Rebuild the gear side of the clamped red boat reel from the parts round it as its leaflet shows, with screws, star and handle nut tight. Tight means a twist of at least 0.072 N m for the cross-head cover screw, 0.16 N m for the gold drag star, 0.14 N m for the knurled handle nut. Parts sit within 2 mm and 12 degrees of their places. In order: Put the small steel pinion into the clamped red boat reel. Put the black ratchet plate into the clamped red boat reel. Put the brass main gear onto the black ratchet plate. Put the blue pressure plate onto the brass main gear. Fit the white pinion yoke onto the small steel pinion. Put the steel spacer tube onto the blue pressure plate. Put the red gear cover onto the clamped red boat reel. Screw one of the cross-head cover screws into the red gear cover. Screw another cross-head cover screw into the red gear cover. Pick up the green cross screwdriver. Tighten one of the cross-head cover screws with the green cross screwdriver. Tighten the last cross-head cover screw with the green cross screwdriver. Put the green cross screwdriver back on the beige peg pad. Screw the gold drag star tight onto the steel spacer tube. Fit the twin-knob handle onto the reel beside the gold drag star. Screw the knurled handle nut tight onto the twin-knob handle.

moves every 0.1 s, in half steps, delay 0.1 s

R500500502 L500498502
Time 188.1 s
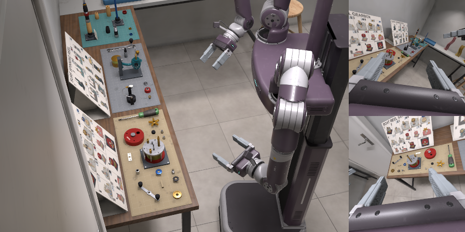C544 R528765598433555450457527586094e564665628 L536783499437510577574479564094e576709462

hold
L498500500502498498500
L496502499505496493500
L493502495505494487500
L490502492508490482500
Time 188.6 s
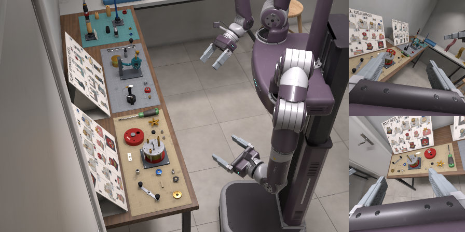C544 R528765598433555450457527586094e564665628 L535784498435511575571474565094e576709462

L487504489511486477500
L484506485514482472500
L481506480519480467500
L480508476523476464500
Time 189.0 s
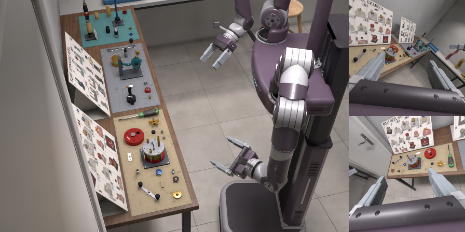C544 R528765598433555450457527586094e564665628 L532785495430516569558456569094e576708462

L480510474526472461500
L481510471529468457500
L480512467533464454500
L481514463539458452500
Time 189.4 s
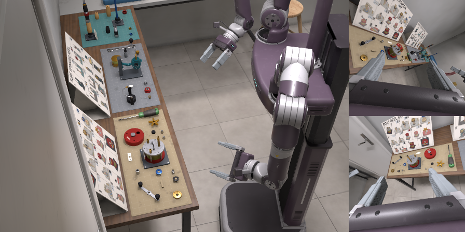C544 R528765598433555450457527586094e564665628 L527788487422527556519425563094e575704461

L485514458544454451500
L488514456548448450500
L494516454552444449500
L498518453558438450500
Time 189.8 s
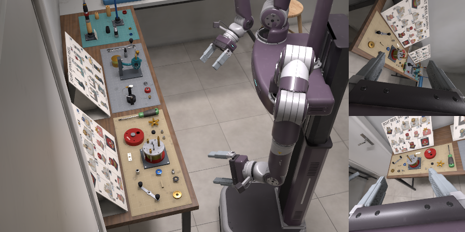C544 R528765598433555450457527586094e564665628 L525792478417541537469410529094e575699461

L504518452563430451500
L512518452565426453500
L519518455568420454500
L525516457570414458500
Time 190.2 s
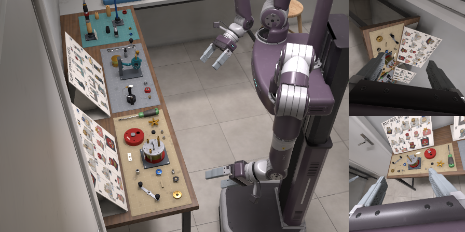C544 R528765598433555450457527586094e564665628 L527796467420557516442429460094e575694461

L534516460571406461500
L543516464574400463500
L549514473573396467500
L555512481570390472500
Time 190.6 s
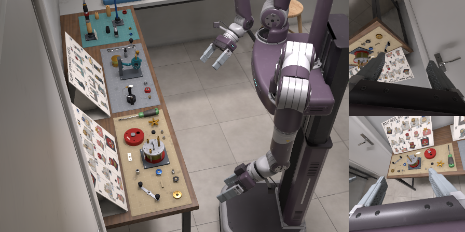C544 R528765598433555450457527586094e564665628 L535800459434575497483482403094e575687462

L563510488568384475500
L569508495566378475500
L569506489553376470500
L556502477535390463500
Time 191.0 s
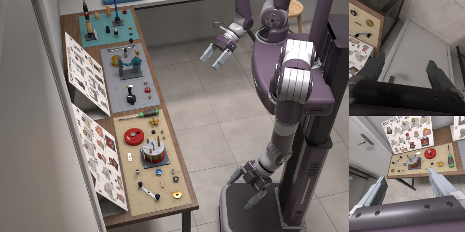C544 R528765598433555450457527586094e564665628 L548802457454588488558519421094e575682463

L535494482523408464500
L514486499520420469500
L500482527521426477500
L493486561524438480500
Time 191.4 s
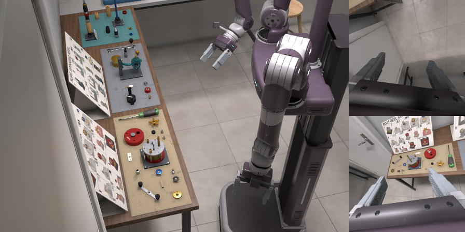C544 R528765598433555450457527586094e564665628 L555800455487598485598510480094e567675470

L492490592531450483500
L487490607534460488500e464490533
L481488615535464492500e469492536
L468484614534464496500e471492537
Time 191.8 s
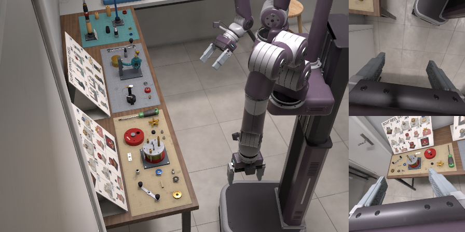C544 R527765598433555450457527586094e564665628 L552798475501600505598498519094e558671477

L461480609533466501500e475492534
L452476605532466507500e481492533
R502498502 L446476598531468511500e482494531
L442474587529468512500e484494530
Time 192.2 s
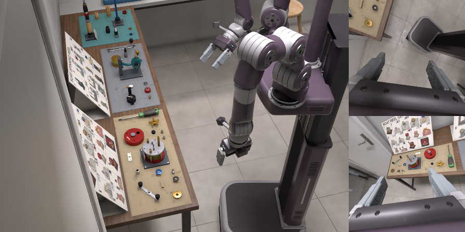C544 R527765598433555450457527586094e564665628 L541793500494595530589491546094e551669488

L437472576526468515500e486494530
L437472565522470518500e488494527
L438472555518472518500e489494525
L440472544515472519500e491494525
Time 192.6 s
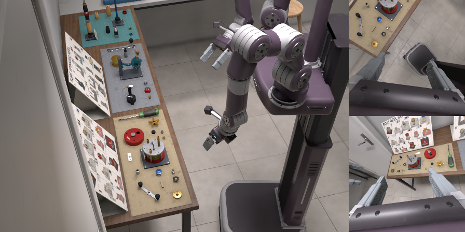C544 R528765598433555450457527586094e564665628 L528787514476588541576491564094e548667494

L444474535512474518500e491496523
L449476528510476518500e492496520
L453478521508478517500e494498520
L458478514505480515500e496498517
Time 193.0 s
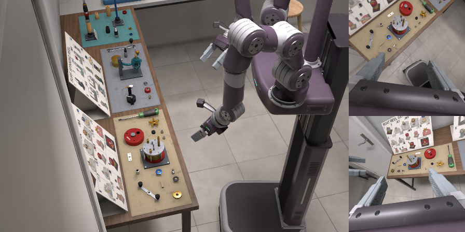C544 R527765598433555450457527586094e564665628 L516783520458581541563494577094e546666500

L463480508503484514500e496496517
L470482505501486514500e495498513
L476486503501486512500e496500511
Re502500500 L480488502500488508500e496500509
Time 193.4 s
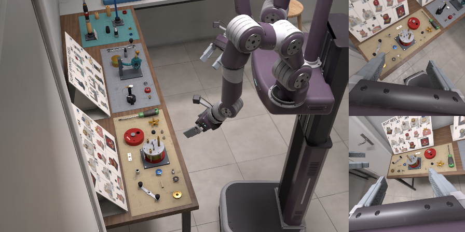C544 R527765598433555450457527586094e564665629 L509779522446576536554498584094e545666503

L486490501499492506500
L492492500499494506500
L496496501
hold
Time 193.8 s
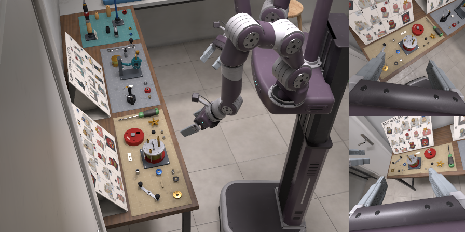C544 R528765598433555450457527586094e564665628 L506778522442574533550500587094e545665504

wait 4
L504496501
hold
hold
hold
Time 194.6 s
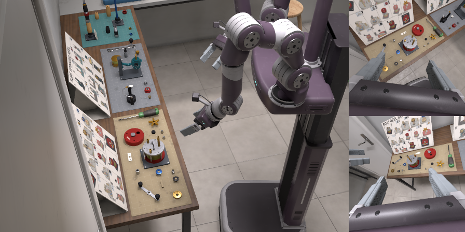C544 R528765598433555450457527586094e564665628 L506777522442574533550500587094e545665504

R500500502
R497502507499506496500
R494506518496516491500
R489512531493528485500
R484518547489540478500
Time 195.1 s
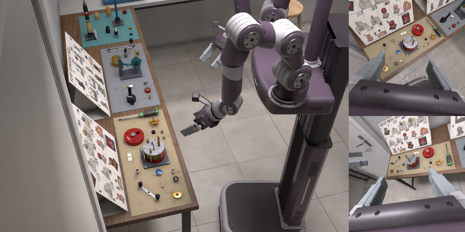C544 R526766600432557454466531589094e563665629 L506777522442574533550500587094e545665504

R483522561486554472500e502496498
R482526574481568469500
R486528585476580466500
R494528594470594466500
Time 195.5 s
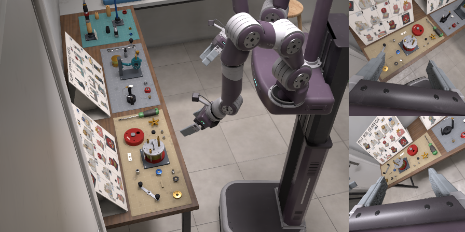C544 R522772614430567475513546588094e562664629 L506777522442574533550500587094e545665504

R504528600466608469500
R516528599461620472500
R529526594456632477500
R541522583455644483500
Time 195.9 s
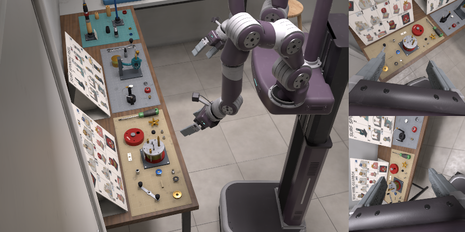C544 R523778635441580508577554533094e560663630 L506777522442574533550500587094e545665504

R552520568453654490500
R560520548452664496500
R567520526453670500500
R567520499453672502500
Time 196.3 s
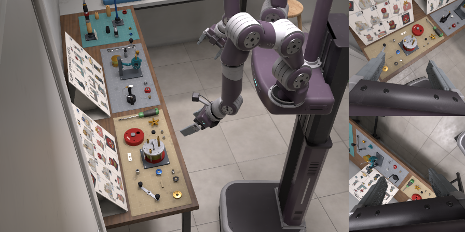C544 R533782647466590528563544436094e558662629 L506777522442574533550500587094e545665504

R563520470455670502500
R551520444455666500500
R532516421451658499500
R506510408446648498500
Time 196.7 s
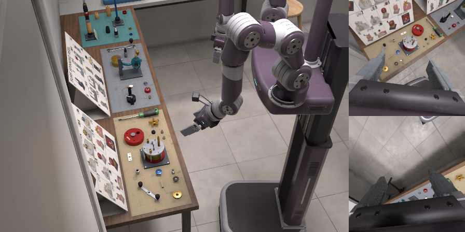C544 R546787640499599513440510421094e554661630 L506777522442574533550500587094e545665504

R477500407445640500500
R449490417446628504500e488508521 Le502500500
R428482436449616509500e491508523 Le504500499
R413476460450606515500e493510524
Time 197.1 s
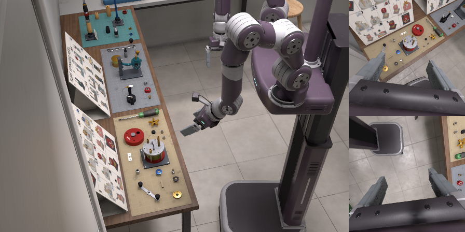C544 R539787621491597475401494510094e551663634 L506777522442574533550500587094e546665504

R409470486457592520500e495508524 Le502500500
R411468504464582520500e494508520 Le502500500
R420470518469572519500
R434472525475560518500
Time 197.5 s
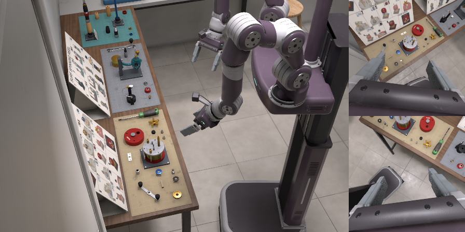C544 R520781619459584465429495571094e550664637 L506777522442574533550500587094e546665504

R448476526481546517500
R464480522487532513500
R481486515494518508500
R494494508
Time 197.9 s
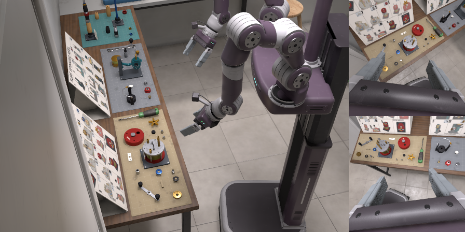C544 R510777624441575470454500589094e551665639 L506777522442574533550500587094e546665505

R498498502500502502500
R502498500
hold
hold
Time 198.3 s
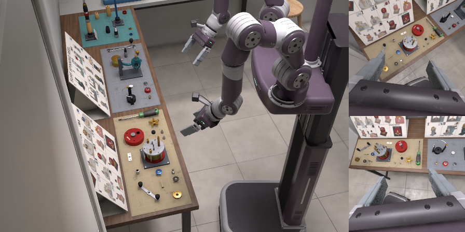C544 R509777624440574471456500590094e551665639 L506777522442574533550500587094e546665505

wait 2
R504496501
hold
R504498499
hold
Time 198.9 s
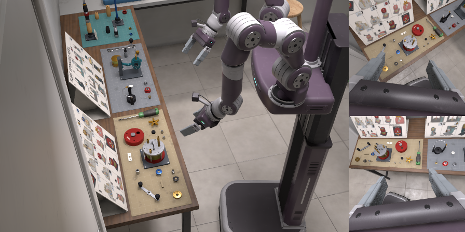C544 R509776624440574471456500590094e551665639 L506777522442574533550500587094e546665505

hold
R518492500495506507500 L520490496504494507500
R535488500493510514500 L536482494507490513500
R543492501493510516500 L542486497510490516500
R541500499493510516500 L541494499509490514500
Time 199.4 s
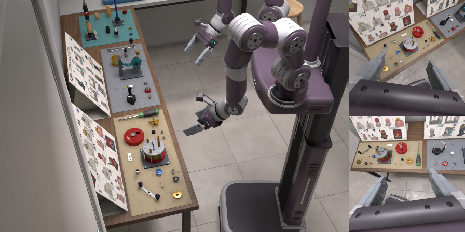C544 R514775624434569471460500592094e554667642 L511775521436570533546500589094e549666501

R528504498494508512500 L531502501507492511500
R514504499e546512484 Le553512519
hold
hold
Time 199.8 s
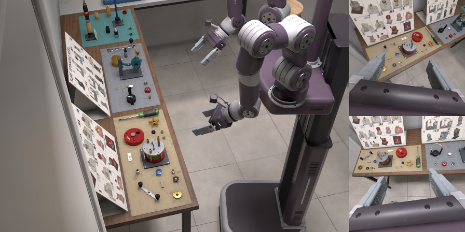C544 R519776624428564472464500593094e559670642 L516776521430564532542500591094e555670501

L500498500
hold
R500500500
R498500500 L500500500
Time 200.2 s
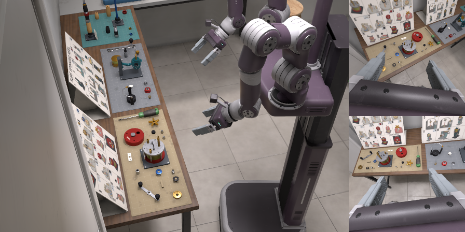C544 R518776624429564472464500593094e560670641 L516776521430564532542499591094e557669502

hold
hold
hold
B504499504
B515497515
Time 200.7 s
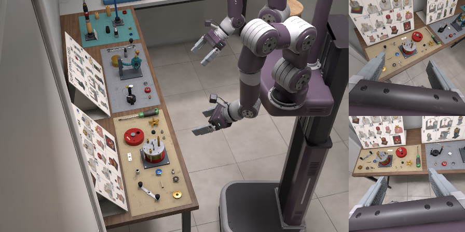C544 R518776624429564472464500593094e560670641 L515776521430564532542499591094e556669502

B529495529
B542494542
B550493549
B553492552
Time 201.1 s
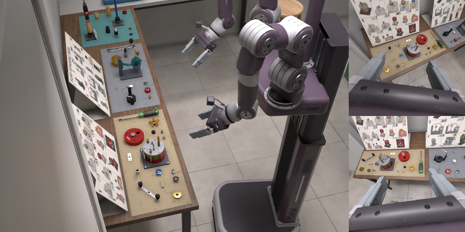C544 R504775619431564467457500590094e543670639 L510775516428564527534500594094e550669500

B551492550
B542494542
B530495530
B514498515
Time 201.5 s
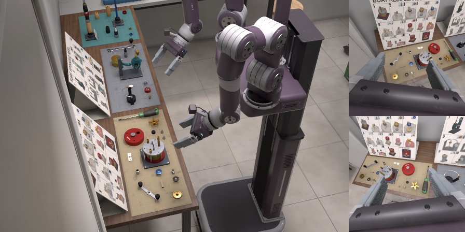C544 R474776606437565457444501583094e513670632 L494776505425565516521499598094e540669496

hold
hold
hold
hold
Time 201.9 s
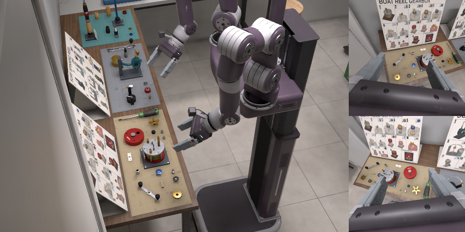C544 R472775603438564455442500581094e508670630 L495775503424564514518500598094e539669495

hold
hold
hold
hold
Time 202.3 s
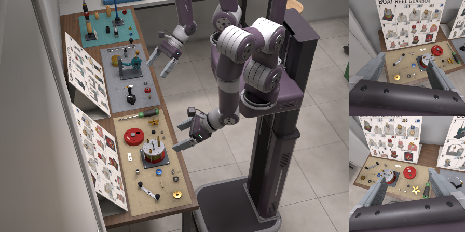C544 R471776603438564455442500581094e508670630 L494776503425564514518499598094e539669495

hold
R502506502e500508500 L502506502e500508500
R500522500e500522500 L500522500e500522500
R500538500e498538500 L500538500e500538498
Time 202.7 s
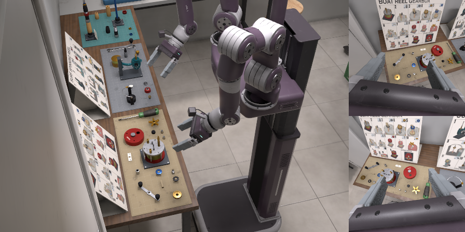C544 R471776604438564455442500581094e508671630 L494776503425564514518500598094e539670495

R500548500e496550501 L500548500e497548497
R500552500e494554501 L502552500e495554495
R502546500e498548500 L502548500e498548498
R502540502e504542499 L502540500e503542503
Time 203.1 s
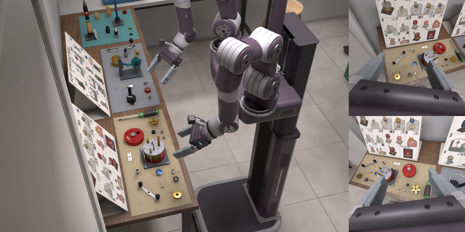C544 R471787603438564455442500581094e507681630 L494786503425564514518499598094e538680494

R502528502e510528498 L502526502e508528508
L502510502
hold
hold
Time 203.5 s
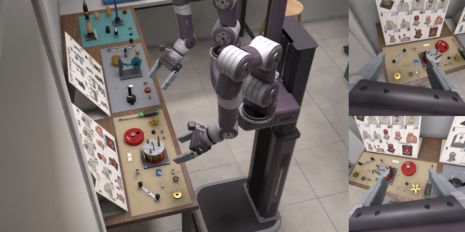C544 R471793603438564455442500581094e508687630 L494793503425564514518500598094e539686495

hold
hold
L500500508507514494460e506496499
L499504521513530487460e502494491
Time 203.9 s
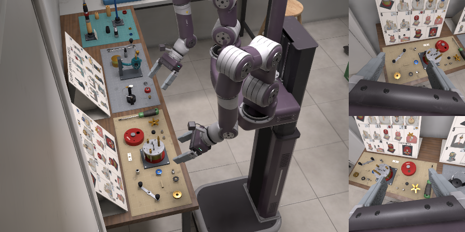C544 R471793603438564455442500581094e508687630 L494793503425564516519499598094e539686495

Re502500500 L499528533517548476460e467510471
L501556541519566465465
L503574542513576456500
L504580538500576453500
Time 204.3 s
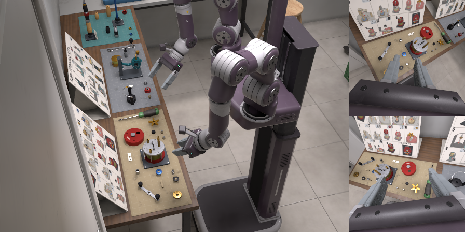C544 R471793604438564455442500581094e508687630 L494801511453573549553479582022e526691488

L504582536482576457500
L504580534470576466500
L501580531460576476500
L496580528455572490500
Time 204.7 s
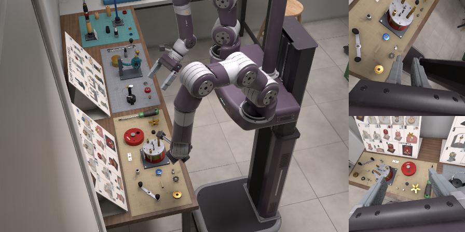C544 R471793603438564455442500581094e508687630 L494817517502585553580467551022e509700495

L489578525456568506500
L485580524457568518500
L481574525466562530500
L479570527477558536500
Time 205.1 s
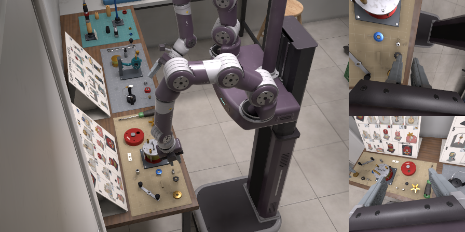C544 R471793604438564455442500581094e508687630 L492835523520597515597478512022e497711516

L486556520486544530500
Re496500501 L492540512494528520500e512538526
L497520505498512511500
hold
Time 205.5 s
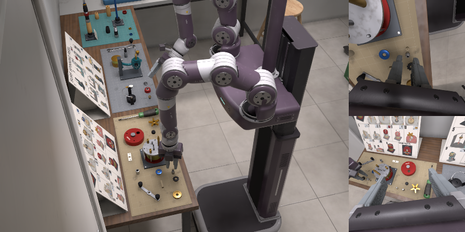C544 R471793604438564455442500581094e508687630 L488848528502600500598498480022e495721527

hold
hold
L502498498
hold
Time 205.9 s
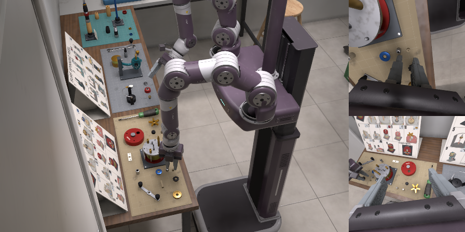C544 R471793604438564455442500581094e508687630 L488849528500600500598500479022e496722527

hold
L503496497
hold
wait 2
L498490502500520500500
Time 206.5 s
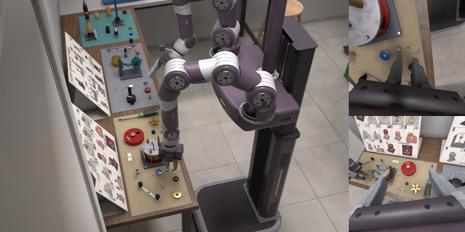C544 R471793604438564455442500581094e508687630 L488848527500600500598500479022e496721527

L495482505500544502500
L492488508500568502500
L488498511500586500500
L487504513500596498500
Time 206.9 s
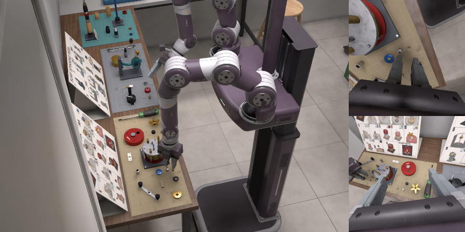C544 R471793604438564455442500581094e508687630 L487846528499600500587501451022e497719528

L486506511500592500500
L490510508500572500500
L495512505500546500500
L498508502500522502500
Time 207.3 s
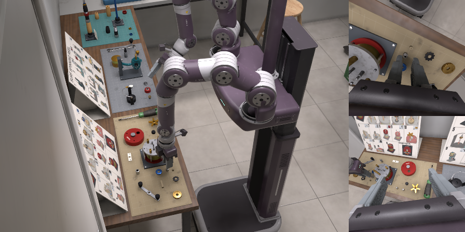C544 R471793604438564455442500581094e508687630 L483848531500600500536500407022e495722530

hold
hold
hold
L502516500500498500494
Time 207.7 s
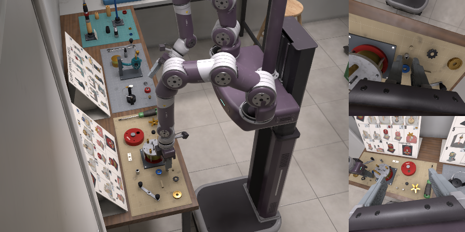C544 R471793604438564455442500581094e508687630 L483849531500600500530500405022e495722530

L500530500
L500530500
L502520500
L502508500
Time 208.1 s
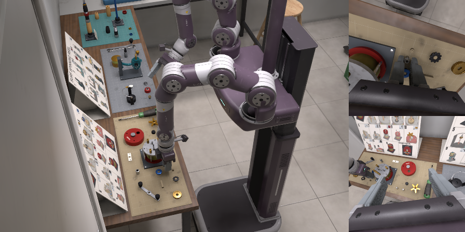C544 R471793604438564455442500581094e508687630 L483855531500600500531500405016e494728530

hold
hold
L502500500500500502496
hold
L502498498500500500500
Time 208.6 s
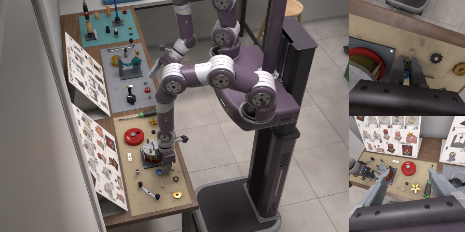C544 R471793604438564455442500581094e508687630 L483855531499600500531500405014e494729530

hold
L502498500
L502500500500500500487
hold
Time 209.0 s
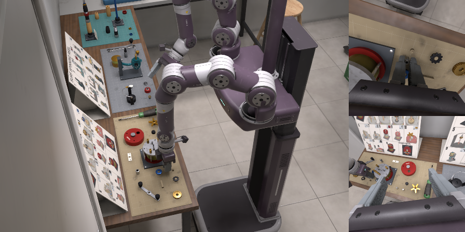C544 R471793604438564455442500581094e508687630 L483855531499600500531500405008e494729530

hold
hold
L502480500
L500458502
L492432512500502500500
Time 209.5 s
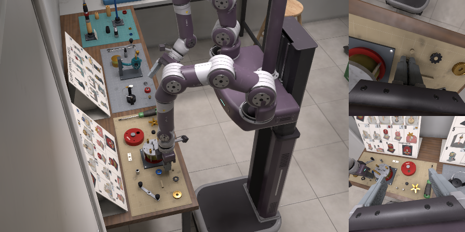C544 R471793604438564455442500581094e508687630 L483853531499600500531500405007e495724531

L483414526
L470404541498506498500
L462404551498508498500
L459406556500508498500
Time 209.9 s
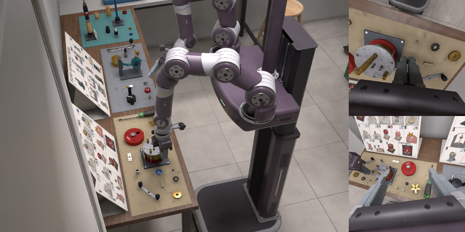C544 R471793604438564455442500581094e508687630 L479837537499600499529500404007e498712534

L459416556502506500500
L465468547502506500500
L473522537502506500500
L484548520
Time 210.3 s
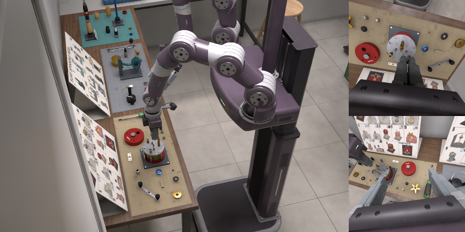C544 R471793604438564455442500581094e508687630 L469823549500600499523499403007e501706542

L495548505
L502530500
hold
L503498497500500500500
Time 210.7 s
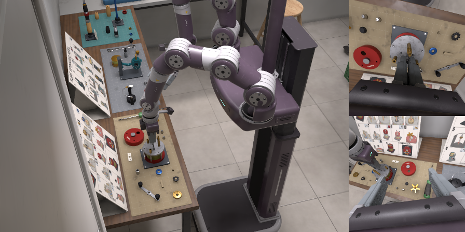C544 R471793604438564455442500581094e508687630 L468831551499600500523500403007e499711543

hold
L502500500
hold
L504500499
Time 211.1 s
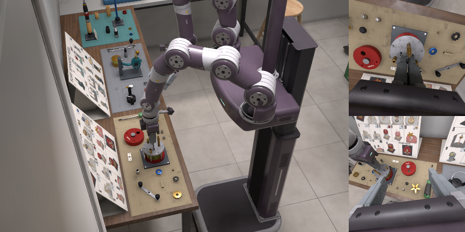C544 R471793604438564455442500581094e508687630 L468831551500600500523500403007e499711543

L506500499502500500500
L506502499
L502506498
L502510498
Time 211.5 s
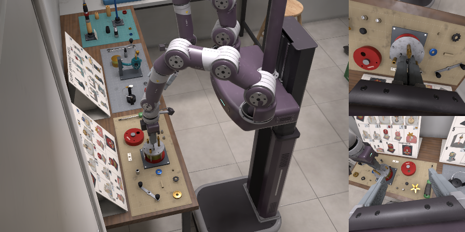C544 R471793604438564455442500581094e508687630 L469832551500600500523500403007e499712543

L502510500
L502510500
L502510498
L502510498
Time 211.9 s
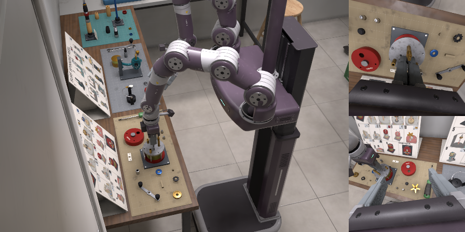C544 R471793604438564455442500581094e508687630 L468835551500600500523500403007e498714543

L502510500
L502510500
L503510497
L503508497
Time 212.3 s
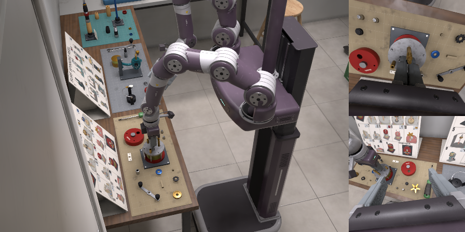C544 R471793604438564455442500581094e508687630 L468837551500600500523500403007e497716543

hold
hold
L502500498500502500514
L502500498500500500505
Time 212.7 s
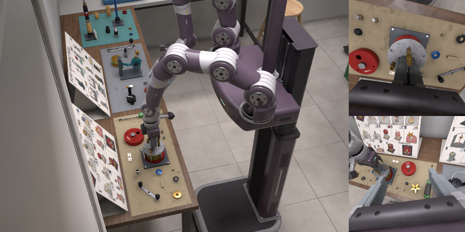C544 R471793604438564455442500581094e508687630 L468838551500600500522500403007e497717543

L502500498500500500500
hold
hold
hold
L502478498
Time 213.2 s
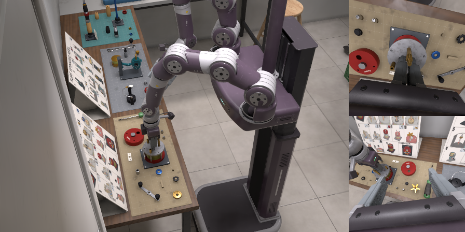C544 R471793604438564455442500581094e508687630 L468838551500600500522500403009e497717543

L503452497
L508412490500494500500
L519390475500482502529
L544436447500458500500
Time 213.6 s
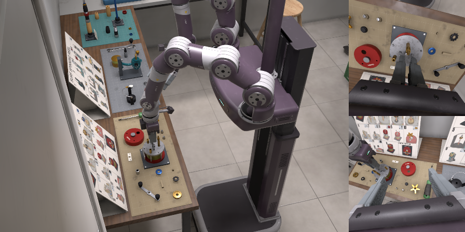C544 R471793604438564455442500581094e508687630 L469826549500600501526501403012e499709542

L556486422500438498500
L562520410500428498500
L563534408500426498500
L564544412500428500500
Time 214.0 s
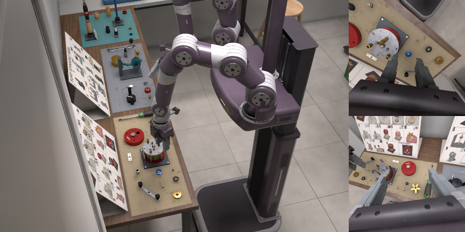C544 R471793604438564455442500581094e508687630 L481824533500600501566501425040e503700532

L564554418500432500500
L546572440500452500500
Re502500500 L527588465500474500500e462582468
L515582484500488500500
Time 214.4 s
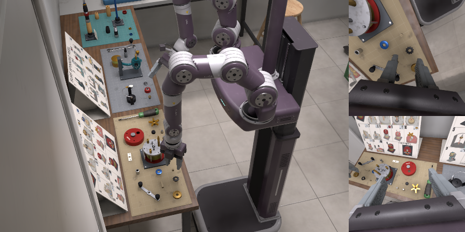C544 R471793604438564455442500581094e508687630 L491838519500600500591500458040e501709520

L505558497
L504530499
L504506501
hold
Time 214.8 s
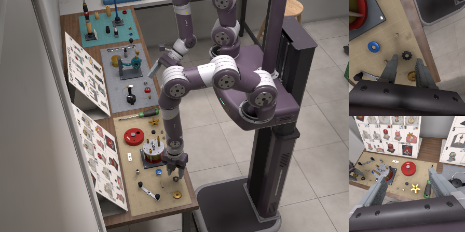C544 R471793604438564455442500581094e508687630 L492849518500600500592500461040e496721518

hold
hold
hold
L500500500
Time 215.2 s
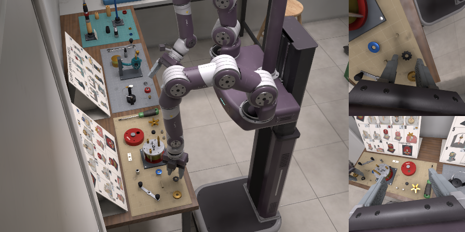C544 R471793604438564455442500581094e508687630 L492849518500600500592500461040e496721518

hold
hold
hold
L502512502500500500494
L502526502500502500500
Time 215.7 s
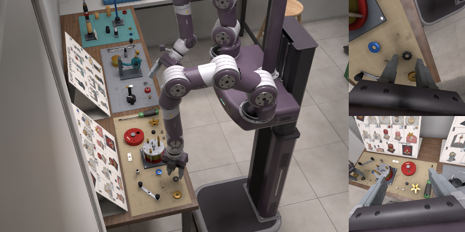C544 R471793604438564455442500581094e508687630 L492849518500600500592500461040e495722518

L502532500
L502528500
L502520500
L502514500
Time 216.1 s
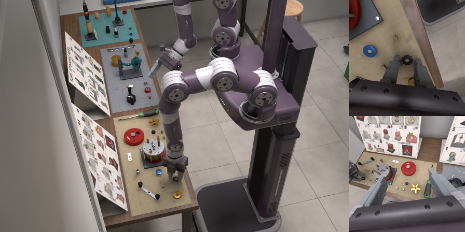C544 R471793604438564455442500581094e508687630 L492855518500600500592500460034e494728518

hold
hold
L500498500500500500492
hold
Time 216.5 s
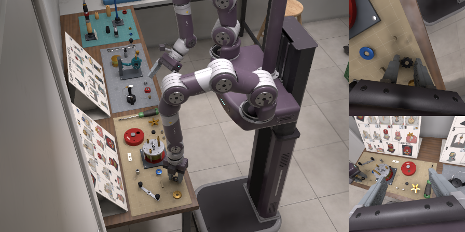C544 R471793604438564455442500581094e508687630 L492857518500600500592500460034e494730518

hold
hold
L502498500500500502474
hold
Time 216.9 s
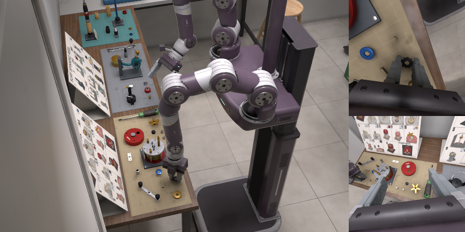C544 R471793604438564455442500581094e508687630 L492857518500600500592500460025e494730518

L502498500500500500500
hold
hold
L502478500
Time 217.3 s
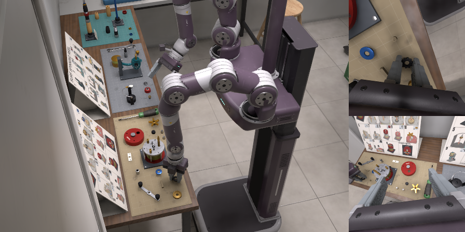C544 R471793604438564455442500581094e508687630 L492857518500600500592500460024e494730518

L500454502
L497428513500508500500
L489410531500520498500
L474410557500538498500
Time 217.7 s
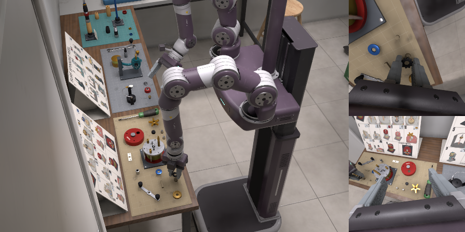C544 R471793603438564455442500581094e508687630 L491846520499600500590501456024e497716521

L461420581500552498500
L457430592500558498500
L456432596500560500500
L454434594502560500500
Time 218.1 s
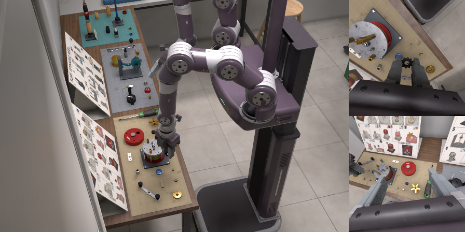C544 R471793604438564455442500581094e508687630 L482829537500600499567500426024e501703536

L458444587502556500500
L474484559502538500500
L488520527502520500500
L495522507
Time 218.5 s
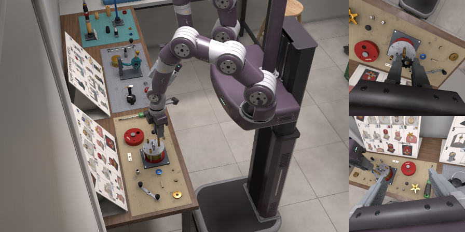C544 R471793604438564455442500581094e508687630 L475822552500600500539500408024e503702544

L500508500
hold
hold
hold
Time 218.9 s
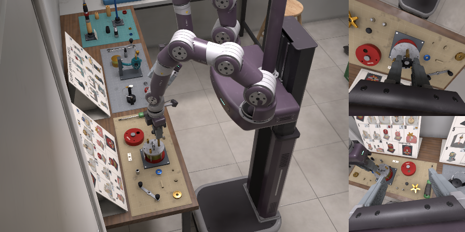C544 R471793604438564455442500581094e508687630 L474824552500600501537500407024e502703544

hold
L504506499
L505512497498500500500
L503516497
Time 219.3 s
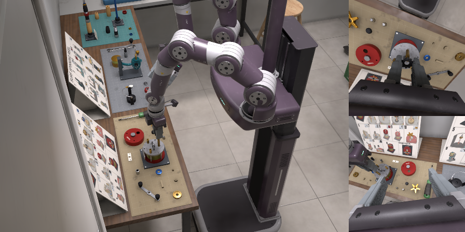C544 R471793604438564455442500581094e508687630 L474825552500600500537500407024e502704544

L502516500
L502518500
L504522499
L503530497
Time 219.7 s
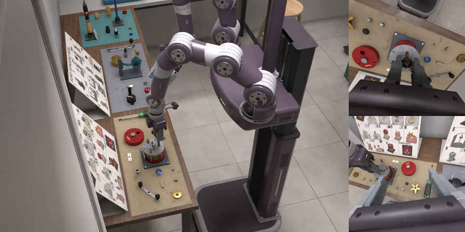C544 R471793604438564455442500581094e508687630 L474829552500600499537499407024e501707545

L504542499
L504544501
L504538499
L504528499
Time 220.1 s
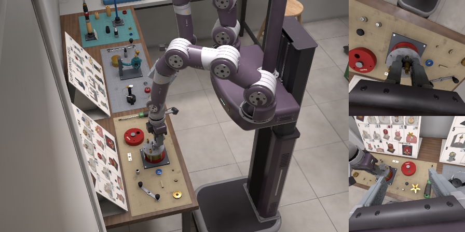C544 R471793604438564455442500581094e508687630 L474838552500600499537499407024e498716545

L504518499
L504508499
hold
hold
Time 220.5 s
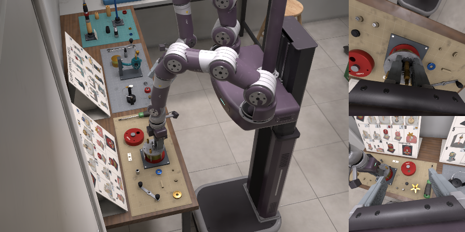C544 R471793604438564455442500581094e508687630 L474841552500600499537500407024e497718546

hold
L504498499500500500514
L504498499500500500506
hold
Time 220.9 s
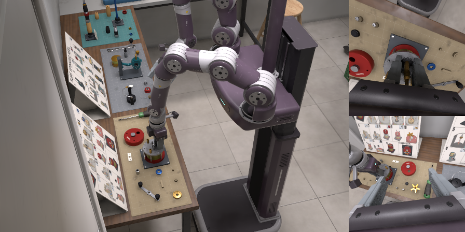C544 R471793604438564455442500581094e508687630 L474841552500600499537500407038e497718546

hold
hold
hold
L502480500
L502456500
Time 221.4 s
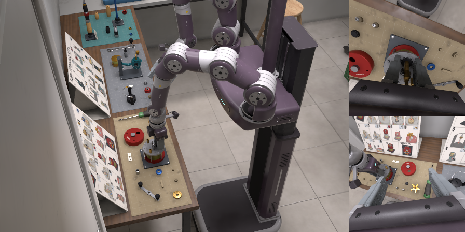C544 R471793604438564455442500581094e508687630 L475841552500600499537499407030e497718546

L502432500
L505418495500504498500
L512410479494524491500
L519416459486546485520
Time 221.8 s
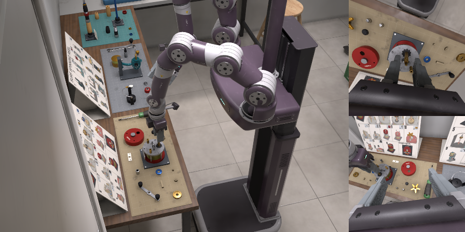C544 R471793604438564455442500581094e508687630 L475826551501600499534499406030e501706544

L526458441479566478500
L529500428475582473500
L530528424473588471500
L529540420471590472500
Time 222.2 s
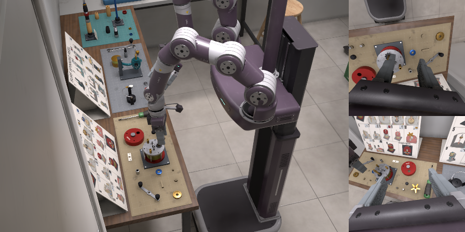C544 R471793604438564455442500581094e508687630 L481821537513597478473482405050e502702542

L529544420469588472500
L529544420469588472500
L528542422467588473500
L524544423468590474500
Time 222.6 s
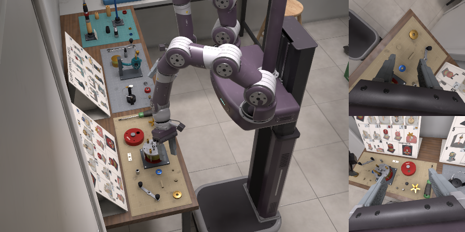C544 R471793604438564455442500581094e508687630 L486829522511588454423478440050e500710543

L520544424468590476500
L520544424468590476500
L519542428469586480500
L518540434472582484500
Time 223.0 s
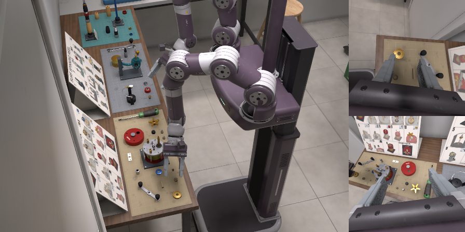C544 R471793604438564455442500581094e508687630 L490840503485573434401491512050e499728542

L514538452477564489500
L510532471487542495500
L505518487493522497500
hold
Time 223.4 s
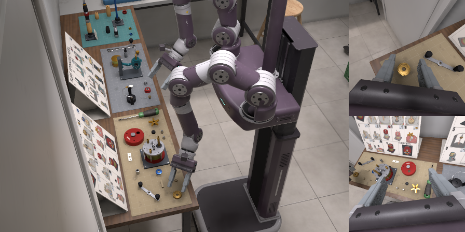C544 R471793604438564455442500581094e508687630 L492846496467567434411500545050e500739537

L504500499
hold
L502502500500500500494
L502516500
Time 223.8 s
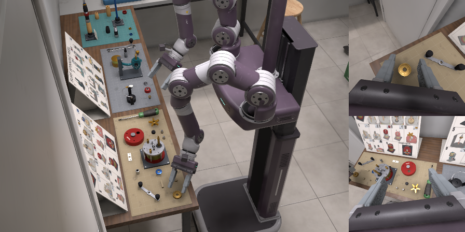C544 R471793604438564455442500581094e508687630 L492846496467567434411500545045e500739537

L502528498
L500534498500502502500
L500534500
L502526502500500500500
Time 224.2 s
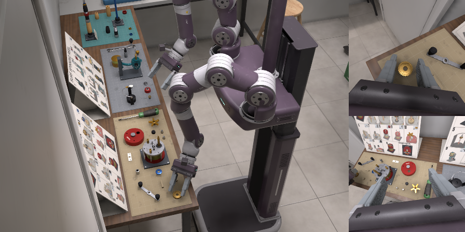C544 R471793604438564455442500581094e508687630 L492852496466567434411500546044e500744536

L504518501
L502508500
hold
hold
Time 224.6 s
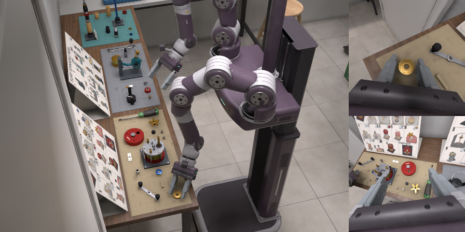C544 R471793604438564455442500581094e508687630 L492856496466567434411500546044e501749537

hold
L502498500500500500491
hold
hold
L502500500
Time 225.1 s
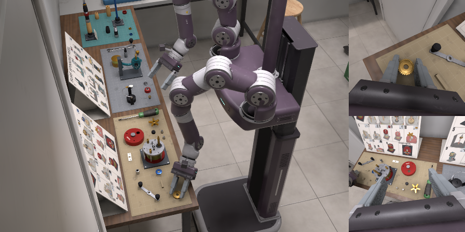C544 R471793604438564455442500581094e508687630 L492856496466567434411500546035e501749537

L502500500500500500464
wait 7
L504500499
hold
hold
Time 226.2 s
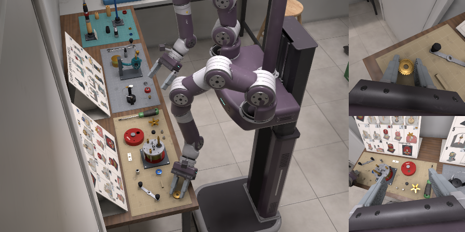C544 R471793604438564455442500581094e508687630 L492856496466567434411500546035e501749537

L503480503500502500500
L499460513500506500500
L487444542500516500500
L477438571500524500500
L467434591500530500500
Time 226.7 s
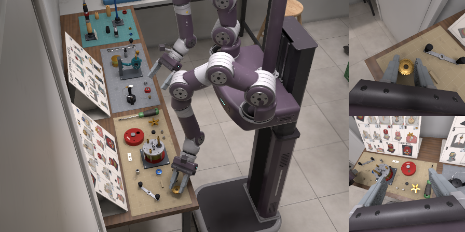C544 R471793603438564455442500581094e508687630 L490847502461567437415500553035e502738544

L463432599500536500500
L463430601500538500500
L465428600500538500500
L465430600500536500500
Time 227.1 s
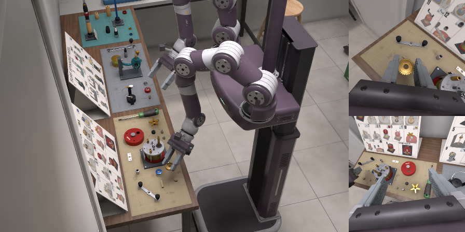C544 R471793604438564455442500581094e508687630 L483834521448567448429500571035e507727555

L464430602500538502500
L465432600500538502500
L470442593500534502500
L479482564500524502500
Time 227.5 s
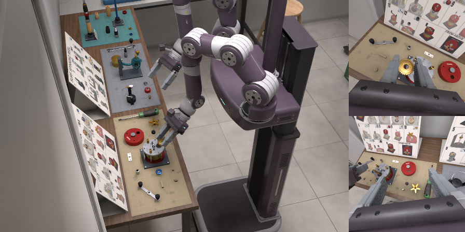C544 R471793604438564455442500581094e508687630 L475818545434567466454500589035e517709564

L488520529500512500500
L495524507
hold
hold
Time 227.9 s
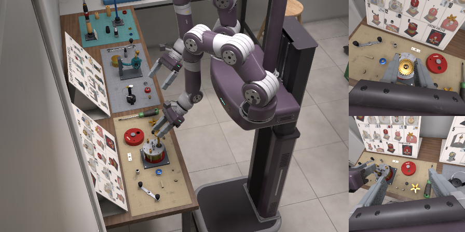C544 R471793604438564455442500581094e508687630 L472820551432567471461501592035e516713565

hold
L504498499
hold
L502502498
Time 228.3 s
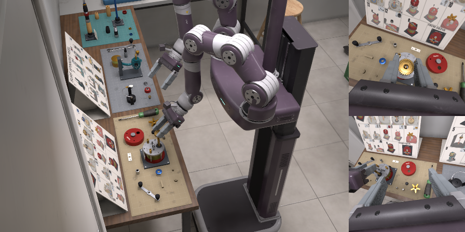C544 R471793604438564455442500581094e508687630 L472820551432567471461500592035e516712565

L498508498502500502500
L498514498
L500516498
L503518497
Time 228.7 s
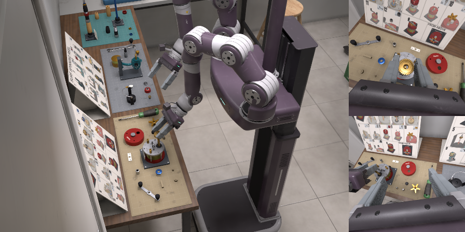C544 R471793604438564455442500581094e508687630 L472822551431567471461499592035e515714565

L502518498
L504524499
L504532499
L502538500
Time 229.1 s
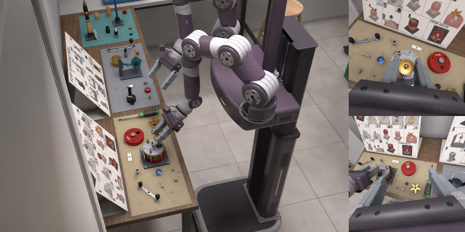C544 R471793604438564455442500581094e508687630 L472827551431567471461499592035e514719566

L502540500
L504534499
L504524499
L502514500
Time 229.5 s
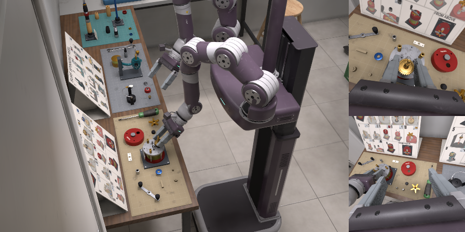C544 R471793604438564455442500581094e508687630 L472836551431567471461499592035e513729567

hold
hold
hold
L502498498500500500515
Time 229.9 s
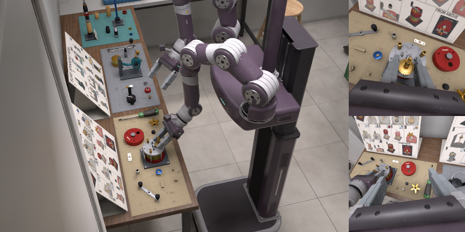C544 R471793604438564455442500581094e508687630 L472838551431567471461499592035e513730567

L502498498500500500506
hold
L504500499
hold
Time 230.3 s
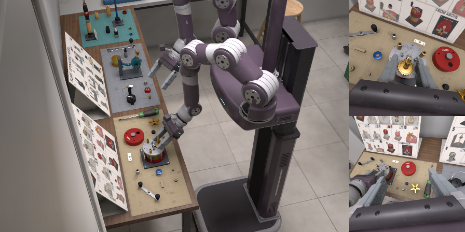C544 R471793604438564455442500581094e508687630 L472838551431567471461499592041e513730567

hold
hold
L502476498500500500504
L502450498
L502422491
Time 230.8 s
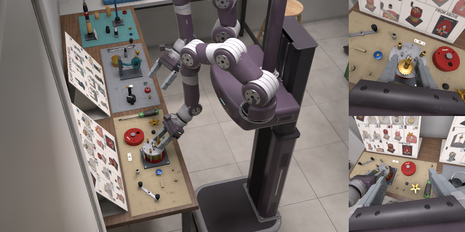C544 R471793604438564455442500581094e508687630 L472836551432567471461500592043e513728567

L501410475500502500497
L499434439502506500500
L497478404502510500500
Re498500500 L497528396500510500500e478530400
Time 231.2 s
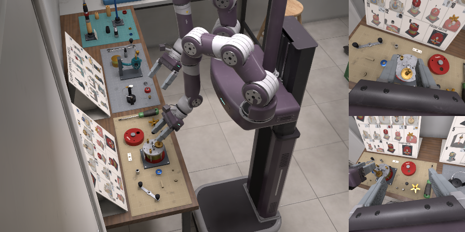C544 R471793604438564455442500581094e508687630 L472820545431568474464499593042e514712559

L499564412497508503500
L500588447
L503600477498502502500
L505586495
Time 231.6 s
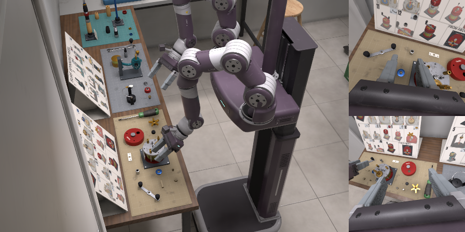C544 R471793603438564455442500581094e508687630 L471832527429567478469499595042e510724542

L506560499
L504532501
Re498500500 Le521510493
L502500500
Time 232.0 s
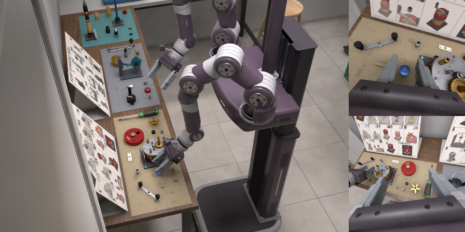C544 R471793604438564455442500581094e508687630 L471847527429567477470500595042e511739540

hold
hold
hold
hold
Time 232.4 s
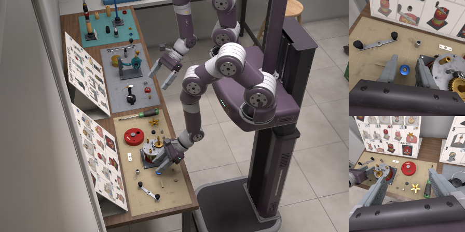C544 R471793604438564455442500581094e508687630 L471847527429567478470500595042e513739540

hold
L500498500
hold
L502498500
hold
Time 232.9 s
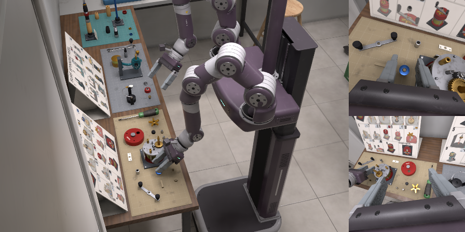C544 R471793604438564455442500581094e508687630 L471847527429567478470500595042e513739540

hold
L502516500500500500494
L504534499
L504534499
L504524499
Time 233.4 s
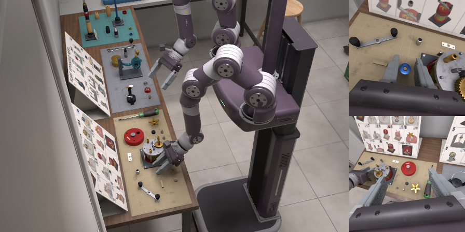C544 R471793604438564455442500581094e508687630 L471852527429567477469500595036e513744540

Re498500500 L504512499e521512493
hold
hold
hold
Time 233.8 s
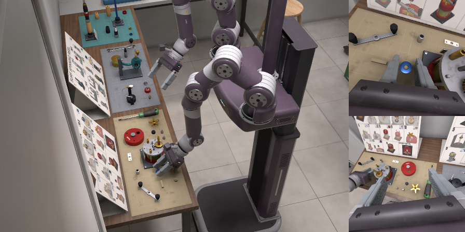C544 R471793604438564455442500581094e507687630 L471854527429567478470500595036e516746539

L502500500
L502500500500500500492
hold
L502498500500500500490
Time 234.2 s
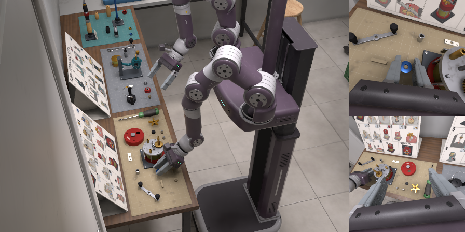C544 R471793604438564455442500581094e507687630 L471854527429567478470500595028e515746539

L502498500500500500490
L502498500500500500490
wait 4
L502476500
L502448500
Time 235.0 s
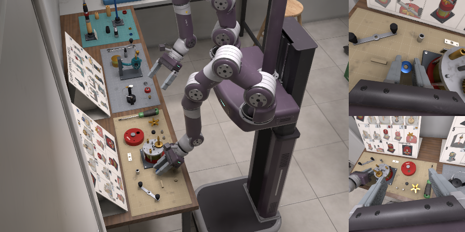C544 R471793604438564455442500581094e507687630 L471854527429567477470500595026e516744539

L502418508500502500500
L500394520500506500500
L502390547500514500500
L502398571500522500500
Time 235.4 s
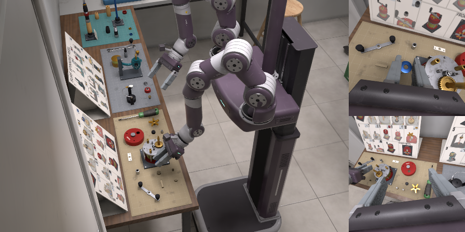C544 R471793604438564455442500581094e507687630 L471835530429567480473499596026e519724541

L503408594500528500500e549416528
Re502500500 L503426596500528500500e546436524
L503472569500522500500e523478519
Re504500499 L502514536500512500500e503516514
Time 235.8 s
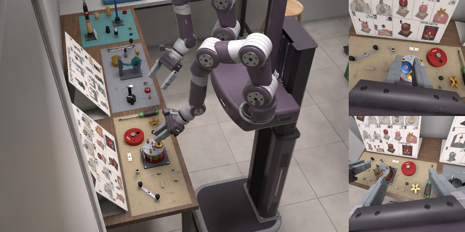C544 R471793604438564455442500581094e508687630 L472818549426567494491500600026e528711546

L499520515
L501508504502502500500
hold
hold
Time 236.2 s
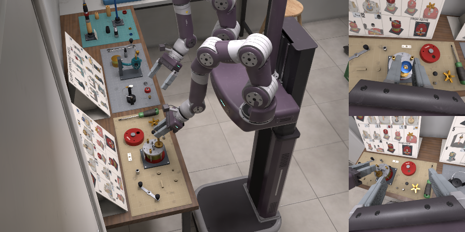C544 R471793604438564455442500581094e508687630 L472821552426567496495500600026e527714547

hold
hold
L502508498
L500516498498500500500
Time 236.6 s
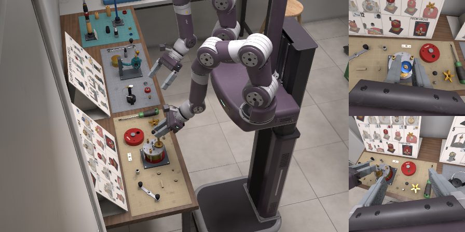C544 R471793604438564455442500581094e508687630 L472821552426567497495500600026e527714547

L502520498
L502518500
L502522500
L502526500
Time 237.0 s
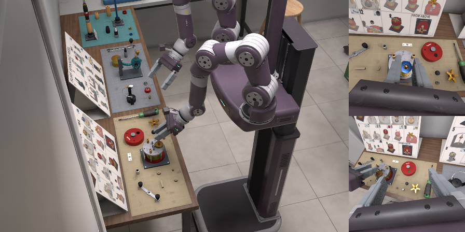C544 R471793604438564455442500581094e508687630 L472825552426567496495501600026e526718548

L502534498
L502540498
L502534500
L502522500
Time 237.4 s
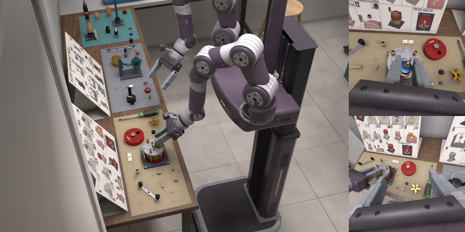C544 R471793604438564455442500581094e508687630 L472834552426567496495501600026e524727549

L502510500
hold
hold
hold
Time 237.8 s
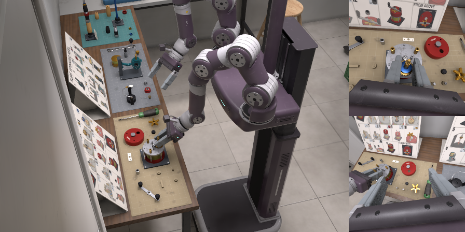C544 R471793604438564455442500581094e508687630 L472836552426567496495500600026e523728550

L502498500500500500500
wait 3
L500500500500500500514
L500500500500500500505
hold
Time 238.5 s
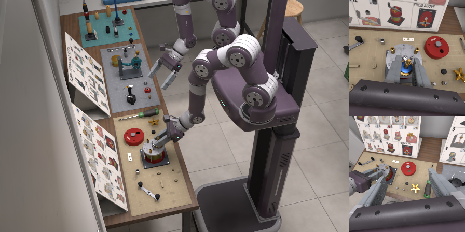C544 R471793604438564455442500581094e508687630 L471836552426567496495501600040e523728550

hold
L503498497
hold
hold
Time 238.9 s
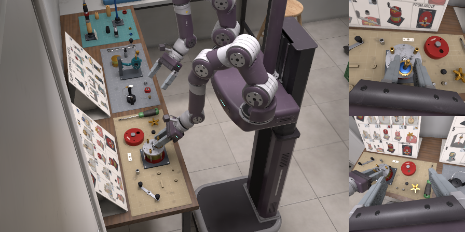C544 R471793604438564455442500581094e508687630 L471836552426567496495501600032e523728550

R494498483499482504466e498506502 L503478497500500500504
R486500464498462509500e489516505 L503452495
R480520445499438513500 L502424491500498500500
R475544432502416516500 L505406478500494502514
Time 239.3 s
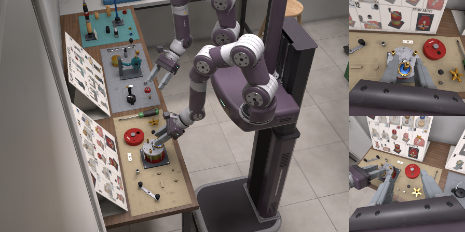C544 R468795597448561440423497563060e504691630 L472826551426567496495500600036e526719548

R472558430503406516500 L511414446500480502500
R472562430508404517500 L517434410498466502500
R475564434515404519500 L522460387498456502500
R473566436521404520500 L527476375498452502500
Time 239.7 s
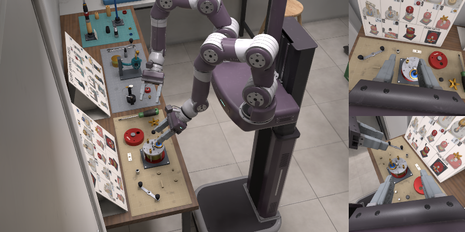C544 R462806584486561422401486507060e490703628 L475813538427566483478500598050e530707543

R470568439526408523500 L532484370498450502500
R466568442528412526500 L532486370496450501500
R463568445532412532500 L534486369496448501500
R460568448535414535500 L535484373497448503500
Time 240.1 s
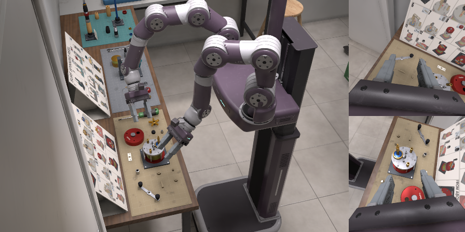C544 R454824569527578444431476432060e476720607 L481809507439566456441500581050e529703531

R455570446537418539500 L537484373498448502500
R451570445537422545500 L538484375498450500500
R449566446534426550500 L536486379498452500500
R448562450532432550500 L533488390496454501500
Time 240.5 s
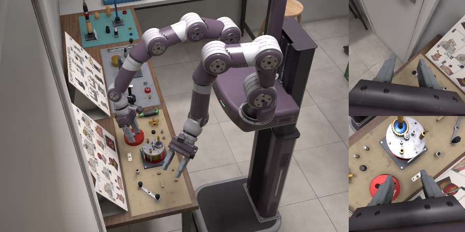C544 R444839558521596484489486402060e477734586 L489806481458565437417500555050e528701520

R458550460524450542500 L526494416496464501500
R471540472515466531500 L518500445498476500500
R487520487506484519500 L511500475498488500500
R498506498 L505498495
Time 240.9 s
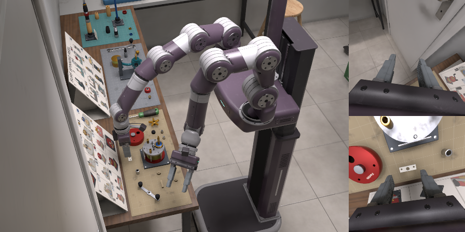C544 R437848551501600500518500402060e481743577 L493807468470565430408500539050e527702514

hold
hold
hold
hold
R502498502
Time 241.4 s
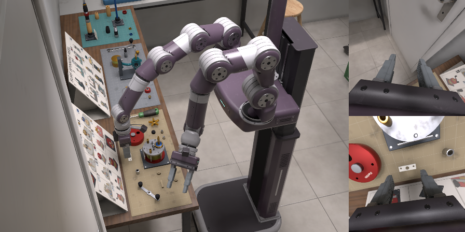C544 R437848551500600500518500402060e481743577 L493806467471564429408500538050e527702514

R505496503
hold
hold
hold
R504514501500498500494
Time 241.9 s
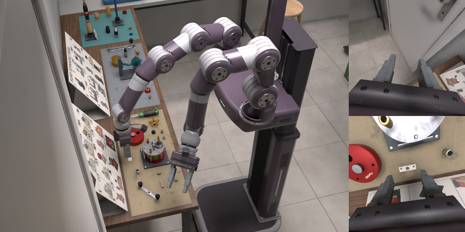C544 R437847551500600500517500402060e481742577 L493806468471564429408500538050e527702514

R508530498
R508538498502498500500
R504536499
R502528502
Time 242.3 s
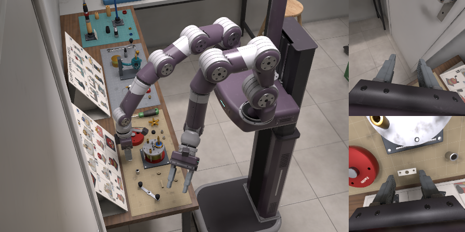C544 R438854551501600501519501402054e482750577 L493806468471564429408500538050e527702514

R502518502
R500508502
hold
hold
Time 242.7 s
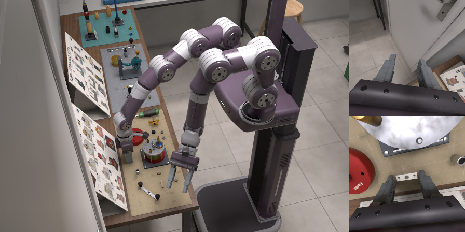C544 R438858551500600501519501402054e482753577 L493806468471564429408500538050e527702514

R502498502498500500492
hold
hold
hold
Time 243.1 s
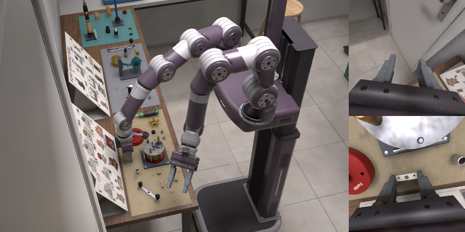C544 R438858551500600500519500402046e482753577 L493806468471564429408500538050e527702514

R502498502500500500490
R502498502500500500490
R502498502500500500490
R502498500500500500490
R500498500500500500490
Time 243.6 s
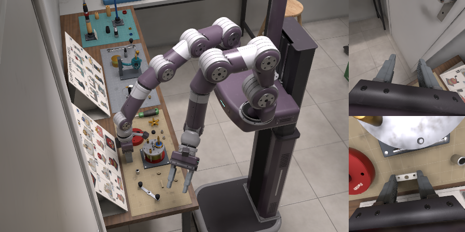C544 R438858551500600500519500402045e482753577 L493806468471564429408500538050e527702514

R500498502
hold
hold
hold
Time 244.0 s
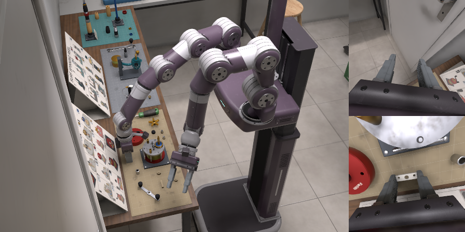C544 R438858551500600500519500402045e482753577 L493806468471564429408500538050e527702514

R502478502
R504452501500496500500
R508422500500482500500 L502498502
R515406503500462500500
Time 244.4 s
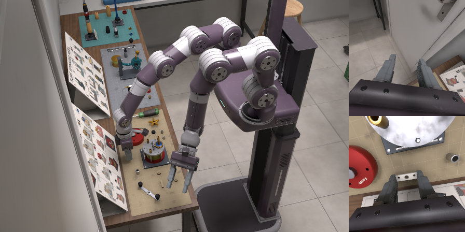C544 R439849551500600500524500403045e481742576 L493807468471564429408500538050e527702514

R523416501500434500500
R531442503502412498500
R533462503502402498500
R535476500502400498500
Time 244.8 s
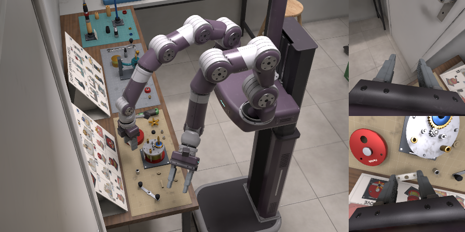C544 R443836551499600500568500427045e483729576 L493806467471564429408500538050e527702514

R535484500500402500500
R533486503500402500500
R533486503500402498500
R535486502500400498500
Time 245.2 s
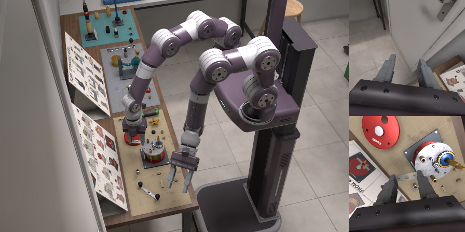C544 R450833551499600500600501492045e487722575 L493806467471564429408500538050e527702514

R533486501500400500500
R533488501500400500500
R533488501500402500500
R535488502500402498500
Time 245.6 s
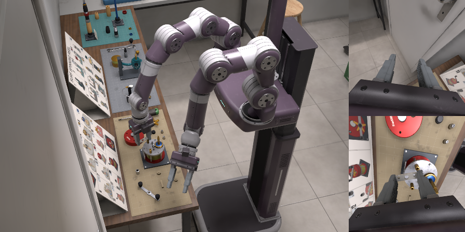C544 R457831551500600500579500562045e490717575 L493806467471564429408500538050e527702514

R535488502500400498500
R533488503500402500500
R533492501500404500500
R531500501500410498500
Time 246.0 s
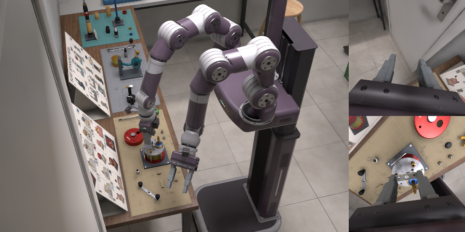C544 R465828551500600500507500600045e494711574 L493806468471564429408500538050e527702514

R521518503500440498500
R511532502498470500500
R504526501
hold
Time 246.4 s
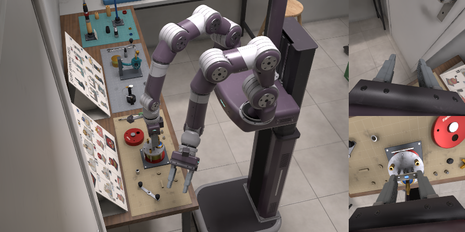C544 R468833551500600500478500598045e494715572 L493807467471564429408500538050e527702514

R502498502500500500500
hold
hold
hold
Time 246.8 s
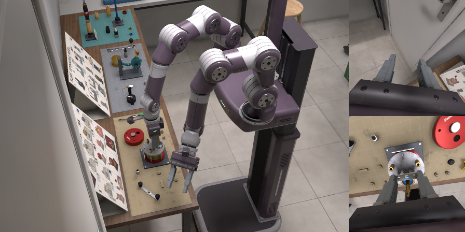C544 R468833551500600500478500597045e494715572 L493806468471564429408500538050e527702514

R500500500
R502502500
R502504500
R502508502
R500510502
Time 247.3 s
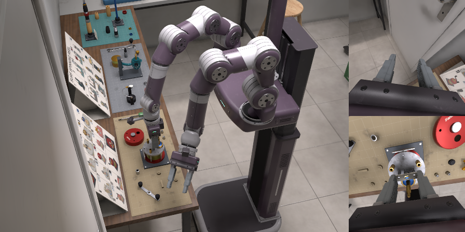C544 R468834550500600500478500598045e494716572 L493806467471564429408500538050e527702514

R500510502
R500510502
R500514502
R500500500500500500500
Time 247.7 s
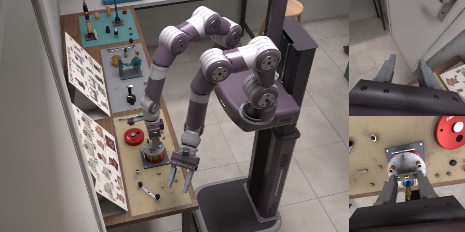C544 R468835550500600499478501598045e493717572 L493806468471564429408500538050e526702514

R500500502
hold
R502498502
hold
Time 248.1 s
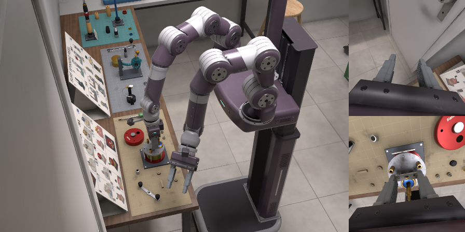C544 R468836550500600499478501598045e493717572 L492807467471564429408500538050e527702514

hold
hold
R502502502502498500500
R502506502
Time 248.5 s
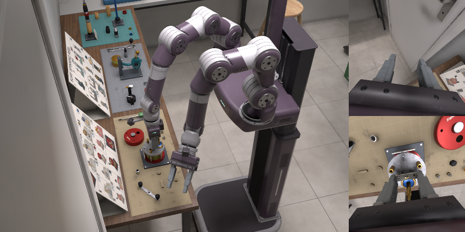C544 R468836550500600499478501598045e494717572 L493806468471564429408500538050e527702514

R503508503
R503506503
hold
R504500501
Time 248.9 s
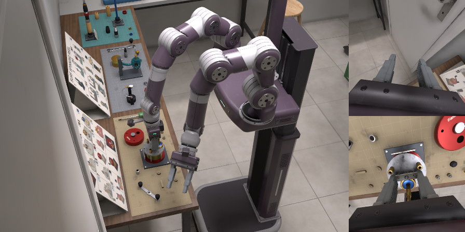C544 R468837550500600500477500597045e493718571 L493806467471564429408500538050e527702514

hold
R504500501500500500514
R502500502500500500505
R502498502
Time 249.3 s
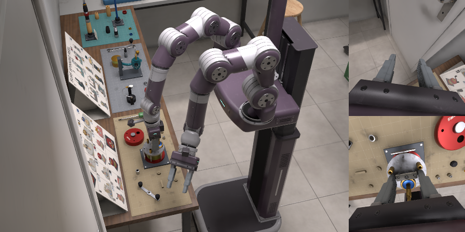C544 R468837550500600500477500597059e493718571 L493806468471564429408500538050e527702514

hold
hold
hold
R502474502 L498494511507482503500
R501446504 L492494520513460505500
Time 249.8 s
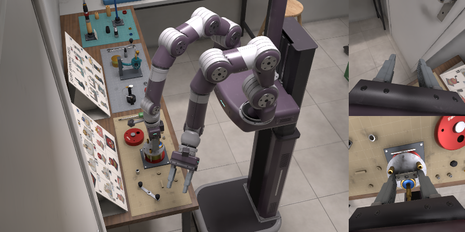C544 R468837550500600500477500597050e494716572 L493806468472565429407500537050e526701514

R499418515504504499500 L485510534521436510500
R497402533510510500500 L480530548530416516500
R495416569523524501500 L476540557535408521500
R492444602536536506500 L472542559536408525500
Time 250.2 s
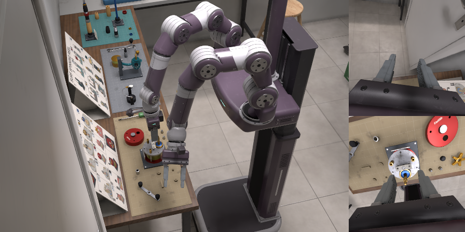C544 R468821554499600503481497598050e497705575 L490809474497574432401490494050e517702517

R488466622542540513500 L470540560537408529500
R487480626542540521500 L470538558538408531500
R485482626540540530500 L468538558536408533500
R485482626537538537500 L464538557533408536500
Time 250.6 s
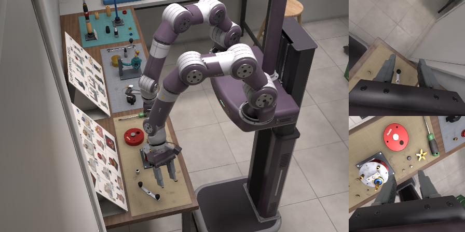C544 R465812581494594533514468594050e498699583 L482819488519592465438483423050e507707514

R483482625530534544500 L462536558531406536500
R482482623524528552500 L461534556530406532484
R482482621517524556500 L463532553529404520500
R482482619507520558500 L466532551533402509500
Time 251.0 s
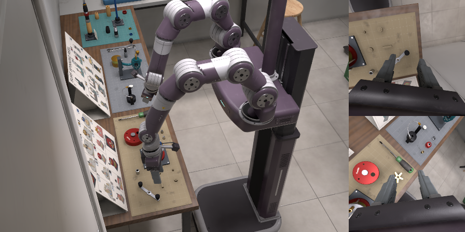C544 R461809604478583552544461581050e500699588 L475826499511599492497493400044e505710511

R482484613497514560500 L470528548534404496500
R484486602490510558500 L472526547538406487500
R488494576487506544500 L472524549542406485500
R495502550490504529500 L472524547542406485500
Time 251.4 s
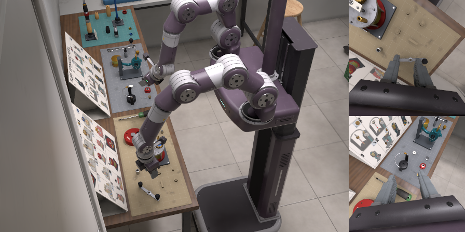C544 R456806630450568554566490574050e508702606 L467834511507596526571514431034e501722505

R497502525495502515500 L469524544544406484500
L466522542542406486500
R502498502 L464522541543404490500
L464522539541406493500
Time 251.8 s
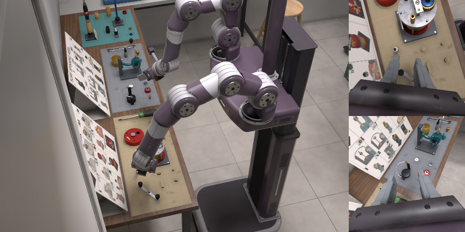C544 R455806635444565552567499574050e509704609 L459839521489584553599515498034e501732501

L461520537540404495500
L462520533534408498500
L472522523527428500500
L485522514517452502500
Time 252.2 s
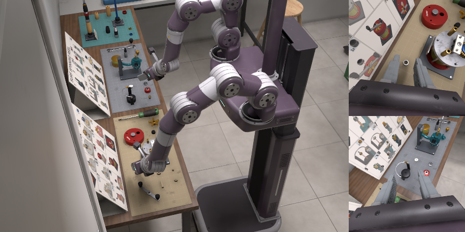C544 R455806635444564552567499574050e509704609 L450844529454570554578503562034e503740505

L495512507509476502500
hold
hold
hold
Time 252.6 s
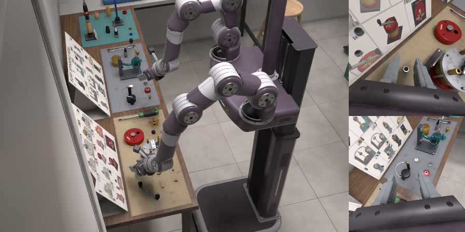C544 R455806635444564552567498574050e509704609 L448846530445567550568500574034e504743507

hold
hold
L502500502
hold
L502498502
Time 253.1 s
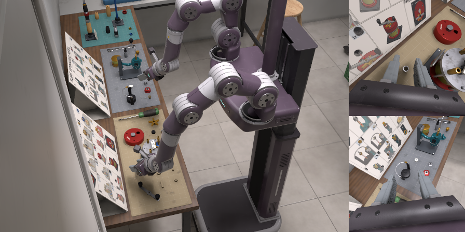C544 R455806635444564552567499574050e509704609 L448846530445567550568500574034e504743507

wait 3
L503512503500498500494
L503526503
L503530503
L504528501
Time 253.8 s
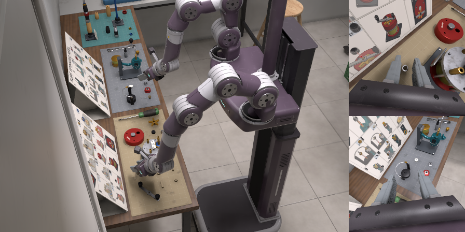C544 R455806635444564552567499574050e509704609 L449849530445567550567500574028e504746507

L502522500
L502514500
hold
L502500500
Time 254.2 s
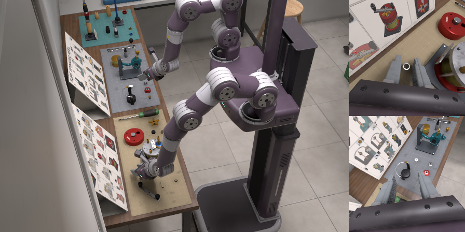C544 R455806635444564552567499574050e509704609 L449855531445567550567500574028e504751507

hold
hold
L502498500500500500488
hold
hold
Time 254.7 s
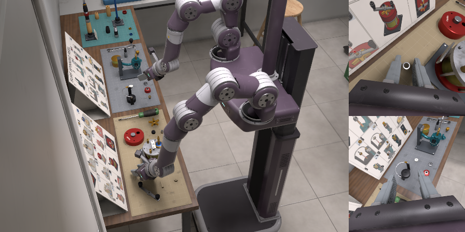C544 R455806635444564552567499574050e509704609 L449855530445567550567500574019e504751507

hold
L502498502498500500492
L502498502498500500492
L502498502500500500492
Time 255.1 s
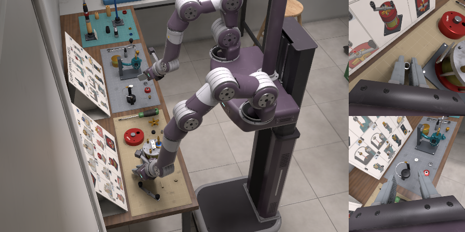C544 R455806635444564552567498574050e509704609 L449855530445567550567500574015e504751507

hold
L500498500
hold
hold
hold
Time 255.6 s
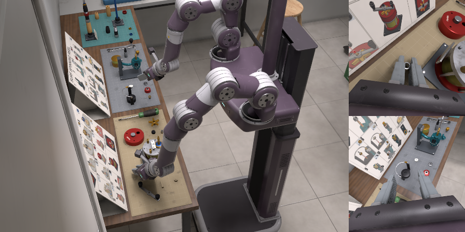C544 R455806635444564552567499574050e509704609 L449855531445567550567500574015e504751507

hold
L502480500
L502456500
L505426503
L508406508502498500500
L519396522502494502500
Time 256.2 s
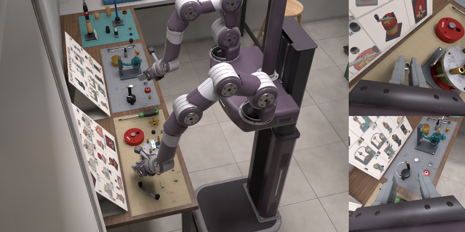C544 R455807635444564552568498574050e509704609 L449846530445567549567500575015e505742508

L535400539504490501500
L554418558504486501500
L567440571504482501500
L574456576502478500500
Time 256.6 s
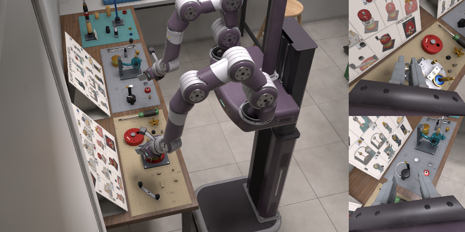C544 R455806635444564552568498574050e509704609 L456826538440566545560500580015e511721515

L573466572500478498500
L557482555498484498500
L538496534498490498500
L518502515
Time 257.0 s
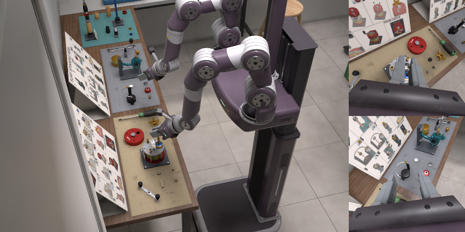C544 R455806635444564552568499574050e509704608 L471819553434567535547500588015e523712531

L507500505
hold
L502498500
hold
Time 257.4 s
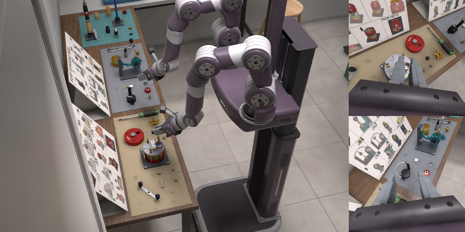C544 R455807635444564552567498574050e509704608 L472819554434567534546500589015e523712532

L502504498
L501512496
L502516498
L502518500
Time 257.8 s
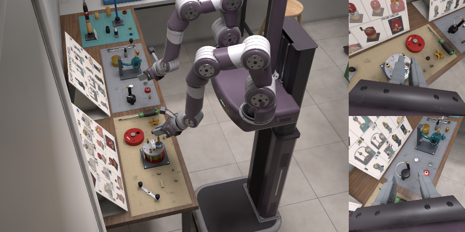C544 R455806635444564552567499574050e509704609 L472820554434567534546500589015e522713532

L502516500
L504516499
L504522499
L502528500
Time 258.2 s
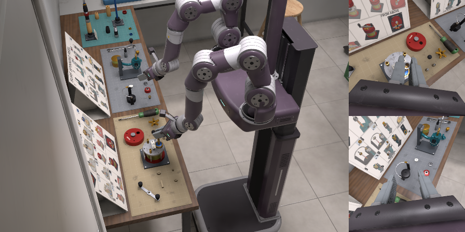C544 R455806635444564552567499574050e509704609 L472825554434567534546500589015e520718532

R502500500 L500538502502498500500
L502536502
L502528502
L502518502
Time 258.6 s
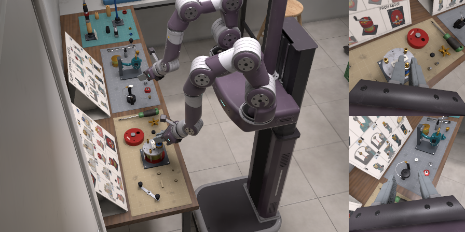C544 R455807635444564552567498574050e509704608 L472831553434567534545500589015e519724532

L502508502
hold
L502502502
hold
L502498500500500500500
hold
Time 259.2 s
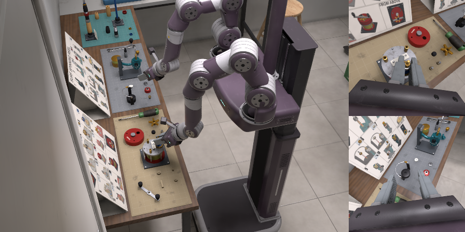C544 R455807635444564552567499574050e509704608 L472834553433566534545500589015e518726532

hold
hold
L502498502500500500515
L502498502500500500509
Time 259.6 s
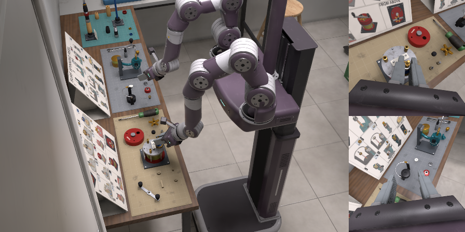C544 R455807635444564552567499574050e509704609 L472834553433567534545500589015e518726532

hold
R502498500
hold
hold
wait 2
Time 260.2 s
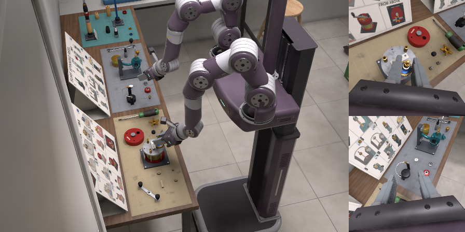C544 R455807635444565552567499574050e509704608 L472834554434567534545500589024e518726533

hold
hold
L502500498
hold
L502498498
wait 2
R499498488496512499487 L502476502
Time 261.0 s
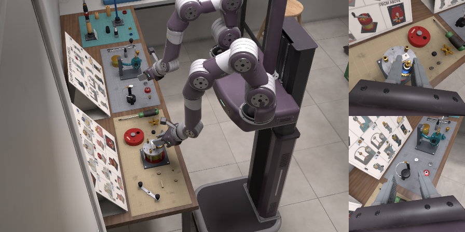C544 R455807635444565552567499574050e509704608 L472834553434567534545500589024e518726532

R495502470489528498500 L504448499
R490524447481548498500 L504416489
R488550429472564496500 L504400472500498500526
R487566415466572495500 L508414435502492502500
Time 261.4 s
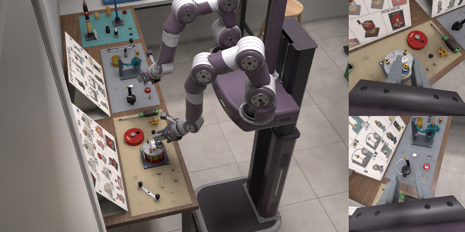C544 R453811627460571558585504553037e500707600 L472821552433567533545500589024e523711530

R486570409461572499500 L512440399505486503500
R483570405457570501500 L516464378505484503500
R481568406453570502500 L518478369503482503500
R481566406450570505500 L518484369500482502500
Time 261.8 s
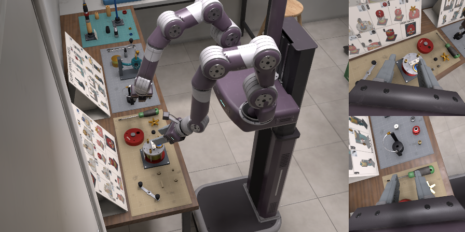C544 R450824610487585551599511507037e490715593 L475810533430565529537498593050e528704518

R479566404448570507500 L520484369498482502500
R475564407449566509500 L520484369496482501500
R474560413453560510500 L517486375496482501500
R479548435463548508500 L515494402498486500500
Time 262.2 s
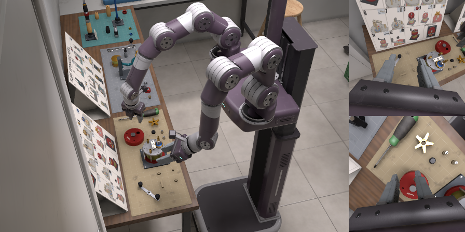C544 R445839589502598520589508454037e483727592 L478807505426564521525498597050e533702501

R487534462475530506500 L510504436498490498500
R495518485487514505500 L505504468
hold
L502498502498498500500
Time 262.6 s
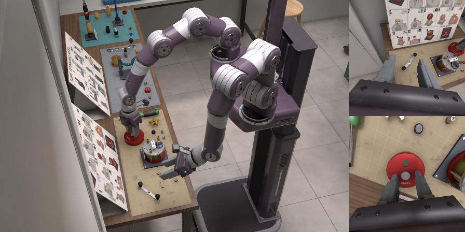C544 R442848578500600501574501433037e481734592 L480807490425564515518499598050e536702493

L502498502
R502498502
hold
hold
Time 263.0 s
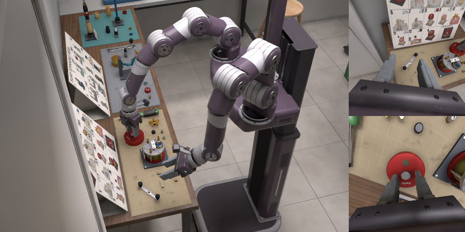C544 R442848578499600500574501433037e481734592 L480807490425564514518500598050e536702493

L500498502
L501498504
hold
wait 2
R501510504500502500494
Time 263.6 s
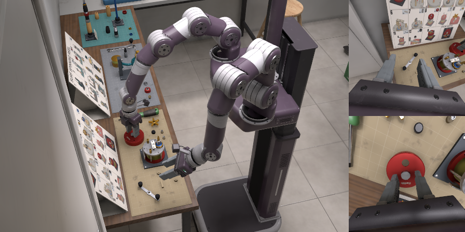C544 R442847578499600500574501433037e481734592 L480807490425564514518500598050e536702493

R499520504500504498500
R499520504
R498512502
hold
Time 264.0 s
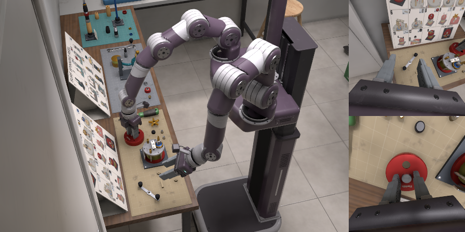C544 R441851579501600500573500432031e480738593 L480807490425564514518500598050e536702493

R502500502
R502498502500500500491
hold
hold
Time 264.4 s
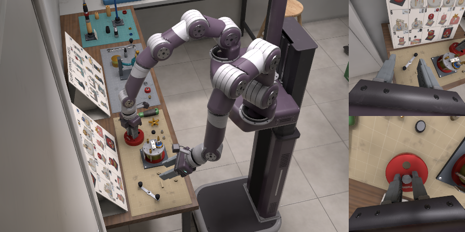C544 R441852579501600500573500432022e480738593 L480807490425564514518500598050e536702493

hold
R502498502498500502478
hold
R502500502500500500500
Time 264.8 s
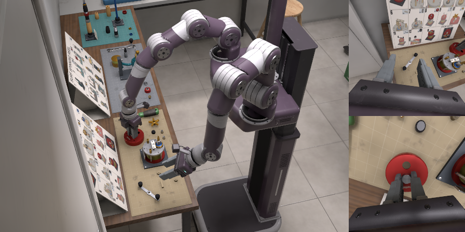C544 R441852579500600500573500432021e480737593 L480807490425564514518500598050e536702493

hold
hold
R502480502
R502458502
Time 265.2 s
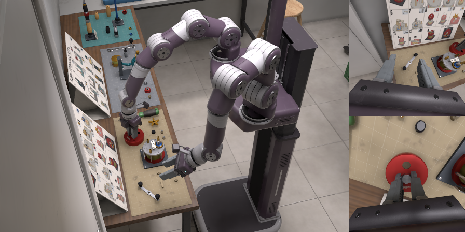C544 R442851579500600500573500432021e480738593 L480807490425564514518500598050e536702493

R503428497500502500500 L502496502
R510408490500504500500
R524400472500512500500
R539406454500520498500
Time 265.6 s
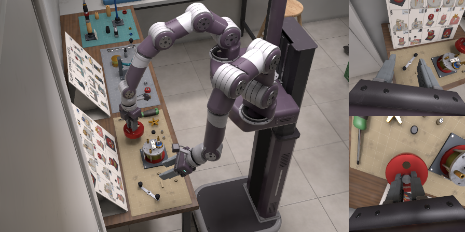C544 R443835577499600500571501430021e483725593 L480806490425564514518500598050e536702493

R554420439502526498500
R564432428502532498500
R567440424500534498500
R565448426500532498500
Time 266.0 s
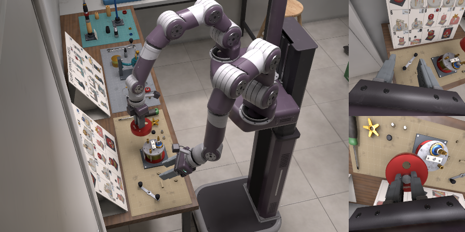C544 R457818561499600501552501415021e495706584 L480807490425564514518500598050e536702493

R556482438500528498500
R543518454498522498500
R525540474498512498500
R510544492
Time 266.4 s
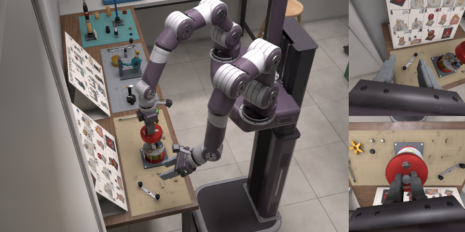C544 R466819551500600501538500407021e499707577 L480806490425564514518500598050e536702493

R502528500
hold
R503498503
hold
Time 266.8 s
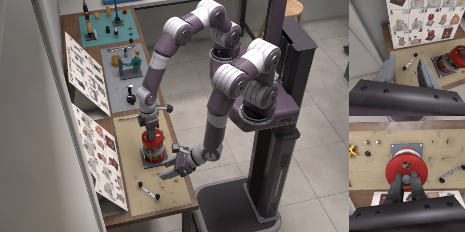C544 R466823550501600500538500407021e498710577 L480807490425564514518500598050e536702493

hold
R500498502500502502500
R502500500
R504504499
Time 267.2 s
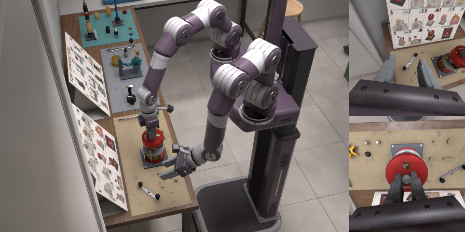C544 R466823550500600500537500407021e498710577 L480807490425564514518500598050e536702493

R502508502
R500508502
R500510502
R502510502
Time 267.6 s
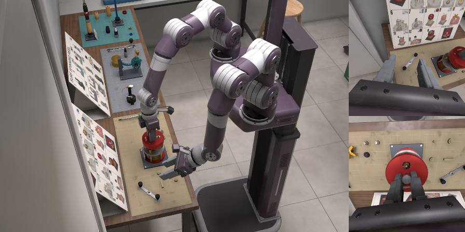C544 R466825550500600500537500407021e498711576 L480806490425564514518500598050e536702493

R503510503
R500508502
R500508502
R502508502
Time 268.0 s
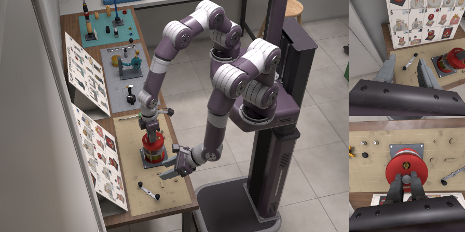C544 R466828550500600500537500407021e497714575 L480807490425564514518500598050e536702493

R503510503
R502510502
R500510502
R500508502
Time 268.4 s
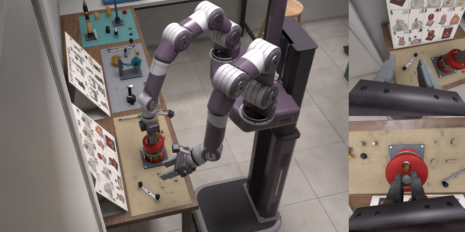C544 R466830550500600500537500407021e497715575 L480807490425564514518500598050e536702493

R500508502
R502510502
R502510502
R503508503
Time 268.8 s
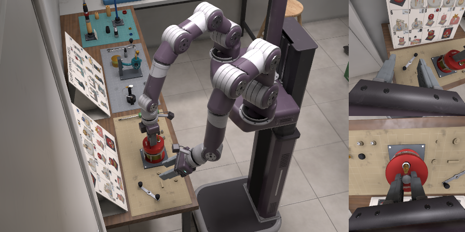C544 R466833550500600500537500407021e496717574 L480807490425564514518500598050e536702493

R501506504
hold
hold
R502498502500500500515
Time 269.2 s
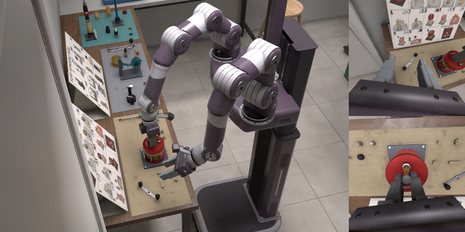C544 R466834550500600500537500407021e496718574 L480806490425564514518500598050e536702493

R502498502500500500508
hold
hold
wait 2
R500474502500500500503
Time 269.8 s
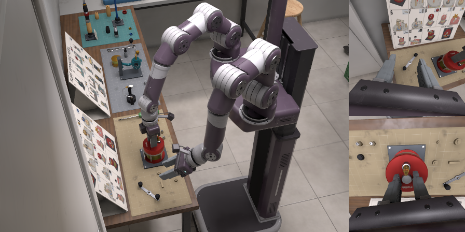C544 R466834550500600500537500407029e496718574 L480807490425564514518500598050e536702493

R501446504500498500500
R508424517500486500500
R513420532500470500492
R523468556500448500500
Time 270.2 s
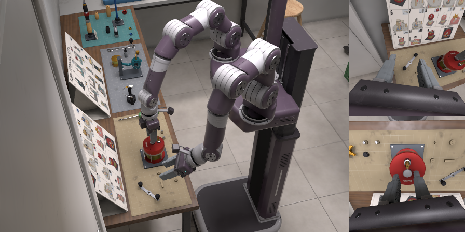C544 R466824551500600500541500409032e499710577 L480807490425564514518500598050e536702493

R532526577500426498500e502500536 Le500500498
R536560588500416498500
R536570586500418500500
R533580575502426502500
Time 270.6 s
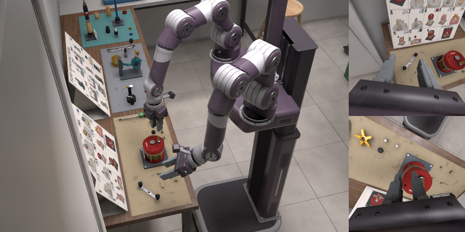C544 R473828568500600499584499445024e498709586 L480806490425564514518500598050e536702493

R528588561502440502500
R518578535500466500500
R507560513
R501532504500498502500
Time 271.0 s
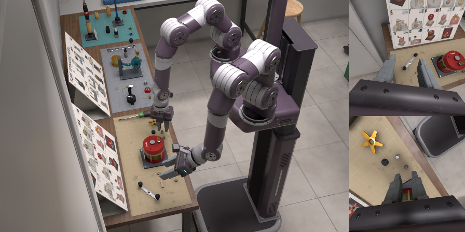C544 R477844578500600500598500478024e494720587 L480806490425564513518500598050e536702493

hold
hold
hold
R502516500500500500494
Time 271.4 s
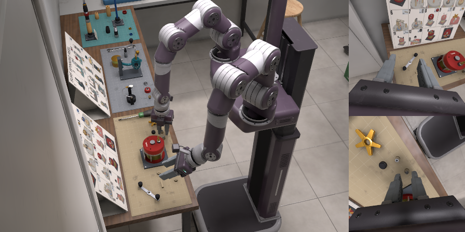C544 R477848578500600500598500479024e493723587 L480806490425564514518500598050e536702493

R500532500
R500532502
R502520502
R502510502
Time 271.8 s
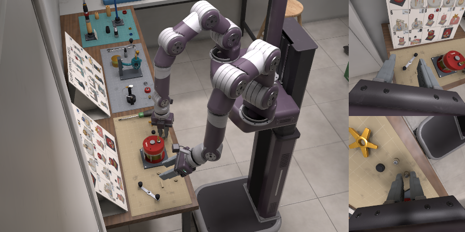C544 R477853578500600500598500479018e492728586 L480807490425564514518500598050e536702493

hold
hold
R500498502500500500495
hold
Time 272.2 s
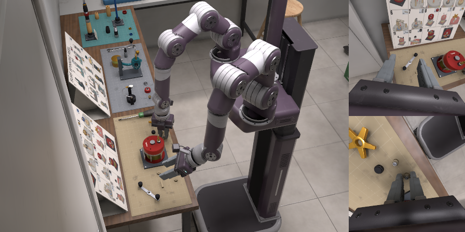C544 R477855578500600500598500479018e492730586 L480806490425564514518500598050e536702493

hold
hold
R502498502500500500488
hold
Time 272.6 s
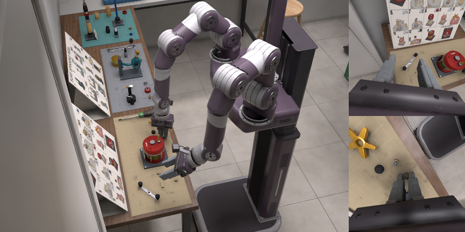C544 R477855578500600500598500479008e492730586 L480806490425564514518500598050e536702493

hold
hold
R500484502
R500468502
R502452502
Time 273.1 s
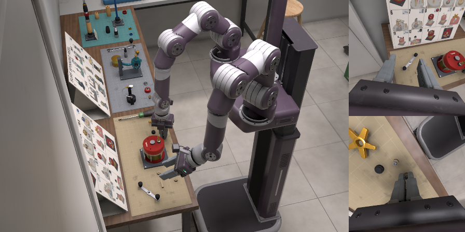C544 R477853578500600500598500479007e492726587 L480807490425564514518500598050e536702493

R502438500
R499416494500488500500
R495398485500470498500
R489406468502442498500
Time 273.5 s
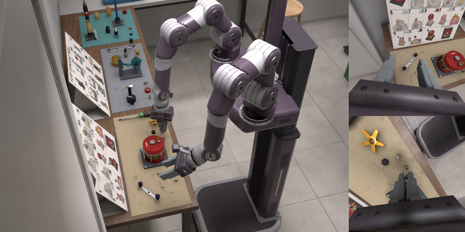C544 R477840578499600500598501482007e495716588 L480807490425564514518500598050e536702493

R486430454502416498500
R482454449500404498500
R480470445500400498500
R480482447500402500500
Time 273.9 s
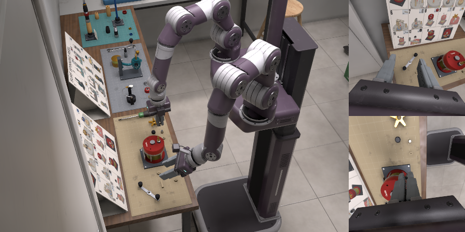C544 R473823567500600500589500546007e500704584 L480806490425564514518500598050e536702493

R480486447498402500500
R482488449498402500500
R482488447498400500500
R482490449498402498500
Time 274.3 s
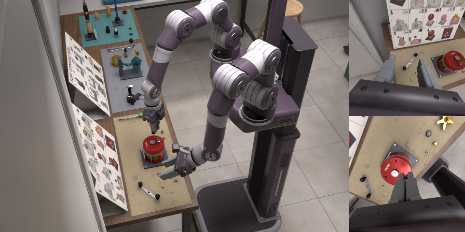C544 R469821557500600501543499590007e500706580 L480807490425564513518500598050e536702493

R480494449498402498500
R481510451498408500500
R484528456498420500500
R492544475498450500500
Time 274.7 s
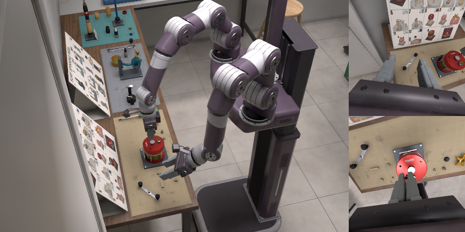C544 R465821545501600501473499596007e499710574 L480806490425564513517500598050e536702493

R499548494
R502532502
hold
hold
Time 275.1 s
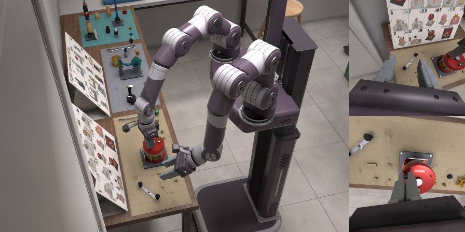C544 R464830542501600500452500588007e497718571 L480807490425564514518500598050e536702493

hold
hold
R503500503
R503500505
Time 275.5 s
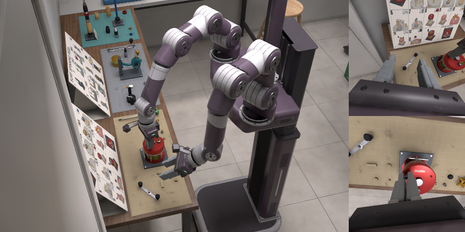C544 R464830542500600500453500588007e497718571 L480807490425564514518500598050e536702493

R503504505
R503508503
R502510502
R502510502
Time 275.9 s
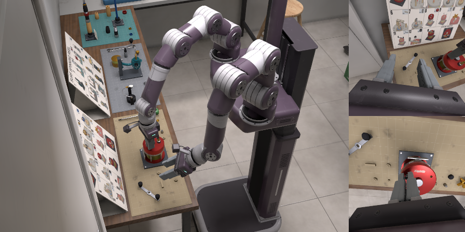C544 R464832542500600500453500588007e497720571 L480806490425564514518500598050e536702493

R500510502
R503508503
hold
R503498503
hold
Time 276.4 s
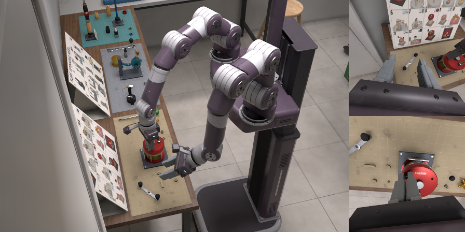C544 R464833542500600500453500588007e496721571 L480807490425564514518500598050e536702493

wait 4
R503498503500548500500
R503498503500598500500
R503498503500620500500
R503498503500622500500
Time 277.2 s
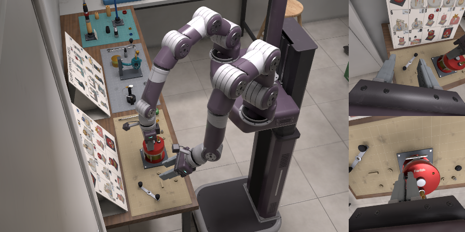C544 R464833542500600500497500600007e496720571 L480807490425564514518500598050e536702493

R502498502502618500500
R502498502502618500500
R503498503500620500500
R503498503500618500500
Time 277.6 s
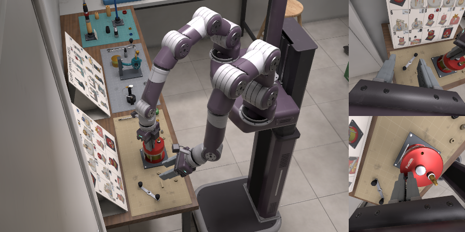C544 R464833542500600500576500565007e496720571 L480807490425564514518500598050e536702493

R503498503502620500500
R503498503502618500500
R503498503500620500500
R503498503500618500500
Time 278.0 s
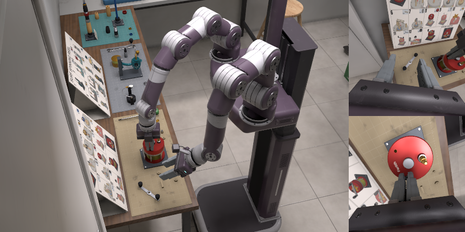C544 R464833542500600500600500491007e496720570 L480807490425564514518500598050e536702493

R503498503500620500500
R503498503500620500500
R503498503500620500500
R503498503500618500500
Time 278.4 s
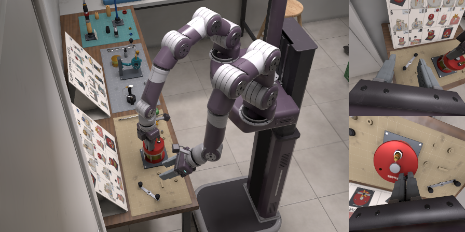C544 R464833542500600500545500411007e496720570 L480807490425564514518500598050e536702493

R503498503500618500500
R503498503500620500500
R503498503500620500500
R503498503500620500500
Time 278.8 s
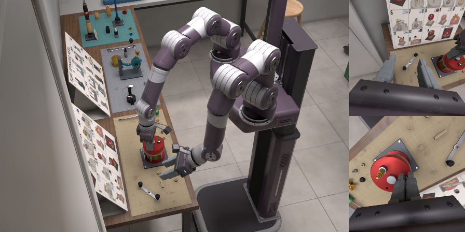C544 R464833542500600500459500409007e496720570 L480807490425564514518500598050e536702493

R503498503500620500500
R503498503500620500500
R503498503500618500500
R503498503502618500500
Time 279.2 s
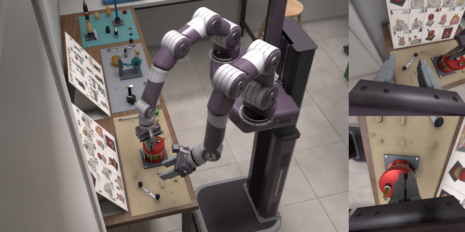C544 R464833542500600500403500474007e496720570 L480807490425564514518500598050e536702493

R503498503502622500500
R503498503500612502500
R503498503500570502500
R503498503500524500500
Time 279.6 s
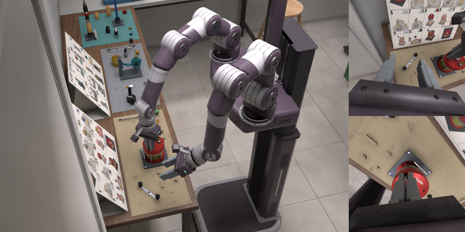C544 R464833542500600500416500555007e496720570 L480807490425564514518500598050e536702493

hold
hold
R503498503500498500514
R503498503500498500506
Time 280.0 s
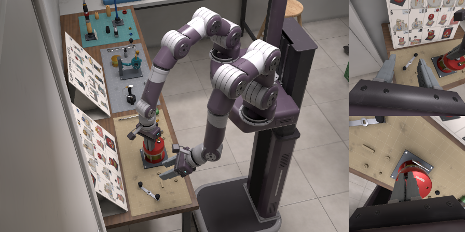C544 R464833542500600500419500559007e496720570 L480807490425564514518500598050e536702493

hold
hold
R500498500500492500500
R500498502500450500500
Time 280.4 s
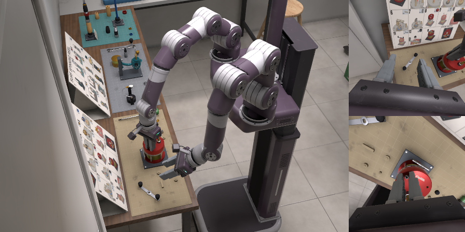C544 R464833542500600500418500557013e496720570 L480806490425564514518500598050e536702493

R502498502500406500500
R502498502500386500500
R500498502500380498500
R501498504500380498500e503506505 Le500500498
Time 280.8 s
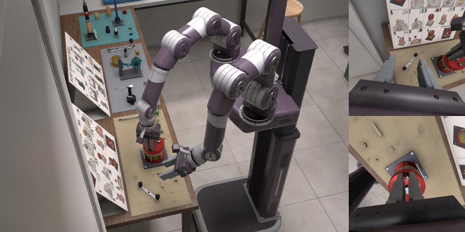C544 R464833542500600500400500504013e496720570 L480807490425564514518500598050e536702493

R501498504498382500500
R500498502498380500500
R500498500500380500500
R502500502500380498500
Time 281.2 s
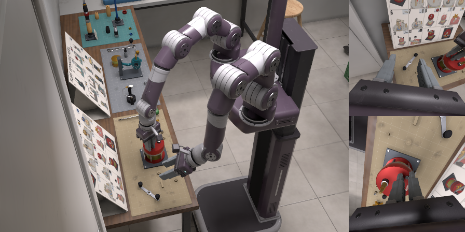C544 R464833542500600500444500417013e496721571 L480806490425564514518500598050e536702493

R502498502500382498500
R500498502500382500500
R500498502500380500500
R502498502500380500500
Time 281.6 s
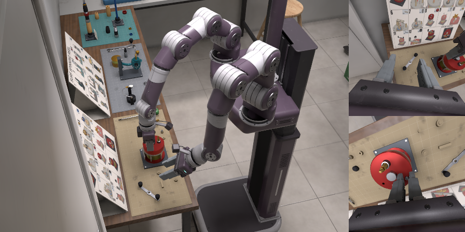C544 R464833542500600500529500404013e496721570 L480807490425564514518500598050e536702493

R502498502500380500500
R500498502500380500500
R500498502500382498500
R503498503500380498500
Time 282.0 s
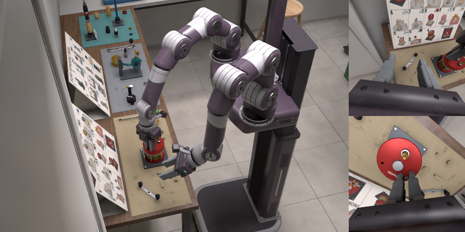C544 R464833542500600500593500463013e496721570 L480807490425564514518500598050e536702493

R503498503498380500500
R502498502498382500500
R500498502500380500500
R500498502500380500500
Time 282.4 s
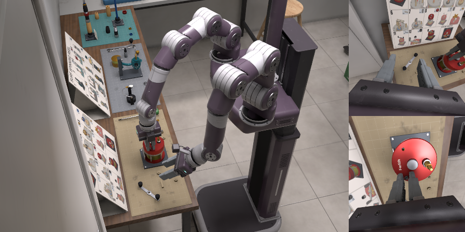C544 R464833542500600500587500550013e496720570 L480806490425564514518500598050e536702493

R502498502500380500500
R503500503500380500500
R501498504500380500500
R501498504498380498500
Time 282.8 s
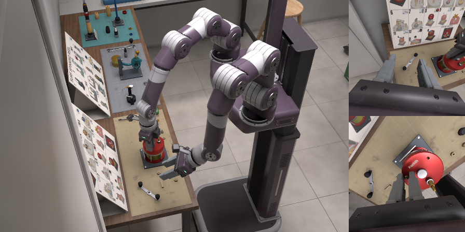C544 R464833542500600500515500599013e496720570 L480807490425564514518500598050e536702493

R502498502498388498500
R502498502500430500500
R500498502500474500487
hold
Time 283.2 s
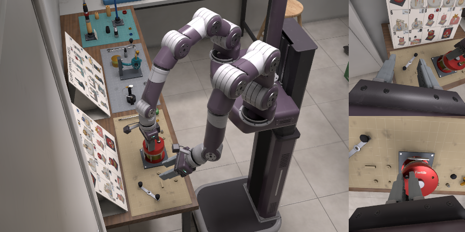C544 R464833542500600500452500588013e496720570 L480807490425564514518500598050e536702493

hold
hold
R503500503500508500500
R502500502500550500500
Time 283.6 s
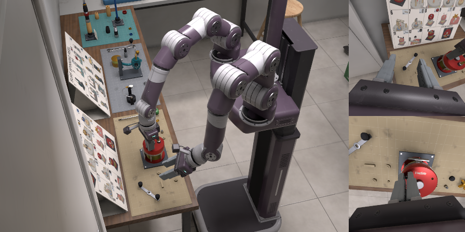C544 R464833542500600500452500588007e496720570 L480807490425564514518500598050e536702493

R502500502500596502500
R502498502500616502500
R502498502500618500500
R502498502500620500500
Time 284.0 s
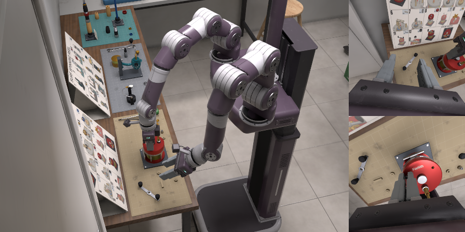C544 R464833542499600500509500600007e496720570 L480807490425564514518500598050e536702493

R503498503500620500500
R503498503500620500500
R503498503500618500500
R503498503500618500500
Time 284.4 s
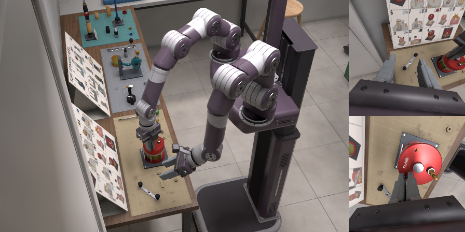C544 R464833542500600500583501555007e496720570 L480807490425564514518500598050e536702493

R503498503500620500500
R503498503500622500500
R503498503500620500500
R503498503500618498500
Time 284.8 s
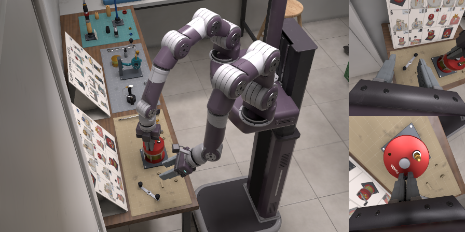C544 R464833542499600500595501469007e496720570 L480807490425564514518500598050e536702493

R503498503500618498500
R503498503500618500500
R503498503500618500500
R503498503500620500500
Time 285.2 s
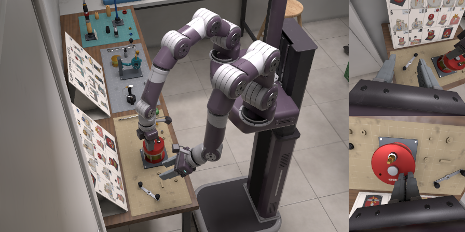C544 R464833542500600500536500407007e496720570 L480807490425564514518500598050e536702493

R503498503500622500500
R505498503500620500500
R505498503500618500500
R505498503500620500500
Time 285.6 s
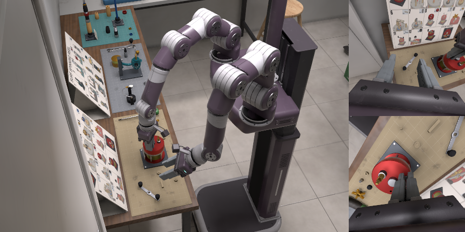C544 R464833542500600500440500420007e496720570 L480807490425564514518500598050e536702493

R505498503500620500500
R505498503500618500500
R505498503500620500500
R502498502500620500500
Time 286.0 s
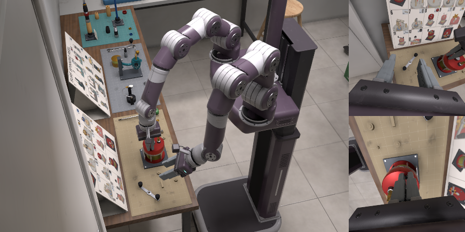C544 R464833542500600500401500486007e496720570 L480807490425564514518500598050e536702493

R502498502500612500500
R502498502500570500500
R502498502500526500500
hold
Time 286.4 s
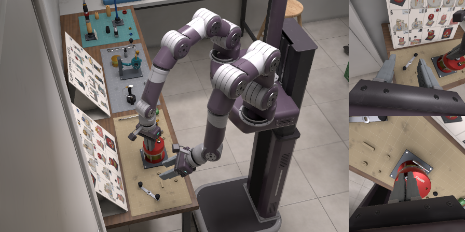C544 R464833542500600500417500556007e496720570 L480806490425564514518500598050e536702493

hold
R502498502500500500514
R502498502500500500506
R502498502500492500500
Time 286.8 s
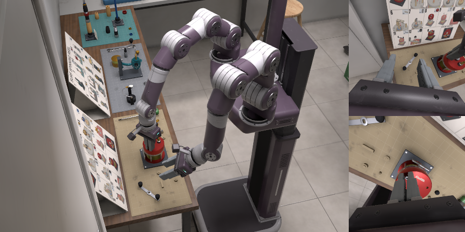C544 R464833542500600500419500558021e496720570 L480807490425564514518500598050e536702493

R501498504500450500500
R501498504500404500500
R500498502498384498500
R500498502498382498500
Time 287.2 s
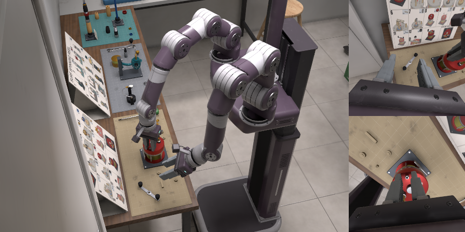C544 R464833542500600500403500525021e496720570 L480807490425564514518500598050e536702493

R500498502500380500500
R502498502500380500500
R502498502500382498500
R501500504500380498500
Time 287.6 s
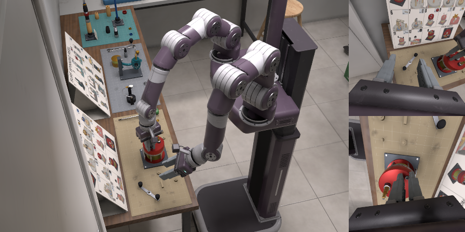C544 R464833542500600500426500432013e496720570 L480807490425564514518500598050e536702493

R500500502498378500500
R500498502498382500500
R502498502500382500500
R502498502500380500500
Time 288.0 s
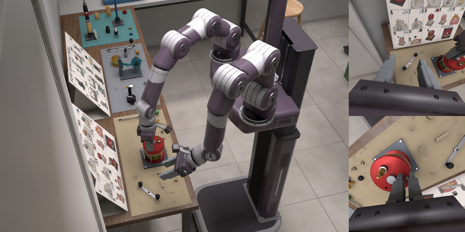C544 R464833542500600500507500400013e496720570 L480807490425564514518500598050e536702493

R502498502500380498500
R500498502500380500500
R500498502500382500500
R502498502500380500500
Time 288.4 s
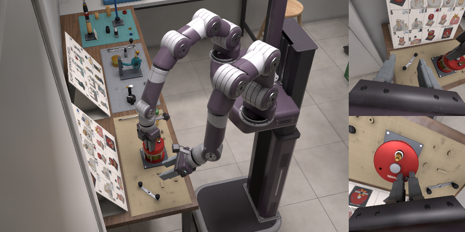C544 R464833542500600500576500435013e496720570 L480807490425564514518500598050e536702493

R502498502500382500500
R500498502500380500500
R500498502500380500500
R501498504500380500500
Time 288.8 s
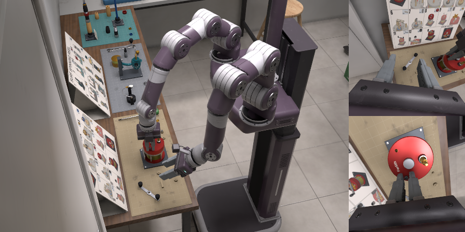C544 R464833542500600500598500519013e496720570 L480807490425564514518500598050e536702493

R503498503500382498500
R502498502498382498500
R500498502498380500500
R501498504498382500500
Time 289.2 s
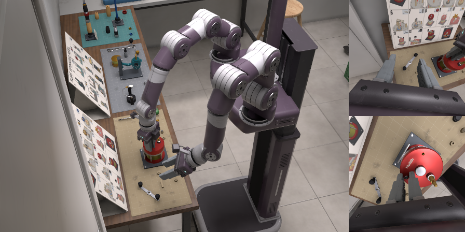C544 R464833542500600500546500589013e495720570 L480807490425564514518500598050e536702493

R502498502500382500500
R500498502500388500500
R500498502500430500500
R501498504498474500487
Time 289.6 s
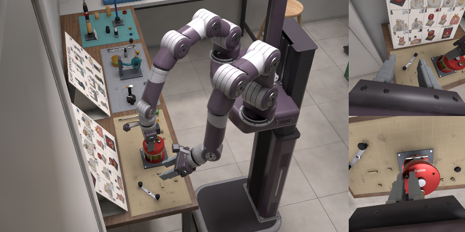C544 R464833542500600500462500593013e495720570 L480807490425564514518500598050e536702493

hold
R502498502500502500500
hold
R502498502500508500500
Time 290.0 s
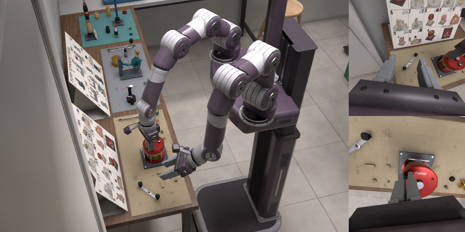C544 R464833542500600500452500588008e495720570 L480807490425564514518500598050e536702493

R502498502500550500500
R502498502500596500500
R502498502500614500500
R502498502500618500500
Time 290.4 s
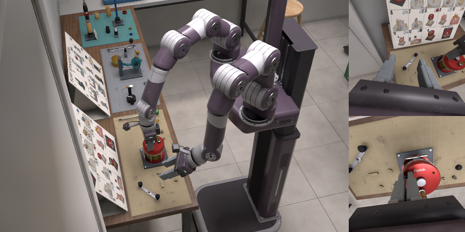C544 R464833542500600500498500600008e495720570 L480807490425564514518500598050e536702493

R502498502500618500500
R501498504500618500500
R501498504502620500500
R503498503502620500500
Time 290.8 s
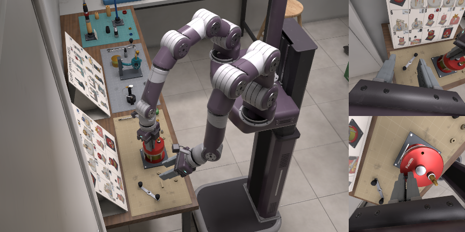C544 R464833542500600499569500573008e495720570 L480807490425564514518500598050e536702493

R503498503500620502500
R503498503500618500500
R503498503500620500500
R503498503502622500500
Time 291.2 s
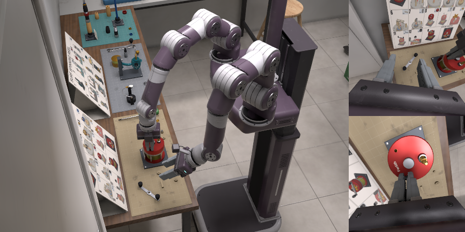C544 R464833542500600500598500481008e495720570 L480807490425564514518500598050e536702493

R503498503500620500500
R503500503500620500500
R503500503500620500500
R503500503500620500500
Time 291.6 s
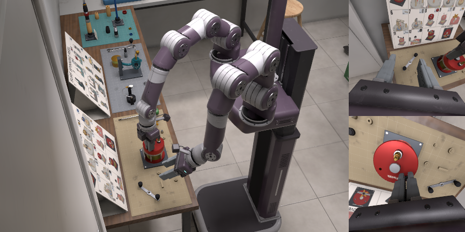C544 R464833542500600501546501411008e495720569 L480806490425564514518500598050e536702493

R503500503500620500500
R503500503500620500500
R505500503500620500500
R505500503498620500500
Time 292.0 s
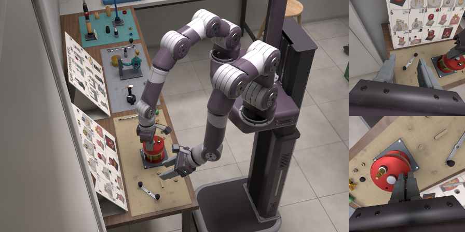C544 R464833542500600501459501409008e495720570 L480807490425564514518500598050e536702493

R505500503500620500500
R505498503500620500500
R505498503500620500500
R505498503500618500500
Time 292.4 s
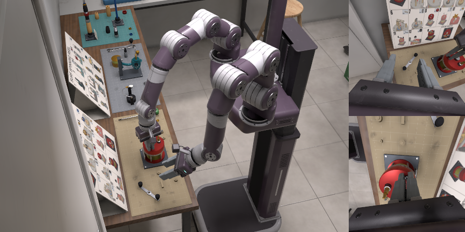C544 R464833542500600500403500475008e495720570 L480807490425564514518500598050e536702493

R503498503500620500500
R502498502500612500500
R502498502502568500500
R502498502502526500500
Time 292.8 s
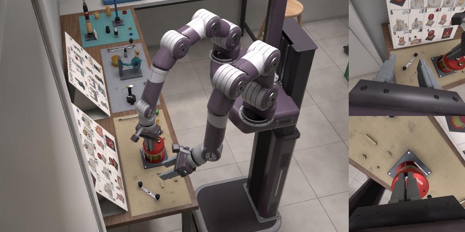C544 R464833542500600499413500549008e495720570 L480807490425564514518500598050e536702493

hold
hold
R502498502498498500514
R502498502498498500505
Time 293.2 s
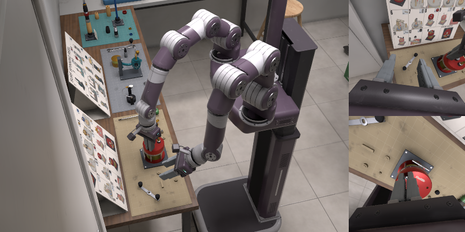C544 R464833542500600500419500558008e495720569 L480807490425564514518500598050e536702493

R502498502500492500500
R501498504500452500500
R500500502500406500500
R500500502500384500500
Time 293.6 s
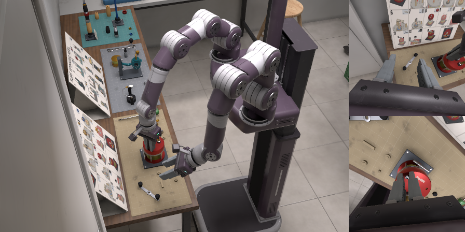C544 R464833542500600500411500545013e495720570 L480807490425564514518500598050e536702493

R500498502498380498500
R500496502498380498500
R500498502500380500500
R502498502500380500500
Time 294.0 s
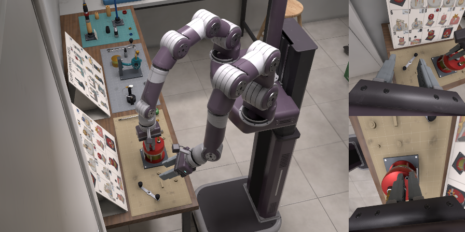C544 R464833542500600500408500460013e495720570 L480807490425564514518500598050e536702493

R502498502500382498500
R500498502500382498500
R501498504498382500500
R500498502498380500500
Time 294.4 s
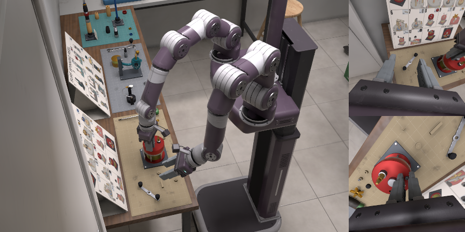C544 R464833542500600500485500401013e495720570 L480807490425564514518500598050e536702493

R502498502500380500500
R502498502500380500500
R500498502500380500500
R500498502500380498500
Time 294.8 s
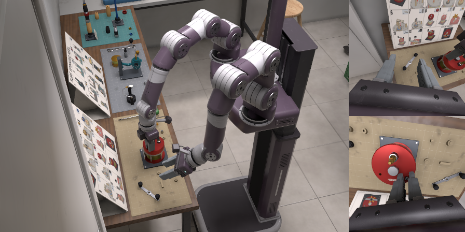C544 R464833542500600500559500419013e495720569 L480807490425564514518500598050e536702493

R502498502500382498500
R502498502500380500500
R502498502500378500500
R503498503498380500500
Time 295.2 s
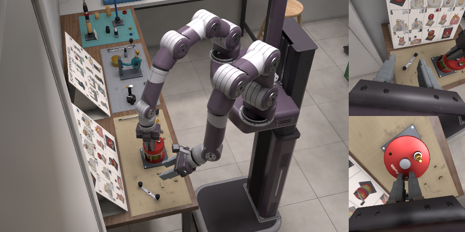C544 R464833542500600500600500508013e495720569 L480807490425564514518500598050e536702493

R501498504498382500500
R500498502500380500500
R500500502500380500500
R502500502498382500500
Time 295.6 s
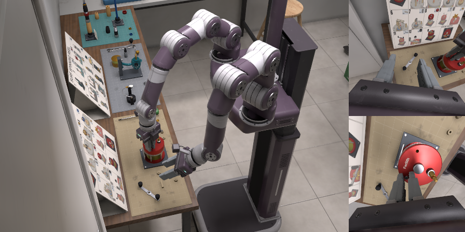C544 R464833542500600500556500583013e495720569 L480806490425564514518500598050e536702493

R503498503498380500500
R501496504500382500500
R501498504500390500500
R500500502500430500500
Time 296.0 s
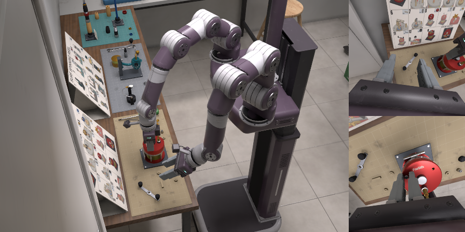C544 R464833542500600500471500596013e495719569 L480806490425564514518500598050e536702493

R502498502500476500487
hold
hold
hold
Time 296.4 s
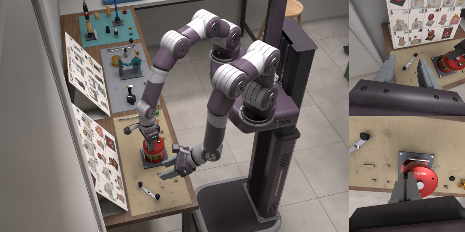C544 R464834542500600500452500588007e495720569 L480807490425564514518500598050e536702493

R502498502500508500500
R502498502500550500500
R502498502500594500500
R500498502500614500500
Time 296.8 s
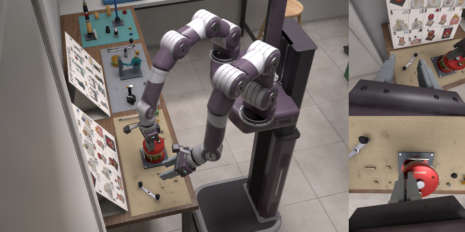C544 R464834542500600500467500594007e495720569 L480806490425564514518500598050e536702493

R500498502500618500500
R500498502500618502500
R501498504500618502500
R501498504500620500500
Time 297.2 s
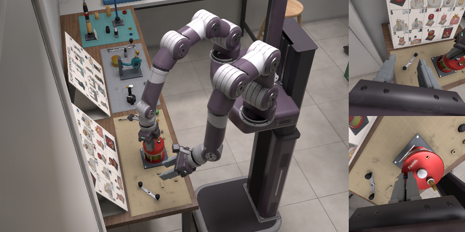C544 R464834542500600500560500580007e495720569 L480807490425564514518500598050e536702493

R501498504500620500500
R501498504500620500500
R503498503500620500500
R503498503502618500500
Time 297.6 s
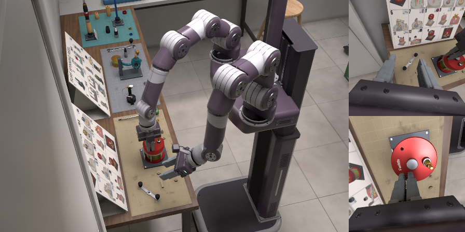C544 R464834542500600500599500513007e495720569 L480807490425564514518500598050e536702493

R503498505502620500500
R503498505500620500500
R503498505500620500500
R503498505502618500500
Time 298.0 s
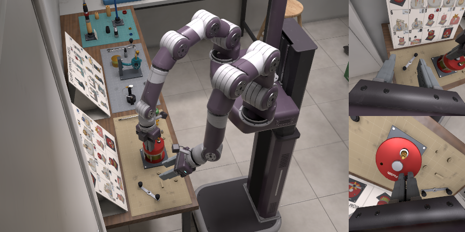C544 R464834542500600500564500423007e495720569 L480807490425564514518500598050e536702493

R505498505502620500500
R505498503500620500500
R505498503500620500500
R505498503500620500500
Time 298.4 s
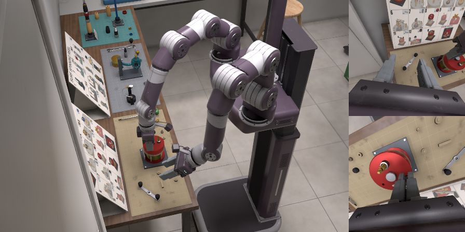C544 R464834542500600500481500402007e495720569 L480807490425564514518500598050e536702493

R505498503500620500500
R505498503500620500500
R505498503500622500500
R504498501500620500500
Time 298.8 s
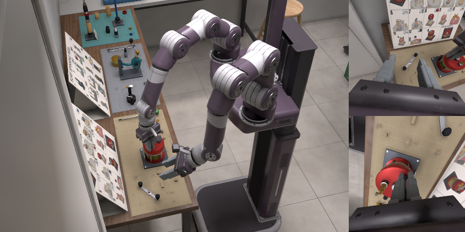C544 R464834542500600500411500455007e495720569 L480807490425564514518500598050e536702493

R504498501500618500500
R504498501500620500500
R502498502500610500500
R502498502500570500500
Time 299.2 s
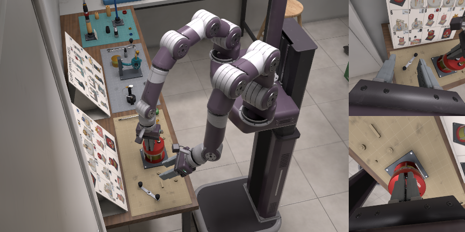C544 R464834542500600500405500530007e495720569 L480807490425564514518500598050e536702493

R502498502500526500500
hold
hold
R502498502500500500514
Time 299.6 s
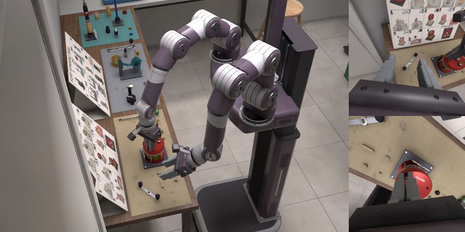C544 R464834542500600500419500558007e495720569 L480807490425564514518500598050e536702493

R502498502500500500506
hold
hold
R500498502500490500500
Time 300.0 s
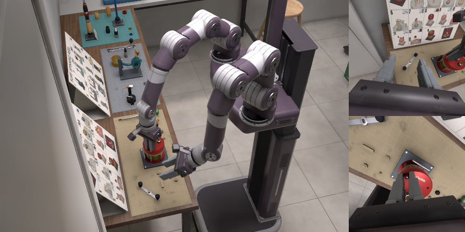C544 R464834542500600500419500558013e495720569 L480807490425564514518500598050e536702493

R500498502500450500500
R500498502498406500500
R501498504498384500500
R503498503500382500500
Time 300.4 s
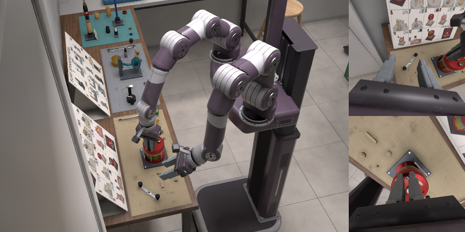C544 R464834542500600500401500515013e495720569 L480807490425564514518500598050e536702493

R502498502500380498500
R500498502500382498500
R500498502500382500500
R500498502500380500500
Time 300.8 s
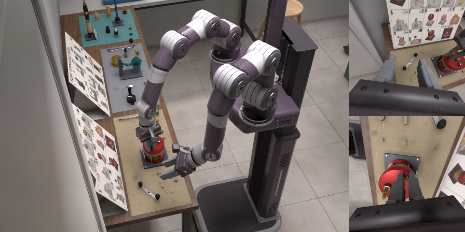C544 R464834542500600500419500441013e495720569 L480807490425564514518500598050e536702493

R502498502500380498500
R502498502500380498500
R500498502498380500500
R500498502498380500500
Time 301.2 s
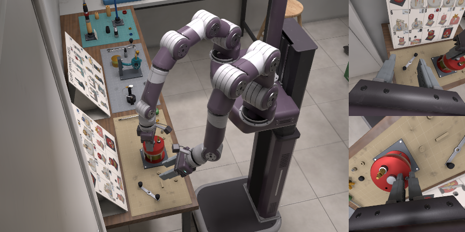C544 R464834542500600500507500400013e495720569 L480807490425564514518500598050e536702493

R501498504500380500500
R502498502500382500500
R502500502500380500500
R502500502500380500500
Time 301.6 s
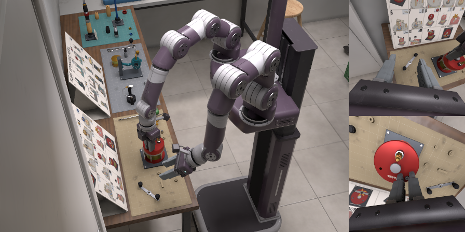C544 R464833542500600500576500435013e495719569 L480807490425564514518500598050e536702493

R502498502500380500500
R503498503500380500500
R501498504500382500500
R500498502500382500500
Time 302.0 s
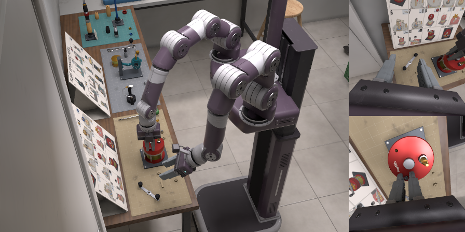C544 R464834542500600500596500529013e495720569 L480807490425564514518500598050e536702493

R500498502500380500500
R502498502500380500500
R503498503500380498500
R501498504500380498500
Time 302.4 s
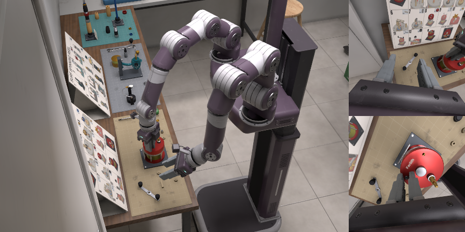C544 R464834542500600500547500588013e495720569 L480807490425564514518500598050e536702493

R500498502498382500500
R502498502498392500500
R503498503500430500500
R500498502500474500487
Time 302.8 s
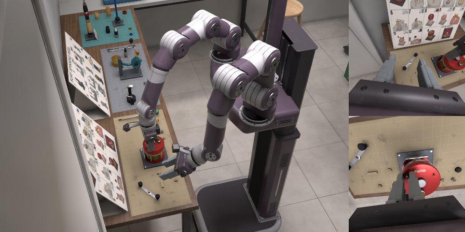C544 R464834542500600500463500593013e495719569 L480807490425564514518500598050e536702493

R500498502
hold
hold
R500498502500508500500
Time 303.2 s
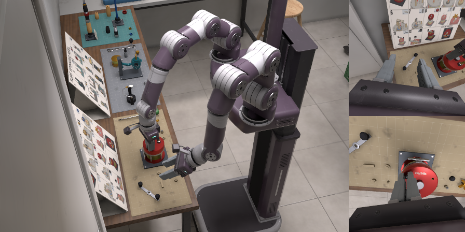C544 R464834542500600500452500588007e495720569 L480807490425564514518500598050e536702493

R500498502500550500500
R500498502500594500500
R500498502500616502500
R500498502500620502500
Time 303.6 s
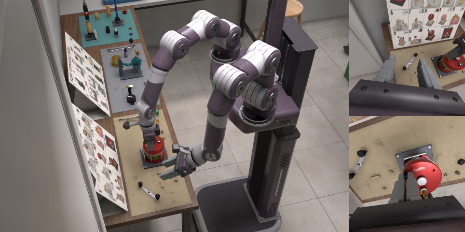C544 R464834542501600500498500600007e495720569 L480807490425564514518500598050e536702493

R500498502500618502500
R501498504500618500500
R501498504500620500500
R501498504502620500500
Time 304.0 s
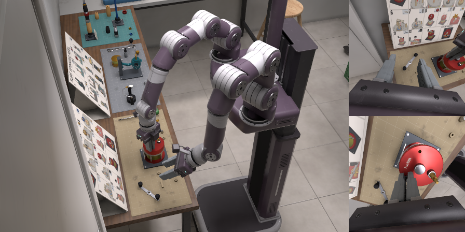C544 R464834542500600499576500565007e495720569 L480807490425564514518500598050e536702493

R501498504502620500500
R503498503500618500500
R503498503500618502500
R503498503502620500500
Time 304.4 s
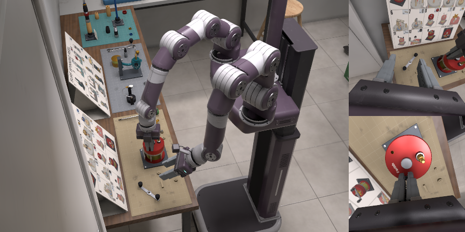C544 R464834542499600500595501470007e495719569 L480807490425564514518500598050e536702493

R503498505502620500500
R503498505500618500500
R503498505500620500500
R505498503500620500500
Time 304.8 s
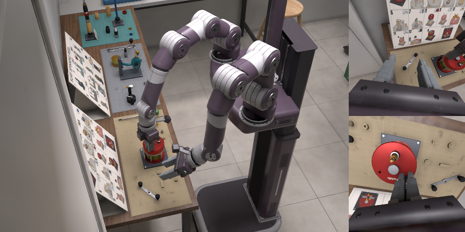C544 R464834542500600500545500411007e495720569 L480807490425564514518500598050e536702493

R505498503500618500500
R505498503500618500500
R505498503500620500500
R505498503500618500500
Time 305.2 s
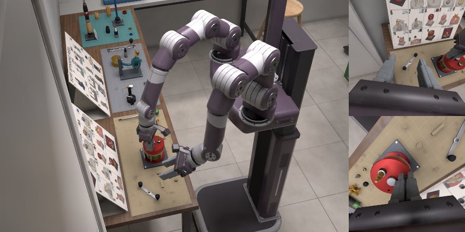C544 R464834542500600500459500409007e495720569 L480807490425564514518500598050e536702493

R505498503500618500500
R505498503500620500500
R504498501500618500500
R504498501500620500500
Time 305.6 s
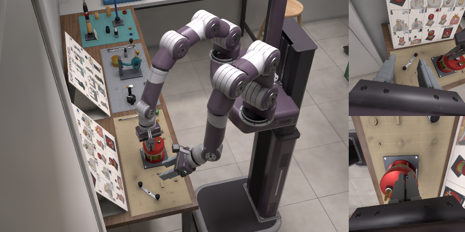C544 R464834542500600500403500475007e495720569 L480807490425564514518500598050e536702493

R504498501500618500500
R502498502500610500500
R502498502500570500500
hold
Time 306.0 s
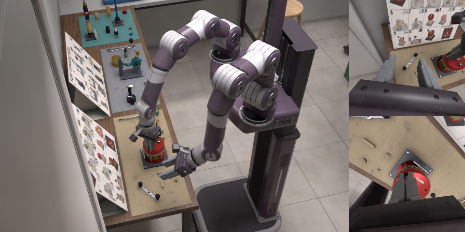C544 R464834542500600500416500554007e495720569 L480807490425564514518500598050e536702493

R502498502500504500500
hold
hold
R502498502500500500514
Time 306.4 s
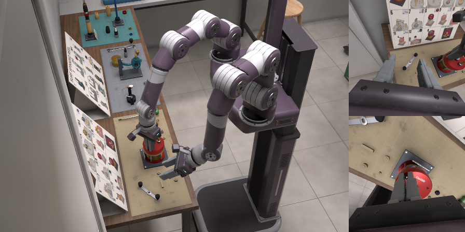C544 R464834542500600500419500558007e495720569 L480807490425564514518500598050e536702493

R502498502500500500506
hold
hold
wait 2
R500470502
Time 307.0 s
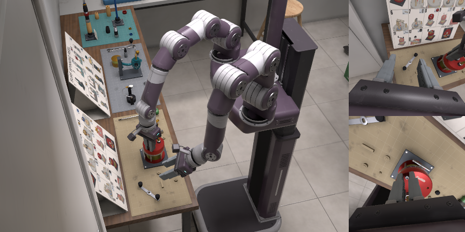C544 R464834542501600500419500558013e495720569 L480807490425564514518500598050e536702493

R503440503498498500500
R504422509493484497500
R508422519490468494510
R510448526486454493500
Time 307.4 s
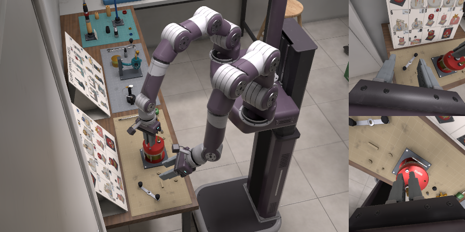C544 R465824543501600498416502554013e496711572 L480807490425564514518500598050e536702493

R511480530482446494500
R511504532481444498500
R509512531482446502500
R509516531483448506500
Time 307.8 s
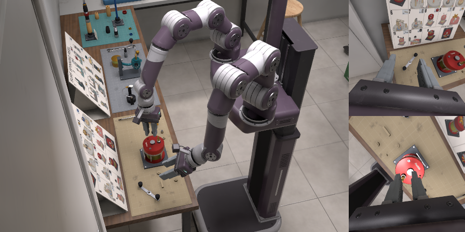C544 R467818549507599486401509514023e496705581 L480807490425564514518500598050e536702493

R511518532484448510500
R512518534485450514500
R509518533487450515500
R507520533489450517500
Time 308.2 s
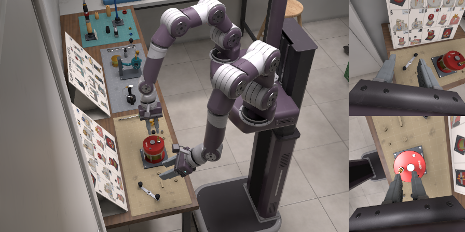C544 R468822555506597478402502480023e496706586 L480807490425564514518500598050e536702493

R507520533492450518500
R508518535496452519500
R508518535499452521500
R508518535503452522500
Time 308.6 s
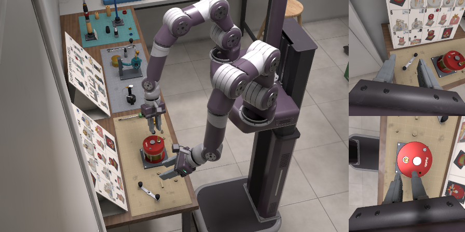C544 R470826562502597474416487447023e498710592 L480807490425564514518500598050e536702493

R508520535504452520500
R508520537508450519500
R508520537510452518500e520516514 Le500500498
R508520537512452516500
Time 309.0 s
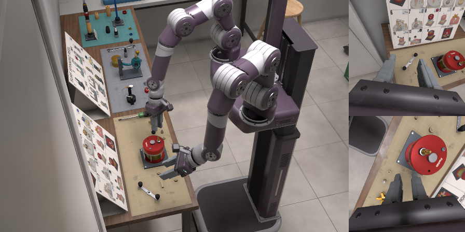C544 R471831570496597478448479417023e503714597 L480806490425564514518500598050e536702493

R510518537515452511500
R510518537516450509500
R510520537516452507500
R511520539517450504500
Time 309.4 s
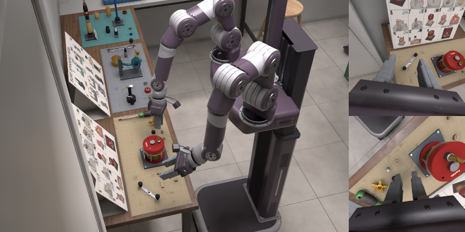C544 R473835577494599485479484404023e503716598 L480806490425564514518500598050e536702493

R513520538518450500500
R513524538516450497500
R512528536515454495500
R510538524511468495500
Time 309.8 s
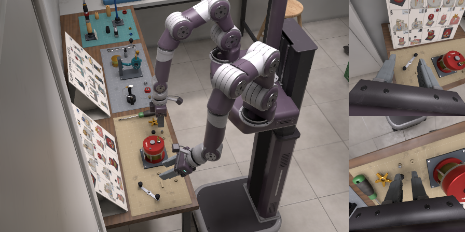C544 R474840585498600495516495401023e498718597 L480806490425564514518500598050e536702493

R505542511506484499500
R503528505502496500500
hold
hold
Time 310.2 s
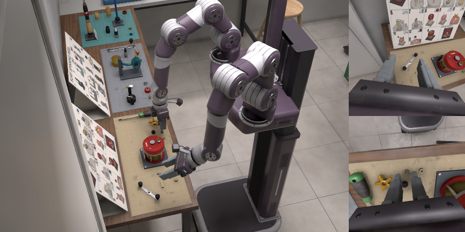C544 R475848588500600500531500405023e495724596 L480807490425564513518500598050e536702493

hold
R498516500500500500494
R496532501
R496530501
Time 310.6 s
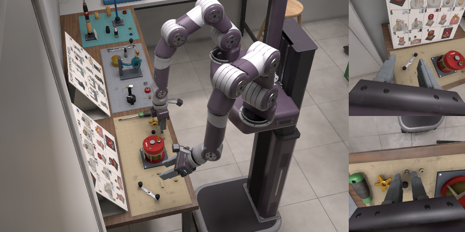C544 R475851588501600500531500405017e493728595 L480806490425564513518500598050e536702493

R500520500
R502510502
R502502502
hold
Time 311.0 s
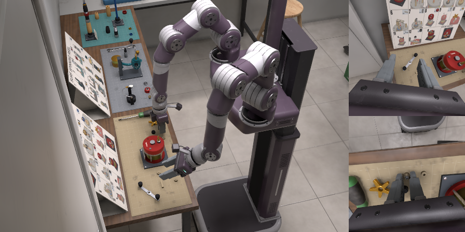C544 R475855588500600500531500405017e493730595 L480806490425564514518500598050e536702493

R502498502500500502495
hold
hold
hold
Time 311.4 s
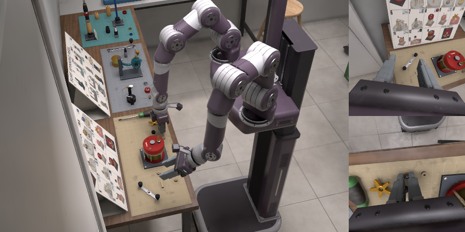C544 R475855588500600501531501405012e493730595 L480806490425564514518500598050e536702493

R502500502498500500488
hold
hold
hold
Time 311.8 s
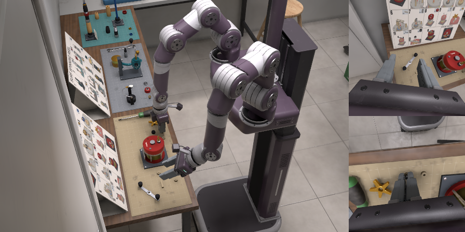C544 R475855588499600500531500405007e493730595 L480806490425564514518500598050e536702493

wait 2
R500484502
R500466500
R500450498500492500500e515460503
R499442494502476498500e521454503
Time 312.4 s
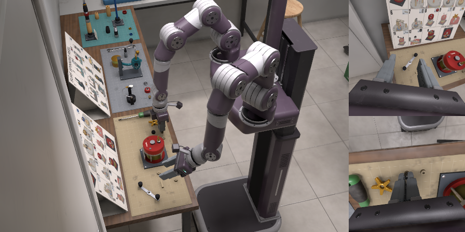C544 R475851588499600500531500405007e494727596 L480807490425564514518500598050e536702493

R492446481500446500500
R486458472500416500500
R484468467500402500500
R484476467500400498500
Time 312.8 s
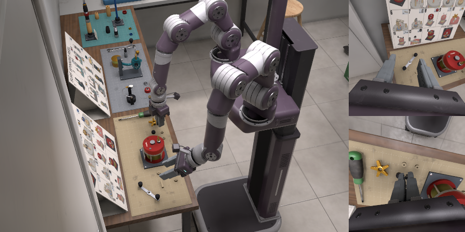C544 R473840584499600500565501424008e497718595 L480807490425564514518500598050e535702493

R484478467500398500500
R484478467500398500500
R484476467500398500500
R484478467498398500500
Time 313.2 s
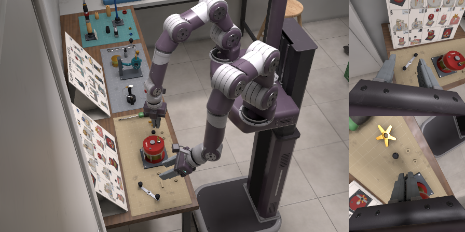C544 R469835576500600500600500499008e498715590 L480806490425564514518500598050e536702493

R487480468498400500500
R487478468500398500500
R484476467500398500500
R484478467500398500500
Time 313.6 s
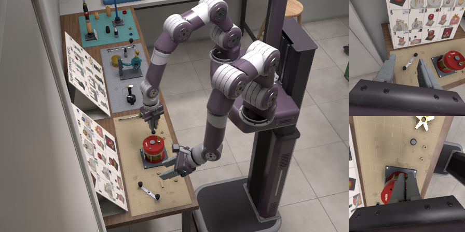C544 R466830568500600500572500569008e498714587 L480806490425564513518500598050e536702493

R484478467498400500500
R485478469498398498500
R485482469500400498500
R487490470500406500500e501512487 Le500500498
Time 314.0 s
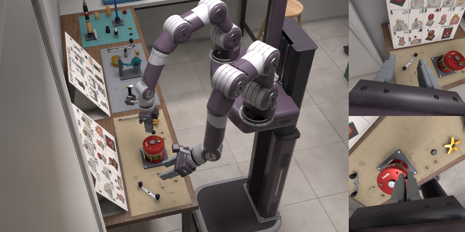C544 R462826562500600500515500599008e498713584 L480806490425564514518500598050e536702493

R491512479498434500500
R498530490498468500500
R500524498498488500500
hold
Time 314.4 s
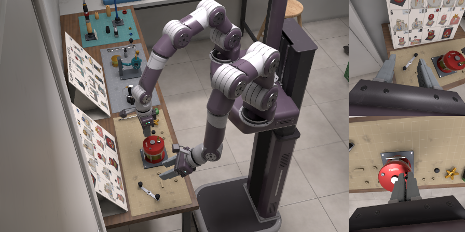C544 R460828557500600500466500594008e497717582 L480806490425564513518500598050e535702493

hold
hold
hold
hold
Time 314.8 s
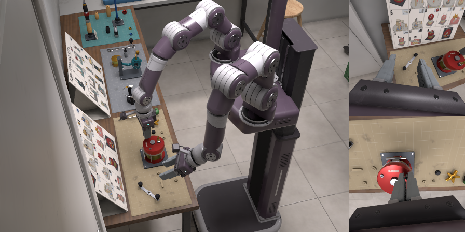C544 R460830557500600500464500593008e497718582 L480806490425564514518500598050e535702493

R502500502
R506500501500498502500
R506504501
R502508502500500500500
R500510502
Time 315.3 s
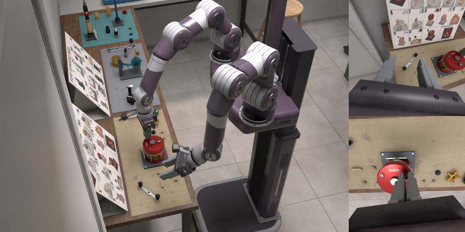C544 R461831557500600500463500593008e497719581 L480806490425564514518500598050e535702493

R500510502
R502510502
hold
R502498502
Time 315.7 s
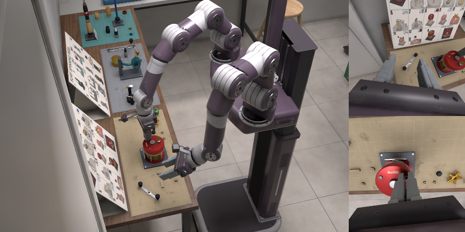C544 R461833557500600500464500593008e496720581 L480806490425564514518500598050e535702493

hold
hold
hold
hold
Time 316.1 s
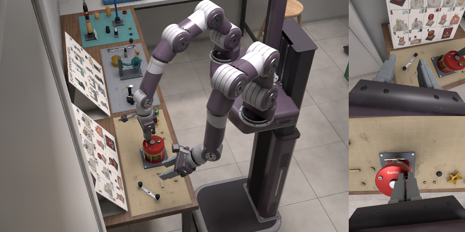C544 R461833557500600500464500593008e496720581 L480806490425564514518500598050e535702493

hold
R502498502500550500500
R502498502500600500500
R502498502500618500500
R502498502500618500500
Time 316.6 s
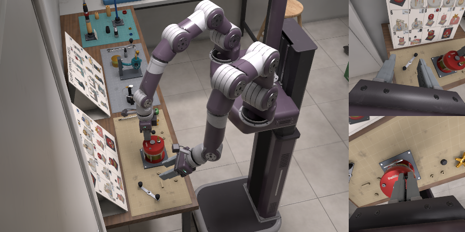C544 R461833557500600500521500598008e496720581 L480807490425564514518500598050e535702493

R502498502500620500500
R502498502502620500500
R502498502502618500500
R502498502500618500500
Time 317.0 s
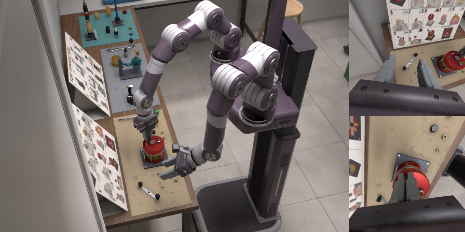C544 R461833556500600500584500555008e496720581 L480807490425564514518500598050e535702493

R502498502500620500500
R502498502500620500500
R502498502500620500500
R502498502500620500500e503506503 Le500500498
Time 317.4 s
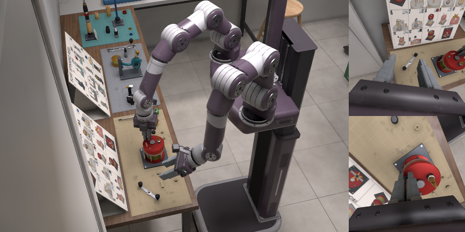C544 R461833556500600500595500468008e496720580 L480806490425564514518500598050e535702493

R503498503500618500500
R503498503500620500500
R503498503500620500500
R503498503500618500500
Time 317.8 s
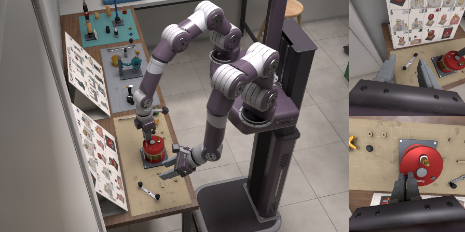C544 R461833557500600500534500406008e496720581 L480807490425564514518500598050e535702493

R503498503500620500500
R503498503500620500500
R503498503500618500500
R503498503500620500500
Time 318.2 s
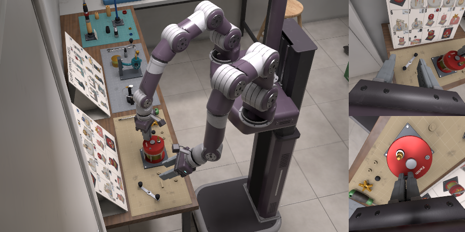C544 R461833557500600500440500420008e496720581 L480807490425564514518500598050e535702493

R503498503500622500500
R503498503500618500500
R503498503500620500500
R503498503502620500500
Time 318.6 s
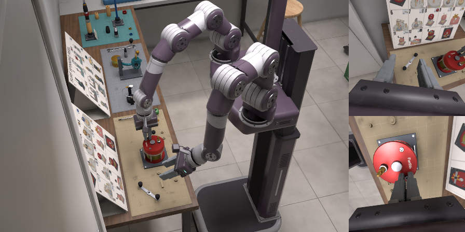C544 R461833557500600499400500498008e496720581 L480807490425564514518500598050e535702493

R503498503502620500500
R503498503500610502500
R503498503500570502500
R503498503500526500500
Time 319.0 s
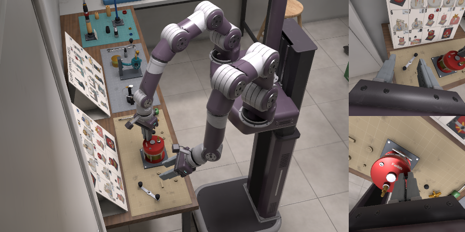C544 R461833557499600500425500566008e496720581 L480807490425564514518500598050e535702493

hold
hold
R503498503502498500514
R503498503502498500505
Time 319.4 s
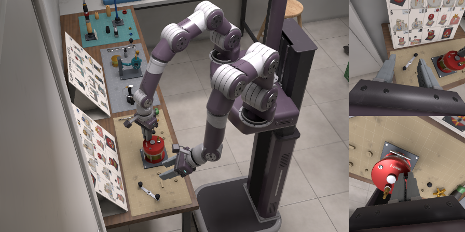C544 R461833557500600500427500568020e496720581 L480807490425564514518500598050e535702493

hold
hold
R500498500500492500500
R500498500498450500500
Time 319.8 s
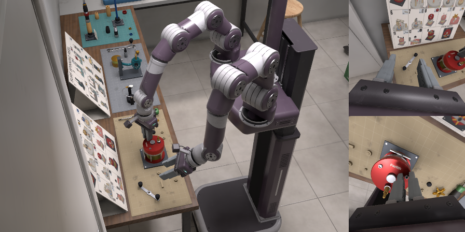C544 R461833557500600500426500567013e496720580 L480806490425564514518500598050e535702493

R500498502498406500500
R503498503500384500500
R502498502500380500500
R500500502500380498500
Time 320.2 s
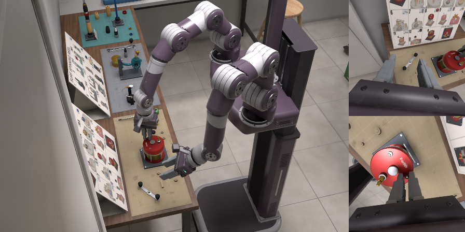C544 R461833557499600500400499494013e495719580 L480806490425564514518500598050e535702493

R500500502500380498500
R500498502500380500500
R500498502498380500500
R500498502498380498500
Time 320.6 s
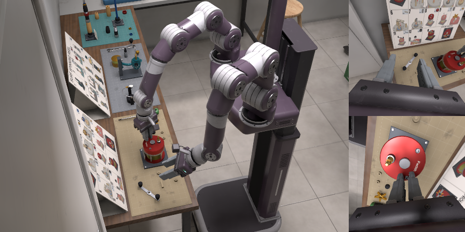C544 R461833557500600500434500425013e495719580 L480807490425564514518500598050e535702493

R502498502500380498500
R502498502500380500500
R502498502500380500500
R502498502500380500500
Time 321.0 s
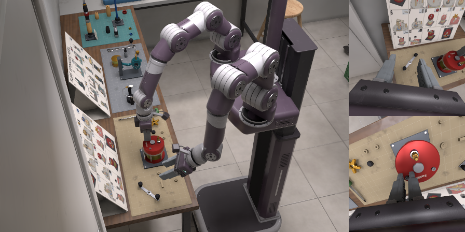C544 R461833557500600500518500402013e495719580 L480807490425564514518500598050e535702493

R502498502500382500500
R500500502500382500500
R500500502500380498500
R502498502500380498500
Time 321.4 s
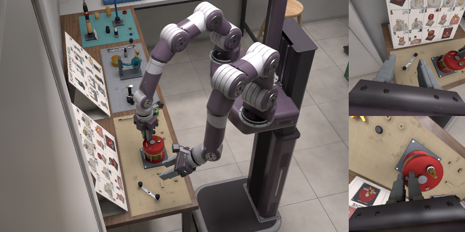C544 R461833557500600500588500453013e495719580 L480806490425564514518500598050e535702493

R502498502498382500500
R502498502498380500500
R502498502500380500500
R502498502500382500500
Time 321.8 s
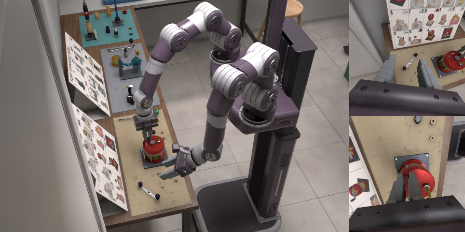C544 R461833557500600500592500539013e495719580 L480806490425564514518500598050e535702493

R500498502498380500500
R501498504498380500500
R503498503500380500500
R503498503500380500500
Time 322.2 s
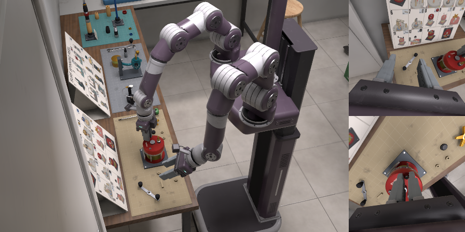C544 R461833557500600500516500599013e495719580 L480807490425564514518500598050e535702493

R500498502500390500500
R500498502500430500500
R502500502500474500487
hold
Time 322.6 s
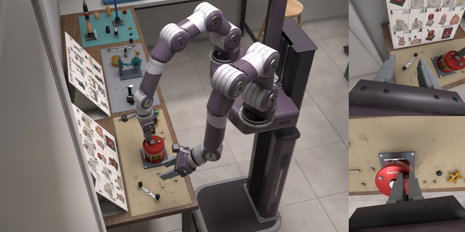C544 R461833557500600501463499593012e494719579 L480807490425564514518500598050e535702493

hold
hold
R500498502498508500500
R502498502498550500500
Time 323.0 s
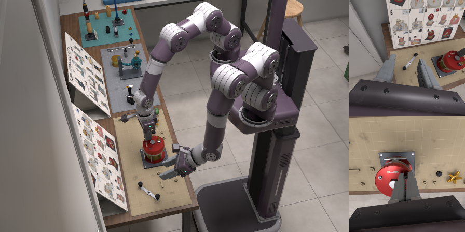C544 R461833557500600500464499593007e494719579 L480807490425564514518500598050e535702493

R502498502500594500500
R500498502502616500500
R500498502500620500500
R500498502500618502500
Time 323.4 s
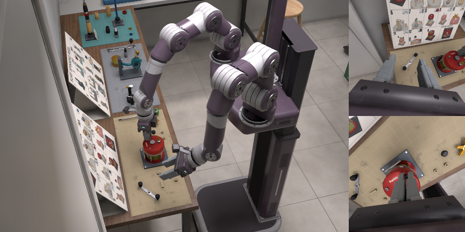C544 R461833556500600500532500595007e494719579 L480807490425564514518500598050e535702493

R500498502500620500500
R500498502500620500500
R501498504500620500500
R501498504502618500500
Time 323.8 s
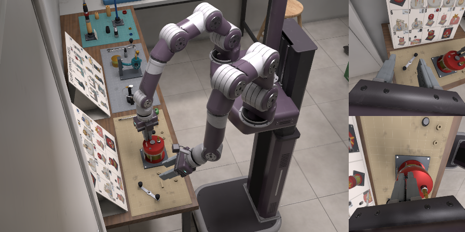C544 R461833556500600500597500524007e494719579 L480807490425564514518500598050e535702493

R503498503502620500500
R503498503500620500500
R503498503500620500500
R503498503500620500500
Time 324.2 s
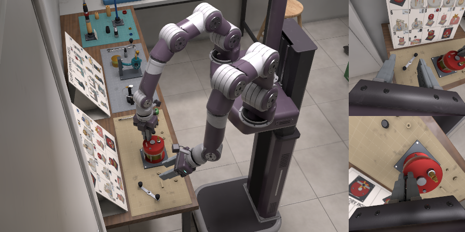C544 R461833556500600500586500449007e494719579 L480807490425564514518500598050e535702493

R503498503500620500500
R503500503500620500500
R503500503500620500500
R503500503500618500500
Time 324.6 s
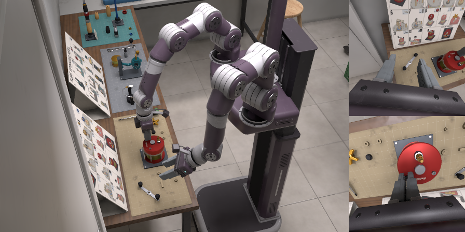C544 R461833557500600500513500401007e494718579 L480806490425564514518500598050e535702493

R503498503500620500500
R503498503500620500500
R503498503500620500500
R503498503502618500500
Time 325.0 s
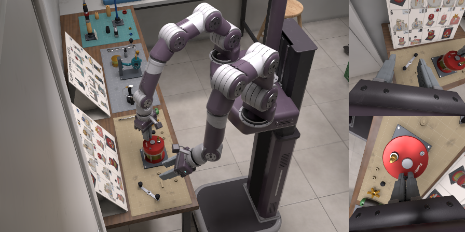C544 R461833557500600499423500437007e494718579 L480807490425564514518500598050e535702493

R503498503502618500500
R503498503500620502500
R503500503500620502500
R503498503500620500500
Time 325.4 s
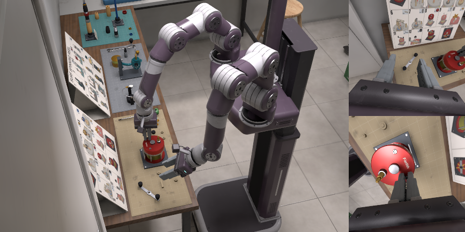C544 R461833557499600500400500509007e494718579 L480807490425564514518500598050e535702493

R503498503500612500500
R502498502500570500500
hold
R502498502500504500500
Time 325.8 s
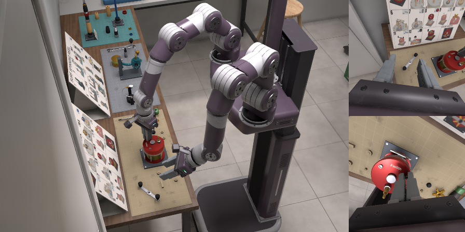C544 R461833557500600500426500567007e493718579 L480807490425564514518500598050e535702493

hold
hold
R502498502500500500515
R502498502500500500506
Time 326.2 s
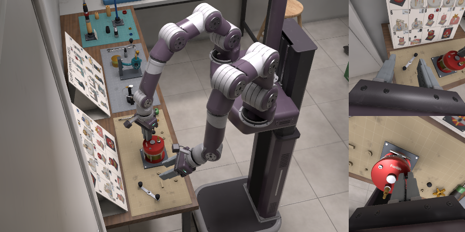C544 R461833557500600500427500568022e494718579 L480807490425564514518500598050e535702493

R502498502500492500500
R500500502500450500500
R501500504500404500500
R501498504500384500500
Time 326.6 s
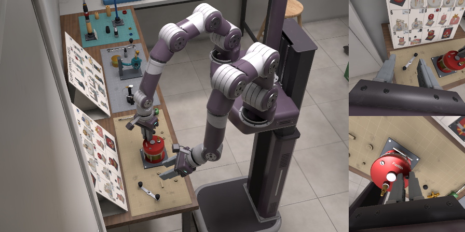C544 R461833557500600500407500537013e493718579 L480807490425564514518500598050e535702493

R500498502498382498500
R500498500498382498500
R500498502500380500500
R500498502500380500500
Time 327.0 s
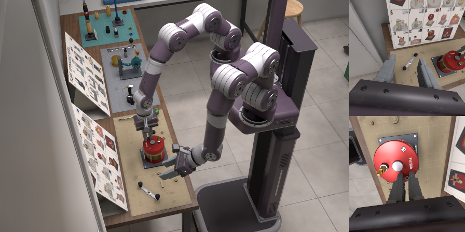C544 R461833557500600500413500450013e493718579 L480807490425564514518500598050e535702493

R500498502500382498500
R500498502498382498500
R500498500498380500500
R502498502500380500500
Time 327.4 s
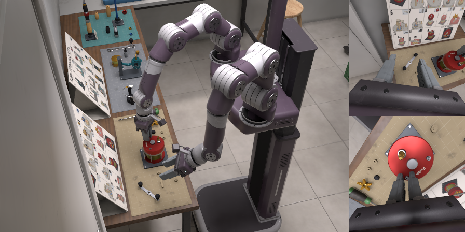C544 R461833557500600500473500404013e493718579 L480807490425564514518500598050e535702493

R502498502500380500500
R502498502500380500500
R502498502500380500500
R502498502500380498500
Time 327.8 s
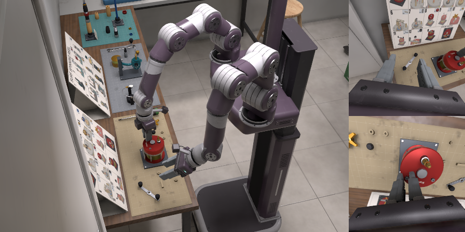C544 R461833557500600500559500419013e493718579 L480807490425564514518500598050e535702493

R500498502500380498500
R500498502498382500500
R502500502498382500500
R502500502500382500500
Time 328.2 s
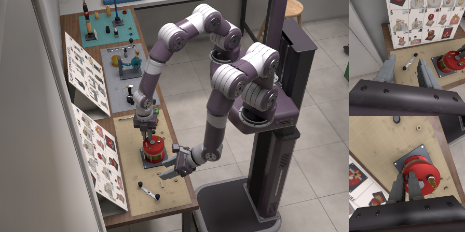C544 R461833556500600500600500495013e493718579 L480807490425564514518500598050e535702493

R502498502500380500500
R502498502500380500500
R503498503500380500500
R503498503498382500500
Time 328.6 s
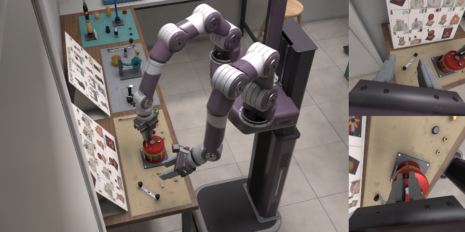C544 R461833556500600501566500575013e493718578 L480807490425564514518500598050e535702493

R500498502498380500500
R500498502500380500500
R500498502500390500500
R501498504500432500500
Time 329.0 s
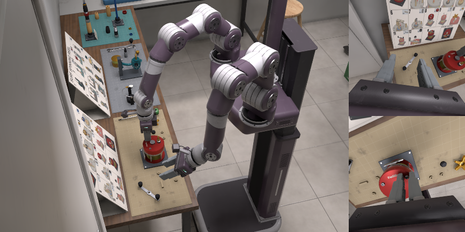C544 R461833557500600500484500599013e493718578 L480806490425564514518500598050e535702493

R501498504500474500487
hold
hold
hold
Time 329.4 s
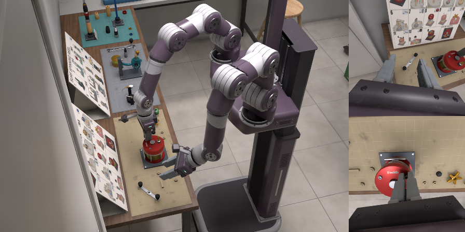C544 R461833557500600500463499593007e493718578 L480807490425564514518500598050e535702493

R502498502500508500500
R502498502500550500500
R502498502500594500500e505506503 Le500500498
R502498502500616500500
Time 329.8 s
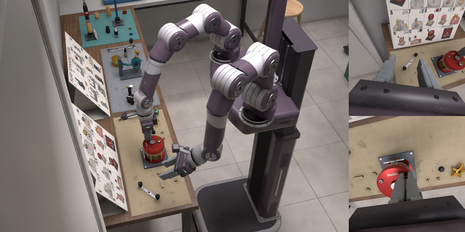C544 R461833557500600500488500599007e493718578 L480806490425564514518500598050e535702493

R502498502500618502500
R502498502500618502500
R502498502500620500500
R502498502500618498500
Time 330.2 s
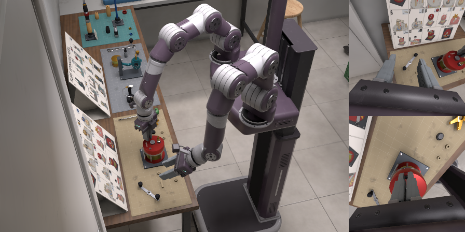C544 R461833556500600500578500563007e494718579 L480806490425564514518500598050e535701493

R502498502500618500500
R502498502500618500500
R502498502500620500500
R502498502500620500500
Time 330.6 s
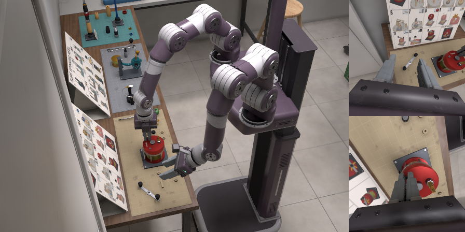C544 R461833556500600500600500491007e493718579 L480807490425564514518500598050e535702493

R502498502500620500500
R502498502500620500500
R503498503500620500500
R503498503500620500500
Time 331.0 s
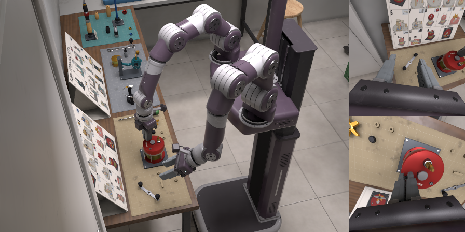C544 R461833557500600500554500416007e493718579 L480807490425564514518500598050e535702493

R503498503500618500500
R503498503500620500500
R503498503500618500500
R503498503500620500500
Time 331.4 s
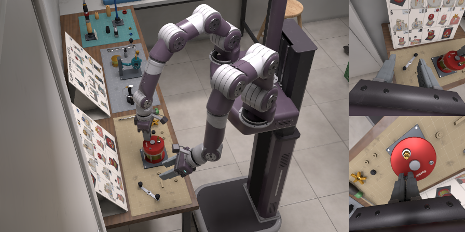C544 R461833557500600500458500409007e493718579 L480807490425564514518500598050e535702493

R503498503500620500500
R503498503500620502500
R503498503500620502500
R503498503500620500500
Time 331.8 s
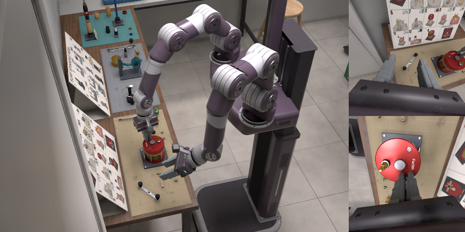C544 R461833557500600500406500465007e493718579 L480807490425564514518500598050e535702492

R503498503500618500500
R502498502500620500500
R502498502500612500500
R502498502500568500500
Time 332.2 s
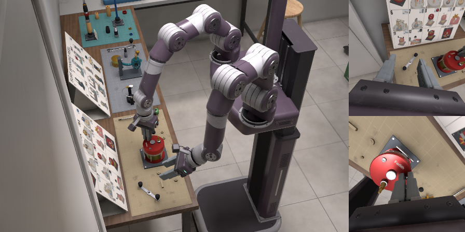C544 R461833557500600500419500559007e493718579 L480807490425564514518500598050e535702493

R502498502500524500500
hold
R502498502500500500500
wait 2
R502498502500500500514
R502498502500500500506
hold
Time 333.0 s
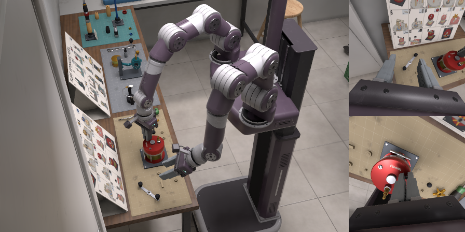C544 R461833557500600500426500568007e493718579 L480807490425564514518500598050e535702493

hold
hold
hold
R500498502500492500500
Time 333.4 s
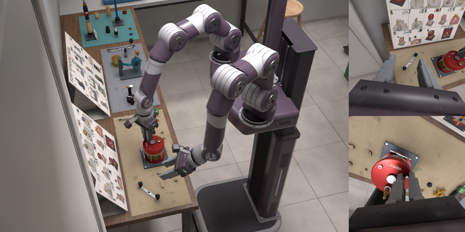C544 R461833557500600500426500568013e493718579 L480806490425564514518500598050e535702493

R501498504500450500500
R501498504500406500500
R500498502500386500500
R500498502500382498500
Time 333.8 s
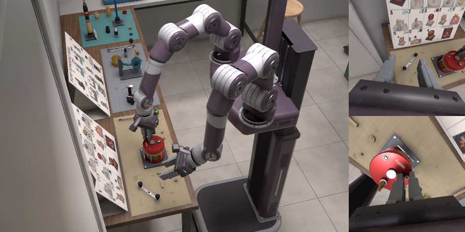C544 R461833557500600500404500527013e493718579 L480807490425564514518500598050e535702492

R502498502500380498500
R502500502498380500500
R500500502498378500500
R500498502500382498500
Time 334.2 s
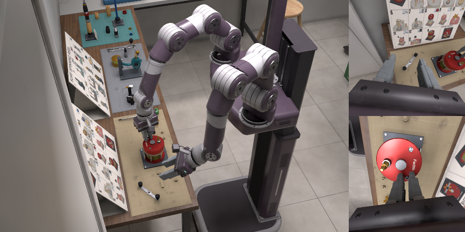C544 R461833557500600500426500432013e493718579 L480807490425564514518500598050e535702492

R500498502500382498500
R502498502500380500500
R502498502500382500500
R502498502500382498500
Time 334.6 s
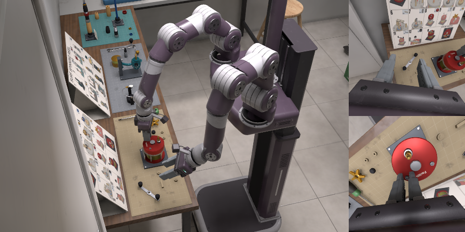C544 R461833557500600500507500400013e493718579 L480807490425564514518500598050e535702492

R502498502500382498500
R500498502498380500500
R500500502498378500500
R502500502500382500500
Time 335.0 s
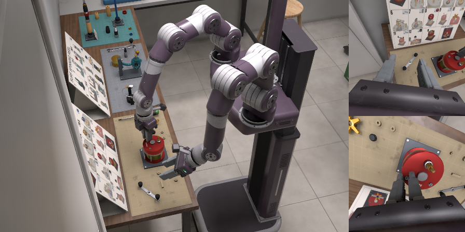C544 R461833557500600500582500443013e492718579 L480806490425564514518500598050e535702492

R502498502500380500500
R502498502500380500500
R502498502500380500500
R502498502500380500500
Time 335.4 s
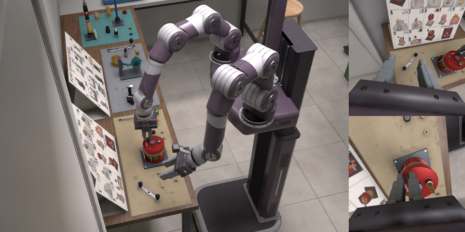C544 R461833556500600500598500518013e493718578 L480807490425564514518500598050e535702492

R501498504500382500500
R501498504498380500500
R503498503498380498500
R502498502500380500500
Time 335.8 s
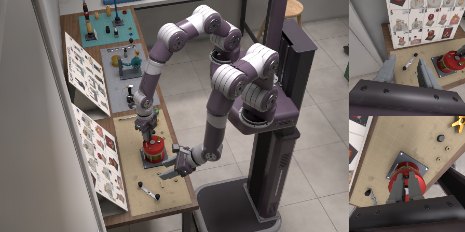C544 R461833557500600500548500588013e493718578 L480807490425564514518500598050e535702492

R500498502500380500500
R500498502500388500500
R500500502498430500500
R502500502498474500487
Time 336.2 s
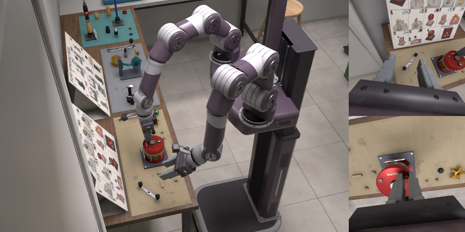C544 R461833557500600501468499595013e492717578 L480807490425564514518500598050e535702492

hold
hold
hold
R502498502500510500500
R502498502500550500500
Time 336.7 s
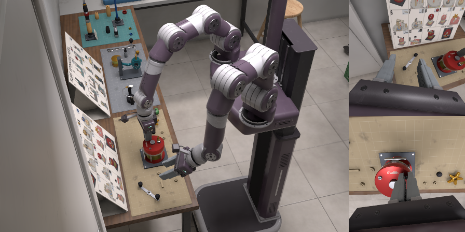C544 R461833557500600500464500593008e492717578 L480807490425564514518500598050e535702492

R502498502500594500500
R502498502500616500500
R502498502500620500500
R500498502502618500500
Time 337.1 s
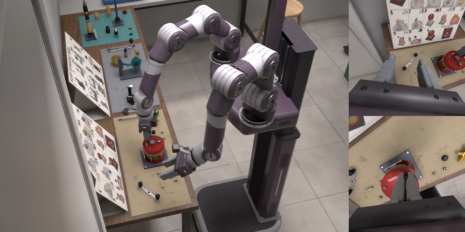C544 R461834557500600500532500595008e492717578 L480807490425564514518500598050e535702493

R500498502502620500500
R500498502500618500500
R500498502500620502500
R501498504500618502500
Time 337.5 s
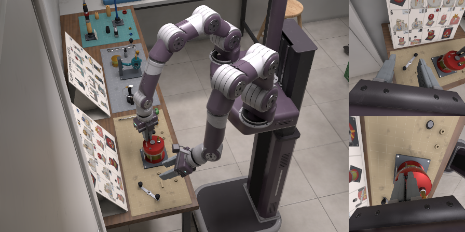C544 R461834556500600500590500544008e492718578 L480807490425564514518500598050e535702493

R503498503500618500500
R503498503500620500500
R503498503500620500500
R503498503500618500500
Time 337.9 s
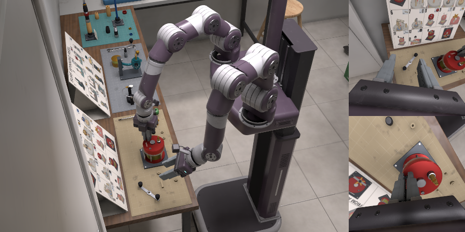C544 R461834556500600500591500458008e492718578 L480807490425564514518500598050e535702493

R503498503500620500500
R503498503500620500500
R503498503500620500500
R503498503500620500500
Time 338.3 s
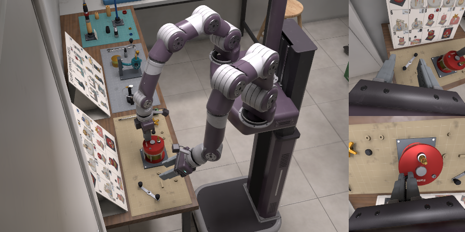C544 R460834557500600500524500403008e492718578 L480807490425564514518500598050e535701493

R503498503500620500500
R505498503500620500500
R505498503500618500500
R505498503500620500500
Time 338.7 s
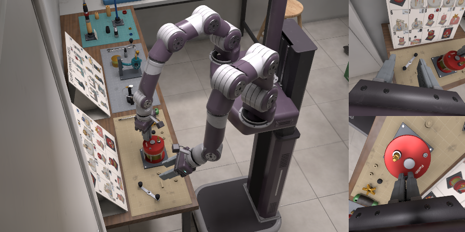C544 R460834557500600500439500421008e492718578 L480807490425564514518500598050e535702493

R504498501500620500500
R504498501500618500500
R502498502500618500500
R502498502500620500500
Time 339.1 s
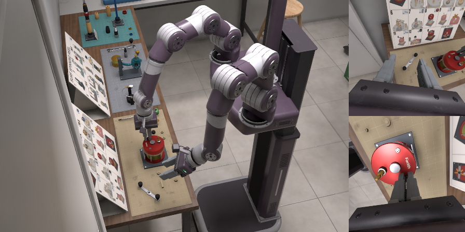C544 R461834557500600500400500509008e492718578 L480806490425564514518500598050e535701493

R502498502500612500500
R502498502500568500500
R502498502500526500500
hold
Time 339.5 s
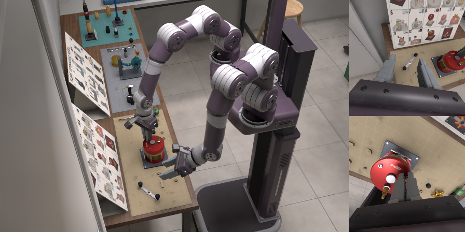C544 R461834557500600500426500567008e492717578 L480807490425564514518500598050e535702492

hold
R502498502500498500515
R502498502500498500505
R502498502500492500500
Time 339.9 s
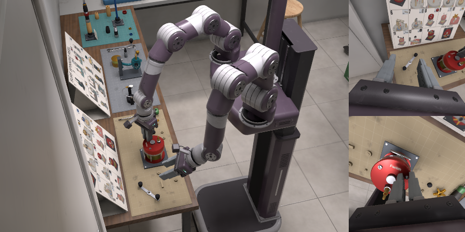C544 R461834557500600500426500568023e492717578 L480807490425564514518500598050e535702493

R500498502500450500500
R500498502500406500500
R500498502498384500500
R500498502498380500500
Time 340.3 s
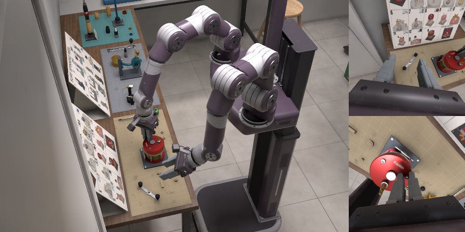C544 R461834557500600500407500537013e492717578 L480807490425564514518500598050e535702492

R501498504500382500500
R500498502500380500500
R502498502500380498500
R500498502500380498500
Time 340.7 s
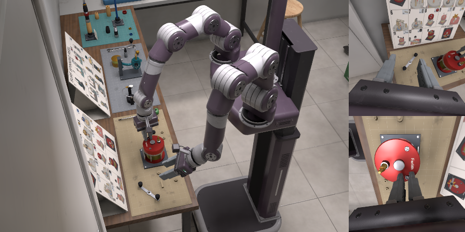C544 R461834557500600500413500451013e492717578 L480806490425564514518500598050e535702492

R500498502498382500500
R502500502498380500500
R502500502500380500500
R502498502500380500500
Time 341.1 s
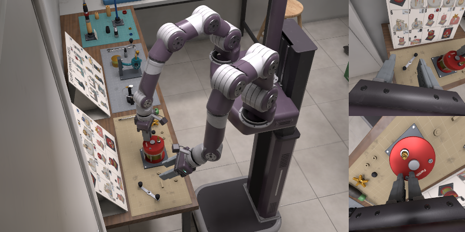C544 R461834557500600500495500400013e492717578 L480806490425564514518500598050e535702492

R500498502500380498500
R500498502500380498500
R502498502500380500500
R502498502500380500500
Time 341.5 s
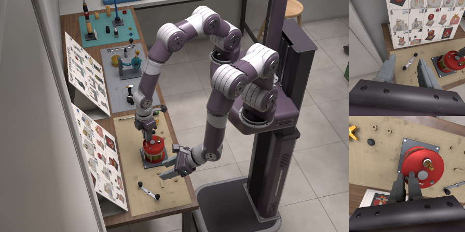C544 R461833557501600500575500434013e492717578 L480807490425564514518500598050e535702492

R502498502500382500500
R502498502498382500500
R502500502498380500500
R500500502500380500500
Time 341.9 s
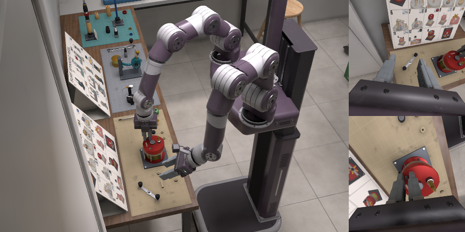C544 R461833556500600500598500518013e492717578 L480806490425564514518500598050e535702492

R500498502500382500500
R503498503500382500500
R503498503500380500500
R502498502498382500500
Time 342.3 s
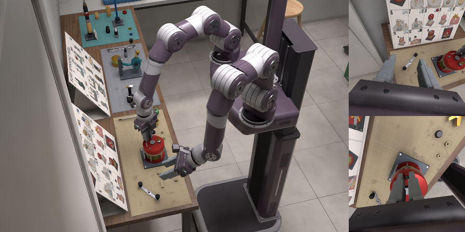C544 R461834557500600501547499588013e492717578 L480807490425564514518500598050e535702492

R500498502498382498500
R501498504500388500500
R500498502500432500500
R502498502500474500487
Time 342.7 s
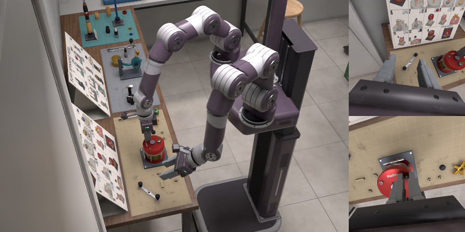C544 R461834557500600500468500595013e492717578 L480807490425564514518500598050e535702492

hold
hold
hold
R500498502498510500500
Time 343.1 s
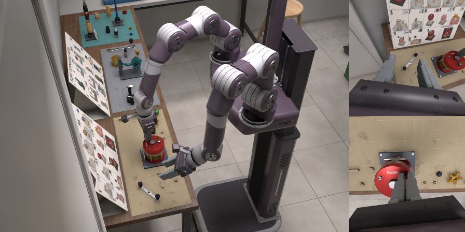C544 R461834557500600500463500593007e492717578 L480806490425564514518500598050e535702492

R500498502500550500500
R500498502500594500500
R500498502500616502500
R500498502500618502500
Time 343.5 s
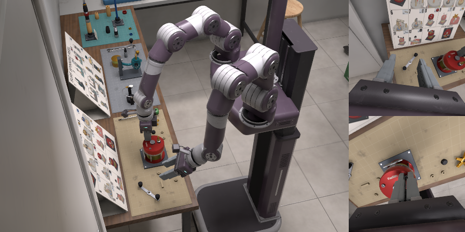C544 R461834557500600500510500599007e492717578 L480807490425564514518500598050e535702492

R500498502500618500500
R500498502500620500500
R501498504502620500500
R501498504502620500500
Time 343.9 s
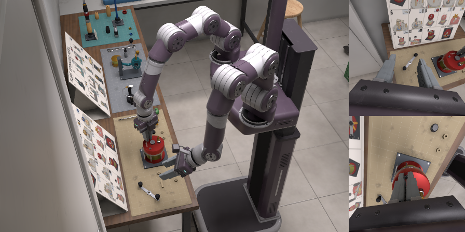C544 R461834556500600500590500544007e492717578 L480807490425564514518500598050e535702493

R501498504500618500500
R501498504500618500500
R501498504502620500500
R503498505502620500500
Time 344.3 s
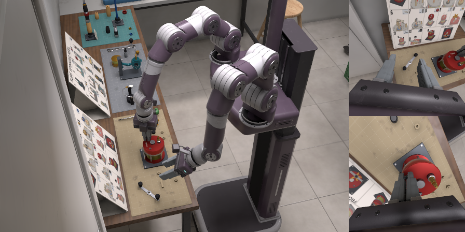C544 R461834556500600500591500458007e492717578 L480807490425564514518500598050e535701493

R503498505500618500500
R503498505500620500500
R503498505502620500500
R505498503502620500500
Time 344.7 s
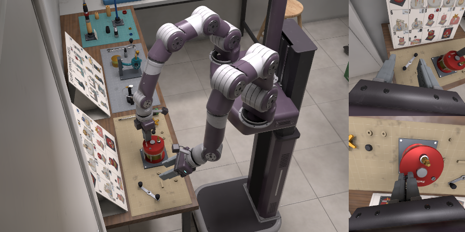C544 R460834557500600500524500403007e491717578 L480807490425564514518500598050e535701493

R505498503500620500500
R505498503500620500500
R505498503500620500500
R505498503500618500500
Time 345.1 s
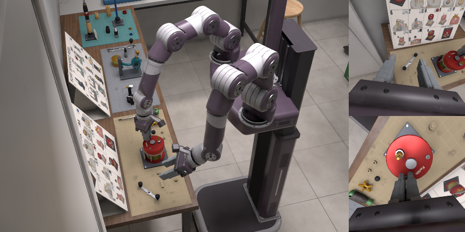C544 R460834557500600500448500414007e492717578 L480806490425564514518500598050e535701493

R504498501500620500500
R504498501500620500500
R504498501500620500500
R504498501500618500500
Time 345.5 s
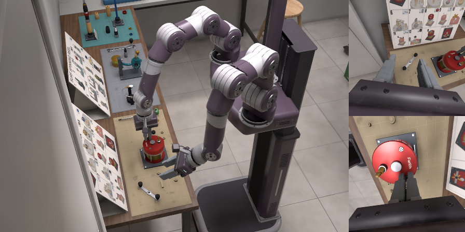C544 R461834557500600500401500487007e492717578 L480806490425564514518500598050e535702493

R504498501500620500500
R502498500500612500500
R502498500500570500500
R502498502500526502500
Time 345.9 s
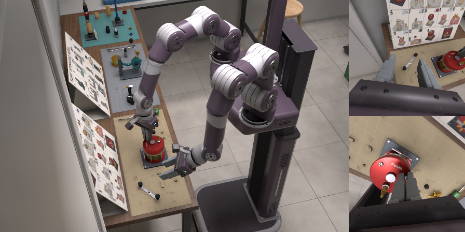C544 R461834557500600500425500566007e491717578 L480806490425564514518500598050e535702493

hold
hold
R502498502500498498514
R502498502500498500506
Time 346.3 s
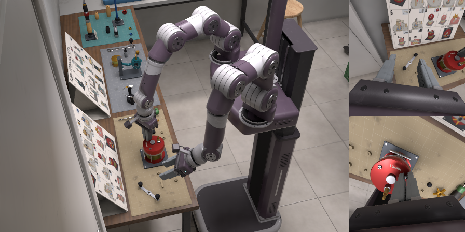C544 R461834557500600500426500568021e492717578 L480807490425564514518500598050e535702492

hold
hold
R500498502
hold
hold
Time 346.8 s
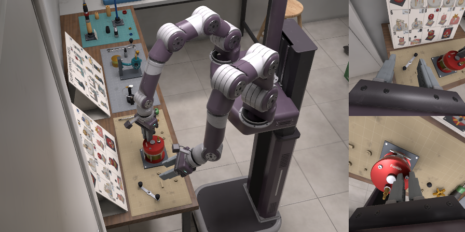C544 R461834557499600500426499567013e492717578 L480806490425564514518500598050e535702492

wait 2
R501476504
R500456510500504500523
R493466543500514500500
R485494579500522498500
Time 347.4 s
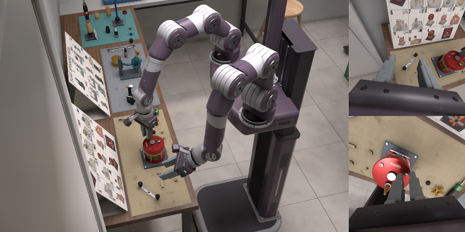C544 R461828558499600500428499569036e492712581 L480807490425564514518500598050e535702492

R480518601500528498500
R479532607500530500500
R481540609500532500500
R480538605500532500500
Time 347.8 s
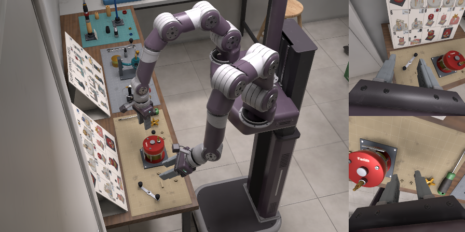C544 R457832577501600500441501581036e487713591 L480806490425564514518500598050e535702492

R481540607502532502500
R480538605502530502500
R480536601500530502500
R481536597500528502500
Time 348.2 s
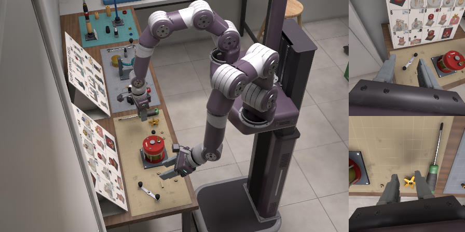C544 R452840599501600499462501592036e481720605 L480806490425564514518500598050e535702492

R488532572502522502500
R492526545502514502500
R497514521
hold
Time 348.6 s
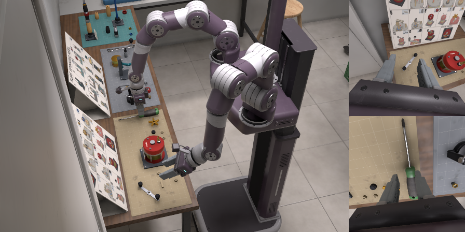C544 R448848616500600499478501597036e478727616 L480806490425564513518500598050e535702492

hold
hold
hold
hold
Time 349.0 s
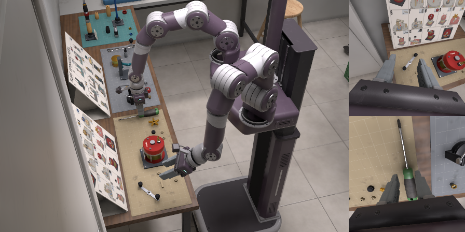C544 R448848616500600500478500597036e478727616 L480806490425564513518500598050e535702492

R501514504
R501530506500502500500
R503536503
R502532502
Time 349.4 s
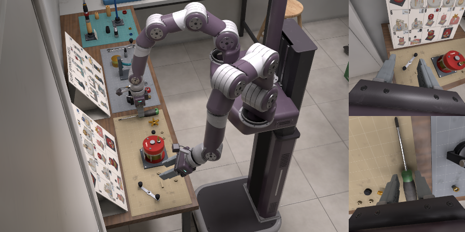C544 R449854617500600500478500598036e477732617 L480806490425564513518500598050e535702492

R500524502
R500516500
R502508500
hold
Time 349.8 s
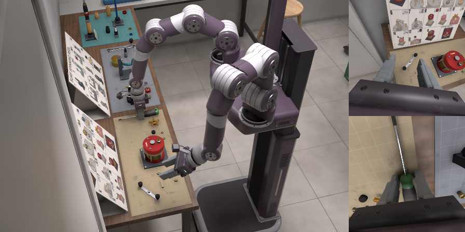C544 R448858617500600500478500598036e476736617 L480806490425564513518500598050e535702493

hold
R502498500500500500491
hold
hold
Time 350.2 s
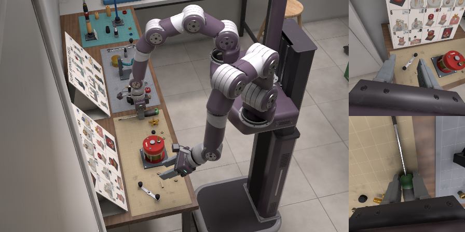C544 R449858617500600500478500598028e476736617 L480806490425564513518500598050e535702493

hold
R500498502500500500490
R500498502500500500490
R502498500500500500490
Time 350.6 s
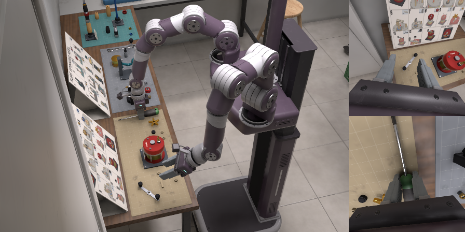C544 R448858617500600500478500598027e476736617 L480806490425564513518500598050e535702492

R502498500
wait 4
R502476502 L500478510508500500500
R502456500500496500500 L499460523518500498506
R505446487498472498500 L497450542532502495500
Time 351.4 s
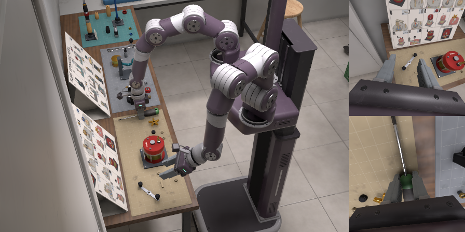C544 R448855617500600500478500598026e477732617 L480804492425564516517496598052e536698494

R510450471495446495500 L492448557543502490500
R510456461491426496500 L492448563547502483500
R511462457488414494500 L492448563546504477500
R512464454487410497500 L494448563543502472500
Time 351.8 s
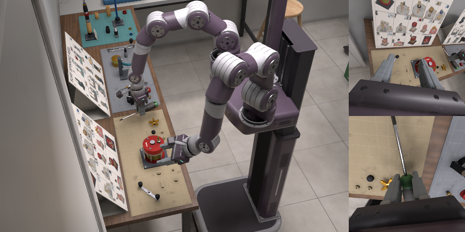C544 R450846611502600497446504584026e478725614 L478794502430563533516469594056e535691496

R512464452484408500500 L494450565538502467500
R514464452482408500500 L496448564533500464500
R514464454480410502500 L496448562528498461500
R514462452479408505500 L495450561521494458500
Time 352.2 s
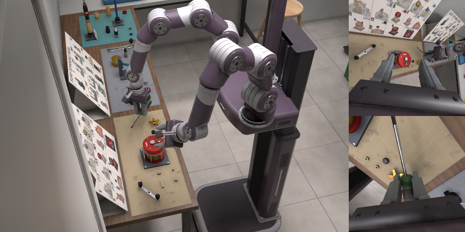C544 R452837600508599490403510522026e481718609 L476782517447567553503440580056e534680503

R514464452477408507500 L496454554516494460500
R512464452476408510500 L499470539510494471500
R511462450474408512500 L499488525506496482500
R511462450474410514500 L501496512502498491500
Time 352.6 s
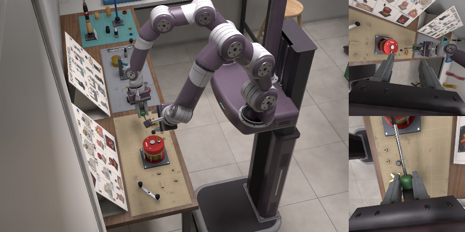C544 R455830589512597480411502454026e485714606 L475775527463573557483434573056e534676509

R513464450473410516500
R513462450470410521500
R514462452468410523500
R512462452467412526500
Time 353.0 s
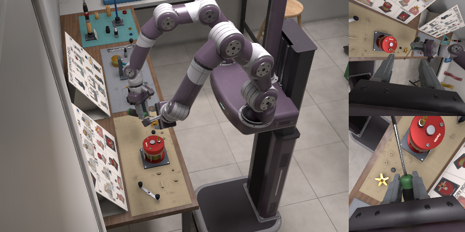C544 R457822578515594470460478411026e489711604 L475774528464574557481434573056e534676510

R509462451468414530500
R509462451466414532500
R511462450465414535500
R513462450464416539500
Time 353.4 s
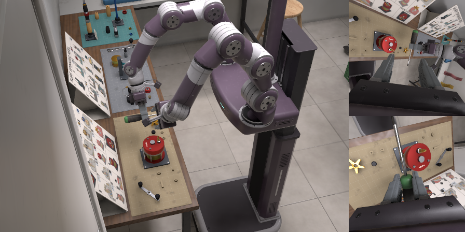C544 R459815569517590460518458411026e492709603 L475774528464574557481434573056e534676510

R512460452464420543500
R509460451463420547500
R511460450464420549500
R511462450464424551500
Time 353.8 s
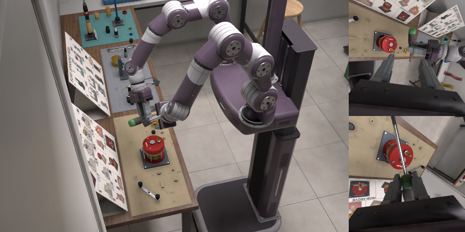C544 R462806557517583447582458461026e498708601 L475774528464574557481434573056e534676510

R509460451463426555500
R510462455463432555500
R511464459467436555500
R507478468475452543500
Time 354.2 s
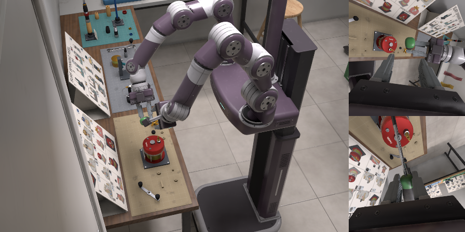C544 R464798547517575436598493518026e502708601 L475774527464574557481434573056e534676510

R505490478482468531500
R504498489489484515500
hold
hold
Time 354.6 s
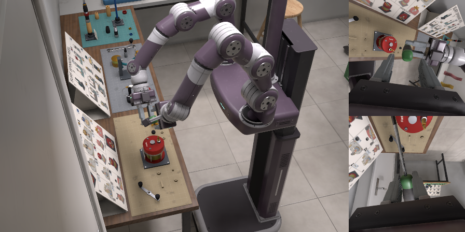C544 R465797542518570431591515538026e503710600 L475774527464574557481434573056e534676510

hold
hold
hold
L495514513
L487530525502500500492
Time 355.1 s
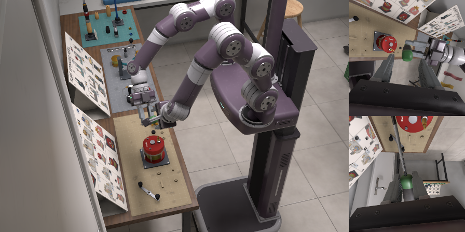C544 R465797542517570431592514538026e503710600 L475775528464574557481434573056e534676510

L483536533
L479538533
L481542535
L481540535
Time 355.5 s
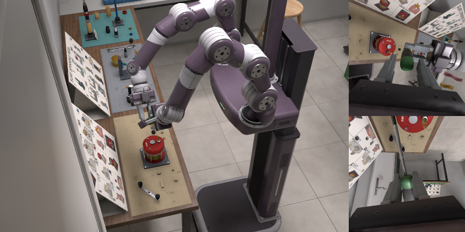C544 R464797542517570431592514538026e503710600 L470784535465573558481433572048e525682511

L485536532
L488530527
L495518515
L499504504
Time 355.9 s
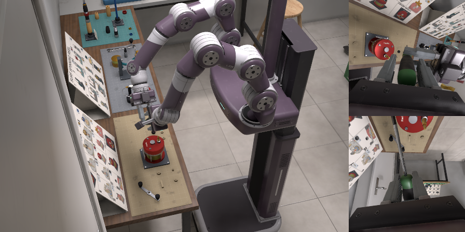C544 R464797542517570431592514538026e503710600 L467791541465573558481434572048e520686513

hold
L502498500500500500485
hold
L502498502
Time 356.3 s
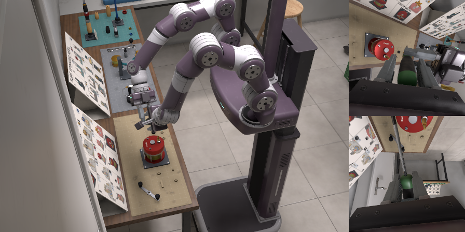C544 R465797542517570431592514538026e503710600 L467791541465573558481433572033e519687513

hold
L502498502500500500467
hold
hold
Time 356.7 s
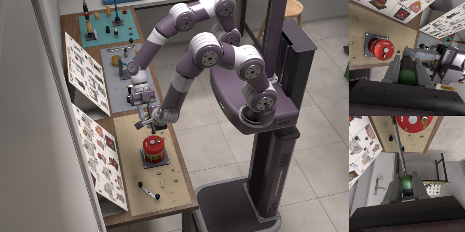C544 R465797542518570431591514538026e503710600 L467791541465573558481434572031e519687514

hold
R502496502500500502520
hold
hold
R502500500
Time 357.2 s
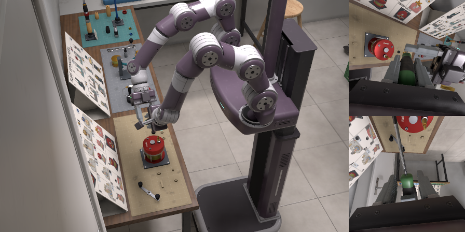C544 R465796543517571431591515538046e503709600 L467791541465573558481434572031e519687514

hold
L502498500
hold
R502498502
hold
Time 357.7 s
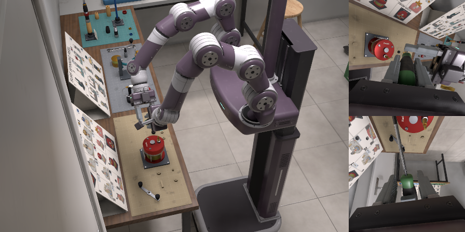C544 R464796542517571431591515538046e503710600 L467791541465573558481434572031e519687513

R499498513500500500510
R493498534e482486512
R487498562498502500500e466472522 Le502502500
R482502586
R484522594501508496500 L503496505490506502500
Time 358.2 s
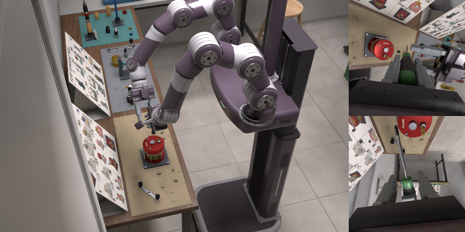C544 R462797552516570431592515537046e498706606 L467791540465573558481433572031e519687513

R488546585502520491500 L505486511476518503500
R495576569506530488500 L508486519464530502500
R502592547510536488500 L505488523453540502500
R507588531511536487500 L499494531449548499500
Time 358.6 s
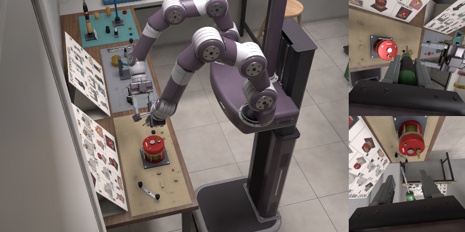C544 R459809569510571430597508522056e494713613 L468789543472584547495450586031e522682521

R507566521510528490500 L494502536448552497500
R505540513508516492500e461502499 L486510540450554495500e489500533
R505518505 L483520543453556490500
R504504501502502500500 L482528537458550487500
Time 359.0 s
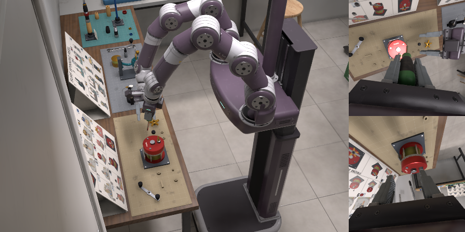C544 R460821573503574433600501506056e490717614 L466790550487596524526480595031e519682530

L483528533466542487500
L491520523477530491500
R503496497 L498510509
hold
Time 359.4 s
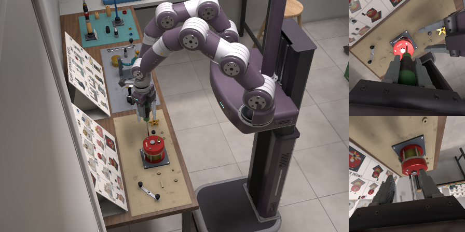C544 R460822573503574433600500505056e488716613 L462796557501600499555500584031e511692542

hold
hold
hold
hold
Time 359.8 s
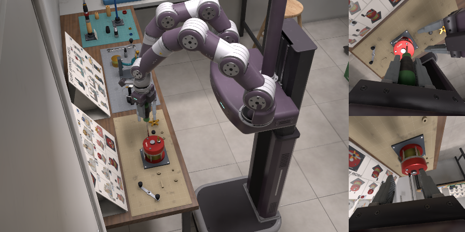C544 R460821573503574433600500505056e488716613 L462796557500600500555500584031e511691542

R502498498
hold
hold
hold
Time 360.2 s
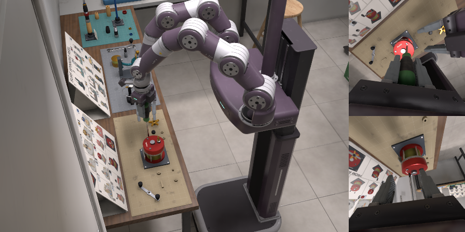C544 R460821572503574433600500505056e488716613 L462796557500600500554500584031e511691542

L500506498500500502500
L498512498501502504500
L500512500501502504500
L502510500
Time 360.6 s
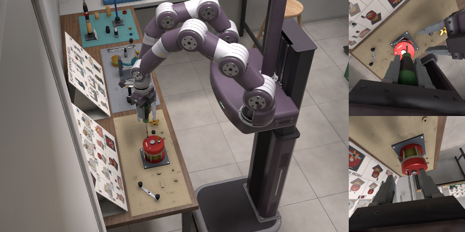C544 R460821572503574433600500505056e488716613 L461798557499600500555500583031e510692542

L502508500
L502506498
L503504497
hold
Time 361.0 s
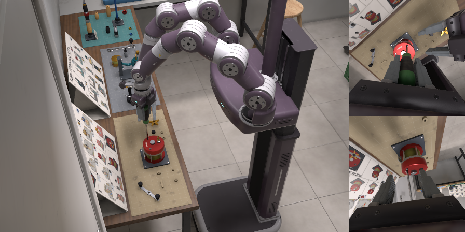C544 R460821572503574433600500505056e488716613 L461800557498600500555500583031e510693542

hold
hold
L502504500500514500500
L502504500500532500500
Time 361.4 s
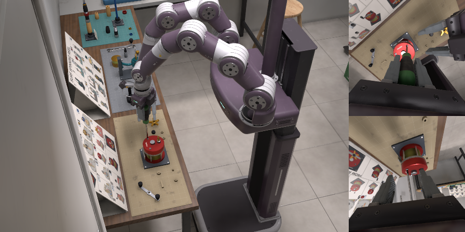C544 R460821572503574433600500505056e488716613 L461800557499600501559500581031e510693542

L504506501500552500500
L504506501500568502500
L506506501500578502500
L506506501500582500500
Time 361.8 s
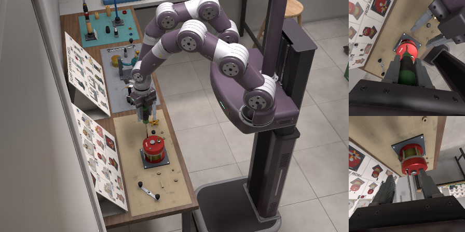C544 R460821572503574433600500505056e488716613 L462800558499600501585501552031e510693542

L504506501500584500500
L506506501500586500500
L506506501500586500500
L506506499500584500500
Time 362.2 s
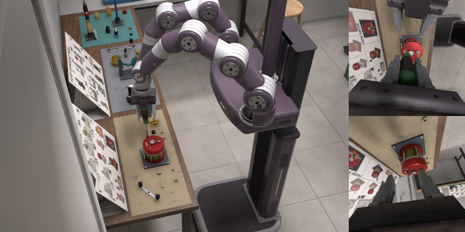C544 R460821572503574433600500505056e488716613 L462800558500600501599501485031e510693543

L506506499500582500500
L506506499500574500500
L506506499500548500500
hold
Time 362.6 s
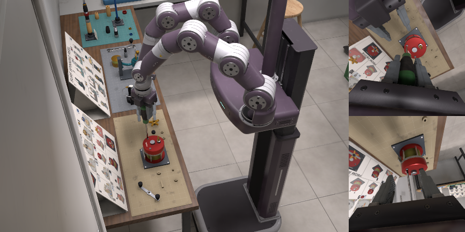C544 R460821572503574433600500505056e488716613 L463800558500600501581501441031e510693542

hold
hold
L504504499500516500500
L506504499500534500500
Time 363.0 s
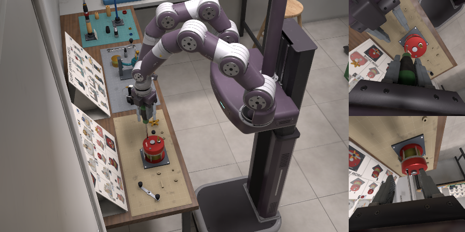C544 R460821572503574433600500505056e488716613 L463800558500600501576501435031e510693543

L506504499500540500500
L505504497500540498500
L503504497500540498500
L505506497500540498500
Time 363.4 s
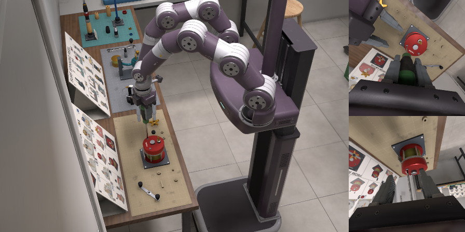C544 R460821572503574433600500505056e488716613 L463800558501600501556500417031e510693543

L505506497500540500500
L505506497500540500500
L505506497500540498500
L505504497500538498500
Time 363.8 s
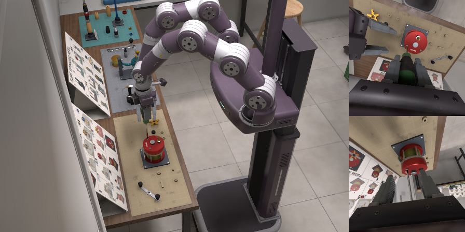C544 R460821572503574433600500505056e488716613 L463800558501600501526501404031e510693542

L505506497500540498500
L505506497500540500500
L505506497500540500500
L503504497500538498500
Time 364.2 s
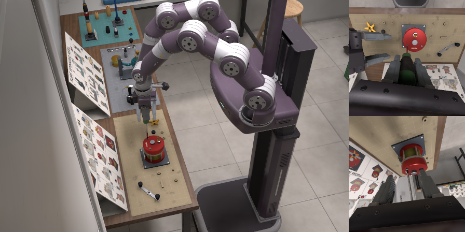C544 R460821572503574433600500505056e488716613 L463800557501600501501501400031e510693542

L503504497500528498500
L504506499500520498500
L502498500500498500500
hold
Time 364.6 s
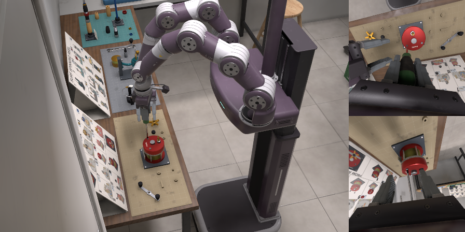C544 R460821572503574433600500505056e488716613 L463800557502600500484500401031e510693542

hold
hold
hold
L504500499500510500500
L504502499500520500500
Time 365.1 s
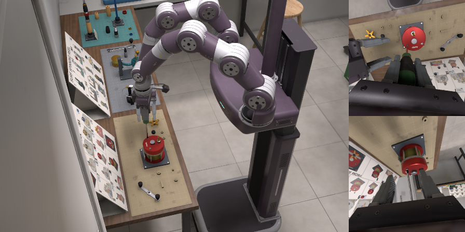C544 R460821572503574433600500505056e488716613 L463800557502600500487501401031e510693542

L503504497500524500500
L502504498500526500500
L502504498500518500500
hold
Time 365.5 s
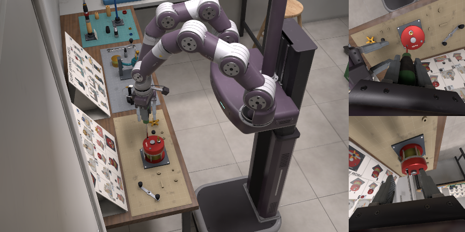C544 R460821572503574433600500505056e488716613 L463800557502600500470501405031e510694542

hold
L504488499500500500500
L503474497500492500500
L503468493500466500500
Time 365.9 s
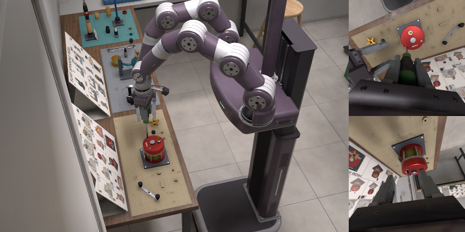C544 R460821572503574433600500505056e488716613 L463798557502600500471501404031e511692542

L506482488500436502500
L505494485500414502500
L504498483500406500500
L502498483500406500500
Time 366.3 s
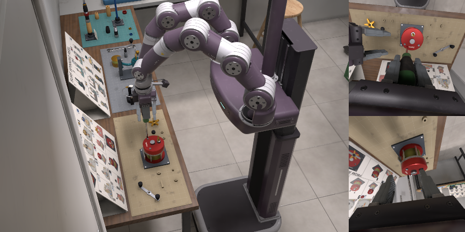C544 R460821572503574433600500505056e488716613 L464796554501600500530500404031e512690540

L502498483500406502500
L504498483500402502500
L506498482500404500500
L504498481500402500500
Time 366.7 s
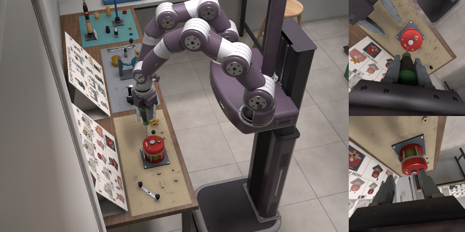C544 R460821572503574433600500505056e488716613 L464796551500600500580500440031e513690539

L504498483500404502500
L504498483500402502500
L504498483500404502500
L504498483502404502500
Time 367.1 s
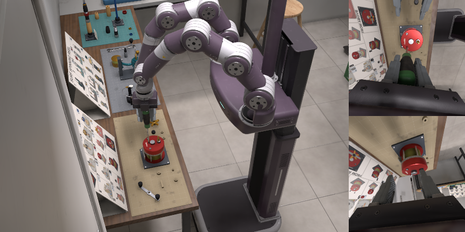C544 R460821572503574433600500505056e488716613 L464796547499600500598501518031e513689536

L504498483502404502500
L504498483502406502500
L505498485500412500500
L503504487500430500500
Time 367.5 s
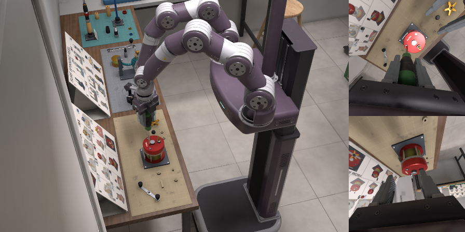C544 R460821572503574433600500505056e488716613 L465796544498600500570501572031e514688535

L502508491500450502500
L503506495500474502500
hold
L502498500
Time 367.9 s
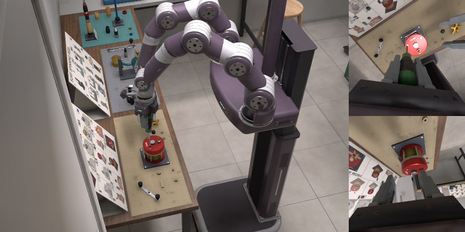C544 R460821572503574433600500505056e488716613 L465797542498600500544501590031e513689534

L502498500500500500500
hold
L502504502502500500500
L500508502
L500510502
L502508500
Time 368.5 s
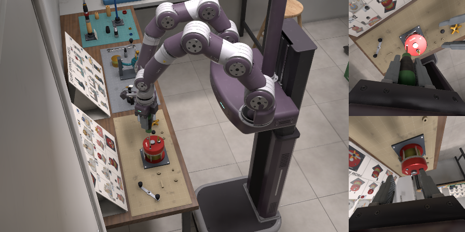C544 R460821572503574433600500505056e488716613 L464799543498600500544500590031e512690534

L504508499
L504506499
L504508499
hold
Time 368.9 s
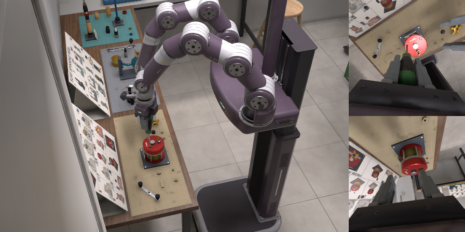C544 R460821572503574433600500505056e488716613 L465800543498600500544501590031e512690534

hold
L502508500502516500500
L504508501500534500500
L504508501500552500500
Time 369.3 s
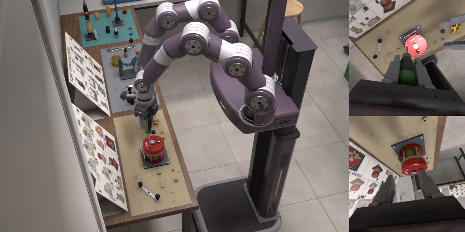C544 R460821572503574433600500505056e488716613 L464800543499600501548500588031e512690534

L504508501500566500500
L506508501500576500500
L506508501500584500500
L506508501500584500500
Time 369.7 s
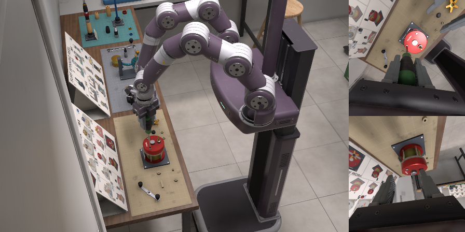C544 R460821572503574433600500505056e488716613 L465800543499600501586500550031e512690534

L506508501500584500500
L508508500500586500500
L508508498500584500500
L508508498500582498500
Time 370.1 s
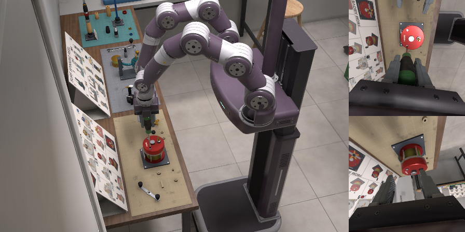C544 R460821572503574433600500505056e488716613 L465800544499600502600501490031e512690534

L506508499500576498500
L506506499500548498500
hold
hold
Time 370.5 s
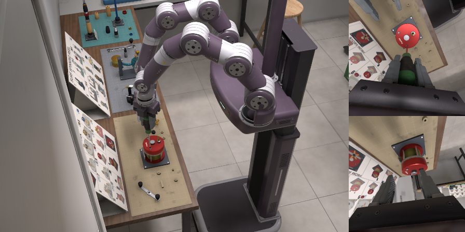C544 R460821572503574433600500505056e488716613 L466800544501600502586500450031e512691534

hold
L506506499500516500500
L506506499500532500500
L506506499500540498500
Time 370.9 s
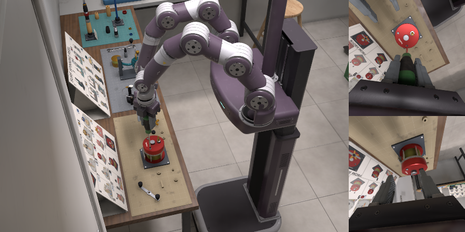C544 R460821572503574433600500505056e488716613 L466800543500600502583501445031e512690534

L505506497500540498500
L505506497500540498500
L505506497500540498500
L506506499498540500500
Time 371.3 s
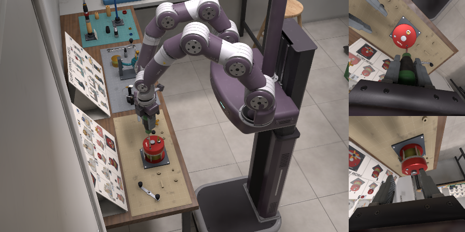C544 R460821572503574433600500505056e488716613 L466800543501600502561501420031e512691534

L505506497498538500500
L505506497500540498500
L505506497500540498500
L505506497498540498500
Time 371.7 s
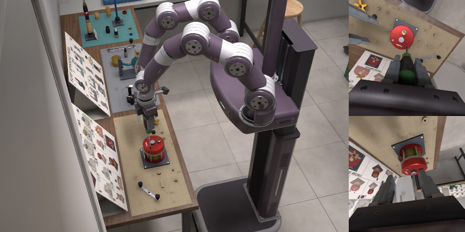C544 R460821572503574433600500505056e488716613 L466800543501600501535501406031e512691534

L505506497498538500500
L505506497500540500500
L505506495500540498500
L503506497498540498500
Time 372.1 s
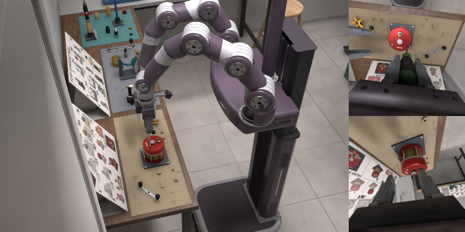C544 R460821572503574433600500505056e488716613 L467800543501600501507501400031e512691534

L505506497498540498500
L505506497498540500500
L505506495500538500500
L503506495500538498500
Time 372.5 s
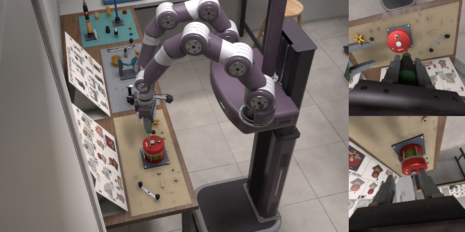C544 R460821572503574433600500505056e488716613 L467800543501600500481500402031e512690534

L503506495498540498500
L503506497498540500500
L503506497498540500500
L503506497498540500500
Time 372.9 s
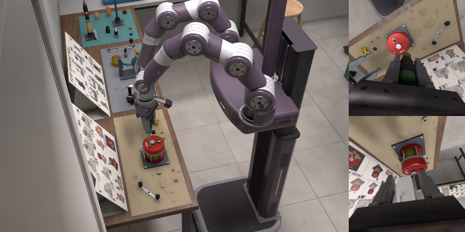C544 R460821572503574433600500505056e488716613 L467800542501600500450501413031e512691534

L503506495498538500500
L503506495498538500500
L501506496498540498500
L501506496498540498500
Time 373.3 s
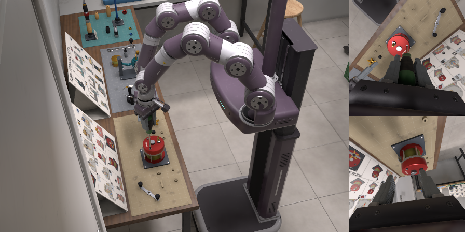C544 R460821572503574433600500505056e488716613 L467800542501600500430500429031e512691534

L503506495498538500500
L503506497498530502500
L502498500500492500500
hold
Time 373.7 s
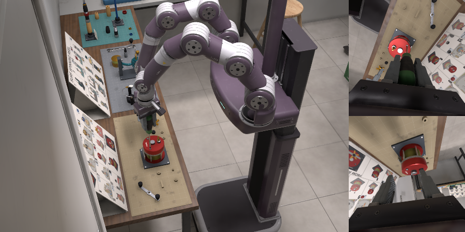C544 R460821572503574433600500505056e488716613 L466800542501600499414500449031e512691534

hold
hold
hold
L502500500500510500500
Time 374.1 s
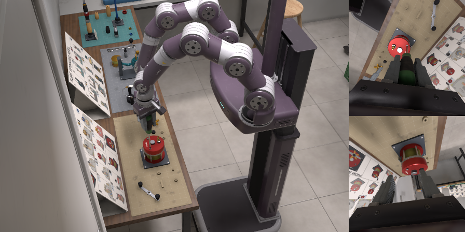C544 R460821572503574433600500505056e488716613 L466800542502600499418501443031e512691534

L502504498500520500500
L502504498500526500500
L502504500500524500500
L502504500500516500500
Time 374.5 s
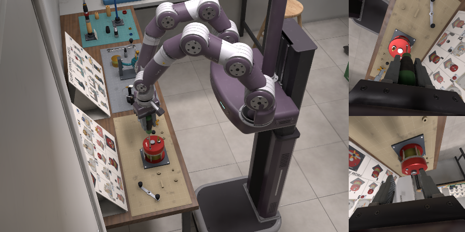C544 R460821572503574433600500505056e488716613 L466800542502600499412501453031e512691534

hold
hold
L504504499500512500500
L504504499500522500500
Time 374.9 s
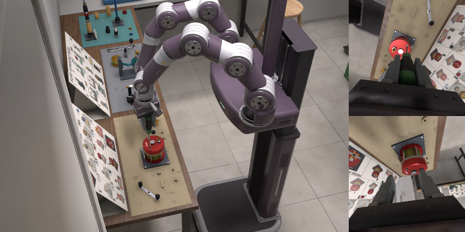C544 R460821572503574433600500505056e488716613 L466800542502600499409501460031e512691534

L502504500500526500500
L502504500500524500500
L504504499500516500500
hold
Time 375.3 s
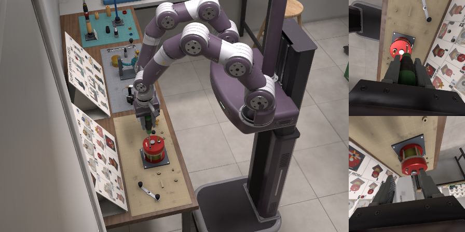C544 R460821572503574433600500505056e488716613 L466800542502600499404501474031e512691534

hold
L504498499
L504492499
L502480500
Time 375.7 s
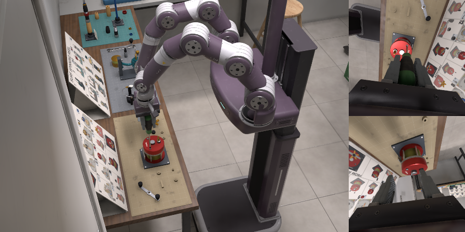C544 R460821572503574433600500505056e488716613 L466800542501600499403501476031e512691534

L504470499500498500500
L507466496502482502500
L513484493505462503500
L510490492509446504500
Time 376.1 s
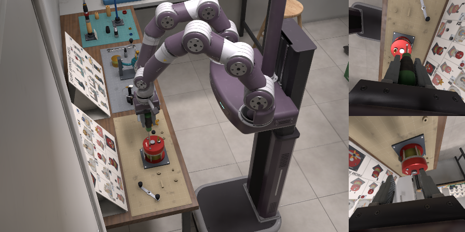C544 R460821572503574433600500505056e488716613 L467795541500600500406500467031e515687533

L508488492511438504500
L511486493511432502500
L511486493513426501500
L513486495514420499500
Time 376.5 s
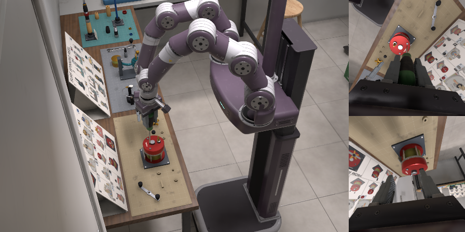C544 R460821572503574433600500505056e488716613 L468793540496600506432502427031e519684530

L511486495518416498500
L509486496520410496500
L509486496521408493500
L507486496524402490500
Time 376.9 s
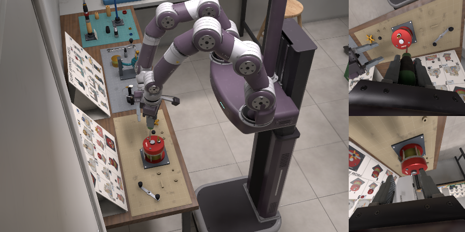C544 R460821572503574433600500505056e488716613 L470790539491598515491514401031e522681527

L505488497526402488500
L503488497528400486500
L502488500531398483500
L500490500533398480500
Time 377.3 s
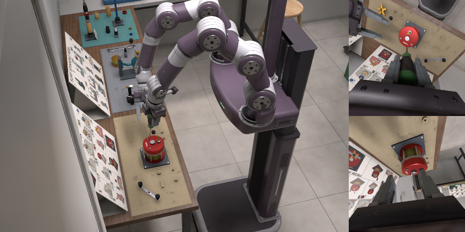C544 R460821572503574433600500505056e488716613 L471788539485596525561529427031e525679524

L498492498534400478500
L498492498535400474500
L498494498537404471500
L498498498539406471500
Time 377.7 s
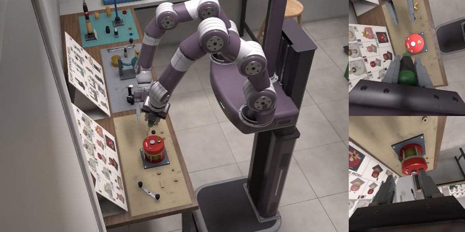C544 R460821572503574433600500505056e488716613 L470787539479591536597523497031e525679520

L498500500538408469500
L496500501540412467500
L496502501540418467500
L498506500539422465500
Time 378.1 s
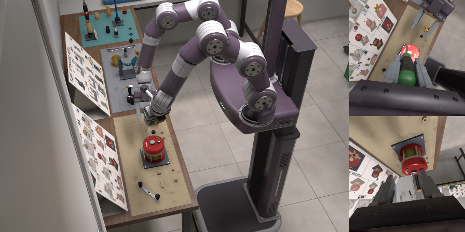C544 R460821572503574433600500505056e488716613 L468787539473585545578491563031e523681517

R502494500500498500500 L498506500537428465500
R501474494497490505500 L498506502536434467500
R499450486495482507500 L499506504534438468500
R499424476492470512500 L501508504532444468500
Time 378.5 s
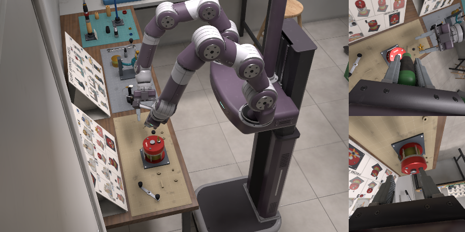C544 R460819572504574433600502508056e489715613 L468788539469580552536459584031e521682515

R499406467491462514492 L501508504530450471500
R503414458492466512500 L499506504527458473500
R507436449494474508500 L499504504522466479500
R512460442495484505500 L500502502514480489500
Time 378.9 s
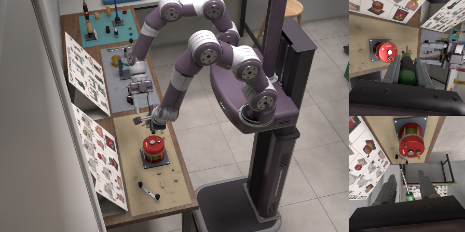C544 R460802565513572431595512530048e492705610 L467790540466575557492437578031e518685513

R515478439497492503500 L502500502505492497500
R517490437498496500500
R517496439
R514498446
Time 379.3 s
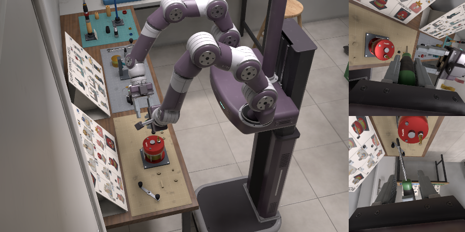C544 R463797550517571431591514538048e495702601 L467791540465573558481434572031e517686513

R512498454498500500496
R508498474
R505498493500502500486
hold
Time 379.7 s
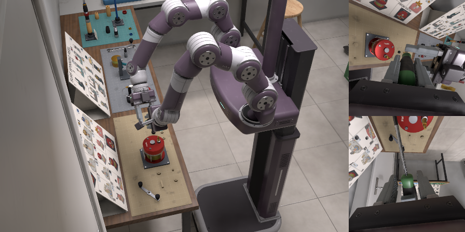C544 R464796542518570431591515538044e496703598 L467791540465573558481434572031e517686513

R502498502500500500470
hold
hold
hold
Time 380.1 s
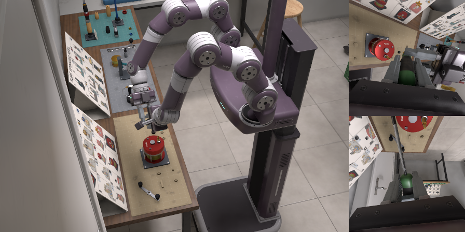C544 R465796542517570431592514538026e496703598 L467791540464573558481434572031e517686513

hold
hold
L504498501
hold
hold
L504500501500500500519
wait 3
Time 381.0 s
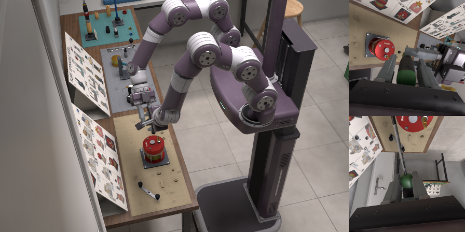C544 R464796542517570431592514538026e496703598 L467791540464573558481434572050e517686513

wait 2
L506486492
L518468478
L528450461
L533438447498502502500
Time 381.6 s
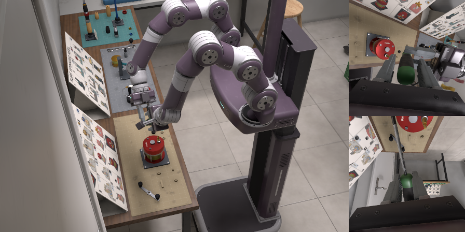C544 R464796542518570431592514538026e496703598 L469787537464573558481434572050e523681511

R503500503502504498500 L535458435494504512500
R502506508505508493500 L530500424486506528500
R498514517514524479500 L521538419478508540500
R493522532524546460500 L515560419469510546500
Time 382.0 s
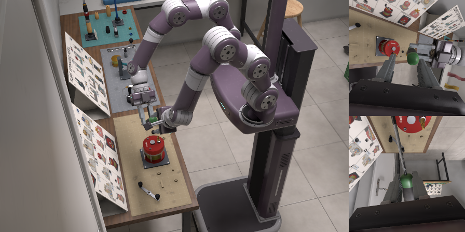C544 R465797543517571432593511535026e496703598 L475781524458572555490436576050e530678506

R492528545533564447500 L515572419461508546500
R493532551537572445500 L515572421454504541500e492560446
R493534553537576447500 L515572421449502536500
R491536551536578449500 L515570421445502531500
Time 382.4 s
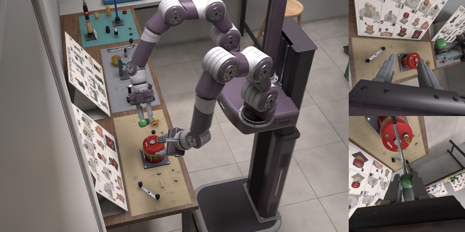C544 R463803551516579441596473491026e493702599 L477795507437567540513458590050e528689494

R491536551536580451500 L515562431448500524500
R491534551535582455500 L513546448458498514500
R491534553536586457500 L511530467471498507500
R491534553534586462500 L507512486
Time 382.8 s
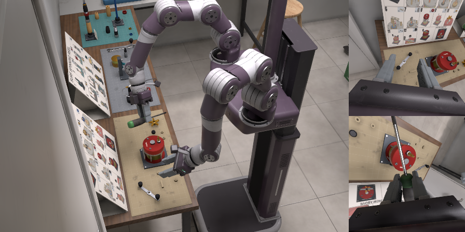C544 R460812563515588455550454427026e487704600 L480809491425565516518497598050e529703486

R492536555533586464500
R491534553534588468500
R491534553532590470500
R489534552529590475500
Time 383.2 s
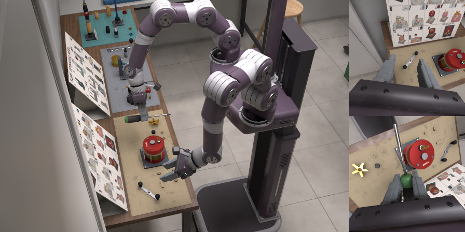C544 R458819573515593466490467406026e484706602 L481810490425565514518500598050e529703486

R491534551528590479500
R491534551529592481500
R491534551527592482500
R491532551526592486500
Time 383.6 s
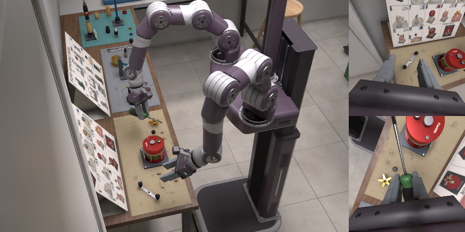C544 R456828586512597478422496437026e479711605 L481810490425565514518500598050e529703486

R491532551524592488500
R491534551523594491500
R491534551521592493500
R489534552520594498500
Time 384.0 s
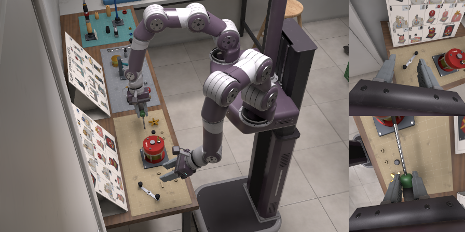C544 R453836596509599487401510503026e476716608 L481810490425565514518500598050e529703486

R489532550518592500500
R491532549516594500500
R491532549515592501500
R491532549511590504500
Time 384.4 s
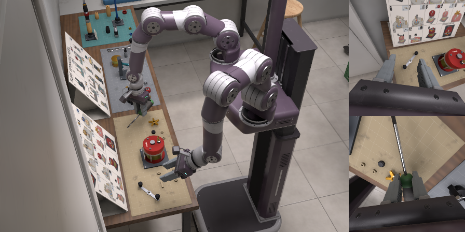C544 R451843607505600495426507567026e473722613 L481810490425565514518500598050e529703486

R492534545509582504500
R494540536507568505500
R495540524505544503500
R500532510502520502500
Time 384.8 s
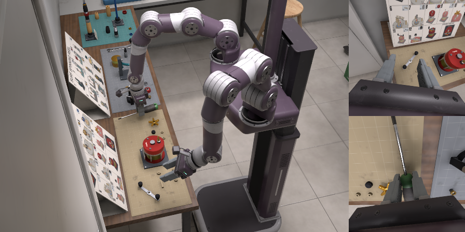C544 R449852616501600499474501596026e471730617 L481810490425565514518500598050e529703486

R500522502
R502518500
R502512500
R502504502
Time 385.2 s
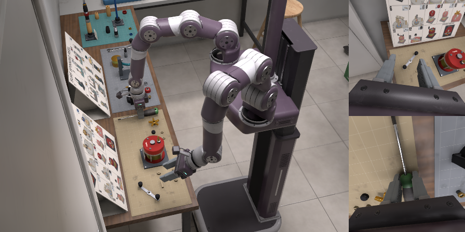C544 R448857616501600499478501598026e470733617 L481810490425565514518500598050e529703486

hold
hold
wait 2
L500498500
L498498500
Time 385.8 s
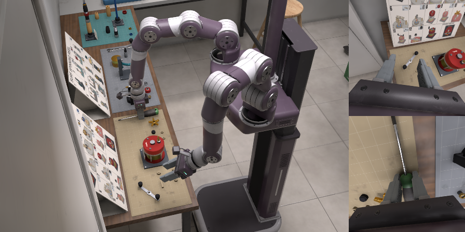C544 R448857616501600499478501598026e470734617 L481810490425565514518500598050e529703486

hold
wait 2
R502498502
hold
hold
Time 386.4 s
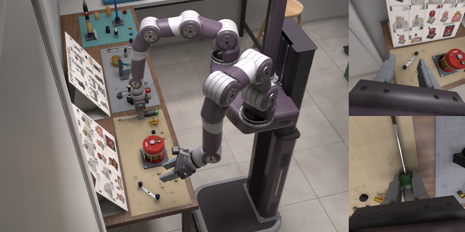C544 R449857616501600499478501598026e470734617 L480810490425565514518500598050e529703487

hold
R500498500500500500515
R500498500500500500510
hold
hold
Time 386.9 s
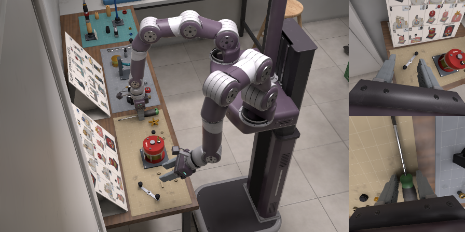C544 R448857616501600499478501598037e470734617 L480810490425565514518500598050e529703487

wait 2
R502480502
R502460502500496502500
R506446499500480502500
R511444493500460500530
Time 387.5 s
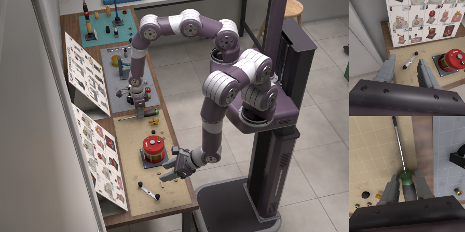C544 R449852617500600500475500597036e472727617 L480810490425565514518500598050e529703487

R514460491500436498500
R518482488500416498500
R518496488500406500500
R520502487498404500500
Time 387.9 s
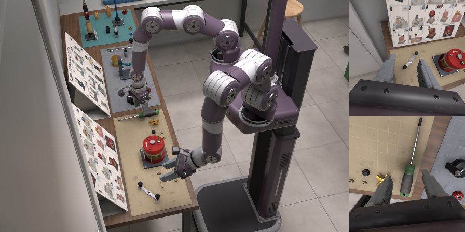C544 R451845614500600500430500571066e473721615 L480810490425565514518500598050e529703487

R520502487498406500500
R520500487500404500500
R522500487500404500500
R519502485498406500500
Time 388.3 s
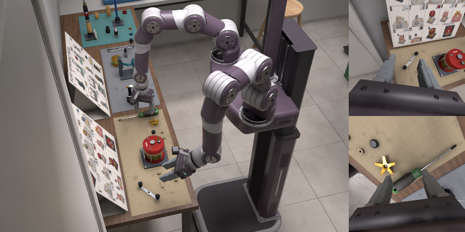C544 R455846612500600500401500516066e474721613 L480810490425565514518500598050e529703487

R519502485498406498500
R518502488500406498500 L502498502
R520502487500404500500
R520500487500404500500
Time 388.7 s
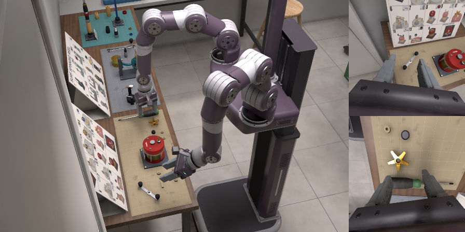C544 R459846608501600500420500440066e475721610 L480810490425565514518500598050e529703487

R520500487500406500500
R520502487498406500500
R518502488498408500500
R518502490500414498500
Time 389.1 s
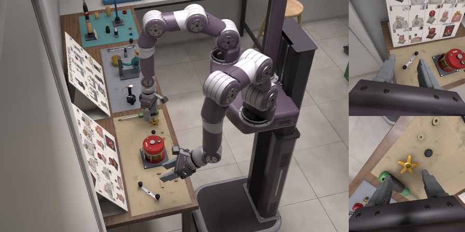C544 R463847605500600500470500404066e475721607 L480810490425565514518500598050e529703487

R515506493500434500500
R509510496498460500500
R506506499500480500500e502508498 Le500500498
R502500500
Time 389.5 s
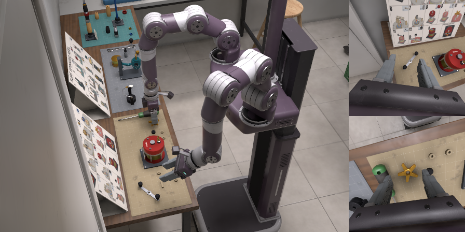C544 R465848604500600500519500402066e475722605 L480810490425565514518500598050e529703487

hold
hold
hold
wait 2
R502500502
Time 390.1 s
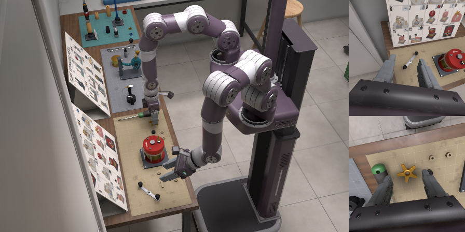C544 R465849603500600500522500402066e476722605 L480810490425565514518500598050e529703487

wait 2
R500498502
hold
R500508502500500500494
R498524500
R498532500
R500528500
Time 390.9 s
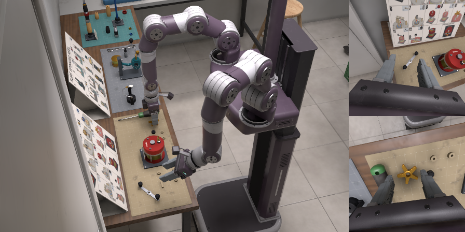C544 R465852604501600500522500402060e475727605 L480810490425565514518500598050e529703487

R502516502
hold
hold
R500498500500500502500
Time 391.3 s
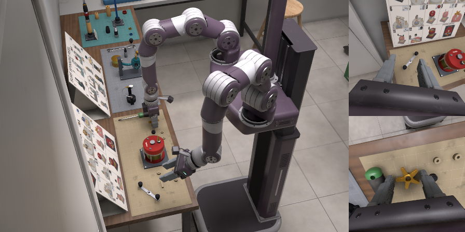C544 R465856604501600500522500402060e475729605 L480810490425565514518500598050e529703487

R500500500500500502490
hold
hold
R502498502
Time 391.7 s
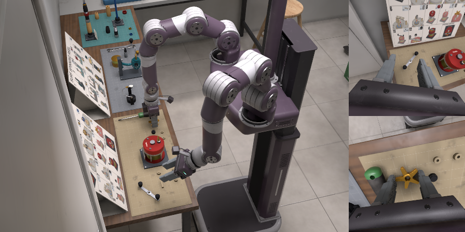C544 R465856604500600500522500402050e476729605 L480810490425565514518500598050e529703487

R502498502500500500460
R502498502500500500460
R502498502500500500490
R502498502500500500490
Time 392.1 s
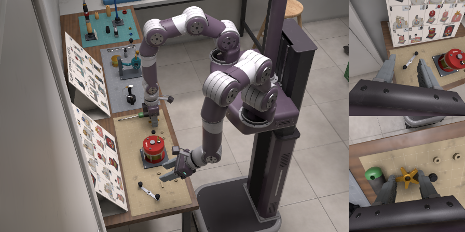C544 R465856604500600500522500402049e476729605 L480810490425565514518500598050e529703487

R502498502500500500490
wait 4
R502478502
R502454498500496500500
R503430485500474500500
R506418472502446500500
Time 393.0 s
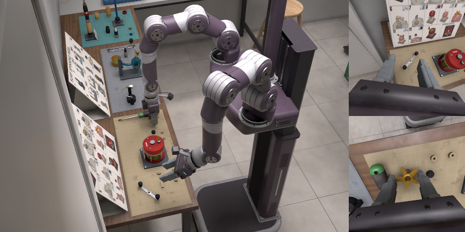C544 R465849603500600500526501403049e477725605 L480810490425565514518500598050e529703487

R507432459502422500500
R509454451502406498500
R511468446502400498500
R511472446500400498500
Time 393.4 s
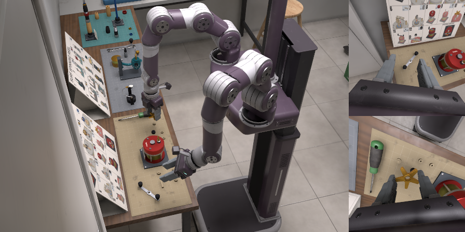C544 R466835592499600502582502443049e482710596 L480810490425565514518500598050e529703487

R511474448500402498500
R511474446500400500500
R509474447500400500500
R511474446500398498500
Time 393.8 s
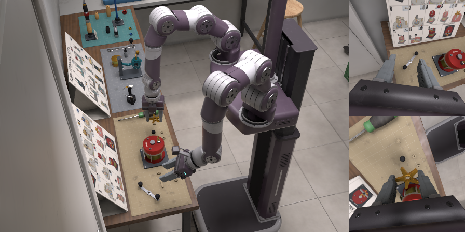C544 R468829580498600502599501514049e486705587 L480810490425565514518500598050e529703487

R511474448500400498500
R509474449500400498500
R509472447500400498500
R511472446499400496500
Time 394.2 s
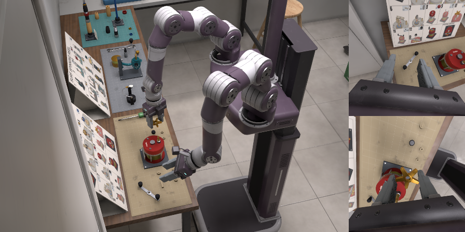C544 R470825570498600502570500572049e490702582 L480810490425565514518500598050e529703487

R511472446497400497500
R509474447497400497500
R509478449498400498500
R508486453498410498500
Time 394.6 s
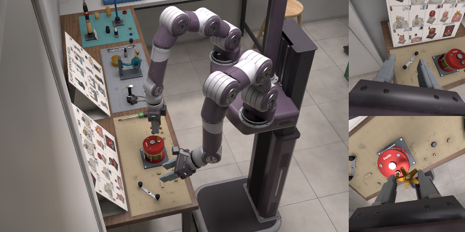C544 R472819558500600501502499600049e495699577 L480810490425565514518500598050e529703487

R507508468498436498500
R505530487498470498500
R502526498498490500500
hold
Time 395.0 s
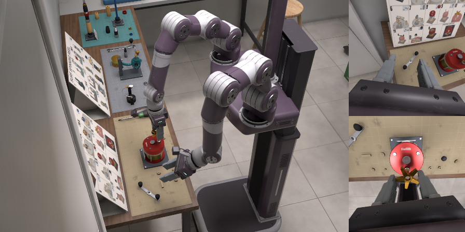C544 R473823551500600500463500593049e496703572 L480810490425565514518500598050e529703487

hold
hold
hold
hold
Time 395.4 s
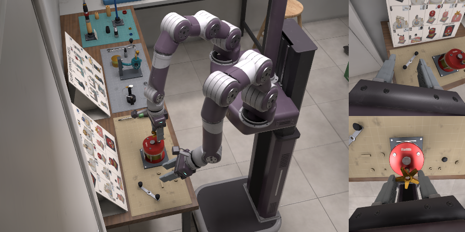C544 R473823552500600500463500593049e496703572 L480810490425565514518500598050e529703487

hold
R504500499500498500500
R506502499
R504506501
R502508502
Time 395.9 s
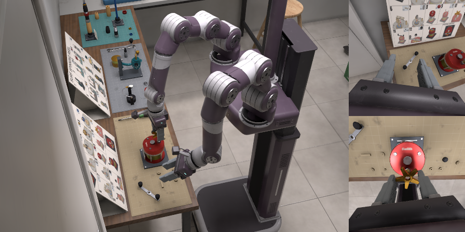C544 R473824551500600500463500593049e496703571 L480810490425565514518500598050e529703487

R500510502
R500510502
R500510502
R503508503
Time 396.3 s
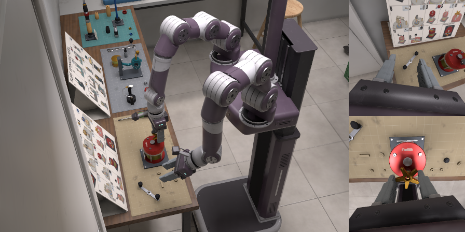C544 R473826551500600500463500593049e496705571 L480810490425565514518500598050e529703487

R503508503
R500510502
R500510502
R500510502
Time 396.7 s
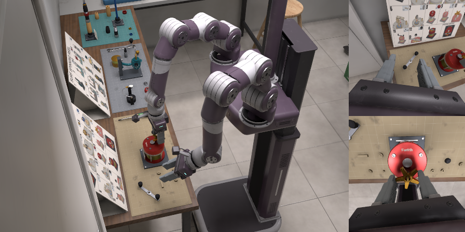C544 R473829551500600500463500593049e495707570 L480810490425565514518500598050e529703487

R500510502
R500506502
hold
hold
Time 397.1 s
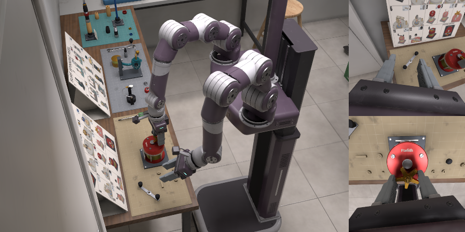C544 R474830551500600500463500593049e494709570 L480810490425565514518500598050e529703487

R498498500500550502500
R498498500500598502500
R498498500500616502500
R497498503500620502500
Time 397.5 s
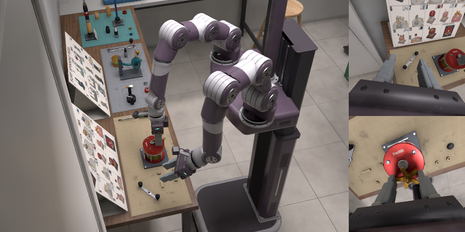C544 R473830551500600500519500598049e494709570 L480810490425565514518500598050e529703487

R497498503500618502500
R497498505500618502500
R499498504502618502500
R499498506502620500500e493498495
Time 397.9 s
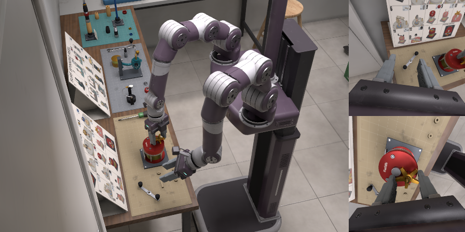C544 R473830551500600499582500557049e494709570 L480810490425565514518500598050e529703487

R499498506502620500500 Le502502500
R502498508502618500500
R502498508500618500500
R504498507502620500500
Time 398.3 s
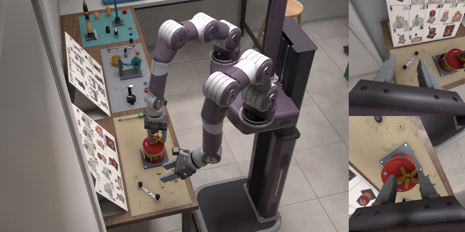C544 R472830551500600499592500462048e494709570 L480810490425565514518500598050e529703487

R504498507502620500500
R505498505502616500500
R505498505502618500500
R507498505502618500500
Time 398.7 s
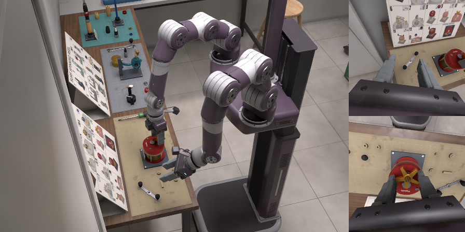C544 R472830552500600500529500404048e494709570 L480810490425565514518500598050e529703487

R507498503502618500500
R507498503502618500500
R506498501502620500500
R506498501502618500500
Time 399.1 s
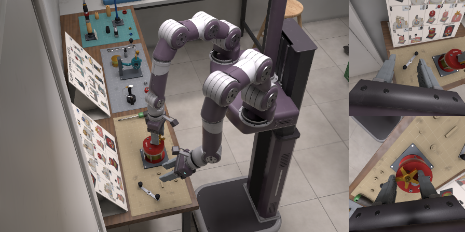C544 R473830552499600500443499418048e494709570 L480810490425565514518500598050e529703487

R506498499502616500500
R506498499500618500500
R503498497500618498500
R503498497500616498500
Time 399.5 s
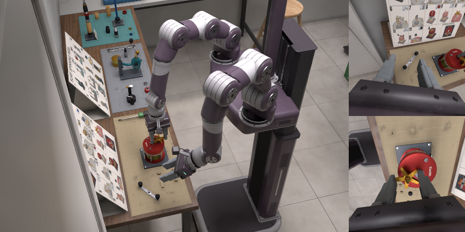C544 R473830552500600500402500481048e494709570 L480810490425565514518500598050e529703487

R502498498500618500500
R502498498500610500500
R502498498500568500500
R500498500500524500500
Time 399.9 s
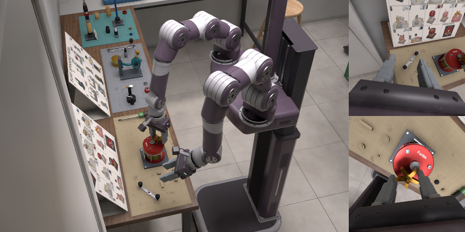C544 R474830552500600500420500560048e495709570 L480810490425565514518500598050e529703487

hold
hold
R500498500500498500514
R500498500500498500513
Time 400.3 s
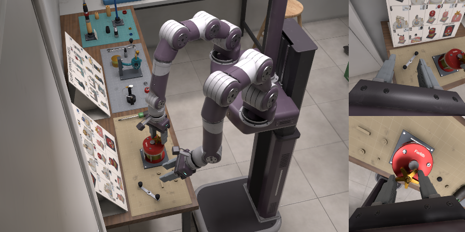C544 R474830552500600500422500562048e495709570 L480810490425565514518500598050e529703487

hold
hold
R503498503500492500500
R503498503500454500500
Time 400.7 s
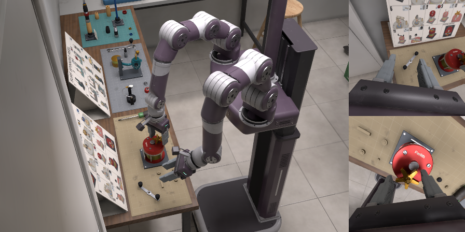C544 R473830551500600500420500560061e495709570 L480810490425565514518500598050e529703487

R503498503500412500500
R503498503500392498500
R501500504498388498500
R501500504498390498500
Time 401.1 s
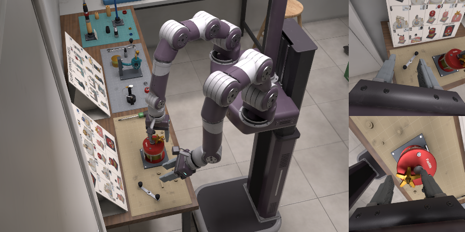C544 R474830552500600500400500491061e495709570 L480810490425565514518500598050e529703487

R501498504500388500500
R499498504500388500500
R499498504500388500500
R501498504500390500500
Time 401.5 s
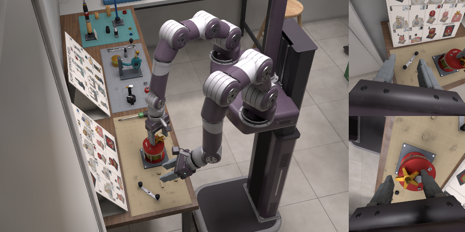C544 R473830552500600501441500420061e495709570 L480810490425565514518500598050e529703487

R500498502498390498500
R498498502500390498500
R498498502500388500500
R500498502500388500500
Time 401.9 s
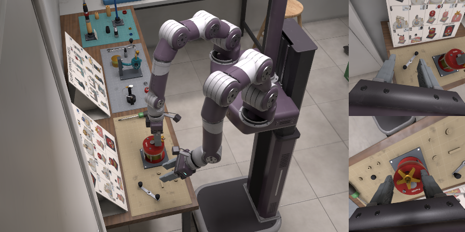C544 R473830552500600500520500402061e494709571 L480810490425565514518500598050e529703487

R500498502500390500500
R500498500500388500500
R500498500500388498500
R500500500500390498500
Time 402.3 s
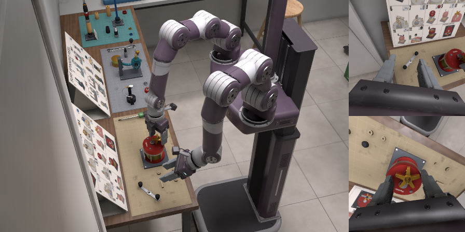C544 R473830552500600500586500449061e495709571 L480810490425565514518500598050e529703487

R500500500498390500500
R502498502498388500500
R502496502500388500500
R502498500500388500500
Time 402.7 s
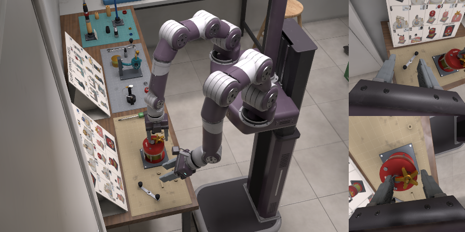C544 R473830552500600500598500519061e495709571 L480810490425565514518500598050e529703487

R502500500500388500500
R502500502500390500500
R502498502498396500500
R502498502498434500500
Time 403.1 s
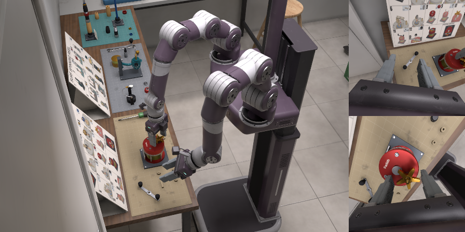C544 R473830551500600500552500585061e495710570 L480810490425565514518500598050e529703487

R502498502500476500460
R502498502500496500460
R502498502500502500460
R500498502500502500490
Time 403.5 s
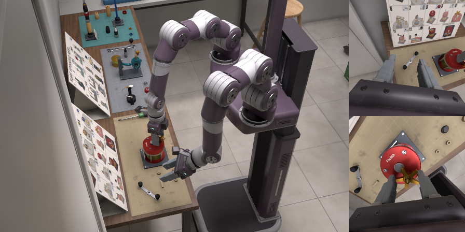C544 R473830551500600500534500594049e495709570 L480810490425565514518500598050e529703487

R500498502500508500490
R500498502500546500490
R500498502500588500500
R501498504500608500500
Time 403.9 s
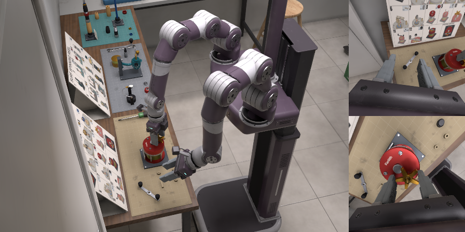C544 R473830551500600500556500583049e495710570 L480810490425565514518500598050e529703487

R501498504500610500500
R501498504500612500500
R501498504500612500500
R501498504502610500500
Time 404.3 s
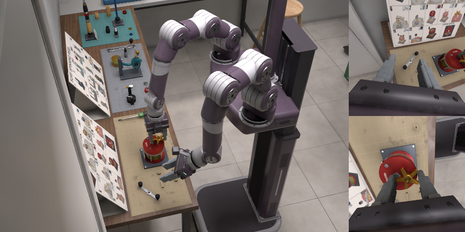C544 R472830551500600499600500504049e495710571 L480810490425565514518500598050e529703487

R501498506502610500500
R503498505500614500500
R503498505500612500500
R503498505502612500500
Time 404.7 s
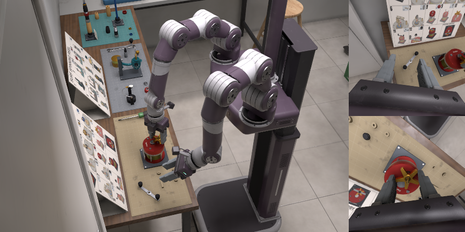C544 R472830552500600500570500429049e495709571 L480810490425565514518500598050e529703487

R503498503502612500500
R505498503502610500500
R505498503502610502500
R505498503502610502500
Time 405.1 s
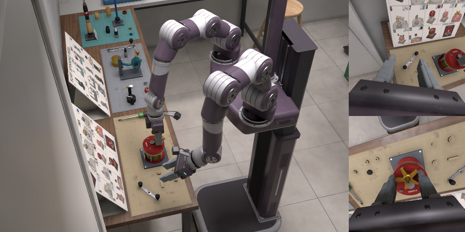C544 R473830552500600500494500400049e495710571 L480810490425565514518500598050e529703487

R505498503502612502500
R504498501502612500500
R504498501502612500500
R504498501502610500500
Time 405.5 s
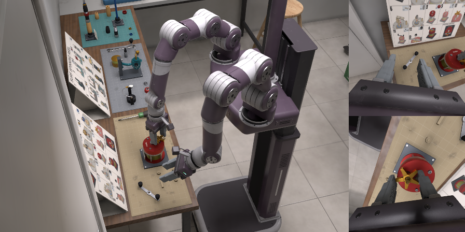C544 R473830552500600500428500430049e495709571 L480810490425565514518500598050e529703487

R504498501502610500500
R504498499502612500500
R502498500502612500500
R502498500502612500500
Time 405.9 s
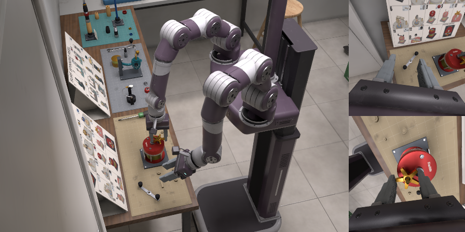C544 R473830552500600500400500506049e495710571 L480810490425565514518500598050e529703487

R502498500500604500500
R502498502500564500500
R502498502
R502498502500504500500
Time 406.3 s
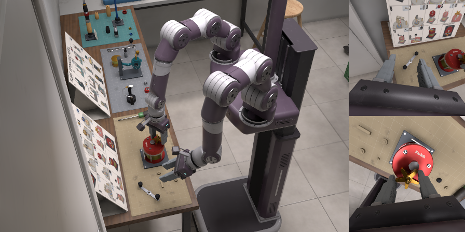C544 R473831551500600500421500561049e496710571 L480810490425565514518500598050e529703487

hold
hold
R502498502500500500515
R502498502500500500512
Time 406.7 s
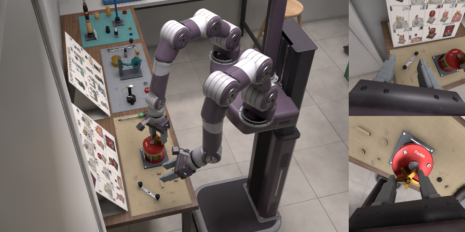C544 R473831551500600500421500562054e496710571 L480810490425565514518500598050e529703487

hold
hold
R500498502500492500500
R501498504500452498500
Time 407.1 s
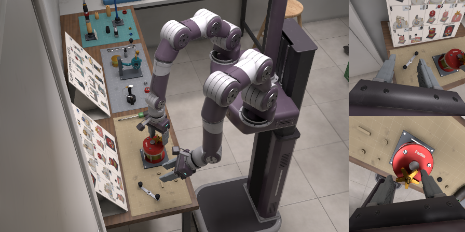C544 R474830551500600500421500561061e496710571 L480810490425565514518500598050e529703487

R501500504500412498500
R503500503498394500500
R503498505498390500500
R501498506500388500500
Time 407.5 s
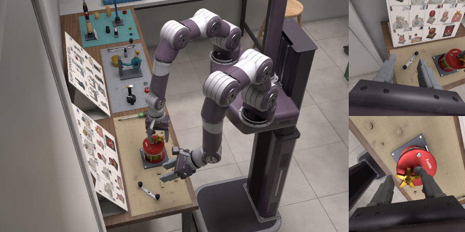C544 R474831552500600500400500491061e496710571 L480810490425565514518500598050e529703487

R499498504500388500500
R498498502500388498500
R498498502500390498500
R501498504500388500500
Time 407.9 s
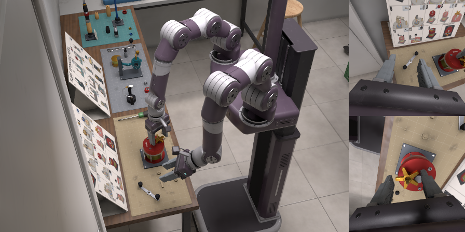C544 R473831552500600500432500427061e495710571 L480810490425565514518500598050e529703487

R501498504498388500500
R500498502500388498500
R498498502500388498500
R498498502500388500500
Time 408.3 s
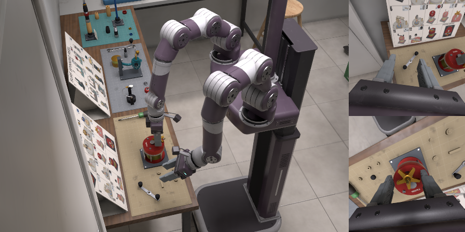C544 R473830552500600500520500402061e495710571 L480810490425565514518500598050e529703487

R500498502500390500500
R500498500500388500500
R500500500500390500500
R500500500500390500500
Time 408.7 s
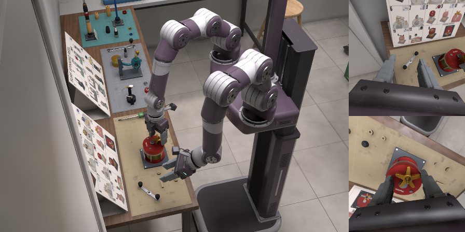C544 R472831552500600500586501449061e495710571 L480810490425565514518500598050e529703487

R502498500500388498500
R502498500498390498500
R502498502498388500500
R502498502500390500500
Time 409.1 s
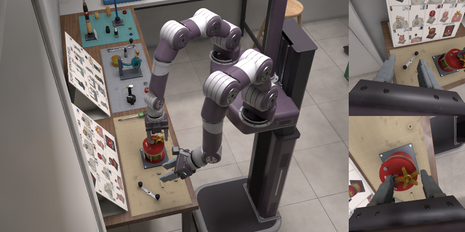C544 R473831551500600500595500530061e495710571 L480810490425565514518500598050e529703487

R502498502500388500500
R502498500498390500500
R502498502498398500500
R502498502500436500500
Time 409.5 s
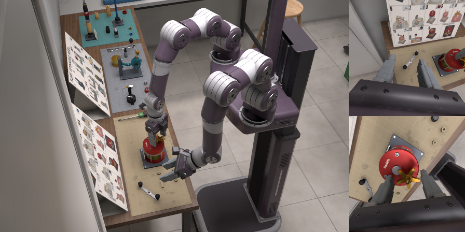C544 R473830551500600500544500590061e496710571 L480810490425565514518500598050e529703487

R502498502500476500460
R502498502500496500460
R500498502500502500460
R500498502500502500490
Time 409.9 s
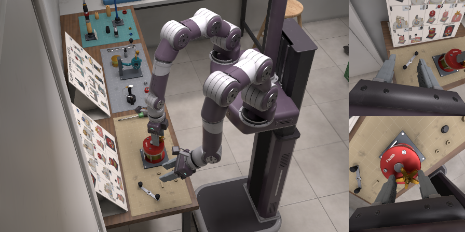C544 R473830551500600500534500594049e496710571 L480810490425565514518500598050e529703487

R500498502500508500490
R500498502500546500490
R500500502500588500500
R499500504500608502500
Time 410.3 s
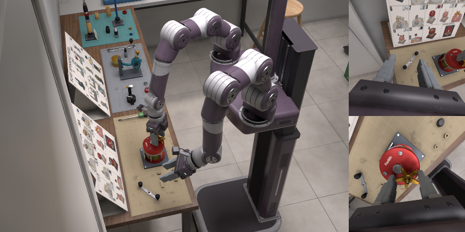C544 R473830551500600500564500577049e496710571 L480810490425565514518500598050e529703487

R499498504500610502500
R501498504500610500500
R501498504500610500500
R501500506500612502500
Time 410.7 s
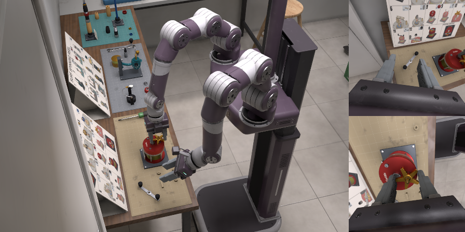C544 R472830551500600500600500504049e495710571 L480810490425565514518500598050e529703487

R501500506502610502500
R503498505502612500500
R503498505500610500500
R503498505500612502500
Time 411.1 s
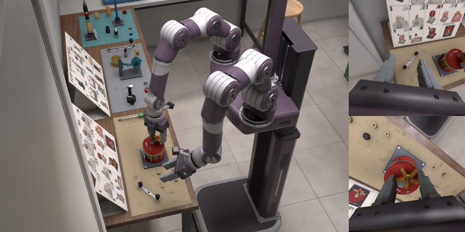C544 R472831552500600500570500429049e495710572 L480810490425565514518500598050e529703487

R503498505502612502500
R505498503502612502500
R505498503502612502500
R505498503502610500500
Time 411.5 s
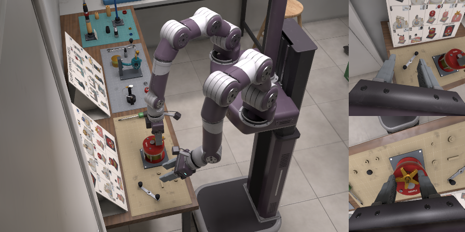C544 R473831552500600500504500400049e496710572 L480810490425565514518500598050e529703487

R505498503502610500500
R504498501502610500500
R504498501502612500500
R504500501502612500500
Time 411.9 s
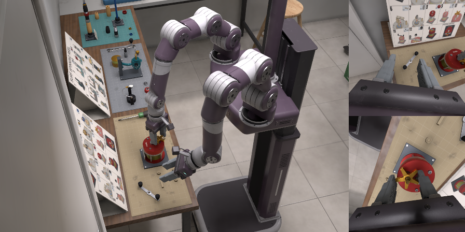C544 R473831552500600499422500437049e496710572 L480810490425565514518500598050e529703487

R504500501502612500500
R504500499502612500500
R502498500502612500500
R502500500502612500500
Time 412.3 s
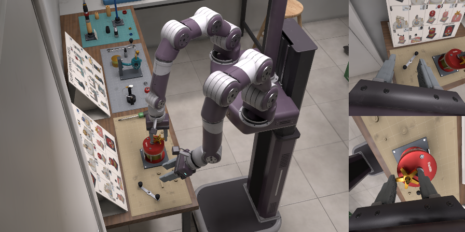C544 R473831552500600500401500516049e496710572 L480810490425565514518500598050e529703487

R502500500500604500500
R502500500500566500500
hold
hold
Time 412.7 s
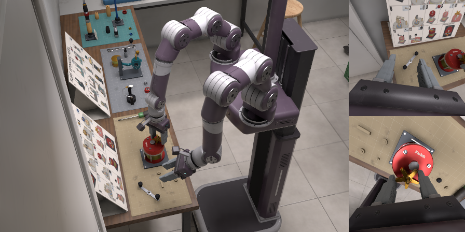C544 R473831551500600500421500562049e496710571 L480810490425565514518500598050e529703487

hold
R502498502500500498514
R502498502500500498512
hold
hold
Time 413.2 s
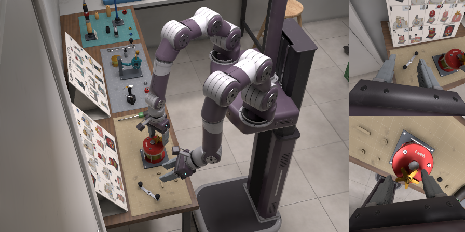C544 R474831551501600500421500562061e496710571 L480810490425565514518500598050e529703487

R500500502500474500500
R501500504500430500500
R501498504498400500500
R503498503498390500500
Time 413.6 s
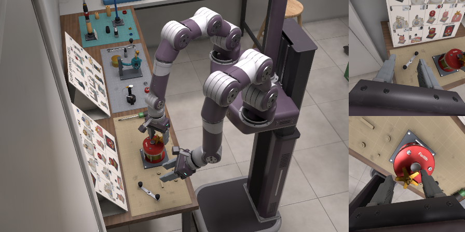C544 R473831551501600500409500542061e496711571 L480810490425565514518500598050e529703487

R501498504500388500500
R501498504500388500500
R501498504500388498500
R501498504500388498500
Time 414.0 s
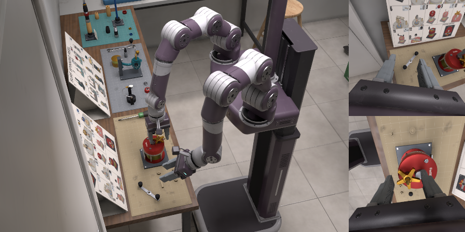C544 R473831552500600500413500451061e496710572 L480810490425565514518500598050e529703487

R499498504498390500500
R499498504498390500500
R498498502500388500500
R498498502500386500500
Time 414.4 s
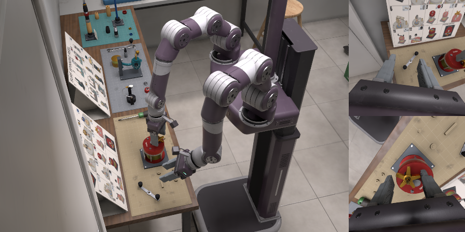C544 R473831552500600500467500406061e496710572 L480810490425565514518500598050e529703487

R500500502500390498500
R500500502500390498500
R500498500500388500500
R500498500500388500500
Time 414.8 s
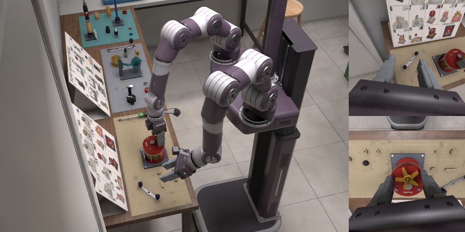C544 R473831552500600500548500412061e496711572 L480810490425565514518500598050e529703487

R500498500500390500500
R500498502500388500500
R500498500498388500500
R502498500498388500500
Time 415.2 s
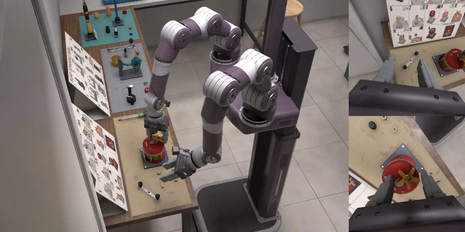C544 R472831552500600500598500478061e496711572 L480810490425565514518500598050e529703487

R502498502500388500500
R502498502500388500500
R502498500500388500500
R504498499500388500500
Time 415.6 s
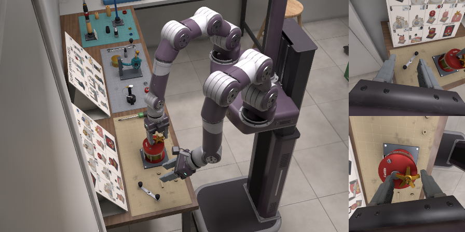C544 R473831551500600500575500566061e496711572 L480810490425565514518500598050e529703487

R504500501500414500500
R503500503500460500500
R501498504498490500460
R500498502498500500460
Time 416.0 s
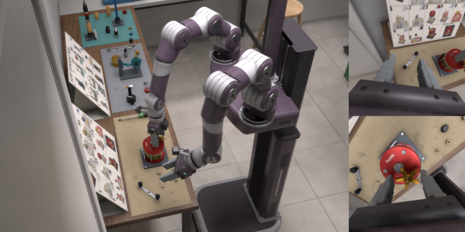C544 R473831551500600500534500594061e496711571 L480810490425565514518500598050e529703487

R500498502500502500460
R502498502500502500490
R500498502500526500490
R500498502500570500490
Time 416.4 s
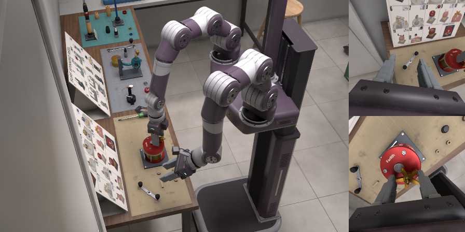C544 R473831551500600500534500594049e496711572 L480810490425565514518500598050e529703487

R500498502500600500500
R501498504500610500500
R501498504500612500500
R501498504500612500500
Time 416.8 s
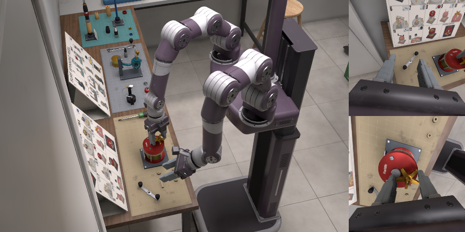C544 R472831551500600500590500544049e496711572 L480810490425565514518500598050e529703487

R501498504500610500500
R501498504502612500500
R503498503502610500500
R503498505500612500500
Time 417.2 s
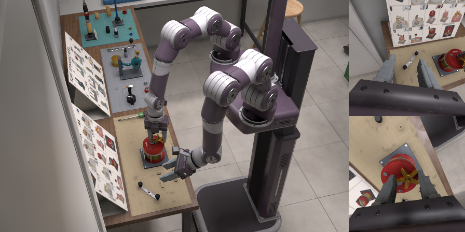C544 R472831552500600500593500463049e496711572 L480810490425565514518500598050e529703487

R503498503500612500500
R503498503500612500500
R503498503500612500500
R505498503500612502500
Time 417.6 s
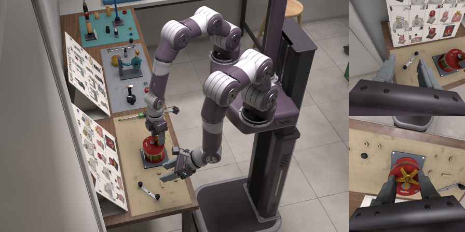C544 R473831552500600500535500406049e496711572 L480810490425565514518500598050e529703487

R505498503502610502500
R505498503502612500500
R505498503502610500500
R504498501502610500500
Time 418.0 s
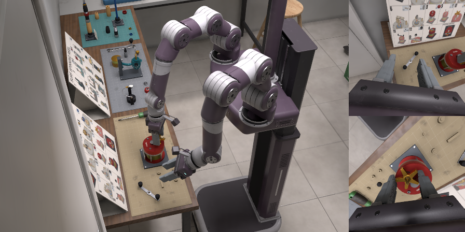C544 R473831552500600500453500411049e496711572 L480810490425565514518500598050e529703487

R504498501502610500500
R504498501502610500500
R504498501502612500500
R502498500502612500500
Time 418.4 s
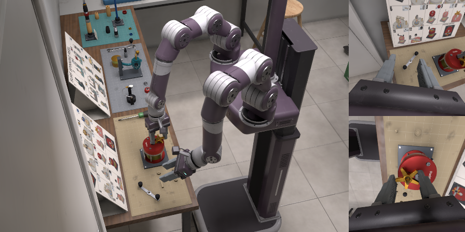C544 R473831552500600500403500475049e497711572 L480810490425565514518500598050e529703487

R502498500502610500500
R502498500500612500500
R502498500500588500500
R502498502500542500500
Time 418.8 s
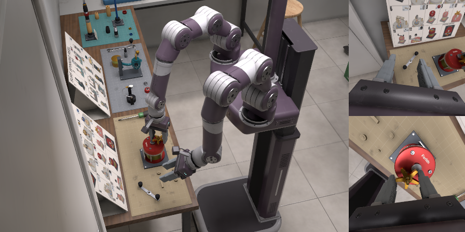C544 R473831551500600500415500553049e497711572 L480810490425565514518500598050e529703487

hold
hold
R502498502500500500514
R502498502500500500512
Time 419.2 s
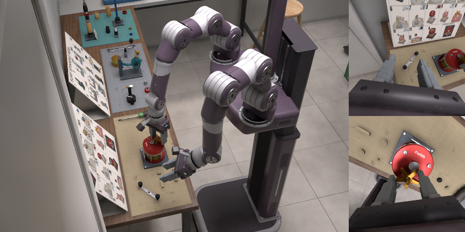C544 R473831551500600500421500562049e497711572 L480810490425565514518500598050e529703487

hold
hold
R500500502500492500500
R501500504500454500500
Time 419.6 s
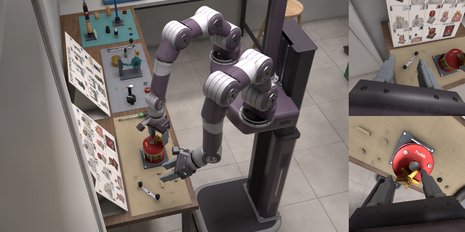C544 R473831551500600500421500561061e497711572 L480810490425565514518500598050e529703487

R503498503500412498500
R503498505500392498500
R501498506498388500500
R501498504498388500500
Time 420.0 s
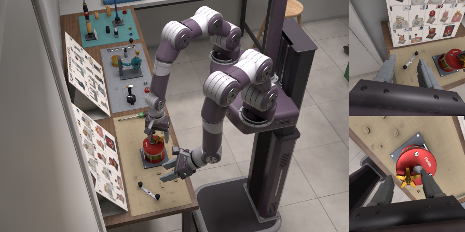C544 R474831551500600501401500512061e497711572 L480810490425565514518500598050e529703487

R501498504500390498500
R499498504500390498500
R499498504500390500500
R500498502500388500500
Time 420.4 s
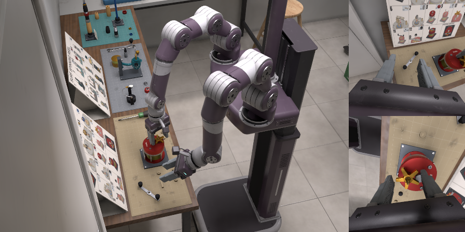C544 R473831552500600500432500427061e497711572 L480810490425565514518500598050e529703487

R500498502500388500500
R498498502498388498500
R498500502500386498500
R498500502500386500500
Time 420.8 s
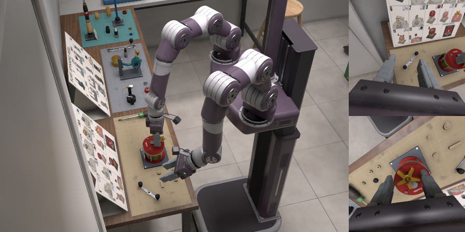C544 R473831552500600500509500400061e496711572 L480810490425565514518500598050e529703487

R500498502500390500500
R500498502500390500500
R500498500500388500500
R500498500500388498500
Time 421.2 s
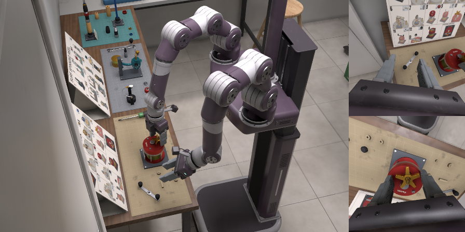C544 R472831552500600500580500440061e496711572 L480810490425565514518500598050e529703487

R502498500500390498500
R502498500498388500500
R502498500498390500500
R502498502500390500500
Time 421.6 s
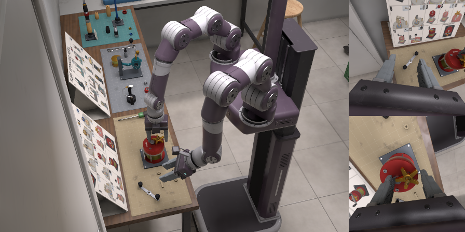C544 R472831551500600500598500520061e496711572 L480810490425565514518500598050e529703487

R502500502500388500500
R502500502500388500500
R502498502498396500500
R502498502498434500500
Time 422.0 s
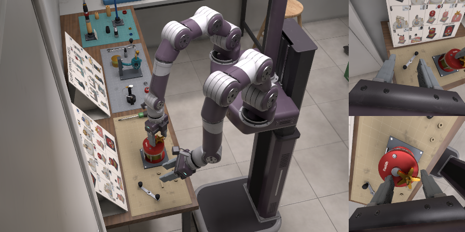C544 R473831551500600500551500586061e497711572 L480810490425565514518500598050e529703487

R502498502500478500460
R502498502500498500460
R502498502500500500460
R502498502500500500490
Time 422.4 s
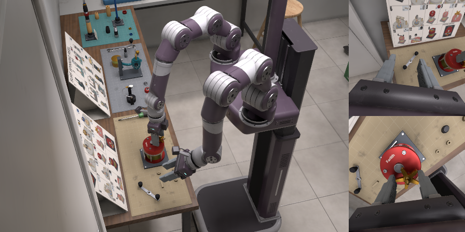C544 R473831551500600500534500594049e497711572 L480810490425565514518500598050e529703487

R502498502500508500490
R500498502500548500490
R500498502500590500500
R501498504500608500500
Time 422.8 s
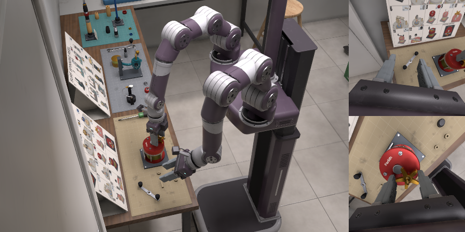C544 R473831551500600500564500577049e497711572 L480810490425565514518500598050e529703487

R501498504500612500500
R501498504500612500500
R501498504500612500500
R501498504502612500500
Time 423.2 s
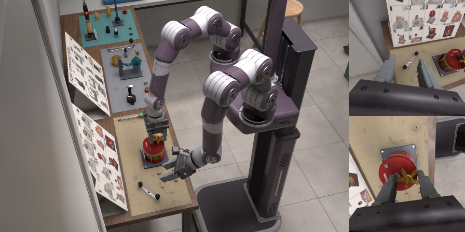C544 R472831551500600500599500515049e496711572 L480810490425565514518500598050e529703487

R501498504502610500500
R503498503502612500500
R503498503500612502500
R503498503500610502500
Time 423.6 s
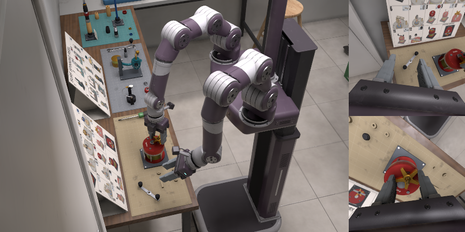C544 R472831552500600500570500429049e496711572 L480810490425565514518500598050e529703487

R503498503500612502500
R503498503502612502500
R505498503502610502500
R505498503502612502500
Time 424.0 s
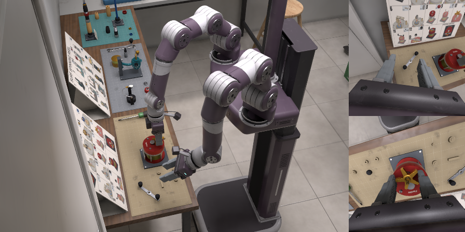C544 R473831552500600500494500400049e497711573 L480810490425565514518500598050e529703487

R505498503502612500500
R504498501502612500500
R504498501502612500500
R504498501502612500500
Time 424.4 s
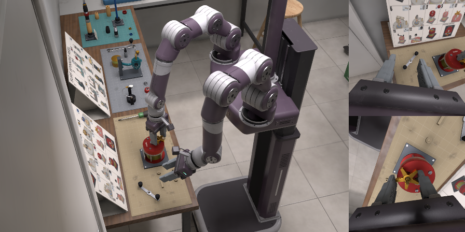C544 R473831552500600499429499430049e497711573 L480810490425565514518500598050e529703487

R504498501502610500500
R502498502502610500500
R502498500502612500500
R502498500502612500500
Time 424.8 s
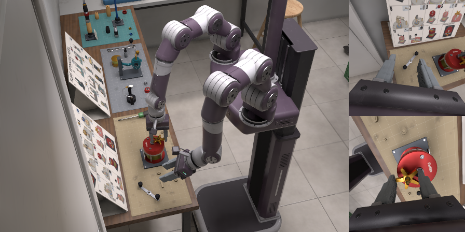C544 R473831552500600500401500517049e497711572 L480810490425565514518500598050e529703487

R502498500502604500500
R502498502500564500500
R502498502500522500500
hold
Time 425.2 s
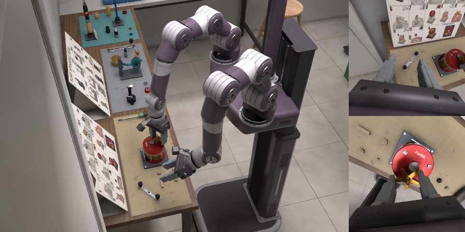C544 R473831551500600500421500562049e497711572 L480810490425565514518500598050e529703487

hold
R502498502500500500515
R502498502500500500512
hold
hold
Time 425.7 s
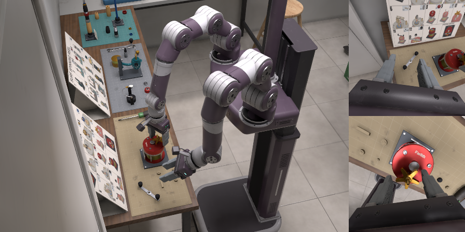C544 R473831551500600500421500562061e497711572 L480810490425565514518500598050e529703487

R501498504500492500500
R501498504500454498500
R503498503500412498500
R503500503498392500500
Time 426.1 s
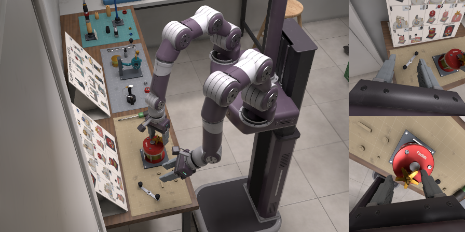C544 R473831551501600500409500542061e497711572 L480810490425565514518500598050e529703487

R501500504498388500500
R501498504500390500500
R501498504500388498500
R501498504500388498500
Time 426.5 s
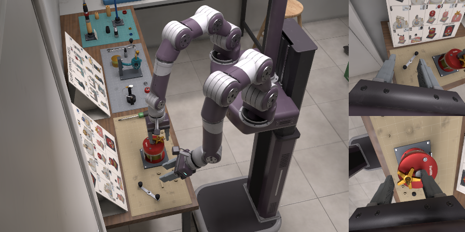C544 R474831552500600500408500461061e497711572 L480810490425565514518500598050e529703487

R499498504500388500500
R499498504498390500500
R501498504500390498500
R498498502500388500500
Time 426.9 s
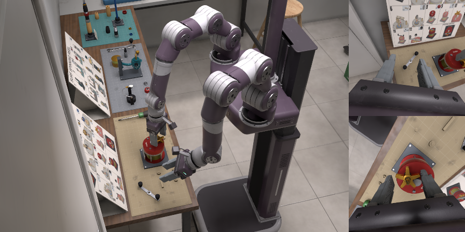C544 R473831552500600500458500409061e497711572 L480810490425565514518500598050e529703487

R498500502500388500500
R500500502500388500500
R500498500500388498500
R500498500500390498500
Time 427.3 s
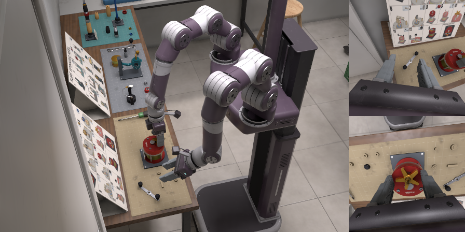C544 R473831552500600500549500413061e497711572 L480810490425565514518500598050e529703487

R500498502500388500500
R500498502498388500500
R500498500498388500500
R502498500500388500500
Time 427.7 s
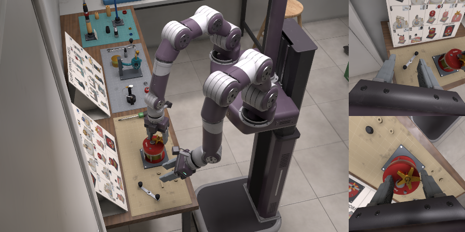C544 R472831552500600500598500478061e497711573 L480810490425565514518500598050e529703487

R502498500500390500500
R502498500500390500500
R502498502500388500500
R502498502500390500500
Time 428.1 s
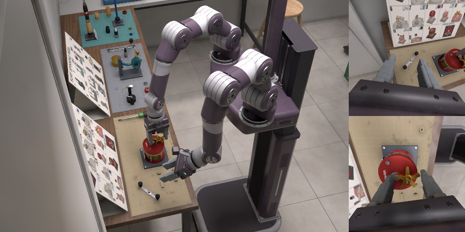C544 R473831551500600500582500558061e497712572 L480810490425565514518500598050e529703487

R502498502498398500500
R502498502498436500500
R502500502500476500460
R502500502500496500460
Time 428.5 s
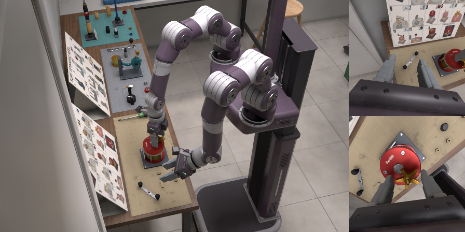C544 R473831551500600500534500594058e497711572 L480810490425565514518500598050e529703487

R502498502500500500460
R502498502500502500490
R502498502500508500490
R500498502500540500490
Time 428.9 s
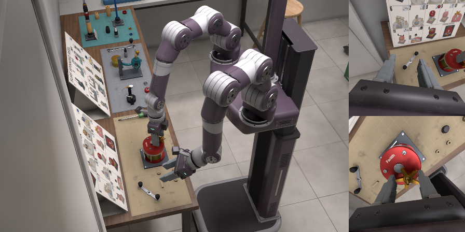C544 R473831551500600500534500594049e497711572 L480810490425565514518500598050e529703487

R500498502500576500500
R500498502500594500500
R501498504500594500500
R501498504500596500500
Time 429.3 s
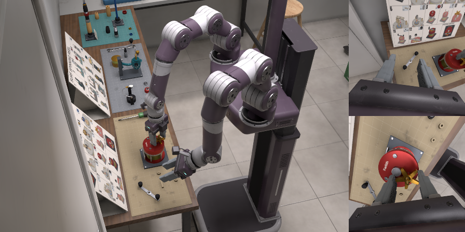C544 R473831551500600500579500561049e497712572 L480810490425565514518500598050e529703487

R501498504500596500500
R501498504500596500500
R501498504502594500500
R501498504502594500500
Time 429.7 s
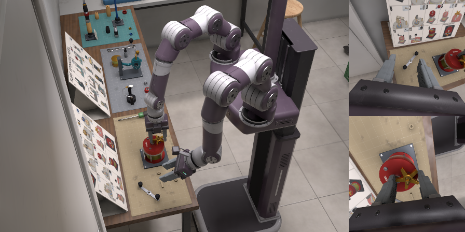C544 R472831551500600500600500503049e497711573 L480810490425565514518500598050e529703487

R503498503500590500500
R503498503500558500500
hold
hold
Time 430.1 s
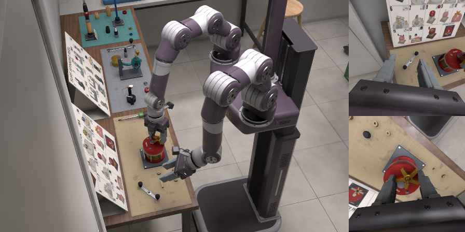C544 R472831552500600500584500446049e497711573 L480810490425565514518500598050e529703487

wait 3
R503498503
hold
hold
R503498503500516500500
R503498503500532500500
R503498505500540500500
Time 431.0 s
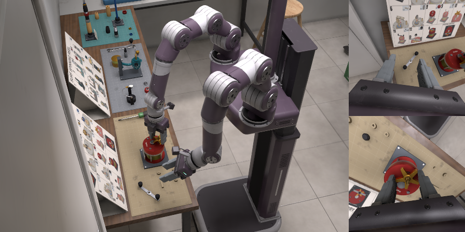C544 R472831552500600500579500439049e497711573 L480810490425565514518500598050e529703487

R503498505500540500500
R503498503502538500500
R503498503502540500500
R503498503500540500500
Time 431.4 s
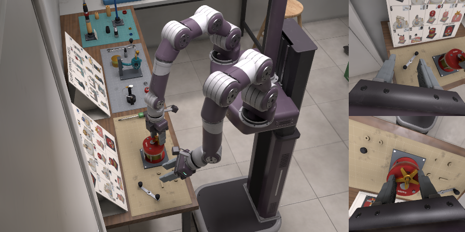C544 R473831552500600500561500421049e497711573 L480810490425565514518500598050e529703487

R503498503500538502500
R503498503500538502500
R503498503500540500500
R503498503502540500500
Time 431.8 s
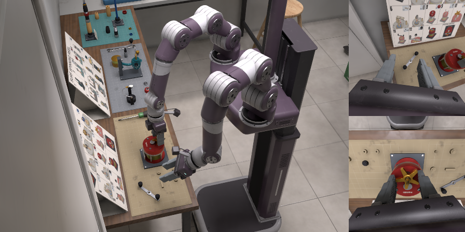C544 R473831552500600500535500406049e497711573 L480810490425565514518500598050e529703487

R503498503502538500500
R503498505502538500500
R503498505502538502500
R503498503502540502500
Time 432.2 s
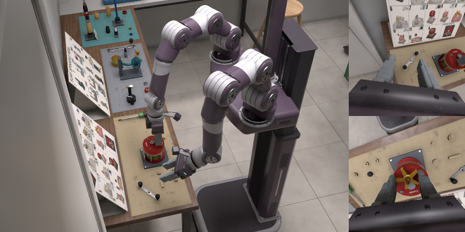C544 R473831552500600500503500400049e497711573 L480810490425565514518500598050e529703487

R505498503502538500500
R505498503502538500500
R505498503502538500500
R505498503502538500500
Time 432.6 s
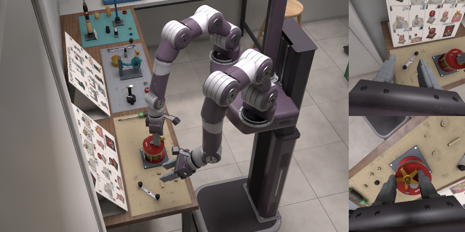C544 R473831552500600499474499404049e497711573 L480810490425565514518500598050e529703487

R505498503502538500500
R505498503502538500500
R505498503502538500500
R505498503502540500500
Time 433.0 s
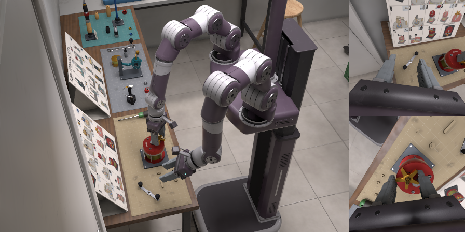C544 R473831552500600499447499415049e497711573 L480810490425565514518500598050e529703487

R505498503502538500500
R505498503502538500500
R505498503502538500500
R505498503502538500500
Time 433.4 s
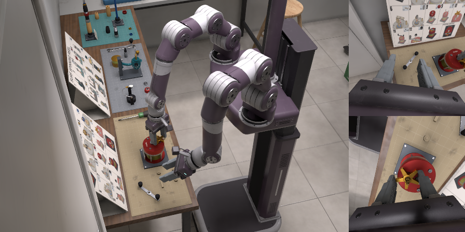C544 R473831552500600499425499434049e497711573 L480810490425565514518500598050e529703487

R505498503502540500500
R502498502500496500500
hold
hold
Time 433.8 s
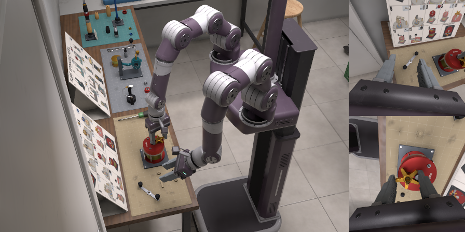C544 R473831552500600499418499442049e497711573 L480810490425565514518500598050e529703487

hold
hold
R502498502500506500500
R502498502500512500500
R502498502500516500500
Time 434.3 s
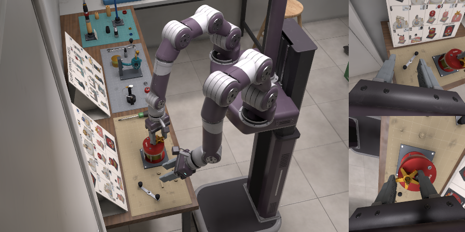C544 R473831552500600499418499443049e497711573 L480810490425565514518500598050e529703487

R502498502500516500500
hold
R503498503500504500500
hold
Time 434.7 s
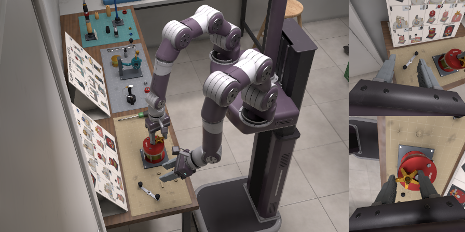C544 R473831552499600499413499450049e497711573 L480810490425565514518500598050e529703487

hold
R502498502500502500514
R502498502500502500511
R500498502
hold
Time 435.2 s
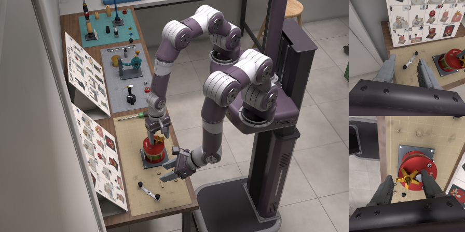C544 R474831552499600499413499451060e497711573 L480810490425565514518500598050e529703487

hold
hold
hold
R501470506500502500500 L494504510500508500484
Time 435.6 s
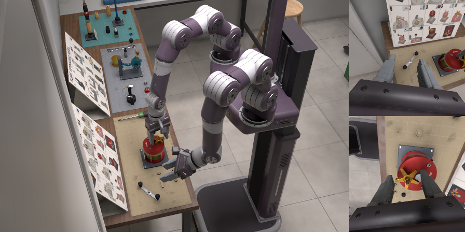C544 R473831552499600499413499451060e497711573 L480810490425565514518500598050e529703487

R501444512499506496490 L481516517500516500500
R496440544494528481500 L469546525500526500500
R490452576486552464500 L460576532500536498500
R484464592470564459500 L455592537500540498500
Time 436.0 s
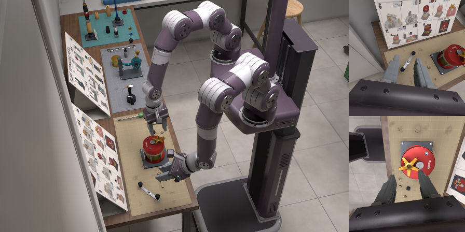C544 R473821558508600495407506464050e497704578 L475817494428565525532500595034e525708485

R480472593460570466500 L455594537499540496500
R475474592451574480500 L458590534497538497500
R472474592448578495500 L464586531495536497500
R464474596450580513500 L476568522496526499500
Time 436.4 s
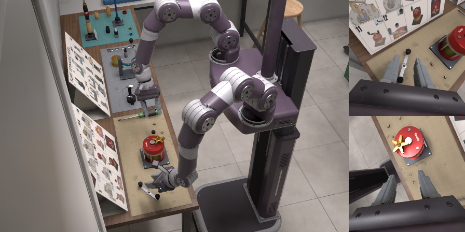C544 R466814580512587452404522516050e490702611 L464840502442567546561499579034e511733484

R458474597457584528500 L487548513496516499500
R454476598472586539500 L495524505
R458480596489582543500 L500506500498502500500
R468490579500566535500
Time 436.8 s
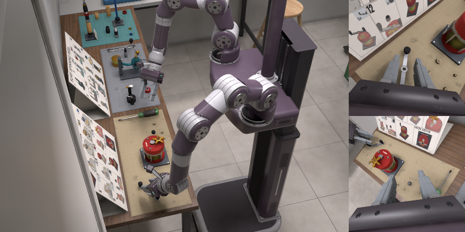C544 R457810599463571440422511561050e498703628 L462847504446568549567500574034e509740484

R481500553505544523500
R491504525505522511500
R498502509503508503500
hold
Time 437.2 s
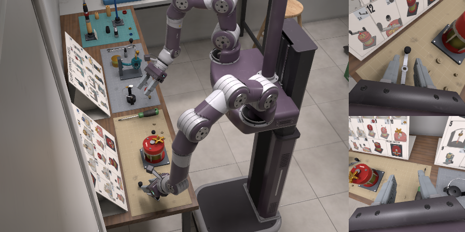C544 R453810609438564455441500581050e507706630 L462847504446568549567500574034e508740484

hold
hold
hold
R502498498
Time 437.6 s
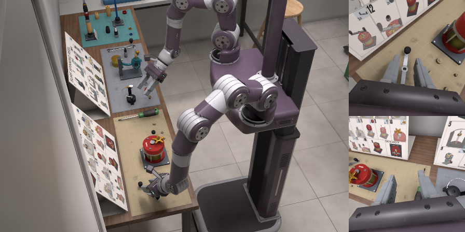C544 R454809609438564455441499581050e507706630 L462847504446568549567500574034e508740484

R501498496 L502498500
R501500496
L502498500
hold
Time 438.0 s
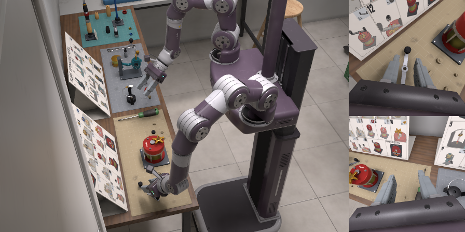C544 R453810608438564455441499581050e507706630 L462847503446568549567500574034e509740484

hold
L500514502500498500494
L499528504
L499534504
L500534502
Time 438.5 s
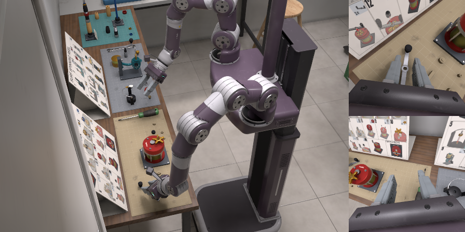C544 R453810608438564455441499581050e507706630 L462852504446568549567500575028e508745485

L502526502
L502516502
hold
hold
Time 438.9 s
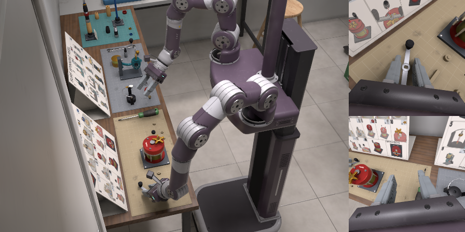C544 R453810608438564455441499581050e507706630 L462856504446568549567500575028e508749485

L502498500
hold
L502500500500500500491
hold
hold
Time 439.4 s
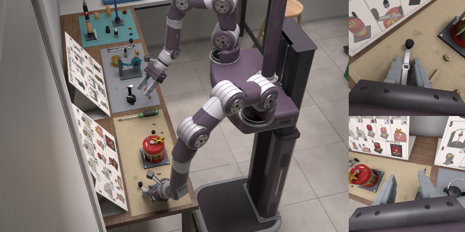C544 R453810608438564455441499581050e507706630 L462856504446568549567500575019e508749485

hold
L500498502500500500481
hold
hold
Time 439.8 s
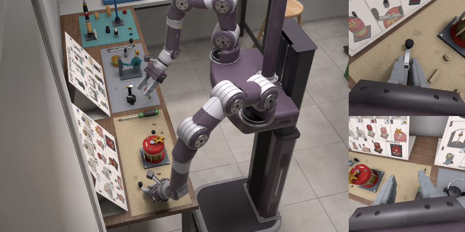C544 R453810608438564455441499581050e507706630 L462856504446568549567500575017e508749485

L502498500
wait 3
L502478502
L503456503
L506428517500504500500
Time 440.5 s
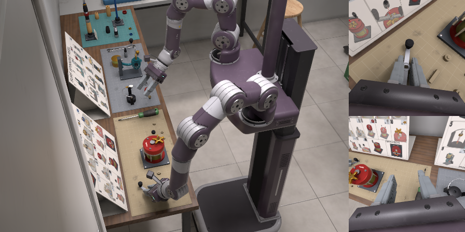C544 R453810608438564455441499581050e507706630 L462853504446569548566500575017e508745485

L508412535500512502500
L515416566502524502500
L521426596502534500500
L524436609502538500500
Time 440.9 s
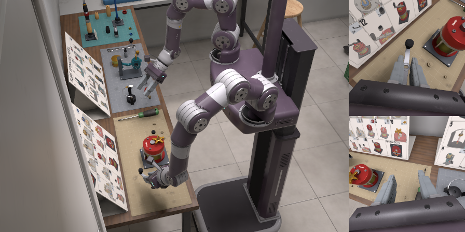C544 R453810608438564455441499581050e507706630 L464837514451568554575501567017e507728492

L525440611502540500500
L527440611502540500500
L529440610502540500500
L528444608502540500500
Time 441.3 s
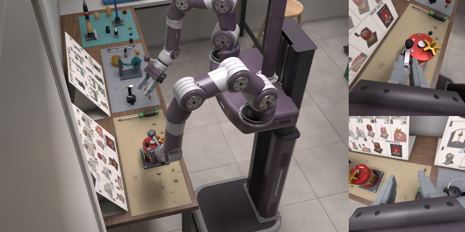C544 R453810608438564455441499581050e507706630 L469824538468569565590501543017e505716506

L526454599502536500500
L517490566502524500500
L509522531502512500500
L504524507
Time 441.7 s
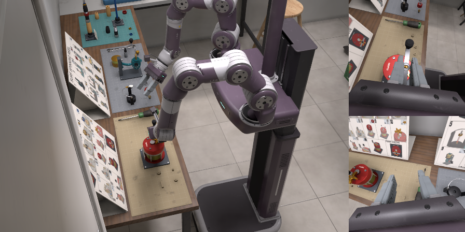C544 R453810609438564455441499581050e507706630 L473818554483569571597500524017e504712515

hold
hold
hold
hold
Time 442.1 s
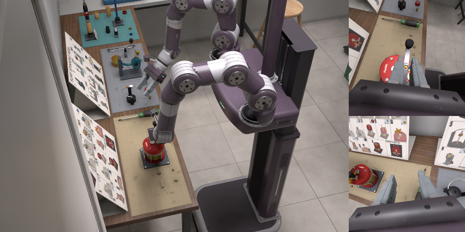C544 R453810608438564455441499581050e507706630 L473821555484568571597500522017e503715516

L504500499500502500500
L505500497500504500500
L503504497
L504508499
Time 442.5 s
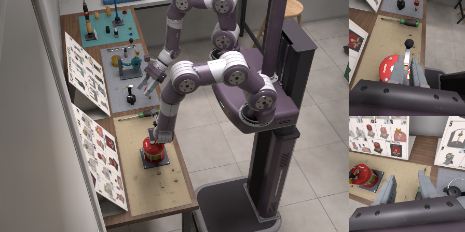C544 R453810609438564455441499581050e507706630 L474821555485568572598500521017e502716516

L502510500
L502510500
L502510500
L502510500
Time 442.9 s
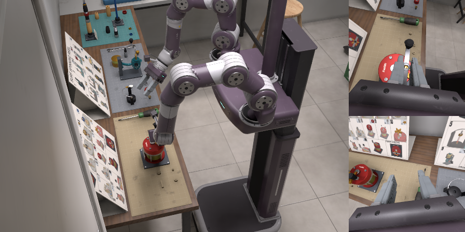C544 R453810609438564455441499581050e507706630 L474824555485568572598500521017e502718515

L502508500
L504508499
hold
hold
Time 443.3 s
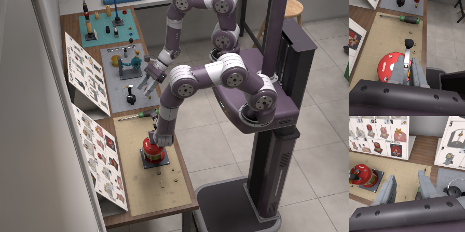C544 R453810608438564455441499581050e507706630 L474826555485568572598500521017e501720515

L502500502
hold
L504500501500502500514
L504500501500502500511
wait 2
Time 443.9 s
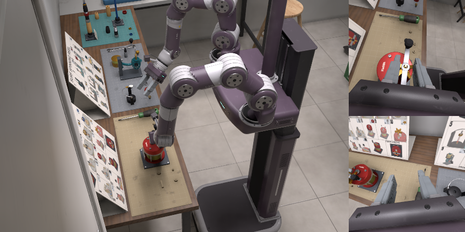C544 R453810609438564455441499581050e507706630 L474826555486568572598500520028e501720516

hold
hold
R506494492506484499500 L502476498500500500504
R509494486511464495484 L502454491500496500522
R516510480519440494500 L504446464502480502500
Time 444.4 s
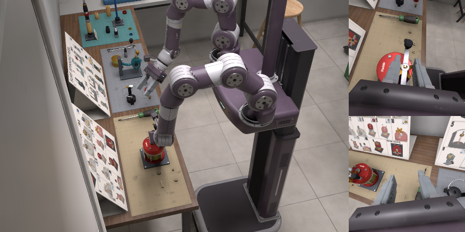C544 R454809608440565454438498578050e506705630 L474824555486568572598500520032e502718516

R521530475525420492500 L507450431502462502500
R523540472530412495500 L509462404502448502500
R521542475531410499500 L510476389504440501500
R521542477531408501500e466512487 L512484380504436501500e544482433
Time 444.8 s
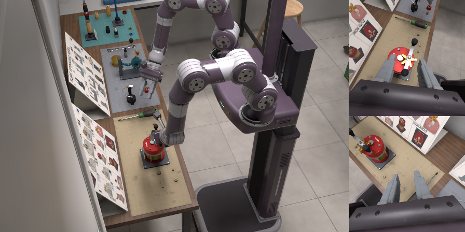C544 R458816602477578443404491526034e495707629 L475814539464567565587501549050e513707504

R522542479530408506500 L513486376502436502500
R520540481528408508500 L514484378500436502500
R517540484527408512500 L514484378500436502500
R515540486526408515500 L517486382500438502500
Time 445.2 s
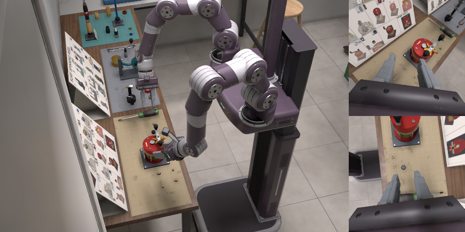C544 R462826597509590457411488456034e487712619 L478810513437565542555500583050e523704492

R513538485522408518500 L516488390500442500500
R511538483519406520500 L511494413498454500500
R509538484517408521500 L509502447498472500500
R507540484515408521500 L505504474498486500500
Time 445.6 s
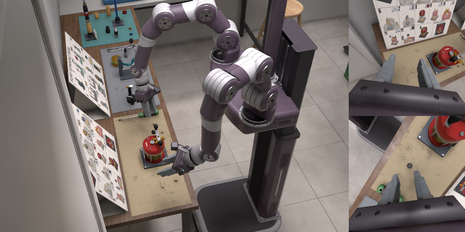C544 R464834594517596479454489412034e485716610 L480809494426564519524500597050e529702488

R505538485511408522500 L502502491
R504536483507410523500 L502500500500498500500
R504534483503418522500 L502498502
R503530485502438516500
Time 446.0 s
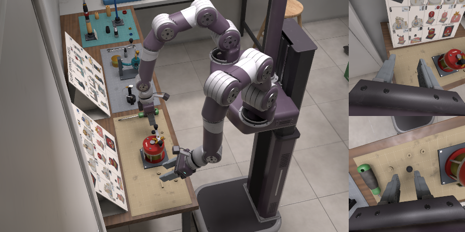C544 R464842590509600498522496403034e486721599 L480809490425564514518500598050e530703487

R502524491500458510500
R503514495499480506500
hold
hold
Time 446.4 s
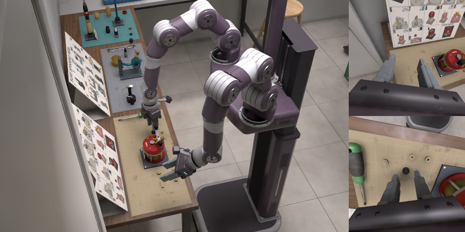C544 R465848587500600500554500416034e487725595 L480809490425564514518500598050e530703487

R501498504500500500500
hold
hold
hold
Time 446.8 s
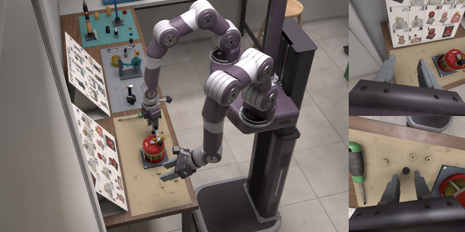C544 R465848588500600500554500416034e487725595 L480809490425564514518500598050e530703487

hold
R501500504 L500498502
hold
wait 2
R502514502500500500494
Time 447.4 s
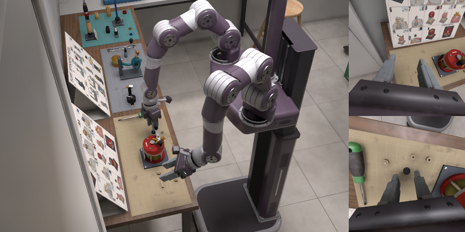C544 R465848588500600500554500416034e487725596 L480809491425564514518500598050e530703487

R501528504
R501534504
R500532502
R502526502
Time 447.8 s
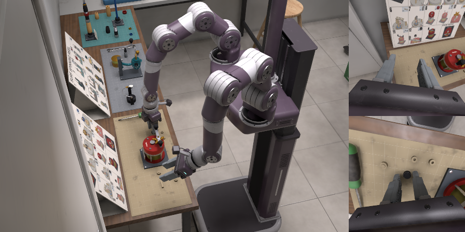C544 R465854588500600500554500416028e486730596 L480809491425564514518500598050e530703487

R502516502
R502508502
hold
hold
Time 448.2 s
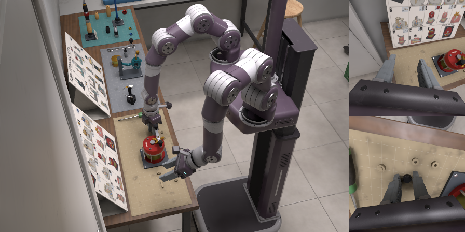C544 R465858588500600500554500416028e485734595 L480809491424564514518500598050e530703487

R502498502500500500492
hold
hold
hold
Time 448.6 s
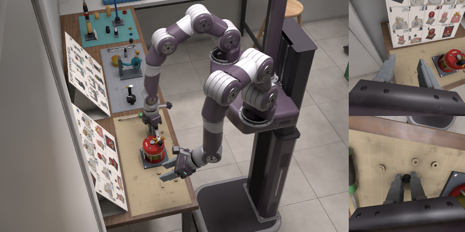C544 R465858588500600500554500416020e485734595 L480809491425564514518500598050e530703487

R500498502500500500480
hold
hold
hold
R502480500
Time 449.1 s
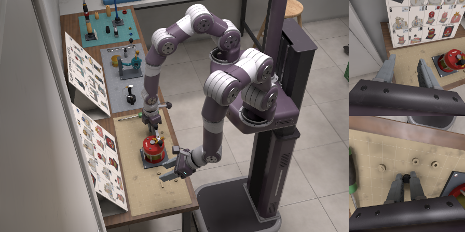C544 R465858589500600500554500416018e485734595 L480809491425564514518500598050e530703487

R502456500
R502426502
R502402502500498500500
R503388495500484500500
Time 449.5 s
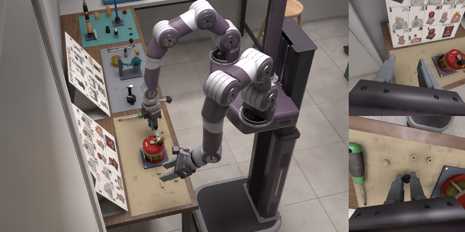C544 R465843588499600500555500416018e488720596 L480809491425564514518500598050e530703487

R503386487500466498500
R505402474500438498500 L502498502
R509424465502416498500
R510446461502406498500
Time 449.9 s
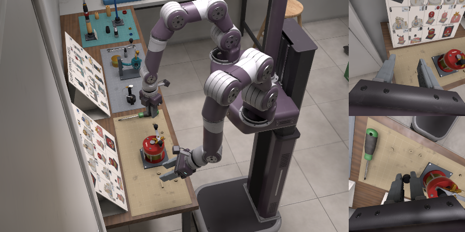C544 R466824584499600500579501439018e495706597 L480809491424564514518500598050e530703487

R510464461500402498500
R508478461498402498500
R510486461498404498500
R510492461498406500500
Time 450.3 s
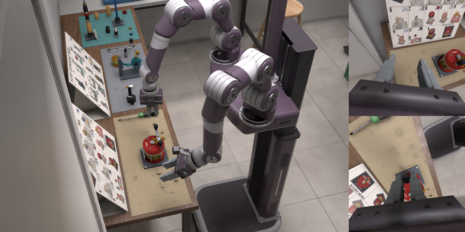C544 R468817575500600500599500516018e500700591 L480809491425564514518500598050e530703487

R510494463500406500500
R510498463500404500500
R510500463498402500500
R508498461498404498500
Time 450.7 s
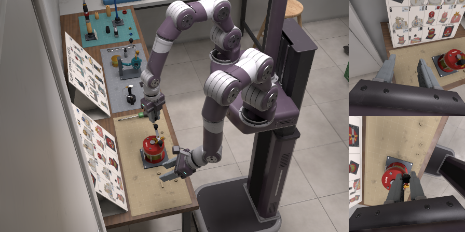C544 R470816566500600500563500577018e501700586 L480809490425564514518500598050e530703487

R508498463498406498500
R510500463498404500500
R510500463498404500500
R510504463498408500500
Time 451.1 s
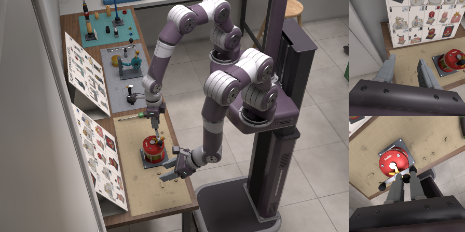C544 R471816558500600500506500600018e502701583 L480809491425564514518500598050e530703487

R509510467498414500500
R505524478498442500500
R504536491500472498500
R502526500
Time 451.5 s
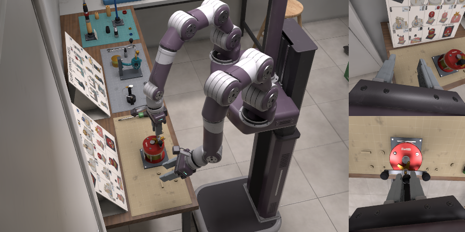C544 R472822552501600501454500589018e502707577 L480809490424564514518500598050e530703487

hold
R503498503498500502500
R503498503
hold
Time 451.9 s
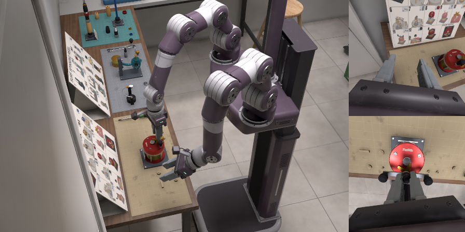C544 R473823552500600500453500588018e502707577 L480809491424564514518500598050e530703487

hold
R502500502
R506500499
R506504501
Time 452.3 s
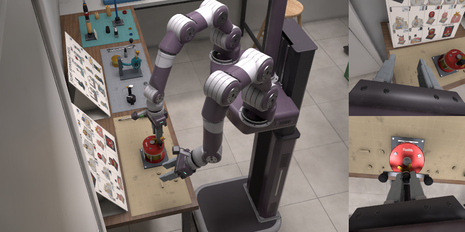C544 R473823552500600500453500588018e502707577 L480809490425564514518500598050e530703487

R502508502
R500508502
R500504502
hold
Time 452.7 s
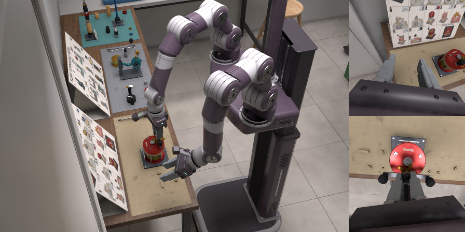C544 R473825552500600500453500588018e501709576 L480809490425564514518500598050e530703487

hold
hold
hold
R503498503500550500500
R503498503500600500500
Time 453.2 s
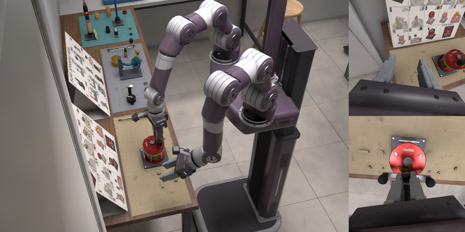C544 R473825552500600500457500590018e501709576 L480809490425564514518500598050e530703487

R503498503500618500500
R503498503500618500500
R503498503500622500500
R503498503500620500500
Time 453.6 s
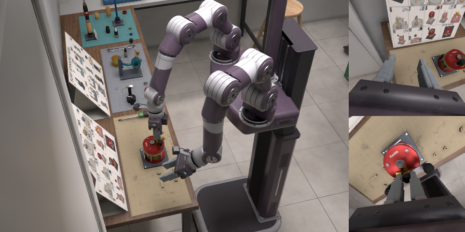C544 R473825552500600500543500590018e501709576 L480809490425564514518500598050e530703487

R503498503500618500500
R503498503500618500500
R503498503500620500500
R503498503502620500500
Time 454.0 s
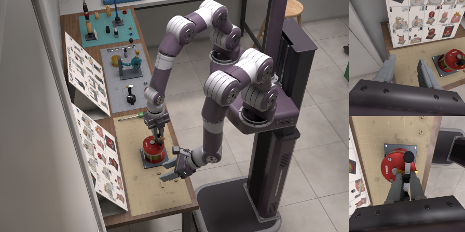C544 R473825552500600499597500523018e501708576 L480809490425564514518500598050e530703487

R503498503502618500500
R503498503500618500500
R503498503500618500500
R503498503502620500500
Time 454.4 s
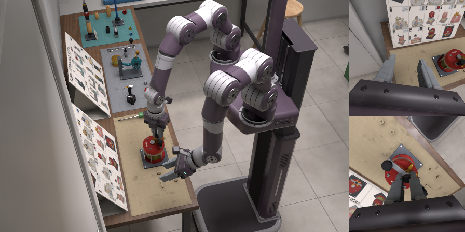C544 R473825552500600500586500448018e501708576 L480809490425564514518500598050e530703487

R503498503502620502500
R503498503502620502500
R503498503500620500500
R503498503500620500500
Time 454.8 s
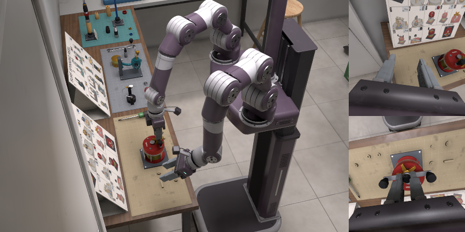C544 R473825552500600500502500400018e501708576 L480809490425564514518500598050e530703487

R503498503500620500500
R503498503500622500500
R503498503502618500500
R503498503502620500500
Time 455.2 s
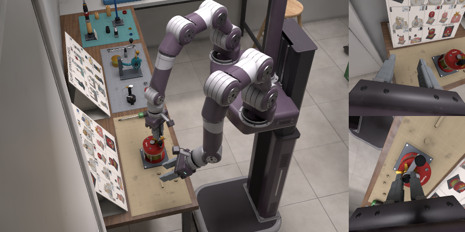C544 R473825552500600500422500437018e501708576 L480809490425564514518500598050e530703487

R503498503502618500500
R503498503500618500500
R503498503500620500500
R503498503502612500500
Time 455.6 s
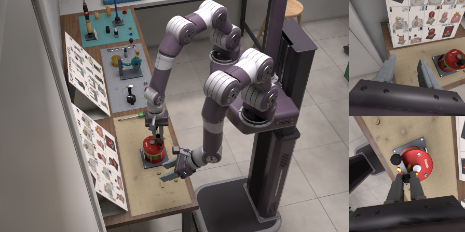C544 R473825552500600500400500509018e501708576 L480809490425564514518500598050e530703487

R503498503502570500500
hold
R503498503500504500500
hold
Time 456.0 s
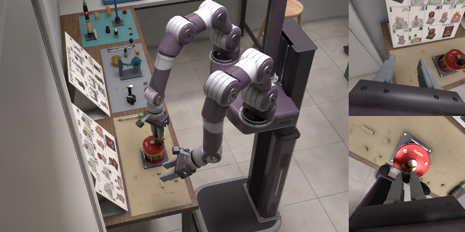C544 R473825552500600500419500559018e501708576 L480809490425564514518500598050e530703487

R503498503500500500515
R503498503500500500506
hold
R500498500500498500500
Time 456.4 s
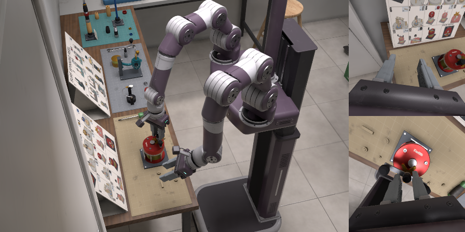C544 R473825552500600500420500560024e501708576 L480809491424564514518500598050e530703487

R500498500500490500500
R500498502500450500500
R502498502500406500500e505504505 Le500500498
R502498502500384500500
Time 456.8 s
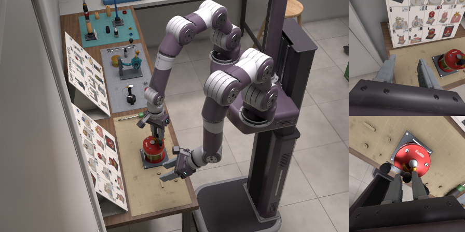C544 R473825552500600500407500537024e501709576 L480809490425564514518500598050e529703487

R503498503498382500500
R503498503498382498500
R501500504500380498500
R500498502500380500500
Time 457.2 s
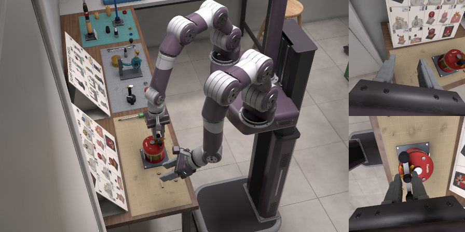C544 R473825552500600500413500451024e501709576 L480809490424564514518500598050e529703487

R502498502500382500500
R502498502500382500500
R503500503500380498500
R501500504500380498500
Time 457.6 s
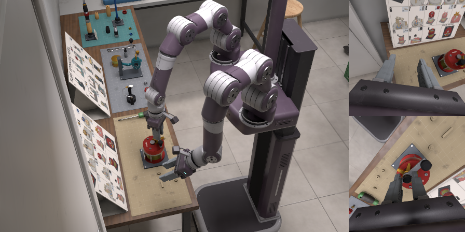C544 R473825552500600500484500401024e501709576 L480809490424564514518500598050e530703487

R500498502500380500500
R500498502500382500500
R500498502500380500500
R500498502500380498500
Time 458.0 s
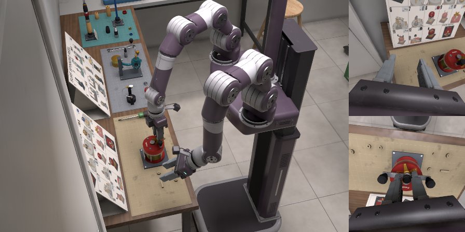C544 R473825552500600500558500419024e501709576 L480809490425564514518500598050e529703487

R500498502498382498500
R500498502498382500500
R501498504500382500500
R502498502500382500500
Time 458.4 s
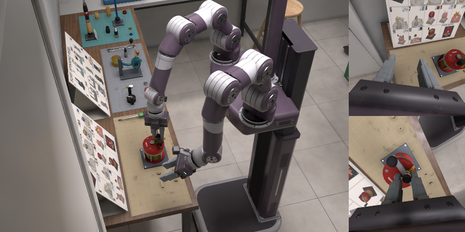C544 R473825552500600500600500507024e501709576 L480809490425564514518500598050e529703487

R502498502498382500500
R500498502498380500500
R500498502500380500500
R500498502500380500500
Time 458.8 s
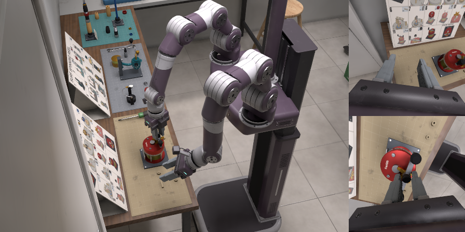C544 R473825552500600500557500582024e501709576 L480809490424564514518500598050e530703487

R502498502500380500500
R503500503500380500500
R503500503498390500500
R500498502498432498500
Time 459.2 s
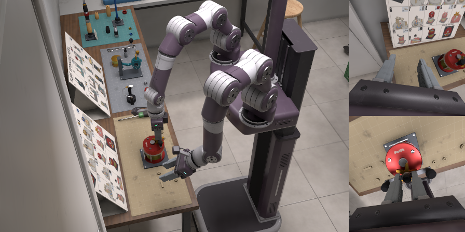C544 R473825552500600500482500598024e501709576 L480809490425564514518500598050e530703487

R500498502500474500476
R500498502500496500500
hold
hold
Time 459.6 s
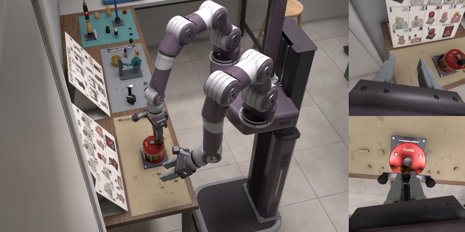C544 R473825552501600500453500588018e501709576 L480809490425564514518500598050e530703487

R503498503500510500500
R503498503500550500500
R503498503500594500500
R503498503500614502500
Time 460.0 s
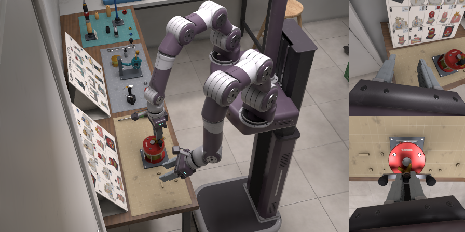C544 R473825552500600500468500595018e501709576 L480809490425564514518500598050e530703487

R503498503500618502500
R503498503500618500500
R503498503500620500500
R503498503500620500500
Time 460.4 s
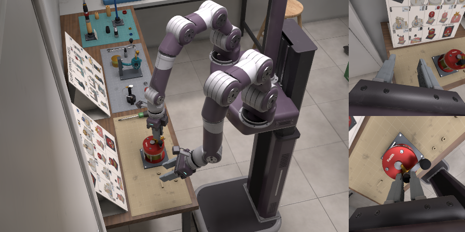C544 R473825552500600499552501586018e501708576 L480809490425564514518500598050e530703487

R503498503500622500500
R503498503500620500500
R503498503502618500500
R503498503500620500500
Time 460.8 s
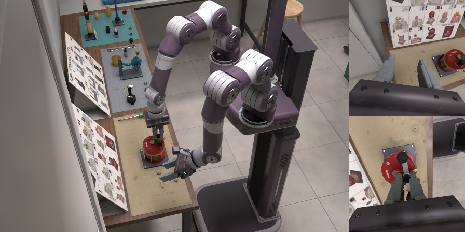C544 R473825552499600500600501501018e501708576 L480809490425564514518500598050e530703487

R503498503500620500500
R503498503500620500500
R503498503500620500500
R503498503500620500500
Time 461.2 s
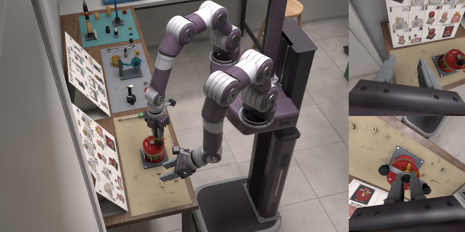C544 R473825552500600500563500423018e501708576 L480809490425564514518500598050e530703487

R503498503500618500500
R503498503500620500500
R503498503500618500500
R503498503500620500500
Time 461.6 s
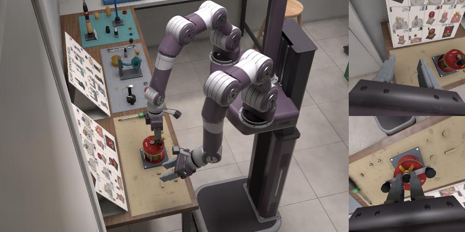C544 R473825552500600500479500402018e501708576 L480809490425564514518500598050e530703487

R503498503500620500500
R503498503502622500500
R503498503502620500500
R503498503500620500500
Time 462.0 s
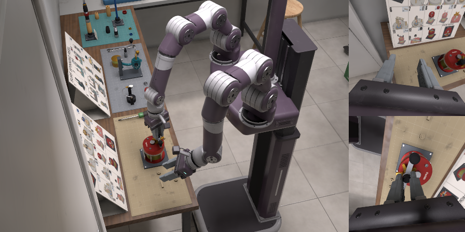C544 R473825552500600500416500445018e501708576 L480809490425564514518500598050e530703487

R503498503500620500500
R503498503502620500500
R503498503502612500500
R503498503500570500500
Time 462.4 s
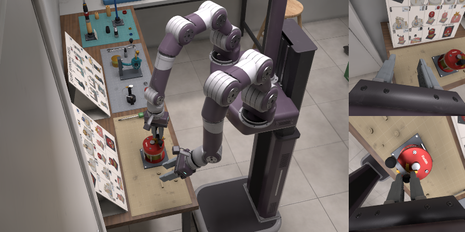C544 R473825552500600500409500542018e501708576 L480809490425564514518500598050e530703487

R503498503500524500500
hold
hold
R503498503500498500514
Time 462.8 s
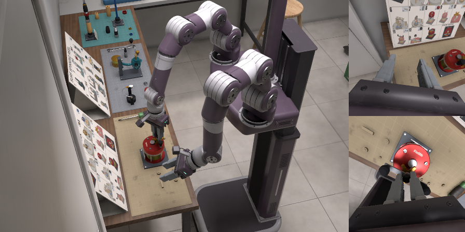C544 R473825552500600500420500559018e501708576 L480809490425564514518500598050e530703487

R503498503500498500506
R500498502500492500500
R500500500500450500500
R500500502500404500500
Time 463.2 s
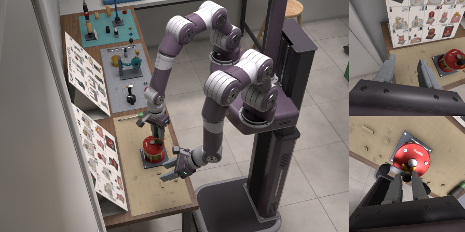C544 R473825552500600500418500558024e501708576 L480809491424564514518500598050e529703487

R502498502500384500500
R502498502500382500500
R502498502500380500500
R503498503500382498500
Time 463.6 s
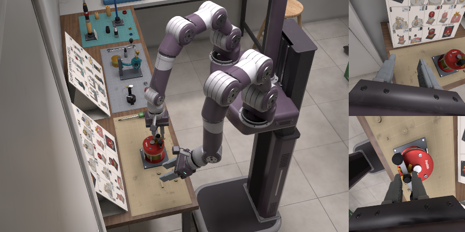C544 R473825552500600501404500471024e501708575 L480809490424564514518500598050e530703487

R500498502500382498500
R500498502498382498500
R500498502498380500500
R501498504500382500500
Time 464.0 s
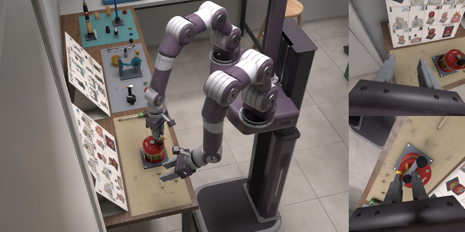C544 R473825552500600500462500407024e501708575 L480809490425564514518500598050e529703487

R503498503500380500500
R502498502500380498500
R500498502500380500500
R501500504500382500500
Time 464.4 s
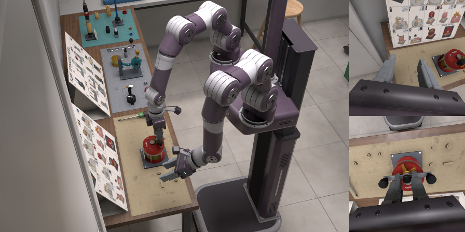C544 R473825552500600500549500413024e501708575 L480809490424564514518500598050e530703487

R501498504500380500500
R500498502500382500500
R500498502500380500500
R502498502500380498500
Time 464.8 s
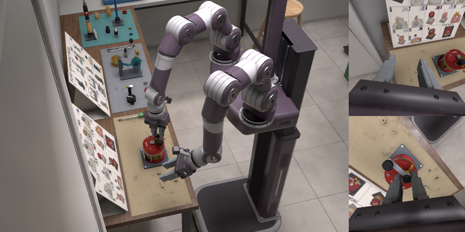C544 R473825552500600500599500484024e500708575 L480809490424564514518500598050e530703487

R502498502500380498500
R500498502498382500500
R500498502498380500500
R500498502500380500500
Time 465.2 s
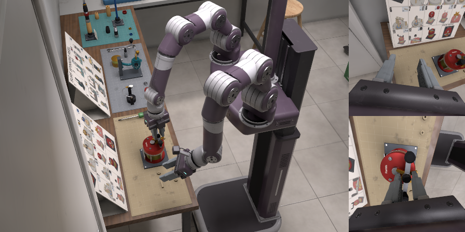C544 R473825552500600500581500558024e500708575 L480809490425564514518500598050e530703487

R502500502500382500500
R502500502498380500500
R503498503498380500500
R501498504500390500500
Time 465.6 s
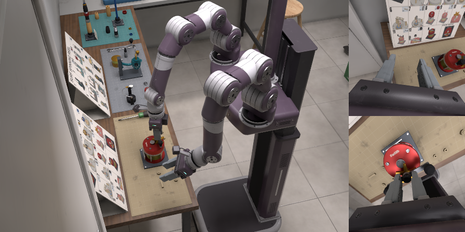C544 R473825551500600500504500600024e500708575 L480809490425564514518500598050e530703487

R500498502500432500500
R500498502500476500476
hold
hold
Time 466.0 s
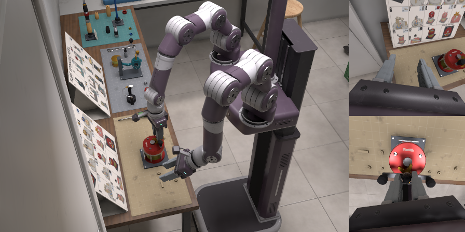C544 R473825552500600500453500588018e500708575 L480809490424564514518500598050e530703487

R502498502500500500500
R502498502500508500500
R502498502500550500500
R500498502500594500500
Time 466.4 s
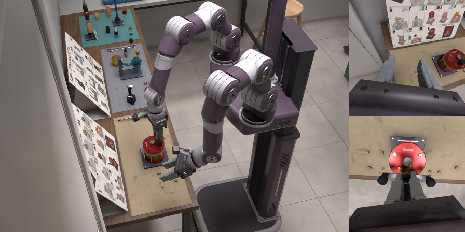C544 R473825552500600500459500591018e500708575 L480809491425564514518500598050e529703487

R501498504500616500500
R501498504500620502500
R501498504500620502500
R501498504500620500500
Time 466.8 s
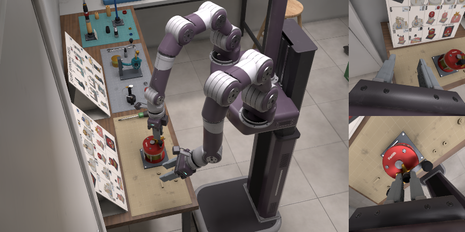C544 R473825551500600500552501586018e500708575 L480809490424564514518500598050e530703487

R503498503500620500500
R503498503500618500500
R503498503502620500500
R503498503502618500500
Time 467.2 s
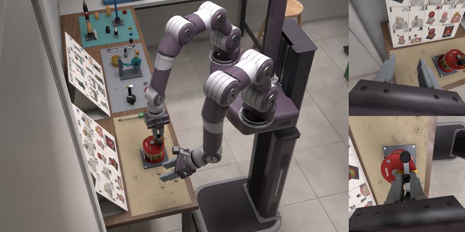C544 R473825551500600500599500512018e500708575 L480809490425564514518500598050e529703487

R503498503500618500500
R503498503500620500500
R503498503500620500500
R503498503500620500500
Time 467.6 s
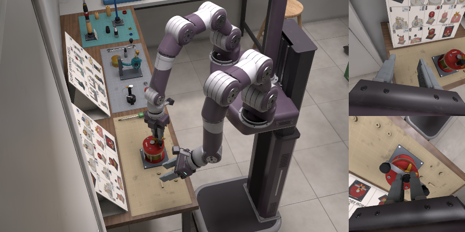C544 R473825551500600500572500430018e500708575 L480809490425564514518500598050e530703487

R503498503500620500500
R503498503502620500500
R505498503502620500500
R505498503502622500500
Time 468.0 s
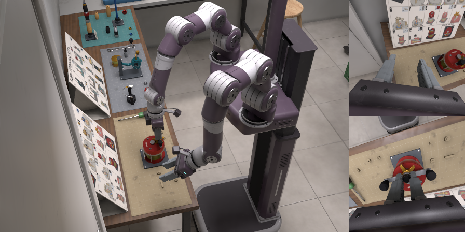C544 R473825552500600500490500401018e500708575 L480809490425564514518500598050e530703487

R505498503500618500500
R505498503500620500500
R503498503502618500500
R502498502502618500500
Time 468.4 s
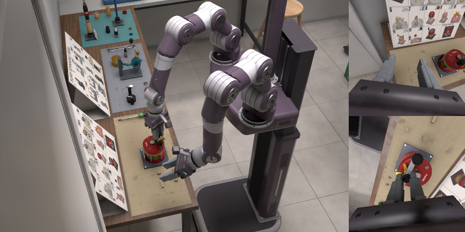C544 R473825552500600500416500445018e500708575 L480809490425564514518500598050e530703487

R502498502502620500500
R502498502500620500500
R502498502500620502500
R502498502500612502500
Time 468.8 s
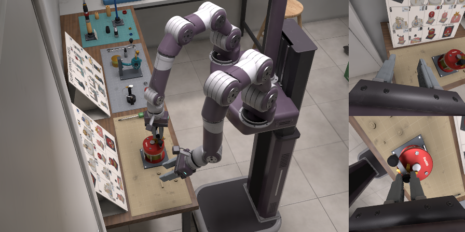C544 R473825552500600500402500520018e500708575 L480809490425564514518500598050e530703487

R502498502500570500500
R502498502500526500500
hold
hold
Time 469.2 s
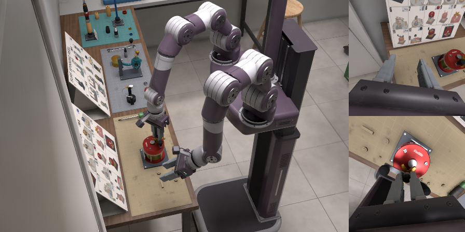C544 R473825552500600500420500559018e500708575 L480809490425564514518500598050e530703487

R502498502500498500515
R502498502500498500506
R502498502500500500500
hold
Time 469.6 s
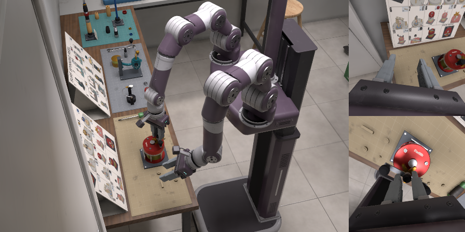C544 R473825552500600500419500559024e500708575 L480809490424564514518500598050e530703487

R500500502500492500500
R500500502500450500500
R500498502498406500500
R502498502498384500500
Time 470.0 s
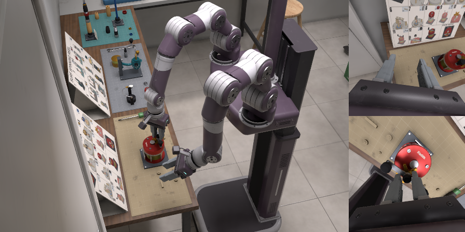C544 R473826551500600500404500527024e500708575 L480809490425564514518500598050e530703487

R503498503500380500500
R503498503500380498500
R500498502500382498500
R500498502500382500500
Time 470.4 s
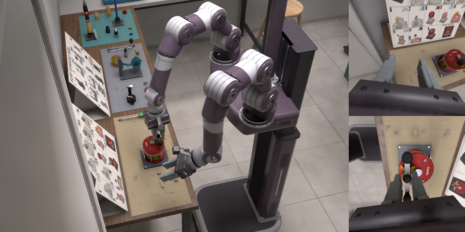C544 R473826552500600500413500451024e500708575 L480809490424564514518500598050e530703487

R503498503498380500500
R503498503500378498500
R501498504500380498500
R500500502500382500500
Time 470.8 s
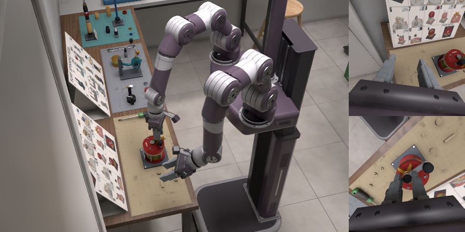C544 R473825552500600500484500401024e500708575 L480809490424564514518500598050e530703487

R500500502500382500500
R503498503500380500500
R503498503500380498500
R503498503500380498500
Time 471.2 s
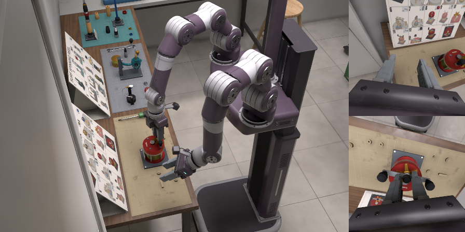C544 R473826552500600500567500426024e500708575 L480809490425564514518500598050e530703487

R500498502498382500500
R500498502498380500500
R500498502500380500500
R500498502500382500500
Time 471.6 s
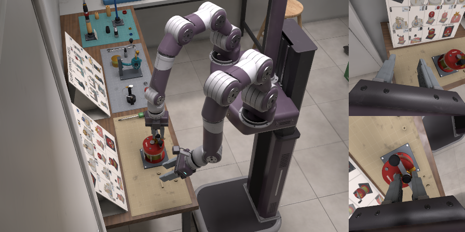C544 R473825552500600500600500507024e500708575 L480809490424564514518500598050e530703487

R502500502500380500500
R502500502500380500500
R500498502498382500500
R500498502498382500500
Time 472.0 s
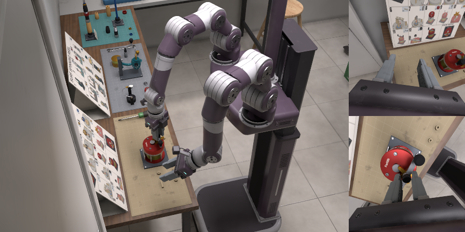C544 R473826552500600500557500582024e500708575 L480809490425564514518500598050e530703487

R501498504500380500500
R503498503500382500500
R502498502500390498500
R502498502500428500500
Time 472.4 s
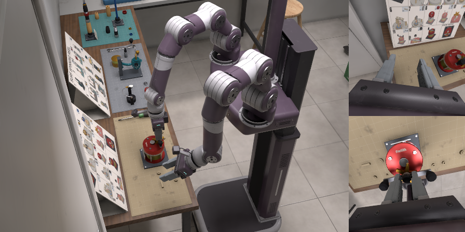C544 R473826552500600500463500593024e500708575 L480809490424564514518500598050e530703487

R500498502498476500476
hold
hold
R500498502500500500500
R500498502500508500500
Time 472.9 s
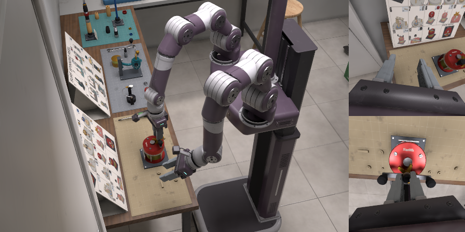C544 R473826552500600500453500588018e500708575 L480809490424564514518500598050e529703487

R500498502500550500500
R500498502500594500500
R500498502500614500500
R501498504500620502500
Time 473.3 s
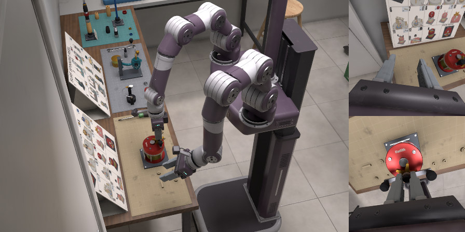C544 R473826552501600500510500599018e500708575 L480809490424564514518500598050e529703487

R501498504500620502500
R501498504500618500500
R501498504500618500500
R501498504502620500500
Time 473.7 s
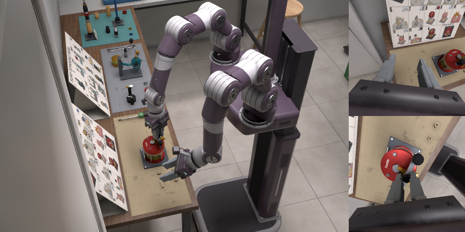C544 R473826551500600499584501554018e500708575 L480809490424564514518500598050e529703487

R503498503502620500500
R503498505502620500500
R503498505500618500500
R503498505500618500500
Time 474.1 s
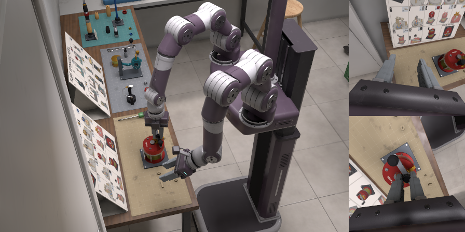C544 R473826551500600500598500479018e500708575 L480809490425564514518500598050e529703487

R503498505502620500500
R503498503502618500500
R505498503500618500500
R505498503500620500500
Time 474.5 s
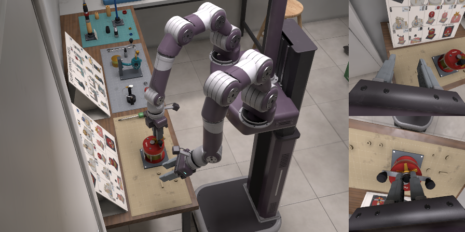C544 R473826551500600500545500411018e500708575 L480809490425564514518500598050e530703487

R505498503500620500500
R505498503502618500500
R505498503502620500500
R505498503500620500500
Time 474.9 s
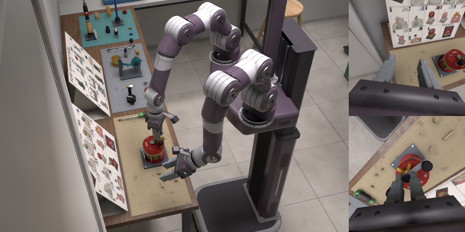C544 R473826552500600500458500409018e500708575 L480809490425564514518500598050e530703487

R505498503500620500500
R504498501500620500500
R502498502500618500500
R502500502502620500500
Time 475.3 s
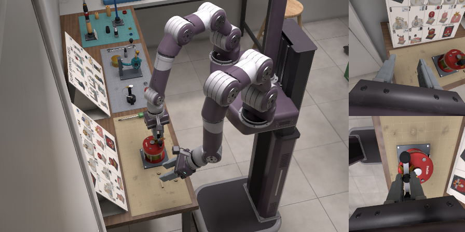C544 R473826552500600500401500487018e500708575 L480809491425564514518500598050e530703487

R502498502502618500500
R502498502500610500500
R502498502500570500500
R502498502500526500500
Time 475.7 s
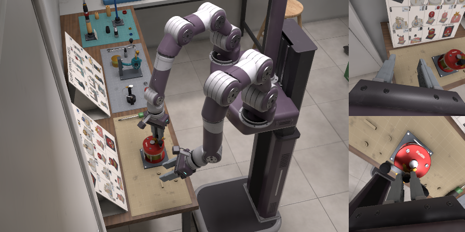C544 R473826552501600500416501555018e499708575 L480809490425564514518500598050e530703487

hold
hold
R502498502500500500515
R502498502500500500506
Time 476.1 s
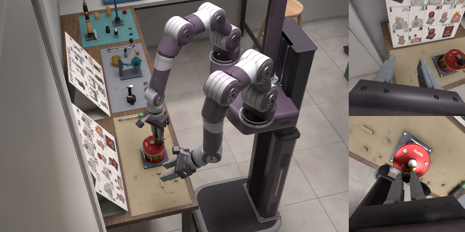C544 R473826552501600500419500559018e499708575 L480809491425564514518500598050e530703487

hold
hold
R500498502500492500500
R500498502500454500500
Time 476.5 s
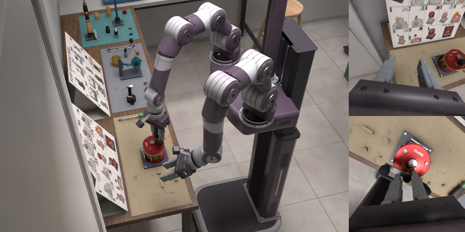C544 R473826552501600500418500557024e499708575 L480809490424564514518500598050e530703487

R500494502498412500500
R502492502498392500500
R503492503500390500500
R503494503500392500500
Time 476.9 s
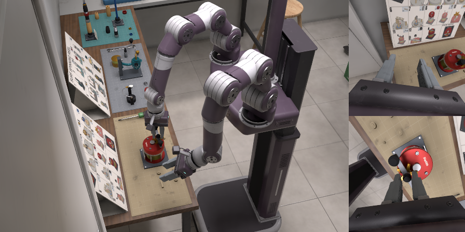C544 R473825551500600500400500499024e500707575 L480809490425564514518500598050e530703487

R500494502500390500500
R500496502500390498500
R500498502500390498500
R501498504498390500500
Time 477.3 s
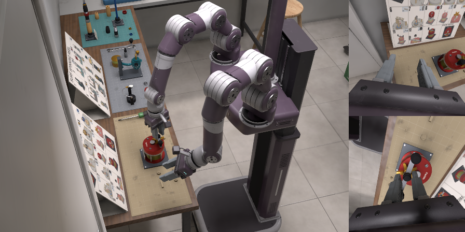C544 R473824552500600501433501426024e500707575 L480809490424564514518500598050e529703487

R503498503498390500500
R503498503500392500500
R502498502500390500500
R502500502500388498500
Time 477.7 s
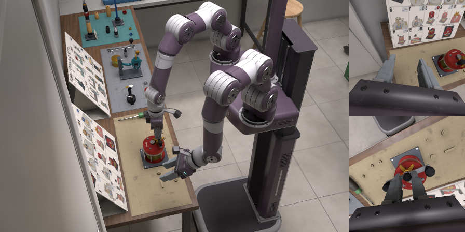C544 R473824552499600500510500400024e500706575 L480809490424564514518500598050e530703487

R500500502500390500500
R501498504500390500500
R503498503500390500500
R500498502500390500500
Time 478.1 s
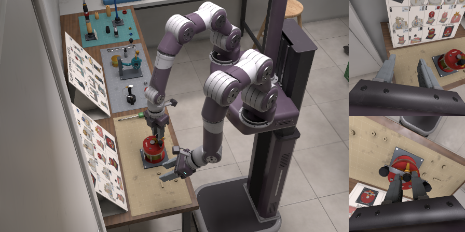C544 R473824552500600500580500440024e500707575 L480809490425564514518500598050e529703487

R500498502500390500500
R500498502500390500500
R502498502500396500500
R502498502500436500500
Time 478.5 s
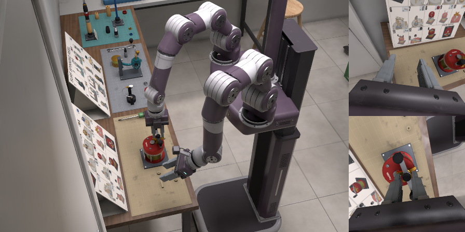C544 R473824552500600500596500526024e500707575 L480809490425564514518500598050e530703487

R501498504500478500476
hold
hold
hold
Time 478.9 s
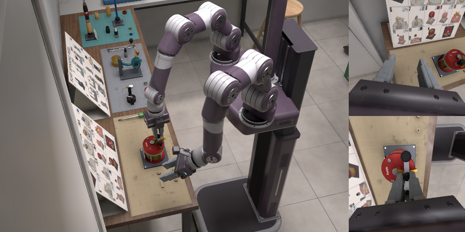C544 R473824552500600500593500536015e500707575 L480809490424564514518500598050e530703487

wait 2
R503504503500538500500
R503508503500574500500
R503514503500588500500
R503518503500590500500
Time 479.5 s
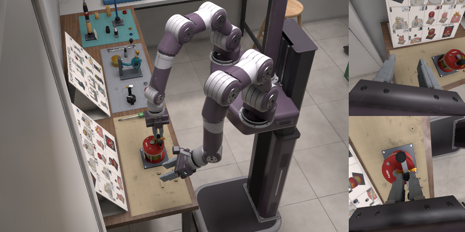C544 R473824552500600500600500502015e500707575 L480809491424564514518500598050e529703487

R503520503500590500500
R503522503500590500500
R503524503502590498500
R503522503500590498500
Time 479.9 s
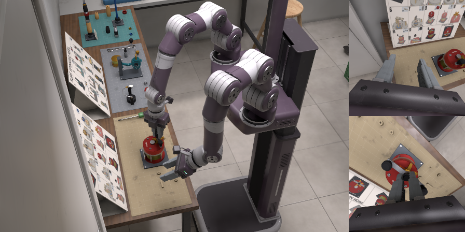C544 R473824552499600500580501441015e500707575 L481809491424564514518500598050e529703487

R503522503500590500500
R503522503500588500500
R503522503502590498500
R505522503500590498500
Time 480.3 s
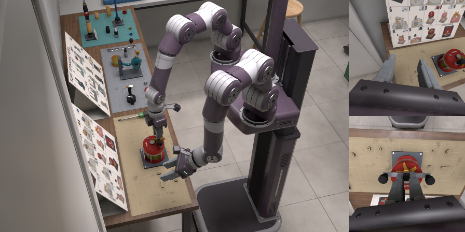C544 R473824552499600500535500406016e500707575 L481809491424564514518500598050e529703487

R505522503500590500500
R505522503500586500500
R498500500500496500500
hold
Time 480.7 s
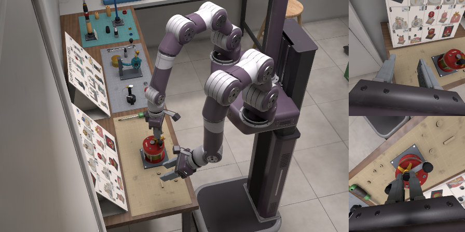C544 R473824552499600500472500404016e500707575 L481809491424564514518500598050e529703487

hold
hold
hold
R498506500500502502500
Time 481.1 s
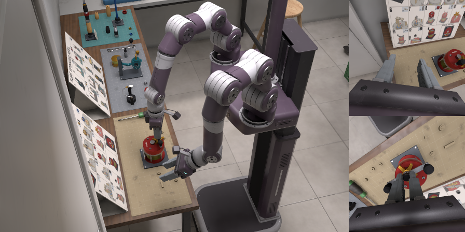C544 R473824552499600500488500401016e500707575 L480809491424564514518500598050e529703487

R498512500500504502500 L500500502
R498518500500508500500
R498524500500514500500
R498526500500540500500
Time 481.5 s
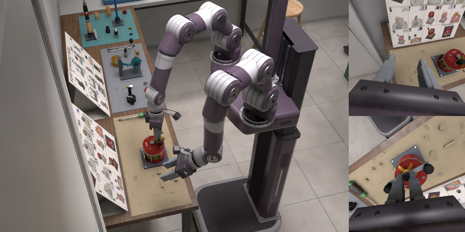C544 R473824552499600500485500401016e500707575 L481809491424564514518500598050e529703487

R498530502500570500500
R498530502500596500500
R498530502500612500500
R497530505500618500500
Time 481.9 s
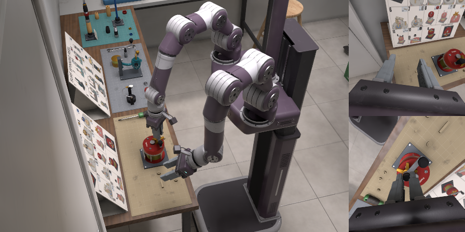C544 R473824552499600500436500423016e500707575 L481809491424564514518500598050e529703487

R497530505502614500500
R497522505502578500500
R497516507502538500500
R497508507500516500500
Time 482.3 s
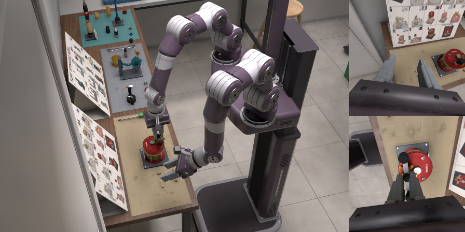C544 R473824551500600501402500478016e500707575 L481809490424564514518500598050e529703487

R497504507
R497502507
hold
hold
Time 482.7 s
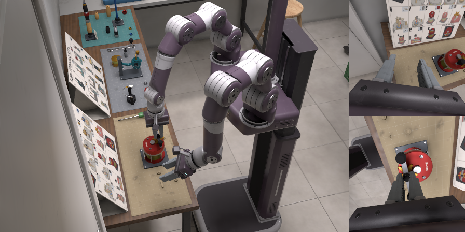C544 R473824551500600500402500482016e500707575 L480809490424564514518500598050e529703487

R501498504500500500500
hold
hold
hold
R501498504500500500515
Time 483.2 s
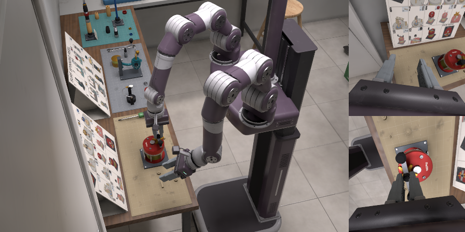C544 R473824551500600500402500481016e500707575 L480809490425564514518500598050e529703487

R501498504500500500510
hold
hold
hold
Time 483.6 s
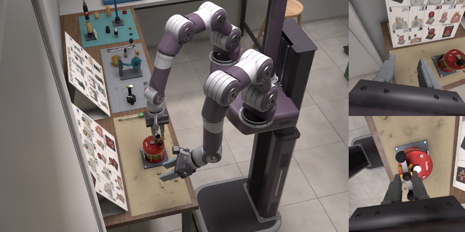C544 R473824552500600500402500481026e500707575 L480809491425564514518500598050e529703487

hold
R500500502
hold
hold
R499472506502504500504
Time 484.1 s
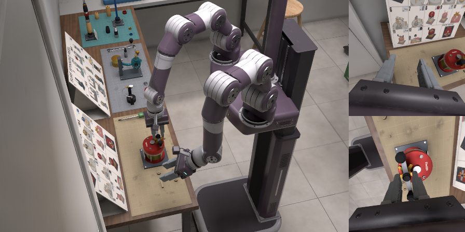C544 R473824551500600500402500481026e500707575 L480809490424564514518500598050e529703487

R498448517499508494524
R494450548489522478500
R491466580478538464500
R486478591463548463500
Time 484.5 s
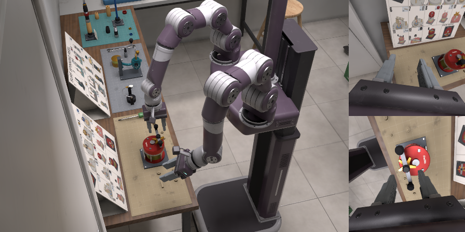C544 R472816556507600497401507489050e499701581 L480809490424564514518500598050e529703487

R481486590453552472500
R475488590446556488500
R471488589446560504500
R467488589452566523500
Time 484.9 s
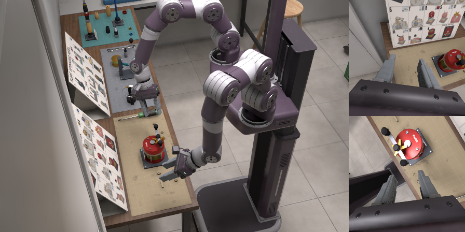C544 R467813575518589459406529520050e491701606 L480810491425564514518500598050e529703487

R459488593463570537500
R456490598480572548500
R456492598495574550500
R468500579506560538500
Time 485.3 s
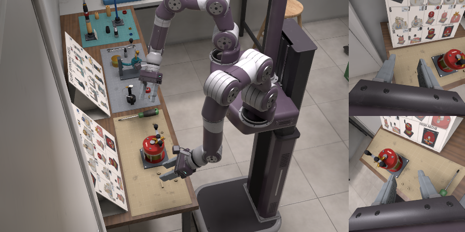C544 R458810596470572437421518558050e500704627 L480809491424564514518500598050e530703487

R482506555512542524500
R492506526509520512500
R497502507
hold
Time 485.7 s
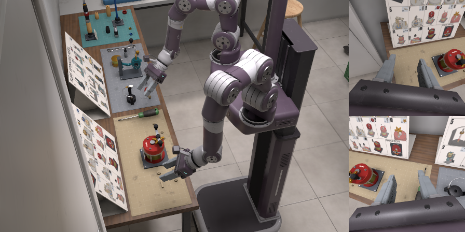C544 R453811609438565455441500581050e509708629 L480809491425564514518500598050e529703487

R502500500500500500500
hold
hold
hold
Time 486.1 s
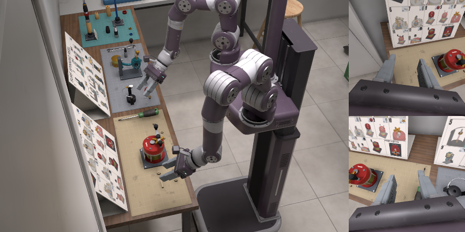C544 R453811609438565456442500581050e509708629 L480809491425564514518500598050e529703487

R502498500
hold
hold
hold
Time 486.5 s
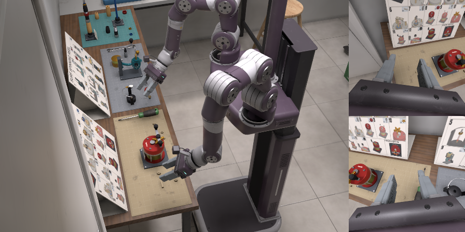C544 R453811609438565456442500581050e509708629 L480809491425564514518500598050e529703487

done
